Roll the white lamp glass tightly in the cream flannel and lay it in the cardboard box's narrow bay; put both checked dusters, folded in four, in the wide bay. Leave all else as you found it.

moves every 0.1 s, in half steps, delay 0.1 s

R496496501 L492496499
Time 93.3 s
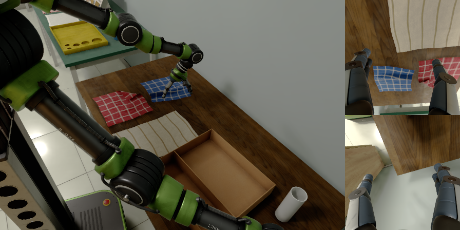C545 R544708289500600500594500534126t500425646i512574647m488574647e482628322 L510707500500600500406500466126t500575645i512426647m488426647e455611478

B502501506
B508502521
B515504539
R501498509 B520506553
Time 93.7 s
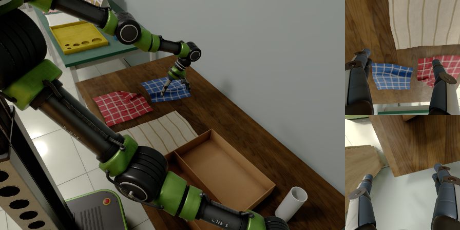C545 R552707300500600501592500540126t500425646i512574647m488574647e488628330 L505706508500600501408500460126t500575645i512426647m488426647e452611484

B522508558
B521507554
L496498500 B516505541
B508502522
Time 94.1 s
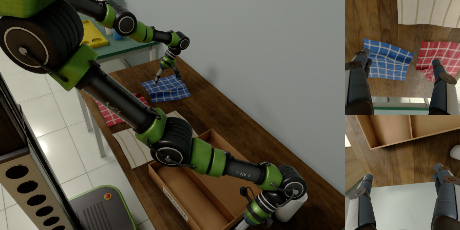C545 R571708335499600499585501553126t500425646i512574647m488574647e503628353 L494708534500600499415499447126t500575645i512426647m488426647e444611499

hold
hold
hold
hold
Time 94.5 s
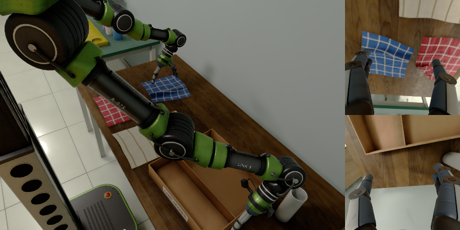C545 R571707335500600500584500554126t500425646i512574647m488574647e503628354 L492707533500600500416500446126t500575645i512426647m488426647e443611500

hold
hold
hold
hold
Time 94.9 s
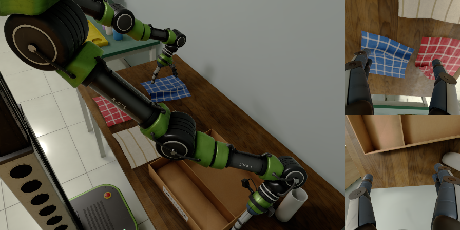C545 R572708337499600500584500554126t500425646i512574647m488574647e504627355 L492707535500600500416500446126t500575645i512426647m488426647e443610500

hold
hold
hold
hold
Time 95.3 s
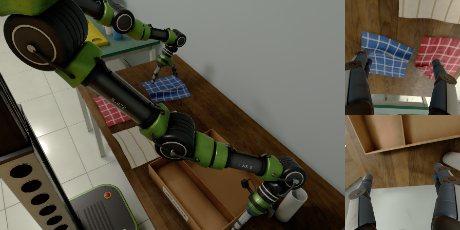C545 R571708335500600500584500554126t500425646i512574647m488574647e503628354 L492707534500600500416500446126t500575645i512426647m488426647e443610500

R510494515499492495500t500501500i500499500m500499500 L497498505499508495500t500498500i500502500m500502500
R522490529500482488500t500510500i500490500m500490500 L499500509499516486500t500490500i500510500m500510500
R547484558501464475500t500512500i500488500m500488500 L503502518497534473500t500488500i500512500m500512500
R568474585501448463500t500511499i500489499m500489499 L506504525496548460500t500489500i500511500m500511500
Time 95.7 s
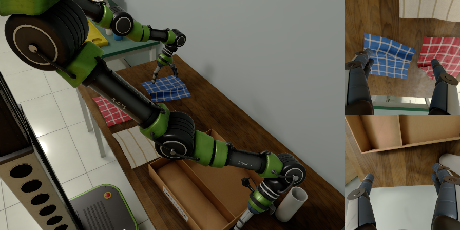C545 R575707339505600500579496561115t500433646i512565647m488565647e502629357 L493708535506600499412505452115t500567646i512435647m488435647e439618498

R581462614499436455500t500503500i500501500m500501500 L502498532497562454500t500489500i500511500m500511500
R584452629496428451500t500508501i500494501m500494501 L495494532498572452500t500489500i500511500m500511500
R577442641495426450500t500503500i500496500m500496500 L481486528503578455500t500489500i500511500m500511500
R568432648493424449500t500504499i500497499m500497499 L466478522506580459500t500489500i500511500m500511500
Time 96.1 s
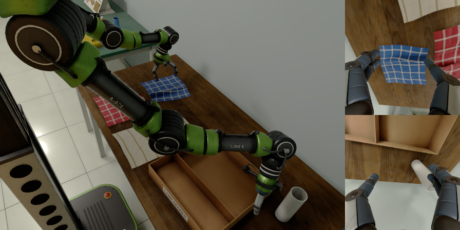C545 R590700359529596506548481586100t500441646i512559647m488559647e496635365 L494707540529595491405528487089t500554646i512448647m488448647e428630495

R555420651491424448500t500499499i500502499m500502499 L448470513512582465500t500489500i500511500m500511500
R542412653490424450500t500512501i500492501m500492501 L430462508515584471500t500489500i500511500m500511500
R525402657488426449500t500500501i500498500m500498500 L414454500519586479500t500489500i500511500m500511500
R512394656486426450500t500499500 L398448495523586485500t500489500i500512500m500512500
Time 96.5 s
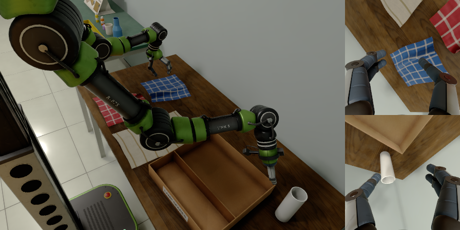C545 R599687384549585518502479598090t500447646i512555647m488555647e487641373 L485702542539590481416544532063t500540646i512461647m488461647e414641488

R497388654484430449500 L383442489527586490500t500493499i500505499m500505499
R488386642483434450500 L369438485530586497500t500497500i500503500m500503500
R487398597484450456500 L355430481532584505500t500494499i500505499m500505499
R495418536488466465500 L346424478536582514500t500485496i500512498m500512498
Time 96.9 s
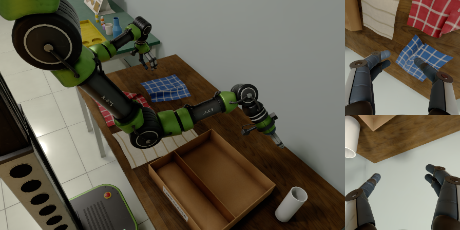C545 R598669407562572531462493592097t500443646i512557647m488557647e478645377 L465692540532592477443538573049t500533646i512467646m488467647e399650477

R511448453493490477500 L336416475537578520500t500497500i500502500m500502500
R527470384497510486500 L336412470539572525500t500504501
R534488334499526495500 L340410468536566529500
R530496313501532498500 L353414469534556529500
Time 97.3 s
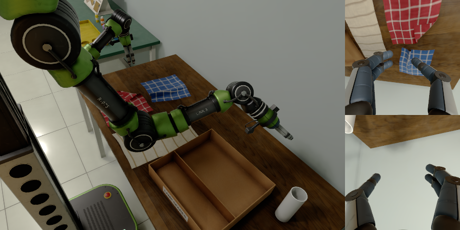C545 R602662395569567529462500592097t500442646i512557647m488557647e476646373 L438679536513598488476515596043t500531645i512470646m488470646e385655464

R523498309500534500500 L386432477527542525500
R514498320500532500500 L422454486518528517500
R508498354500526500500 L457476493
R502500394498520499500 L480490498504506505500
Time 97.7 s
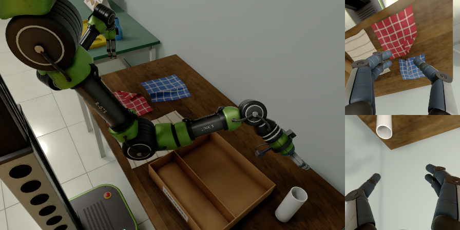C545 R605662365572567517478499598097t500442646i512557647m488557647e477646366 L423670533501600499494501600045t500532646i512470646m488470646e378655456

R499500439
hold
hold
hold
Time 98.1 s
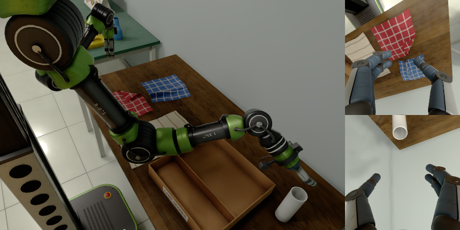C545 R605662358573567513483500599097t500442646i512557647m488557647e477646364 L422669533500600500495500600045t500532646i512470646m488470646e378655455

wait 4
R497496501 L496498500
R496496500
hold
hold
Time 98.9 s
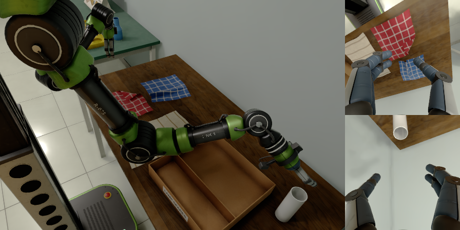C545 R605662358573567512483500599097t500442646i512557647m488557647e477646364 L422669533500600500495500600045t500532646i512470646m488470646e378655455

hold
hold
R497500501 L498502499
R497508501e503508499 L497510501e501510503
R497520501e503522499 L497522501e501522503
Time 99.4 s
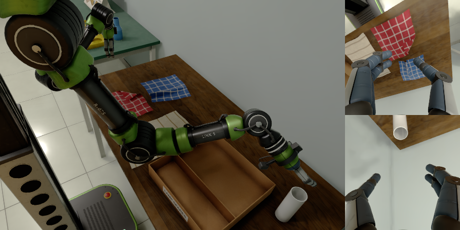C545 R605662358573567512483500599097t500442646i512557647m488557647e477647364 L422670533500600500495500600045t500532646i512470646m488470646e378656455

R498534499e504538500 L497536501e502538504
R498548499e503548499 L498550499e502550501
R498560499e502554501 L498562499e498556499
R498566499e500556500 L498566499e498556496
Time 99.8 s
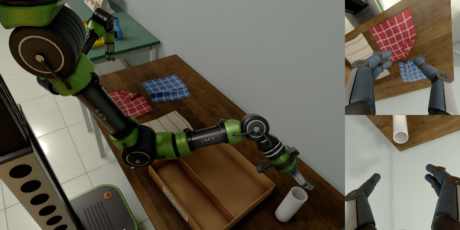C545 R605670358573567512483500599097t500442646i512557647m488557647e477653364 L422677533500600500495500600045t500532646i512470646m488470646e377662455

R497562501e500556500 L498564499e498556499
R496558500e502556501 L497558501e500556500
R496554500e502556501 L497556501e502556501
R497554501e502554501 L497556501e502556501
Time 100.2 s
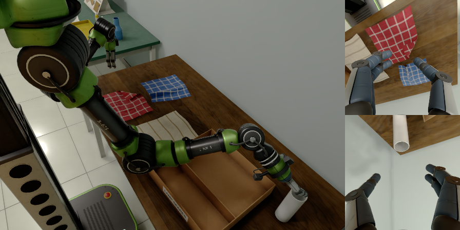C545 R605680358573567512483500599097t500442646i512557647m488557647e477663364 L422687533500600500495500600045t500532646i512470646m488470646e377672454

R498552499e504554500 L498554499e501556503
R498552499e504554500 L498554499e501556503
R498554499e503554499 L498554499e502556501
R498550499e503554499 L498552499e502556504
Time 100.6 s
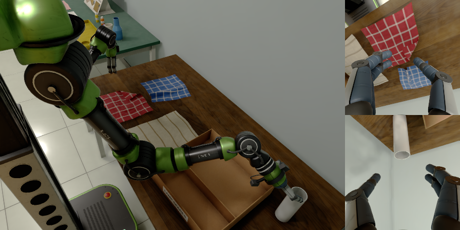C545 R605689358573567512483500599097t500442646i512557647m488557647e477672364 L422696533500600500495500600045t500532646i512470646m488470646e377681454

R497554501e502554501 L497554501e502556501
R497552501e502554501 L497554501e502556501
R497552501e502554501 L497554501e501556503
R498552499e503554499 L498552499e501556503
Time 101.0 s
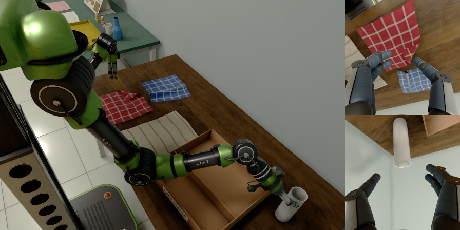C545 R605698358573567512483500599097t500442646i512557647m488557647e477681364 L422705534500600500495500600045t500532646i512470646m488470646e377690455

R498552499e503554499 L498552499e501556503
R498554499e503554499 L498554499e502556501
R497550501e503554499 L498552499e502556504
R497542501e504554500 L497544501e505556508
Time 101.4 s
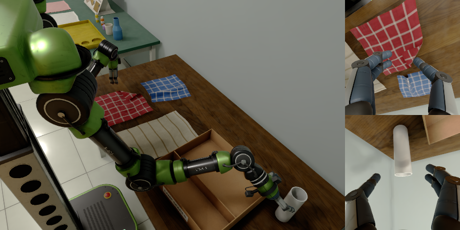C545 R605707358573567512483500599097t500442646i512557647m488557647e477690364 L422714533500600500495500600045t500532646i512470646m488470646e377699455

R497528501e504542500 L497530501e505544508
L497516501
hold
hold
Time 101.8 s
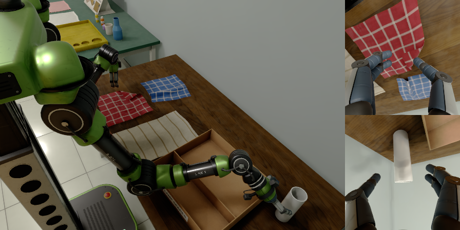C545 R605710358573567512483500599097t500442646i512557647m488557647e477695364 L422718534500600500495500600045t500532646i512470646m488470646e378704455

R497500498 L497502498
hold
hold
R500502500i500499500m500499500
R504508500t500504500i500495500m500495500
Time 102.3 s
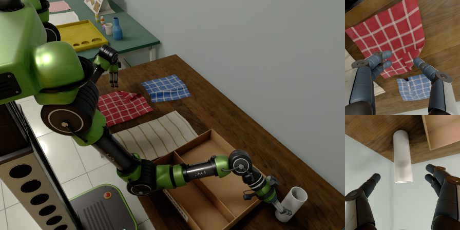C545 R605711358573567512483500599097t500442646i512557647m488557647e477695364 L422718533500600500495500600045t500532646i512470646m488470646e378704455

R513518501
R527534505t500504500i500495500m500495500
R543550507t500504500i500495500m500495500
R553560508t500504500i500495500m500495500
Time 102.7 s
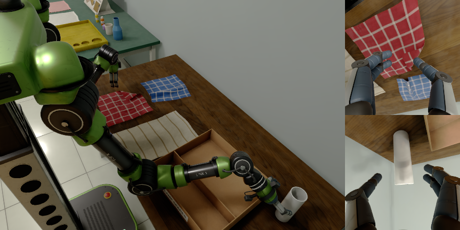C545 R608714358573567512483500599088t500446646i512552647m488552647e480694364 L422718533500600500495500600045t500532646i512470646m488470646e378704455

R559562510t500504500i500495500m500495500
R559558510t500504500i500495500m500495500
R555552509t500504500i500495500m500495500
R540538507t500505500i500495500m500495500
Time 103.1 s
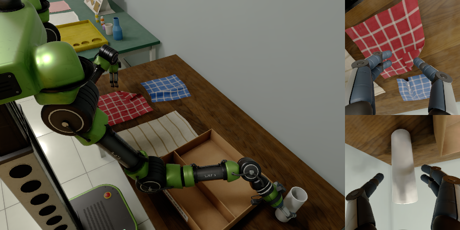C545 R618724359573567512483500599078t500451646i512546647m488546647e489689365 L422718533500600500495500600045t500532646i512470646m488470646e378704455

R526526506t500505500i500495500m500495500
Rt500505500i500495500m500495500
Rt500505500i500495500m500495500
R500498500t500505500i500495500m500495500
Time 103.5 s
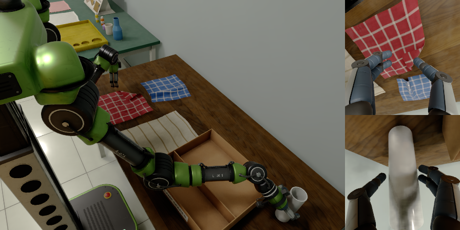C545 R622729360573567512483500599067t500457646i512540647m488540647e492686365 L422718533500600500495500600045t500532646i512470646m488470646e378704455

Rt500505500i500495500m500495500
Rt500505500i500499500m500495500
Rt500505500i500501500m500495500
Rt500501500i500499500m500499500
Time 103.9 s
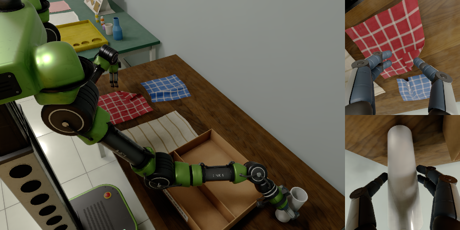C545 R623729360573567512483500599058t500462646i512538647m488536647e492686365 L422718533500600500495500600045t500532646i512470646m488470646e378704455

Rt500505499i500494499m500496499
Rt500510498i500491499m500492499
R497494501t500514497i500489498m500489498
R497478501
R497454501t500514497i500488498m500488498
R500420500
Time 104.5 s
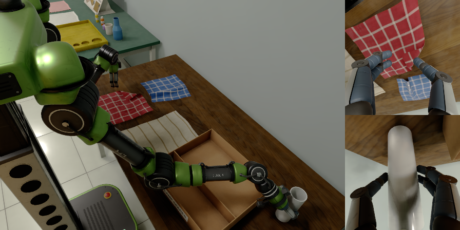C545 R623727360573567512483500599055t500464645i512537646m488535646e492686365 L422718533500600500495500600045t500532646i512470646m488470646e378704455

R498394499
R498378499
R496378500
R497400501
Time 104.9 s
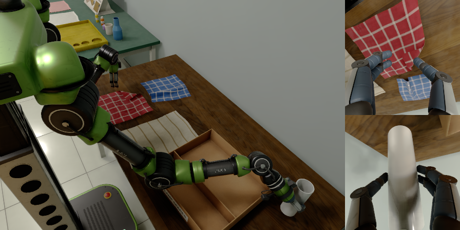C545 R623710360573567512483500599055t500464645i512537646m488535646e493685365 L422718533500600500495500600045t500532646i512470646m488470646e378704455

R497426501
R498456499
hold
hold
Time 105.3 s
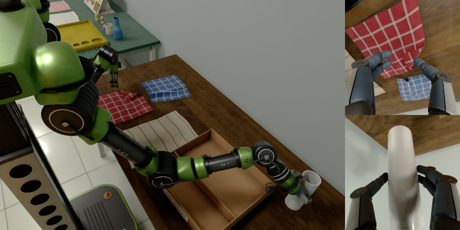C545 R623701360573567512483500599055t500464645i512537646m488535646e495684365 L422718533500600500495500600045t500532646i512470646m488470646e378704455

hold
hold
R479496511495494504500
R460498525487488506500
R423500552474476512500
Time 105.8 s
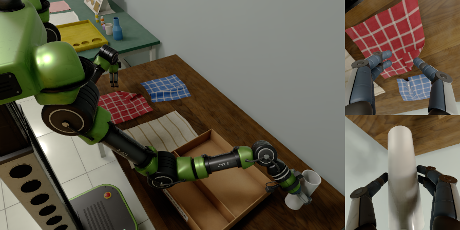C545 R621701361572568513481502598055t500464645i512537646m488535646e494685366 L422718533500600500495500600045t500532646i512470646m488470646e378704455

R390502572459464518500
R363504590450456521500
R348506598445450526500
R344506603442448526500
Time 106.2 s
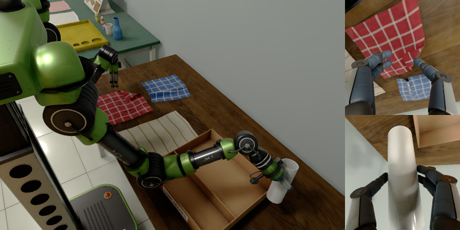C545 R602702374562578509459522588055t500464645i512537646m488535646e480693370 L422718533500600500495500600045t500532646i512470646m488470646e378704455

R341508603442446526500
R341508603442446526500
R340510605441448528500
R340508605441448528500
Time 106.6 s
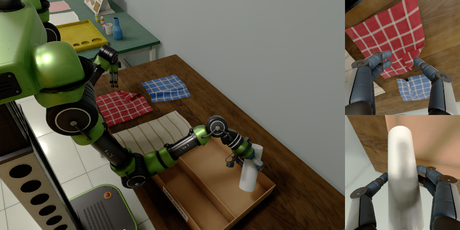C545 R576704391548588498432539562055t500464645i512537646m488535646e465699373 L422718533500600500495500600045t500532646i512470646m488470646e378704455

R340510605441446528500
R340510605441446528500
R340510605441446528500
R340510605441448528500
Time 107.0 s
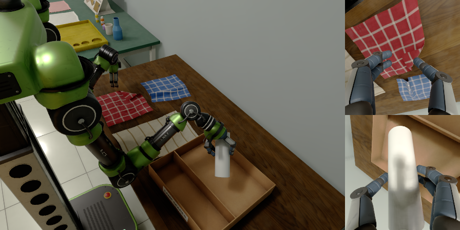C545 R550706408537591481412541525055t500464645i512537646m488535646e454702375 L422718533500600500495500600045t500532646i512470646m488470646e378704455

R340512605441448528500
R340512605443448529500
R339512607443446529500
R339512607443446529500
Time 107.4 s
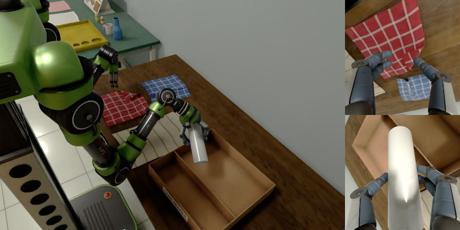C545 R525708424532587462405529487055t500464645i512537646m488535646e448702378 L422718534500600500495500600045t500532646i512470646m488470646e378704455

R339516607444448527500
R349526606448452525500
R361544606456460520500
R381572606470472515500
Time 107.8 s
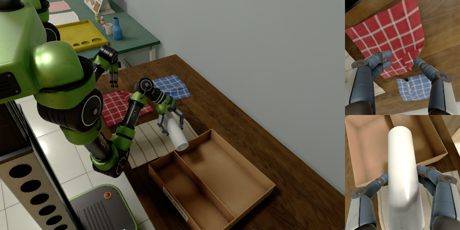C545 R501711441534577447411508455055t500464645i512537646m488535646e444701386 L422718534500600500495500600045t500532646i512470646m488470646e378704455

R402600607482484510500
R420618604
R433624597
R450614577
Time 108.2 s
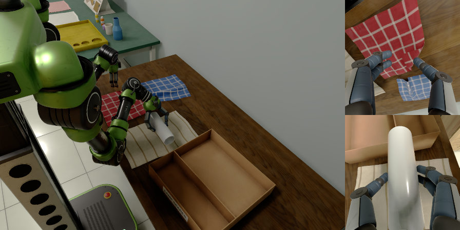C545 R486729458535574442414500449055t500464645i512537646m488535646e441697396 L422718534500600500495500600045t500532646i512470646m488470646e378704455

R466598554
R481574528
R491554511
R496532502
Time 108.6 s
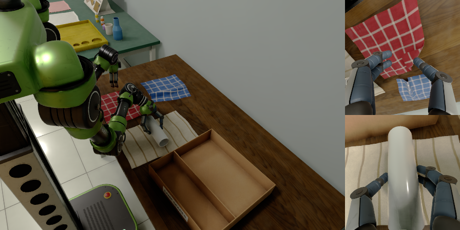C545 R482743465534574442414500449055t500464645i512537646m488535646e440695402 L422718534500600500495500600045t500532646i512470646m488470646e378704455

R498518499
hold
hold
hold
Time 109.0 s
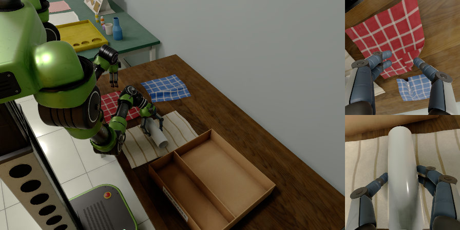C545 R482745466534575443414500449055t500464645i512537646m488535646e440695403 L422718534500600500495500600045t500532646i512470646m488470646e378704455

hold
hold
hold
R500498496
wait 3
Rt500509499i500491499m500491499
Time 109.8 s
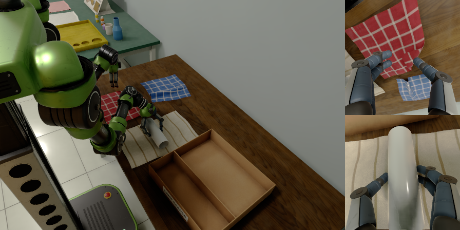C545 R482745465534575443414500449056t500463645i512537646m488535647e440695402 L422718534500600500495500600045t500532646i512470646m488470646e378704455

R501498498t500503500i500497500m500497500
Rt500499500i500501500m500501500
Rt500498500i500502500m500502500
R499498497t500497500i500503500m500503500
Rt500496500i500504500m500504500
Rt500493500i500507500m500509500
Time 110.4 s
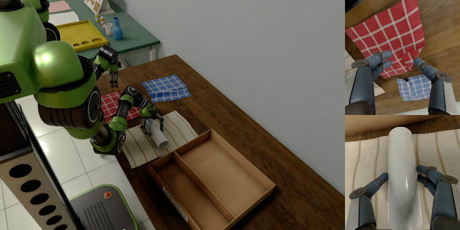C545 R482745465534575443414500449062t500460645i512540647m488538647e441695402 L422718534500600500495500600045t500532646i512470646m488470646e378704455

Ri500505500m500507500
hold
hold
R498496499i500501500
R495486504
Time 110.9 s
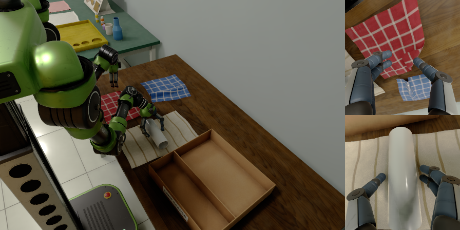C545 R482745465534575443414500449073t500454645i512544647m488545647e441695402 L422718534500600500495500600045t500532646i512470646m488470646e378704455

R491468511
R484442523
R478420533
R480420534
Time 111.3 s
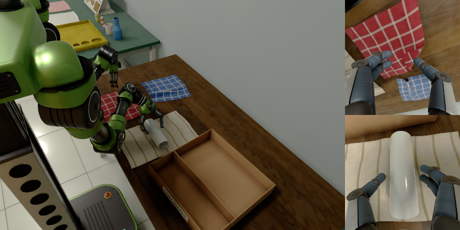C545 R480738468534575443414500449073t500454645i512545647m488545647e440694405 L422718534500600500495500600045t500532646i512470646m488470646e378704455

R482436526
R489460514
R494480506
hold
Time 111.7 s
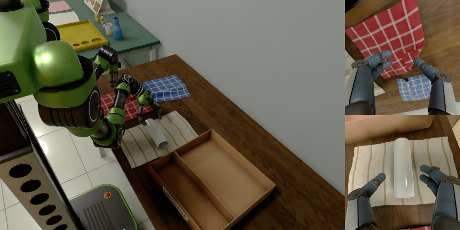C545 R478730472534575443414500449073t500454645i512545647m488545647e439692409 L422718534500600500495500600045t500532646i512470646m488470646e378704455

hold
hold
R498500485505500503500t500505500i500496500m500496500 L501502482500510500500
R494500466510500506500t500512500i500488500m500488500 L505508461500520500500
R490502434522500513500t500512500i500488500m500488500 L511518423500540500500
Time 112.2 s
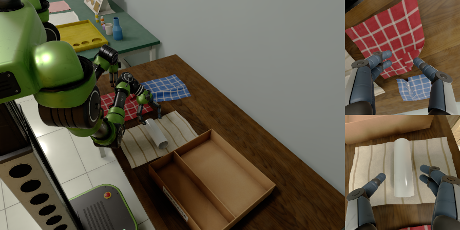C545 R478730472534576444414500449069t500457645i512543647m488543647e439693406 L422718533500600500497500600045t500532646i512470646m488470646e376704454

R486504406533500519500t500503500i500498500m500498500 L515526388500558500500
R482506385541500525500t500511498i500492499m500492499 L517532361500572500500
R481506375545500527500t500502500i500498500m500498500 L518536348500578500500
R482506370546500528500t500512498i500490499m500490499 L520538345499580497500
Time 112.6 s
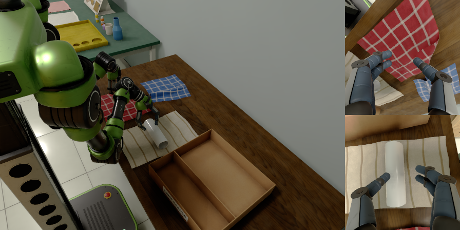C545 R476731458525588459414500449048t500468645i512533646m488533646e439701384 L424723515499600500528500596045t500532646i512470646m488470646e362702440

R482508370546500528500t500498501i500499500m500499500 L520540345498582499500
R480508369546500528500 L522540346498582499500
R477512375545500527500t500495501 L524544347498580499500
R470526389538500522500 L532554349498566499500
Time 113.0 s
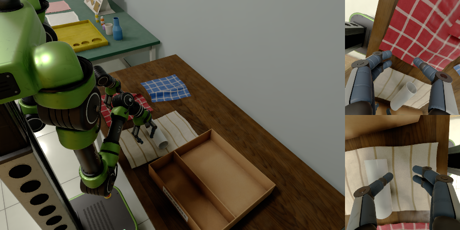C545 R472733437510598484414500449044t500469645i512530646m488530646e435704353 L428729491499600500568500574045t500532646i512470646m488470646e342695437

R464544409529500517500 L538566357498550499500
R460564434516500512500 L544578379498532499500
R461576456 L544584403
R472572476 L534576434
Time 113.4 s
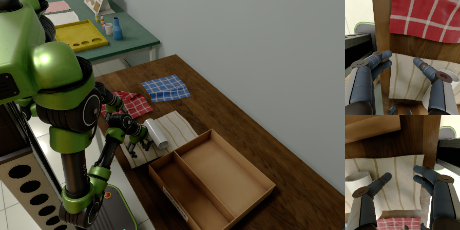C545 R466740423501600499414500449046t500468645i512531646m488531646e429699332 L434740469499600501585501552045t500532646i512470646m488470646e335694452

R484560488 L522560462
R494538494 L509538485
R498522496 L503520495
hold
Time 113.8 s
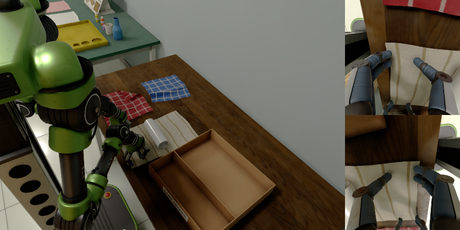C545 R464750421500600499414500449046t500468645i512531646m488531646e430698329 L438749462499600500586501551045t500532646i512470646m488470646e337695456

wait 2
Li500499500m500499500
Rt500504500i500497500m500497500 Lt500496500i500504500m500504500
Rt500505500i500496500m500496500 Lt500495500i500505500m500505500
R501500498 L501500498t500495500
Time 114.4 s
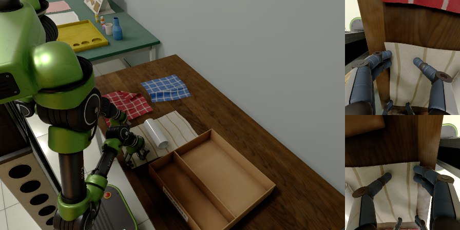C545 R464750421500600500414500449044t500469645i512530646m488530646e430698328 L438750462500600500586500551043t500531646i512471646m488471646e337695456

R503502499t500505500i500496500m500496500 L503502499t500495500i500505500m500505500
R504502500t500505500i500496500m500496500 Lt500495500i500505500m500505500
R506502501t500505500i500496500m500496500 L503504502t500495500
R505502503t500505500i500496500m500496500 L503504502t500495500i500505500m500505500
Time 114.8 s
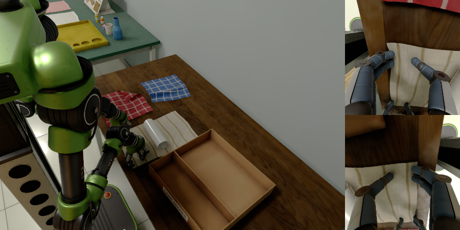C545 R464750421500600500414500448035t500474645i512525646m488526646e429698329 L438750462500600500586500551032t500526646i512477646m488477646e337695456

R505502503t500505500i500496500m500496500 L505504503t500495500i500504500m500504500
R505502503t500505500i500496500m500496500 Lt500495500i500504500m500504500
Rt500505500i500496500m500496500 L503504502t500495500i500504500m500504500
R503502502t500505500i500496501m500496501 L503504502t500495500i500504500m500504500
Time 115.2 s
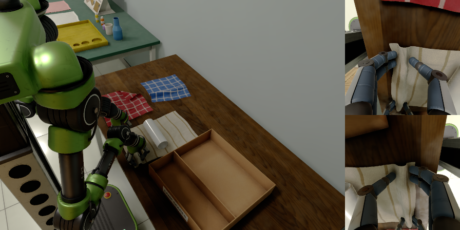C545 R465750422500600500414500449026t500478645i512521646m488521646e429698330 L439750463500600500586500551023t500521646i512481646m488481646e338695455

R503502502t500505500i500496501m500496501 L503504502t500495500i500504500m500504500
R505504503t500505500i500496500m500496500 L503504502t500495500i500504500m500504500
R505504503t500505500i500495500m500495500 L503504502t500495500i500504500m500504500
R505504503t500505500i500495500m500495500 L502504504t500495500i500504500m500504500
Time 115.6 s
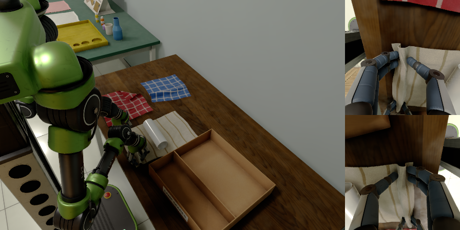C545 R466750422500600500414500449016t500483646i512517647m488517647e429698331 L440750463500600500586500551014t500516646i512486646m488486646e339696455

R505504503t500505500i500495500m500495500 L502504504t500495500i500504500m500504500
Rt500505500i500495500m500495500 L502504504t500495500i500504500m500504500
R505504503t500505500i500495500m500495500 L503504502t500495500i500504500m500504500
Rt500505500i500495500m500495500 L503504502t500495500i500504500m500505500
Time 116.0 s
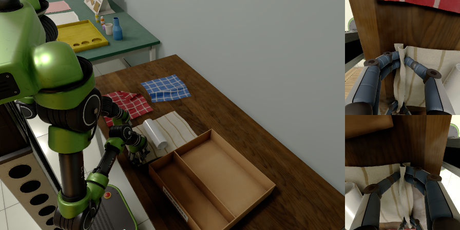C545 R467750423500600500414500448005t500489646i512511647m488511647e429699331 L441750464500600500586500551004t500511646i512490646m488490646e340696454

R506504501t500505500i500495500m500495500 L503504502t500495500i500505500m500505500
Rt500505500i500495500m500495500 L503504502t500495500i500505500m500505500
R504504500t500505500i500495500m500495500 Li500505500m500505500
R504504500t500501500i500494500m500494500 L502504501t500500499i500506499m500506499
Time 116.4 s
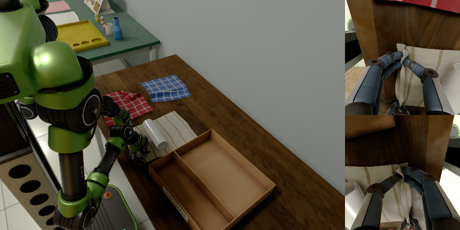C545 R467750423500600500414500449000t500493646i512507647m488507647e428699332 L441750464500600500586500551000t500507646i512493647m488493647e340697454

Ri500498499m500493499 Lt500496499i500503499m500503499
Rt500506498i500495498m500495498 Lt500492497i500505498m500505498
Rt500511496i500493497m500494497 Lt500489496i500506497m500506497
R502504501i500492497 L501504503
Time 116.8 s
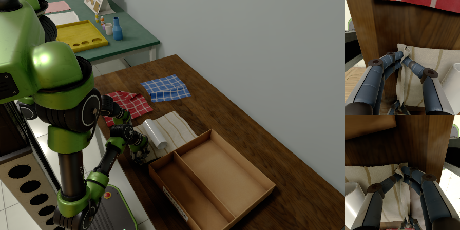C545 R468750423500600500414500448000t500492647i512506648m488505648e428699332 L442750464500600500586500551000t500507646i512494647m488494648e341697454

R505498503m500493497 L504496505
R510486506 L509486508
R522470511 L518468513
R528454516 L526454515
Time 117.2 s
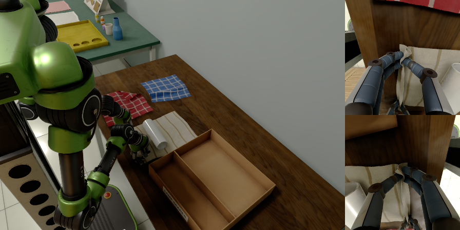C545 R469749424500600499414500448000t500493647i512507648m488506648e428699334 L443749465500600500586501551000t500507646i512494647m488494647e342697453

R527454514 L526454515
R521462512 L521464512
R512476507 L511478509
hold
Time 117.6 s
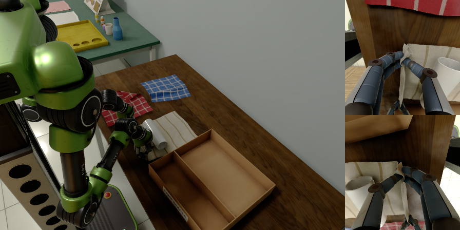C545 R473742427500600499414500448000t500493647i512507648m488506648e428701338 L447742467500600500586501551000t500507646i512494647m488494647e347699452

hold
L500498500
hold
hold
R510490503 L510490506
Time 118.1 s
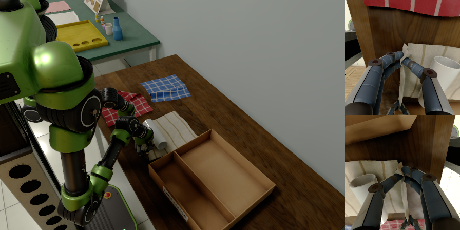C545 R473741427500600499414500448000t500493647i512507648m488506648e429701339 L447741468499600500586501551000t500507646i512494647m488494647e347699452

R522480511 L522480513
R544460524 L545460529
R562448537 L565448543499500502500
R577448546497500505500 L582448553496500507500
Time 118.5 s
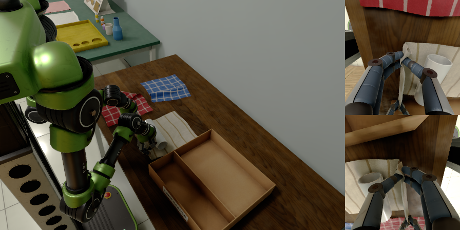C545 R479736430500600499414500448000t500493647i512507648m488506648e430702345 L453736471499600500586501551000t500507646i512494647m488494647e355701452

R588458552493500512500 L591460559493500512500
R590476551489500519500 L592476557489500519500
R590490551486500524500 L588490555486500524500
R582502546484500528500 L580504550484500528500
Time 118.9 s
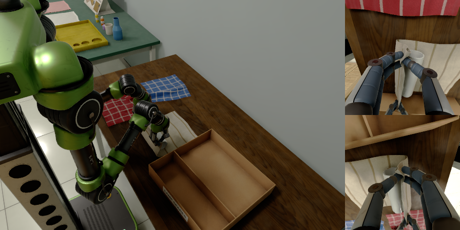C545 R493731438491599494415489449000t500493647i512507648m488506648e439704365 L468731480491599494585511551000t500507646i512494647m488494647e379704455

R572512540483500529500 L569514544483500529500
R558522532483500529500 L556522535484500530500
R545530527484500528500 L545528527485500529500
R532528517488500521500 L531526518488500521500
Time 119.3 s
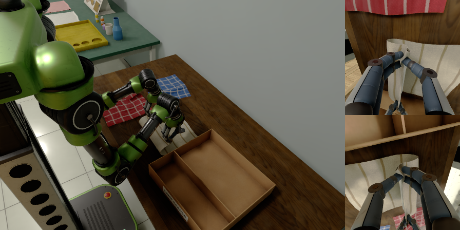C545 R503734445475596485418470451000t500493647i512507648m488506648e451701380 L478734487474595485582530549000t500507646i512494647m488494647e399701461

R522522511491500515500 L519522511492500514500
L508514507495500509500
hold
hold
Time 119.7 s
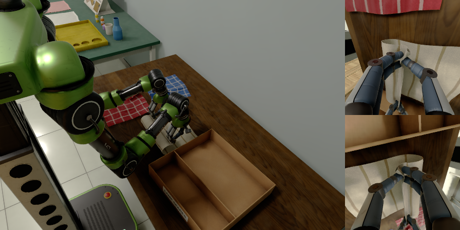C545 R506737446468593481421463452000t500493647i512507648m488506648e456700384 L481737488468593481580538547000t500507646i512494647m488494647e405699464

hold
hold
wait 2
R498504499t500507496i500494497m500495497 L498502499t500494497i500505498m500505498
R500504500t500497498i500503498m500504498 L500504500t500503499i500496499m500496499
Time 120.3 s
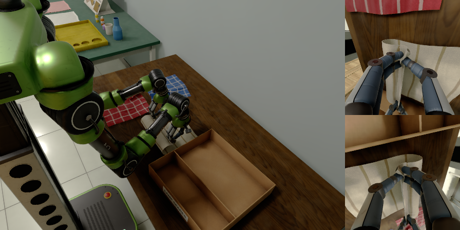C545 R506737446468593481421463452000t500493647i512507648m488506648e456699384 L481737488467593480580538547000t500507646i512494647m488494647e405699464

R502508501497502501500t500487499i500513499m500514499 L502506504499498502500t500514499i500487499m500487499
R505510503496502502500t500483500i500516500m500517500 L504510505t500517500i500484500m500484500
R511512509495500504500i500514500 L512510507498498503500t500514500m500486500
R518510513498500503500 L517510510m500492500
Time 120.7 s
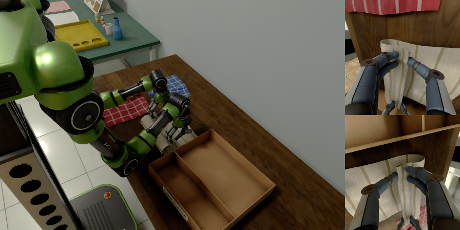C545 R507738447467592480421461453025t500478646i512520647m488520647e457699386 L482738489467592480579539547024t500522646i512480647m488480647e407699465

R528508516i500503500m500504500 L528508516501500503500i500497500m500496500
R533504519 L534504520503500499500
R531488518504500493500m500501500 L531488518506500494500
R521468515509500485500m500499500 L523468512509500485500
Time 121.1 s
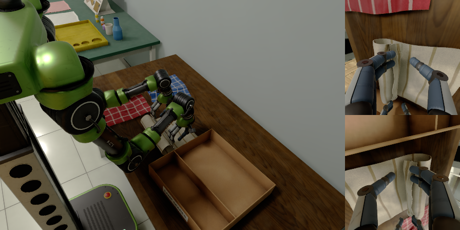C545 R512739450466592480421461453031t500476646i512523647m488524647e461697389 L487739492466592480579539548030t500524645i512477647m488477647e411697467

R495452509516500472500m500499500 L503450490516500472500
R464442502523500460500 L484442467523500460500
R421448495532500447500 L458448433532500447500
R392458490536500440500 L442458410536500440500
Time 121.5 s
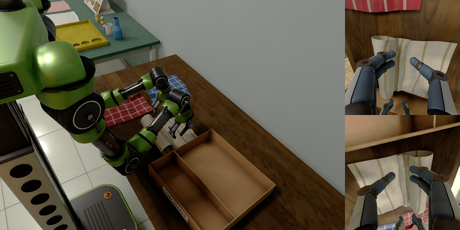C545 R509731452485598490415482450030t500476646i512523647m488523647e453700383 L487731489484598491584518551030t500524645i512477647m488477647e401701462

R394472491533500445500 L442472410532500447500
R415480491525500459500 L452480427525502459500
R451490496514498476500 L473490459514502476500
hold
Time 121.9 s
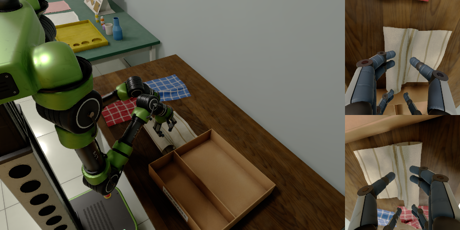C545 R495727450511599506415512449030t500476646i512523647m488523647e439704366 L479727477510599507585488551030t500524645i512477647m488477647e378704455

L499500495
L499500497501500498500
R497498498 L498498496
hold
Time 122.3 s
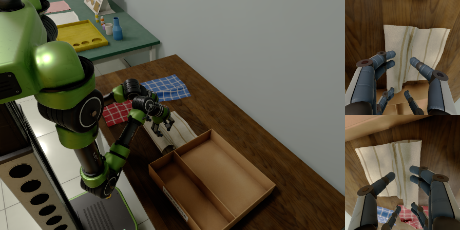C545 R495728451512599507415514449030t500476646i512523647m488523647e438704364 L479728477512599508585486551030t500524645i512477647m488477647e376704455

hold
hold
hold
R499500502
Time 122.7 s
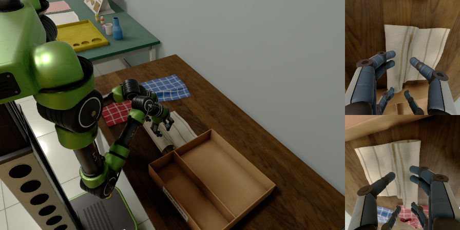C545 R494727451512599506415514449030t500476646i512523647m488523647e438704364 L479727476512599508585485551030t500524645i512477647m488477647e376704455

R497500501
hold
hold
hold
hold
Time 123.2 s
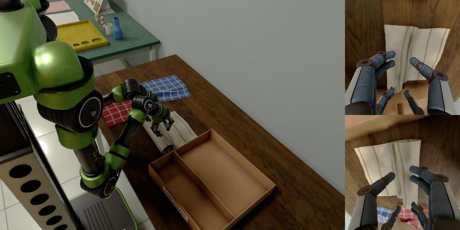C545 R494728451512599506415514449030t500476646i512523647m488523647e438704365 L479727476512599508585485551030t500524645i512477647m488477647e376704455

R483504490506500494500 L483504490503500495500
R464510479511502486500 L464510479505500487500
R437526460516502477500 L436526462512500477500
R422540451519500472500 L422540451516500470500
R432548457515498474500 L431548459515500474500
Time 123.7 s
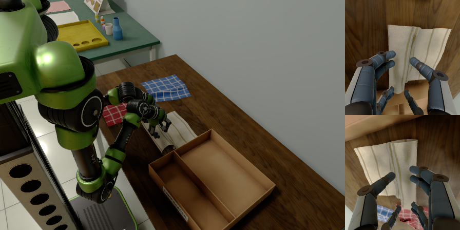C545 R489730447520597512416523451030t500476646i512523647m488523647e434703351 L473730473520597512583477550030t500524645i512477647m488477647e361703454

R456548472510498483500 L454548472510500483500
R485544491505500491500 L483544490
R507536504 L505536503
R538514522 L538516522
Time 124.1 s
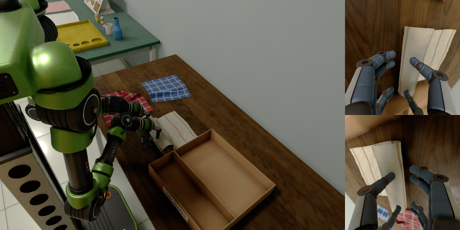C545 R482738443530594518419535452030t500476646i512523647m488523647e433702342 L466737469529594518580466549030t500524645i512477647m488477647e351700457

R567492540 L569494541
R588486552 L589486553
R597490555498500503500 L595490559498500503500
R589496550486500524500t500500499 L585496553486500524500
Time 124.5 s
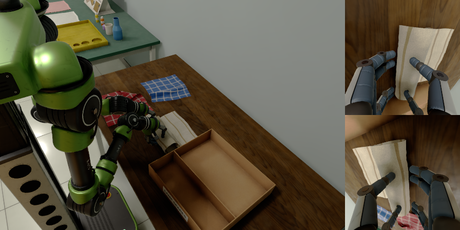C545 R492737449530594518419534452030t500476646i512523647m488523647e434703353 L477737475529594517580466549030t500524645i512477647m488477647e363703454

R573498541470500550500 L571498545470500550500
R565502536457500572500 L564502538457500572500
R564502538453498579500t500501500 L562502537450502580500
R575500542465498558500 L574500544
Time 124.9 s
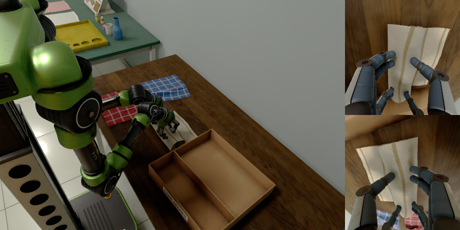C545 R504737456505600503414506450031t500475645i512523647m488523647e447702377 L488737482504600503585495553031t500525645i512477647m488477647e394703458

R589488550485498526500t500500501i500499500m500498500 L587492554483502525500t500499501m500501500
R589492550500500500500t500503499i500495499m500495499 L587494554500502500500t500498499i500503499m500503499
R577494546506500490500t500506498i500493498m500493498 L575496547506500490500t500495499i500506499m500506499
R553486532506500490500t500500501i500501500m500501500 L553488532506500490500i500506499
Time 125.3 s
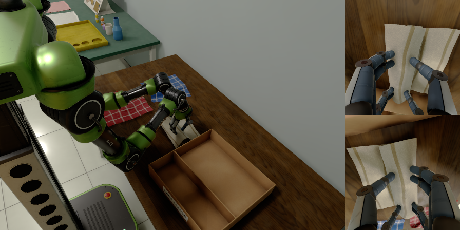C545 R517736464488599493415486450028t500477645i512522646m488522646e459697392 L502737490487599492585515551030t500523645i512476647m488477646e413697464

R531474518t500498501 L531476518
R505462503 L507464504t500499500
R488456493 L488456493t500504501i500497501m500496501
R483464490 L483464490m500496501
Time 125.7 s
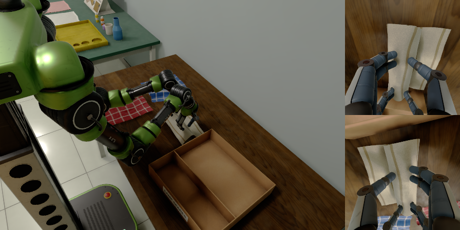C545 R522733467491599495414490449030t500476645i512523647m488523647e461695394 L507733493491599494585511551021t500520645i512481646m488481646e415695465

L487478490t500504501
R493490496 Li500498500
hold
L498498499
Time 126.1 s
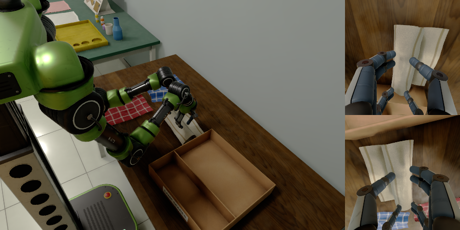C545 R521729466492600495414490449030t500476645i512523647m488523647e460696393 L505729492491599494585511551029t500524646i512477647m488477647e415696465

L498498499
hold
hold
hold
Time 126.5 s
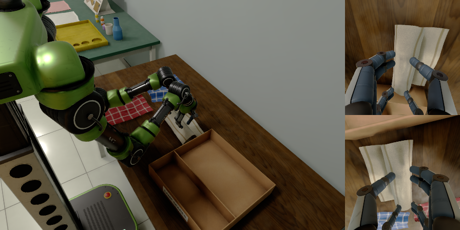C545 R521729466491600495414490449030t500476645i512523647m488523647e460696393 L505729492491599494585511551030t500524646i512477647m488477647e414696465

hold
R493496496512500479500t500491500i500508500m500508500 L493496496514500480500t500508500i500492500m500492500
R486494492526500457500t500485500i500514500m500514500 L486494492528500456500t500515500i500486500m500485500
R474500485541500431500t500487500 L474500485543500432500i500487500
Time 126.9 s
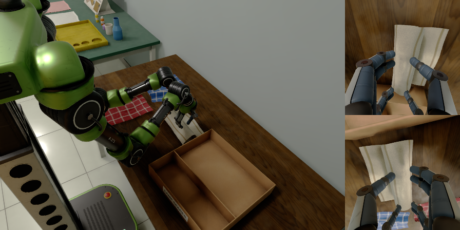C545 R521729466496600498414496449038t500472645i512527647m488527647e457698389 L505729492496600497586505551037t500528646i512473647m488474647e409698463

R467506481548500419500 L466506482550500420500
R467518481546500423500 L467518481546500423500
R474530485540498433500 L474528485541500431500
R480540490534498443500 L482536487535502442500
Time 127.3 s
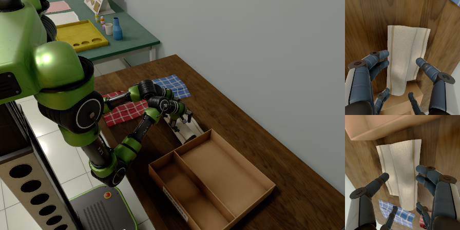C545 R517730464537591521421542455058t500462645i512537647m488537647e440704368 L501731490535591522577458548058t500539646i512463647m488463647e382704455

R486552496528496454500 L489548491530502453500
R491560499522496462500 L494558490524504463500
R500558504515496474500 L505558496515504474500
R511548509 L514548504508504486500
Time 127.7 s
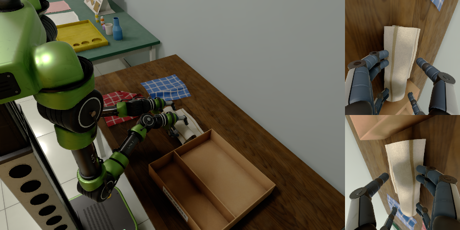C545 R516738463558574534436567462058t500462645i512537647m488537647e436704359 L500738490557574536563433539059t500539646i512463647m488463647e371704454

R515530509498500503500 L518530508498502503500
R514512508489500519500 L513512510489500519500
R509502505482500531500 L509500505482500531500
R508496502475500541500 L507496504475500541500t500497500
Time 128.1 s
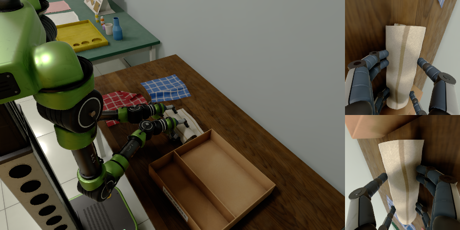C545 R518743465556576534435565461061t500459645i512537647m488537647e438704363 L503743491556576534565435539061t500541646i512463647m488463647e376704454

R507494504468500553500t500503500 L507494504468500553500t500497500i500502500m500502500
R509496505461500565500i500498500m500498500 L510494503461500565500t500494499i500505499m500505499
R508492510457498572500t500507499i500494499m500494499 L513492501455502571500t500499500i500499500m500499500
R508494510454496577500t500508499i500493499m500493499 L512494500452504576500t500498500m500499500
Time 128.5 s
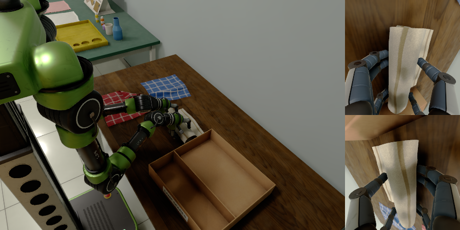C545 R520743465532593518419537454060t500460645i512536647m488537647e445703375 L504743492531593520579463549059t500540645i512464646m488464647e391703457

R508496510452496581500t500507499i500495499m500495499 L511498502450504580500
R508498510451498583500t500504500i500497500m500497500 L512498503449502582500t500497500i500499500
R509502508450498584500t500501500i500500501m500500501 L511500504448500583500t500497500
R514498508457500572500 L514494508457500572500
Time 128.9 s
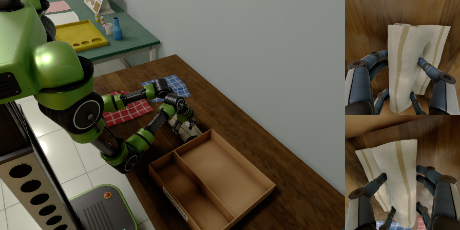C545 R521743466488599492415486449059t500460645i512535646m488536646e463694396 L505743492488599493585514551061t500540645i512462647m488462647e418694466

R521488512479500539500i500499500m500499500 L521482512478500538500t500497500i500501500
R530476516498500503500t500502500m500497499 L531472518499500502500t500497500
R536466521514500476500t500503500i500497499 L536466521514500476500t500497500m500501500
R538464522519500467500t500502500i500498500m500498500 L538466522519500467500t500499500
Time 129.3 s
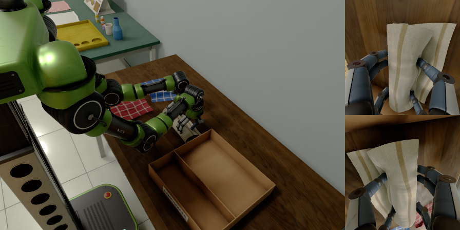C545 R524741469468593481421462452058t500460645i512536647m488536646e472687404 L509741494468593481580537548058t500537646i512462647m488462647e429687470

R531474518516500472500i500502500m500503500 L531476518515500474500t500501500
R522482513510500483500 L522482513510500483500t500502500
R512476507i500503500 L512474507
R505462503 L505462503
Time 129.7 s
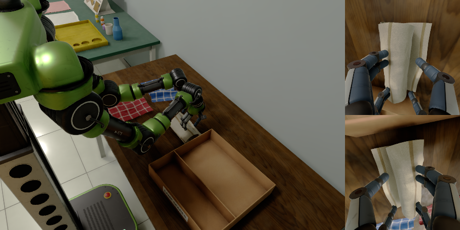C545 R530737472481598489417478450058t500462645i512536646m488537646e471688403 L514737497481598489584522550058t500538646i512462647m488462647e427688470

R500450500 L500450500
R497450498 L497450498
R497466498 L497466498
R498482499 L498482499
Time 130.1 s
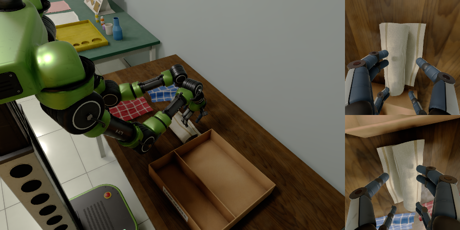C545 R530730472482598489416479449059t500462645i512537646m488538646e471687403 L515730498482598490584521550059t500538646i512462647m488462647e428688470

hold
hold
hold
hold
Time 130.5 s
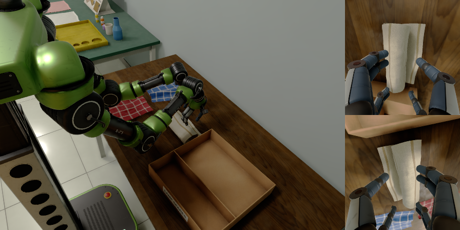C545 R530729472482598489416479449059t500462645i512537646m488538646e471687404 L515729498482598489584521550059t500538646i512462647m488462647e428687470

hold
hold
R485496491514500476500 L486496489514500476500
R469494482530502450500 L470494480530500450500
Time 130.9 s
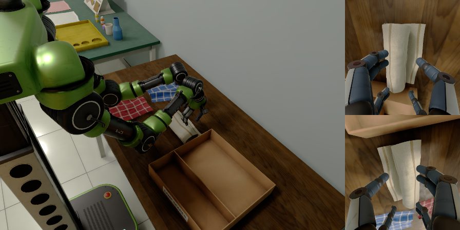C545 R530729472482598489416479449059t500462645i512537646m488538646e470688403 L515729498482598490584521550059t500538646i512462647m488462647e427688469

R445500467545502424500 L446500466545500424500
R432504457553502411500 L430504461554500413500
R432514457550500416500 L430514461552500417500
R444524465543498428500 L443524466543500428500
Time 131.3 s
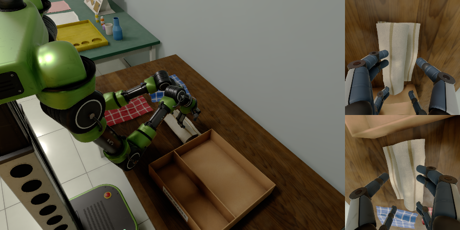C545 R523730468522597512416525452059t500462645i512537646m488538646e448702379 L508730494521597513583475550059t500539646i512462647m488463647e395702458

R457532474537498438500 L457532474537502438500
R470544484532498447500 L472544481532502447500
R482556494527498455500 L486556489527502455500
R493558503519496467500 L500560493519504467500
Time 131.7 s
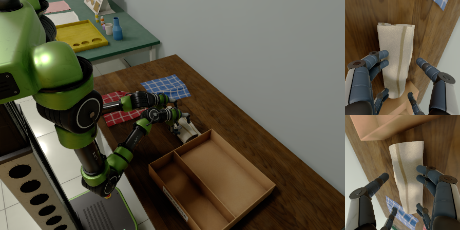C545 R518735464553579530431561461059t500462645i512537646m488538646e437704362 L502734491551579533567439542059t500539646i512462647m488463647e374704454

R508554510 L512556500511504481500
R516538512504498498500 L519540507502504497500
R517520510495500513500 L518520508493500512500
R512504507486500527500t500499500 L514504508485500526500
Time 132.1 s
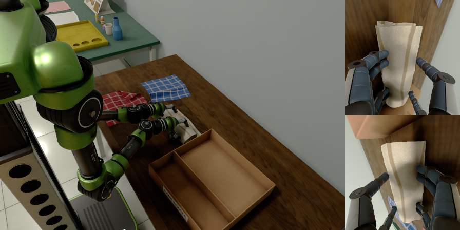C545 R519743466560572536438569464059t500462645i512537646m488538646e438704363 L504743491559572536562431537058t500539646i512463647m488464647e375704454

R510496503480500534500 L508496507480498534500m500499500
R510494506472500546500m500500501 L510494506472500546500i500499500
R514494508466500557500t500501501 L513494505465500558500t500499500m500498500
R514494511459498569500 L516494505457502568500t500498500
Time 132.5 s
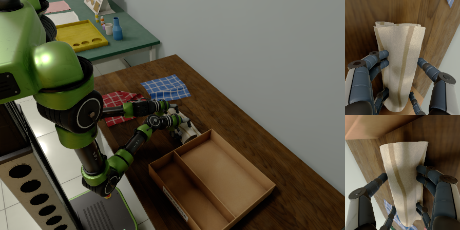C545 R521743466544586526425551458061t500460645i512537646m488538647e442703371 L505743493543586527573449545060t500540646i512463647m488463646e385704456

R513496513455496576500t500503500 L517496503453504575500m500499500
R513496513453496579500 L518496506451504578500
R513494513454496582500t500503500 L519496507450504580500t500497500
R514496511454498582500t500503500 L518496508450502580500
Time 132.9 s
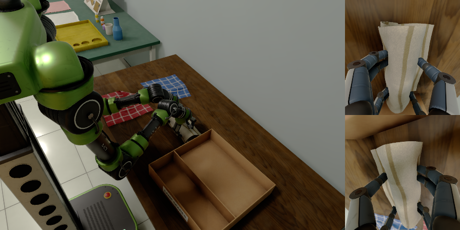C545 R523743468505600503414506450060t500460646i512537646m488538647e458697390 L508743494505600503585494552060t500540646i512462646m488462646e410698463

R514498511456498578500m500500499 L516496507454500577500i500501500m500501500
R510498506462500564500m500499499 L510496506462500564500
R505496503477500540500 L505494503477500540500
Ri500499500
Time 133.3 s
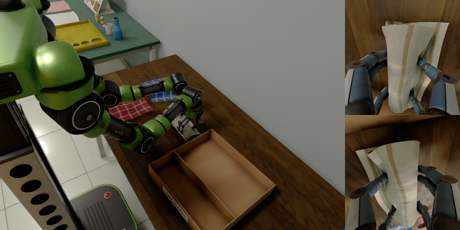C545 R525743469465592480421460453060t500461646i512538647m488538646e475683407 L510743495465591479578541547060t500539646i512462647m488462646e434683472

Li500502500
L495496497t500498499
R498498496t500502500 Li500501500
hold
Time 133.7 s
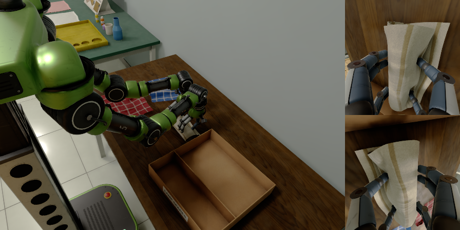C545 R525743469461589477423455454059t500462646i512538647m488538646e476682408 L509743494461589477576545546059t500538645i512462647m488462647e435682473

Rm500498500
Lt500499500
Lm500502500
hold
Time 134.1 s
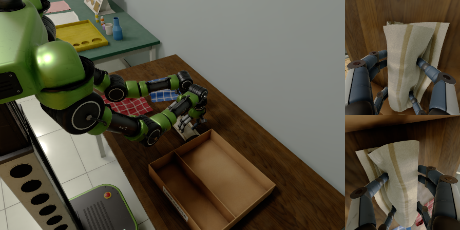C545 R525743469461589477423455454059t500462646i512538647m488538646e476682408 L509743495461589477576545546059t500538645i512462647m488462647e435682473

R500498500t500496500i500504500m500503501 L500498500501500498500t500504500i500496500m500497500
R510496506503500495500t500495500i500505500m500504501 L508496507503500495500t500505501m500496500
R523490512506498490500t500495499i500504500 L520492514506500490500t500505501i500496500m500496500
R539480521512498479500t500497500m500502500 L537480524512500479500
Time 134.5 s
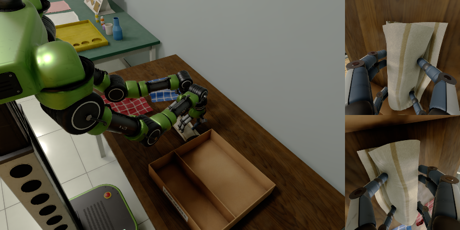C545 R526742470463590478423457454067t500458646i512542647m488541647e477682408 L511743495463590478577543547066t500542646i512459647m488459647e435682473

R554468530518500469500t500499500 L552470533518500469500t500501500m500499500
R569462541526500457500 L568462543526500457500
R577464546530500450500 L579464547530500450500
R576472548529500452500 L577472546530500450500
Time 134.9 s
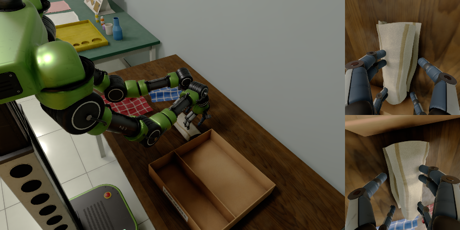C545 R537738476482598489416479450069t500457646i512542647m488543647e476683407 L521738502482598489584521550069t500543646i512457647m488457647e434683473

R567482540526500457500 L567482540526500457500i500501500
R546492528518500469500i500499500 L546494528518500469500m500501500
R526496515511500481500m500498500 L526498515511500481500i500502500
R507486504 L505486503
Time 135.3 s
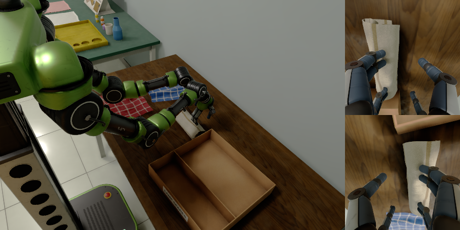C545 R546734482501600501414501448069t500457646i512542646m488543646e475684406 L531734508501600501586499551069t500543646i512457646m488457646e433684472

R485472491506500490500 L485474491506500490500i500502501m500501501
R450462470514500476500m500499500 L453464470514500476500m500501501
R423458454522500462500 L424458452521500464500
R426466456520500466500 L425466453520500466500i500499500
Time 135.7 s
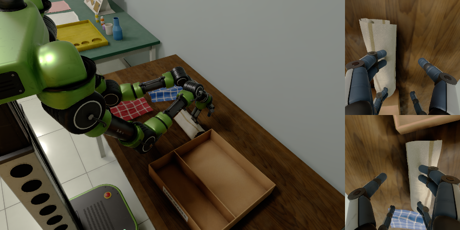C545 R542730479512599507415514449068t500457646i512542646m488542647e467691399 L527730505512599507585486551067t500543646i512459647m488458647e422692468

R451476469 L450476470i500499500
hold
Lm500499500
hold
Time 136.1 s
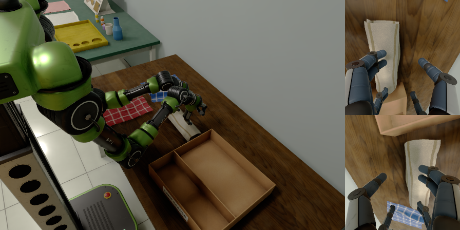C545 R536727476521597513417524450068t500457646i512542646m488542647e460696392 L521728501521597512583475550068t500543646i512458647m488459647e413696464

hold
hold
hold
hold
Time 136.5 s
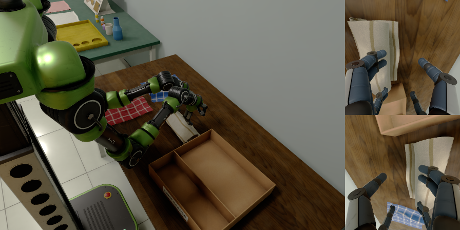C545 R536727475521597513417524450068t500457646i512542646m488542647e459696392 L521727502521597512583476550068t500543646i512458647m488458647e413697464

R500500500
hold
hold
hold
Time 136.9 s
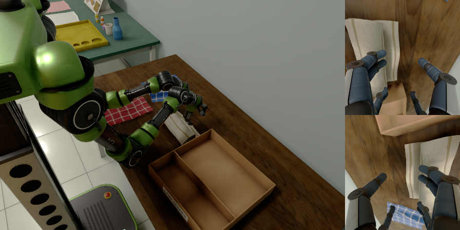C545 R537728476521597513417524450068t500457646i512542646m488542647e460696392 L521728502521597512583476550068t500543646i512458647m488458647e413697464

hold
hold
hold
hold
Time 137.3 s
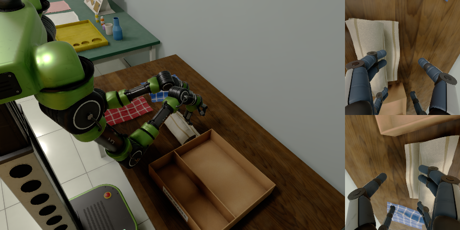C545 R536727476521597513417524450068t500457646i512542646m488542647e460696392 L521728502521597512583476550068t500543646i512458647m488458647e413697464

R488500493t500496500i500504500m500504500 L488498493t500505500i500495500m500495500
R474500485501500498500t500488500i500513500m500513500 L474500485501500498500t500513500i500487500m500487500
R448502469502500497500t500483500i500518500m500518500 L448500469502500497500t500517500i500483500m500483500
R427500459504500493500 L426502456503500495500m500487499
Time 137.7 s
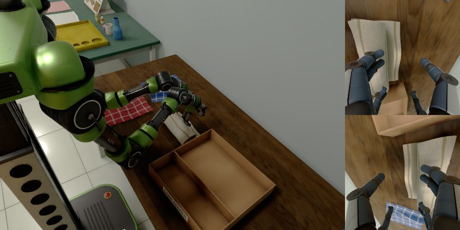C545 R533728474521597513417525450089t500447646i512552647m488552647e457698389 L518728500521597513583475550090t500554646i512447647m488447648e409698463

R410502449504500493500 L411502447504500493500
R404504443504500493500 L405504441504500493500
R407514445505500491500 L408512443505500491500
R416526450506500490500 L416524450506500490500
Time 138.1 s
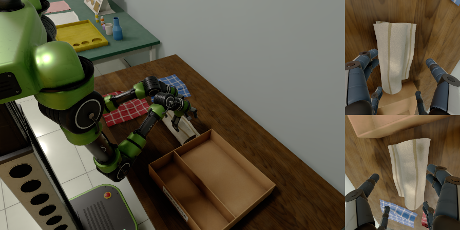C545 R519729465525595515418530451103t500440646i512560647m488560647e446702377 L503728491526596515582470549103t500561646i512441647m488440646e393703458

R433542460509500485500 L433542460508500486500
R448556469510500483500 L448556469510500483500
R466560480509500485500 L466558480509500485500
R478554487507500488500 L476554486507500488500
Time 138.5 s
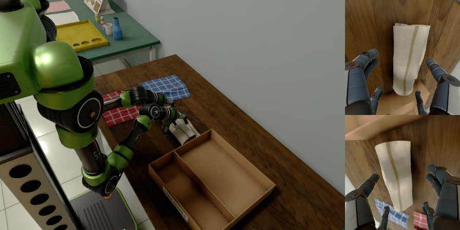C545 R510736460534592520421539453103t500439646i512560647m488560647e438704364 L494736486533592520579461548103t500561646i512441647m488440646e377704455

R488542493 L487542490
R493528496 L493530496
R497516498
hold
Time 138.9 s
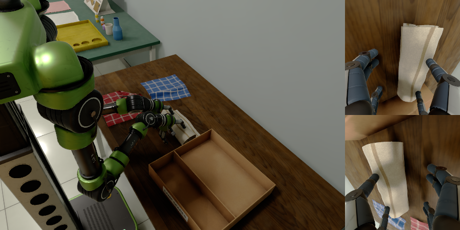C545 R508742459537590522422543454105t500438645i512560647m488560647e437704361 L493741485536591522578458547104t500562645i512441647m488440646e373704454

L498504499t500499500
hold
Lt500498500
Rt500503501
Lt500497500
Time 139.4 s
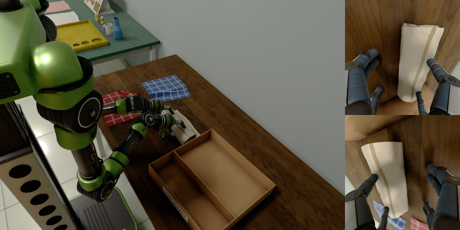C545 R508742459537590522423543454106t500437645i512560647m488560647e437704361 L493742485537590522577457547105t500563645i512441647m488440646e373704454

Lt500497501
Rt500504501 Lt500497501
Lt500497501
Rt500504501 Lt500496501
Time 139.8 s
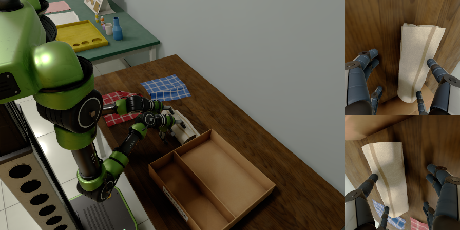C545 R508742459537590522423543454106t500437645i512560647m488560647e437704361 L493742485537590522577457547105t500562645i512441647m488440646e373704454

hold
R505504503500500500500t500510500i500492500m500492500 L505502503500500500500t500490500i500507499m500509500
R514504508502500497500t500513500i500488500m500488500 L514504508502500497500t500487500i500511499m500513500
R527506514503500495500t500513500i500488500m500488500 L526506515504500493500t500487500i500511499m500512500
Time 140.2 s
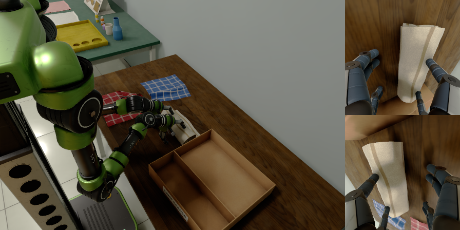C545 R509742460538590523423545454094t500443645i512554647m488554647e437704361 L494742485538590522577456547093t500557645i512447646m488447646e374704454

R539508521504500493500t500501501i500488500m500488500 L536508521505500491500t500486501i500512500m500512500
R546510525504500493500t500498501i500488500m500488500 L545510527504500493500t500486501i500513500m500512500
R549512527t500501501i500494500m500494500 L547512530504500498500t500496501i500502501m500501500
R546510528502500497500t500509500i500501500m500501500 L544514528503500499500t500491500i500503500m500503500
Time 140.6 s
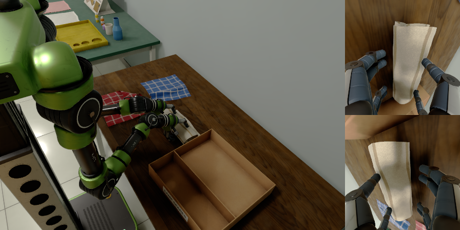C545 R516743463542587525425549455081t500443645i512541647m488541647e439704365 L500742489543587525574450545074t500550645i512459646m488459646e378704455

R540506523503500495500t500503500i500497500m500497500 L537516524504500498500t500488500i500504500m500504500
R529504517504500493500t500510500i500495500m500495500 L526514518503500495500t500488500m500505500
R519502511505500491500t500512500i500495500m500495500 L516510512504500493500t500488500i500505500m500505500
R512500507506500490500t500512500i500496500m500496500 L512502507505500491500t500499500i500501500m500501500
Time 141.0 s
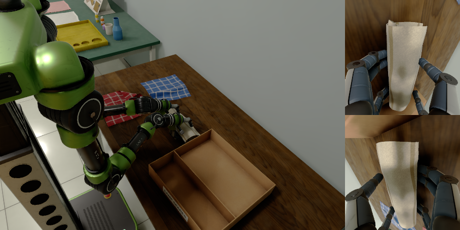C545 R521744467544586527427552456067t500453646i512538647m488538647e441704369 L506744493545585527573448544061t500541645i512462646m488463647e382704455

R509498505507500488500t500501500i500498500m500498500 L509500505506500490500t500494500i500506500m500505500
R509500505508500486500t500505499i500493499m500492499 L510500506507500488500t500489499i500510499m500509499
R509500505508500486500t500510499i500489499m500488499 L510500506508500486500t500486498i500512498m500512498
R509502505509500485500t500513498i500488498m500487498 L510502506509500485500t500486498
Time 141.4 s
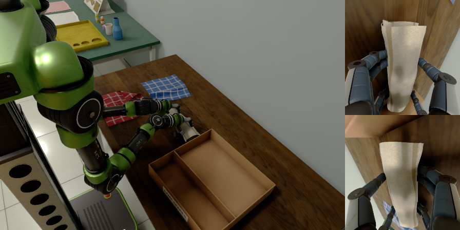C545 R523744468550581530430559458060t500458645i512534646m488535647e441704369 L508744494550581530570442542060t500540645i512463646m488464646e382704455

R509500505510500483500t500514498i500488498 L509502505510500483500
R507502504508500486500m500488498 L507502504508500486500t500485498
R503502502506500490500m500487498 L503502502506500490500
R502500501499500502500i500488498 L503500502499500502500
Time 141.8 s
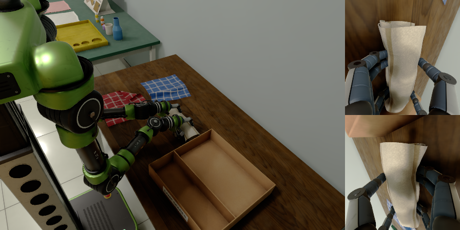C545 R525744469556575534435566461059t500458645i512534646m488534647e440704368 L509744495556576534565435539059t500540645i512464646m488464646e382704455

R503498502490500517500 L502498504490500517500i500511499
R506494501482502531500 L504496505482498531500
R508494502471502548500 L506496506471498548500
R508494502463500562500 L507496504463500562500
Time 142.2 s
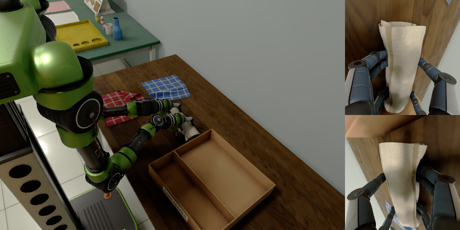C545 R525744469546585527427553458059t500457645i512532646m488533647e443703372 L510743495545584528572446545059t500540645i512465646m488465646e387704456

R507496504456498574500t500514499 L506498501455502576500m500511499
R507500504451496583500i500490498m500489498 L506500501449504582500
R506502506449496586500t500514499i500491499 L506502501446504587500
R506506506448498588500m500490498 L508504502446504587500
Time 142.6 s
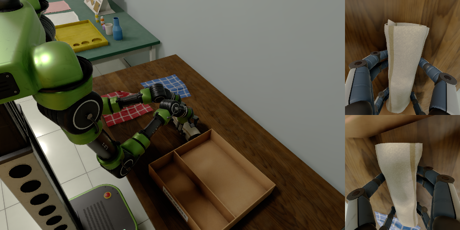C545 R526743470507600504414508449060t500456645i512532646m488532647e457698389 L511743496507600504585492552059t500542645i512465646m488465646e409698463

R507506504451498583500t500516498i500490498m500489498 L506506501448502583500
R505506503455500576500 L503506499453502575500
R501502498467500555500 L497504498467500555500
hold
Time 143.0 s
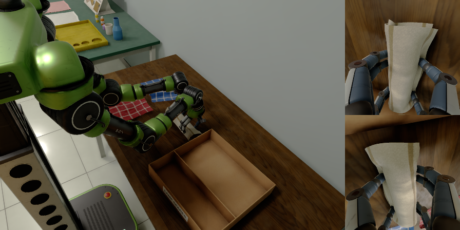C545 R527743471467592480421461453061t500456645i512534647m488534647e476683407 L512743496467592480579539548060t500541645i512464647m488465647e434683473

Rt500516499 L491500495492500514500
hold
hold
L497502498
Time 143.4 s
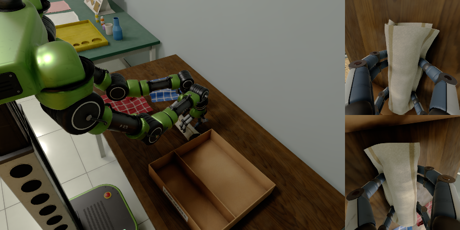C545 R526743470462589477423455454061t500456645i512534647m488534647e478681409 L511743496461589477576545546060t500541645i512464647m488465647e437681474

hold
R503502499t500515499i500489498m500488498 L502500501t500485498m500510498
R511500504502502497500t500510500i500495499m500495499 L512498507502500497500t500491499i500505499m500505499
R525496513505502491500t500504501i500504500m500503500 L524494514506502490500t500498500i500498500m500497500
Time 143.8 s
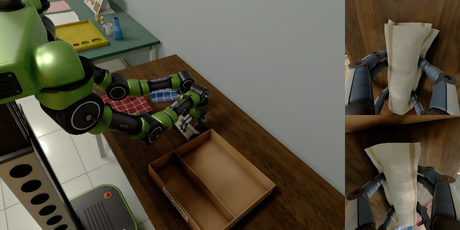C545 R527743470462589477423455454061t500457645i512534647m488535647e478680409 L512743496461589477576545546060t500540645i512463647m488464647e437680474

R539486521510500483500t500500501i500507500m500507500 L538484522511502481500t500503501i500495500m500494500
R548476529514500473500i500507500m500507500 L548476529516500472500i500495500m500494500
R557468534519500465500t500498500i500506500m500506500 L558468535520500466500i500496500
R560468536523500460500i500502500m500502500 L562468537522500462500t500501500i500498500m500498500
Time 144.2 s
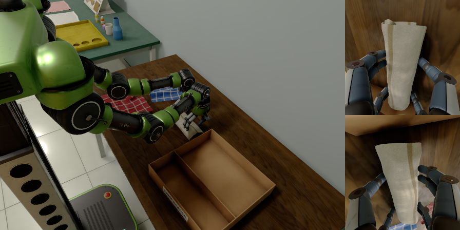C545 R535741475473595483419468452067t500457646i512542647m488542647e479680410 L519740501473595484581532549068t500543646i512458647m488458647e437680474

R564472538525500459500 L564470538523500460500
R562478537522500462500 L562478537522500462500m500501500
R555486533519500467500m500499500 L553486532520500466500i500501500
R543490526516500472500 L543492526516500472500
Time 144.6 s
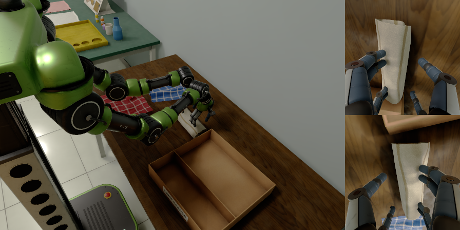C545 R545737481493600496414492449069t500457646i512542647m488543647e477681409 L530737507493600496586508551068t500543646i512457647m488458647e436681474

R528496516512500479500 L528496516511500481500
R515496509 L515496509507500488500
R508486502504500493500m500498500 L507484504504500493500
R490474494505500491500i500498500m500497500 L490472494506500490500i500503500
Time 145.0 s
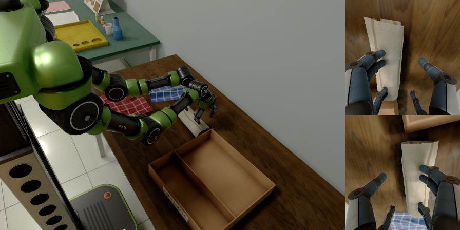C545 R549735484502600501414502449070t500457646i512543646m488543646e477681409 L534735509502600501586498551069t500543646i512457647m488457646e436681473

R459464475513500478500i500498500 L459464475513500478500m500502500
R426460456520500466500m500499500 L426460456520500466500i500501500m500501500
R425464453520500466500 L425466453519500467500
R448476467m500501500 L447476468513500478500
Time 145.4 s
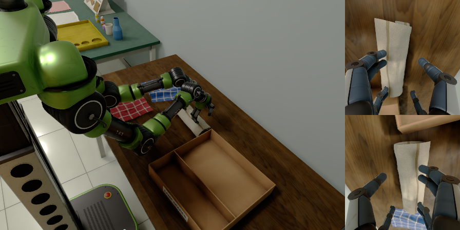C545 R542729479516598509416519450068t500457646i512542646m488541646e465692398 L527729505516598509584481550067t500543646i512459646m488458646e420693467

L478490487
R497502498
hold
hold
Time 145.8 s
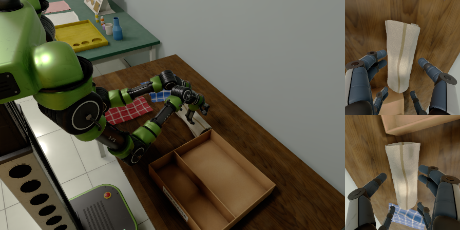C545 R540729478520597512417523450068t500457646i512542646m488542646e462695395 L524728504520597512583477550067t500543646i512458647m488458646e416695465

hold
hold
R495496497 L495494497
R495496497 L496494495
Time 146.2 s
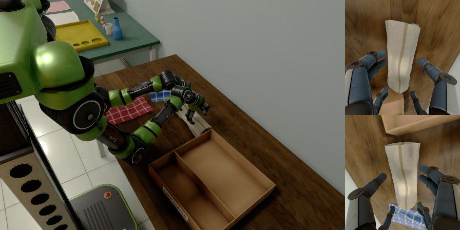C545 R539728477520597512417523450068t500457646i512542646m488542646e462695394 L524728503520597512583476550067t500543646i512458647m488458646e416695465

hold
hold
hold
R499504497510500483500t500504500i500496500m500496500 L498504499510498483500t500496500i500504500m500504500
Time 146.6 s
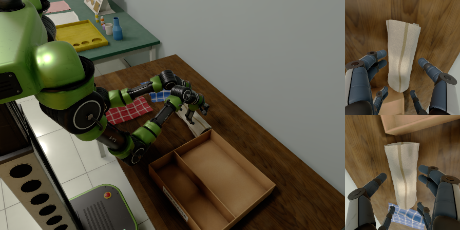C545 R539728477520597512417523450068t500457646i512542646m488542646e462695394 L524727503520597512583477550067t500543646i512458647m488458646e416695465

R501512498520500466500t500505500i500495500m500495500 L501514503520498466500t500495500i500505500m500505500
R503530499530502450500t500501500i500499500m500499500 L501532503530498450500t500499500i500501500m500501500
R503542502535500442500t500504500i500497500m500497500 L502544504534498443500t500495499i500504500m500504500
R501556503532498447500t500502500i500499500m500499500 L502556501531498448500t500498500i500502500m500502500
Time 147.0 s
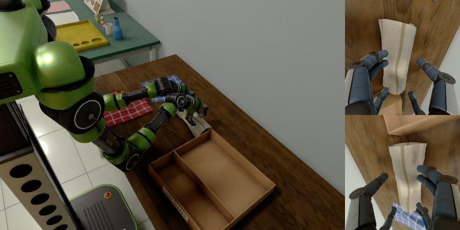C545 R541731477542588523424548456062t500460646i512538646m488539646e454699386 L525731504540588525574452547060t500539646i512462647m488462646e405700461

R496564502525496459500t500507499i500495500m500495500 L500564496525500459500t500493499i500506500m500505500
R497564505516496472500t500501500i500499500m500499500 L503564495517502471500t500501500i500501500m500501500
R507554509t500499500 L511558502t500501500i500499500m500499500
R511540509504498498500 L515540506502502497500
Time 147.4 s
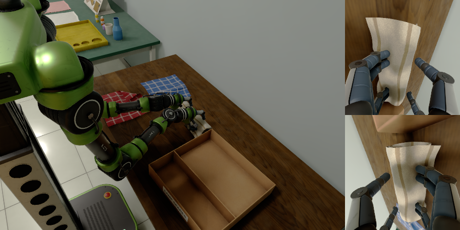C545 R541741478557575533435566461056t500464645i512536646m488536646e450701382 L526741504556575535564434540055t500537645i512465647m488464646e399701459

R509520505497500510500i500501500 L510520506493502508500
R501508498487502522500 L499508502487500522500
R494500494480502534500 L492502498479500536500
R491498492473500545500t500504500i500498500m500498500 L487500495473500545500i500502500m500502500
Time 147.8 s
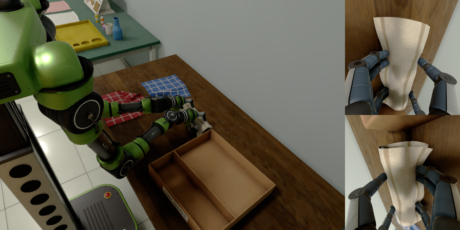C545 R542743479550581530430558459061t500459645i512537646m488537646e453700384 L527743505550581531568441543061t500541645i512464647m488463646e403700461

R486498492466500557500t500509499i500494499m500494499 L485498491466502557500t500491499i500506499m500506499
R482496492459498569500t500514498i500490499m500490499 L482496487459502569500t500486498i500510499m500510499
R478498489453498579500t500515498i500490499m500490499 L479498485453504579500t500485498i500510499m500510499
R477500488450498584500 L477502484448504583500i500509499m500509499
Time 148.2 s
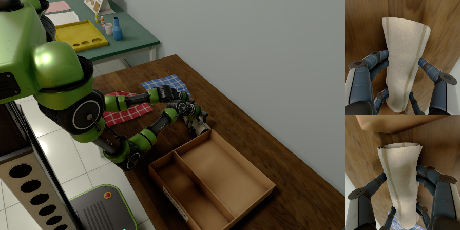C545 R539743477520597512416523451059t500459645i512535646m488535646e461695394 L524743504520597513582476552059t500541645i512465646m488465646e415696465

R477502488452498581500t500514498i500492499m500492499 L478504482449504582500t500487499i500507499m500507499
R477504488456498574500t500513498i500493499m500493499 L479506485453502575500t500488499m500506499
R478506489465498563500t500511499m500494499 L480506486460502563500t500489499i500506499
R482506492470500550500i500493499 L482506487469502549500m500506499
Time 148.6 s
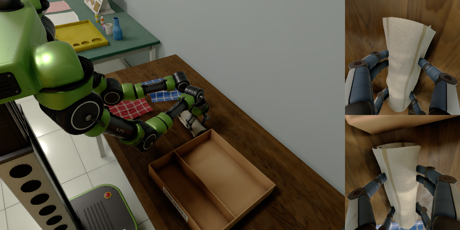C545 R536743475480597488417476450059t500459645i512536646m488535646e476682408 L521743502480597488583524550059t500541645i512465646m488464646e435682473

R486504492481500533500 L486506489480502534500
R488504493489500519500 Lt500489499m500507499
hold
hold
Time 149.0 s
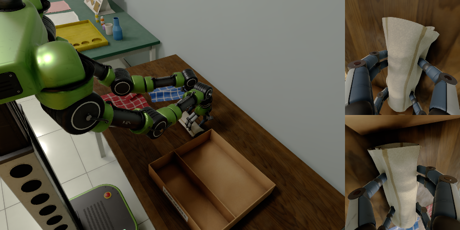C545 R534743474466592480421460453060t500460645i512536646m488536646e482675413 L519743501466592480579540547060t500540645i512463646m488464646e442674476

L493502496
hold
hold
R504498505502500497500t500509500i500493500 L503498502502500497500
R513492510506500490500t500504500i500498500m500499500 L512494507505500491500t500496500i500502500m500502500
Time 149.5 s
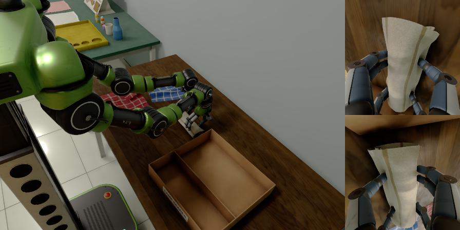C545 R534743474466592480421460453060t500460645i512537646m488536646e482675413 L519743500466592480579540547059t500540645i512463646m488464646e442675476

R526482518513500478500t500494501i500508501m500508501 L526482515513500478500t500506501i500492501m500492501
R540470523521500464500t500488500i500513500m500514500 L540470523520500466500t500512501i500486501m500486501
R546462528527500455500t500487500i500514500m500514500 L546462528527500455500t500513501i500486500m500486500
R546460528528500454500t500492500i500508500m500509500 L548460529528500454500t500508500i500492499m500491499
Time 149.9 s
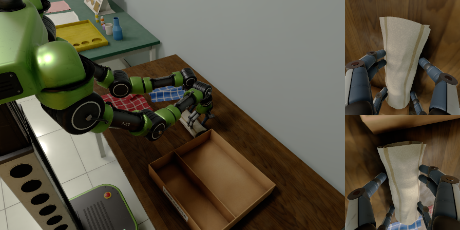C545 R540740478481597489417478450080t500451645i512548647m488548647e479679410 L525740504480597489584523550080t500549646i512452647m488452647e438679474

R541466525525502459500 L541466525525500459500m500497499
R536474521519502467500i500501500m500501500 L536474521519500467500i500499500
R526484515513500478500 L526484515513500478500
R517490510 L517490510
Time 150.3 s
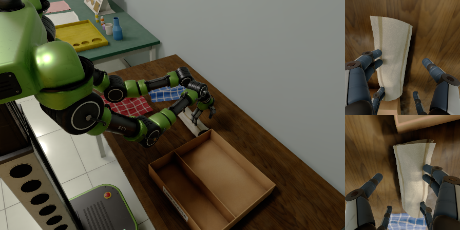C545 R547735482501600500414501449087t500447646i512551647m488551647e475683407 L532735508500600500586500551086t500552646i512449647m488449646e434683473

R510478503504500493500 L509478505
R504466498 L503466499i500501500
R501464487501502498500 L498468492501500498500
R498472468501504498500 L496478484502500497500
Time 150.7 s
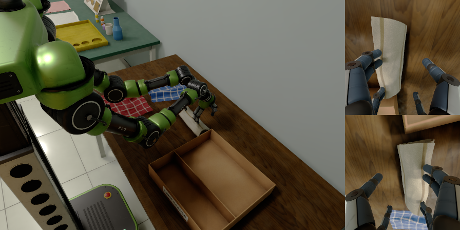C545 R549731483503600502414504449087t500447646i512551647m488551647e475683407 L533731509503600502586497551087t500552646i512449647m488449646e434683472

R498476441502508497500 L493490468502500497500
R499476416504512493500 L494494452503500495500
R500472395505516491500 L491496441503500495500
R499470383503516490500 L491496437503500495500
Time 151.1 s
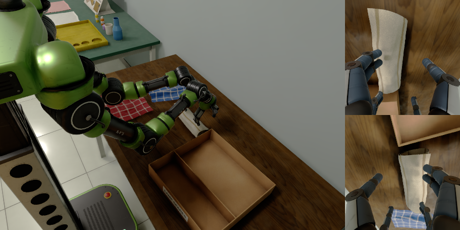C545 R549727471507600504412508454087t500447646i512551647m488551647e471689399 L533730503505600503586494551086t500552646i512449647m488449646e431686469

R499470381503518490500 L490496434503500495500
R500472386502516492500 L490496438503500495500
R500478409501514494500 L491498448
R499482434500510496500 L494496464502500497500
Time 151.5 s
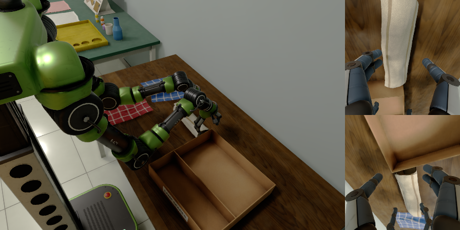C545 R549723453512599505408513463087t500447646i512551647m488551647e465696388 L531730493508600505585491551086t500552646i512449647m488449646e428689464

R499490462
hold
hold
hold
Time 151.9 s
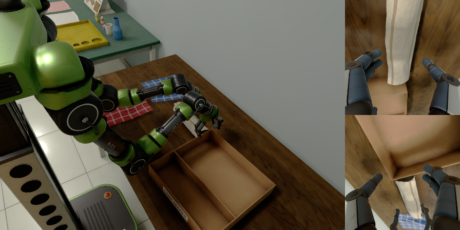C545 R549722448513599505407514465087t500447646i512551647m488551647e464697386 L531729490509599506585490551086t500552646i512449647m488449646e427689463

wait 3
R501498503 L500500500
L502502501
R501500503
hold
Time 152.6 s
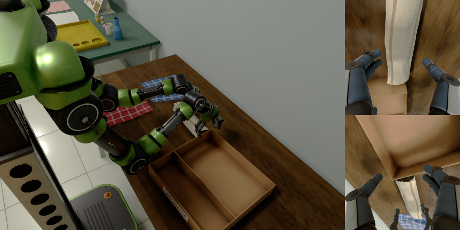C545 R550722449513599505407514465087t500447646i512551647m488551647e464697386 L532730490509599506585490551086t500552646i512449647m488449646e427689463

hold
L497498501
hold
L497500501
L498510499
L498522499
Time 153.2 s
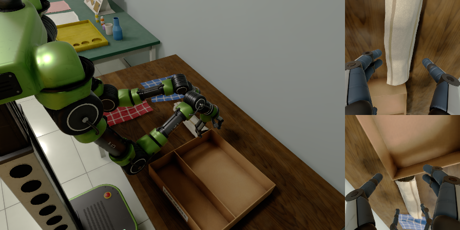C545 R550722449513599505407514465087t500447646i512551647m488551647e464697386 L532730491509599506585490551086t500552646i512449647m488449646e427689463

L497544498500502500500
L497560498
L496574500498504499500
L497574501
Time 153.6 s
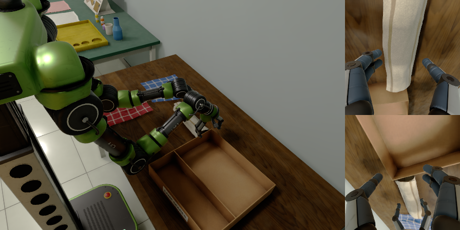C545 R550722449513599505407514465087t500447646i512551647m488551647e464697386 L531739490509599505586490550086t500552646i512449647m488449646e426690463

L497562501
L498544499501502498500
L498524499
hold
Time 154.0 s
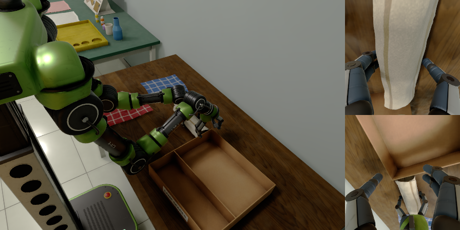C545 R550722449513599505407514465087t500447646i512551647m488551647e464697386 L531747490509599505586490549086t500552646i512449647m488449646e426690463

hold
hold
R497498498t500501500 Li500501500m500502500
R495498485502504501500t500509500i500492500m500491500 Lt500491500i500509500m500510500
R493496465502510501500t500512500i500489500m500488500 Lt500488500i500512500m500513500
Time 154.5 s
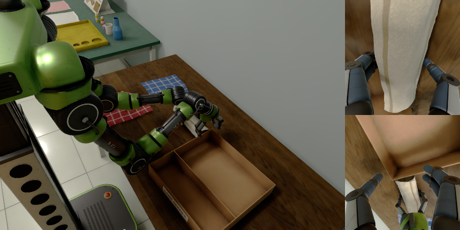C545 R550722448513599505407514465083t500449646i512550647m488550647e464697386 L531748490509599505587489549083t500551646i512451647m488451646e426690463

R485494431502520501500t500512500i500489500m500488500 Lt500488500i500512500m500513500
R480494397501530503500t500512500i500489500m500488500 Lt500488500i500512500m500512500
R473492373501538505500t500504500i500498500m500497500 Lt500496500i500503500m500504500
R472492360501542505500t500512498i500490499m500490499 Lt500485497i500512498m500511498
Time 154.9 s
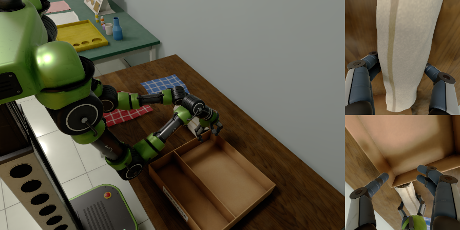C545 R547721435512599504403513479057t500463646i512538647m488536647e460700379 L531748490509599505587489549057t500538646i512463647m488464646e426690463

R470492354501544505500t500501500i500499500m500499500 Lt500474493i500520496m500519496
R471492353500544504500t500511498i500491499m500491499 Lt500471491i500523495m500522495
R469492352499544506500t500498501i500499500m500501500 Lt500474492i500523495m500522495
R469492352499544506500m500501500 Lt500483496i500517497m500516497
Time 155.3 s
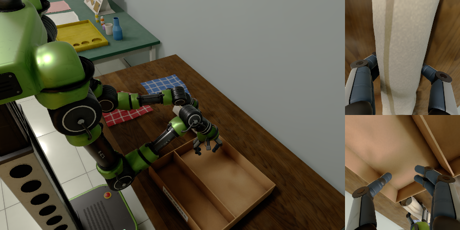C545 R543720411510599503401510503043t500471645i512531646m488530646e452703370 L531748490509599505587489549026t500520641i512475645m488477644e426690463

R468492353500544507500t500495501 Lt500494500i500509499m500508500
R468492353500544507500 Lt500501503i500502501m500501502
R470492354500544504500 Lt500504503i500499502m500498503
R471492353500544504500
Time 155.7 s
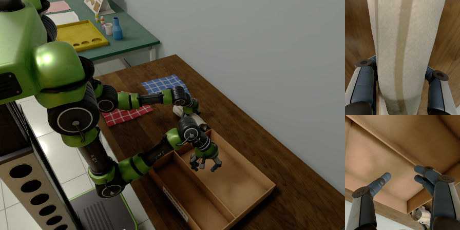C545 R538719387507600502404506527050t500466646i512533647m488533646e445704365 L531748490509599505587489549027t500522644i512477646m488479646e426690463

R471492353499544506500
R469492352500544507500
R468492353500544507500 L497486501
R470492354499542506500 L497472498
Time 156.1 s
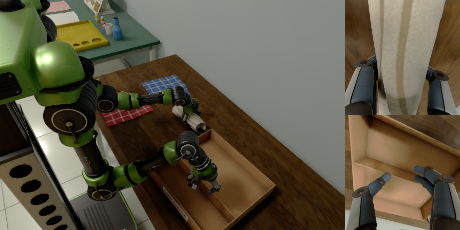C545 R534718363504600501413502550050t500466646i512533647m488533646e441704362 L531748490509599505587489549031t500524645i512475647m488477647e426690463

R472492360499540506500 L495448492t500500501
R474492371500538504500 L491426480
R479494399498530503500 L480406456
R484496432499520502500 L467396427t500499499
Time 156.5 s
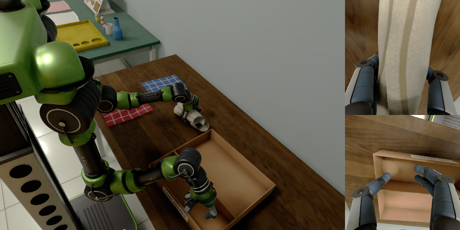C545 R530717342501600501426500567050t500466646i512533647m488533646e441704361 L531738488510599505586489549033t500526646i512474647m488478647e424691462

R491496464 L455400396499498502500t500498499
L446414375499496502500
L439440357498494503500
R498498499 L434464345498492503500
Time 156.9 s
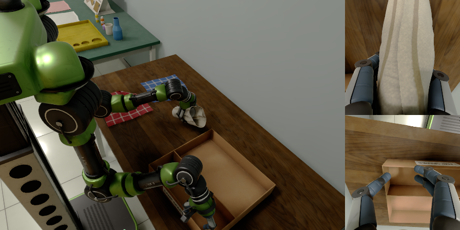C545 R529717338501600501429500570050t500466646i512533647m488533646e442704361 L523724469510599505586489550032t500525645i512475647m488478647e419694456

L431480338497490505500
L432490336497490505500
R497498501500502500500 L432492336497490505500
L432492336497490505500
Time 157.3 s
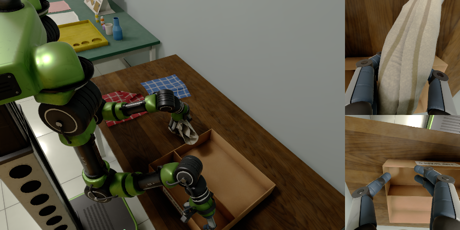C545 R529717337501600501429500571050t500466646i512533647m488533646e442704361 L513721443507600504583492555030t500524645i512477647m488478647e414696447

L432492341497490505500
L437492348498490503500t500508500i500493500m500492500
L449492379498492503500i500492500m500491500
L466496424
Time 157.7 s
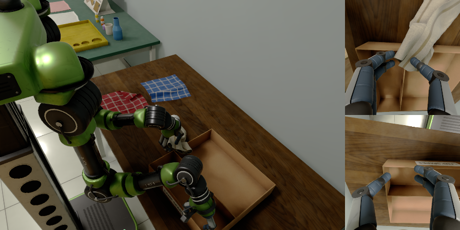C545 R529717337500600501430500571050t500466646i512533647m488533646e442704361 L503720418505600504580494560040t500529645i512472647m488473647e412696439

hold
hold
hold
L497498501500500500500
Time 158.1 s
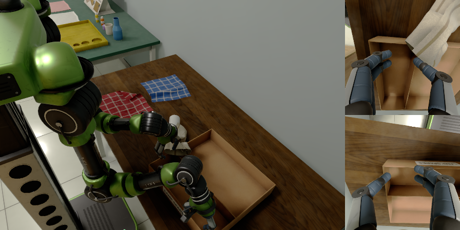C545 R529717338500600501430500571050t500466646i512533647m488533646e442704361 L501720414504600503580495560046t500532645i512469647m488469647e412696437

hold
hold
hold
R496496502 L494498494
R496494502497500501500 L491498488
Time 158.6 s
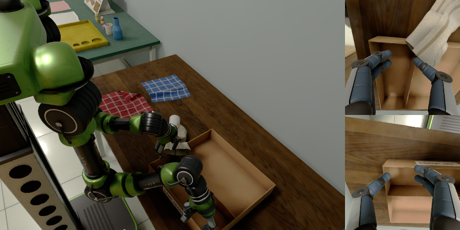C545 R529717337500600501430500571050t500466646i512533647m488533646e442704361 L501720414504600503580495560046t500532645i512469647m488469647e412696437

L492498486500498500500
R497494501
hold
hold
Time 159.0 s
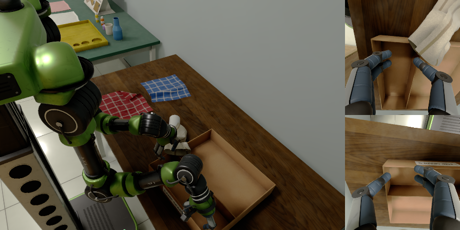C545 R528716338500600500430500571050t500466646i512533647m488533646e442704361 L500720412504600503579495561046t500532645i512469647m488469647e412696437

L497498501
hold
hold
hold
L496498502
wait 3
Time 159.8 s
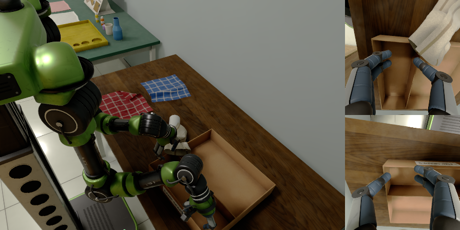C545 R529716338500600500430500571050t500466646i512533647m488533646e442704361 L500720412504600503579495561046t500532645i512469647m488469647e412696437

hold
L498492503t500509500i500492500m500492500
L498482508t500517500i500483500m500483500
R496498507500498500500 L498466520t500517500i500483500m500483500
R495496516500492500500 L500454535498502499500
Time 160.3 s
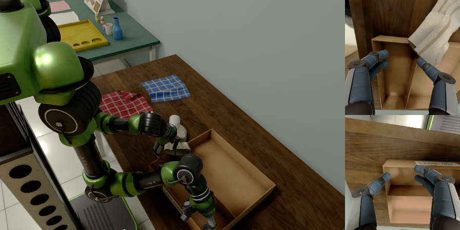C545 R528716338500600500430500571050t500466646i512533647m488533646e442704361 L500718413504600503579495561073t500546646i512456647m488456647e412696437

R493494547500480500500 L504456563497508501500
R491492581500466500500 L508466593499512502500
R490488619501450498500 L511482623498516503500
R489486644501438498500 L515494644498518503500
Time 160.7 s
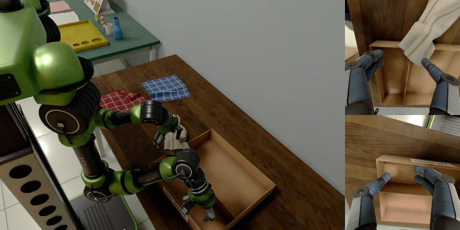C545 R528715348500600499419500559050t500466646i512533647m488533646e440704362 L501712426503600502582496557082t500550645i512451647m488451647e413696441

R488484658501432498500 L518502655497520505500
R487484660502430501500 L518508657498520503500
R486486652502430501500 L517522655498518503500
R486488641502432501500 L515536651499514502500
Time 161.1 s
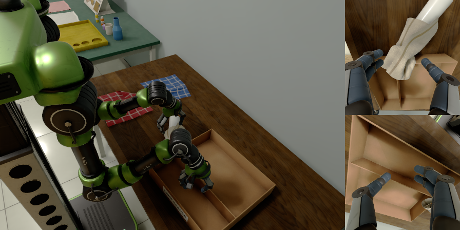C545 R526713373500600499403500525050t500466646i512533647m488533646e438704362 L504713451501600500588500547082t500550645i512451647m488451647e412697451

R487488627503436499500 L514552645
R489488612503440499500 L513560635
R492490588503452499500 L509554610
R494494561502464501500 L506540580
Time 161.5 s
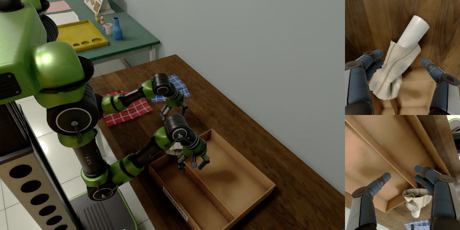C545 R525711392500600500400500491050t500466646i512533647m488533646e441704363 L507722473500600499590501544082t500550645i512451647m488451647e411698458

R496496535 L503522546
hold
R498498503501496498500
hold
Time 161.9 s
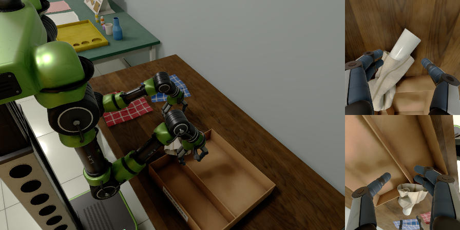C545 R524711397500600500402500482050t500466646i512533647m488533646e442704364 L508725479500600500590500544082t500550645i512451647m488451647e411698459

hold
hold
R495500513500496500500t500505500i500495500m500492500 L498500499t500502500i500498500m500498500
R489502531500492500500m500490500 L498502499500502500500
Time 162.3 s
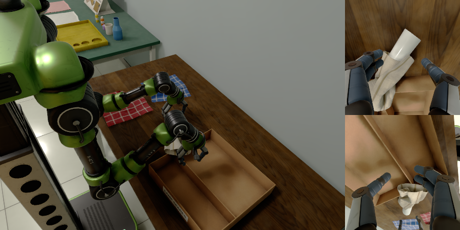C545 R524711397500600500402501481048t500467646i512532647m488532646e442704364 L508725479500600500590500544083t500551645i512451647m488451647e411698459

R479504559500484500500t500505500i500495500m500495500 L497506501500504500500
R469508584500476500500t500505500i500495500m500495500 L497510501500506500500
R459512604500468500500t500505500i500495500 L496512502500506500500
R457514612500466500500t500503499i500498500 L496514502500506500500
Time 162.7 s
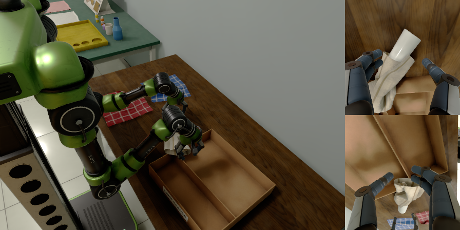C545 R521712409500600500405500470035t500473646i512526647m488524646e442704365 L508727479500600500591500542085t500552645i512450647m488449647e410698459

R459518608502466501500t500511497i500492498m500491498 L498520503500506500500
R464522595502472501500t500504499i500497499m500498499 L498528503500506500500
R471534569502480501500t500509497i500493498m500494498 L497540501
R479542543500488500500t500496502i500502501m500504501 L497552501
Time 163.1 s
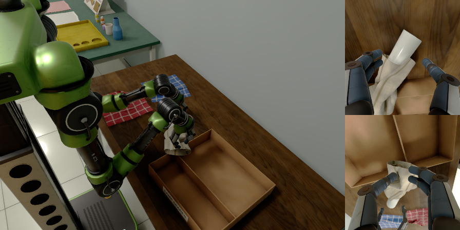C545 R515716425500600500411500455022t500481644i512520645m488519645e443704367 L508731479500600500592500539085t500552645i512449647m488449647e409698460

R486550524 L498564499
R490552513 L498566499
R492550509 L498562499
R492542505t500499500 L497554501
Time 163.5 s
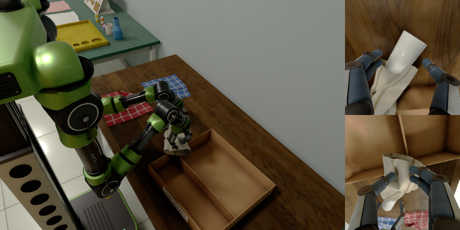C545 R513724428500600499412500452029t500476646i512522646m488522646e441704365 L508741479500600500592500539085t500552645i512449647m488449647e407699459

R495528504 L497538501
R496516502 L497522501
hold
hold
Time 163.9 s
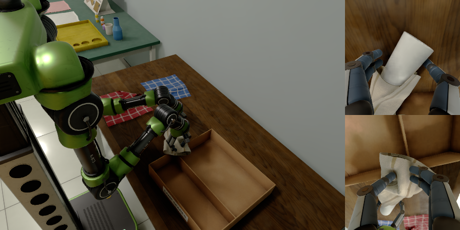C545 R513728429500600500412500453030t500476646i512523646m488523646e440704364 L507746479500600500592500539085t500552645i512449647m488449647e406699459

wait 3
Rt500505500i500496500m500496500 Lt500491500i500508500m500508500
Lt500488500i500512500m500511500
Rt500505500i500495500m500496500 Lt500488500i500512500m500512500
Rt500505500i500495500m500496500 Lt500499500i500506500m500506500
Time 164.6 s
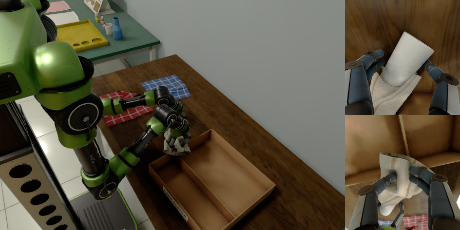C545 R513728429500600500412500453023t500480646i512520646m488520646e439704364 L507746479500600500592500539069t500544646i512458647m488457647e406699459

R498500499t500505500m500496500 Lt500498500i500499500m500502500
Rt500505500i500495500m500496500 Lt500495500i500501500m500504500
Rt500505500i500495500m500496500
Rt500505500i500495500m500496500 Lt500492499i500504499m500507499
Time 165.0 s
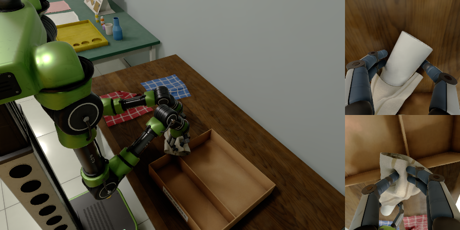C545 R513729429500600500412500453013t500485646i512515647m488516646e439704364 L507746479500600500592500539066t500542646i512460647m488457647e406699459

Rt500505500i500495500m500496500 Lm500508499
Rt500506500i500495500m500495500 Lt500493499i500503500
Rt500506500i500495500m500495500 Li500503500m500510499
Rt500506500i500495500m500495500
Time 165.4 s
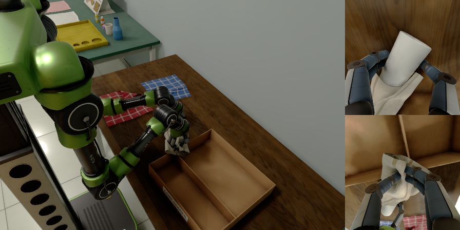C545 R513729429500600500412500453002t500491646i512510647m488511647e439704364 L507746479500600500592500539063t500540645i512464646m488457647e406699459

Rt500506500i500494500m500495500
Rt500506499i500494499m500494499
Rt500503499i500493499m500494500
Ri500492498m500493499
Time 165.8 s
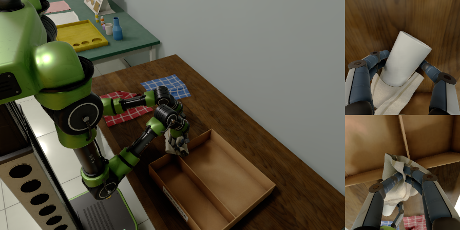C545 R513729429500600500412500453000t500494647i512507648m488508648e439704364 L507746479500600500592500539062t500540645i512465646m488457647e406699459

Ri500496498m500492499
Rt500508497i500495498m500495498
Rt500512495i500493496m500494496
Rt500513494i500491496m500493496
hold
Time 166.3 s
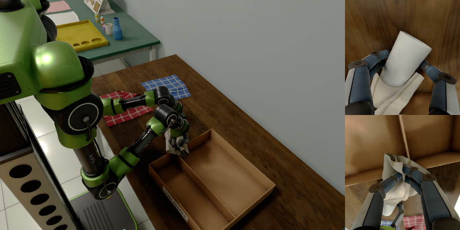C545 R513729429500600500412500453000t500494647i512506648m488507648e439704364 L507746479500600500592500539062t500540645i512465646m488457647e406699459

R498500499
L498498499
R498502499
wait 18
Lt500488499i500505500m500514499
Lt500482497i500510499m500519498
L498498503t500481497
L498498511i500511498m500520497
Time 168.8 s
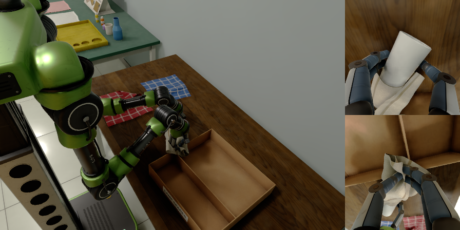C545 R513729429500600500412500453000t500494647i512506648m488507648e439704364 L507746479500600500592500539060t500539645i512466646m488458647e406699459

L498498522500498500500
L498496534500496500500m500520497
L498496543
L496496549501494498500
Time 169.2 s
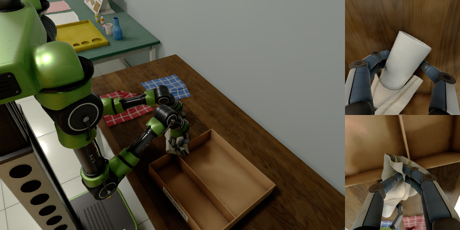C545 R513729429500600500412500453000t500494647i512506648m488507648e439704364 L507746483500600500592500540059t500539645i512466646m488458646e407699460

L495496551501494498500
L495496551501494498500
L494496553500494500500
L493496551500492500500
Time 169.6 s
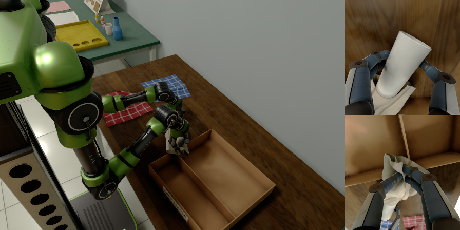C545 R513729429500600500412500453000t500494647i512506648m488507648e439704364 L507746491500600500590500543059t500539645i512466646m488458646e407699463

L486496555500488500500
L477496554500486500500
L471498557500482500500
L465498558500480500500
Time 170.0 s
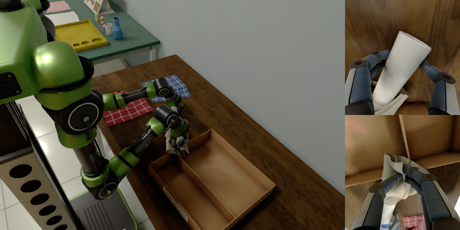C545 R513729429500600500412500453000t500494647i512506648m488507648e439704364 L505746500500600500588500548059t500539645i512466646m488458646e407699465

L465498558500478500500
L465496558501478498500
L466496557501480498500
L466496554500480500500
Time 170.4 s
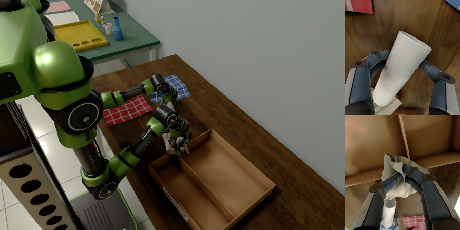C545 R513729429500600500412500453000t500494647i512506648m488507648e439704364 L499746510500600500581500558059t500539645i512466646m488458646e405699467

L472498544500484500500
L479498532
L487498518500494500500
hold
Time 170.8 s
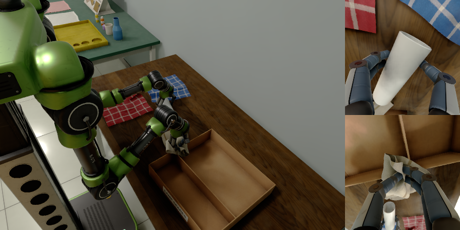C545 R513729429500600500412500453000t500494647i512506648m488507648e439704364 L495746517501600500576500565059t500539645i512466646m488458646e404699468

L497496501
hold
hold
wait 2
L499498497
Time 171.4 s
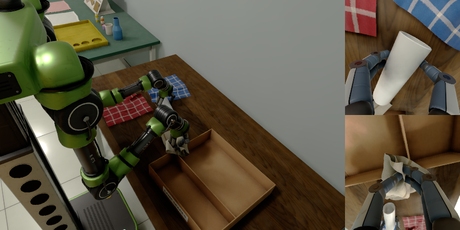C545 R513729429500600500412500453000t500494647i512506648m488507648e439704364 L495746517500600500575500566059t500539645i512466646m488458647e404699468

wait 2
L499488497
L499476497
L497456498500498500500
L492442498500494500500
L473442495500482500500
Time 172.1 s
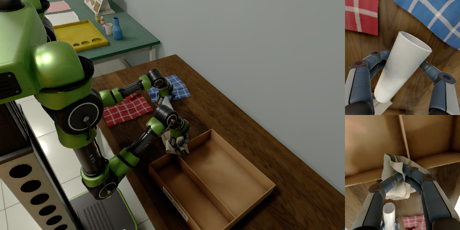C545 R513729429500600500412500453000t500494647i512506648m488507648e439704364 L495742517500600500575500566059t500539645i512467646m488458647e404699468

L450452494500468500500
L423470489500450500500
L403484487500436500500
L390494486500428500500
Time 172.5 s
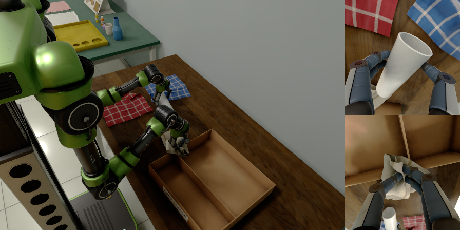C545 R513729429500600500412500453000t500494647i512506648m488507648e439704364 L487735516501600500561500579059t500539645i512468646m488458647e399701465

L385498485500424500500
L383500486499424502500
L383500486499424502500
L381500485499424502500
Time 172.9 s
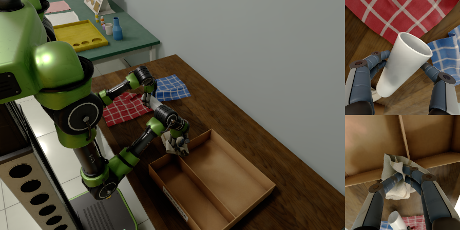C545 R513729429500600500412500453000t500494647i512506648m488507648e439704364 L468735514501600500524500597059t500539645i512468646m488458647e388703460

L382500483500422500500
L382500483500422500500
L384500484500422500500
L385502485499424502500
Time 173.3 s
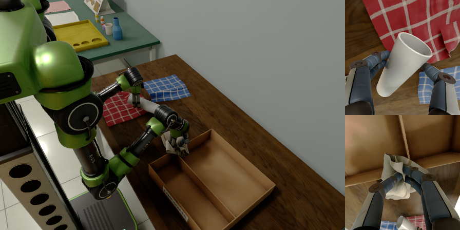C545 R513729429500600500412500453000t500494647i512506648m488507648e439704364 L450735511501600500481500598058t500539645i512468646m488458647e378704455

L390504486499428502500
L407510489499438502500
L427520489499452502500
L455532494
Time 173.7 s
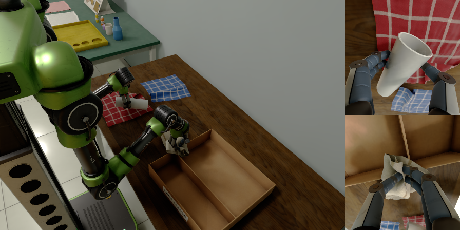C545 R513729429500600500412500453000t500494647i512506648m488507648e439704364 L433736509501600500446500584058t500538645i512468646m488458647e371704451

L477542496500486500500
L492542498
L497536498
L498524499
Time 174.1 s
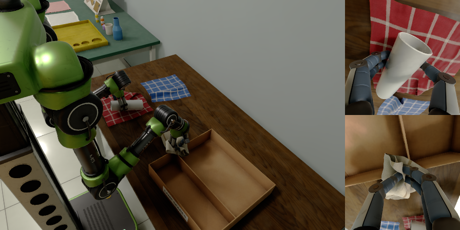C545 R513729429500600500412500453000t500494647i512506648m488507648e439704364 L429743509500600500438500578058t500539645i512468646m488459646e368703449

L498514499
hold
hold
hold
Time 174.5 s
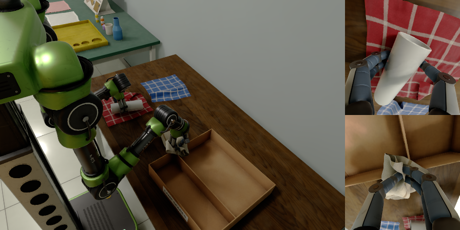C545 R513729429500600500412500453000t500494647i512506648m488507648e439704364 L429746509501600500438500579058t500538645i512467646m488459646e368703449

hold
L498500499t500491499i500505500m500509500
Lt500501500i500501500m500500501
Lt500502500i500499500m500499500
Lt500503500i500498500m500498500
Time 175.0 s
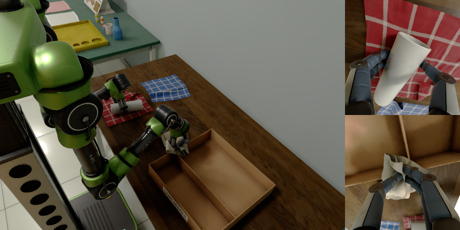C545 R513729429500600500412500453000t500494647i512506648m488507648e439704364 L429746509500600500438500579061t500541645i512466647m488458647e368703449

L499498497502500501500t500503500i500496500m500496500
Lt500507500i500488500m500492500
Lm500495500
Lm500499500
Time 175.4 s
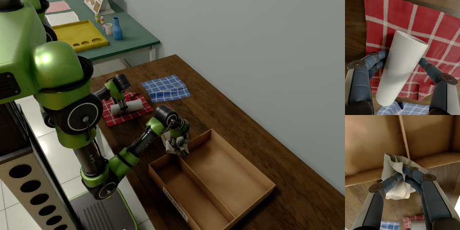C545 R513729429500600500412500453000t500494647i512506648m488507648e439704364 L429746509500600501438500579074t500546645i512457647m488452647e368703449

Li500496500m500501500
hold
hold
hold
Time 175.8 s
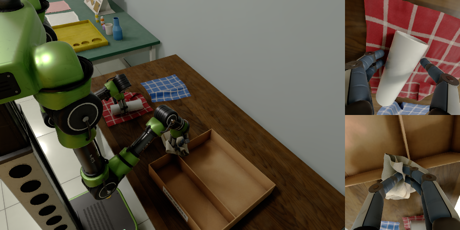C545 R513729429500600500412500453000t500494647i512506648m488507648e439704364 L429746509500600501438500579077t500548645i512454647m488453647e368703449

L500498500
hold
L500490500
L498478499
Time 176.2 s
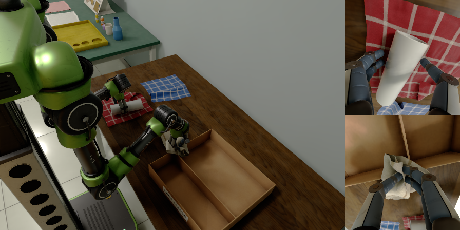C545 R513729429500600500412500453000t500494647i512506648m488507648e439704364 L429746509500600501438500579078t500548645i512453647m488453647e368703449

L498454499
L497428501
L507412497500506500500
L521412489503516499500
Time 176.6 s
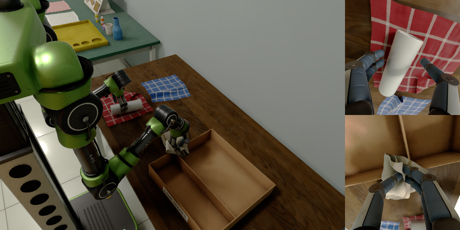C545 R513729429500600500412500453000t500494647i512506648m488507648e439704364 L429736509500600501438499579078t500548645i512453647m488453647e370704450

L544432477505534499500
L569456462511554497500
L591478452514570497500
L604490446516580496500
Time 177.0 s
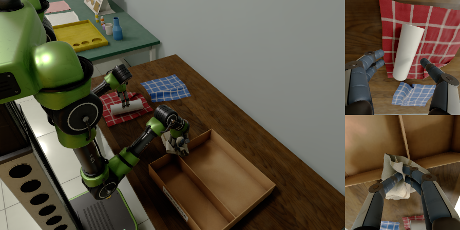C545 R513729429500600500412500453000t500494647i512506648m488507648e439704364 L439727504502600505460496592078t500548645i512453647m488453647e372704452

L608496443517584494500
L611498443517586494500
L612500441517586491500
L612500441516586493500
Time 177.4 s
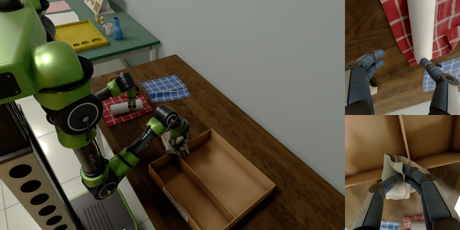C545 R513729429500600500412500453000t500494647i512506648m488507648e439704364 L457727496508599513506487599078t500548645i512453647m488453647e372704453

L610500440516586493500
L609500442517586494500
L611498443517588491500
L611498443517588491500
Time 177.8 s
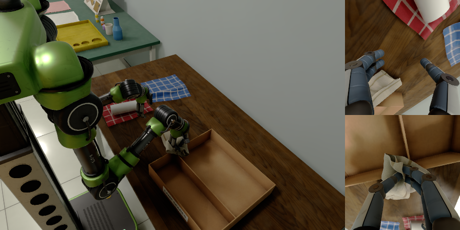C545 R513729429500600500412500453000t500494647i512506648m488507648e439704364 L475727487518597516550477583078t500548645i512453647m488453647e375704454

L610498444517586491500
L606500447516582493500
L592500455513572494500
L573498464510556494500
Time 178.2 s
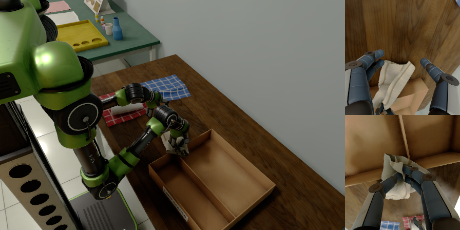C545 R513729429500600500412500453000t500494647i512506648m488507648e439704364 L492727478527595514581469550078t500548645i512453647m488453647e380704455

L547498476508538495500
hold
hold
hold
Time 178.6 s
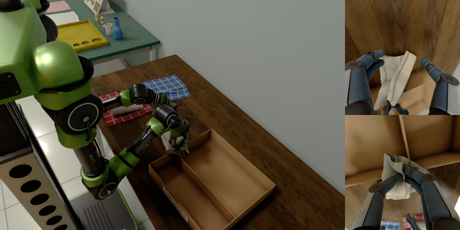C545 R513729429500600500412500453000t500494647i512506648m488507648e439704364 L498727475531594513587466535078t500548645i512453647m488453647e383704455

hold
L500500500
hold
R497496501 L499496502t500491500i500508500m500508500
R497488501 L495492504t500488500i500512500m500512500
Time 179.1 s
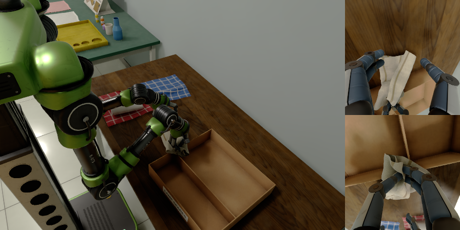C545 R513729429500600500412500453000t500494647i512506648m488507648e439704364 L499727475531594512587466535075t500546645i512455647m488454647e383704455

R495474504 L488484512t500488500i500512500m500512500
R494458506 L483474520t500488500i500512500m500512500
R494444510 L481466528498500499500t500497500i500502500m500502500
R494436515501500498500 L479458536494498499500t500488497i500509498m500509498
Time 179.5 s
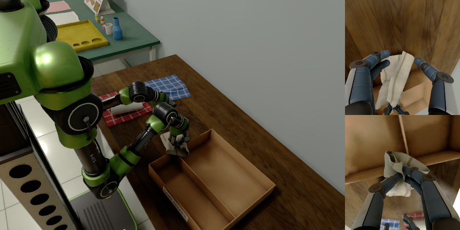C545 R512724429500600500412500453000t500494647i512506648m488507648e441704366 L497723478532594512587466535048t500532645i512468647m488467647e382704455

R498432522502498497500 L481454544483494497500t500499500i500501500m500502500
R505432531506498494500 L484448554468486495500t500490498i500509499m500509499
R513430540509496489500 L487444565456480492500t500501502i500501501m500502501
R520430549508496486500 L489440573445478491500t500494499i500505499m500505499
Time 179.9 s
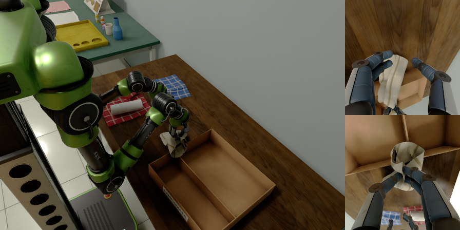C545 R513713434503600502413504452000t500494647i512506648m488507648e445703371 L494716485533594500584470545035t500525644i512474646m488473646e385704457

R523426555510496483500 L488436579438478491500t500504501i500498500m500499500
R523424560510496483500 L489432582433482491500
R524422561511496481500 L489430584432486492500t500504501i500498501m500498501
R523422563511496481500 L490430587432490492500
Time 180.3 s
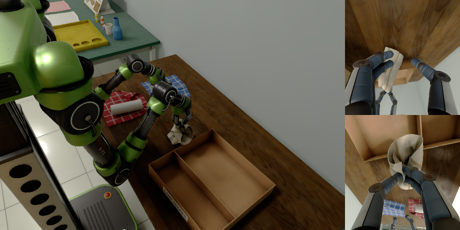C545 R517701444513599508415515450000t500494647i512506648m488507648e451701379 L493705498540587471577486562039t500529645i512472646m488473646e393702464

R526422562513496482500 L490430587433496495500
R525420559513496482500 L489434582435500496500
R526416555513496482500 L491444567445504498500
R524412549513498482500 L493458547462504498500
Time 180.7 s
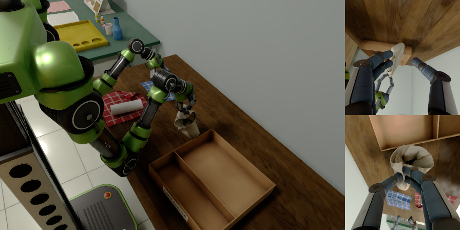C545 R522688454522596515418526450000t500494647i512506648m488507648e457698387 L492695511542570443576507565040t500529645i512472647m488472647e402698479

R524406542513500482500 L495474527478502498500
R524402538513502482500
R525398533512504484500
R524398533512504484500
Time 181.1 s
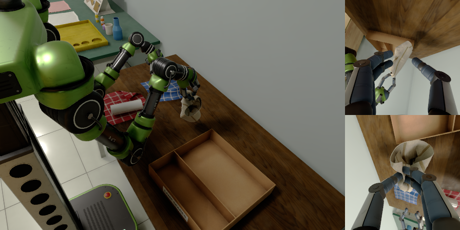C545 R526673461531593521421538452000t500494647i512506648m488507648e462694396 L491691514542564436577513563040t500529645i512472647m488472647e403696483

R526398534512504484500 L499498497
R526398534512504484500
R526398534514504485500
R525398533514504485500
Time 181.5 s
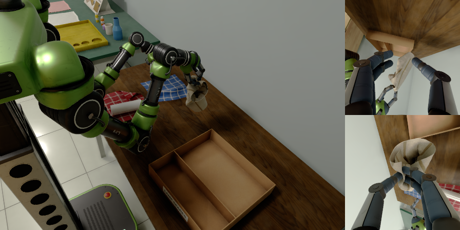C545 R531656467540588526423547457000t500494647i512506648m488507648e468687406 L491691514542564436577513563040t500529645i512472647m488472647e403696483

R522404529514502485500
R520416526511502486500
R514436520509502489500
R509460512
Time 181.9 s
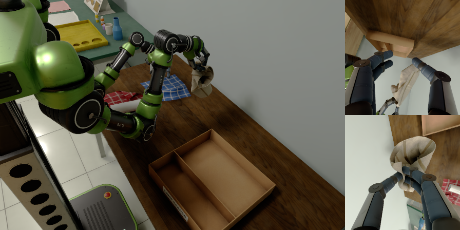C545 R534642472547583531427556461000t500494647i512506648m488507648e472681413 L491691514542564436577513563040t500529645i512472647m488472647e403696483

R504478505
R500492500501500498500
R499496497
hold
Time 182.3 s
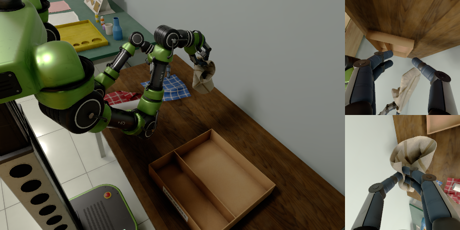C545 R535640473548582531427557462000t500494647i512506648m488507648e472680414 L491691514542564436577513563040t500529645i512472647m488472647e403696483

hold
hold
hold
R500500496
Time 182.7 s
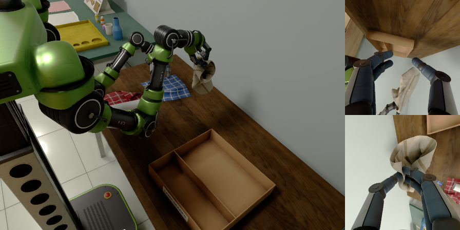C545 R535640473548582531427557462000t500494647i512506648m488507648e472680414 L491691514542564436577513563040t500529645i512472647m488472647e403696483

hold
hold
hold
hold
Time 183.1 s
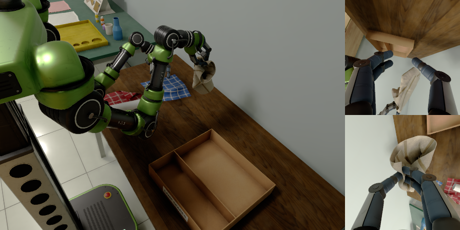C545 R535640473548582531427557462000t500494647i512506648m488507648e472680414 L491691514542564436577513563040t500529645i512472647m488472647e403696483

R498498496
hold
hold
hold
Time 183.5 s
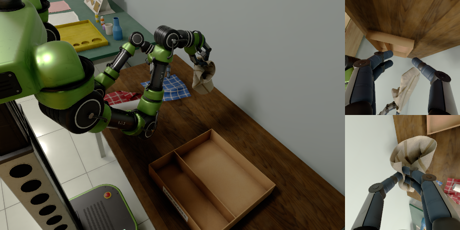C545 R535640473548582531427557462000t500494647i512506648m488507648e472680414 L491691514542564436577513563040t500529645i512472647m488472647e403696483

hold
hold
L503492490499496495500t500495500i500505500m500505500
L510482483497490489500
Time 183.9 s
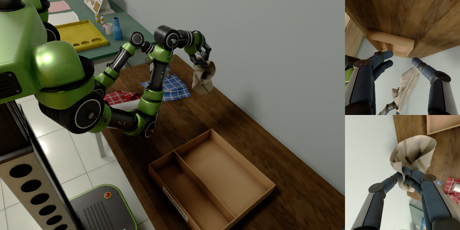C545 R535640473548582531427557462000t500494647i512506648m488507648e472680414 L492691514543564436576513563038t500528645i512473647m488473647e403696483

L520464470495478476500t500495500i500505500m500505500
L531448460493468465500t500497499m500502499
L537434450491460457500t500490497i500508498m500508498
L543428444489456452500t500497499i500503499m500503499
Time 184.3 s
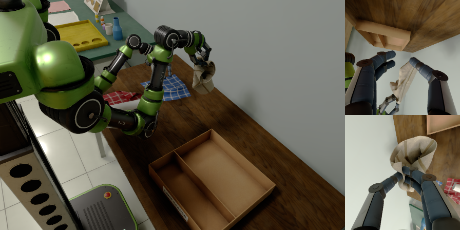C545 R535640473548582531427557462000t500494647i512506648m488507648e472680414 L497684509561553442567504574026t500522644i512479646m488479646e399699476

L545424440490454450500t500491498i500507498m500507499
L545424440491454448500t500504502i500498501m500498501
L545424440491454448500t500504502
L545426440488454449500
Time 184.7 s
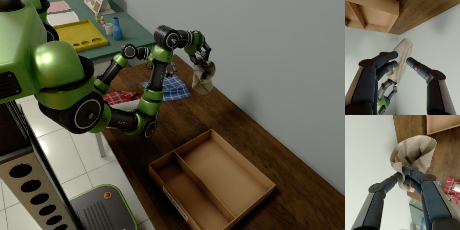C545 R535640473548582531427557462000t500494647i512506648m488507648e472680414 L505672501586530459545492589022t500520645i512481646m488481646e390703464

L546432441489458452500
L545438443493464456500
L547454449496476467500
L545470455498484480500
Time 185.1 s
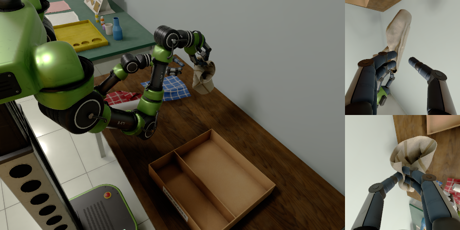C545 R535640473548582531427557462000t500494647i512506648m488507648e472680414 L513662492597507478523488597025t500522646i512480647m488479646e386704458

L546486465
L543494470
L535496477
L525498482
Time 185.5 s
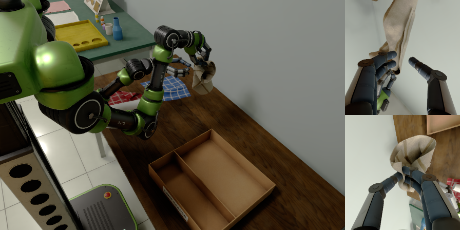C545 R535640473548582531427557462000t500494647i512506648m488507648e472680414 L520660487598503481519488597025t500522646i512480647m488479646e390703459

hold
hold
hold
hold
hold
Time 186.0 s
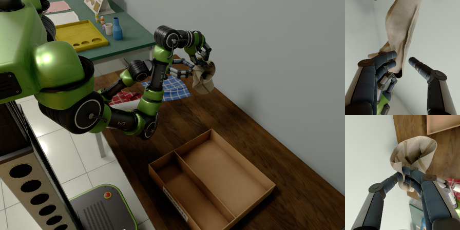C545 R535640473548582532427557462000t500494647i512506648m488507648e472680414 L522660486598503481519488597025t500522646i512480647m488479646e391703459

L504498498
L507496497
L516496496
L523494497
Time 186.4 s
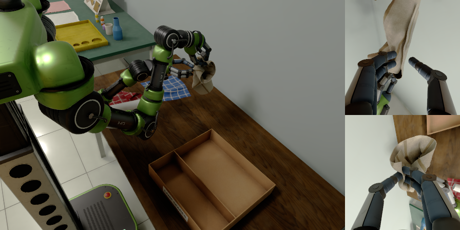C545 R535640473548582531427557462000t500494647i512506648m488507648e472680414 L523660486598503481519488597025t500522646i512480647m488479646e392703459

L530496504
L532496512
L531500518501500498500
L530504520502500497500
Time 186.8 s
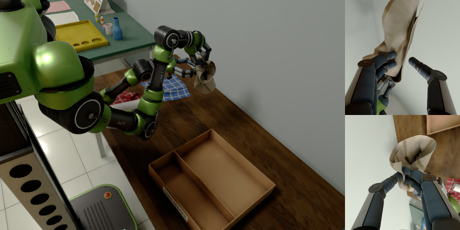C545 R535640473548582531427557462000t500494647i512506648m488507648e472680414 L528659487598503481519488597025t500522646i512480647m488479646e397702460

L525516520505500491500
L521530519510498487500
L516544516513498482500
L513554513513498482500
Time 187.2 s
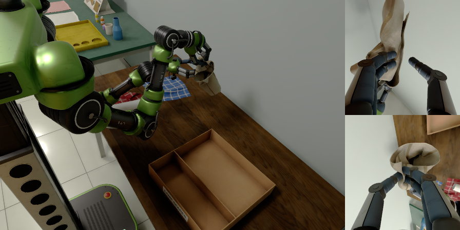C545 R535640473548582532427557462000t500494647i512506648m488507648e472680414 L533663491598497482518483597025t500522646i512480647m488479646e398701461

L513560510511500486500
L512560507508500491500
L511554509
L509546508
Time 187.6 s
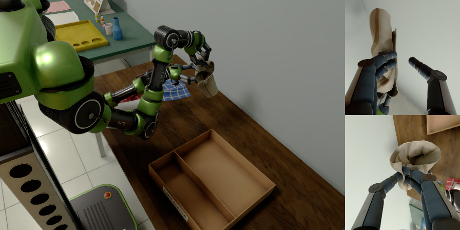C545 R535640473548582531427557462000t500494647i512506648m488507648e472680414 L535673493598492482516477596025t500522646i512480647m488479646e397702461

L506530506
L503518502
hold
hold
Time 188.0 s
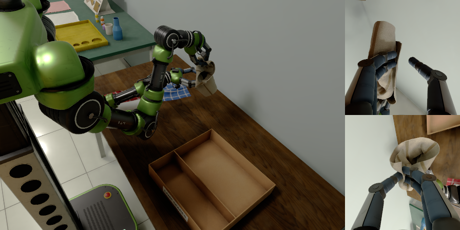C545 R535640473548582531427557462000t500494647i512506648m488507648e472680414 L536677494598492482516477596025t500522646i512480647m488479646e397702461

hold
L498498499
hold
hold
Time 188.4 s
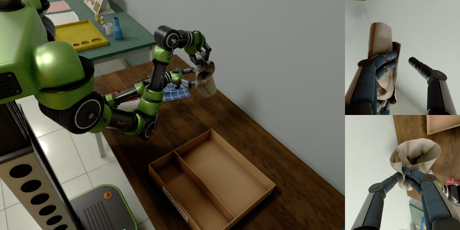C545 R535640473548582532427557462000t500494647i512506648m488507648e472680414 L536677494598492482516477596025t500522646i512480647m488479646e397702461

hold
hold
hold
hold
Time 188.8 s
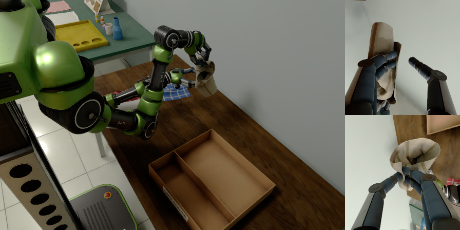C545 R535640473548582532427557462000t500494647i512506648m488507648e472680414 L536677494598492482516477596025t500522646i512480647m488479646e397702461

hold
hold
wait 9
L505496499
L514496497
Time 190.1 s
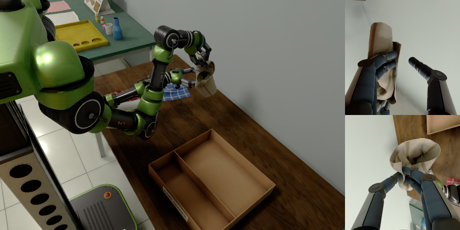C545 R535640473548582532427557462000t500494647i512506648m488507648e472680414 L536677494598492482516477596025t500522646i512480647m488479646e397702461

L528492496
L538490495
L540490496
L531492495
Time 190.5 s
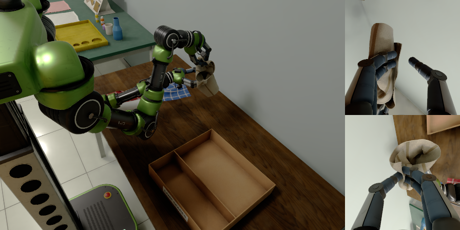C545 R535640473548582531427557462000t500494647i512506648m488507648e472680414 L541676494598492482516477596025t500522646i512480647m488479646e402700462

L518494497
hold
hold
hold
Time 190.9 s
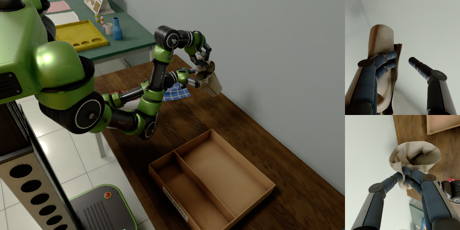C545 R535640473548582532427557462000t500494647i512506648m488507648e472680414 L544675493598492482516477596025t500522646i512480647m488479646e405700463

hold
hold
L507498497500500496500t500496500i500504500m500504500
L513498494498502492500t500495500i500505500
L524498491498504487500t500495500i500505500m500504500
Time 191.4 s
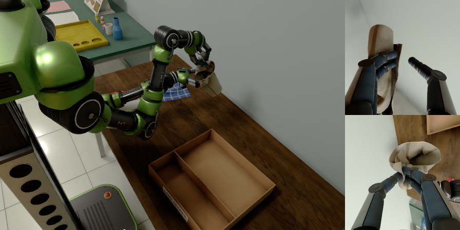C545 R535640473548582531427557462000t500494647i512506648m488507648e472680414 L545675493598490482516477596020t500519646i512482647m488482646e405699463

L528496489498504485500t500495500i500505500m500504500
L523498488499504486500t500495500i500505500m500504500
L515496490t500495500i500505500m500504500
L507498492499502495500t500495500i500505500m500505500
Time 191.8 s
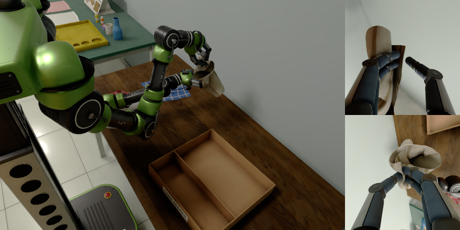C545 R535640473548582531427557462000t500494647i512506648m488507648e472680414 L549675492596483480516476596009t500513646i512488647m488486646e409698463

Lt500495500i500505500m500505500
Lt500495500i500505500m500505500
Lt500495500i500505500m500505500
Lt500495500i500505500m500505500
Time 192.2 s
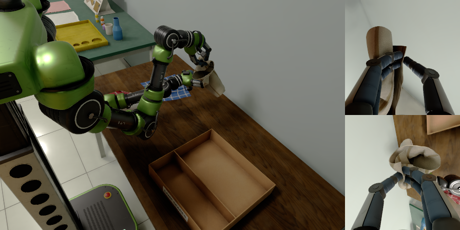C545 R535640473548582532427557462000t500494647i512506648m488507648e472680414 L549675491596481480516477596000t500507646i512493647m488492647e410698463

Lt500495500i500506500m500505500
Lt500494500i500506500m500505500
Lt500498499i500506499m500507499
Lt500494497m500504498
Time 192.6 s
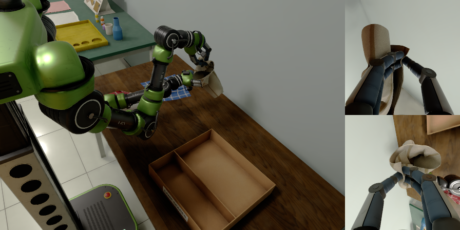C545 R535640473548582531427557462000t500494647i512506648m488507648e472680414 L549675492596481480516477596000t500507648i512495649m488493648e410698463

Lt500490496i500508496m500507497
Lt500488495i500509496m500508496
Lt500488495
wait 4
L492494505499498506500
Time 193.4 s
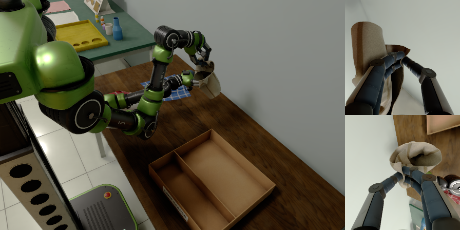C545 R535640473548582532427557462000t500494647i512506648m488507648e472680414 L549675492596481480516477596000t500506647i512496648m488493648e410698463

R499500497 L486490508498498511500
L482486510495498516500
L480484509496498519500
R497500498 L479484508496500519500
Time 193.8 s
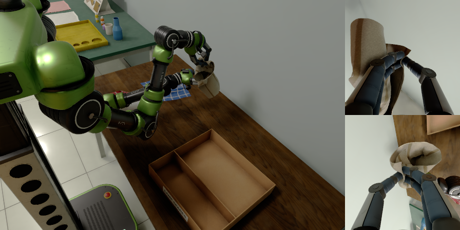C545 R535640473548582532427557462000t500494647i512506648m488507648e472680414 L548674493597487481516479597000t500506647i512496648m488493648e408699463

L479484508496500519500
L479484508495500520500
R498502499 L472478516492498530500
L464474521489498542500
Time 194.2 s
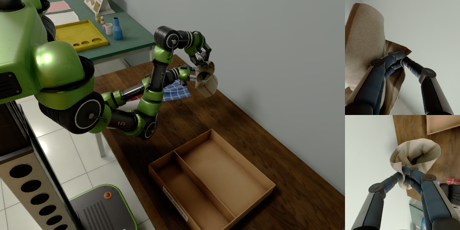C545 R535640473548582532427557462000t500494647i512506648m488507648e472680414 L545672495598497482517484597000t500506647i512496648m488493648e407699464

R498504499 L456468523489500549500
R498504499502500501500 L453466521493502551500
R499506497505500503500 L454462519504502549500
R499508497509500505500 L457462514514506543500
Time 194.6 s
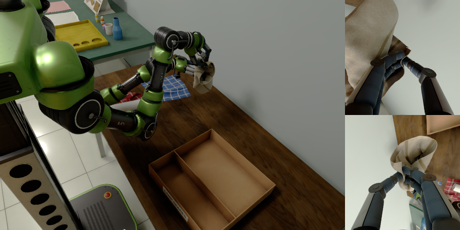C545 R535641473548582532427557462000t500494647i512506648m488507648e472681413 L538667500596521483519494598000t500506647i512496648m488493648e410697466

R500510496512500507500 L461460511527508537500
R500512496515500509500 L462458510536512533500
R500514496517500510500 L463456508543514530500
R500514496519500511500 L464456506545514529500
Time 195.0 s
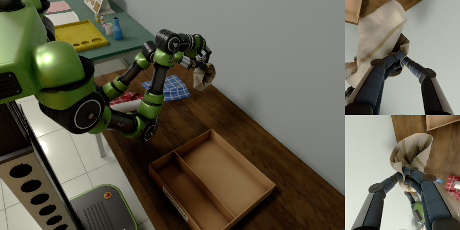C545 R536643473544582537425556466000t500494647i512506648m488507648e472682411 L532662502589543483525485596000t500506647i512496648m488493648e416694470

R499514497518500513500 L464458506546514528500
R499514497518500513500 L464456506546516528500
R499516497518500513500 L464458506546516528500
R499516497521500512500 L465458507546516528500
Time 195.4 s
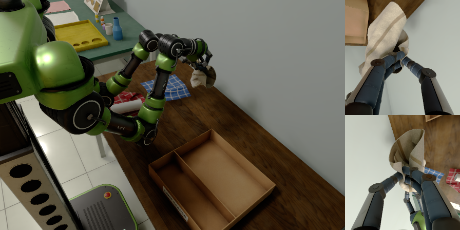C545 R536646473539580545421554472000t500494647i512506648m488507648e473685407 L526655503579560490537466586000t500506647i512496648m488493648e421691472

R499518497522502513500 L467458504544514528500
R499520497523504516500 L471460502542512527500
R497526501527508521500 L480462495537508524500
R495530501531512526500 L486466489533506519500
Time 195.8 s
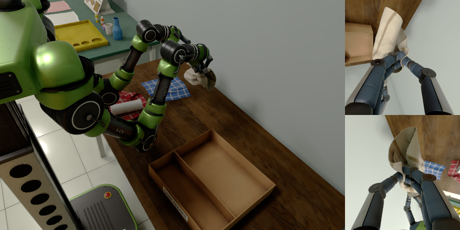C545 R536649473533577555416551479000t500494647i512506648m488507648e472688402 L520649505569573501549453573000t500506647i512496648m488493648e428687473

R493536503535514530500 L493470484529502517500
R491538504536516533500 L496470484525500517500
R490540506537518536500 L497472482525500517500
R490540506537520536500 L499472483523500516500
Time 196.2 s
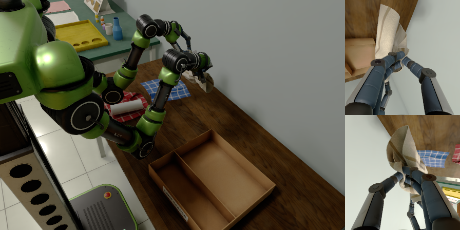C545 R535655474525570567408538495000t500494647i512506648m488507648e469691397 L519645503561578512556447564000t500506647i512496648m488494648e434684471

R490542506538520534500 L499472483523500516500
R490542506538518534500 L499472483524500514500
R490540506538518534500 L497472482524500514500
R490536506536516533500 L499474483522500513500
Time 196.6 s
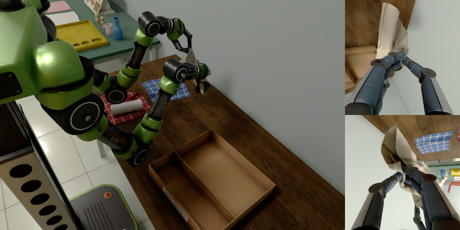C545 R533661475520559578402519511000t500494647i512506648m488507648e464695390 L519641500554581522561444557000t500506647i512496648m488494648e438680468

R491530504529514526500 L498478487519500511500
R492522502521510519500 L499486490514500508500
L497490493
L498494496503500502500
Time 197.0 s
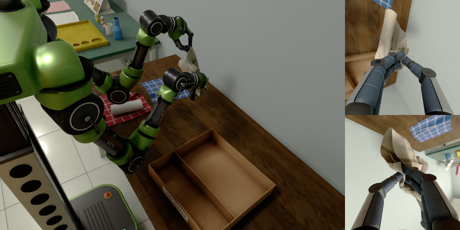C545 R532666476518549585402502520000t500494647i512506648m488507648e460698386 L519637499549582531564442551000t500506647i512496648m488494648e441678465

hold
hold
hold
hold
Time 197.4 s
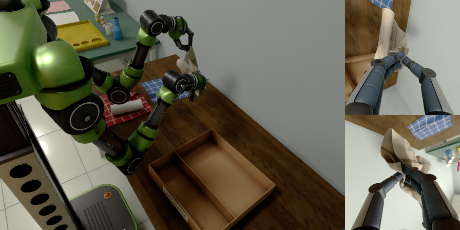C545 R532666476518548586402500521000t500494647i512506648m488507648e460698386 L519637498548582532564442550000t500506647i512496648m488494648e441678465

hold
R497498501 L496500500
hold
hold
R497498501
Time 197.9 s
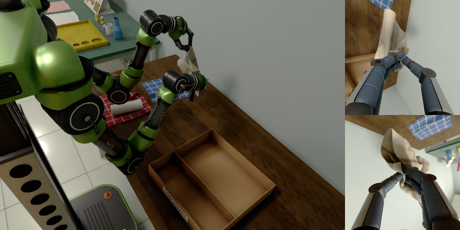C545 R532666476518548586402500521000t500494647i512506648m488507648e460698386 L519637498548582532564442550000t500506647i512496648m488494648e441678465

hold
hold
hold
hold
hold
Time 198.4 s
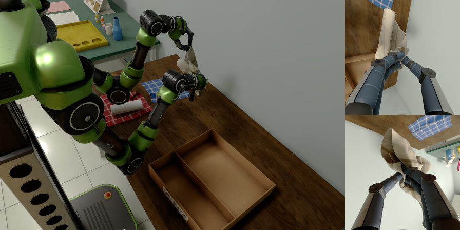C545 R532666477518548586402500521000t500494647i512506648m488507648e460698386 L519637498548582532564442550000t500506647i512496648m488494648e441678465

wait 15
R496502502t500511496i500492497
R494506506t500502497i500500498m500500498
R489516510t500487499i500513499m500513499
R485522517t500480499i500519499m500519499
R483528520t500478500i500521500m500519500
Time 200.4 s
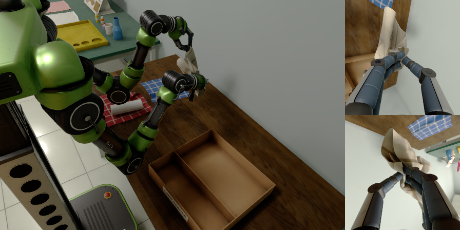C545 R531668478518548586402500521007t500488646i512511647m488512647e459698386 L519637498548582532564442550000t500506647i512496648m488494648e441678465

R482530522t500487499i500513500
R483530520 L497498501
R483526520m500502500
R489520514t500499500
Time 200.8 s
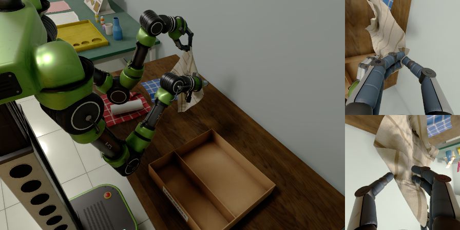C545 R529673481518548586402500521039t500471645i512528647m488528647e457699385 L519637499548582532564442550000t500506647i512496648m488494648e441678465

R491512507
R494508490503500499500
R493508473505500499500
R493512449508502498500 L497498498
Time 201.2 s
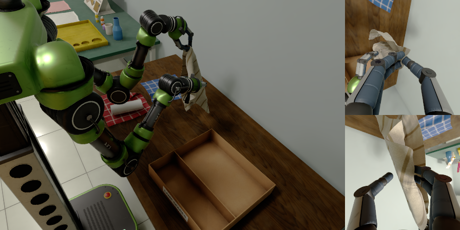C545 R528675482518548586402500521040t500471645i512528647m488528647e455700383 L519637499548582531564442550000t500506647i512496648m488494648e441678465

R490516431510500499500
R490520419513500498500
R487520416513500498500
R489520417513502498500
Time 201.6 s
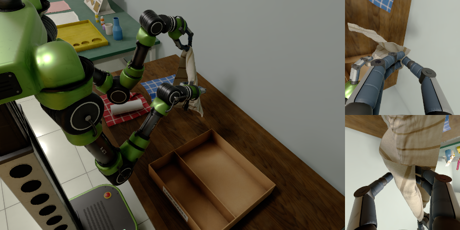C545 R527678471519543588402500521040t500471645i512528647m488528647e448703373 L519637499548582531564442550000t500506647i512496648m488494648e441678465

R489518421511502497500
R491514437510500499500
R492510455508500498500
R494506475
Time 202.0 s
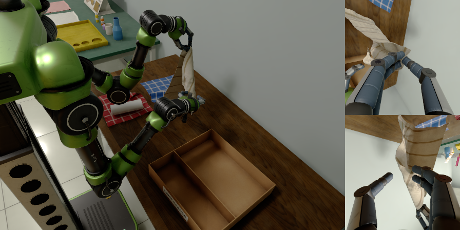C545 R525681460520537591402499521040t500471645i512528647m488528647e440704364 L519637498548582532564442550000t500506647i512496648m488494648e441678465

hold
R498500496
hold
hold
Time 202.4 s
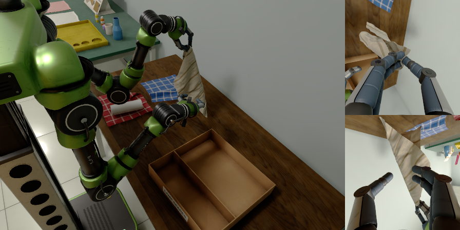C545 R525681457520535591402500521040t500471645i512528647m488528647e438704363 L519637499548582532564442550000t500506647i512496648m488494648e441678465

hold
hold
hold
hold
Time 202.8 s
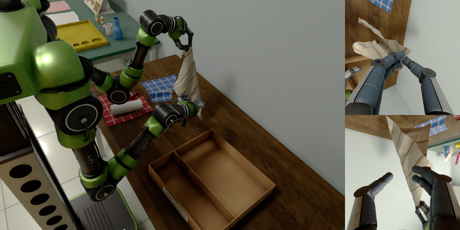C545 R525681457520535591402500521040t500471645i512528647m488528647e438704363 L519637498548582532564442550000t500506647i512496648m488494648e441678465

hold
hold
hold
hold
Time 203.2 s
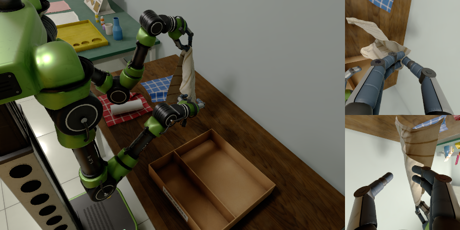C545 R525681457520535591402500521040t500471645i512528647m488528647e438704363 L519637499548582532564442550000t500506647i512496648m488494648e441678465

hold
hold
hold
hold
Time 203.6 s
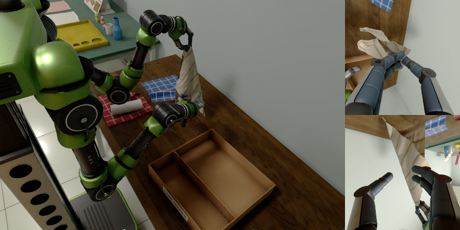C545 R525681457520535591402500521040t500471645i512528647m488528647e438704363 L519637499548582532564442550000t500506647i512496648m488494648e441678465

hold
hold
hold
hold
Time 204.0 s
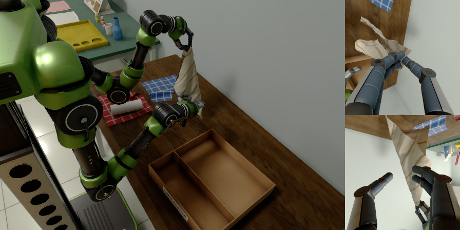C545 R525681457520535591402500521040t500471645i512528647m488528647e438704363 L519637499548582532564442550000t500506647i512496648m488494648e441678465

hold
hold
hold
hold
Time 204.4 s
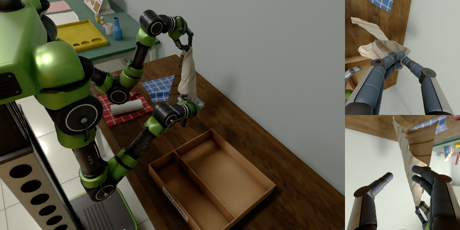C545 R525681457520535591402500521040t500471645i512528647m488528647e438704363 L519637499548582532564442550000t500506647i512496648m488494648e441678465

hold
hold
hold
hold
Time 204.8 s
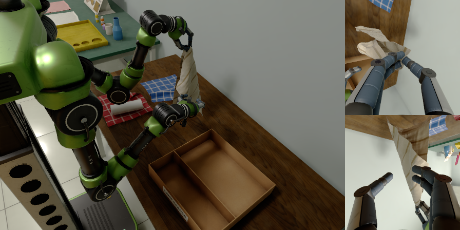C545 R525681457520535591402500521040t500471645i512528647m488528647e438704363 L519637499548582532564442550000t500506647i512496648m488494648e441678465

hold
hold
hold
hold
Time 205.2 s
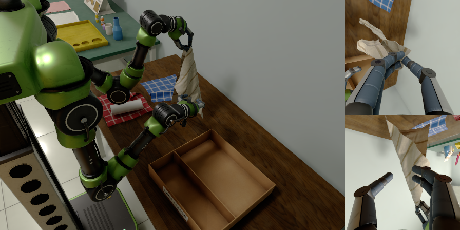C545 R525681457520535591402500521040t500471645i512528647m488528647e438704363 L519637499548582532564442550000t500506647i512496648m488494648e441678465

hold
hold
hold
hold
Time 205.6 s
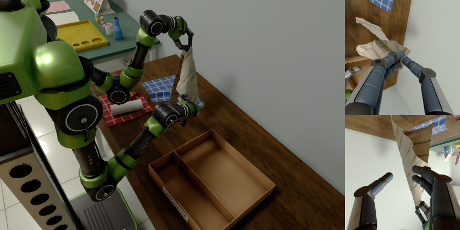C545 R525681457520535591402500521040t500471645i512528647m488528647e438704363 L519637499548582532564442550000t500506647i512496648m488494648e441678465

hold
hold
hold
hold
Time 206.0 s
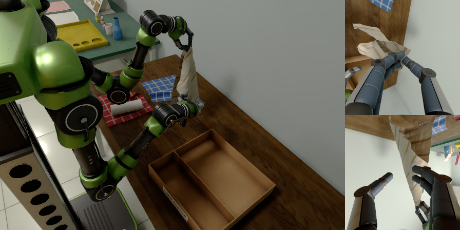C545 R525681457520535591402500521040t500471645i512528647m488528647e438704363 L519637499548582532564442550000t500506647i512496648m488494648e441678465

hold
hold
hold
hold
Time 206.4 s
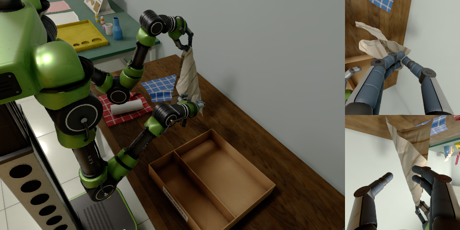C545 R525681457520535591402500521040t500471645i512528647m488528647e438704363 L519637499548582532564442550000t500506647i512496648m488494648e441678465

hold
hold
hold
hold
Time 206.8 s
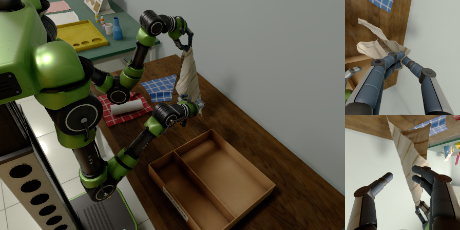C545 R525681457520535591402500521040t500471645i512528647m488528647e438704363 L519637499548582532564442550000t500506647i512496648m488494648e441678465

hold
hold
hold
hold
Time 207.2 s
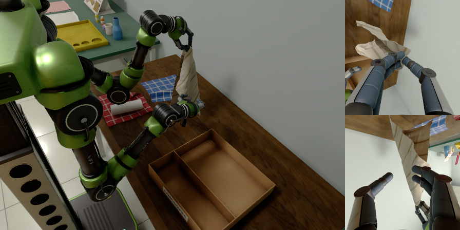C545 R525681457520535591402500521040t500471645i512528647m488528647e438704363 L519637499548582532564442550000t500506647i512496648m488494648e441678465

hold
hold
hold
hold
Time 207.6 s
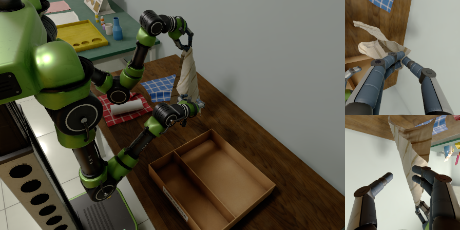C545 R525681457520535591402500521040t500471645i512528647m488528647e438704363 L519637499548582532564442550000t500506647i512496648m488494648e441678465

hold
hold
hold
hold
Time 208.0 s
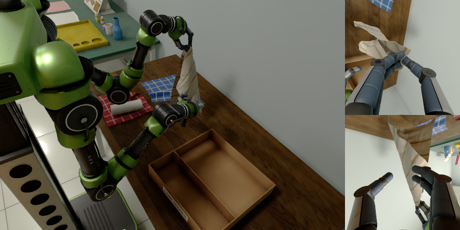C545 R525681457520535591402500521040t500471645i512528647m488528647e438704363 L519637499548582532564442550000t500506647i512496648m488494648e441678465

hold
hold
hold
hold
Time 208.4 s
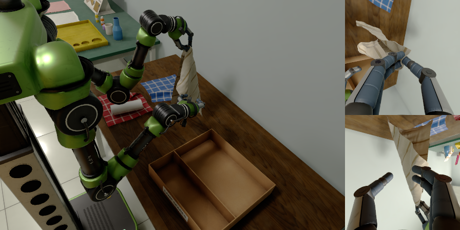C545 R525681457520535591402500521040t500471645i512528647m488528647e438704363 L519637499548582532564442550000t500506647i512496648m488494648e441678465

hold
hold
hold
hold
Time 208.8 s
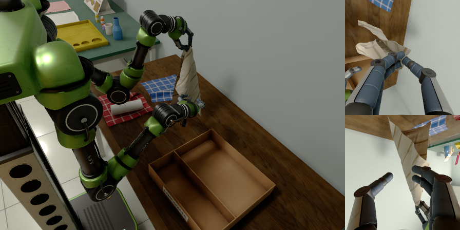C545 R525681457520535591402500521040t500471645i512528647m488528647e438704363 L519637499548582532564442550000t500506647i512496648m488494648e441678465

hold
hold
hold
hold
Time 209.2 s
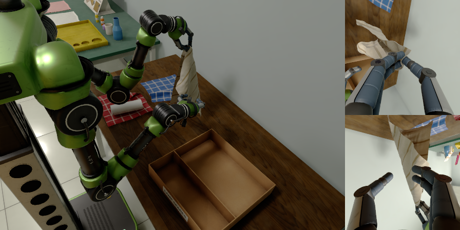C545 R525681457520535591402500521040t500471645i512528647m488528647e438704363 L519637499548582532564442550000t500506647i512496648m488494648e441678465

hold
hold
hold
hold
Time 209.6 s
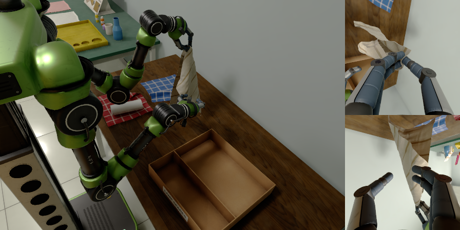C545 R525681457520535591402500521040t500471645i512528647m488528647e438704363 L519637499548582532564442550000t500506647i512496648m488494648e441678465

hold
hold
hold
hold
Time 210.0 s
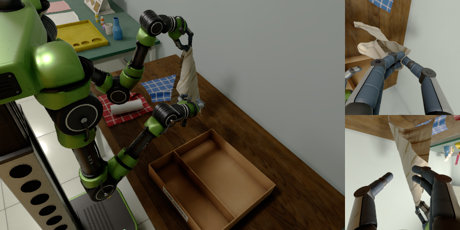C545 R525681457520535591402500521040t500471645i512528647m488528647e438704363 L519637499548582532564442550000t500506647i512496648m488494648e441678465

hold
hold
hold
hold
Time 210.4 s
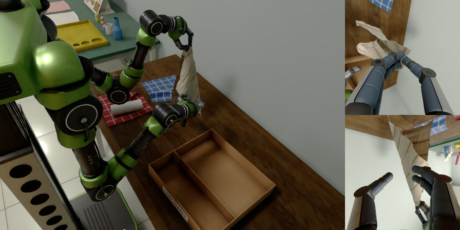C545 R525681457520535591402500521040t500471645i512528647m488528647e438704363 L519637499548582532564442550000t500506647i512496648m488494648e441678465

hold
hold
hold
hold
L497498501497496498500
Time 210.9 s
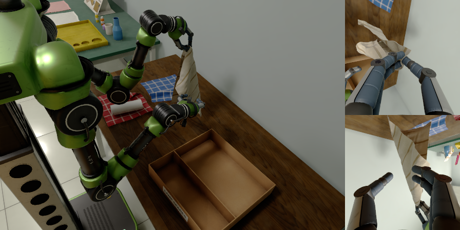C545 R525681457520535591402500521040t500471645i512528647m488528647e438704363 L519637499548582532564442550000t500506647i512496648m488494648e441678465

L497498501494490494500
L496498502487478487500
L496496502482468480500
L498496503478462475500
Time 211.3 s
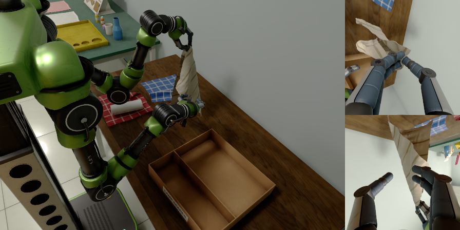C545 R525681457520535591402500521040t500471645i512528647m488528647e438704363 L519637499549581531558442557000t500506647i512496648m488494648e441678465

L497496505476458474500
L497496505474456473500
L497496505474454473500
L497496505474454473500
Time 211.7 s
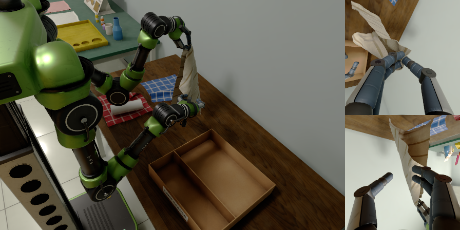C545 R525681457520535591402500521040t500471645i512528647m488528647e438704363 L519637500554578532534445576000t500506647i512496648m488494648e442678463

L498496503474454473500
L498496503474456473500
L498496503474456473500
L497496505474454473500
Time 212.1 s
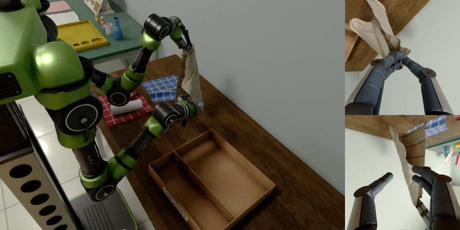C545 R525681457520535591402500521040t500471645i512528647m488528647e438704363 L519636500557575535506454589000t500506647i512496648m488494648e443677461

L497494505474454473500
L497494505474454473500
L497496505474456473500
L497496505474456473500
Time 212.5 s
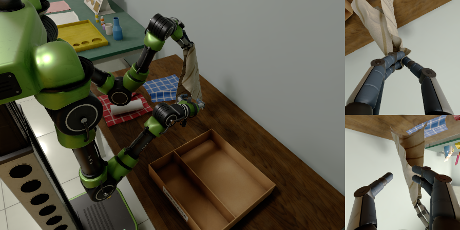C545 R525681457520535591402500522040t500471645i512528647m488528647e438704363 L519636501558571539476469592000t500506647i512496648m488494648e446674460

L497496505474456473500
L498496503474456473500
L498496503475458476500
L498496503479466481500
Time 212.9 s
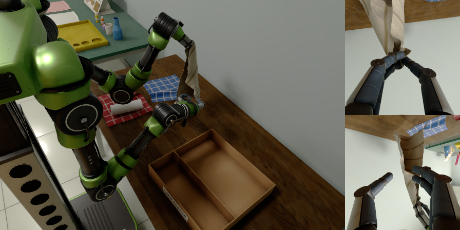C545 R525681457520535591402500522040t500471645i512528647m488528647e438704363 L519635502559568543451488586000t500506647i512496648m488494648e448671459

L496496502485476486500
L496498502491486492500
hold
hold
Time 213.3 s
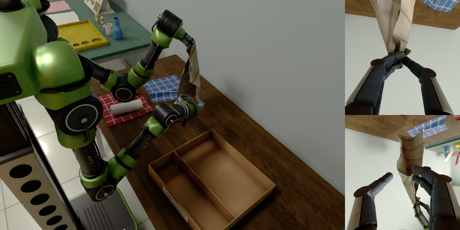C545 R525681457520535591402500521040t500471645i512528647m488528647e438704363 L519635503558567546439499579000t500506647i512496648m488494648e450669460

hold
hold
hold
L497498498501500498500
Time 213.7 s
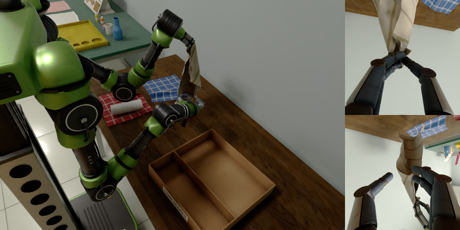C545 R525681457520535591402500521040t500471645i512528647m488528647e438704363 L519635503558567546439500579000t500506647i512496648m488494648e450669460

hold
hold
L497498501
hold
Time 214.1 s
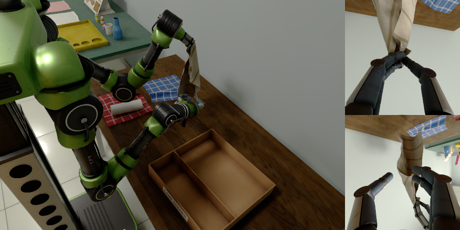C545 R525681457520535591402500521040t500471645i512528647m488528647e438704363 L519635503559567546439500579000t500506647i512496648m488494648e450670460

hold
hold
hold
hold
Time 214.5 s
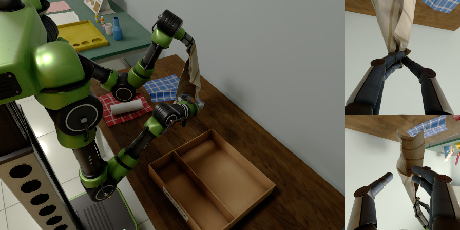C545 R525681457520535591402500521040t500471645i512528647m488528647e438704363 L519635503559567546439500579000t500506647i512496648m488494648e450670460

hold
hold
hold
hold
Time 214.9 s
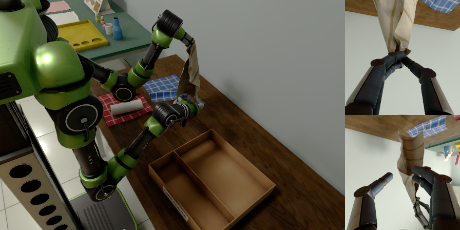C545 R525681457520535591402500521040t500471645i512528647m488528647e438704363 L519635503559567546439500579000t500506647i512496648m488494648e450670460

hold
hold
hold
hold
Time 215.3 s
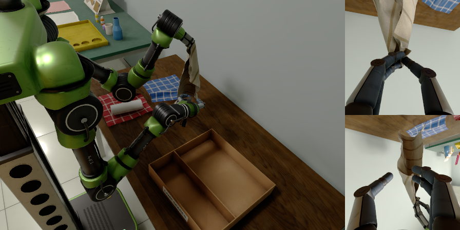C545 R525681457520535591402500521040t500471645i512528647m488528647e438704363 L519635503559567546439500579000t500506647i512496648m488494648e450670460

hold
hold
hold
hold
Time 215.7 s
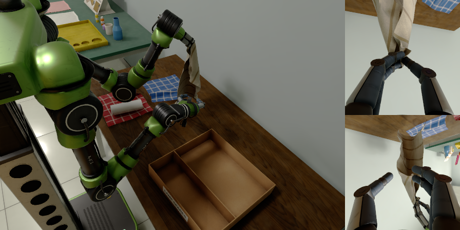C545 R525681457520535591402500521040t500471645i512528647m488528647e438704363 L519635503559567546439500579000t500506647i512496648m488494648e450670460

hold
hold
hold
hold
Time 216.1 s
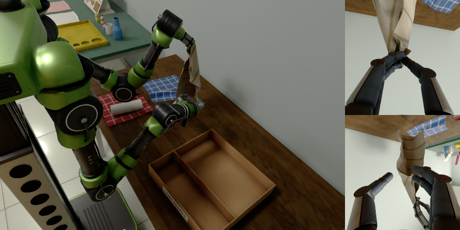C545 R525681457520535591402500521040t500471645i512528647m488528647e438704363 L519635503559567546439500579000t500506647i512496648m488494648e450670460

hold
hold
hold
hold
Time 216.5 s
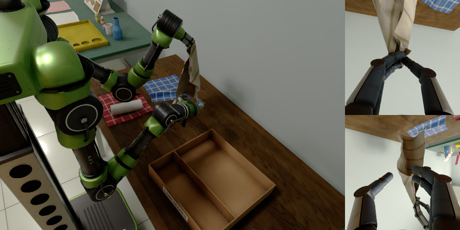C545 R525681457520535591402500521040t500471645i512528647m488528647e438704363 L519635503559567546439500579000t500506647i512496648m488494648e450670460

hold
hold
hold
hold
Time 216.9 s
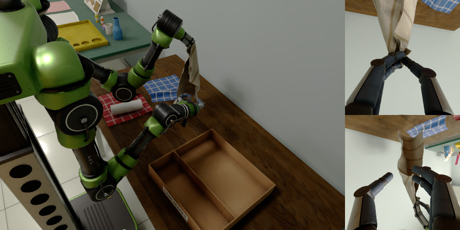C545 R525681457520535591402500521040t500471645i512528647m488528647e438704363 L519635503559567546439500579000t500506647i512496648m488494648e450670460

hold
hold
hold
hold
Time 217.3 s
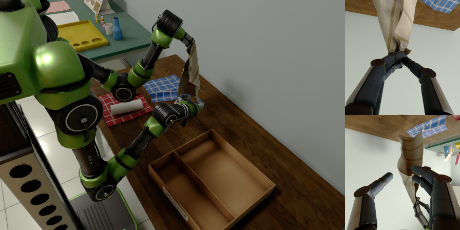C545 R525681457520535591402500521040t500471645i512528647m488528647e438704363 L519635503559567546439500579000t500506647i512496648m488494648e450670460

hold
hold
hold
hold
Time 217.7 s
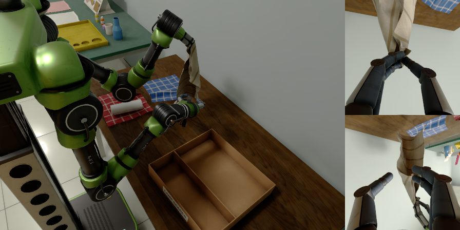C545 R525681457520535591402500521040t500471645i512528647m488528647e438704363 L519635503559567546439500579000t500506647i512496648m488494648e450670460

hold
hold
hold
hold
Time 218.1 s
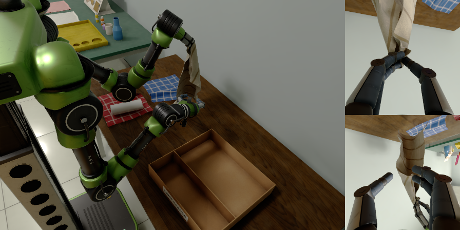C545 R525681457520535591402500521040t500471645i512528647m488528647e438704363 L519635503559567546439500579000t500506647i512496648m488494648e450670460

R496494507500502500500m500499500
R495488516500504500500t500503499i500497499m500497499
R494478534501510498500t500500501i500499500m500499500
R492468549504514498500t500503500i500497500m500498500
R490462559504518498500t500500501i500501500m500501500
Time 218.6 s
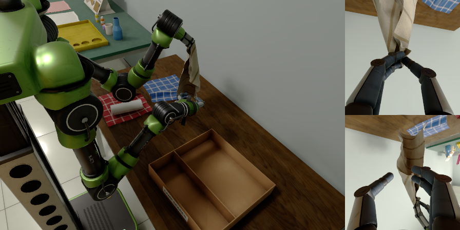C545 R525680460523535591403500525038t500472645i512527646m488526646e440704365 L519635503559567546439500579000t500506647i512496648m488494648e450670460

R490458564505518499500
R488456567507520497500t500499500i500501500m500501500
R488454567507520497500
R489456566507520497500
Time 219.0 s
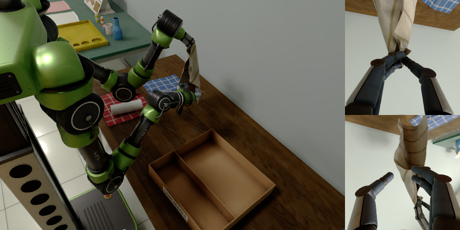C545 R524673471533532589406500535038t500472646i512527646m488527646e445703372 L519635503558567546439500579000t500506647i512496648m488494648e450670460

R490458564504518498500
R491466550504514498500
R492474537503510499500
hold
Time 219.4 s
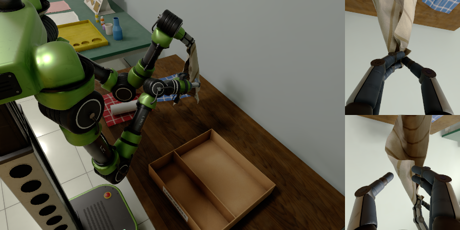C545 R523667480542530586410500544038t500472646i512527646m488527646e448701381 L519635503559567546439500579000t500506647i512496648m488494648e450670460

hold
R497496501500502500500
hold
hold
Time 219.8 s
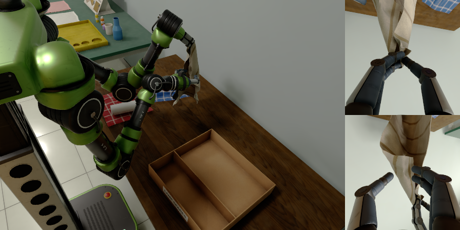C545 R522666482543529585411500545038t500472646i512527646m488527646e448701382 L519635503559567546439500579000t500506647i512496648m488494648e450670460

hold
hold
hold
hold
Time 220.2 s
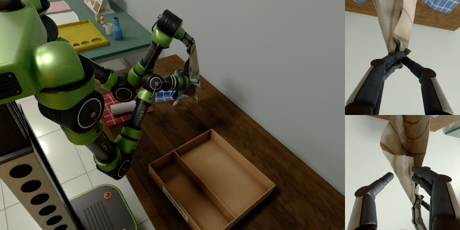C545 R522666482544529585411500546038t500472646i512527646m488527646e448701382 L519635503559567546439500579000t500506647i512496648m488494648e450670460

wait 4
R501500503t500498500i500502500m500502500
R503502507
R509504512t500498500i500502500m500502500
R516506516
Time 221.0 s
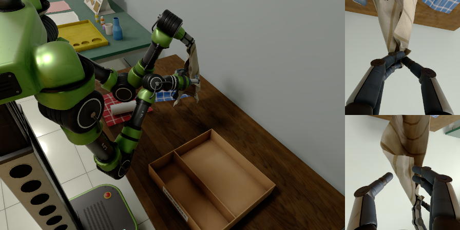C545 R523666483544529585411500546042t500470646i512529646m488529646e449701383 L519635503559567546439500579000t500506647i512496648m488494648e450670460

R520506521
R522508522
R522506522
R520508521
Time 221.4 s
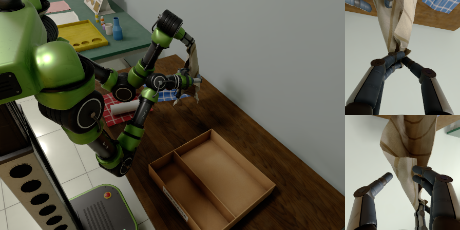C545 R527667487544529585411500546042t500470646i512529646m488529646e451700386 L519635503559567546439500579000t500506647i512496648m488494648e450670460

R516506516
R509504512
hold
R501500503
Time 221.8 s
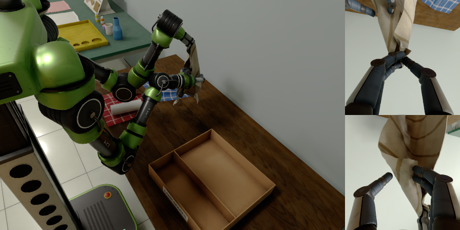C545 R529669489544529585411500546042t500470646i512529646m488529646e452699387 L519635503559567546439500579000t500506647i512496648m488494648e450670460

hold
hold
hold
hold
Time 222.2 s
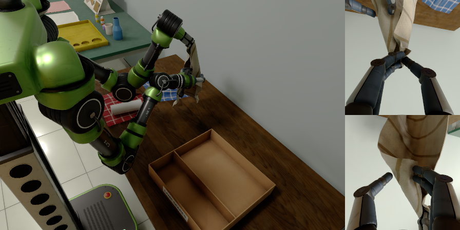C545 R530669489544529585411500546042t500470646i512529646m488529646e452699387 L519635503559567546439500579000t500506647i512496648m488494648e450670460

hold
hold
hold
hold
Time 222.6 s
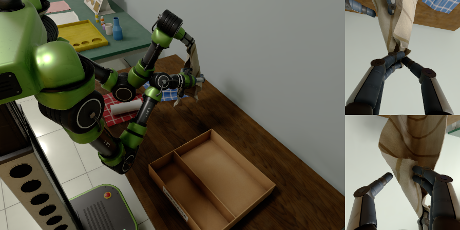C545 R530669489544529585411500546042t500470646i512529646m488529646e452699387 L519635503559567546439500579000t500506647i512496648m488494648e450670460

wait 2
Rt500505500i500495500m500495500
hold
Rt500505500
Rt500505500i500495500m500495500
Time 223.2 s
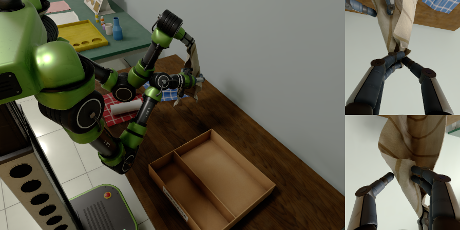C545 R529669489544529585411500546034t500474646i512525646m488525646e452699387 L519635503559567546439500579000t500506647i512496648m488494648e450670460

Rt500505500i500495500m500495500
Rt500505500
Rt500505500i500495500m500495500
Rt500505500i500496500m500495500
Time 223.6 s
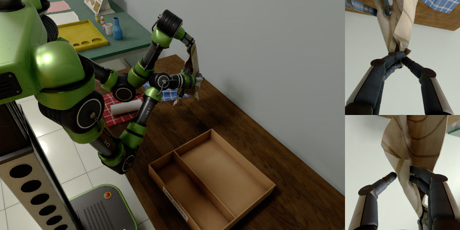C545 R529669489544529585411500546023t500480646i512520646m488520646e452699387 L519635503559567546439500579000t500506647i512496648m488494648e450670460

Rt500505500i500495500
Rt500505500i500495500m500495500
Rt500505500i500495500m500495500
Rt500505500i500495500m500495500
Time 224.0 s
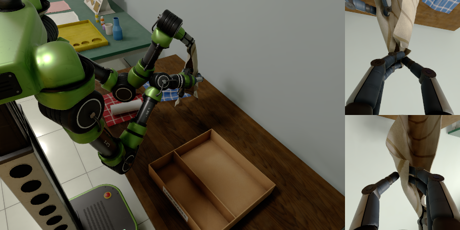C545 R529669489544529585411500546011t500486646i512514646m488514647e452699387 L519635503559567546439500579000t500506647i512496648m488494648e450670460

Rt500505500i500495500m500495500
Rt500505500i500495500m500495500
Rt500505500i500495500m500495500
Rt500505500i500495500m500495500
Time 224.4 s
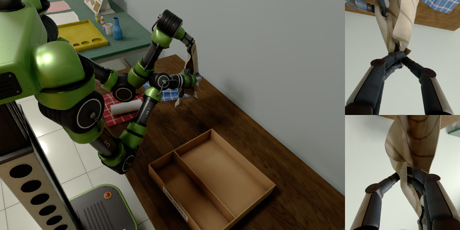C545 R530669489544529585411500546000t500492646i512509647m488509647e452699387 L519635503559567546439500579000t500506647i512496648m488494648e450670460

Rt500505500i500495500m500495500
Rt500506500i500495500m500495500
Ri500494499m500494499
Rt500504499i500497499m500497499
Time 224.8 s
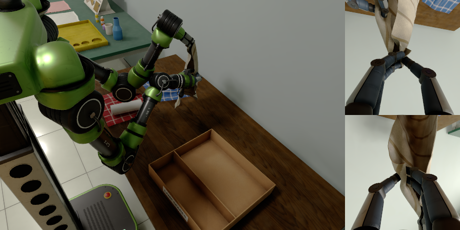C545 R529669489544529585411500546000t500494647i512507648m488507648e452699387 L519635503559567546439500579000t500506647i512496648m488494648e450670460

Rt500508496i500493497m500493497
Rt500511494i500491496m500491496
Rt500511495
hold
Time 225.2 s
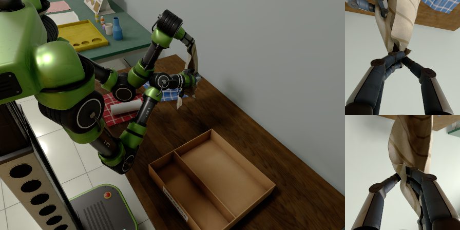C545 R529669489544529585411500546000t500494647i512507648m488506648e452699387 L519635503559567546439500579000t500506647i512496648m488493648e450670460

hold
hold
R497498501
hold
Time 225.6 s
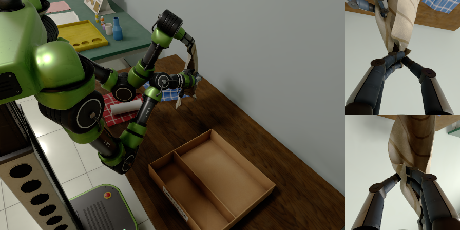C545 R529669489544529585411500546000t500494647i512507648m488506648e452699387 L519635503559567546439500579000t500506647i512496648m488493648e450670460

hold
hold
hold
hold
R500500500
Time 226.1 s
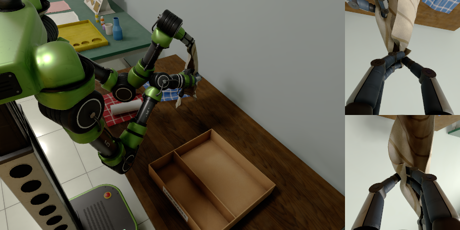C545 R529669489544529585411500546000t500494647i512507648m488506648e452699388 L519635503559567546439500579000t500506647i512496648m488494648e450670460

hold
hold
R497498501
R497498501
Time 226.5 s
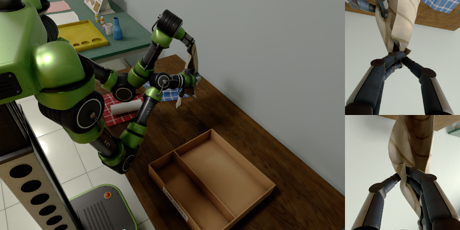C545 R530669489544529585411500546000t500494647i512507648m488506648e452699388 L519635503559567546439500579000t500506647i512496648m488493648e450670460

hold
hold
hold
hold
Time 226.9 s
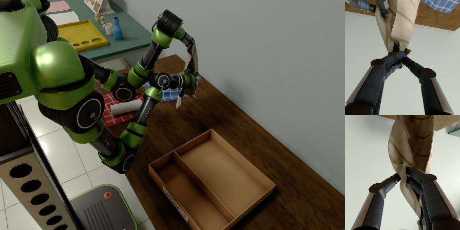C545 R530669490544529585411500546000t500494647i512507648m488506648e452699388 L519635503559567546439500579000t500506647i512496648m488494648e450670460

hold
hold
hold
hold
hold
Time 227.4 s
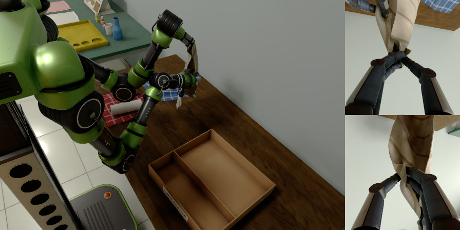C545 R530669490544529585411500546000t500494647i512507648m488506648e452699388 L519635503559567546439500579000t500506647i512496648m488494648e450670460

hold
hold
hold
hold
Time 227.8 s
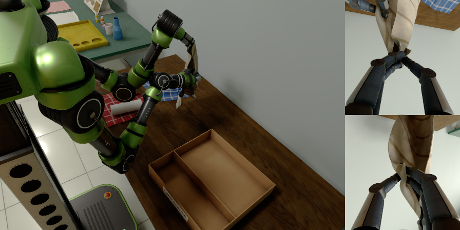C545 R530669490544529585411500546000t500494647i512507648m488506648e452699388 L519635503559567546439500579000t500506647i512496648m488494648e450670460

hold
hold
hold
hold
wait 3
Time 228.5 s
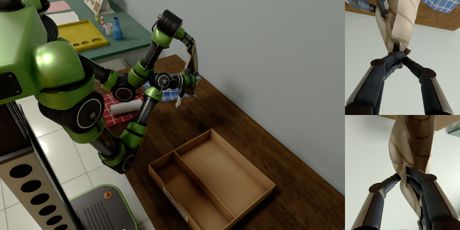C545 R530669490544529585411500546000t500494647i512507648m488506648e452699388 L519635503559567546439500579000t500506647i512496648m488494648e450670460

hold
hold
hold
hold
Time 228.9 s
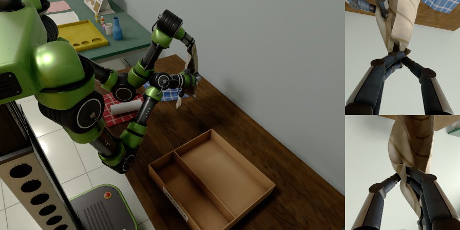C545 R530669490544529585411500546000t500494647i512507648m488506648e452699388 L519635503559567546439500579000t500506647i512496648m488494648e450670460

hold
R499496497495498497500 L496498500502504504500
R502494497490494494500 L495498501506512506500
R505486491477490488500 L493500503512522514500
R508482486467488485500 L491502507518532520500
R508476482458484480500 L490502508522540525500
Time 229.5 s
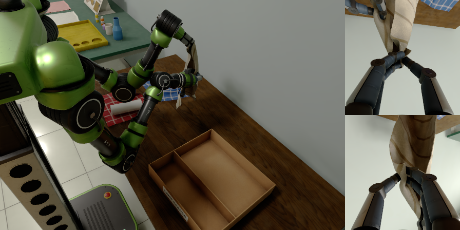C545 R530668489542534584410507542000t500494647i512507648m488506648e454698389 L519635503559568544445494583000t500506647i512496648m488494648e449671460

R510474480453482477500 L489502510526546527500
R510474480451482478500 L490504508528548528500
R511474481451482478500 L490502508529548526500
R511474481451482478500 L490504508528548528500
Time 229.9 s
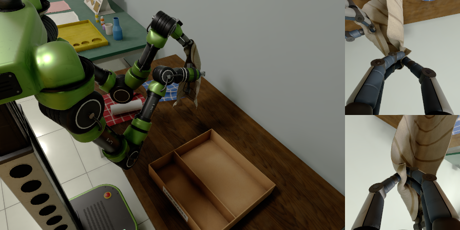C545 R532664486539550577408527529000t500494647i512507648m488506648e458696393 L518636505558571539469475592000t500506647i512496648m488493648e445675462

R511474481451482478500 L489502510528548528500
R508474482452482476500 L489502510528546528500
R508476482451482478500 L489502510528546528500
R508476482452482476500 L490502508528548528500
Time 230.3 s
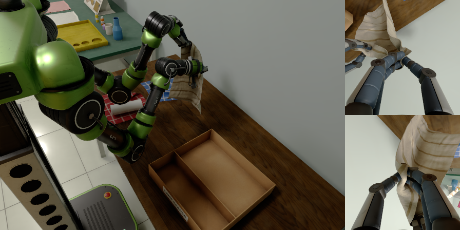C545 R534661483539565565411544510000t500494647i512507648m488506648e462693398 L516637506556575535499458591000t500506647i512496648m488493648e442677464

R510476483451482478500 L490502508528548528500
R511476481451482478500 L490502508528548528500
R510474483451482478500 L490502508528548528500
R508476482451482478500 L490502508528546528500
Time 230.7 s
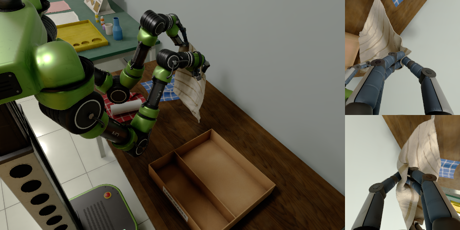C545 R536658480542576550417554487000t500494647i512507648m488506648e466689404 L515637508553579532530447579000t500506647i512496648m488493648e440679468

R507478484455482478500 L490500508527544525500
R505482487464486483500 L491500507521536519500
R504486489473490486500 L493500503515526514500
R502492492484494493500
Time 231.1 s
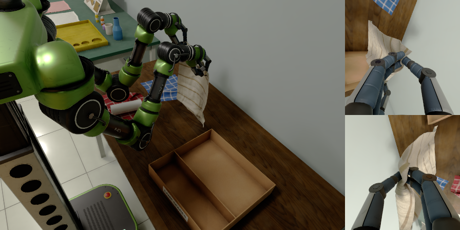C545 R538655477547581535426558466000t500494647i512507648m488506648e468687407 L514638509549581531555443562000t500506647i512497648m488493648e439679471

R500494496 L498498499504508505500
L498498499
hold
hold
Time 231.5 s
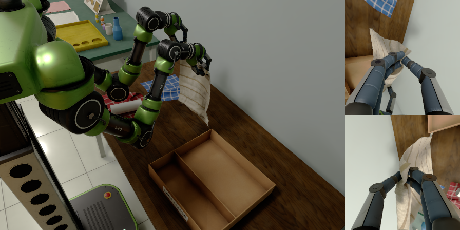C545 R538654476548582531428558462000t500494647i512507648m488506648e468686408 L514638509548582531559443557000t500506647i512497648m488493648e439679471

hold
hold
hold
hold
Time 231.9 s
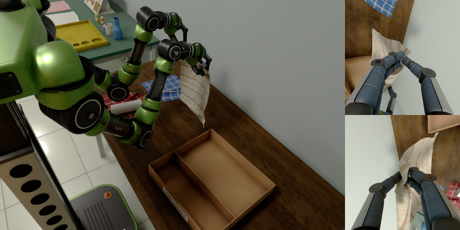C545 R538654476548582531428558462000t500494647i512507648m488506648e468686408 L514638509548582531559443557000t500506647i512497648m488493648e439679471

hold
hold
hold
hold
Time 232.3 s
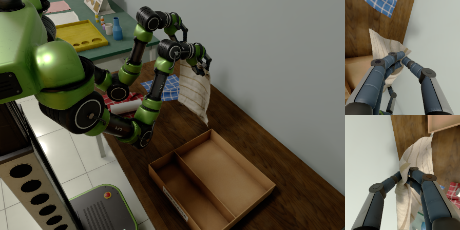C545 R538654476548582531428558462000t500494647i512507648m488506648e468686408 L514638509548582531559443557000t500506647i512497648m488493648e439679471

hold
hold
hold
hold
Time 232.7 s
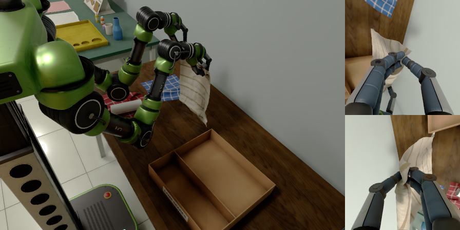C545 R538654476548582531428558462000t500494647i512507648m488506648e468686408 L514638509548582531559443557000t500506647i512497648m488493648e439679471

hold
R499508502 L501506503
R503518507499500502500 L505516508499498502500
R511538513496498502500 L511534516497500505500
R518554520494496506500 L518548525496500507500
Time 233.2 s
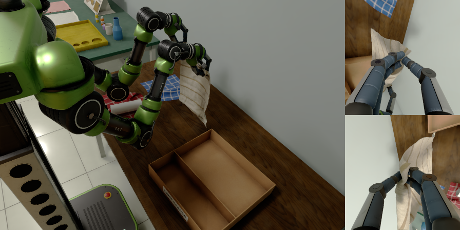C545 R539656477548582531427557462000t500494647i512507648m488506648e468686407 L514640510548582531559444558000t500506647i512497648m488493648e438680472

R524570526491496507500 L523562532495500509500
R525576529493496508500 L525568536495500509500
R518578525494496506500 L519570530496500507500
R509576517494496506500 L508570521496500507500
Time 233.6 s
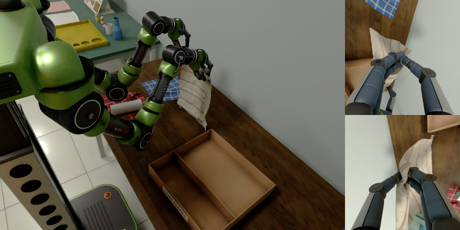C545 R542667481544585529426553458000t500494647i512507648m488506648e468687406 L518650515544585528562449559000t500506647i512497648m488493648e435682473

R492574502494496506500 L491570504496500507500
R475572487494496506500 L472568488497502505500
R459570475495496504500 L456568472497502505500
R448570467495496504500 L445568463497504505500
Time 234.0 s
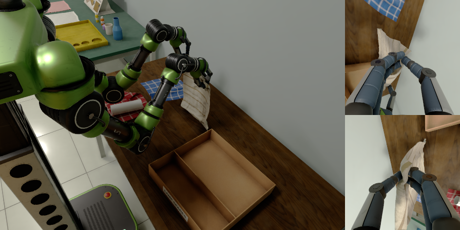C545 R541679482541587527425549454000t500494647i512507648m488506648e464691401 L517661516541587526564452560000t500506647i512497648m488493648e428687472

R440570460494498506500 L435570457497504510500
R433572456493498508500 L428572453496504511500
R428574453492500509500 L425574451496504511500
R425574451494500510500 L422574447496506511500
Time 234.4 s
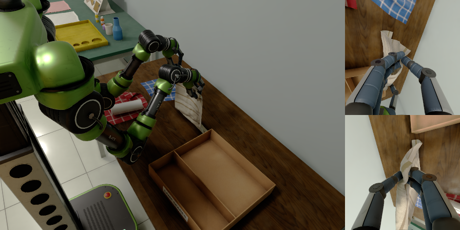C545 R532691476537589525425545452000t500494647i512507648m488506648e456697392 L507673509537590524567456559000t500506647i512497648m488493648e416695467

R424574448494500510500 L421574446496506511500
R423574450494500510500 L419576445496506511500
R424576448491500511500 L421576446496506511500
R423576450491500511500 L421576446495506513500
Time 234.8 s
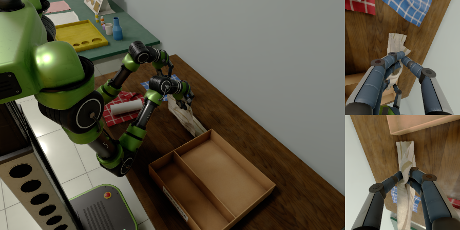C545 R519703468533592521422539450000t500494647i512507648m488506648e448701381 L494685501532592521572462558000t500506647i512497648m488493648e401701461

R423574450493500512500 L421574446495506513500
R426572449493500512500 L420574448495504513500
R426568449491500515500 L418572447493504512500
R427564450488500516500 L417572444492504514500
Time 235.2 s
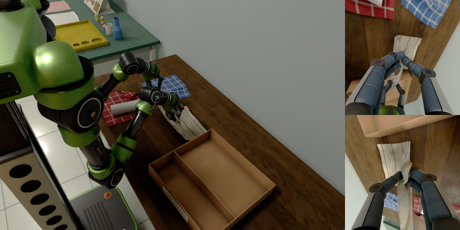C545 R507715460527595517420532449000t500494647i512507648m488506648e441704370 L481698492527595517576468557000t500506647i512497648m488493648e385704456

R426562452488500521500 L417570444491504515500
R428560453487500522500 L417570444490504517500
R428558453487500522500 L417568444490504517500
R429558451485500521500 L417568444490504517500
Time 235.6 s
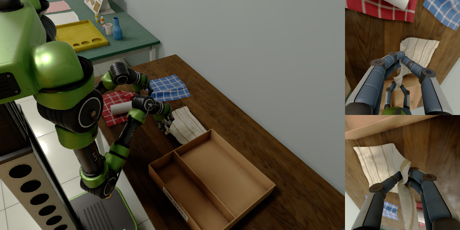C545 R495726452516598511417519447000t500494647i512507648m488506648e437704362 L468710483519597512579478557000t500506647i512497648m488493648e369704453

R429558451485500521500 L415568443491504515500
R429558451485500521500 L416568445491504515500
R432556455487500522500 L418568447491504515500
R436552455488500521500 L423568450492504514500
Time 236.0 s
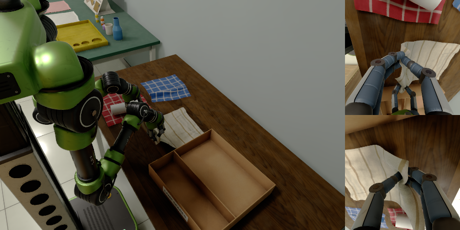C545 R483735444504600503416505446000t500494647i512507648m488506648e434704355 L454721474510599507582488556000t500506647i512497648m488493648e353701452

R447542464489500519500 L433566456494504510500
R458534468488500516500 L445564463496502507500
R469524477492500514500 L456562469
R479520481493500512500 L461560475
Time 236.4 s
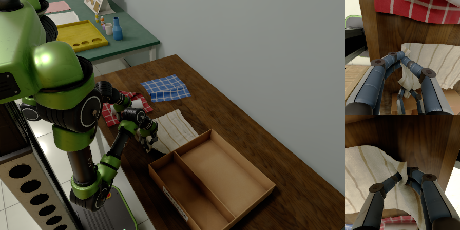C545 R475742438494600496416493446000t500494647i512507648m488506648e433703351 L444732467505600503584494555000t500506647i512497648m488493648e341697455

R487520487495500509500 L468558479
R494522494 L475554483501500498500
R503526499500500500500 L482550487502500497500
R510526503 L487544490
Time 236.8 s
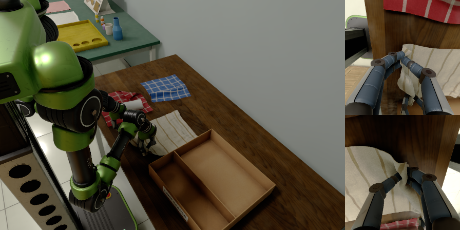C545 R473746436489599493416488447000t500494647i512507648m488506648e433703351 L439741464505600503584494555000t500506647i512497648m488493648e335694457

R510522506502500497500 L490536494502500497500
R509516505 L493526496
L495514497
L497506498501500498500
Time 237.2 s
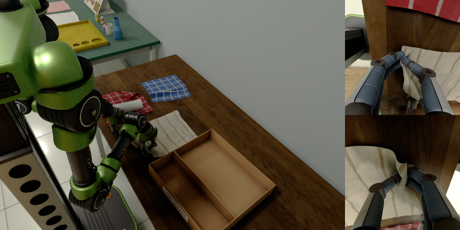C545 R474749437491599494416489447000t500495647i512507648m488506648e433703351 L437747463506600504583492555000t500506647i512497648m488494648e333693459

hold
hold
hold
hold
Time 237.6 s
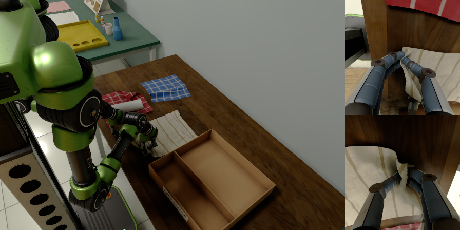C545 R474749437491599494416489446000t500495647i512507648m488506648e433703351 L437747463507600505583492555000t500506647i512497648m488494648e333693459

hold
L503500499
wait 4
R497502498502500497500t500507496i500494497m500494497 Lt500492496i500506497m500506497
R494502499504500493500t500494499i500506499m500507499 L498502499t500502498i500496498m500498498
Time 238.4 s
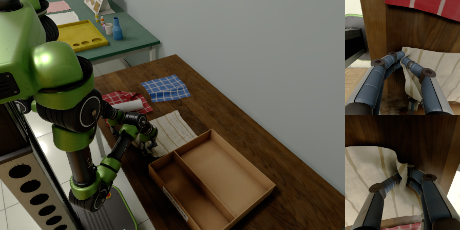C545 R474749437491599494416489446000t500495647i512507648m488506648e433703351 L437747463507600505583492555000t500506647i512497648m488493648e333693459

R490502497507500488500t500480499i500519499m500519499 L494504499499502502500t500513499i500487499m500489499
R490502494511500486500t500476499i500520499m500520499 L490506497498502503500t500515499i500487499m500486499
R487502490512500484500t500474499i500519500m500519500 L486506496497502505500t500515500i500484500
R487502487511500486500t500480499 L485504494497500505500t500508500i500491500m500493500
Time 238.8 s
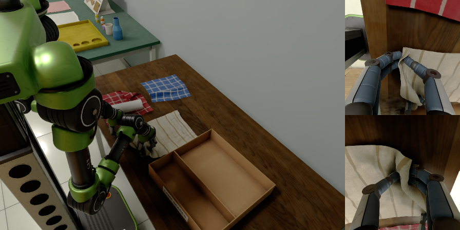C545 R473750436497600499416497446029t500477645i512523647m488522646e432703346 L436748462506600504584493554015t500517646i512486646m488484646e332693459

R487500487507500488500t500487499 L484502493497500505500t500503500
R485500486t500499500i500505500m500504500 L483502490
R484502488502500497500t500501501i500500501m500499500 L481502489498500503500
R484502488502500497500t500508500i500494499m500494499 L482500487498500503500
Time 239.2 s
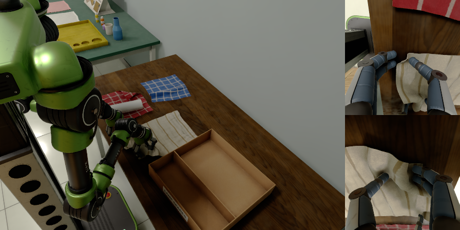C545 R471750435504600502416504446050t500463645i512529646m488530646e431701341 L434749461503600502584496554026t500522646i512479647m488479646e331692460

R484502488t500514498i500488498m500488498 L482500487
R483502485t500518496i500487497m500487497 L482500487498500503500
R484500488501500498500t500511498i500491499m500491499 L481500489498500503500
R486496489t500503500 L483500490496500502500
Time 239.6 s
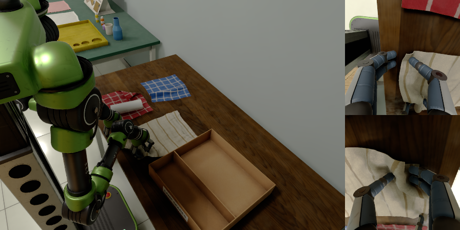C545 R469750433505600503416506446023t500478643i512517644m488518644e432701337 L431749459502600501584498554026t500522646i512479647m488479646e330691462

R489490491501500498500i500499501m500499501 L486492492
R491484492t500498502i500500501m500500501 L490482497499500502500
R492470493500500500500t500498501 L498468503
R493458496499500502500t500498501i500501501m500501501 L505456512
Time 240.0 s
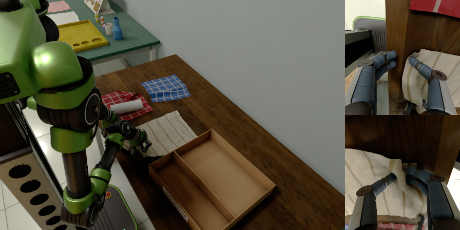C545 R467748431506600504416507446021t500478644i512515645m488516645e432700336 L429747458501600500584499554026t500522646i512479647m488479646e328690463

R497452498498500503500 L515448525
R498450499497500505500t500498501 L529444538
R501452498497500505500t500493501i500513501m500512501 L540446550
R502452501497500505500t500491501i500515501m500514501 L549448559
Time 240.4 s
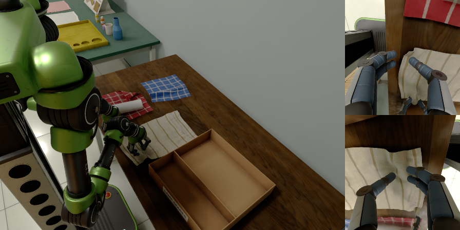C545 R466741431504600503416505446024t500476645i512516646m488517646e432701337 L431739462500600500584500554026t500522646i512479647m488479646e332692456

R502454501497500505500 L553450564500500500500
R502458501497500505500 L552454561
R502466501 L542462551
R502476501498500503500 L530472536
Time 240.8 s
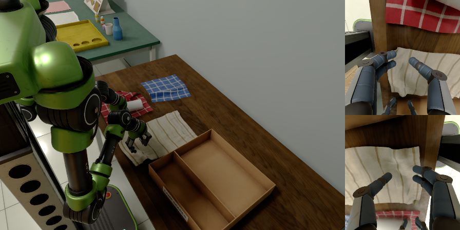C545 R466734431501600501416502446045t500468645i512531647m488530647e432702341 L440731472500600500584500554026t500522646i512479647m488479646e344698448

R500486500 L516482521
hold
hold
hold
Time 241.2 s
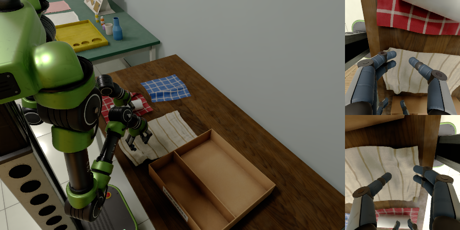C545 R467731431500600501416500446046t500468645i512531647m488530647e432702342 L442729476500600500584500554026t500522646i512479647m488479646e348699448

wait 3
R500500500
hold
hold
R502500497 L499500506500490500500t500508500i500492500m500491500
R504500493 L499500518500478500500t500517500i500483500m500483500
R505498487 L496498537500458500500t500524500i500476500m500476500
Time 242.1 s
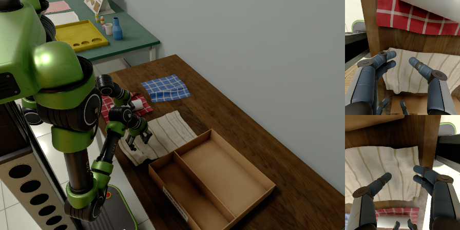C545 R467731431500600501416500446046t500468645i512531647m488530647e432702342 L442729476500600500583500556034t500526646i512475647m488475646e348699448

R507496484 L494498553500440500500t500523500i500477500m500477500
R511496478498498499500 L493498566500424500500
R512496477 L491498574500416500500
R513496475 L493496578502412501500
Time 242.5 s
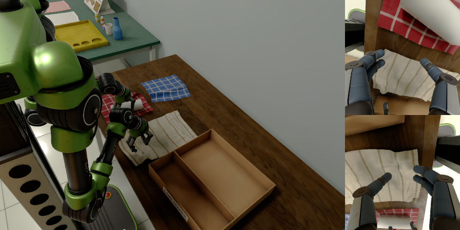C545 R468731429500600500416500446046t500468645i512531647m488530647e431701340 L442729485500600499560500580083t500551646i512451647m488451647e354701447

R512496477 L492496579502410501500
R513496475 L492496577502410501500i500499500
R512496477 L492496577502410501500
R512496477 L490496576502412501500
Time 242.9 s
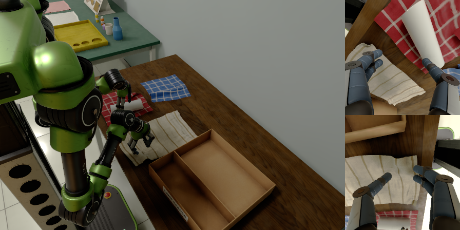C545 R471730425500600500416500446046t500468645i512531647m488530647e428700337 L441728498501600499514501599085t500552646i512450647m488449647e365703449

R509496477 L492496572502418501500
R508496482 L493498559502434501500
R506498485 L494498541502452501500
L496498523500472500500
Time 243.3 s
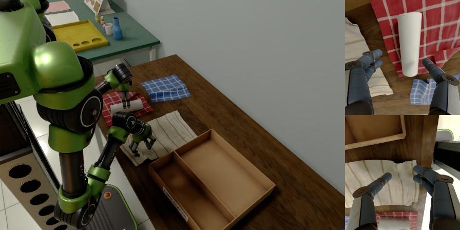C545 R472730421500600500416500445046t500468645i512531647m488530647e426700336 L440728509500600500471500596086t500552646i512449647m488449647e375704453

hold
hold
R498498499
hold
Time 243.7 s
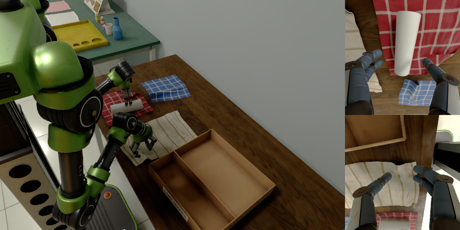C545 R473730421500600500416500445046t500468645i512531647m488530647e426700335 L439728511500600500462500593086t500552646i512449647m488449647e377704454

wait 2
L497512501t500497500i500504500m500504500
L496530502i500502500m500503500
L492554505501500503500t500488500i500509500m500510500
L492570505t500498500i500502500m500503500
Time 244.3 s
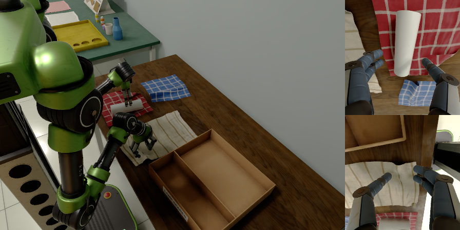C545 R473730421500600500416500445046t500468645i512531647m488530647e426700335 L439730511500600500462500593081t500550646i512452647m488452647e375704454

L493576503t500488499i500510500m500510500
L496572502t500504500i500498500m500497500
L497558501
L498540499
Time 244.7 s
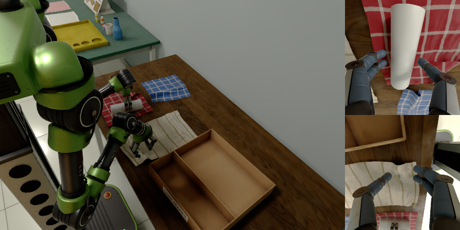C545 R473730421500600500416500445046t500468645i512531647m488530647e426700335 L438742512499600500462500593069t500544646i512457647m488457647e373704452

L498522499
L498510499
hold
hold
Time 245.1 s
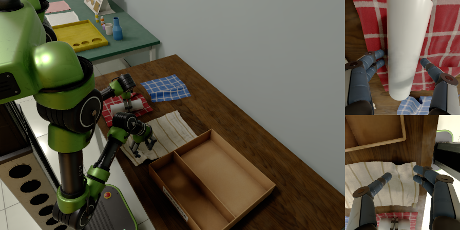C545 R473730421500600500416500445046t500468645i512531647m488530647e426700335 L438746512499600500462500593077t500548646i512454647m488454647e372704452

hold
Lt500497500i500504500m500504500
Lt500489500i500512500m500512500
Lm500512500
Lt500489500i500505500m500505500
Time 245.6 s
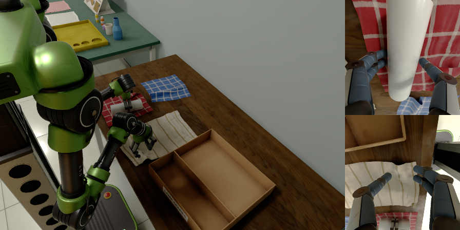C545 R473730421500600500416500445046t500468645i512531647m488530647e426700335 L438746512499600500462500593061t500540646i512462647m488462647e372704452

Lt500495500i500505500m500505500
Lt500497499i500503499m500503499
Lt500491498i500509499m500509499
Lt500484496i500513498m500513498
Lt500482496i500514498m500514498
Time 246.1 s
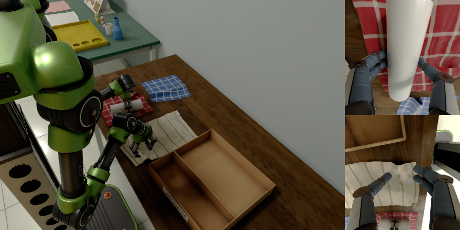C545 R473730421500600500416500445046t500468645i512531647m488530647e426700335 L438747512499600500462500593054t500536645i512465647m488465646e372704452

Lt500482496i500515497m500515497
hold
hold
Li500515497
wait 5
L498494499
L498482499
L498466499
L498446499
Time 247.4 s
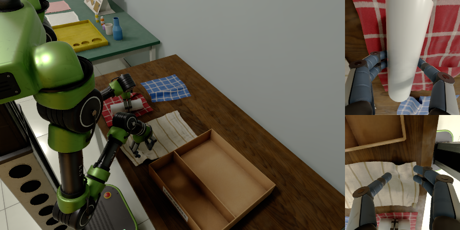C545 R473730421500600500416500445046t500468645i512531647m488530647e426700335 L438745512499600500462500593054t500536645i512465646m488465646e373704452

L499434497
L499438497
L499452497
L498470499
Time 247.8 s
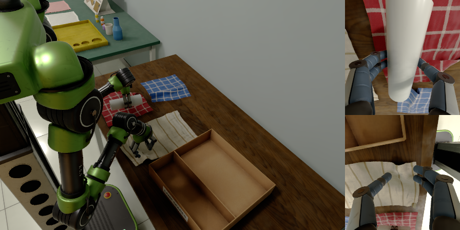C545 R473730421500600500416500445046t500468645i512531647m488530647e426700335 L438735512499600500462499593054t500536645i512465646m488465646e374704453

hold
hold
hold
hold
L508494491500508500500
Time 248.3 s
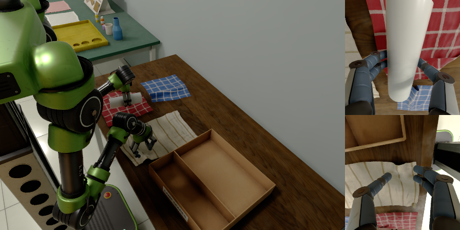C545 R473730421500600500416500445046t500468645i512531647m488530647e426700335 L438734512499600500462500593054t500536645i512465646m488465646e375704453

L518490478500520500500
L538482455499536497500
L554478437499552497500
L569480420499564497500
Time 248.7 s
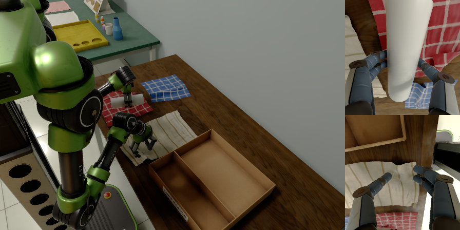C545 R473730421500600500416500445046t500468645i512531647m488530647e426700335 L443732507500600500478500597054t500536645i512465646m488465646e374704453

L576486410499572497500
L579496405498574499500
L582502405500574500500
L582504405500574500500
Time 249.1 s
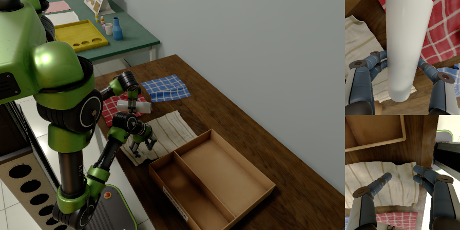C545 R473730421500600500416500445046t500468645i512531647m488530647e426700335 L456731492500600500518500598054t500536645i512465646m488465646e374704454

L585506404499576497500
L583506403499576497500
L583508403499576497500
L582508405498574499500
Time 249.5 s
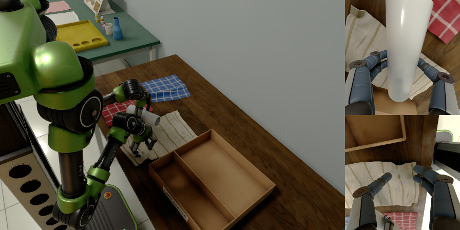C545 R473730421500600500416500445046t500468645i512531647m488530647e426700335 L470732477500600501557500582054t500536645i512465646m488465646e378704455

L579510410498572499500
L567514423498560499500
L552522440498546499500
L531532463498528499500
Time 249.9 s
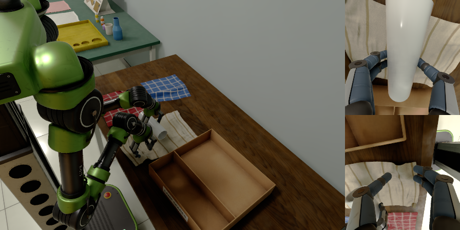C545 R473730421500600500416500445046t500468645i512531647m488530647e426700335 L482735464500600500582500557054t500536645i512465646m488465646e384704455

L514540480
L504544493
L498544499
L497540501
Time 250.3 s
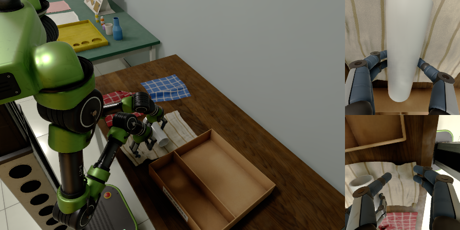C545 R473730421500600500416500445046t500468645i512531647m488530647e426700335 L484742461500600500585500552054t500536645i512465646m488465646e384704454

L497530501501500498500
L498518499
L498508499
hold
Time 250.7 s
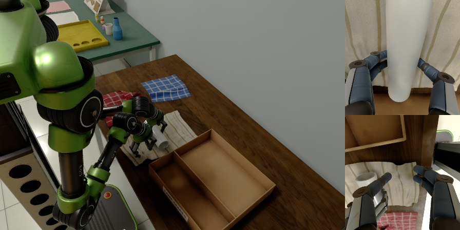C545 R473730421500600500416500445046t500468645i512531647m488530647e426700335 L484746461500600500585500552054t500536645i512465646m488465646e383704454

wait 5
L497496501
hold
hold
hold
L498498499t500487498i500511498m500512498
Lt500496500i500504500m500504500
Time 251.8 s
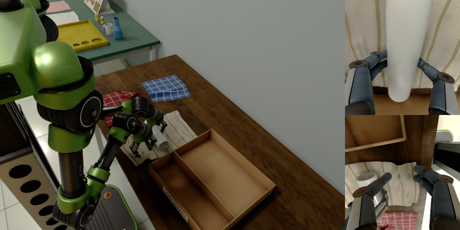C545 R473730421500600500416500445046t500468645i512531647m488530647e426700335 L483746462501600500585500552054t500536645i512465646m488465646e383704455

Lt500501500i500499500m500499500
Lt500502500i500498500m500498500
Lt500503500i500497500m500497500
Lt500503500i500496500m500496500
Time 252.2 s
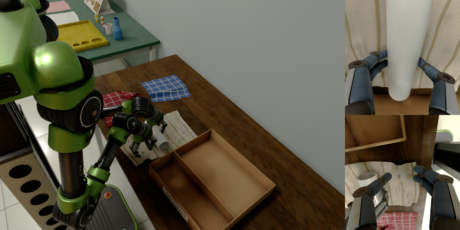C545 R473730421500600500416500445046t500468645i512531647m488530647e426700335 L484746462501600500585499552059t500539645i512463647m488463646e383704454

Lt500506500i500493500m500493500
hold
Lm500496500
hold
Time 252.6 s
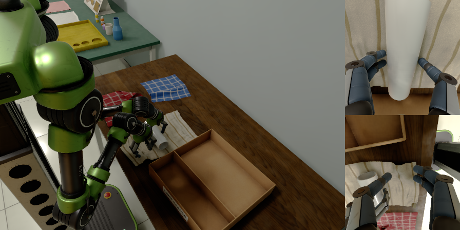C545 R473730421500600500416500445046t500468645i512531647m488530647e426700335 L483746461501600500585500552071t500545645i512456647m488456647e383704454

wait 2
L498500499
hold
L498494499
L497474501
L497450501
L497428501
L498416499
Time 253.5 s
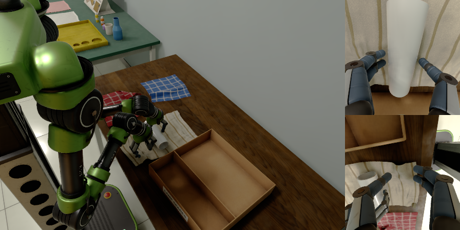C545 R473730421500600500416500445046t500468645i512531647m488530647e426700335 L483742462501600500585499552071t500545645i512456647m488456647e384704454

L498424499
L498442499
L498464499
hold
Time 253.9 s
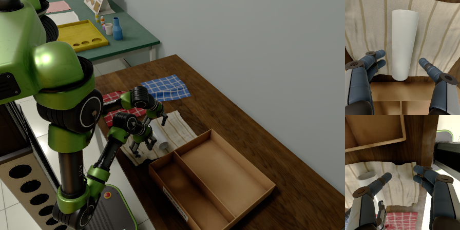C545 R473730421500600500416500445046t500468645i512531647m488530647e426700335 L483730462501600500585499552071t500545645i512456647m488456647e387704454

hold
hold
hold
R493500500 L480500502t500492500i500508500m500508500
R487502502 L459502503t500488500i500512500m500512500
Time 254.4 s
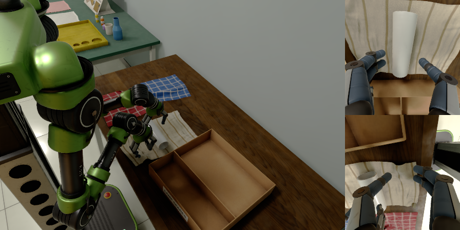C545 R473730421500600500416500445046t500468645i512531647m488530647e426700335 L483729461501600500585499552071t500544645i512456647m488456647e387704454

R476506505500502500500 L420506509t500489500i500512500m500512500
R467510508 L386508511t500493499i500505499m500505499
R459514510 L358512516t500497500i500503500m500502500
R455518513500502500500 L345516515499500502500t500492498i500506499m500506499
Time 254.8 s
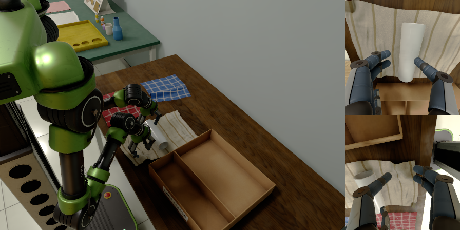C545 R469731422500600500416500446046t500468645i512531647m488530647e428699334 L471730463501600500585499552048t500533645i512468646m488468646e371704455

R459530510 L350530509t500485496i500512498m500512498
R467546508500504500500 L367550500t500501500i500500501m500501500
R478568506 L398572491t500506502i500496501
R487582502 L428588485i500494501
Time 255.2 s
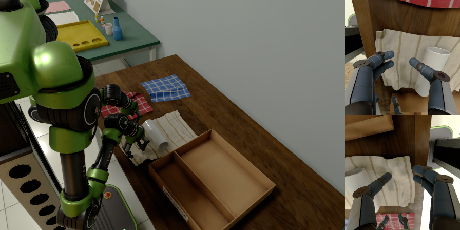C545 R463737423500600500415500447046t500468645i512531647m488530647e431699332 L447736464500600500585500552035t500526644i512473646m488473646e346699454

R495578501 L457582486
R498564499 L477566491
R500540500 L490542497
R500522500 L498524499
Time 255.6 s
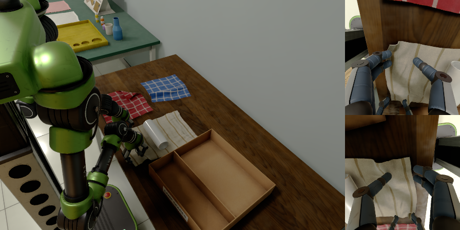C545 R462748424500600499415500448046t500468645i512531647m488530647e431698330 L440748462500600500585500552045t500532646i512469647m488470646e339696456

hold
hold
Lt500501500
hold
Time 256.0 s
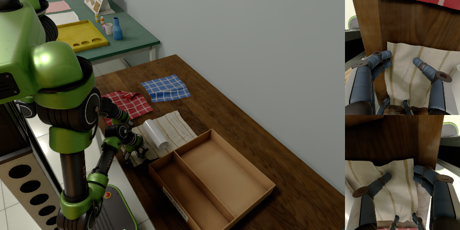C545 R462750424500600500415500448046t500468645i512531647m488530647e431698330 L440750462500600500585500552045t500532645i512469646m488470646e339696456

Rm500501500 Lm500499501
hold
R500500500 Lt500501500
R500494500
R502488501
R507480504 Lt500501500m500498500
R511482504
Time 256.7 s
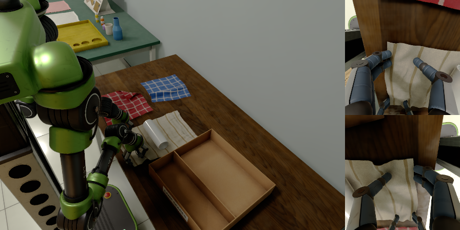C545 R462749424500600500415500448046t500468645i512531647m488531647e431699331 L440750462500600499585500552045t500532645i512469646m488470647e339696456

R515490506 Li500500501
R515504506 Lm500498501
R511516504
R508518502
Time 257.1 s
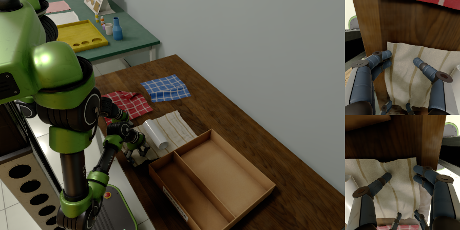C545 R465748425500600500415500448046t500468645i512531647m488531647e430699332 L440750462500600499585501552046t500532645i512469647m488469647e339696456

R503514502
R502508501
hold
hold
hold
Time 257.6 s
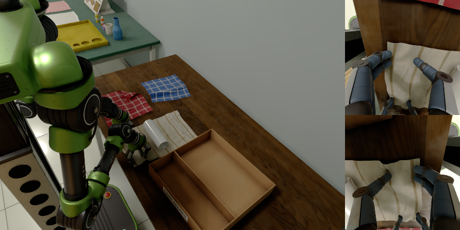C545 R465750425500600500415500448047t500468645i512531647m488531646e430699333 L440750462500600499585501552046t500532645i512469647m488469647e339696456

R500502500t500505500i500495500m500495500 L500502500t500495500i500505500m500505500
L499500502500500500500
R502502501t500505500i500495500 L501500503i500505500m500506500
R503502502t500505500i500495500m500495500 L504500505t500495500i500505500m500506500
R505502503t500505500i500495500m500495500 Lt500495500i500505500m500505500
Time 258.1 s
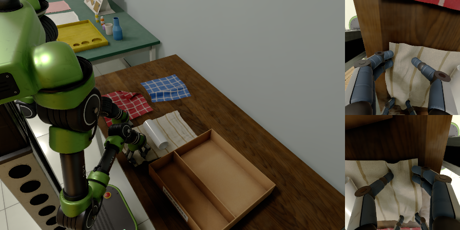C545 R465750425500600500415500448037t500473646i512527647m488527646e430699333 L440750463499600499585501552036t500527645i512474647m488475647e339696455

R505502503t500505500i500495500m500495500 L505502503i500505500m500505500
R505502503t500505500i500495500m500495500 L505502503t500495500i500505500m500505500
R505502503t500505500i500495500m500495500 L505500503t500495500i500505500m500505500
Rt500505500i500495500m500495500 L505500503i500505500m500505500
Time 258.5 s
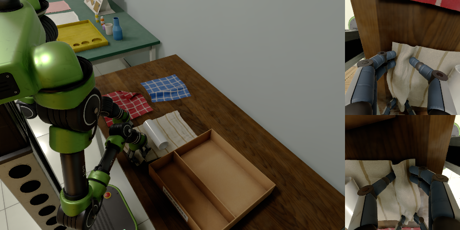C545 R466750426500600500415500448025t500478646i512521646m488521646e430699334 L441750463500600499585501552024t500521645i512480647m488480647e340696455

R503502502t500505500i500495500m500495500 L505502503t500495500i500505500m500505500
R503502502t500505500i500495500m500495500 L505502503t500495500i500505500m500505500
R504502500t500505500i500495500m500495500 Lt500495500i500505500m500505500
R504502500t500505500i500495500m500495500 L503502502t500495500i500505500m500505500
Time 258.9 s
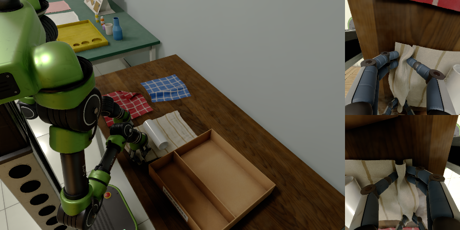C545 R467750427500600500415500448015t500484646i512515646m488515646e430700334 L442750464500600499585501552014t500516645i512485647m488486647e341697455

R504504500t500506500i500495500m500495500 L503502502t500495500i500505500m500505500
R503504502t500506500i500495500m500495500 L505502503t500495500i500505500m500505500
R503504502t500506500i500495500m500495500 L505502503t500495500i500505500m500505500
R504504500t500506500i500495500m500495500 Lt500495500i500505500m500505500
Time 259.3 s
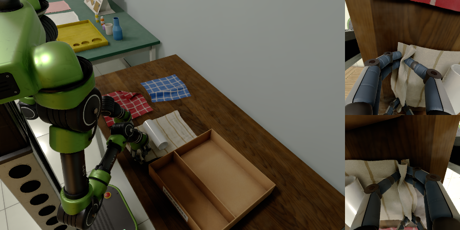C545 R468750427500600500415500448003t500490646i512510647m488510647e430700335 L443750464500600499585501552003t500511646i512491647m488491647e342697454

R504504500t500506500i500495500m500495500 L503502502t500495500i500505500m500505500
R504504500t500506500i500495500m500495500 L503502502t500495500i500505500m500505500
R504504500t500501500i500494500m500495500 L505502503t500495500i500505500m500506500
Rt500500499i500493499m500493499 Lt500498499i500504499m500504499
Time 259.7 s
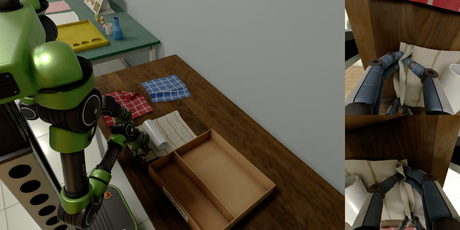C545 R469750427500600500415500448000t500493647i512507648m488507648e430700336 L443750465500600499585501552000t500508646i512494647m488494648e343697454

R503504502t500504498i500497498m500497498 Lt500494498i500505498m500505498
Rt500509496i500495497m500495497 L503504502t500490496i500508497m500508497
Rt500512496i500494497m500494497 Lm500508497
R500504500
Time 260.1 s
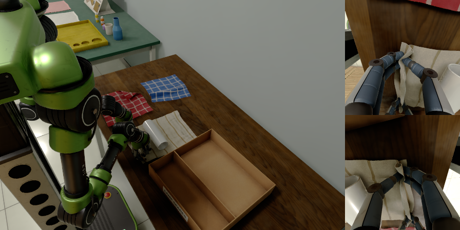C545 R469750428500600500415500448000t500493646i512506647m488506647e430700336 L444750465500600499585501552000t500507646i512495648m488495648e343698454

R501502498 L500502500
R504496500 L504494505
R510486506t500509496 L509484508
R519468511 L520468514
R526454515 L526454515
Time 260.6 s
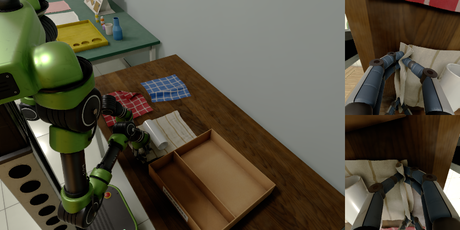C545 R470749428500600500415500448000t500494646i512507647m488506647e429701338 L445748466500600499585501552000t500507647i512495648m488495648e345698453

R526454515 L526454515
R521462512 L521462512
R512476507 L512476507
L505488503
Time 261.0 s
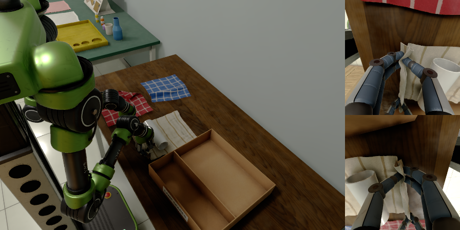C545 R474742431500600500415500448000t500494646i512507647m488506647e430702342 L449742468500600499585501552000t500507647i512495648m488495648e350700452

hold
hold
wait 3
L501502498
hold
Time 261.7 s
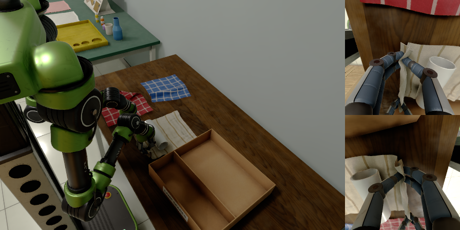C545 R475741431500600500415500448000t500494646i512507647m488506647e430702343 L449741468500600499585501552000t500507647i512495648m488495648e350700452

hold
hold
R508492502 L507490504
R519482507 L518480508
R539464516 L537462520
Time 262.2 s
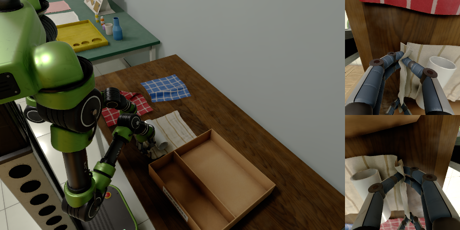C545 R475740431500600500415500448000t500494646i512507647m488506647e430702344 L450740469500600499585501552000t500507647i512495648m488495648e352700452

R556450524 L555450528
R567448533498500503500 L567450535498500503500
R572458536495498509500 L573458538496500507500
R573472538492498514500 L571472542493500512500
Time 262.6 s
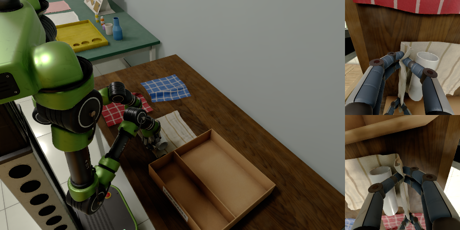C545 R484733435499600499415499448000t500494646i512507647m488506647e433704355 L459733473499600499585502552000t500507647i512495648m488495648e365703453

R570484539491500515500 L569482541491500515500
R565492539488500516500 L564492541490500517500
R560498536488500516500 L559498537489500519500
R552504531489500519500 L551504532489500519500
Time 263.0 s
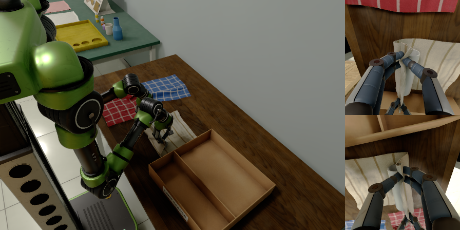C545 R495731442490599494416488448000t500494646i512507647m488506647e442704370 L470731479490599493585512552000t500507647i512495648m488495648e384704456

R546508528489500519500 L544508528488500521500
R540514523488500521500 L538514522488500521500
R534518520488500521500 L534518520488500521500
R529522517489500519500 L531522518489500519500
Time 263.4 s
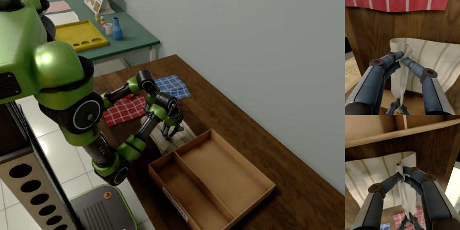C545 R502733446479597487418475449000t500494646i512507647m488506647e451701380 L477733484479597487583525550000t500507647i512495648m488495648e397702460

R524524514490500517500 L525524517490500517500
R519522511492500514500 L519520511492500514500
R512516507494500510500 L512516507495500509500
R507508504 L505508503497500505500
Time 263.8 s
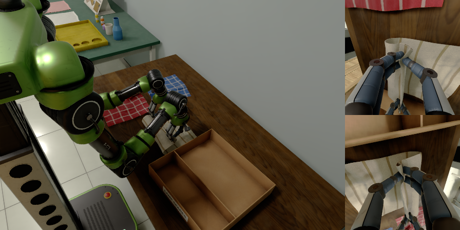C545 R506736449470593481421464451000t500494646i512507647m488506647e456699386 L481736486469593481580536549000t500507647i512495648m488495648e405699463

hold
hold
hold
R501500498i500493497m500493497 L500502500t500491496
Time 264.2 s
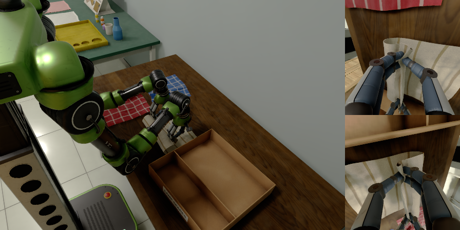C545 R507737449468593480421462451000t500494646i512507647m488506647e457699386 L482737487468593480579538548000t500507647i512495648m488495648e406699464

R503502499t500502497i500498498m500499498 L503504502t500497497i500501498m500502498
R504504500499500502500t500491499i500509499m500509499 L506506506499500502500t500508499i500490499m500490499
R505506503498500503500t500483499i500515499m500516499 L509508508498500503500t500516499i500483499m500483499
R512506507497502505500t500482500i500516500m500516500 L516508512t500516500i500483500m500481500
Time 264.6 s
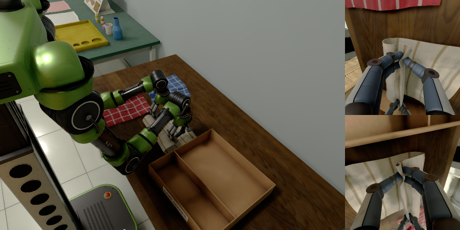C545 R508738449467592480422462451009t500487645i512513646m488513646e458698387 L483738488467592480579539548008t500514645i512488646m488489646e407699464

R517506510t500489500 L523508516498498503500m500484500
R528506516i500505500 L531508518t500504500i500495500m500489500
R533502519501500498500 L536502521500500500500m500498500
R531486518504500493500 L533486519504500493500m500502500
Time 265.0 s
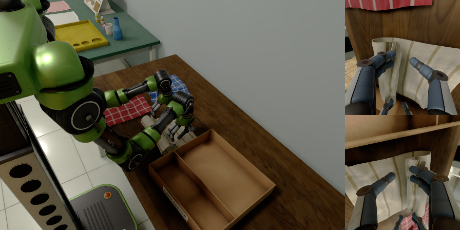C545 R511739452466592479422460452030t500476645i512523646m488523646e461696390 L487739491466591478578541548031t500524645i512477647m488474647e412697466

R521468515509500485500 L523468512509500485500
R497450505516500472500 L504450493519500472500
R466442498523500460500 L482442471526500460500
R426448488532500447500 L457448439533500448500
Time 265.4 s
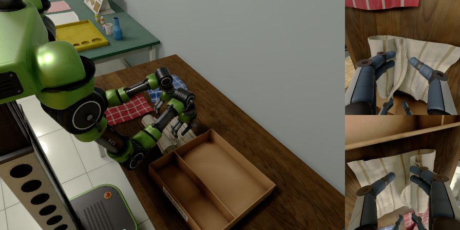C545 R513733454477596486418473450030t500476645i512523646m488523646e458698388 L490733491477596486582526551030t500524645i512477647m488477646e408698464

R396458483536500440500 L438458417537500441500
R397472481532500447500 L438470417532500447500
R419480484526500460500 L449480433525500459500
R451490492516498477500 L471490462514500476500
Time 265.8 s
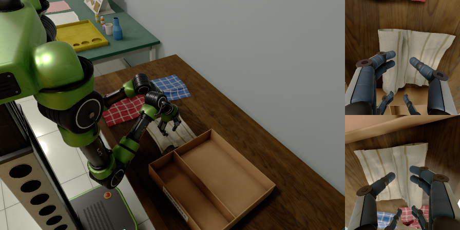C545 R499727451507600504415508448030t500476645i512523646m488523646e441704370 L482728479507600505585492553030t500524645i512477647m488477646e383704456

hold
L498500496
R498500499501500498500
L498498496
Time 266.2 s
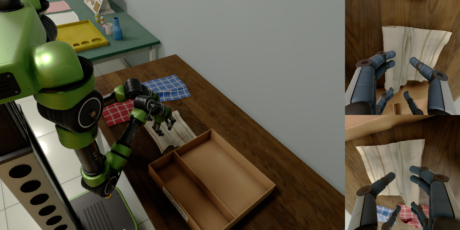C545 R496727452512599507416514448030t500476645i512523646m488523646e439704366 L481728477512599507584486552030t500524645i512477647m488477646e379704455

hold
hold
hold
R490504494503500495500t500495500i500505500m500505500 L488504493504500493500t500504500i500495500m500496500
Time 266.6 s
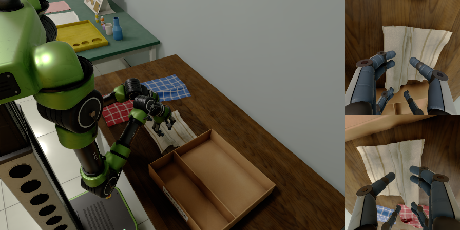C545 R496727451512599507416514448030t500476645i512523646m488523646e439704365 L480727477512599507584486552030t500524645i512477647m488477646e379704455

R476508486507500488500t500493500i500507500m500507500 L476508486508500486500t500507500i500493500m500493500
R452516471515500474500m500506500 L452516471516500472500m500494500
R433522460522500462500 L433522460522502462500
R428534457525500459500 L428534457525502459500
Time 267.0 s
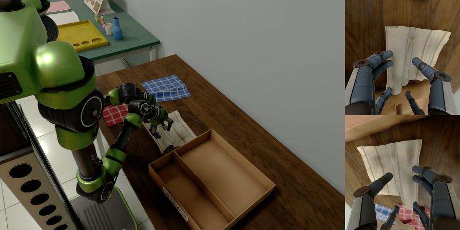C545 R491730448523596514418527450043t500469645i512529646m488530646e434704354 L475730474523596515581473551043t500530646i512471647m488471647e364703454

R438542463524498463500 L436544462522502462500
R460544477517498475500 L461546475516502472500
R483542490 L482542487
R498536499504500493500 L499536497504502493500
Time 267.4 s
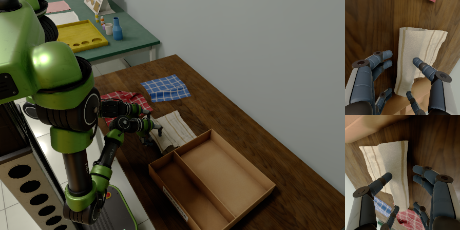C545 R483736444539589524424546454044t500469645i512530646m488530646e433701338 L467736469539589524575454546043t500531645i512470647m488470647e347699459

R507530504501500498500 L507530504
R519518511 L519518511
R533506519 L532504521
R546498528 L545500529
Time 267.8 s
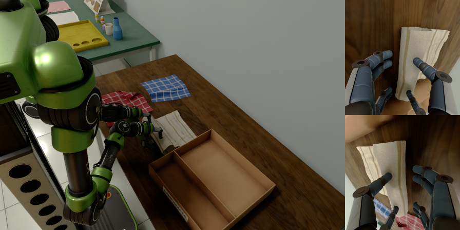C545 R486739445540588524425547454045t500468645i512530646m488530646e432701339 L470739470541588525575452546045t500532645i512470647m488470647e348699458

R555500533 L554502534
R558502535 L560504536
R558506535498500503500 L557508536497500505500t500498500
R555504533487502522500 L554504534486498524500
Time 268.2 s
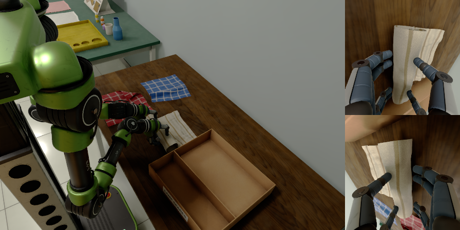C545 R495739451540589524424546454046t500467645i512530646m488530646e432703347 L479739476541588524575453546045t500533645i512470647m488470647e357702455

R550498530472502544500t500502500 L549500531473498545500t500497500
R546494528462500561500 L546496528463500562500
R544494528458498571500i500499500m500499500 L546496525456502569500
R544498528457498572500t500505499i500496499m500496499 L546498525454504573500
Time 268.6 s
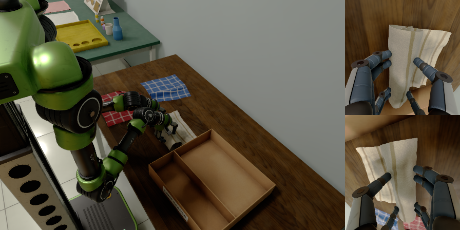C545 R502739455514599507415515449046t500468645i512530646m488531646e440704367 L486739480515599509583483552046t500533646i512469647m488469646e379704455

R544500528457498572500t500509498i500492499m500492499 L545502527453502575500t500495499i500504500m500504500
R545504527457498572500t500512497i500490498m500490498 L543506526454502573500t500494499i500506500m500505500
R545506527459500569500t500506499i500494499m500493499 L543506526456502569500i500506499
R550500530472500546500t500504500i500495500m500495500 L547500530
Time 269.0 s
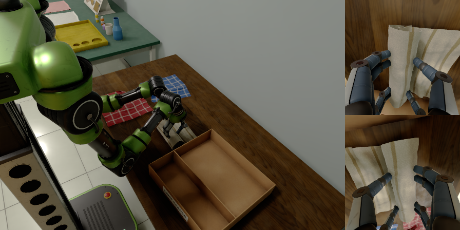C545 R508739459474595484419469450044t500470644i512531646m488531646e458697391 L492739484475595484581530550046t500531645i512468647m488468646e410698463

R555494533488500521500t500503500 L554494534487502522500
R560492536500500500500t500503500m500494500 L559490537500500500500
R560494536506500490500t500502500i500495500 L561494538506500490500t500497499i500507499m500506499
R557502534508502486500t500496501i500501500m500501500 L556500535507500488500t500504501i500501500m500501500
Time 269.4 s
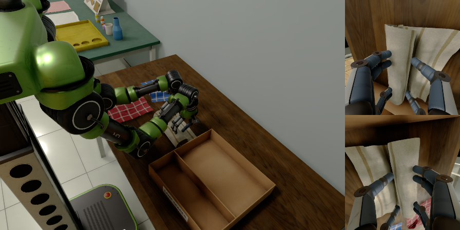C545 R517738464465591479422460452039t500473644i512529646m488529646e469690401 L502738490467592479579539548039t500526644i512470646m488470646e424690469

R549506531505502487500 L550504530506500490500m500501500
R535498523t500496501 L534496520i500500501
R520484514 L519482511505500496500
R498466499503500495500 L498466499i500501501m500501501
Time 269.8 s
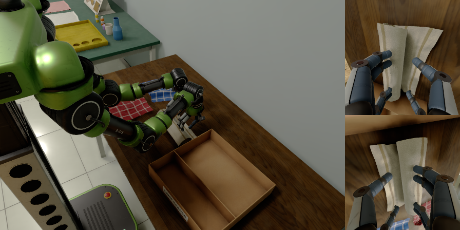C545 R525737469469593481420464451045t500469646i512531646m488530646e472686404 L509737494470594481580535549043t500531646i512470647m488470646e429687470

R483454490 L484454488
R479464488 L480462486
hold
Ri500499500
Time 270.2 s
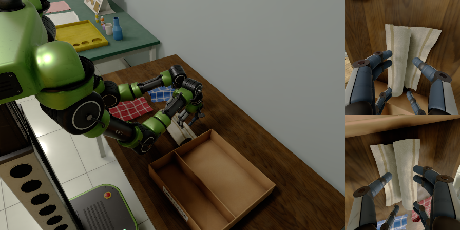C545 R522731467471594482420466451045t500469646i512531646m488530646e470688403 L506731493471594483580534549043t500531646i512470647m488470647e427689469

L500498500
hold
R498498499
hold
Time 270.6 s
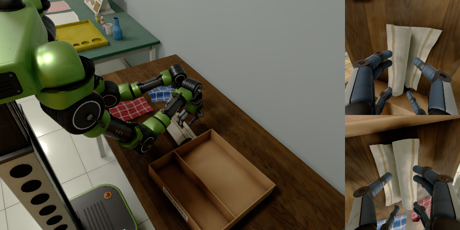C545 R522731468471594482420466451044t500469646i512530646m488530646e470688403 L507731493471594483580534549043t500531646i512470647m488471647e427688469

hold
R497496498 L497496498
hold
hold
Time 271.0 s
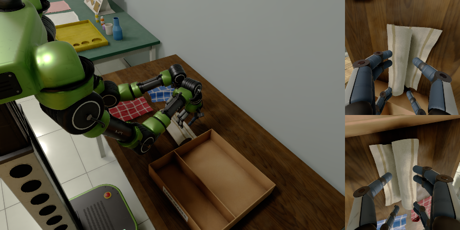C545 R522731467471594482420466451044t500469646i512530646m488530646e470688403 L506731493471594483580534549043t500531646i512470647m488471647e427689469

hold
R485496491515500474500t500496500i500505500m500504500 L486496492515500474500t500504500i500496500m500496500
R469494482531500448500t500491500i500510500m500509500 L471494483532500447500t500510500i500490500m500490500
R448498469549500422500t500491500 L450500470547500421500
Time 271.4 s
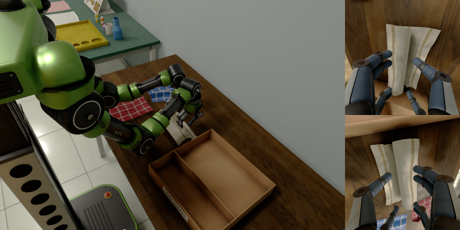C545 R521731467481597488417477449051t500465646i512534646m488534646e465692398 L506731492481598489583522551050t500534646i512467647m488467647e420693467

R437500460558500406500i500506500 L436502462556498405500
R437510460556500410500 L436510462556498410500
R448520467550500420500 L445520467550500420500
R457530474544498431500 L457528474544502431500
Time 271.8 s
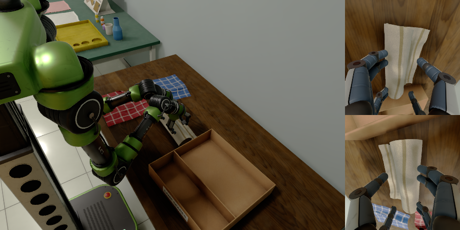C545 R513732462529594517419534452063t500460646i512539646m488539646e442704370 L497732488529594518579466551062t500540646i512461647m488461647e384704456

R471542483537498441500 L472542484536502440500
R484550493530496450500 L487552487530504450500
R496552502520496466500 L501554494520504466500
R507548511511496481500 L513550501
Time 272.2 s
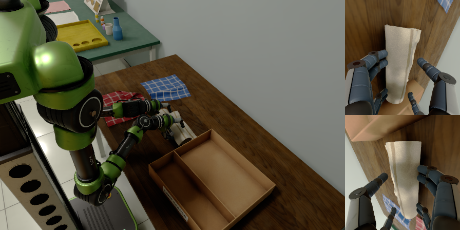C545 R511739460554577532434563460063t500459646i512539646m488539646e435704356 L495739486554577534565436541062t500540646i512461647m488461647e367703454

R513536513 L518536506
hold
hold
hold
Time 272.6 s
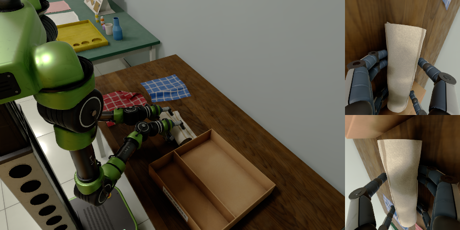C545 R513744462557575535436566461064t500459646i512539646m488539646e435704357 L497744487557574535563433540063t500541646i512461647m488461647e369704454

hold
Rt500501500
Lt500499500
L500502500
R500502500
hold
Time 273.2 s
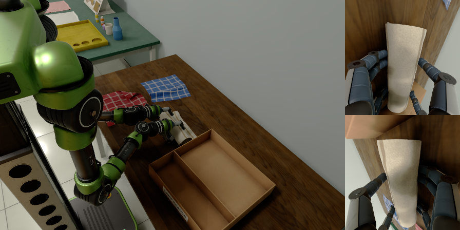C545 R513744462557575535436566461064t500459646i512539646m488539646e435704357 L497744487557574535563433540063t500541646i512461647m488461647e369704454

Rt500502499
hold
Rt500502500 Lt500498500
Rt500502500
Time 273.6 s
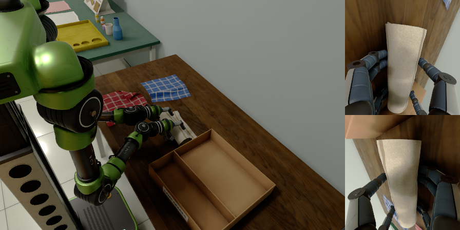C545 R513744462557575535436566461063t500459645i512539646m488539646e435704357 L497744487557575535563433540063t500541646i512461647m488461647e369704454

Rt500505500i500497500m500497500 Lt500495500i500503500m500503500
R499498497499500502500t500506500i500496500m500496500 L498500499499500502500i500504499m500504499
R499498497496500507500t500511499i500492499m500492499 L498500499496500507500t500489499i500508499m500508499
R499496495489500519500t500515498i500489499m500489499 L496498500489500519500t500485497i500511498m500511498
R497496493479500532500t500515498 L494496499480500534500
R495494492469500549500 L492494498469500552500t500484498
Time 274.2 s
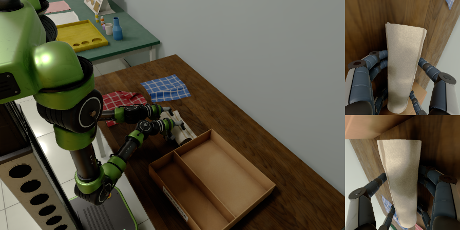C545 R513744461551581531431559458059t500460645i512536646m488536646e436704359 L497744487551580531568440543060t500540645i512463646m488463646e371704454

R494494494460500563500t500516498 L493494496462502564500i500510499
R491496495454498573500 L491496492454502573500m500510499
R490496494451496578500t500515498 L491498492451504578500
R487500495450496580500 L489500491449504582500
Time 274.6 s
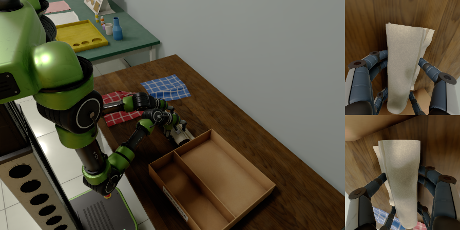C545 R511743460518598511416521450059t500460645i512536647m488536646e443703372 L496743486518598511582478553059t500540645i512464646m488464646e386704456

R487502495450496580500 L489502491449504582500t500484498
R487502495455498576500 L488502493453504575500
R490502494461498565500 L490504494459502564500
R490502494470500550500t500516498 L490504494469502549500
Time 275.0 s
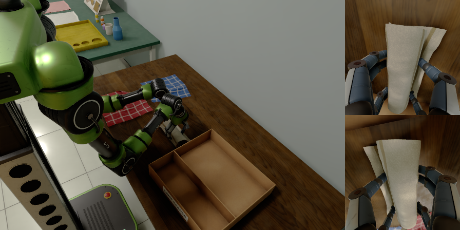C545 R509743459477596486418473450060t500460645i512537647m488537647e457698389 L494743485478596486582526551060t500540645i512463647m488463647e409698463

R491502495480498534500 L491502495480500534500
R493502496488500521500m500489498 L491502495488500521500m500511498
R495500497i500489498
hold
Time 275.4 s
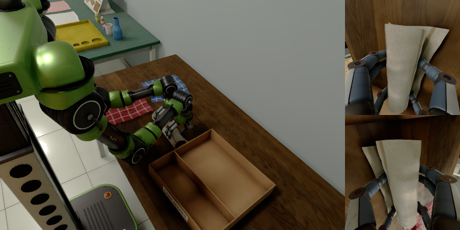C545 R508743459463590478423457453060t500461645i512537647m488538647e462694395 L492743484464590477577543548060t500540645i512462647m488462647e416695465

hold
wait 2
R506498506501498498500 L507500504501502498500
R514494511503498495500t500510499i500493499m500492499 L515494509503502495500t500490499i500508499m500508499
R528484519508498486500t500502500i500499500m500499500 L529484517508500486500t500498500i500501500m500501500
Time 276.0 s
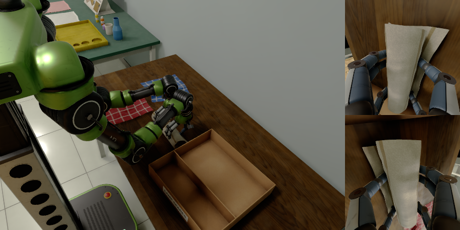C545 R509743459463590477423457453059t500461645i512537647m488538647e463694395 L493743485463590477577543547060t500539645i512462647m488462647e417694466

R539474525513498478500t500496500i500504500m500504500 L540476526513500478500t500504500i500496500m500496500
R551468532518500469500t500495500i500505500m500505500 L552468533518500469500t500504500m500495500
R557466536521500464500i500505500 L557464536521500464500t500504500i500496500
R561470538524500463500t500498500i500502500m500502500 L562470537522500462500m500498500
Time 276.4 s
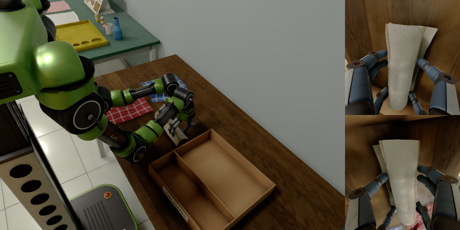C545 R516740464474595484419470450066t500458645i512541647m488541647e463694396 L500740489475595484581530550066t500542645i512459647m488459647e417694466

R562476537523500465500 L562474537521500464500i500499500
R553482532518500469500 L553484532519500467500
R543490526515500474500 L544490528516500472500
R529496517511500481500 L529498517511500481500i500501500
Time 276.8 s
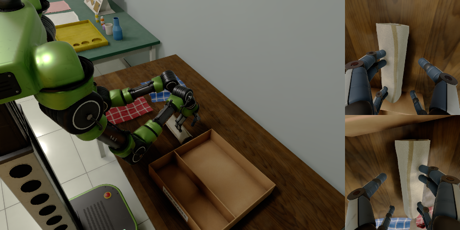C545 R525736470493600495415491447070t500457645i512543646m488543646e463694396 L510736495493600495585508552070t500543645i512456646m488456646e417695466

R517502510507500488500m500498500 L516502512507500488500i500502500m500503500
R507492504504500493500 L507492504i500503500
R495480497504500493500i500498500 L493480496506500494500
R462470478510500483500m500498501 L460472477512500484500
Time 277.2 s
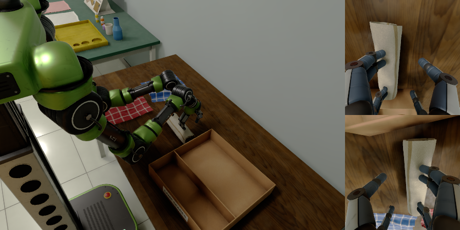C545 R529734472499600499415499447069t500457645i512543646m488542646e462694395 L513734497500600499585501552069t500543645i512458646m488457646e417695466

R432466457517500471500 L432466457519500472500
R432472457516500472500m500500501 L431472459516500472500i500499500
R453482470i500501500m500501499 L454480472i500499500m500499500
Rm500501499
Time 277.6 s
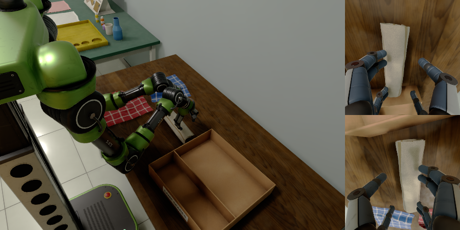C545 R521729467512599507416514448068t500457645i512542646m488541647e452700384 L505729492512599507584486552067t500543645i512459646m488459646e401701460

hold
hold
hold
R491498495502500497500t500509500i500491500m500491500 L490500494502498497500t500491500i500508500m500509500
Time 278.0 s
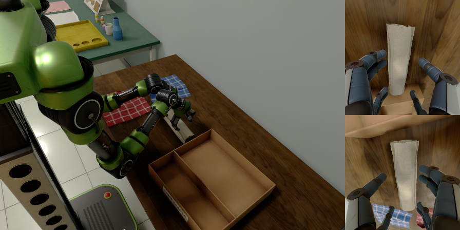C545 R520730466513599508416515448068t500457645i512542646m488542646e451700383 L505730492514599508584484551068t500543645i512458646m488458646e401701460

R483500490508500491500t500503500i500498500m500498500 L482502487506498490500t500497500i500502500m500502500
R472504481513500482500t500512499i500491500m500491500 L472506481511498481500t500489499i500509500m500509500
R461508475518500474500t500505500i500495500m500495500 L463508476518500474500t500495500i500505500m500505500
R455512471521500468500t500505500 L455512471521500468500t500495500i500505500
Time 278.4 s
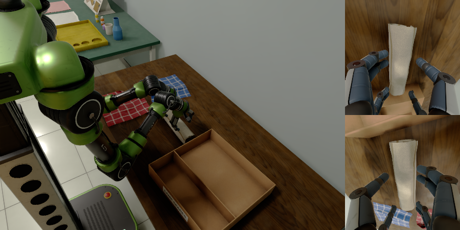C545 R518730465519597512417523449054t500465645i512536646m488536646e446702377 L502730490520597512582477552054t500536645i512464647m488464646e392703458

R453516470520500466500t500503500i500495500m500495500 L451516469522500467500t500497501i500505500m500504500
R461524475517500471500t500509498i500493499m500493499 L460524474517500471500t500490498i500508499m500508499
R472532484513500478500t500501500i500497500m500498500 L474532482513500478500t500498500i500503500m500503500
R488534493510500487500t500507499i500495499m500495499 L488534493t500492498i500506499m500506499
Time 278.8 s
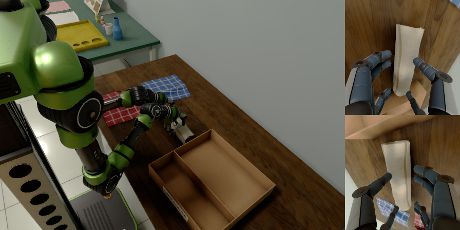C545 R511733461536591522423542452041t500472644i512529646m488529646e438704363 L495733486536591522577458548040t500528645i512471646m488471646e376704455

R498532499t500497502i500501501m500501501 L498532499t500504501i500498500m500498500
R503528502t500497501 L503530502m500498501
R507526504 L507526504t500505501i500497501
R517516510i500501500 L517516510
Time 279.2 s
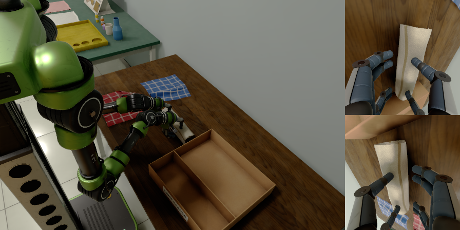C545 R511738460539589525425547454042t500470645i512529647m488529647e437704362 L495738486539589524575454547042t500530645i512471646m488471646e375704454

R531506518 L530504520
R543504526 L542504527
R552504531 L551504532
R555506533t500502500 L554506534t500498501
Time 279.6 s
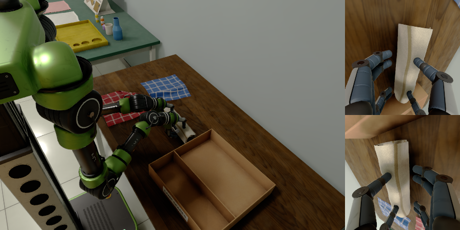C545 R516739463540588525425547454046t500467645i512530647m488530647e440704367 L500739489540588525575453547046t500533645i512470647m488470647e381704455

R553506532495500504500t500503500 L552506533498500503500
R550502530486500520500 L548504533488500521500t500496501
R545498527475500539500t500504500 L544498528477500540500t500496500
R541494525467500555500 L540496526467500555500
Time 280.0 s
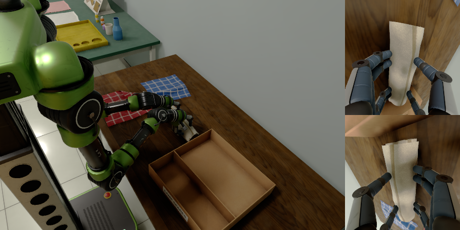C545 R524739469535591522422541452046t500467646i512530647m488530647e447702377 L508739494535591522577458548046t500533646i512470647m488469647e393703458

R541496525463500562500 L540496526460502563500t500496499
R540498523461498565500 L539498525459502564500
R540500523459498564500t500504500 L540500523458502566500t500496499i500502500m500502500
R538504522459498564500i500498500m500498500 L538504522459500564500m500503499
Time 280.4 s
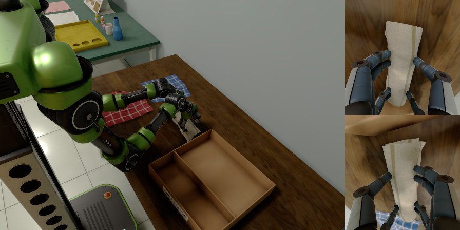C545 R530739472503600502415504448046t500469646i512531646m488532647e464693396 L514739498504600502585496553046t500531646i512468647m488468647e418694466

R536504521463500559500 L535504523463500559500t500497499m500504499
R540494523481500533500 L539494525479500532500i500504499
R543484526500500500500i500497500m500496499 L542484527500500500500i500505499m500506499
R548478529516500472500i500496500 L545478529516500472500t500497500i500503500m500503500
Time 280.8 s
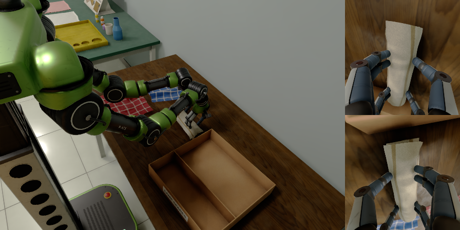C545 R536739476475596485419471450044t500471646i512532647m488532647e479679410 L521739502476596485581529551045t500530645i512468647m488467646e437680474

R548476529525500459500t500499500i500496500 L547476530525500461500t500494499i500505499m500505499
R545482527526500460500t500498500m500497500 L544484528526500460500t500503501i500502501m500502501
R540490523523500465500t500497500 L539490525523500465500
R529496517517500475500 L526496518514500476500t500505501i500501501
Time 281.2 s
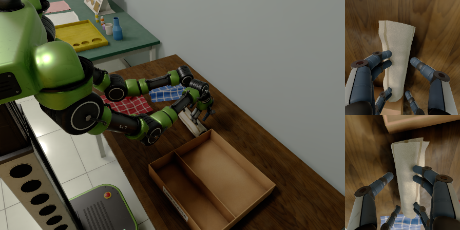C545 R544735481494600497415493447041t500470646i512529646m488528646e476682408 L528735507494600497585507553041t500527645i512470646m488470646e434683473

R515498509 L514500511508500486500
R503488502m500501501 L502490504
R493474496i500502501 L493478496
R476468486505500491500i500503501m500502501 L474470485505502491500
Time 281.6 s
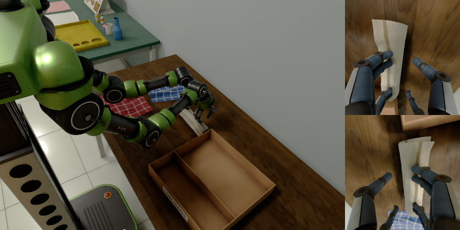C545 R547734483502600502415502447042t500469646i512527646m488527646e475684406 L532734509502600501585498553042t500531646i512471647m488471647e433684472

R459470475508500486500m500502500 L460470474508502486500i500499500
R459480475 L459478475508500486500
hold
R490494494502500497500
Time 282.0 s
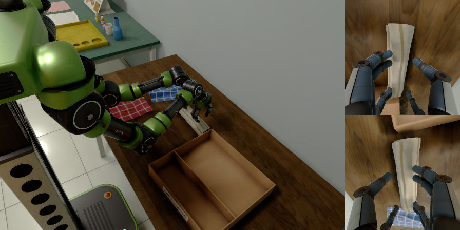C545 R542729480507600505415509447044t500469646i512529647m488530647e469690401 L526729505508600505584490553043t500531646i512470647m488471647e424690469

hold
L500502500
hold
hold
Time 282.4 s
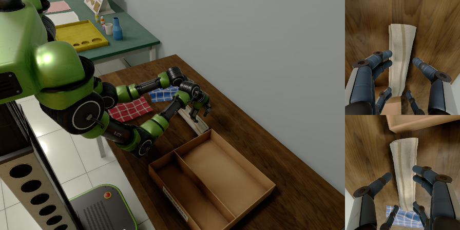C545 R542729480508599506415510447044t500469646i512529647m488530647e468690401 L526730505509599505584490553043t500531646i512470647m488471647e424690469

hold
R498500499t500493500i500508500m500507500 L498500496t500507500i500493500m500493500
R498504499499502502500t500485500i500516500m500515500 L499504497499502502500t500515500i500485500m500484500
R498510499496502502500t500481500i500519500m500519500 L499510497497502505500t500519500i500481500m500480500
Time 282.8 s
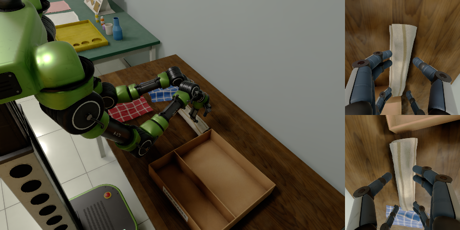C545 R542729479508599506415510448050t500465646i512533647m488533647e468690401 L526729505509599505584490553049t500534646i512467647m488468647e424690468

R497514498495502504500 L499514495496502507500
R497522498494500506500i500508499 L499522495m500492499
R497532498 L499530495499500506500
R499546497498500503500 L499546497
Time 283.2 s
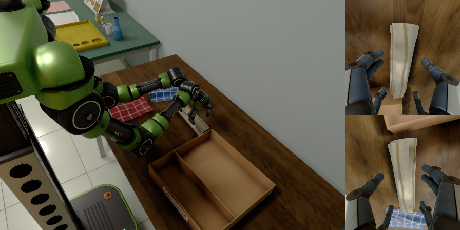C545 R541732479506600503415506448083t500449646i512549647m488549647e469689402 L526732504506600503585493552082t500550646i512451647m488450647e425690469

R499558497 L500556500
R501564498 L502564501
R500564500 L502564501
R500552500 L500552500
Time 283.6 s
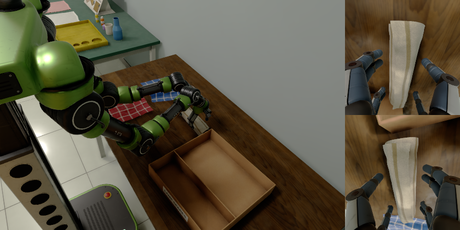C545 R542741479505600502415505448084t500449646i512550646m488550647e469689402 L526742504504600503585495552083t500551646i512450647m488450647e426689469

R500538500 L498538499
R500520500500500500500 L498520499
hold
R498502499 L498502499
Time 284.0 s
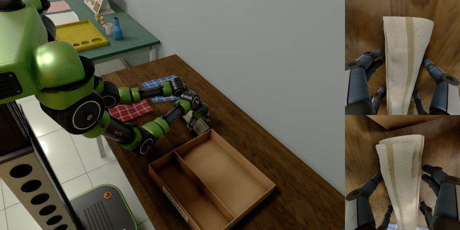C545 R542748479504600502415505448084t500449646i512550646m488550647e470689402 L526748505504600503585495552083t500551646i512450647m488450647e426689469

hold
hold
R498498499t500508500i500491500m500492500 Lt500492500i500508500m500509500
Rt500511500i500488500m500488500 Lt500489500i500511500m500512500
Rt500511500i500488500m500488500 Lt500489500i500511500m500512500
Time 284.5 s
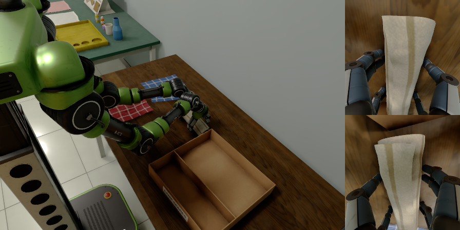C545 R542748479504600502415505448072t500455646i512544646m488544647e470689402 L526748505504600503585495552071t500545646i512456647m488456647e426689469

Rt500511500i500488500m500488500 Lt500489500i500512500m500512500
Rt500501500i500499500m500499500 Lt500498500i500501500m500502500
Rt500509498i500493499m500493499 Lt500492499i500506499m500506500
Rt500516497i500488498m500488498 Lt500495500i500505500m500505500
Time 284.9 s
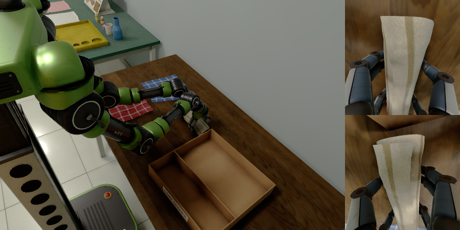C545 R542748479504600502415505448057t500462646i512536646m488536647e470689402 L526748505504600503585495552056t500537646i512464647m488464647e426689469

Rt500519495i500485497m500485497 Lt500495500
Rt500518496i500485498m500485497 Lt500496499i500503499m500503499
Rm500485497 Lt500488497i500509498m500509498
Lt500481495i500514497m500514497
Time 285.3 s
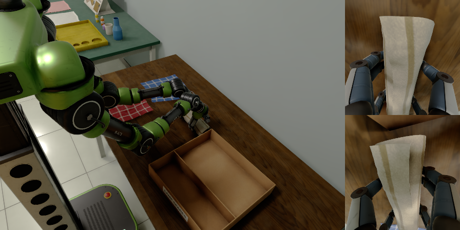C545 R542748480504600502415505448051t500466644i512535646m488535646e470689402 L526748505504600503585495552052t500534645i512466647m488466647e426689469

Ri500485497 Lt500481495i500515497m500515497
hold
Lt500483496
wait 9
R498496499 L498494499
R497486498 L497486498
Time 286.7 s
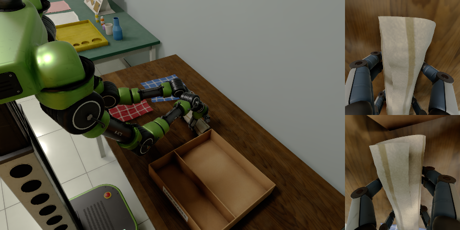C545 R542748480505600502415505448051t500466644i512535646m488535646e470689402 L526748505504600503585495552050t500532644i512466647m488466646e426689469

R493472496 L493472496
R490454494 L490456497
R486440492 L487440495
R488438493 L487438495
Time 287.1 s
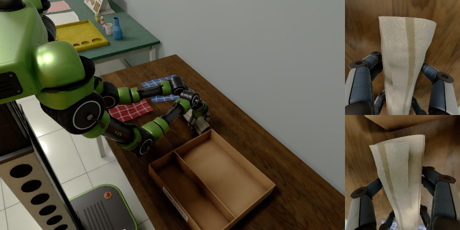C545 R541742479505600502415505448051t500466644i512535646m488535646e469690401 L525743504504600503585495552050t500532644i512466647m488466646e425690469

R490448494m500485497 L490448494
R493466496 L493464496
R496482495
hold
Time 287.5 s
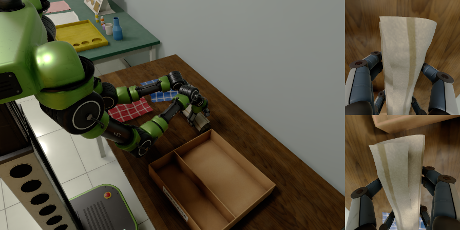C545 R540736478505600502415505448051t500466644i512534646m488534646e468690401 L524736504504600503585495552050t500532644i512466647m488466646e424690468

L498494499
hold
hold
hold
R491490492 L491490492
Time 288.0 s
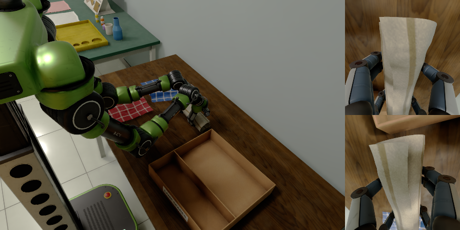C545 R540736478505600502415505448051t500466644i512534646m488534646e468690401 L524735503504600503585495552050t500532644i512466646m488466646e424690468

R482478483 L481480482
R465460465500498500500 L463462464498498499500
R449446449502496501500 L447446448
R437438434502496501500 L432436434500496500500
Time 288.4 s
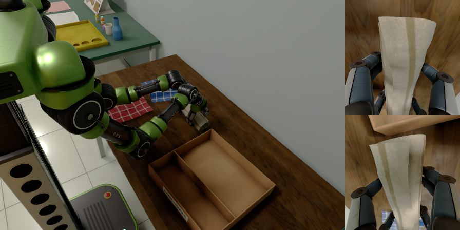C545 R537732475505600502415505448051t500466644i512534646m488534646e465693397 L521732500504600503585495553049t500532644i512466646m488466646e420693466

R429438428502494501500 L425438427500496500500
R423450422 L419450421500494500500
R420466420499494502500 L415466417
R417480416497494501500 L412480413499494502500
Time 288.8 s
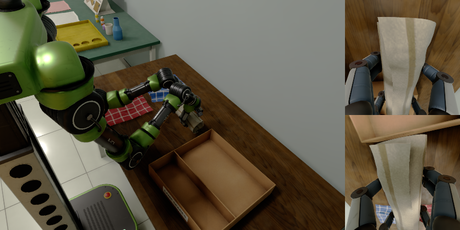C545 R525723464504600504416506446051t500466644i512534646m488534646e457699387 L509723489505600503584494555049t500532644i512466646m488466646e410698461

R414488414 L409486411
R413492411500494500500 L407490410500494500500
R413492411500494500500 L407492410500494500500
R413492411500494500500 L408494408
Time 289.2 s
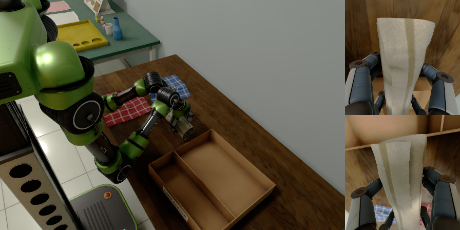C545 R512721450505600504418506443051t500466644i512534646m488534646e446703374 L495721474505600503582494557049t500532644i512466646m488466646e397702456

R412492413497494501500 L409494411499494502500
R416494415497494501500 L410494412
R420494420 L415494417499494502500
R435494433500496500500 L430494433
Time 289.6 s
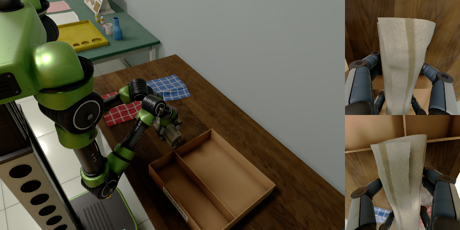C545 R498720436505600503420506441051t500466644i512534646m488534646e435704359 L481720460505600503580494559049t500532644i512466646m488466646e385704454

R452496451 L450496452
R472498472 L470498473
R488498488499498502500
hold
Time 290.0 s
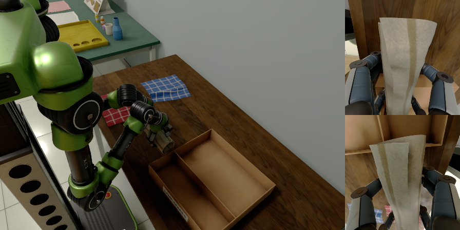C545 R491720428505600504420506440051t500466644i512534646m488534646e430703352 L473719452504600503580495560049t500532644i512466646m488466646e381704454

hold
hold
L498498499
hold
hold
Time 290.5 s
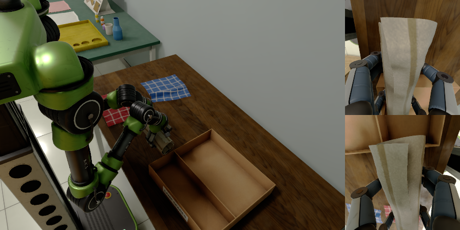C545 R490720428504600503421505439051t500466644i512534646m488534646e430703352 L472719452504600503579495561049t500532644i512466646m488466646e381704454

R500500500
B500499500
B500498500
B500497500
B500496500
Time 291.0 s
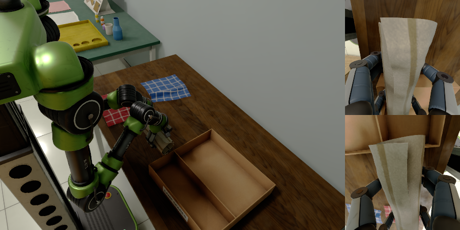C545 R491720428504600503421505439051t500466644i512534646m488534646e431703352 L473719451504600503579495561049t500532644i512466646m488466646e381704453

B500495500
B500494500
B500493500
B500493500
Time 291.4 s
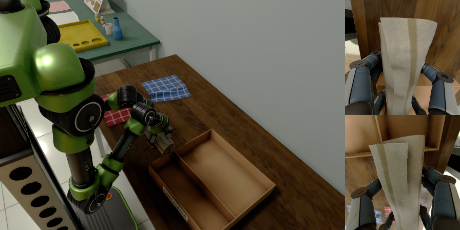C545 R492720426504600503421505439051t500466644i512534646m488534646e432703350 L474720449504600503579495561049t500532644i512466646m488466646e383704451

B500492500
B500491500
B500490500
B500490500
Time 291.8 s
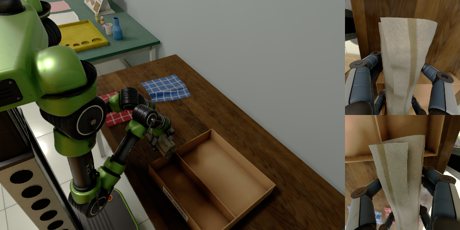C545 R494720423504600503421505439051t500466644i512534646m488534646e434703346 L476720446504600503579495561049t500532644i512466646m488466646e385704448

B500490500
B500490499
B500489499
B500489500
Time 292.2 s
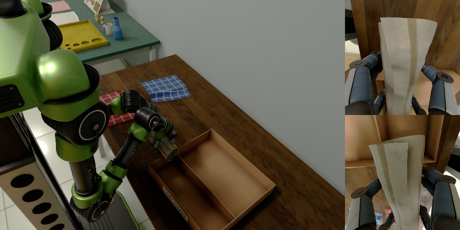C545 R497720419504600503421505439051t500466644i512534646m488534646e436703343 L479720442504600503580495560049t500532644i512466646m488466646e387704445

B500489500
B500489500
B500489500
B500489500
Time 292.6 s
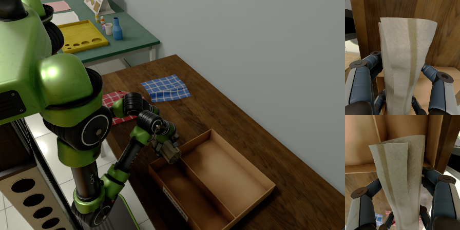C545 R499720415504600503421505439051t500466644i512534646m488534646e439703339 L481720438504600503580495560049t500532644i512466646m488466646e390704441

B500490500
B500490500
B500491500
B500491500
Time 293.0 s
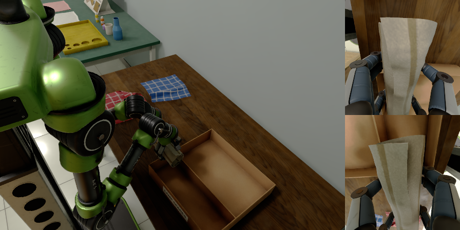C545 R502720411504600503421505439051t500466644i512534646m488534646e441703335 L484720435504600503580495560049t500532644i512466646m488466646e392704437

B500492500
B500493500
B500494500
B500494500
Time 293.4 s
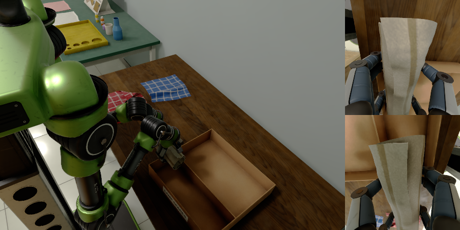C545 R503720409504600503421505439051t500466644i512534646m488534646e443703333 L485720432504600503580495560049t500532644i512466646m488466646e394704434

B500495500
B500496500
B500497500
hold
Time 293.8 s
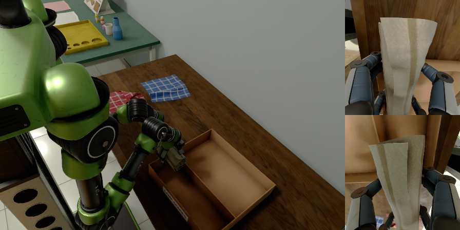C545 R504720407504600503421505439051t500466644i512534646m488534646e444703331 L486720431504600503580495560049t500532644i512466646m488466646e395704433

hold
B500499500
hold
Lm500515497 B500498500
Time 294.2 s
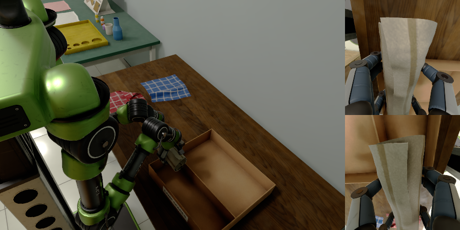C545 R504720407504600503421505439051t500466644i512534646m488534646e444703331 L486720431504600503580495560049t500532644i512466646m488466646e395704433

B500497499
B500495499
B500494500
B500494500
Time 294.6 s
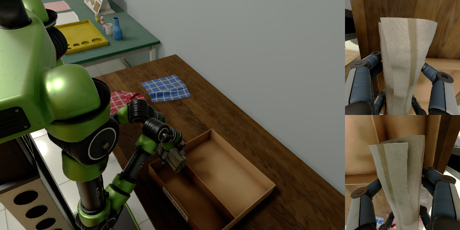C545 R505720405504600503420505440051t500466644i512534646m488534646e445703329 L487720429504600503580495560049t500532644i512466646m488466646e396704431

B500493500
B500493500
B500492500
B500491500
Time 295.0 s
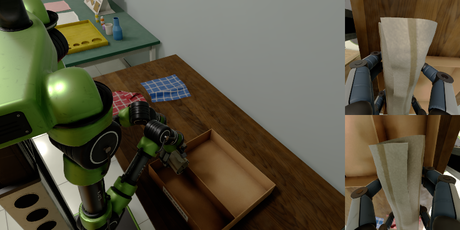C545 R507720403504600503420505440051t500466644i512534646m488534646e447703327 L489720426504600503580495560049t500532644i512466646m488466646e398704429

B500490500
B500490500
B500490500
B500489500
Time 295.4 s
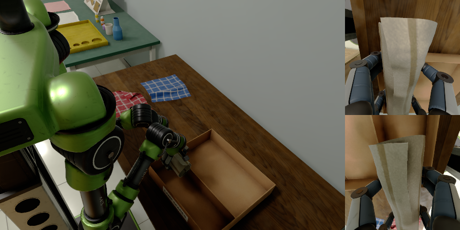C545 R509720399504600503420505440051t500466644i512534646m488534646e449703323 L491720423504600503580495560049t500532644i512466646m488466646e400704425

B500489500
B500489500
B500489500
B500489500
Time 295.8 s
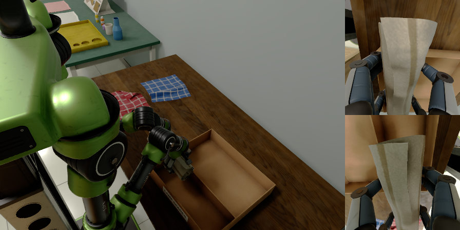C545 R512720395504600503420505440051t500466644i512534646m488534646e451703319 L494720419504600503580495560049t500532644i512466646m488466646e402704421

B500489500
B500489499
B500490499
B500490500
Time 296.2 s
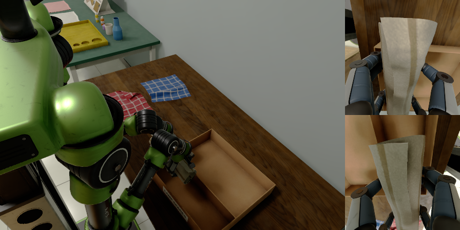C545 R514720391504600503420505440051t500466644i512534646m488534646e454703315 L497720415504600503580495560049t500532644i512466646m488466646e405704417

B500491500
B500491500
B500492500
B501493500
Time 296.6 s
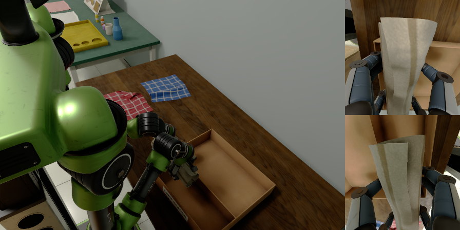C545 R516720388504600503420505440051t500466644i512534646m488534646e456703312 L499720412504600503580495560049t500532644i512466646m488466646e407704414

B501494500
B500495500
B499495500
B500496500
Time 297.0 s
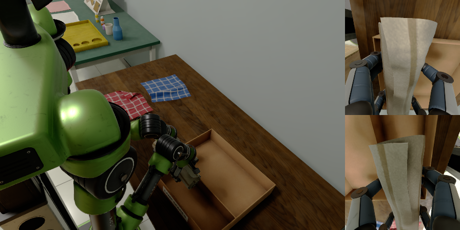C545 R518720386504600503420505440051t500466644i512534646m488534646e457703310 L500720410504600503580495560049t500532644i512466646m488466646e408704412

hold
B500499500
hold
B500499500
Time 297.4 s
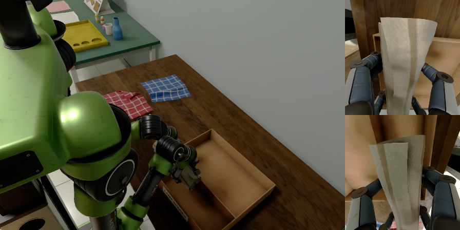C545 R518720386504600503420505440051t500466644i512534646m488534646e458703310 L500720409504600503580495560049t500532644i512466646m488466646e409704412

B500498500
B500496500
B500495500
B500494500
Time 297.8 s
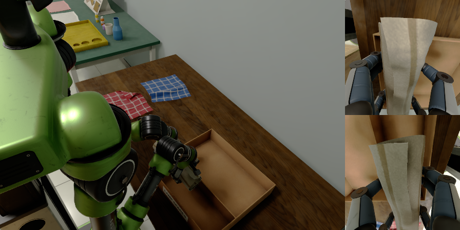C545 R519720384504600503420505440051t500466644i512534646m488534646e458703309 L501719408504600503580495560049t500532644i512466646m488466646e409704410

B500493500
B500492500
B500491500
B500490500
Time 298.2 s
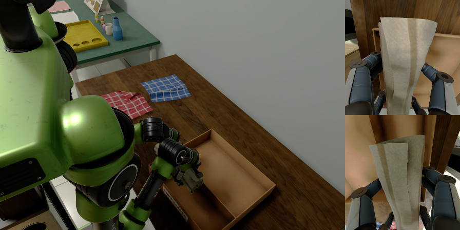C545 R521720382504600503420505440051t500466644i512534646m488534646e460703306 L503720405504600503580495560049t500532644i512466646m488466646e411704408

B500490500
B500489499
B500489499
B500489500
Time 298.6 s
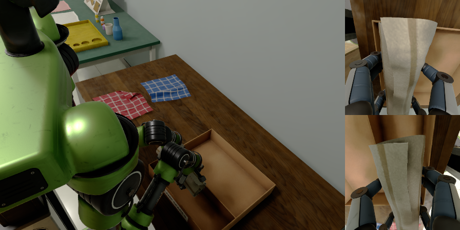C545 R523720378504600503420505440051t500466644i512534646m488534646e462703302 L505720401504600503580495560049t500532644i512466646m488466646e414704404

B500490500
B500490500
B500491500
B500491500
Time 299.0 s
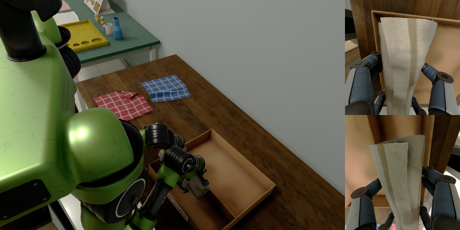C545 R525720374504600503420505440051t500466644i512534646m488534646e465703298 L508720398504600503580495560049t500532644i512466646m488466646e416704400

B500492500
B500493500
B500495500
B500496500
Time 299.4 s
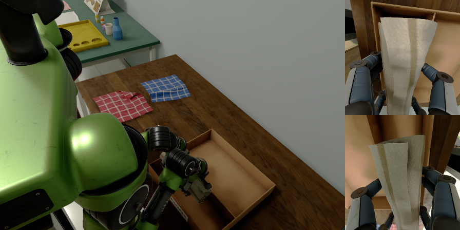C545 R527720371504600503420505440051t500466644i512534646m488534646e466703296 L509720395504600503580495560049t500532644i512466646m488466646e418704398

B500497500
hold
hold
hold
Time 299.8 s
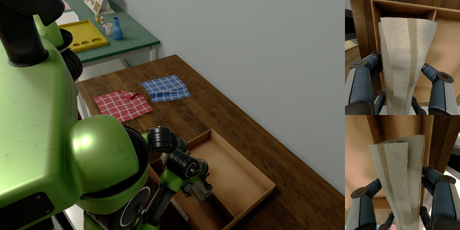C545 R527720371504600503420505440051t500466644i512534646m488534646e467703295 L510720394504600503580495560049t500532644i512466646m488466646e418704397

R500514500501500498500 L498512499501500498500
R502530501502500497500 L500530500502500497500
R503558499503498495500 L503560499503498495500
R503578499503498495500 L503580499503498495500
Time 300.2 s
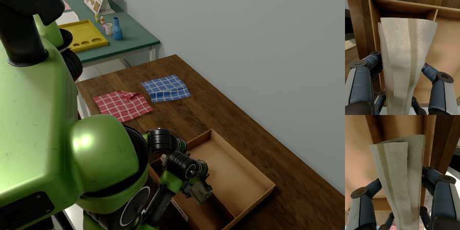C545 R528724371505600504420507440051t500466644i512534646m488534646e465703293 L510724395505600504579494560049t500532644i512466646m488466646e416704398

R502590501 L500590500
R500588500 L498588499502500497500
R498576499501500498500 L498578499
R498564499 L498564499
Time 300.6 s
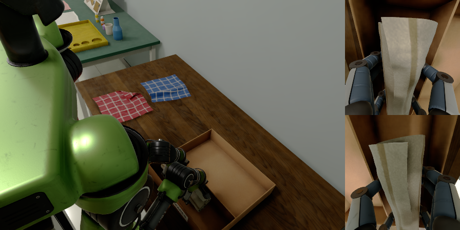C545 R528738371506600505421508439051t500466644i512534646m488534646e462702289 L510738395506600505579492561049t500532644i512466646m488466646e411704399

R498548499 L498548499
R498536499 L498536499
R498522499 L498522499
R498512499 L498512499
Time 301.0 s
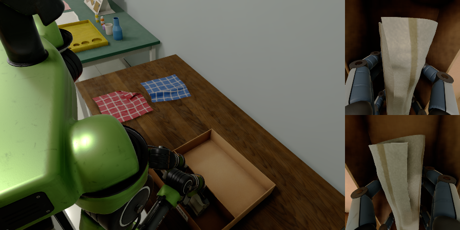C545 R528745371507600505421509439051t500466644i512534646m488534646e461702288 L510745395507600505579491561049t500532644i512466646m488466646e409704399

hold
hold
hold
R497494501 L497494501
R497490501t500511498i500490498m500490498 L497490501t500489498i500510498m500510498
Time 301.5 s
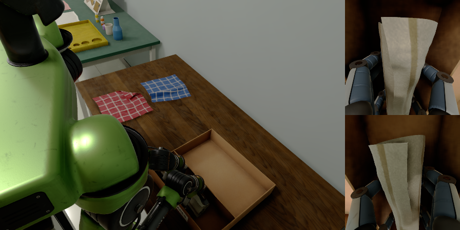C545 R528746371507600505421509439051t500466644i512534646m488534646e461702287 L510746395507600505579491561049t500532644i512466646m488466646e409704399

R497486501t500501500i500499500m500499500 L497486501t500500501i500501500m500501500
R498484499t500494501i500505500m500505500 L498486499t500507501i500495500m500495500
Rt500493501i500506500m500506500 L498488499t500508500i500494500m500494500
Rt500494500m500505500 Lt500507500i500494500m500495500
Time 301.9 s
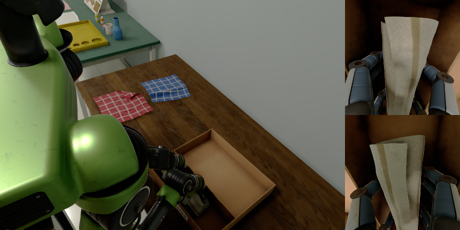C545 R528744371507600505421509439060t500461645i512538646m488538646e461702288 L510744395507600505579491561059t500538645i512462646m488462646e409704399

Rt500496500i500503500m500504500 Lt500505500m500496500
Rt500498500m500502500 Lm500498500
Rt500501500i500500501m500499500 Lt500499500i500501500m500500501
Ri500499500m500499500 Lt500496500i500502500m500503500
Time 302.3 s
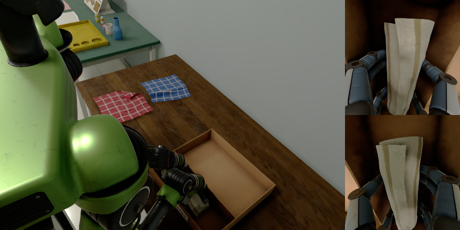C545 R528744371507600505421509439066t500458645i512541646m488541646e461702288 L510744395507600505579491561066t500543645i512459646m488459647e409704399

Rt500506500i500495500m500496500 Lt500491499i500506499m500507499
Rt500504500i500496500m500497500 Lt500493499m500505499
R498498499t500501500i500499500m500499500 Lt500499500i500501500m500501500
Rt500497500i500503500m500503500 L498498499t500503500i500498500m500498500
Rt500496500 Lt500504500i500496500m500496500
Rt500496500i500503500m500503500 Lt500504500
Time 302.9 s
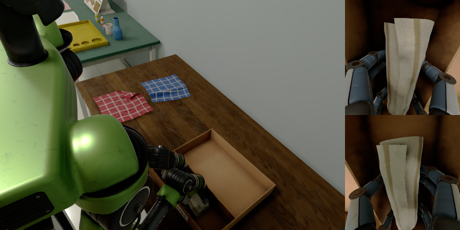C545 R528744371507600505421509439064t500459645i512540647m488540647e461702288 L510744395507600505579491561063t500541645i512460646m488460646e409704399

Rt500498500
hold
hold
R498494499 L498496499
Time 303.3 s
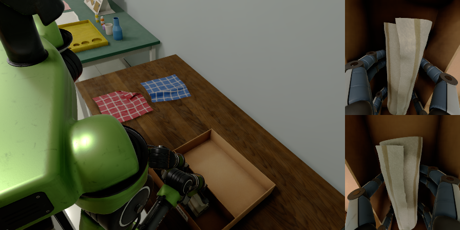C545 R528744371507600505421509439069t500456645i512542647m488542646e461702288 L510744395507600505579491561069t500544645i512458646m488458646e409704399

R498488499 L498490499
R500476500 L500476500
R500464500 L500462500
R502444501 L502442501
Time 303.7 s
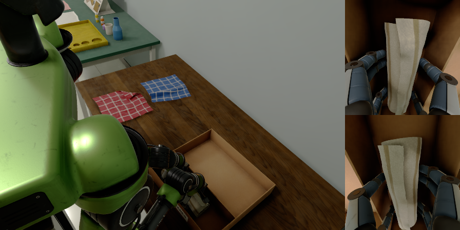C545 R528741371507600505421509439069t500456645i512542647m488542646e462702288 L510741395507600505579491561069t500544645i512457646m488457646e410704399

R502422504 L503422502
R504404505 L507404504
R508392507 L508394507
R509400505 L508400507
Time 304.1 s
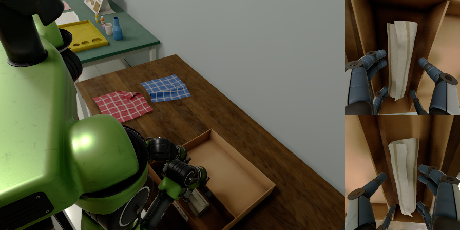C545 R529727372507600505421509439069t500456645i512542647m488542646e465703292 L512727395507600505579491561069t500544645i512457646m488457646e415704398

R507420504 L506420506
R503446502 L502446504
hold
L498486499
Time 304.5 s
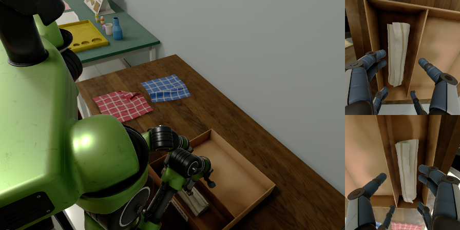C545 R531716373507600505421509439069t500456645i512542647m488542646e468704298 L513716396507600505579491561069t500544645i512457646m488457646e420704397

R497496501
hold
hold
hold
B500504500
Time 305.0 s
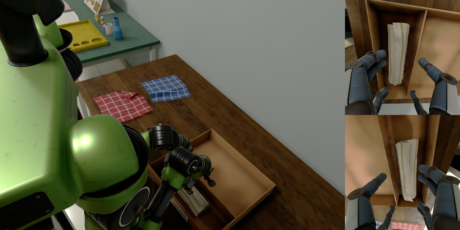C545 R530716373507600505421509439069t500456645i512542647m488542646e468704298 L512716396507600505579491561069t500544645i512457646m488457646e421704397

B500510500
B500519500
B500526500
B500534500
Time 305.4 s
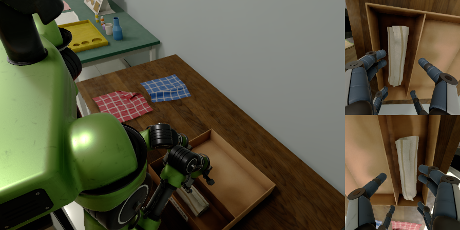C545 R528716377507600506421509439069t500456645i512542647m488542646e465704304 L510716400507600506579491561069t500544645i512457646m488457646e417704403

B500541500
B500547500
B500552500
B500558499
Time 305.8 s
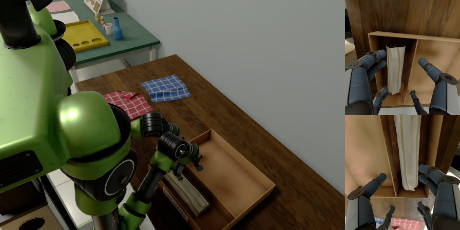C545 R518716392507600505421509439069t500456645i512542647m488542646e455704320 L500716415507600505579491561069t500544645i512457646m488457646e406704419

B500563499
B500566500
B500569500
B500572500
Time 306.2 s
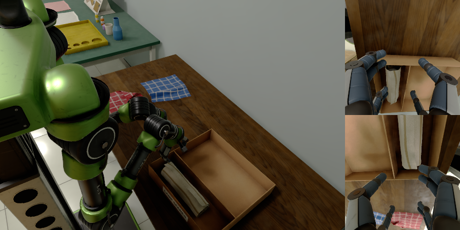C545 R504716415507600505421509439069t500456645i512542647m488542646e440704343 L486716438507600505579491561069t500544645i512457646m488457646e392704442

B500573500
B500574500
B501574500
B501573500
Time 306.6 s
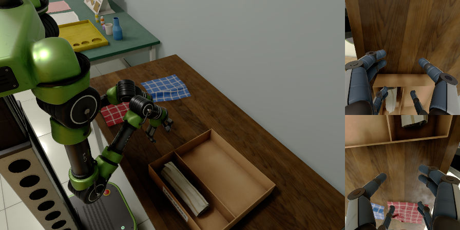C545 R487716441507600505421509440069t500456645i512542647m488542646e423704370 L469716464507600505579491561069t500544645i512457646m488457646e375704469

B500570500
B500568499
B500565499
B500560500
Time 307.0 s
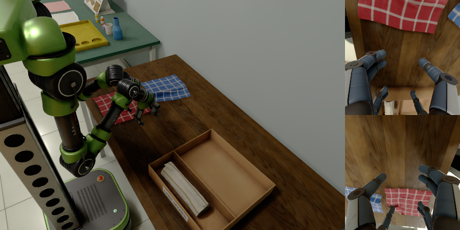C545 R471716466507600505421509440069t500456645i512542647m488542646e407704394 L453716490507600505579491560069t500544645i512457646m488457646e360704493

B500555500
B500550500
B500544500
B500537500
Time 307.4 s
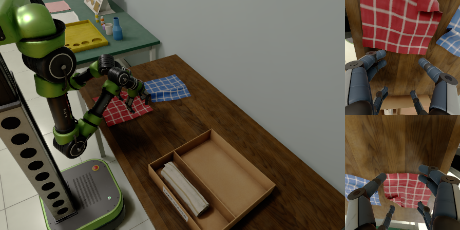C545 R459716486507600505421509440069t500456645i512542647m488542646e396704413 L441716509507600505579491560069t500544645i512457646m488457646e348704511

B500530500
B500523500
B500515500
B500508500
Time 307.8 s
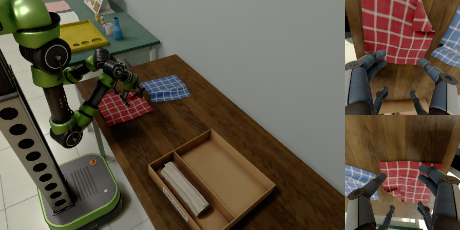C545 R452716496507600505421509440069t500456645i512542647m488542646e390704421 L435716519507600505579491560069t500544645i512457646m488457646e343704520

hold
hold
hold
hold
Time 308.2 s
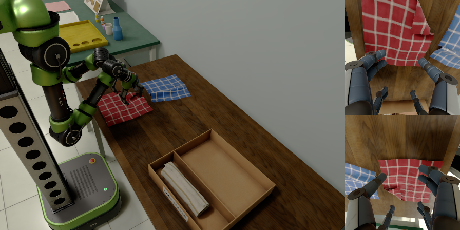C545 R452716496507600505421509440069t500456645i512542647m488542646e390704422 L434716520507600505579491560069t500544645i512457646m488457646e342704521

hold
R509504512500502500500t500502500i500498500m500498500 L509504517t500498500i500502500m500502500
R524510523499504502500t500510500i500495500m500495500 L523510536t500490500i500510500m500510500
R551522548499508502500t500510500 L548522572499500502500t500496500i500503500m500503500
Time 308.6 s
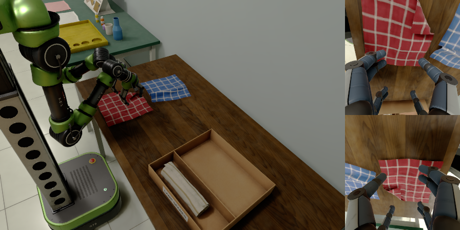C545 R453716497507600505420509440067t500457645i512541647m488541646e391704423 L435716521507600505579491560067t500543645i512458646m488458646e343704521

R573530570498510503500t500505500i500495500m500495500 L570532603498500503500t500487498i500510499m500510499
R590540587498512503500t500503500i500495500m500495500 L589540630495500504500t500496500i500505500m500505500
R600544598497514505500t500502500i500495500m500495500 L597544644495500504500
R604544600498514503500t500503500i500498500m500498500 L600546651t500492500i500506500m500506500
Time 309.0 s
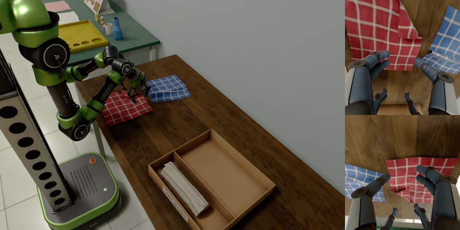C545 R464722508505600503417506444053t500465645i512535647m488536647e401703437 L446722537504600503579494560048t500533645i512467646m488467646e353702523

R606544601498514503500t500511498i500493499m500493499 L599544652498500503500t500500501i500500501m500500501
R604544600498516503500t500503500i500497500m500497500 L599544652498500503500
R604544600498516503500t500498500i500499500m500499500 L600544651498500503500i500498500m500498500
R604550600498514503500 L600550651t500502500
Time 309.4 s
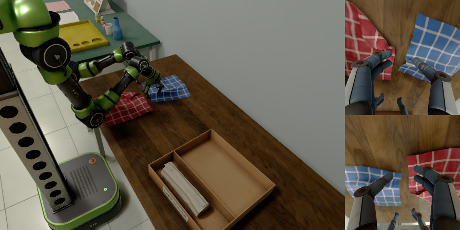C545 R482730525502600501413502452042t500472645i512531646m488531646e415699453 L463729561501600501580498561046t500532646i512468647m488468647e370697531

R603558597499512502500 L597558644499500502500
R594570589499508502500 L583570627
R580578574500506500500 L568578602
R553574552 L546574568
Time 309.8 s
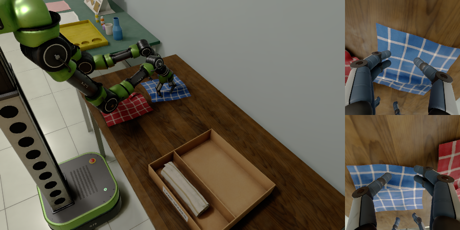C545 R498740540499600499410499457047t500467645i512532646m488532646e428689468 L478740584499600500580501561048t500533646i512468646m488468646e385687542

R530562529 L525562537
R512542512 L510540515
L502522504501500498500
R500508500
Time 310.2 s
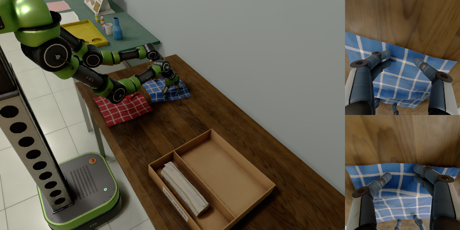C545 R504749546500600499409499458047t500467645i512532646m488532646e432684473 L483749591500600500580500561048t500533646i512468646m488468646e390683546

hold
hold
hold
R498502499t500505500i500495500m500495500 L497502501t500495500i500504500m500505500
R498504499
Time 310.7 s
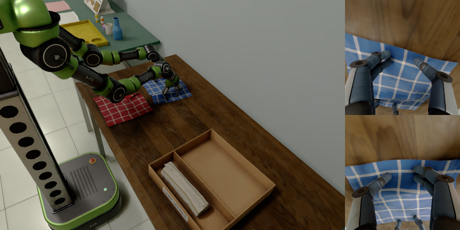C545 R504750546500600500409500458047t500467645i512532646m488532646e432684473 L483750591500600500580500561048t500532645i512468646m488468646e390683546

R498506499 Lt500495500
Rt500504500i500495500m500496500 L496504500t500495500i500504500m500505500
Rt500504500m500496500 Lt500495500i500504500m500505500
Rt500504500i500496500m500496500 Lt500495500i500504500
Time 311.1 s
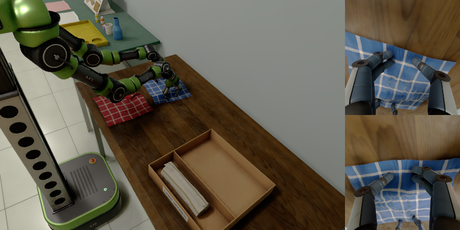C545 R504750546500600500409500458037t500473645i512527646m488527646e432684473 L483750592500600500580500561037t500527645i512472646m488473646e390683546

Rt500504500i500496500m500496500 Lt500495500i500504500m500505500
Rt500504500i500496500m500496500 Lt500495500i500504500m500505500
Rt500504500i500496500m500496500 Lt500495500i500504500
Rt500504500i500496500m500496500 Lt500496500i500504500m500504500
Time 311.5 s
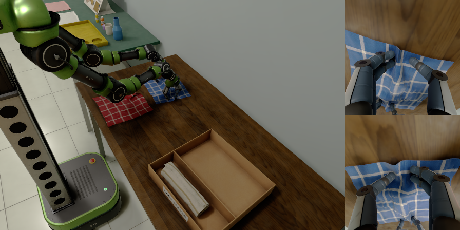C545 R504750546500600500409500458029t500477645i512523646m488523646e432684473 L483750592501600500580499561027t500521645i512476646m488478646e390683546

Rt500504501i500496501m500496501 Lt500496500i500504500m500504500
Rt500504501i500496501m500496501 Lt500496500m500504500
Rt500504500i500496500m500496500 Lt500496500i500504500m500504500
Rt500505500i500495500m500495500 Lt500496500m500504500
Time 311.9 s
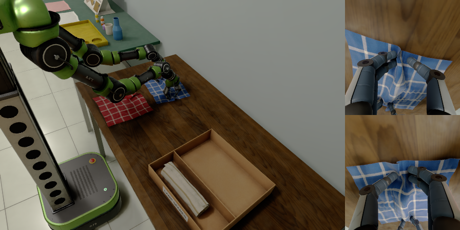C545 R504750546500600500409500458021t500481646i512519647m488519647e432684473 L483750592501600500580499561018t500517645i512480646m488482646e390683546

Rt500505500i500495500m500495500 Lt500496500i500504500m500504500
Rt500505500i500495500m500495500 Lt500496500m500504500
Rt500505500i500495500m500495500 Lt500496500i500504500m500505500
Rt500505500i500495500m500495500 Lt500496500m500505500
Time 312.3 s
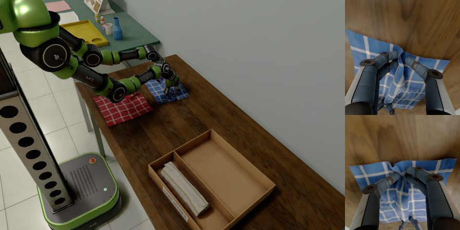C545 R504750546500600500409500458010t500487645i512513646m488514646e432684473 L483750592501600500580499561011t500513645i512484646m488486647e390683546

Rt500505500i500495500m500495500 Lt500496500i500503500m500505500
Rt500505500i500495500m500495500 Lt500496500i500503500m500505500
Rt500505500i500495500m500495500 Lt500496500i500503501m500505500
Rt500501500i500495500m500495500 Lt500495500i500504501m500506500
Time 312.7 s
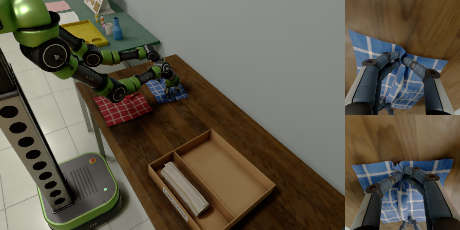C545 R504750546500600500409500458000t500491646i512509647m488509647e432684473 L483750592500600500580500561004t500510645i512487646m488490647e390683546

R498508496t500500499i500494500m500494500 Lt500495500i500504500m500506499
Rt500500499i500493499m500493499 Lt500494500i500505500m500507499
Rt500503499i500498499m500498499 L499504497t500499499i500506499m500502499
R499506497t500508498i500496498m500496498 L498502499
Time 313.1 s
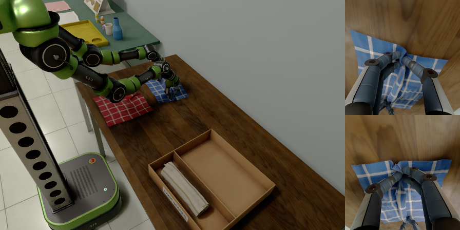C545 R504750546500600500409500458000t500489646i512505647m488506647e432684473 L483749592501600500580499561000t500507647i512489647m488493648e390683546

R500494496t500510496i500495497m500495497 L497492501i500507499
R500482493 L496478502
R501472491 L496468502i500506500
R500466493 L495464501i500507499
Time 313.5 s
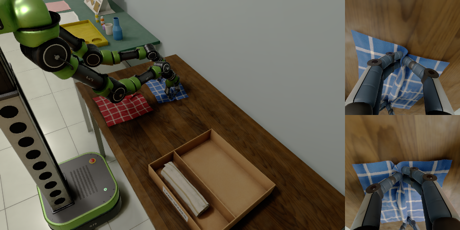C545 R504749546500600500409500458000t500491646i512506647m488507647e432685472 L483748592500600500579500561000t500509646i512494647m488493647e389684546

R500474493 Lt500496498i500503498m500503498
R499484495 L496486500t500492497i500505497m500506498
Lt500491496i500506496m500507497
Lt500492497
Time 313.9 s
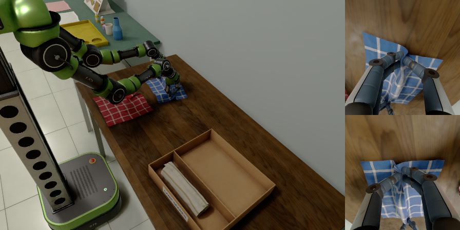C545 R504745545500600500409500458000t500491646i512506647m488506647e432685472 L482744592500600500580500561000t500508646i512494647m488493647e389684546

Li500507497
hold
R503492495 L499490497
R508480491 L505480491500498500500
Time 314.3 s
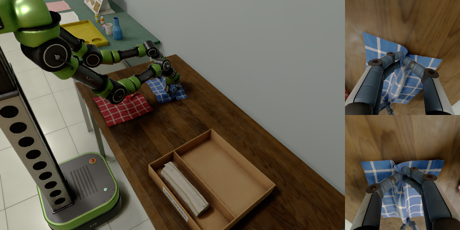C545 R504745545500600500409500458000t500491646i512506647m488506647e432685472 L482744592500600500580500561000t500508646i512494647m488493647e389684546

R517456482501498498500 L516458481501498498500
R531428470502498497500 L529430466501502498500
R546406457502496497500 L542408452502506497500
R558396448503496495500 L549396443503510495500
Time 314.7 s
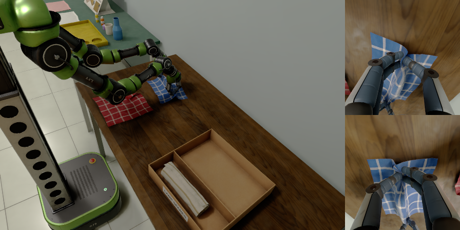C545 R508738542501600500410501457000t500491645i512506647m488506647e433686470 L485737589501600500580499561000t500508646i512494647m488494647e391683544

R570402439503500495500 L557402434503510495500
R580418431503506495500 L566418423503510495500m500506498
R589436422504512493500 L574436413505506496500
R598450416506516494500 L582450407506504494500
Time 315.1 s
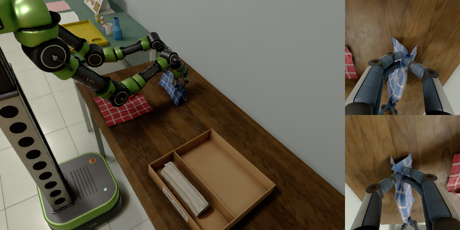C545 R519723533504600502409504458000t500491645i512506647m488506647e438684467 L495723579504600502583496556000t500508646i512494647m488494647e397679541

R600460412506520494500 L583460405504504493500
R600464412506522494500 L583464405504504493500
R586470423505520496500 L572468417504504493500
R566476441503516495500 L555476437
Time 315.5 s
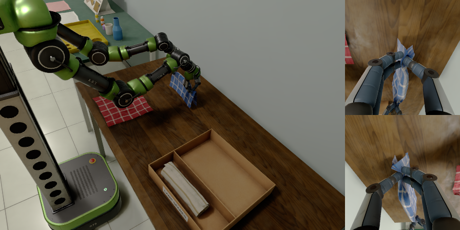C545 R536716519507600505406508468000t500491645i512506647m488507647e446681463 L509716563507600504584492554000t500508646i512494647m488494647e406671534

R541484461502510497500 L533484459
L517490480
hold
hold
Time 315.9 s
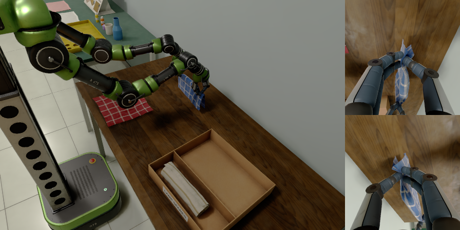C545 R543714513509599506404510474000t500491645i512506647m488507647e448680461 L515714557508599505584490553000t500508646i512494647m488494647e410667532

hold
R498498499
hold
L495498501
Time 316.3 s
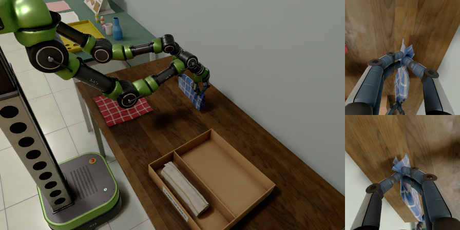C545 R543714513509599506404510474000t500491645i512506647m488507647e448680461 L515714556509599505584490553000t500508646i512494647m488494647e410667532

hold
hold
hold
hold
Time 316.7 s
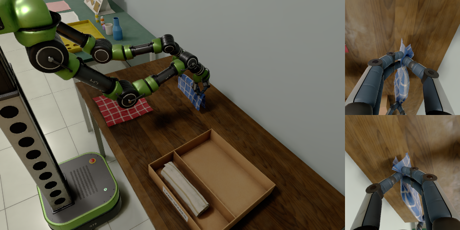C545 R543714513509599506404510474000t500491645i512506647m488507647e448680461 L515714556509599505584490553000t500508646i512494647m488494647e410668532

hold
R493506496501500498500 L492508498502500497500
R487518495502500497500 L487520495503500495500
R475540488504500493500 L475542488505500491500
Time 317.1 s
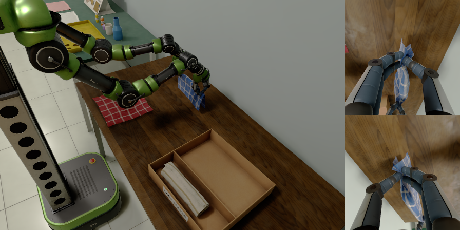C545 R543715513509599506404511474000t500491645i512506647m488507647e447681461 L515714556509599506584489553000t500508646i512494647m488494647e408669532

R463556481507500488500 L464556479508500486500
R446568469510502483500 L445570468513500482500
R434570459513502478500 L433572461516500477500
R423568453517502475500 L422570455517500475500
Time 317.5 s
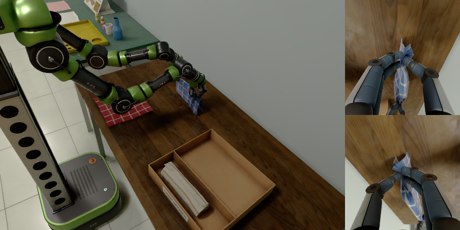C545 R537724509516598510405518475000t500491645i512506646m488507647e436691454 L509724553517598511583480553000t500508646i512494647m488494647e397681528

R418566450518500473500 L418568450518500473500
R416566449518500473500 L416566449515500474500
R417566447517500475500 L416566449515500474500
R419564448516502477500 L418566450514500476500
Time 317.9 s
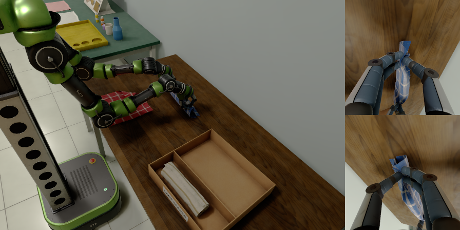C545 R525735502530593519409534478000t500491645i512506646m488507647e416701441 L497735545531593519579464550000t500508646i512494647m488494647e377695522

R421562452515502479500 L421564452516500477500
R428554456512502479500 L430556457514500480500
R437546461509500484500 L439546462511500485500
R453532473506500490500 L453534473506500490500
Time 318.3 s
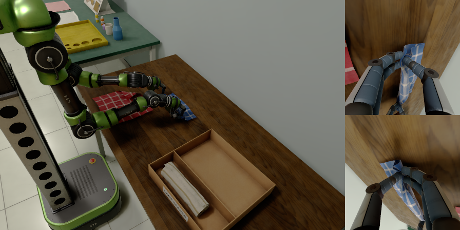C545 R513744494541587526413547482000t500491645i512506646m488507647e399704431 L485745538542587527573450547000t500508646i512494647m488494647e361700520

R469522482504500493500 L468524484
R483512490 L482512492
L490504497501500498500
hold
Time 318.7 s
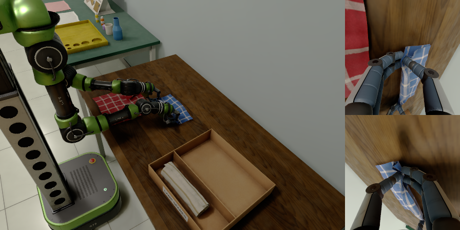C545 R508748491545585528415550483000t500491645i512506646m488507647e394704428 L480748535545585528571447546000t500508646i512494647m488494647e357702520

hold
hold
R498496499t500508497 L498496499
R495492497499500502500t500504498i500499499m500498499 L495492497499500502500t500496498i500503498m500502498
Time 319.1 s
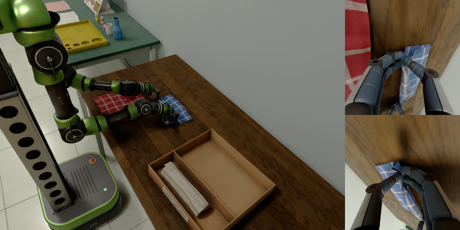C545 R508748491545585528415550483000t500491646i512506646m488507647e394704428 L480748535545584529571446545000t500508646i512494647m488494647e357702520

R490486494498502503500t500498500i500505500m500504500 L490486494498500503500t500503499i500496499m500496499
R483478490497502505500t500493500i500509500m500508500 L483478490496500507500t500507500i500492500m500492500
R467468485497500510500t500492500i500509500m500508500 L471468483492500509500t500508500i500491500m500491500
R449460484494498515500t500494500i500506500 L459460479490502513500
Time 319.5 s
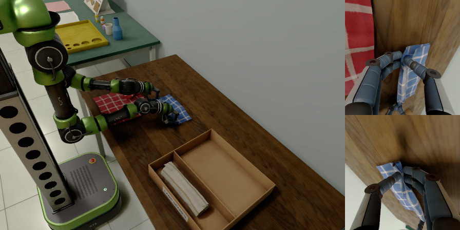C545 R506745489543586527414548483010t500486645i512513646m488513647e392704427 L478746533542586527573450547009t500514645i512488647m488488646e356702520

R415464490491494520500m500502500 L440462479485504517500i500497500m500497500
R385470503490490524500 L427470483482504519500
R355482515489484526500 L415480490476506521500
R335490525490480529500 L409486493474506522500
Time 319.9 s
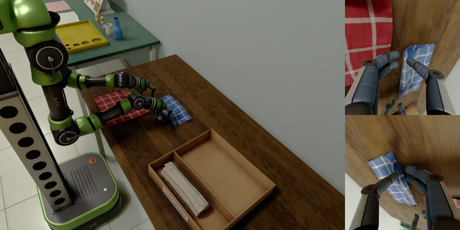C545 R489741489531592524410536477015t500484645i512515646m488515647e386703422 L467741530534592518578461549014t500516645i512485647m488485646e349703521

R325494530489478531500 L407490497471508522500
R321496533491478532500 L406494499470508524500
R321498533490478533500 L406496499470508524500
R324498532490478533500 L406496499473508523500
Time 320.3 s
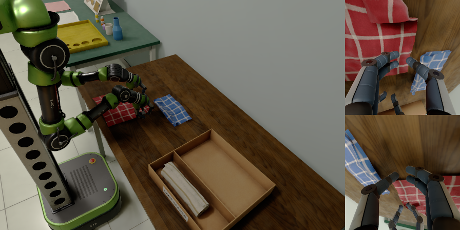C545 R461740494512597521409520464015t500484645i512515646m488515647e380702413 L452740529522597501584480551014t500517645i512485647m488485646e340704522

R332502530491480532500 L411498497474508522500
R346508526493480528500 L420506498476506521500
R381524521494486522500 L438522499481504517500
R420540514495490516500 L459538499487504511500
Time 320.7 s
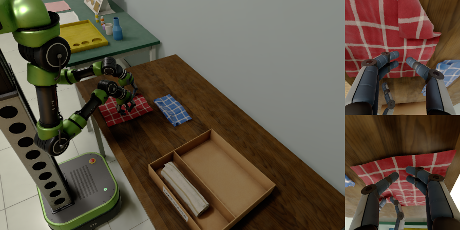C545 R436741498495598517411504454015t500484645i512515646m488515647e383700405 L439741529511599487587497549014t500517645i512485647m488485646e333704522

R458550508 L478546501
R480548502 L491546504
R493536500 L498536515503500502500
R497520501502500501500 L505522531509500505500
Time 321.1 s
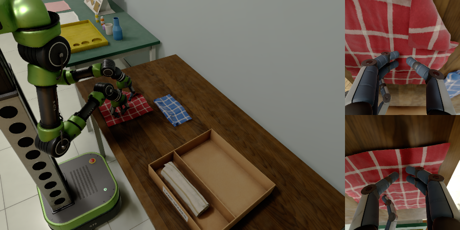C545 R430749499491598515412500452015t500484645i512515646m488515647e384700404 L436748529508598484588500548014t500517645i512485647m488485646e331704521

L509510552514500508500
L515504569519500511500
Ri500500501 L518502580520498509500
L519500587520496509500
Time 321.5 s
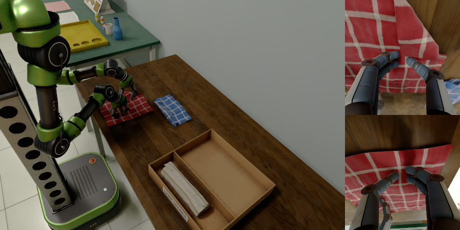C545 R430750499491598516412500452014t500484645i512515646m488515647e383700404 L438750539503600493588501548015t500517645i512485647m488485646e336704522

L518500592515490506500
L518500596510484506500i500501500
L519500599505480503500
L521498600503478502500
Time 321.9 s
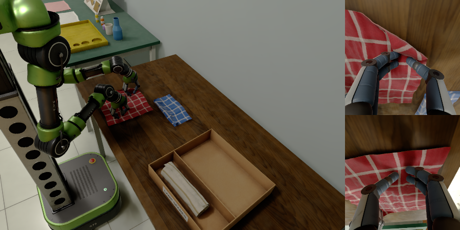C545 R430750499491598516412499452014t500484645i512515646m488515647e383700404 L441750555500600499584500554014t500516645i512485647m488485646e344704524

L519496599502478501500
R500498500i500501501 L517492593500478500500
R498486499 L514478575501482498500
R500472500 L508462551501488498500
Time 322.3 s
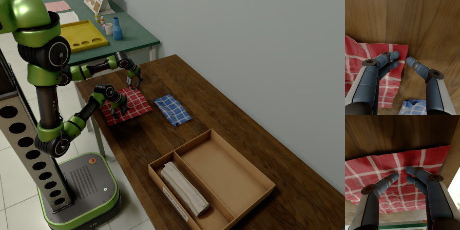C545 R430749499491598516412499452015t500484645i512515647m488515647e383700404 L445749570500600499577501564014t500516645i512485647m488485646e351703528

R505460499498500499500 L488450516503496499500
R514456499495500497500 L468446484502504501500
R532462500490500494500 L433460447500514500500
R548470500484500491500 L404474419500522500500
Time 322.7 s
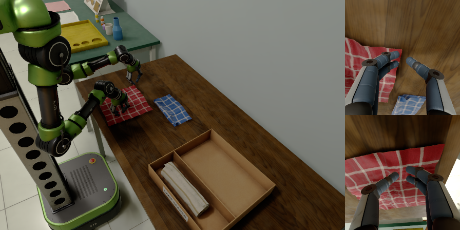C545 R433743499492599514412499452015t500484645i512515647m488515647e384701406 L441741570500600500577500564014t500516645i512485647m488485646e349703527

R560478500481500489500 L383488399500526500500
R561482498479500488500 L378494396500526500500
R551488500483500490500 L396498412500522500500
R538490499488500493500 L424500435499518502500
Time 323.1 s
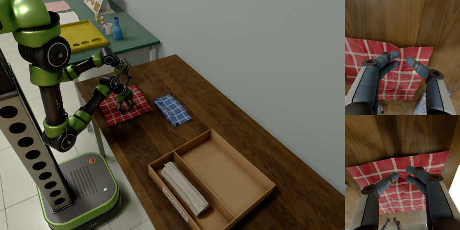C545 R442740499498600503412500452015t500484645i512515647m488515647e387703415 L422740554500600500585499552014t500516645i512485647m488485646e327704519

R522494499493500496500 L457500463
R510498499
L492500493
hold
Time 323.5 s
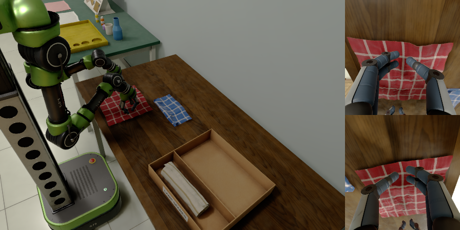C545 R445739499499600500412499452015t500484645i512515647m488515647e389703417 L417740550500600500588500548014t500516645i512485647m488485646e321703518

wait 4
L501498498
hold
hold
L499500497
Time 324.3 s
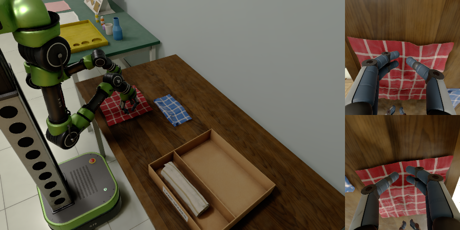C545 R445739499499600500412500452015t500484645i512515647m488515647e389703417 L417740549499600500588501548014t500516645i512485647m488485646e321703518

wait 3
R498506503500498500500t500492500i500508499m500509500 L497506501t500509500i500491500m500491500
R499514506t500484500i500516499m500517500 L494514503501498498500t500517500i500483500m500483500
R497530510501496498500t500485500 L493530505501496498500i500484500
R497542512501494498500 L490542506
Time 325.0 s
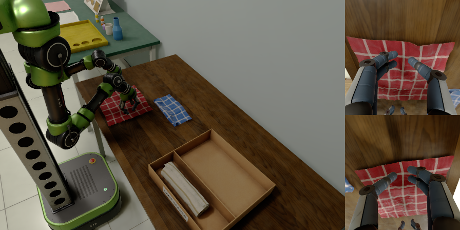C545 R445741500499600500413499451035t500473646i512525646m488525647e389703418 L417741550500600500587500549035t500527645i512475647m488475646e320703517

R497550510i500505500 L493548505500496500500m500496500
R499546506 L494546503
R499534502 L496532502
R498520499 L497520501
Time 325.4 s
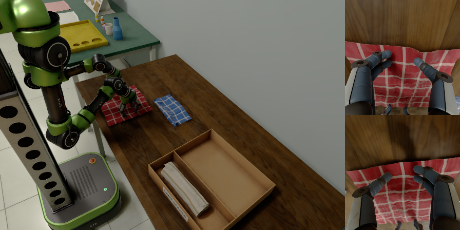C545 R445748501500600500414500449048t500467646i512532646m488532647e389703417 L416749550500600500586500551048t500533645i512468647m488469646e319702517

R498508499
hold
hold
hold
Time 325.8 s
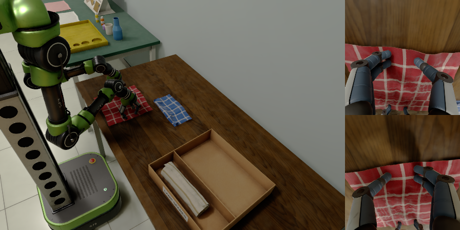C545 R445750501500600500414500449048t500467646i512532646m488531646e389703417 L416750551500600500586500551048t500533645i512468646m488469646e319702517

Rt500505500i500496501m500495500 L498502499t500495500i500505500m500504500
hold
Rt500505500i500496500 Lm500504500
Rt500505500i500495500m500495500 Lt500496500i500505500m500504500
R500504500t500505500i500495500m500495500 Lt500496500m500504500
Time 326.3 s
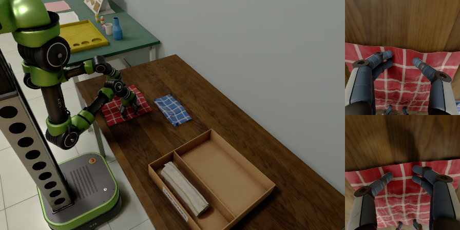C545 R445750501500600500414500449039t500472646i512529646m488527646e389703417 L416750551500600500586500551040t500529645i512472646m488472646e319702517

Rt500505500i500495500 Lt500495500i500504500m500504500
Rt500505500i500495500m500495500 Lt500496500i500504500m500504500
Rt500505500i500496500m500495500 Lt500496500i500504500m500504500
Rt500505500i500496500 Lt500496500i500504500m500504500
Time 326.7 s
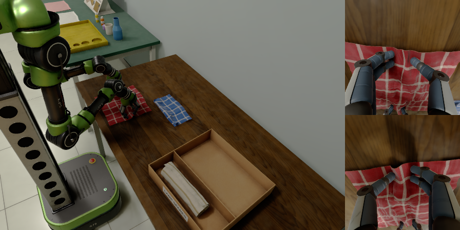C545 R445750501500600500414500449028t500477645i512524646m488522646e389703417 L416750551500600500586500551031t500525645i512476646m488476646e319702517

Rt500505500i500496500m500495500 Lt500496500i500504500m500504500
Rt500505500i500496500m500495500 Lt500496500i500504500m500504500
Rt500505500i500496500 Lt500496500i500504500m500504500
Rt500505500i500496500m500495500 Lt500496500m500504500
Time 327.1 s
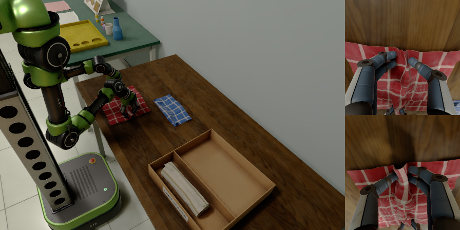C545 R445750501500600501414500449018t500483645i512519646m488517646e389703417 L416750551500600500586500551022t500520645i512480646m488481646e319702517

Rt500505500i500496500m500495500 Lt500496500i500504500m500504500
Rt500505500 Lt500496501m500504501
Rt500504500i500496500m500495500 Lt500496501i500504501m500504501
Rt500504500m500495500 Lt500496500m500504500
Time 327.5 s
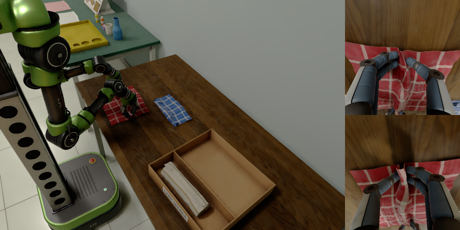C545 R445750501500600501414500449008t500489645i512515646m488512646e389703417 L416750551500600500586500551014t500516645i512484646m488485647e319702517

Rt500504500i500497500 Lt500495500i500504501m500506500
Rt500504500i500497500m500495500 Lt500495500i500505500m500506500
Rt500504500i500497501m500495500 Lt500495500i500505500m500505500
Rt500504500i500497501m500495500 Lt500495500i500505500m500506500
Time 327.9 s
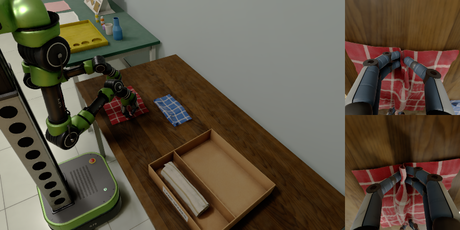C545 R445750501500600501414500449000t500493645i512512646m488508647e389703417 L416750551500600500586500551004t500510646i512489647m488491647e319702517

Rt500503500i500496501m500499500 Lt500495500i500505500m500506500
Rt500500499i500495500 Lt500494500i500506500m500506500
Rt500500499i500494499 Lt500499499i500506499m500507499
Ri500494499 Li500507499m500503499
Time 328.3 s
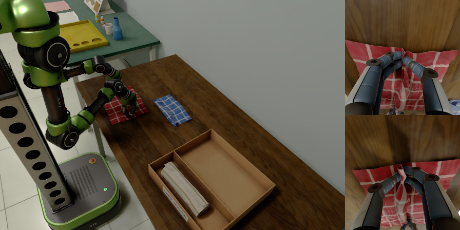C545 R445750501500600501414500449000t500493646i512508647m488508647e389703417 L416749551500600500586500551000t500508647i512492648m488494648e319702517

R498500499i500494500 L500502500i500508499
R498490499i500497500 L501490498t500493498i500504498m500505498
R499478502t500504498i500497498m500496498 L501478498t500489496i500505497m500507497
R499468502t500508497i500495497m500493497 L502470497t500488496i500505497m500507497
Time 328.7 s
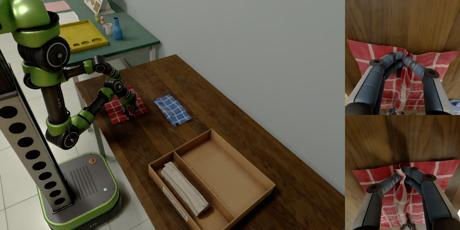C545 R445749501500600500414500449000t500492646i512506647m488507647e389703417 L416749550500600500586500551000t500509646i512494647m488496647e319702517

R499466502 L500468496i500506497
R497476501 L499476497
hold
R498494499
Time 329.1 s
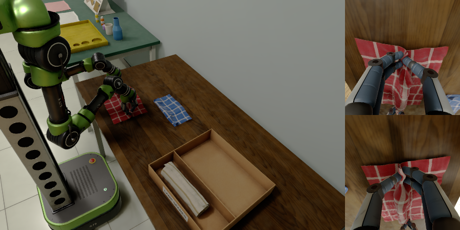C545 R445745502500600500414500449000t500493645i512506647m488506646e389703418 L416744550500600500586500551000t500508646i512494647m488495648e319703517

hold
hold
hold
R503488506 L503488506500498500500
R511474518 L511474518500494500500
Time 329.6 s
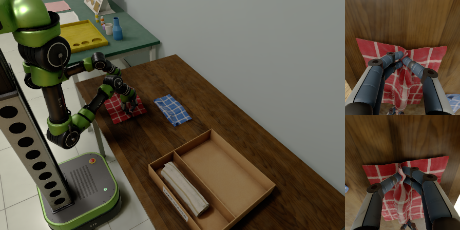C545 R445744502500600500414500449000t500493645i512506647m488506646e389703418 L416744550500600500586500551000t500508646i512494647m488495648e320703517

R526450538501500498500 L525450537501490498500
R539432557 L540430555502484497500
R550416573502498497500 L549416570502482497500
R555410581502498497500 L553410580502480497500
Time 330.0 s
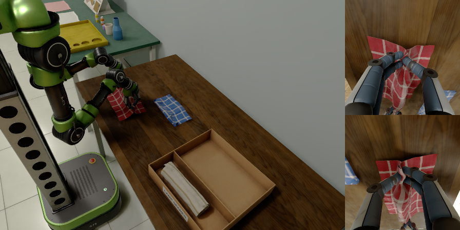C545 R450735510501600501414501449000t500493645i512506647m488506646e395704428 L422735558501600501582499557000t500508646i512494647m488495648e329704519

R560414588503498495500 L558416587502480497500
R564424593503498495500 L561426594503482495500
R569442600503498495500 L565442598503484495500
R572456607503498495500 L569456605503484495500
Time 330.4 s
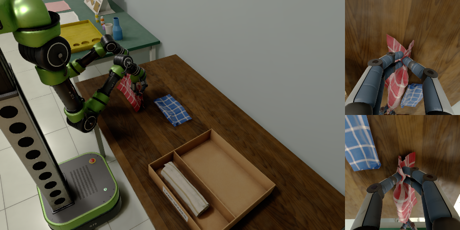C545 R461722525503600502415504448000t500493645i512506647m488506646e405702446 L432722573503600502576496565000t500508646i512494647m488495648e346703527

R575466610503498495500 L571466608503486495500
R578470612503498495500 L574470612503486495500
R578470612504498493500 L575472610503486495500
R577470610 L575472610503486495500
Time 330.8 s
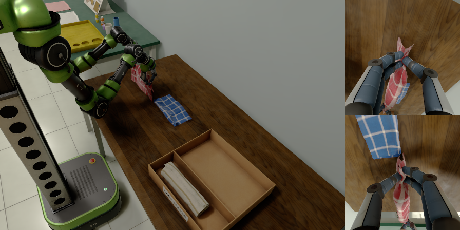C545 R473717543506600503415506447000t500493645i512506647m488506646e415695463 L444718591506600503570494571000t500508646i512494647m488495648e361699537

R576472609506498494500 L572472607504486493500
R572474602 L568474602504486493500
R558478583 L554478582503488495500
R540484558504500498500 L540484558502492497500
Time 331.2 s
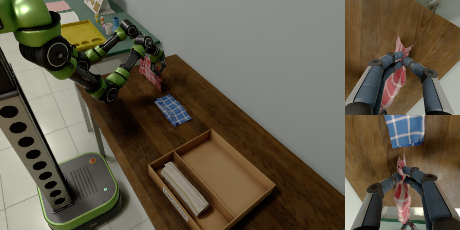C545 R485713560508600505416509447000t500493645i512506647m488506646e424685477 L455714608508600505564491576000t500508646i512494647m488495648e373693547

R521490531502500497500 L521488531
R508494514 L509492512
hold
hold
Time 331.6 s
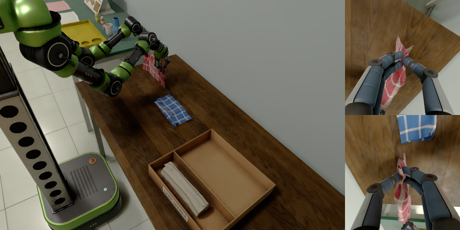C545 R488712565509599505416510447000t500493645i512506647m488506646e426682481 L458712612509599505563491577000t500508646i512494647m488495648e376690550

hold
hold
hold
hold
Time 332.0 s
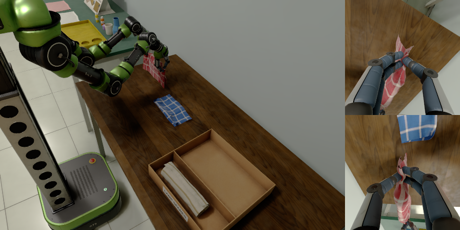C545 R488712565509599505416511447000t500493645i512506647m488506646e426682481 L458713612509599505563490577000t500508646i512494647m488495648e376690550

hold
hold
hold
R499498497
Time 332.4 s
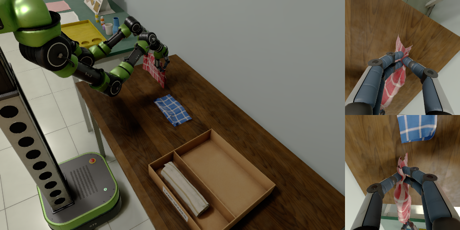C545 R488712565509599505416511447000t500493645i512506647m488506646e426682481 L458713612509599505563490577000t500508646i512494647m488495648e376690550

hold
hold
hold
hold
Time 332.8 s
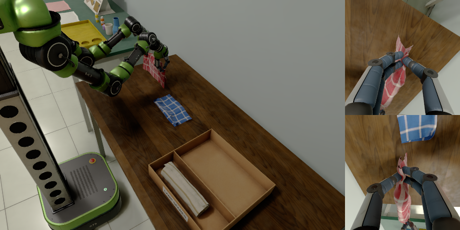C545 R488712565509599505416511447000t500493645i512506647m488506646e426682481 L458713612509599505563490577000t500508646i512494647m488495648e376690550

hold
hold
hold
hold
hold
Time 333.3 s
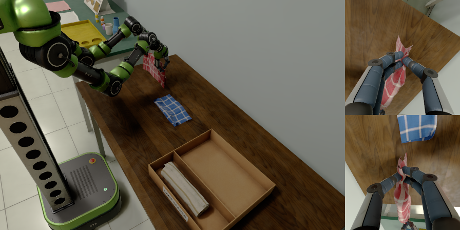C545 R488712565509599505416511447000t500493645i512506647m488506646e426682481 L458713612509599505563490577000t500508646i512494647m488495648e376690550

R496508495503500499500 L496508495501500498500
R490522490504500498500 L489522491503500495500
R478544482507500492500 L478542482505498491500
R465560473509500489500 L465560473510498487500
R448570463510500483500 L448570463513498482500
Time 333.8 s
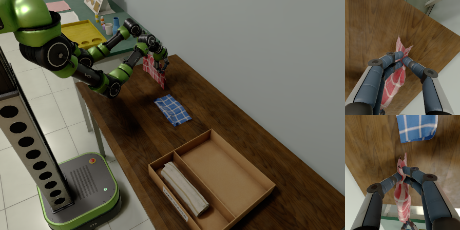C545 R487717564511599508416514447000t500493645i512506647m488506646e422687476 L457717611512599507562487577000t500508646i512494647m488495648e370694546

R434572455515500479500 L434574455515498479500
R424572451517500475500 L423572449516498477500
R420572447517500475500 L418570446517498475500
R417570447515500474500 L418568446515498474500
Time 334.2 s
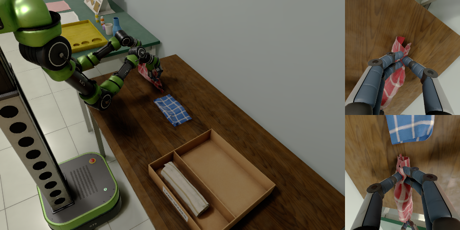C545 R476729557523596515419527449000t500493645i512506647m488506646e410697461 L447729604523596515559474576000t500508646i512494647m488495648e352702533

R417570445515500474500 L417568447515498474500
R417568447515500474500 L417568447515498474500
R420566447516498477500 L419566448514498476500
R428556453514498480500 L427558451512498479500
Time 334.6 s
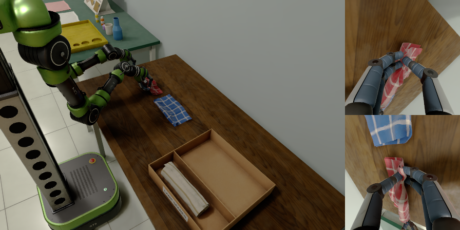C545 R464740549537590523424543452000t500493645i512506647m488506646e400703444 L434740596536590523553459574000t500508646i512494647m488495648e331704519

R438548459511498485500 L439548458510498483500
R454534471508500491500 L454534468
R468524479504500493500 L469524477504500493500
L482512487
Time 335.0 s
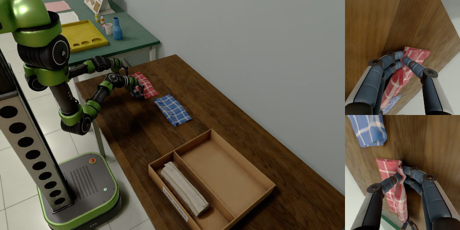C545 R454747543544585529428552454000t500493645i512506647m488506646e396704435 L424747590544585528549451572000t500508646i512494647m488495648e321702511

R492506493
hold
hold
hold
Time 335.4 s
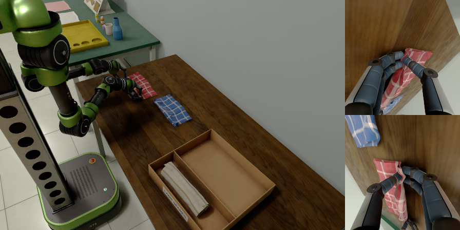C545 R453748542545585529429553454000t500493645i512506647m488506646e396704434 L423749589545585529548450572000t500508646i512494647m488495648e319702510

R498496496m500495498 L497496498t500491496i500506497
R494494494499500502500t500499499i500502499m500502500 L495492497499500502500t500499498i500498499m500499499
R488486493498502503500t500485500i500515500m500516500 L490484494498500503500t500514500i500484500m500484500
R483478490497502505500t500477500i500524500m500525500 L484476491497500505500t500522499i500476500m500474499
R478466482495504509500t500477500i500522500 L477466484493498508500t500523500i500478500
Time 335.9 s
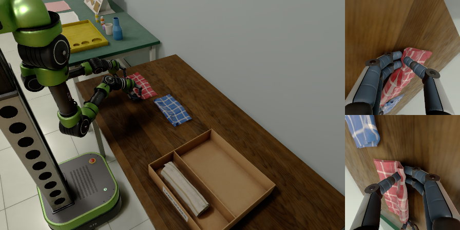C545 R451747541544586528428552454020t500481646i512518647m488518647e396704433 L421747588544586528549451572019t500519646i512482647m488483647e319702510

R479460476495508513500m500514500 L475458479490494510500m500485499
R501456470497524521500 L489456475486484513500
R531460470500542528500i500503500 L511458477480474514500i500497500m500497500
R568462470504562533500 L537464480476462514500
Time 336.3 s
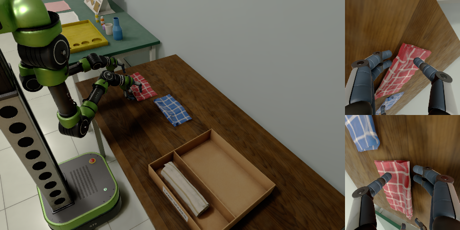C545 R451741537538590522418543462047t500467645i512531646m488531647e396704434 L419741585536590524547460579047t500533646i512469647m488469646e318702511

R592468473508574535500 L557466485473454514500
R607470472509582536500 L568470486471448513500
R612472470509584536500 L572470484471446513500
R616474468509586536500 L571474481471444513500
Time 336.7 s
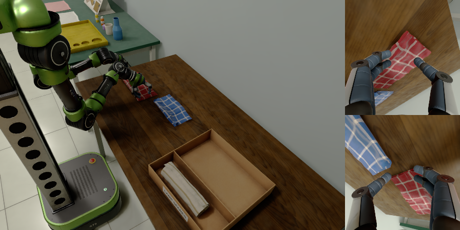C545 R466736532526596513403526503048t500467645i512532647m488532647e402702447 L429736583524595518525476594048t500533646i512468647m488468647e334704521

R617480462509586533500 L570478478471440513500
R623492456506588529500 L572492472472432512500
R628508447503590527500 L572508468475424511500
R625526443499590525500 L569526464480420511500
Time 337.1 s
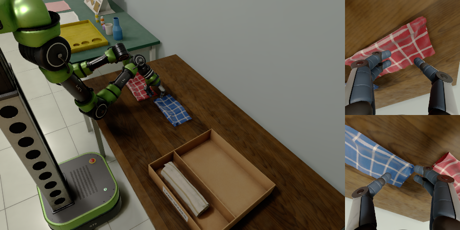C545 R486735526513599508413508549048t500467645i512532647m488532647e416696460 L440735579513599509491492599048t500533646i512468647m488468647e356702529

R616540445498586524500 L561540466480420514500
R588554456495572520500 L546554473484434516500
R557562470493556517500 L529562482486452515500
R528560484494534510500 L513560489491472511500
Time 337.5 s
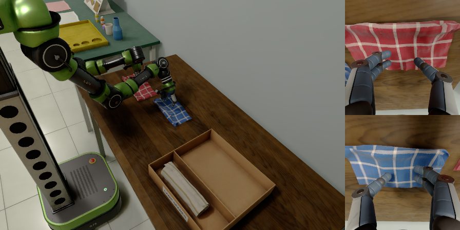C545 R502743519502600502442500581048t500467645i512532647m488532647e431687468 L449743574502600502454499589048t500533646i512468647m488468647e373696533

R509550492497518505500 L503550495
R500534496 L499534497497494501500
R498518499500502500500 L498520499
R498508499
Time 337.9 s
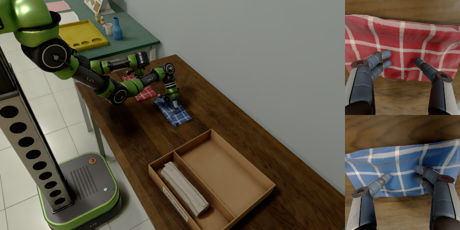C545 R503750518500600500448500586048t500467645i512532646m488532647e434685470 L450750573500600500448500586048t500533646i512468647m488468647e376694534

R498504499
hold
hold
R497502498t500504500i500495500m500495500 L498502499t500495500i500505500m500505500
R498502496500500500500 L498500499
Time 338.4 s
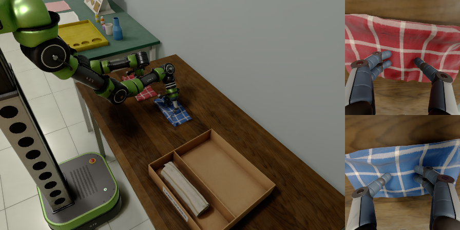C545 R503750518500600501448499586047t500467645i512531646m488531646e435684470 L450750573500600500448500586047t500533646i512469646m488469646e376694534

Rt500504500 Lt500495500
Rt500504500i500495500m500495500 L498502499t500494500i500505500m500505500
Rt500504500i500495500m500495500 Lt500494500i500505500m500505500
R497502498500500500500t500504500 Lt500494500i500505500
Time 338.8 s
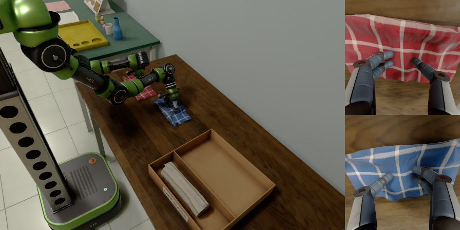C545 R503750517500600501449499586037t500472645i512526646m488526646e435685470 L450750573500600500448500585035t500526646i512474646m488474646e376694534

Rt500504500i500495500m500495500 Lt500494500i500505500m500505500
Rt500504500m500495500 Lt500494500i500505500m500504500
Rt500504500i500496500 Lt500494500i500505500m500504500
Rt500504500i500496500m500495500 Lt500494500i500505500m500504500
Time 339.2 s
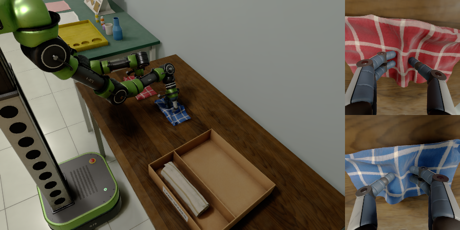C545 R503750517500600501449499586029t500476645i512522646m488521646e434685470 L450750573500600500448500585023t500520646i512479646m488479646e376694534

Rt500504500i500496500m500495500 Lt500494500i500505500m500504500
Rt500504500i500496500 Lt500494500i500505500m500504500
Rt500504500i500496500m500495500 Lt500494500i500505500m500504500
Rt500504500i500496500m500495500 Lt500494500i500505500m500504500
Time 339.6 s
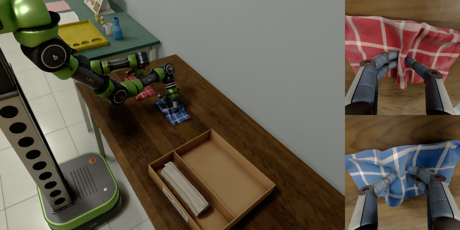C545 R503750517500600501449499586020t500480645i512517646m488517646e434685470 L450750573500600500448500585012t500513646i512484646m488484646e376694534

Rt500504500i500496500m500495500 Lt500494500i500505500m500504500
Rt500504500i500496500m500495500 Lt500495500i500505500m500504500
Rt500504500i500496500m500495500 Lt500495500i500505500m500504500
Rt500504500i500496500m500495500 Lt500495500i500505500m500504500
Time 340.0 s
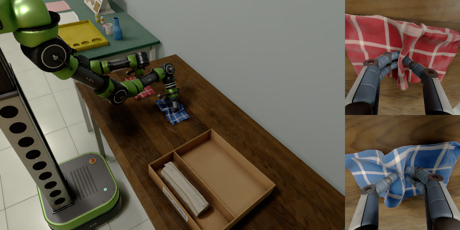C545 R503750517500600501449499586012t500484645i512513646m488512647e434685470 L450750573500600500448500585002t500507646i512489647m488488646e376694534

Rt500504500i500495500m500495500 Lt500494500i500505500m500505500
Rt500504500i500495500m500495500 Lt500499499i500506500m500505500
Rt500505500i500495500m500495500 Li500507499m500506499
Rt500505500i500495500m500494500 Li500503499m500507499
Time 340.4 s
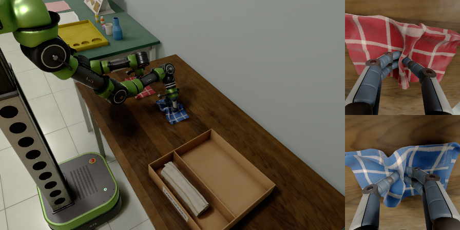C545 R503750517500600501449499586005t500486646i512509647m488507647e435685470 L450749573500600500448500585001t500508647i512491648m488489647e376694534

Rt500500499i500495500m500494500 Lm500507499
Rt500500499i500494499m500494499 Lm500507499
Ri500494499 Lt500495497i500504498m500503498
Ri500498499m500497498 Lt500491496i500507497m500505497
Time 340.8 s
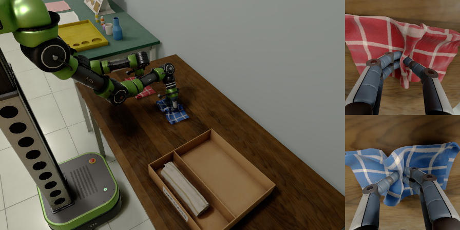C545 R503750517500600501449499586002t500485646i512505647m488503647e435685470 L450750573500600500448500585000t500509646i512491647m488492647e376694534

Rt500506498i500497498m500495498 L498502499t500490496i500508497m500506497
R498498496t500508497i500495497m500494497 L498496499
R497484498i500495498 L498482499
R497468498 L498468499
R498460499 L498462499
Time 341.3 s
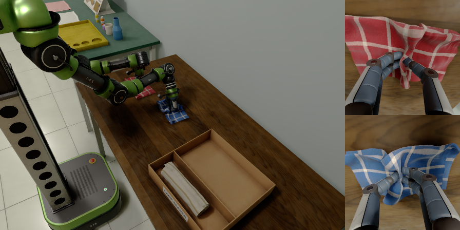C545 R503749517500600501449499586000t500487645i512504646m488502646e434685470 L450748573500600500448500586000t500508646i512492647m488491647e376694534

R498462499 L497464498
L497476498
L498486499
hold
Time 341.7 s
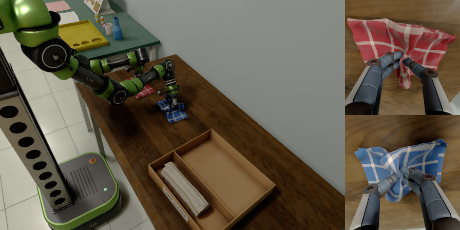C545 R503744517500600501449499586000t500487645i512503646m488502646e434685469 L450743573500600500448500586000t500508646i512492647m488492647e376694534

hold
R498498499
hold
hold
R498484499 L498486499500506500500
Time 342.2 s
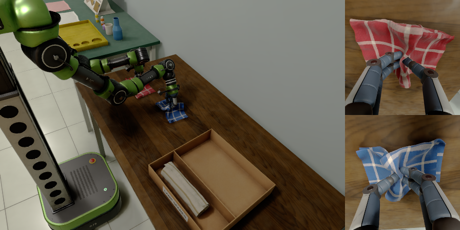C545 R503743517500600501449499586000t500487645i512503646m488502646e434685470 L450743573500600500448500586000t500508646i512492647m488492647e376694534

R498470499 L498468499501512498500
R498442499 L498440499504526498500
R499422497498496499500 L497414498505538496500
R510416494493480496500 L497392498506548494500
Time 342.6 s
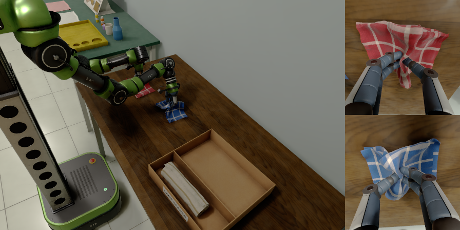C545 R503738517500600501449499586000t500487645i512503646m488502646e434685470 L450737573501600501456500590000t500507646i512492647m488492647e374695533

R528424488485458489500 L498382496506552494500
R548434482475432476500 L508386491506552494500
R563442474465414461500 L518400481505550496500
R575438467456408440500 L539422460504546498500
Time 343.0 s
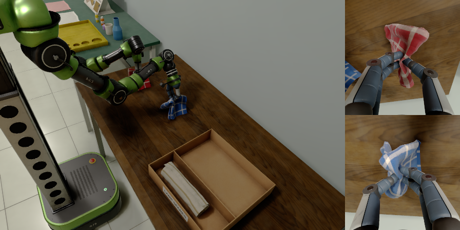C545 R508726515508599493429511570000t500487645i512503646m488501646e432687469 L450719573505600503483498598000t500507646i512492647m488492647e373696532

R578430462456412424500 L559442442504544500500
R575420458461422412500 L574456428503540502500
R568416459470430408500 L581464420502538501500
R558416460481436410500 L585468418502538501500
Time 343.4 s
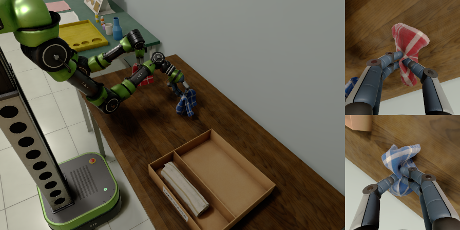C545 R522715509552584485420554525000t500487645i512503646m488501646e421696457 L460710564505600504507496600000t500507646i512492647m488492647e381692529

R549420464490440418500 L586470416502538501500
R538424467497440429500 L586470416502538501500
R531432470502438441500 L585470418500536500500
R525444473505440456500 L580472422500534500500
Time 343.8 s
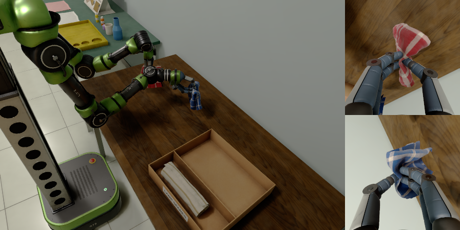C545 R532701504585553504447585498000t500488645i512503646m488501646e411702443 L474705550505600504528495596000t500507646i512492647m488492647e390687525

R521452475506442469500 L574474428500532500500
R520464474504444486500 L573474429502532501500
R520472470500444500500 L577472427502534501500
R519476467493446512500 L578472425502534501500
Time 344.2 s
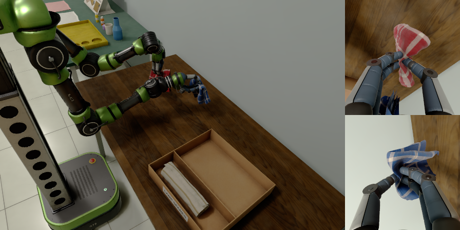C545 R536693501586538533465593486000t500488645i512503646m488501646e408703436 L487701538504600504545495589000t500507646i512492647m488492647e398680521

R518482464487454522500 L574472428500534500500
R520490461479462532500 L572474431500532500500
R522498455471470541500 L573474429500532500500
R523500444463474548500 L578472425500534500500
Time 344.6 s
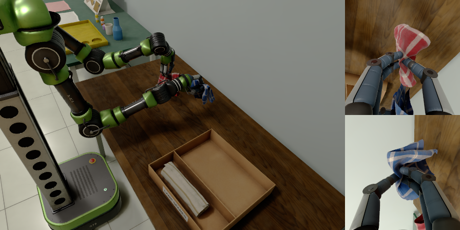C545 R540690495570550551460587470000t500488645i512503646m488501646e416701435 L500697527504600503561495579000t500507646i512492647m488492647e407671516

R524500435453482556500 L579470423500536500500
R523500425448490562500 L577470424500534500500
R519498423446500566500 L561476438500528500500
R515496426447508564500 L542482455501520498500
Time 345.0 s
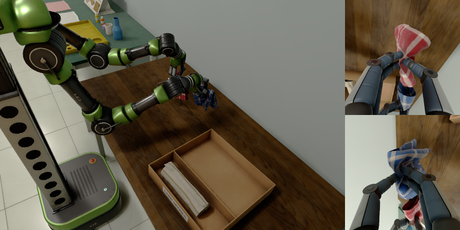C545 R544692485546579540442561446000t500488644i512503646m488501646e434695437 L513693514503600503575495566000t500507646i512492647m488492647e415659511

R508492438452510555500 L523488476
R502490453460510544500
R498492471474506529500 L499496497
hold
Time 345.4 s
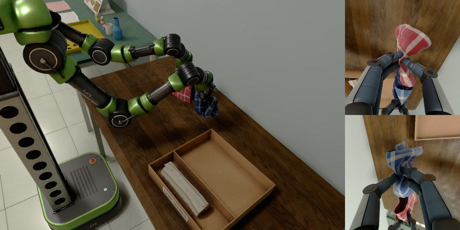C545 R545692474521597516425526439000t500488644i512503646m488501646e449686440 L518691510504600503579495561000t500507646i512492647m488492647e417656510

hold
hold
hold
hold
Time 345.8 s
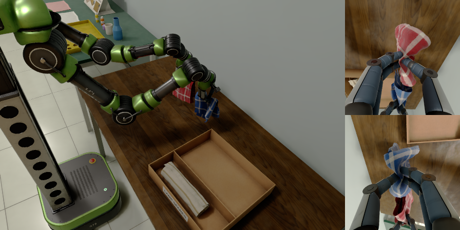C545 R545691473516598512424521438000t500488644i512503646m488501646e450685440 L518691510504600503579495561000t500507646i512492647m488492647e417656510

hold
R496496502 L496498502
L494496503
hold
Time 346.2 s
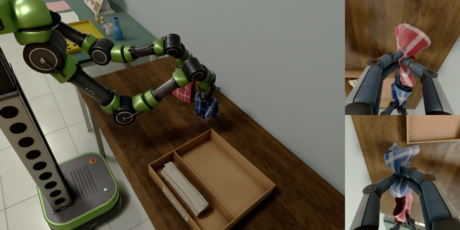C545 R545691473516598512424521438000t500488644i512503646m488501646e450685440 L518691510504600503579495561000t500507646i512492647m488492647e417656510

R495496501
L496498502
hold
hold
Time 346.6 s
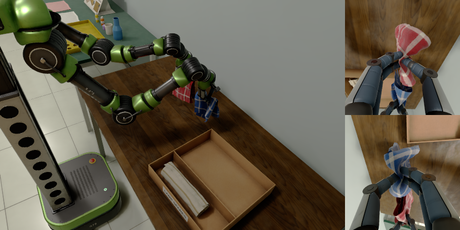C545 R545691473517598512424521438000t500488644i512503646m488501646e450685440 L517691510504600503579495561000t500507646i512492647m488492647e417656510

hold
hold
hold
hold
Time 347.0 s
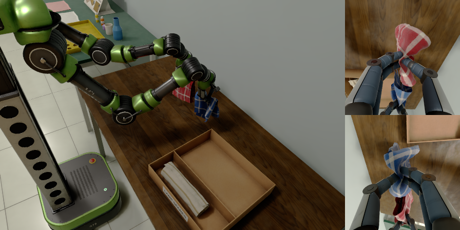C545 R545691473516598512424521438000t500488644i512503646m488501646e450685440 L517691510504600503579495561000t500507646i512492647m488492647e417656510

B500499500
B500494500
B500486500
B500477500
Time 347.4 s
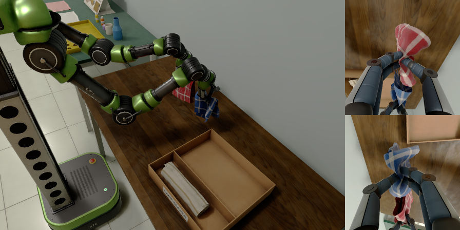C545 R545691473517598512424521438000t500488644i512503646m488501646e451685438 L518691510505600503579495561000t500507646i512492647m488492647e418656508

R501500494 B499469500
B499461501
B499454501
B500449501
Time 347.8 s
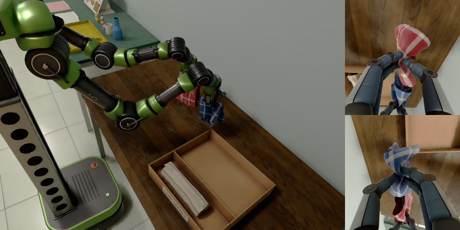C545 R553691461517598512424521438000t500488644i512503646m488501646e459685425 L525691497504600503579495561000t500507646i512492647m488492647e426656494

B500445500
B500441501
B499438501
B499438501
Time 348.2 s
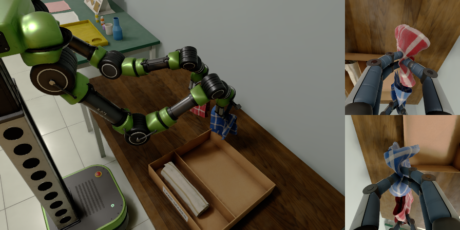C545 R566691441516598512424521438000t500488644i512503646m488501646e473685404 L538691478504600503579495561000t500507646i512492647m488492647e439656474

B499439500
B499440500
B499443501
B499447501
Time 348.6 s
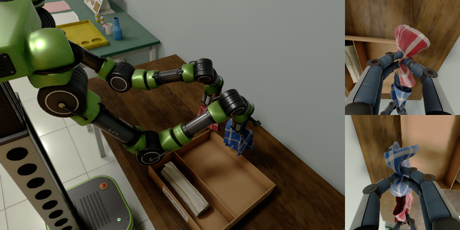C545 R579691419516598513424521438000t500488644i512503646m488501646e486685383 L552691455504600503579495561000t500507646i512492647m488492647e453656452

B500453500
B500459500
B500466500
B499474501
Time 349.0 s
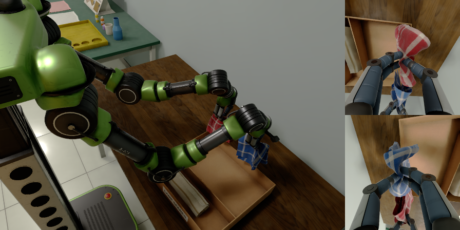C545 R590691403516598513424521438000t500488644i512503646m488501646e496685368 L562691439504600503579495561000t500507646i512492647m488492647e462656437

B500483500
B500492500
hold
hold
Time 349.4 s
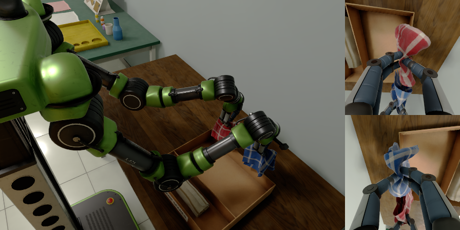C545 R593691397516598513424521438000t500488644i512503646m488501646e498685364 L565691434504600503579495561000t500507646i512492647m488492647e464656433

hold
hold
hold
L498498499
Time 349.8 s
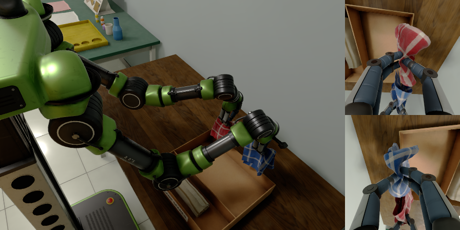C545 R593691398516598512424521438000t500488644i512503646m488501646e498685364 L565691435504600503579495561000t500507646i512492647m488492647e465656433

hold
hold
hold
hold
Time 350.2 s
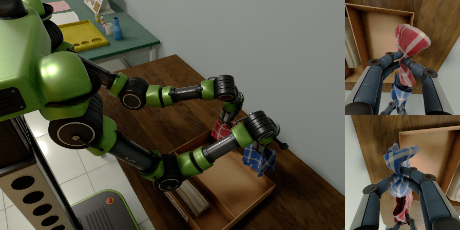C545 R593691398516598513424521438000t500488644i512503646m488501646e498685364 L565691435504600503579495561000t500507646i512492647m488492647e465656433

L496498500
R497498501
hold
hold
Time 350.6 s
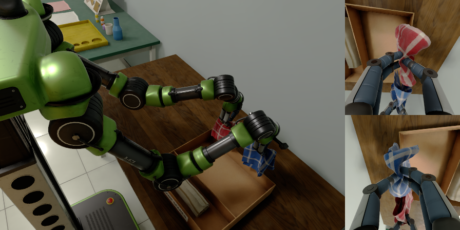C545 R593691398516598513424521438000t500488644i512503646m488501646e498685364 L565691435504600503579495561000t500507646i512492647m488492647e465656433

hold
hold
hold
hold
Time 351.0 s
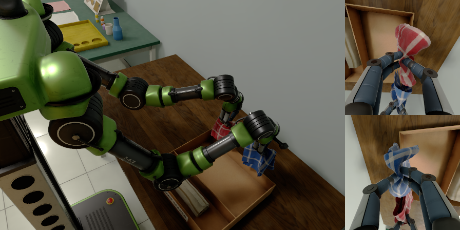C545 R593691398516598513424521438000t500488644i512503646m488501646e498685364 L565691435504600503579495561000t500507646i512492647m488492647e465656433

hold
hold
hold
hold
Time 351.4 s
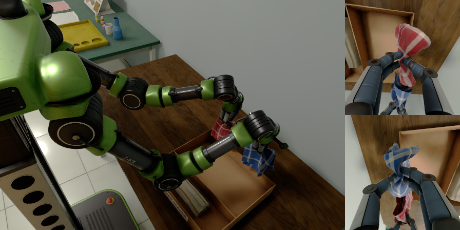C545 R593691398516598513424521438000t500488644i512503646m488501646e498685364 L565691435504600503579495561000t500507646i512492647m488492647e465656433

hold
hold
hold
R490502497 L490502497
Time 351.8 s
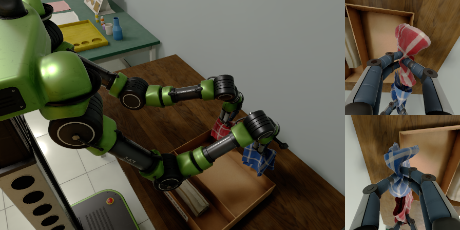C545 R593691398516598513424521438000t500488644i512503646m488501646e498685364 L565691435504600503579495561000t500507646i512492647m488492647e465656433

R481506493 L480506491
R467518485 L466518482
R457530479500502500500 L456530476
R458548480 L458548477
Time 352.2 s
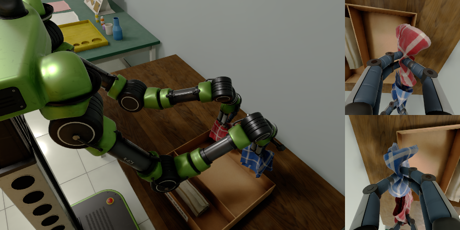C545 R589694396517598513424521438000t500488644i512503646m488501646e494688363 L561694432505600503579495561000t500507646i512492647m488492647e461661432

R467564485 L466562482
R484576495 L482574494
R500580504 L498578503
R516572516502502501500 L516568516
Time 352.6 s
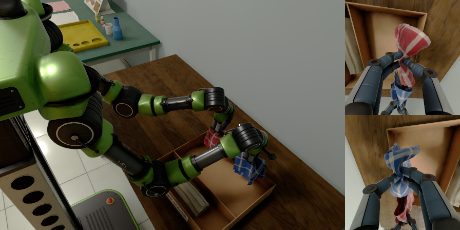C545 R586705394516598512424521439000t500488644i512503646m488501646e487693361 L558705430504600503579495561000t500507646i512492647m488492647e457667432

R529562526 L527556525
R534552529 L534546529
R529550526 L529542526
R511552513 L511546513503500495500
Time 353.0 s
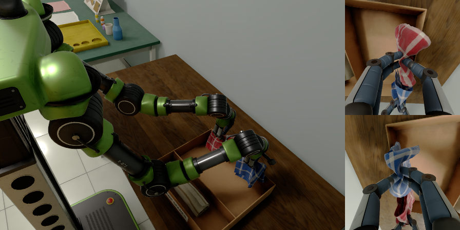C545 R591715398516598513423520439000t500488644i512503646m488501646e488692362 L563714434504600503579495561000t500507646i512492647m488492647e461663434

R490552497 L489550496507500492500
R468554476502502497500 L465556477510500487500
R450556463 L448556462513500482500
R440558455503500495500 L439560454515500479500
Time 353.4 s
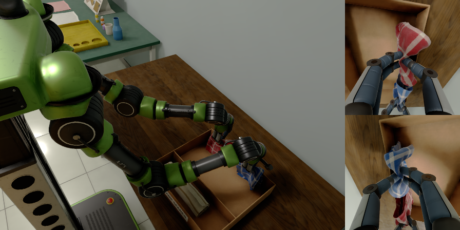C545 R588724396517598514423521440000t500488644i512503646m488501646e483695360 L560723432510599508578488561000t500507646i512492647m488492647e455670432

R439560454504500493500 L435562452517500480500
R439562454506500490500 L437566453517500480500
R439564454510500487500 L439570454516500481500
R440564455512500484500 L440572455514500480500
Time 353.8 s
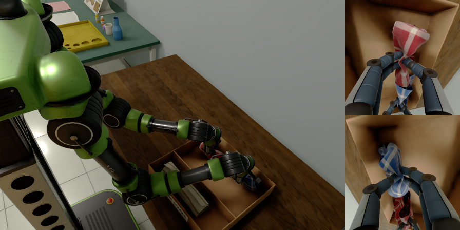C545 R578735389521596517424527441000t500488644i512503646m488501646e469700356 L550733425521596517576473559000t500507646i512492647m488492647e442682428

R442562456512500484500 L441568458513500482500
R448556462510500487500 L446562461511500486500
R455546466508500491500 L454550468
R468534476 L468536476
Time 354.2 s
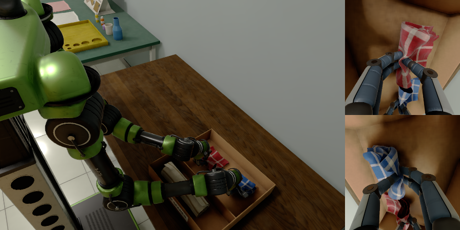C545 R570744382529593523427536442000t500488644i512503646m488501646e455703353 L542744418529593523573463557000t500507646i512492647m488492647e433688426

R477524484 L479524485501500498500
L488512493
L492506498
hold
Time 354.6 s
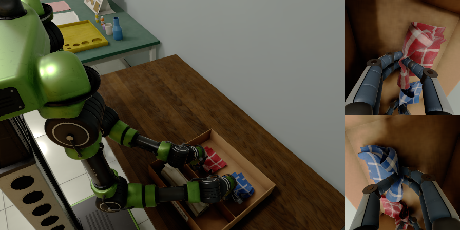C545 R568747380530593524427538443000t500488644i512503646m488501646e452704352 L540747416530593523573462557000t500507646i512492647m488492647e431689425

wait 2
Rt500504499i500499499m500498499 Lt500495497i500505498m500504498
Rt500499500i500506500m500506500 Lt500502499i500498499m500498499
Rt500494501i500513501m500514501 Lt500510500i500491500m500491500
Rt500492501i500515501m500516500 Lt500513500i500489500m500489500
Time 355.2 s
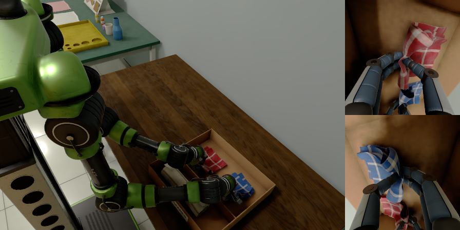C545 R568747380529593523427538443003t500487645i512508646m488506646e452704352 L539747416530593523573462557002t500509645i512490646m488490646e431689425

Li500490500
Rm500507500
Li500498500
hold
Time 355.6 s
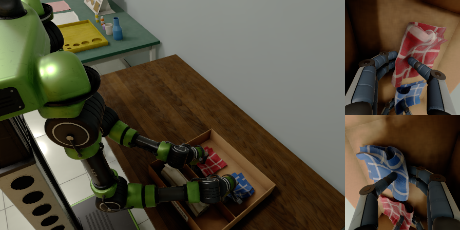C545 R568747380529593523427538443022t500480646i512519647m488518646e452704352 L539747416529593523573462557022t500520645i512481646m488481646e431689425

R498494499 L497494501
R497484498 L496484500
R495466497 L494466499
R494444494497500501500 L490444497499500502500
R498418492493500508500 L489418503493500508500
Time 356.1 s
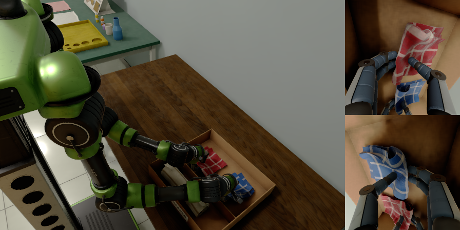C545 R567743380529593523427537443022t500480646i512519647m488519646e452704352 L539743416529593523573463557022t500520645i512481646m488481646e430690426

R508396486486500515500 L486396512488500516500
R517380482480502526500 L485380526481500524500
R527372479474502531500 L484374535475500530500
R526384480474502531500 L485384533475500530500
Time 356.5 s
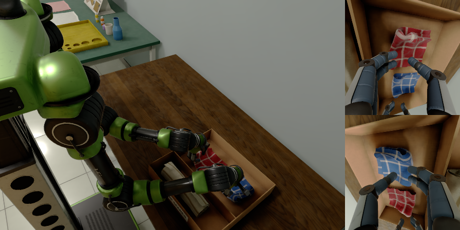C545 R570726377519597515424524440022t500480646i512519647m488519646e463702353 L537726419519597515576476560022t500520645i512481646m488481646e432689428

R521408484480502526500 L486408527480500526500
R511438490487500518500 L490440517487500518500
R504464493 L492468509
L495484504
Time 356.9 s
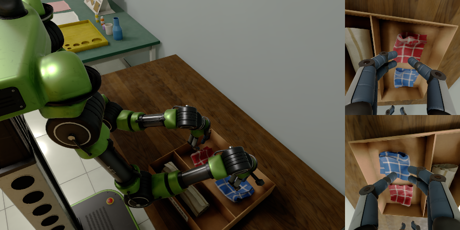C545 R572714375507600505421509439022t500480646i512519647m488519646e477698355 L535714422508600506578490561022t500520645i512481646m488481646e437686430

hold
hold
hold
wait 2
R498512508 L501512503
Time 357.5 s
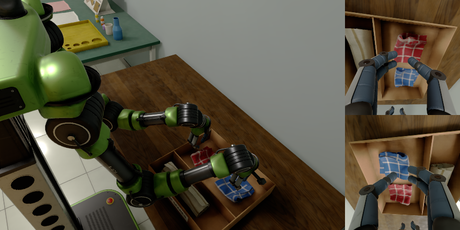C545 R572713375507600505422508439022t500480646i512519647m488519646e477697355 L535713422507600506578491562022t500520645i512481646m488481646e437685430

R497528517 L505528503
R496560530 L515560506
R495584544 L522586506
R493602547 L525602508
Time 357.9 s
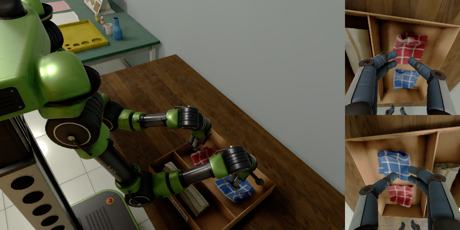C545 R572721378506600505421508439022t500480646i512519647m488519646e475698356 L537721423507600506578491562022t500520645i512481646m488481646e438685430

R493606543 L522604506498500499500
R495600527 L513594505
R496590511 L502582504
R500572496 L490564508
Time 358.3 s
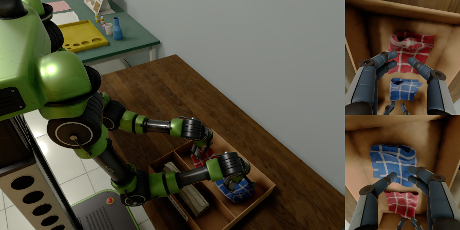C545 R572738384506600505422508439022t500480646i512519647m488519646e470700356 L540737424507600505578492562022t500520645i512481646m488481646e439685431

R506552482 L481550517
R513534470 L472534523
R517520464 L467526529
R518512462 L467520529
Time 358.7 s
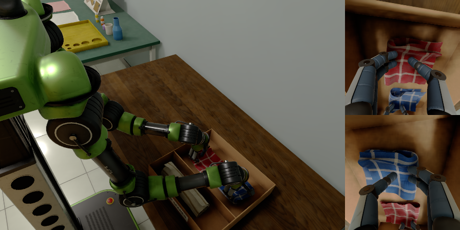C545 R574746380506600505421508439022t500480646i512519647m488519646e471700355 L537744427507600505578491562022t500520645i512481646m488481646e435688433

R516510465 L468518527
R514506473 L476512521
R508504482 L482508515
R503490490 L489494507
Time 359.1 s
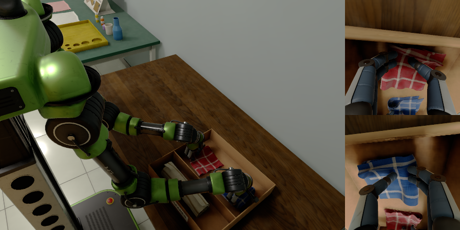C545 R577747375507600505422508439022t500480646i512519647m488519646e473699354 L533747430507600505578491562022t500520645i512481646m488481646e431691435

R498476496 L494478503
R496450500 L497452498
R494428503 L499428495
R489404503 L501404487
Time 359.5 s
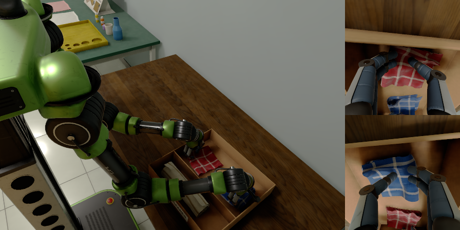C545 R576741375507600505421509439022t500480646i512519647m488519646e473699354 L533741430507600505578491562022t500520645i512481646m488481646e430691435

R484388504 L502388480
R479380504 L504380474
R477380503 L503380472
R480400502 L504398474
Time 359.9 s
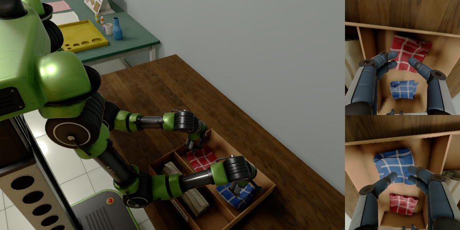C545 R574723375507600505422509439022t500480646i512519647m488519646e475698355 L534723427507600505578491562022t500520645i512481646m488481646e433689433

R485426502 L501426479
R489456503 L500456488
hold
hold
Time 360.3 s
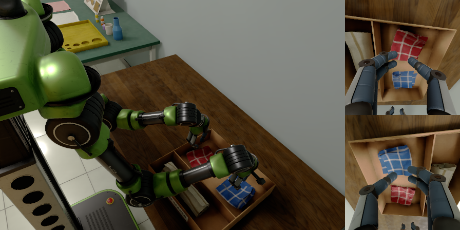C545 R572714375507600505422509439022t500480646i512519647m488519646e477698355 L534714424507600505578491562022t500520645i512481646m488481646e436686431

hold
hold
R493494491t500496500i500504500m500504500 L489494498t500504500i500495500m500495500
R490490482t500487500i500512500m500513500 L479490497t500513500i500487500m500487500
R479480464t500480500i500520500m500520500 L457480493t500521500i500479500m500479500
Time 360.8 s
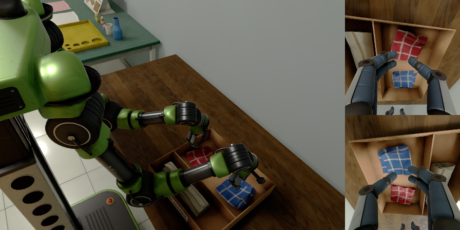C545 R572713375507600505422508439030t500476646i512523647m488523647e477698355 L533713424507600505578491562031t500525645i512477646m488477646e436687431

R472472449t500475500i500525500m500526500 L441474490t500525500i500474500m500475500
R467466438t500473500i500528500m500527500 L428468488t500527500i500472500m500473500
R466466436t500479500i500521500m500521500 L428466485t500520500m500480500
R472472446i500513499 L437472488
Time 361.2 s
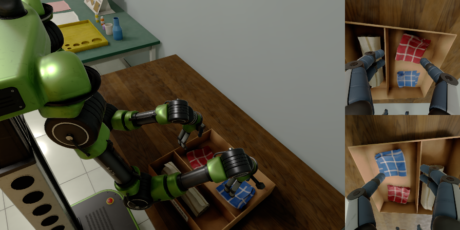C545 R567709366507600505422509439090t500446646i512553648m488552647e475698352 L523709422508600505578491562091t500555646i512447647m488447647e430691431

R478480462t500495499 L454480491
R487488478 L473488495i500498500
R492494490
hold
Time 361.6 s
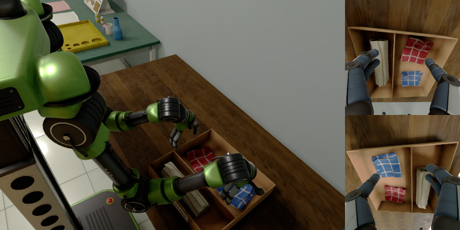C545 R565706361507600505422509439100t500441645i512558647m488557647e475699350 L518706421507600505578491562099t500559646i512442647m488443647e427692431

Lm500499500
hold
hold
hold
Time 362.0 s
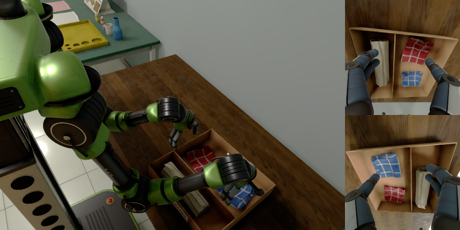C545 R565706360507600505422508439100t500441645i512558647m488557647e475699350 L518706421507600505578491562100t500559646i512442647m488442647e427692431

hold
hold
hold
hold
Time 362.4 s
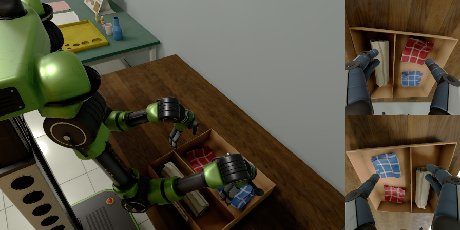C545 R565706360507600505422508439100t500441645i512558647m488557647e475699350 L518706421507600505578491562100t500559646i512442647m488442647e427692431

done
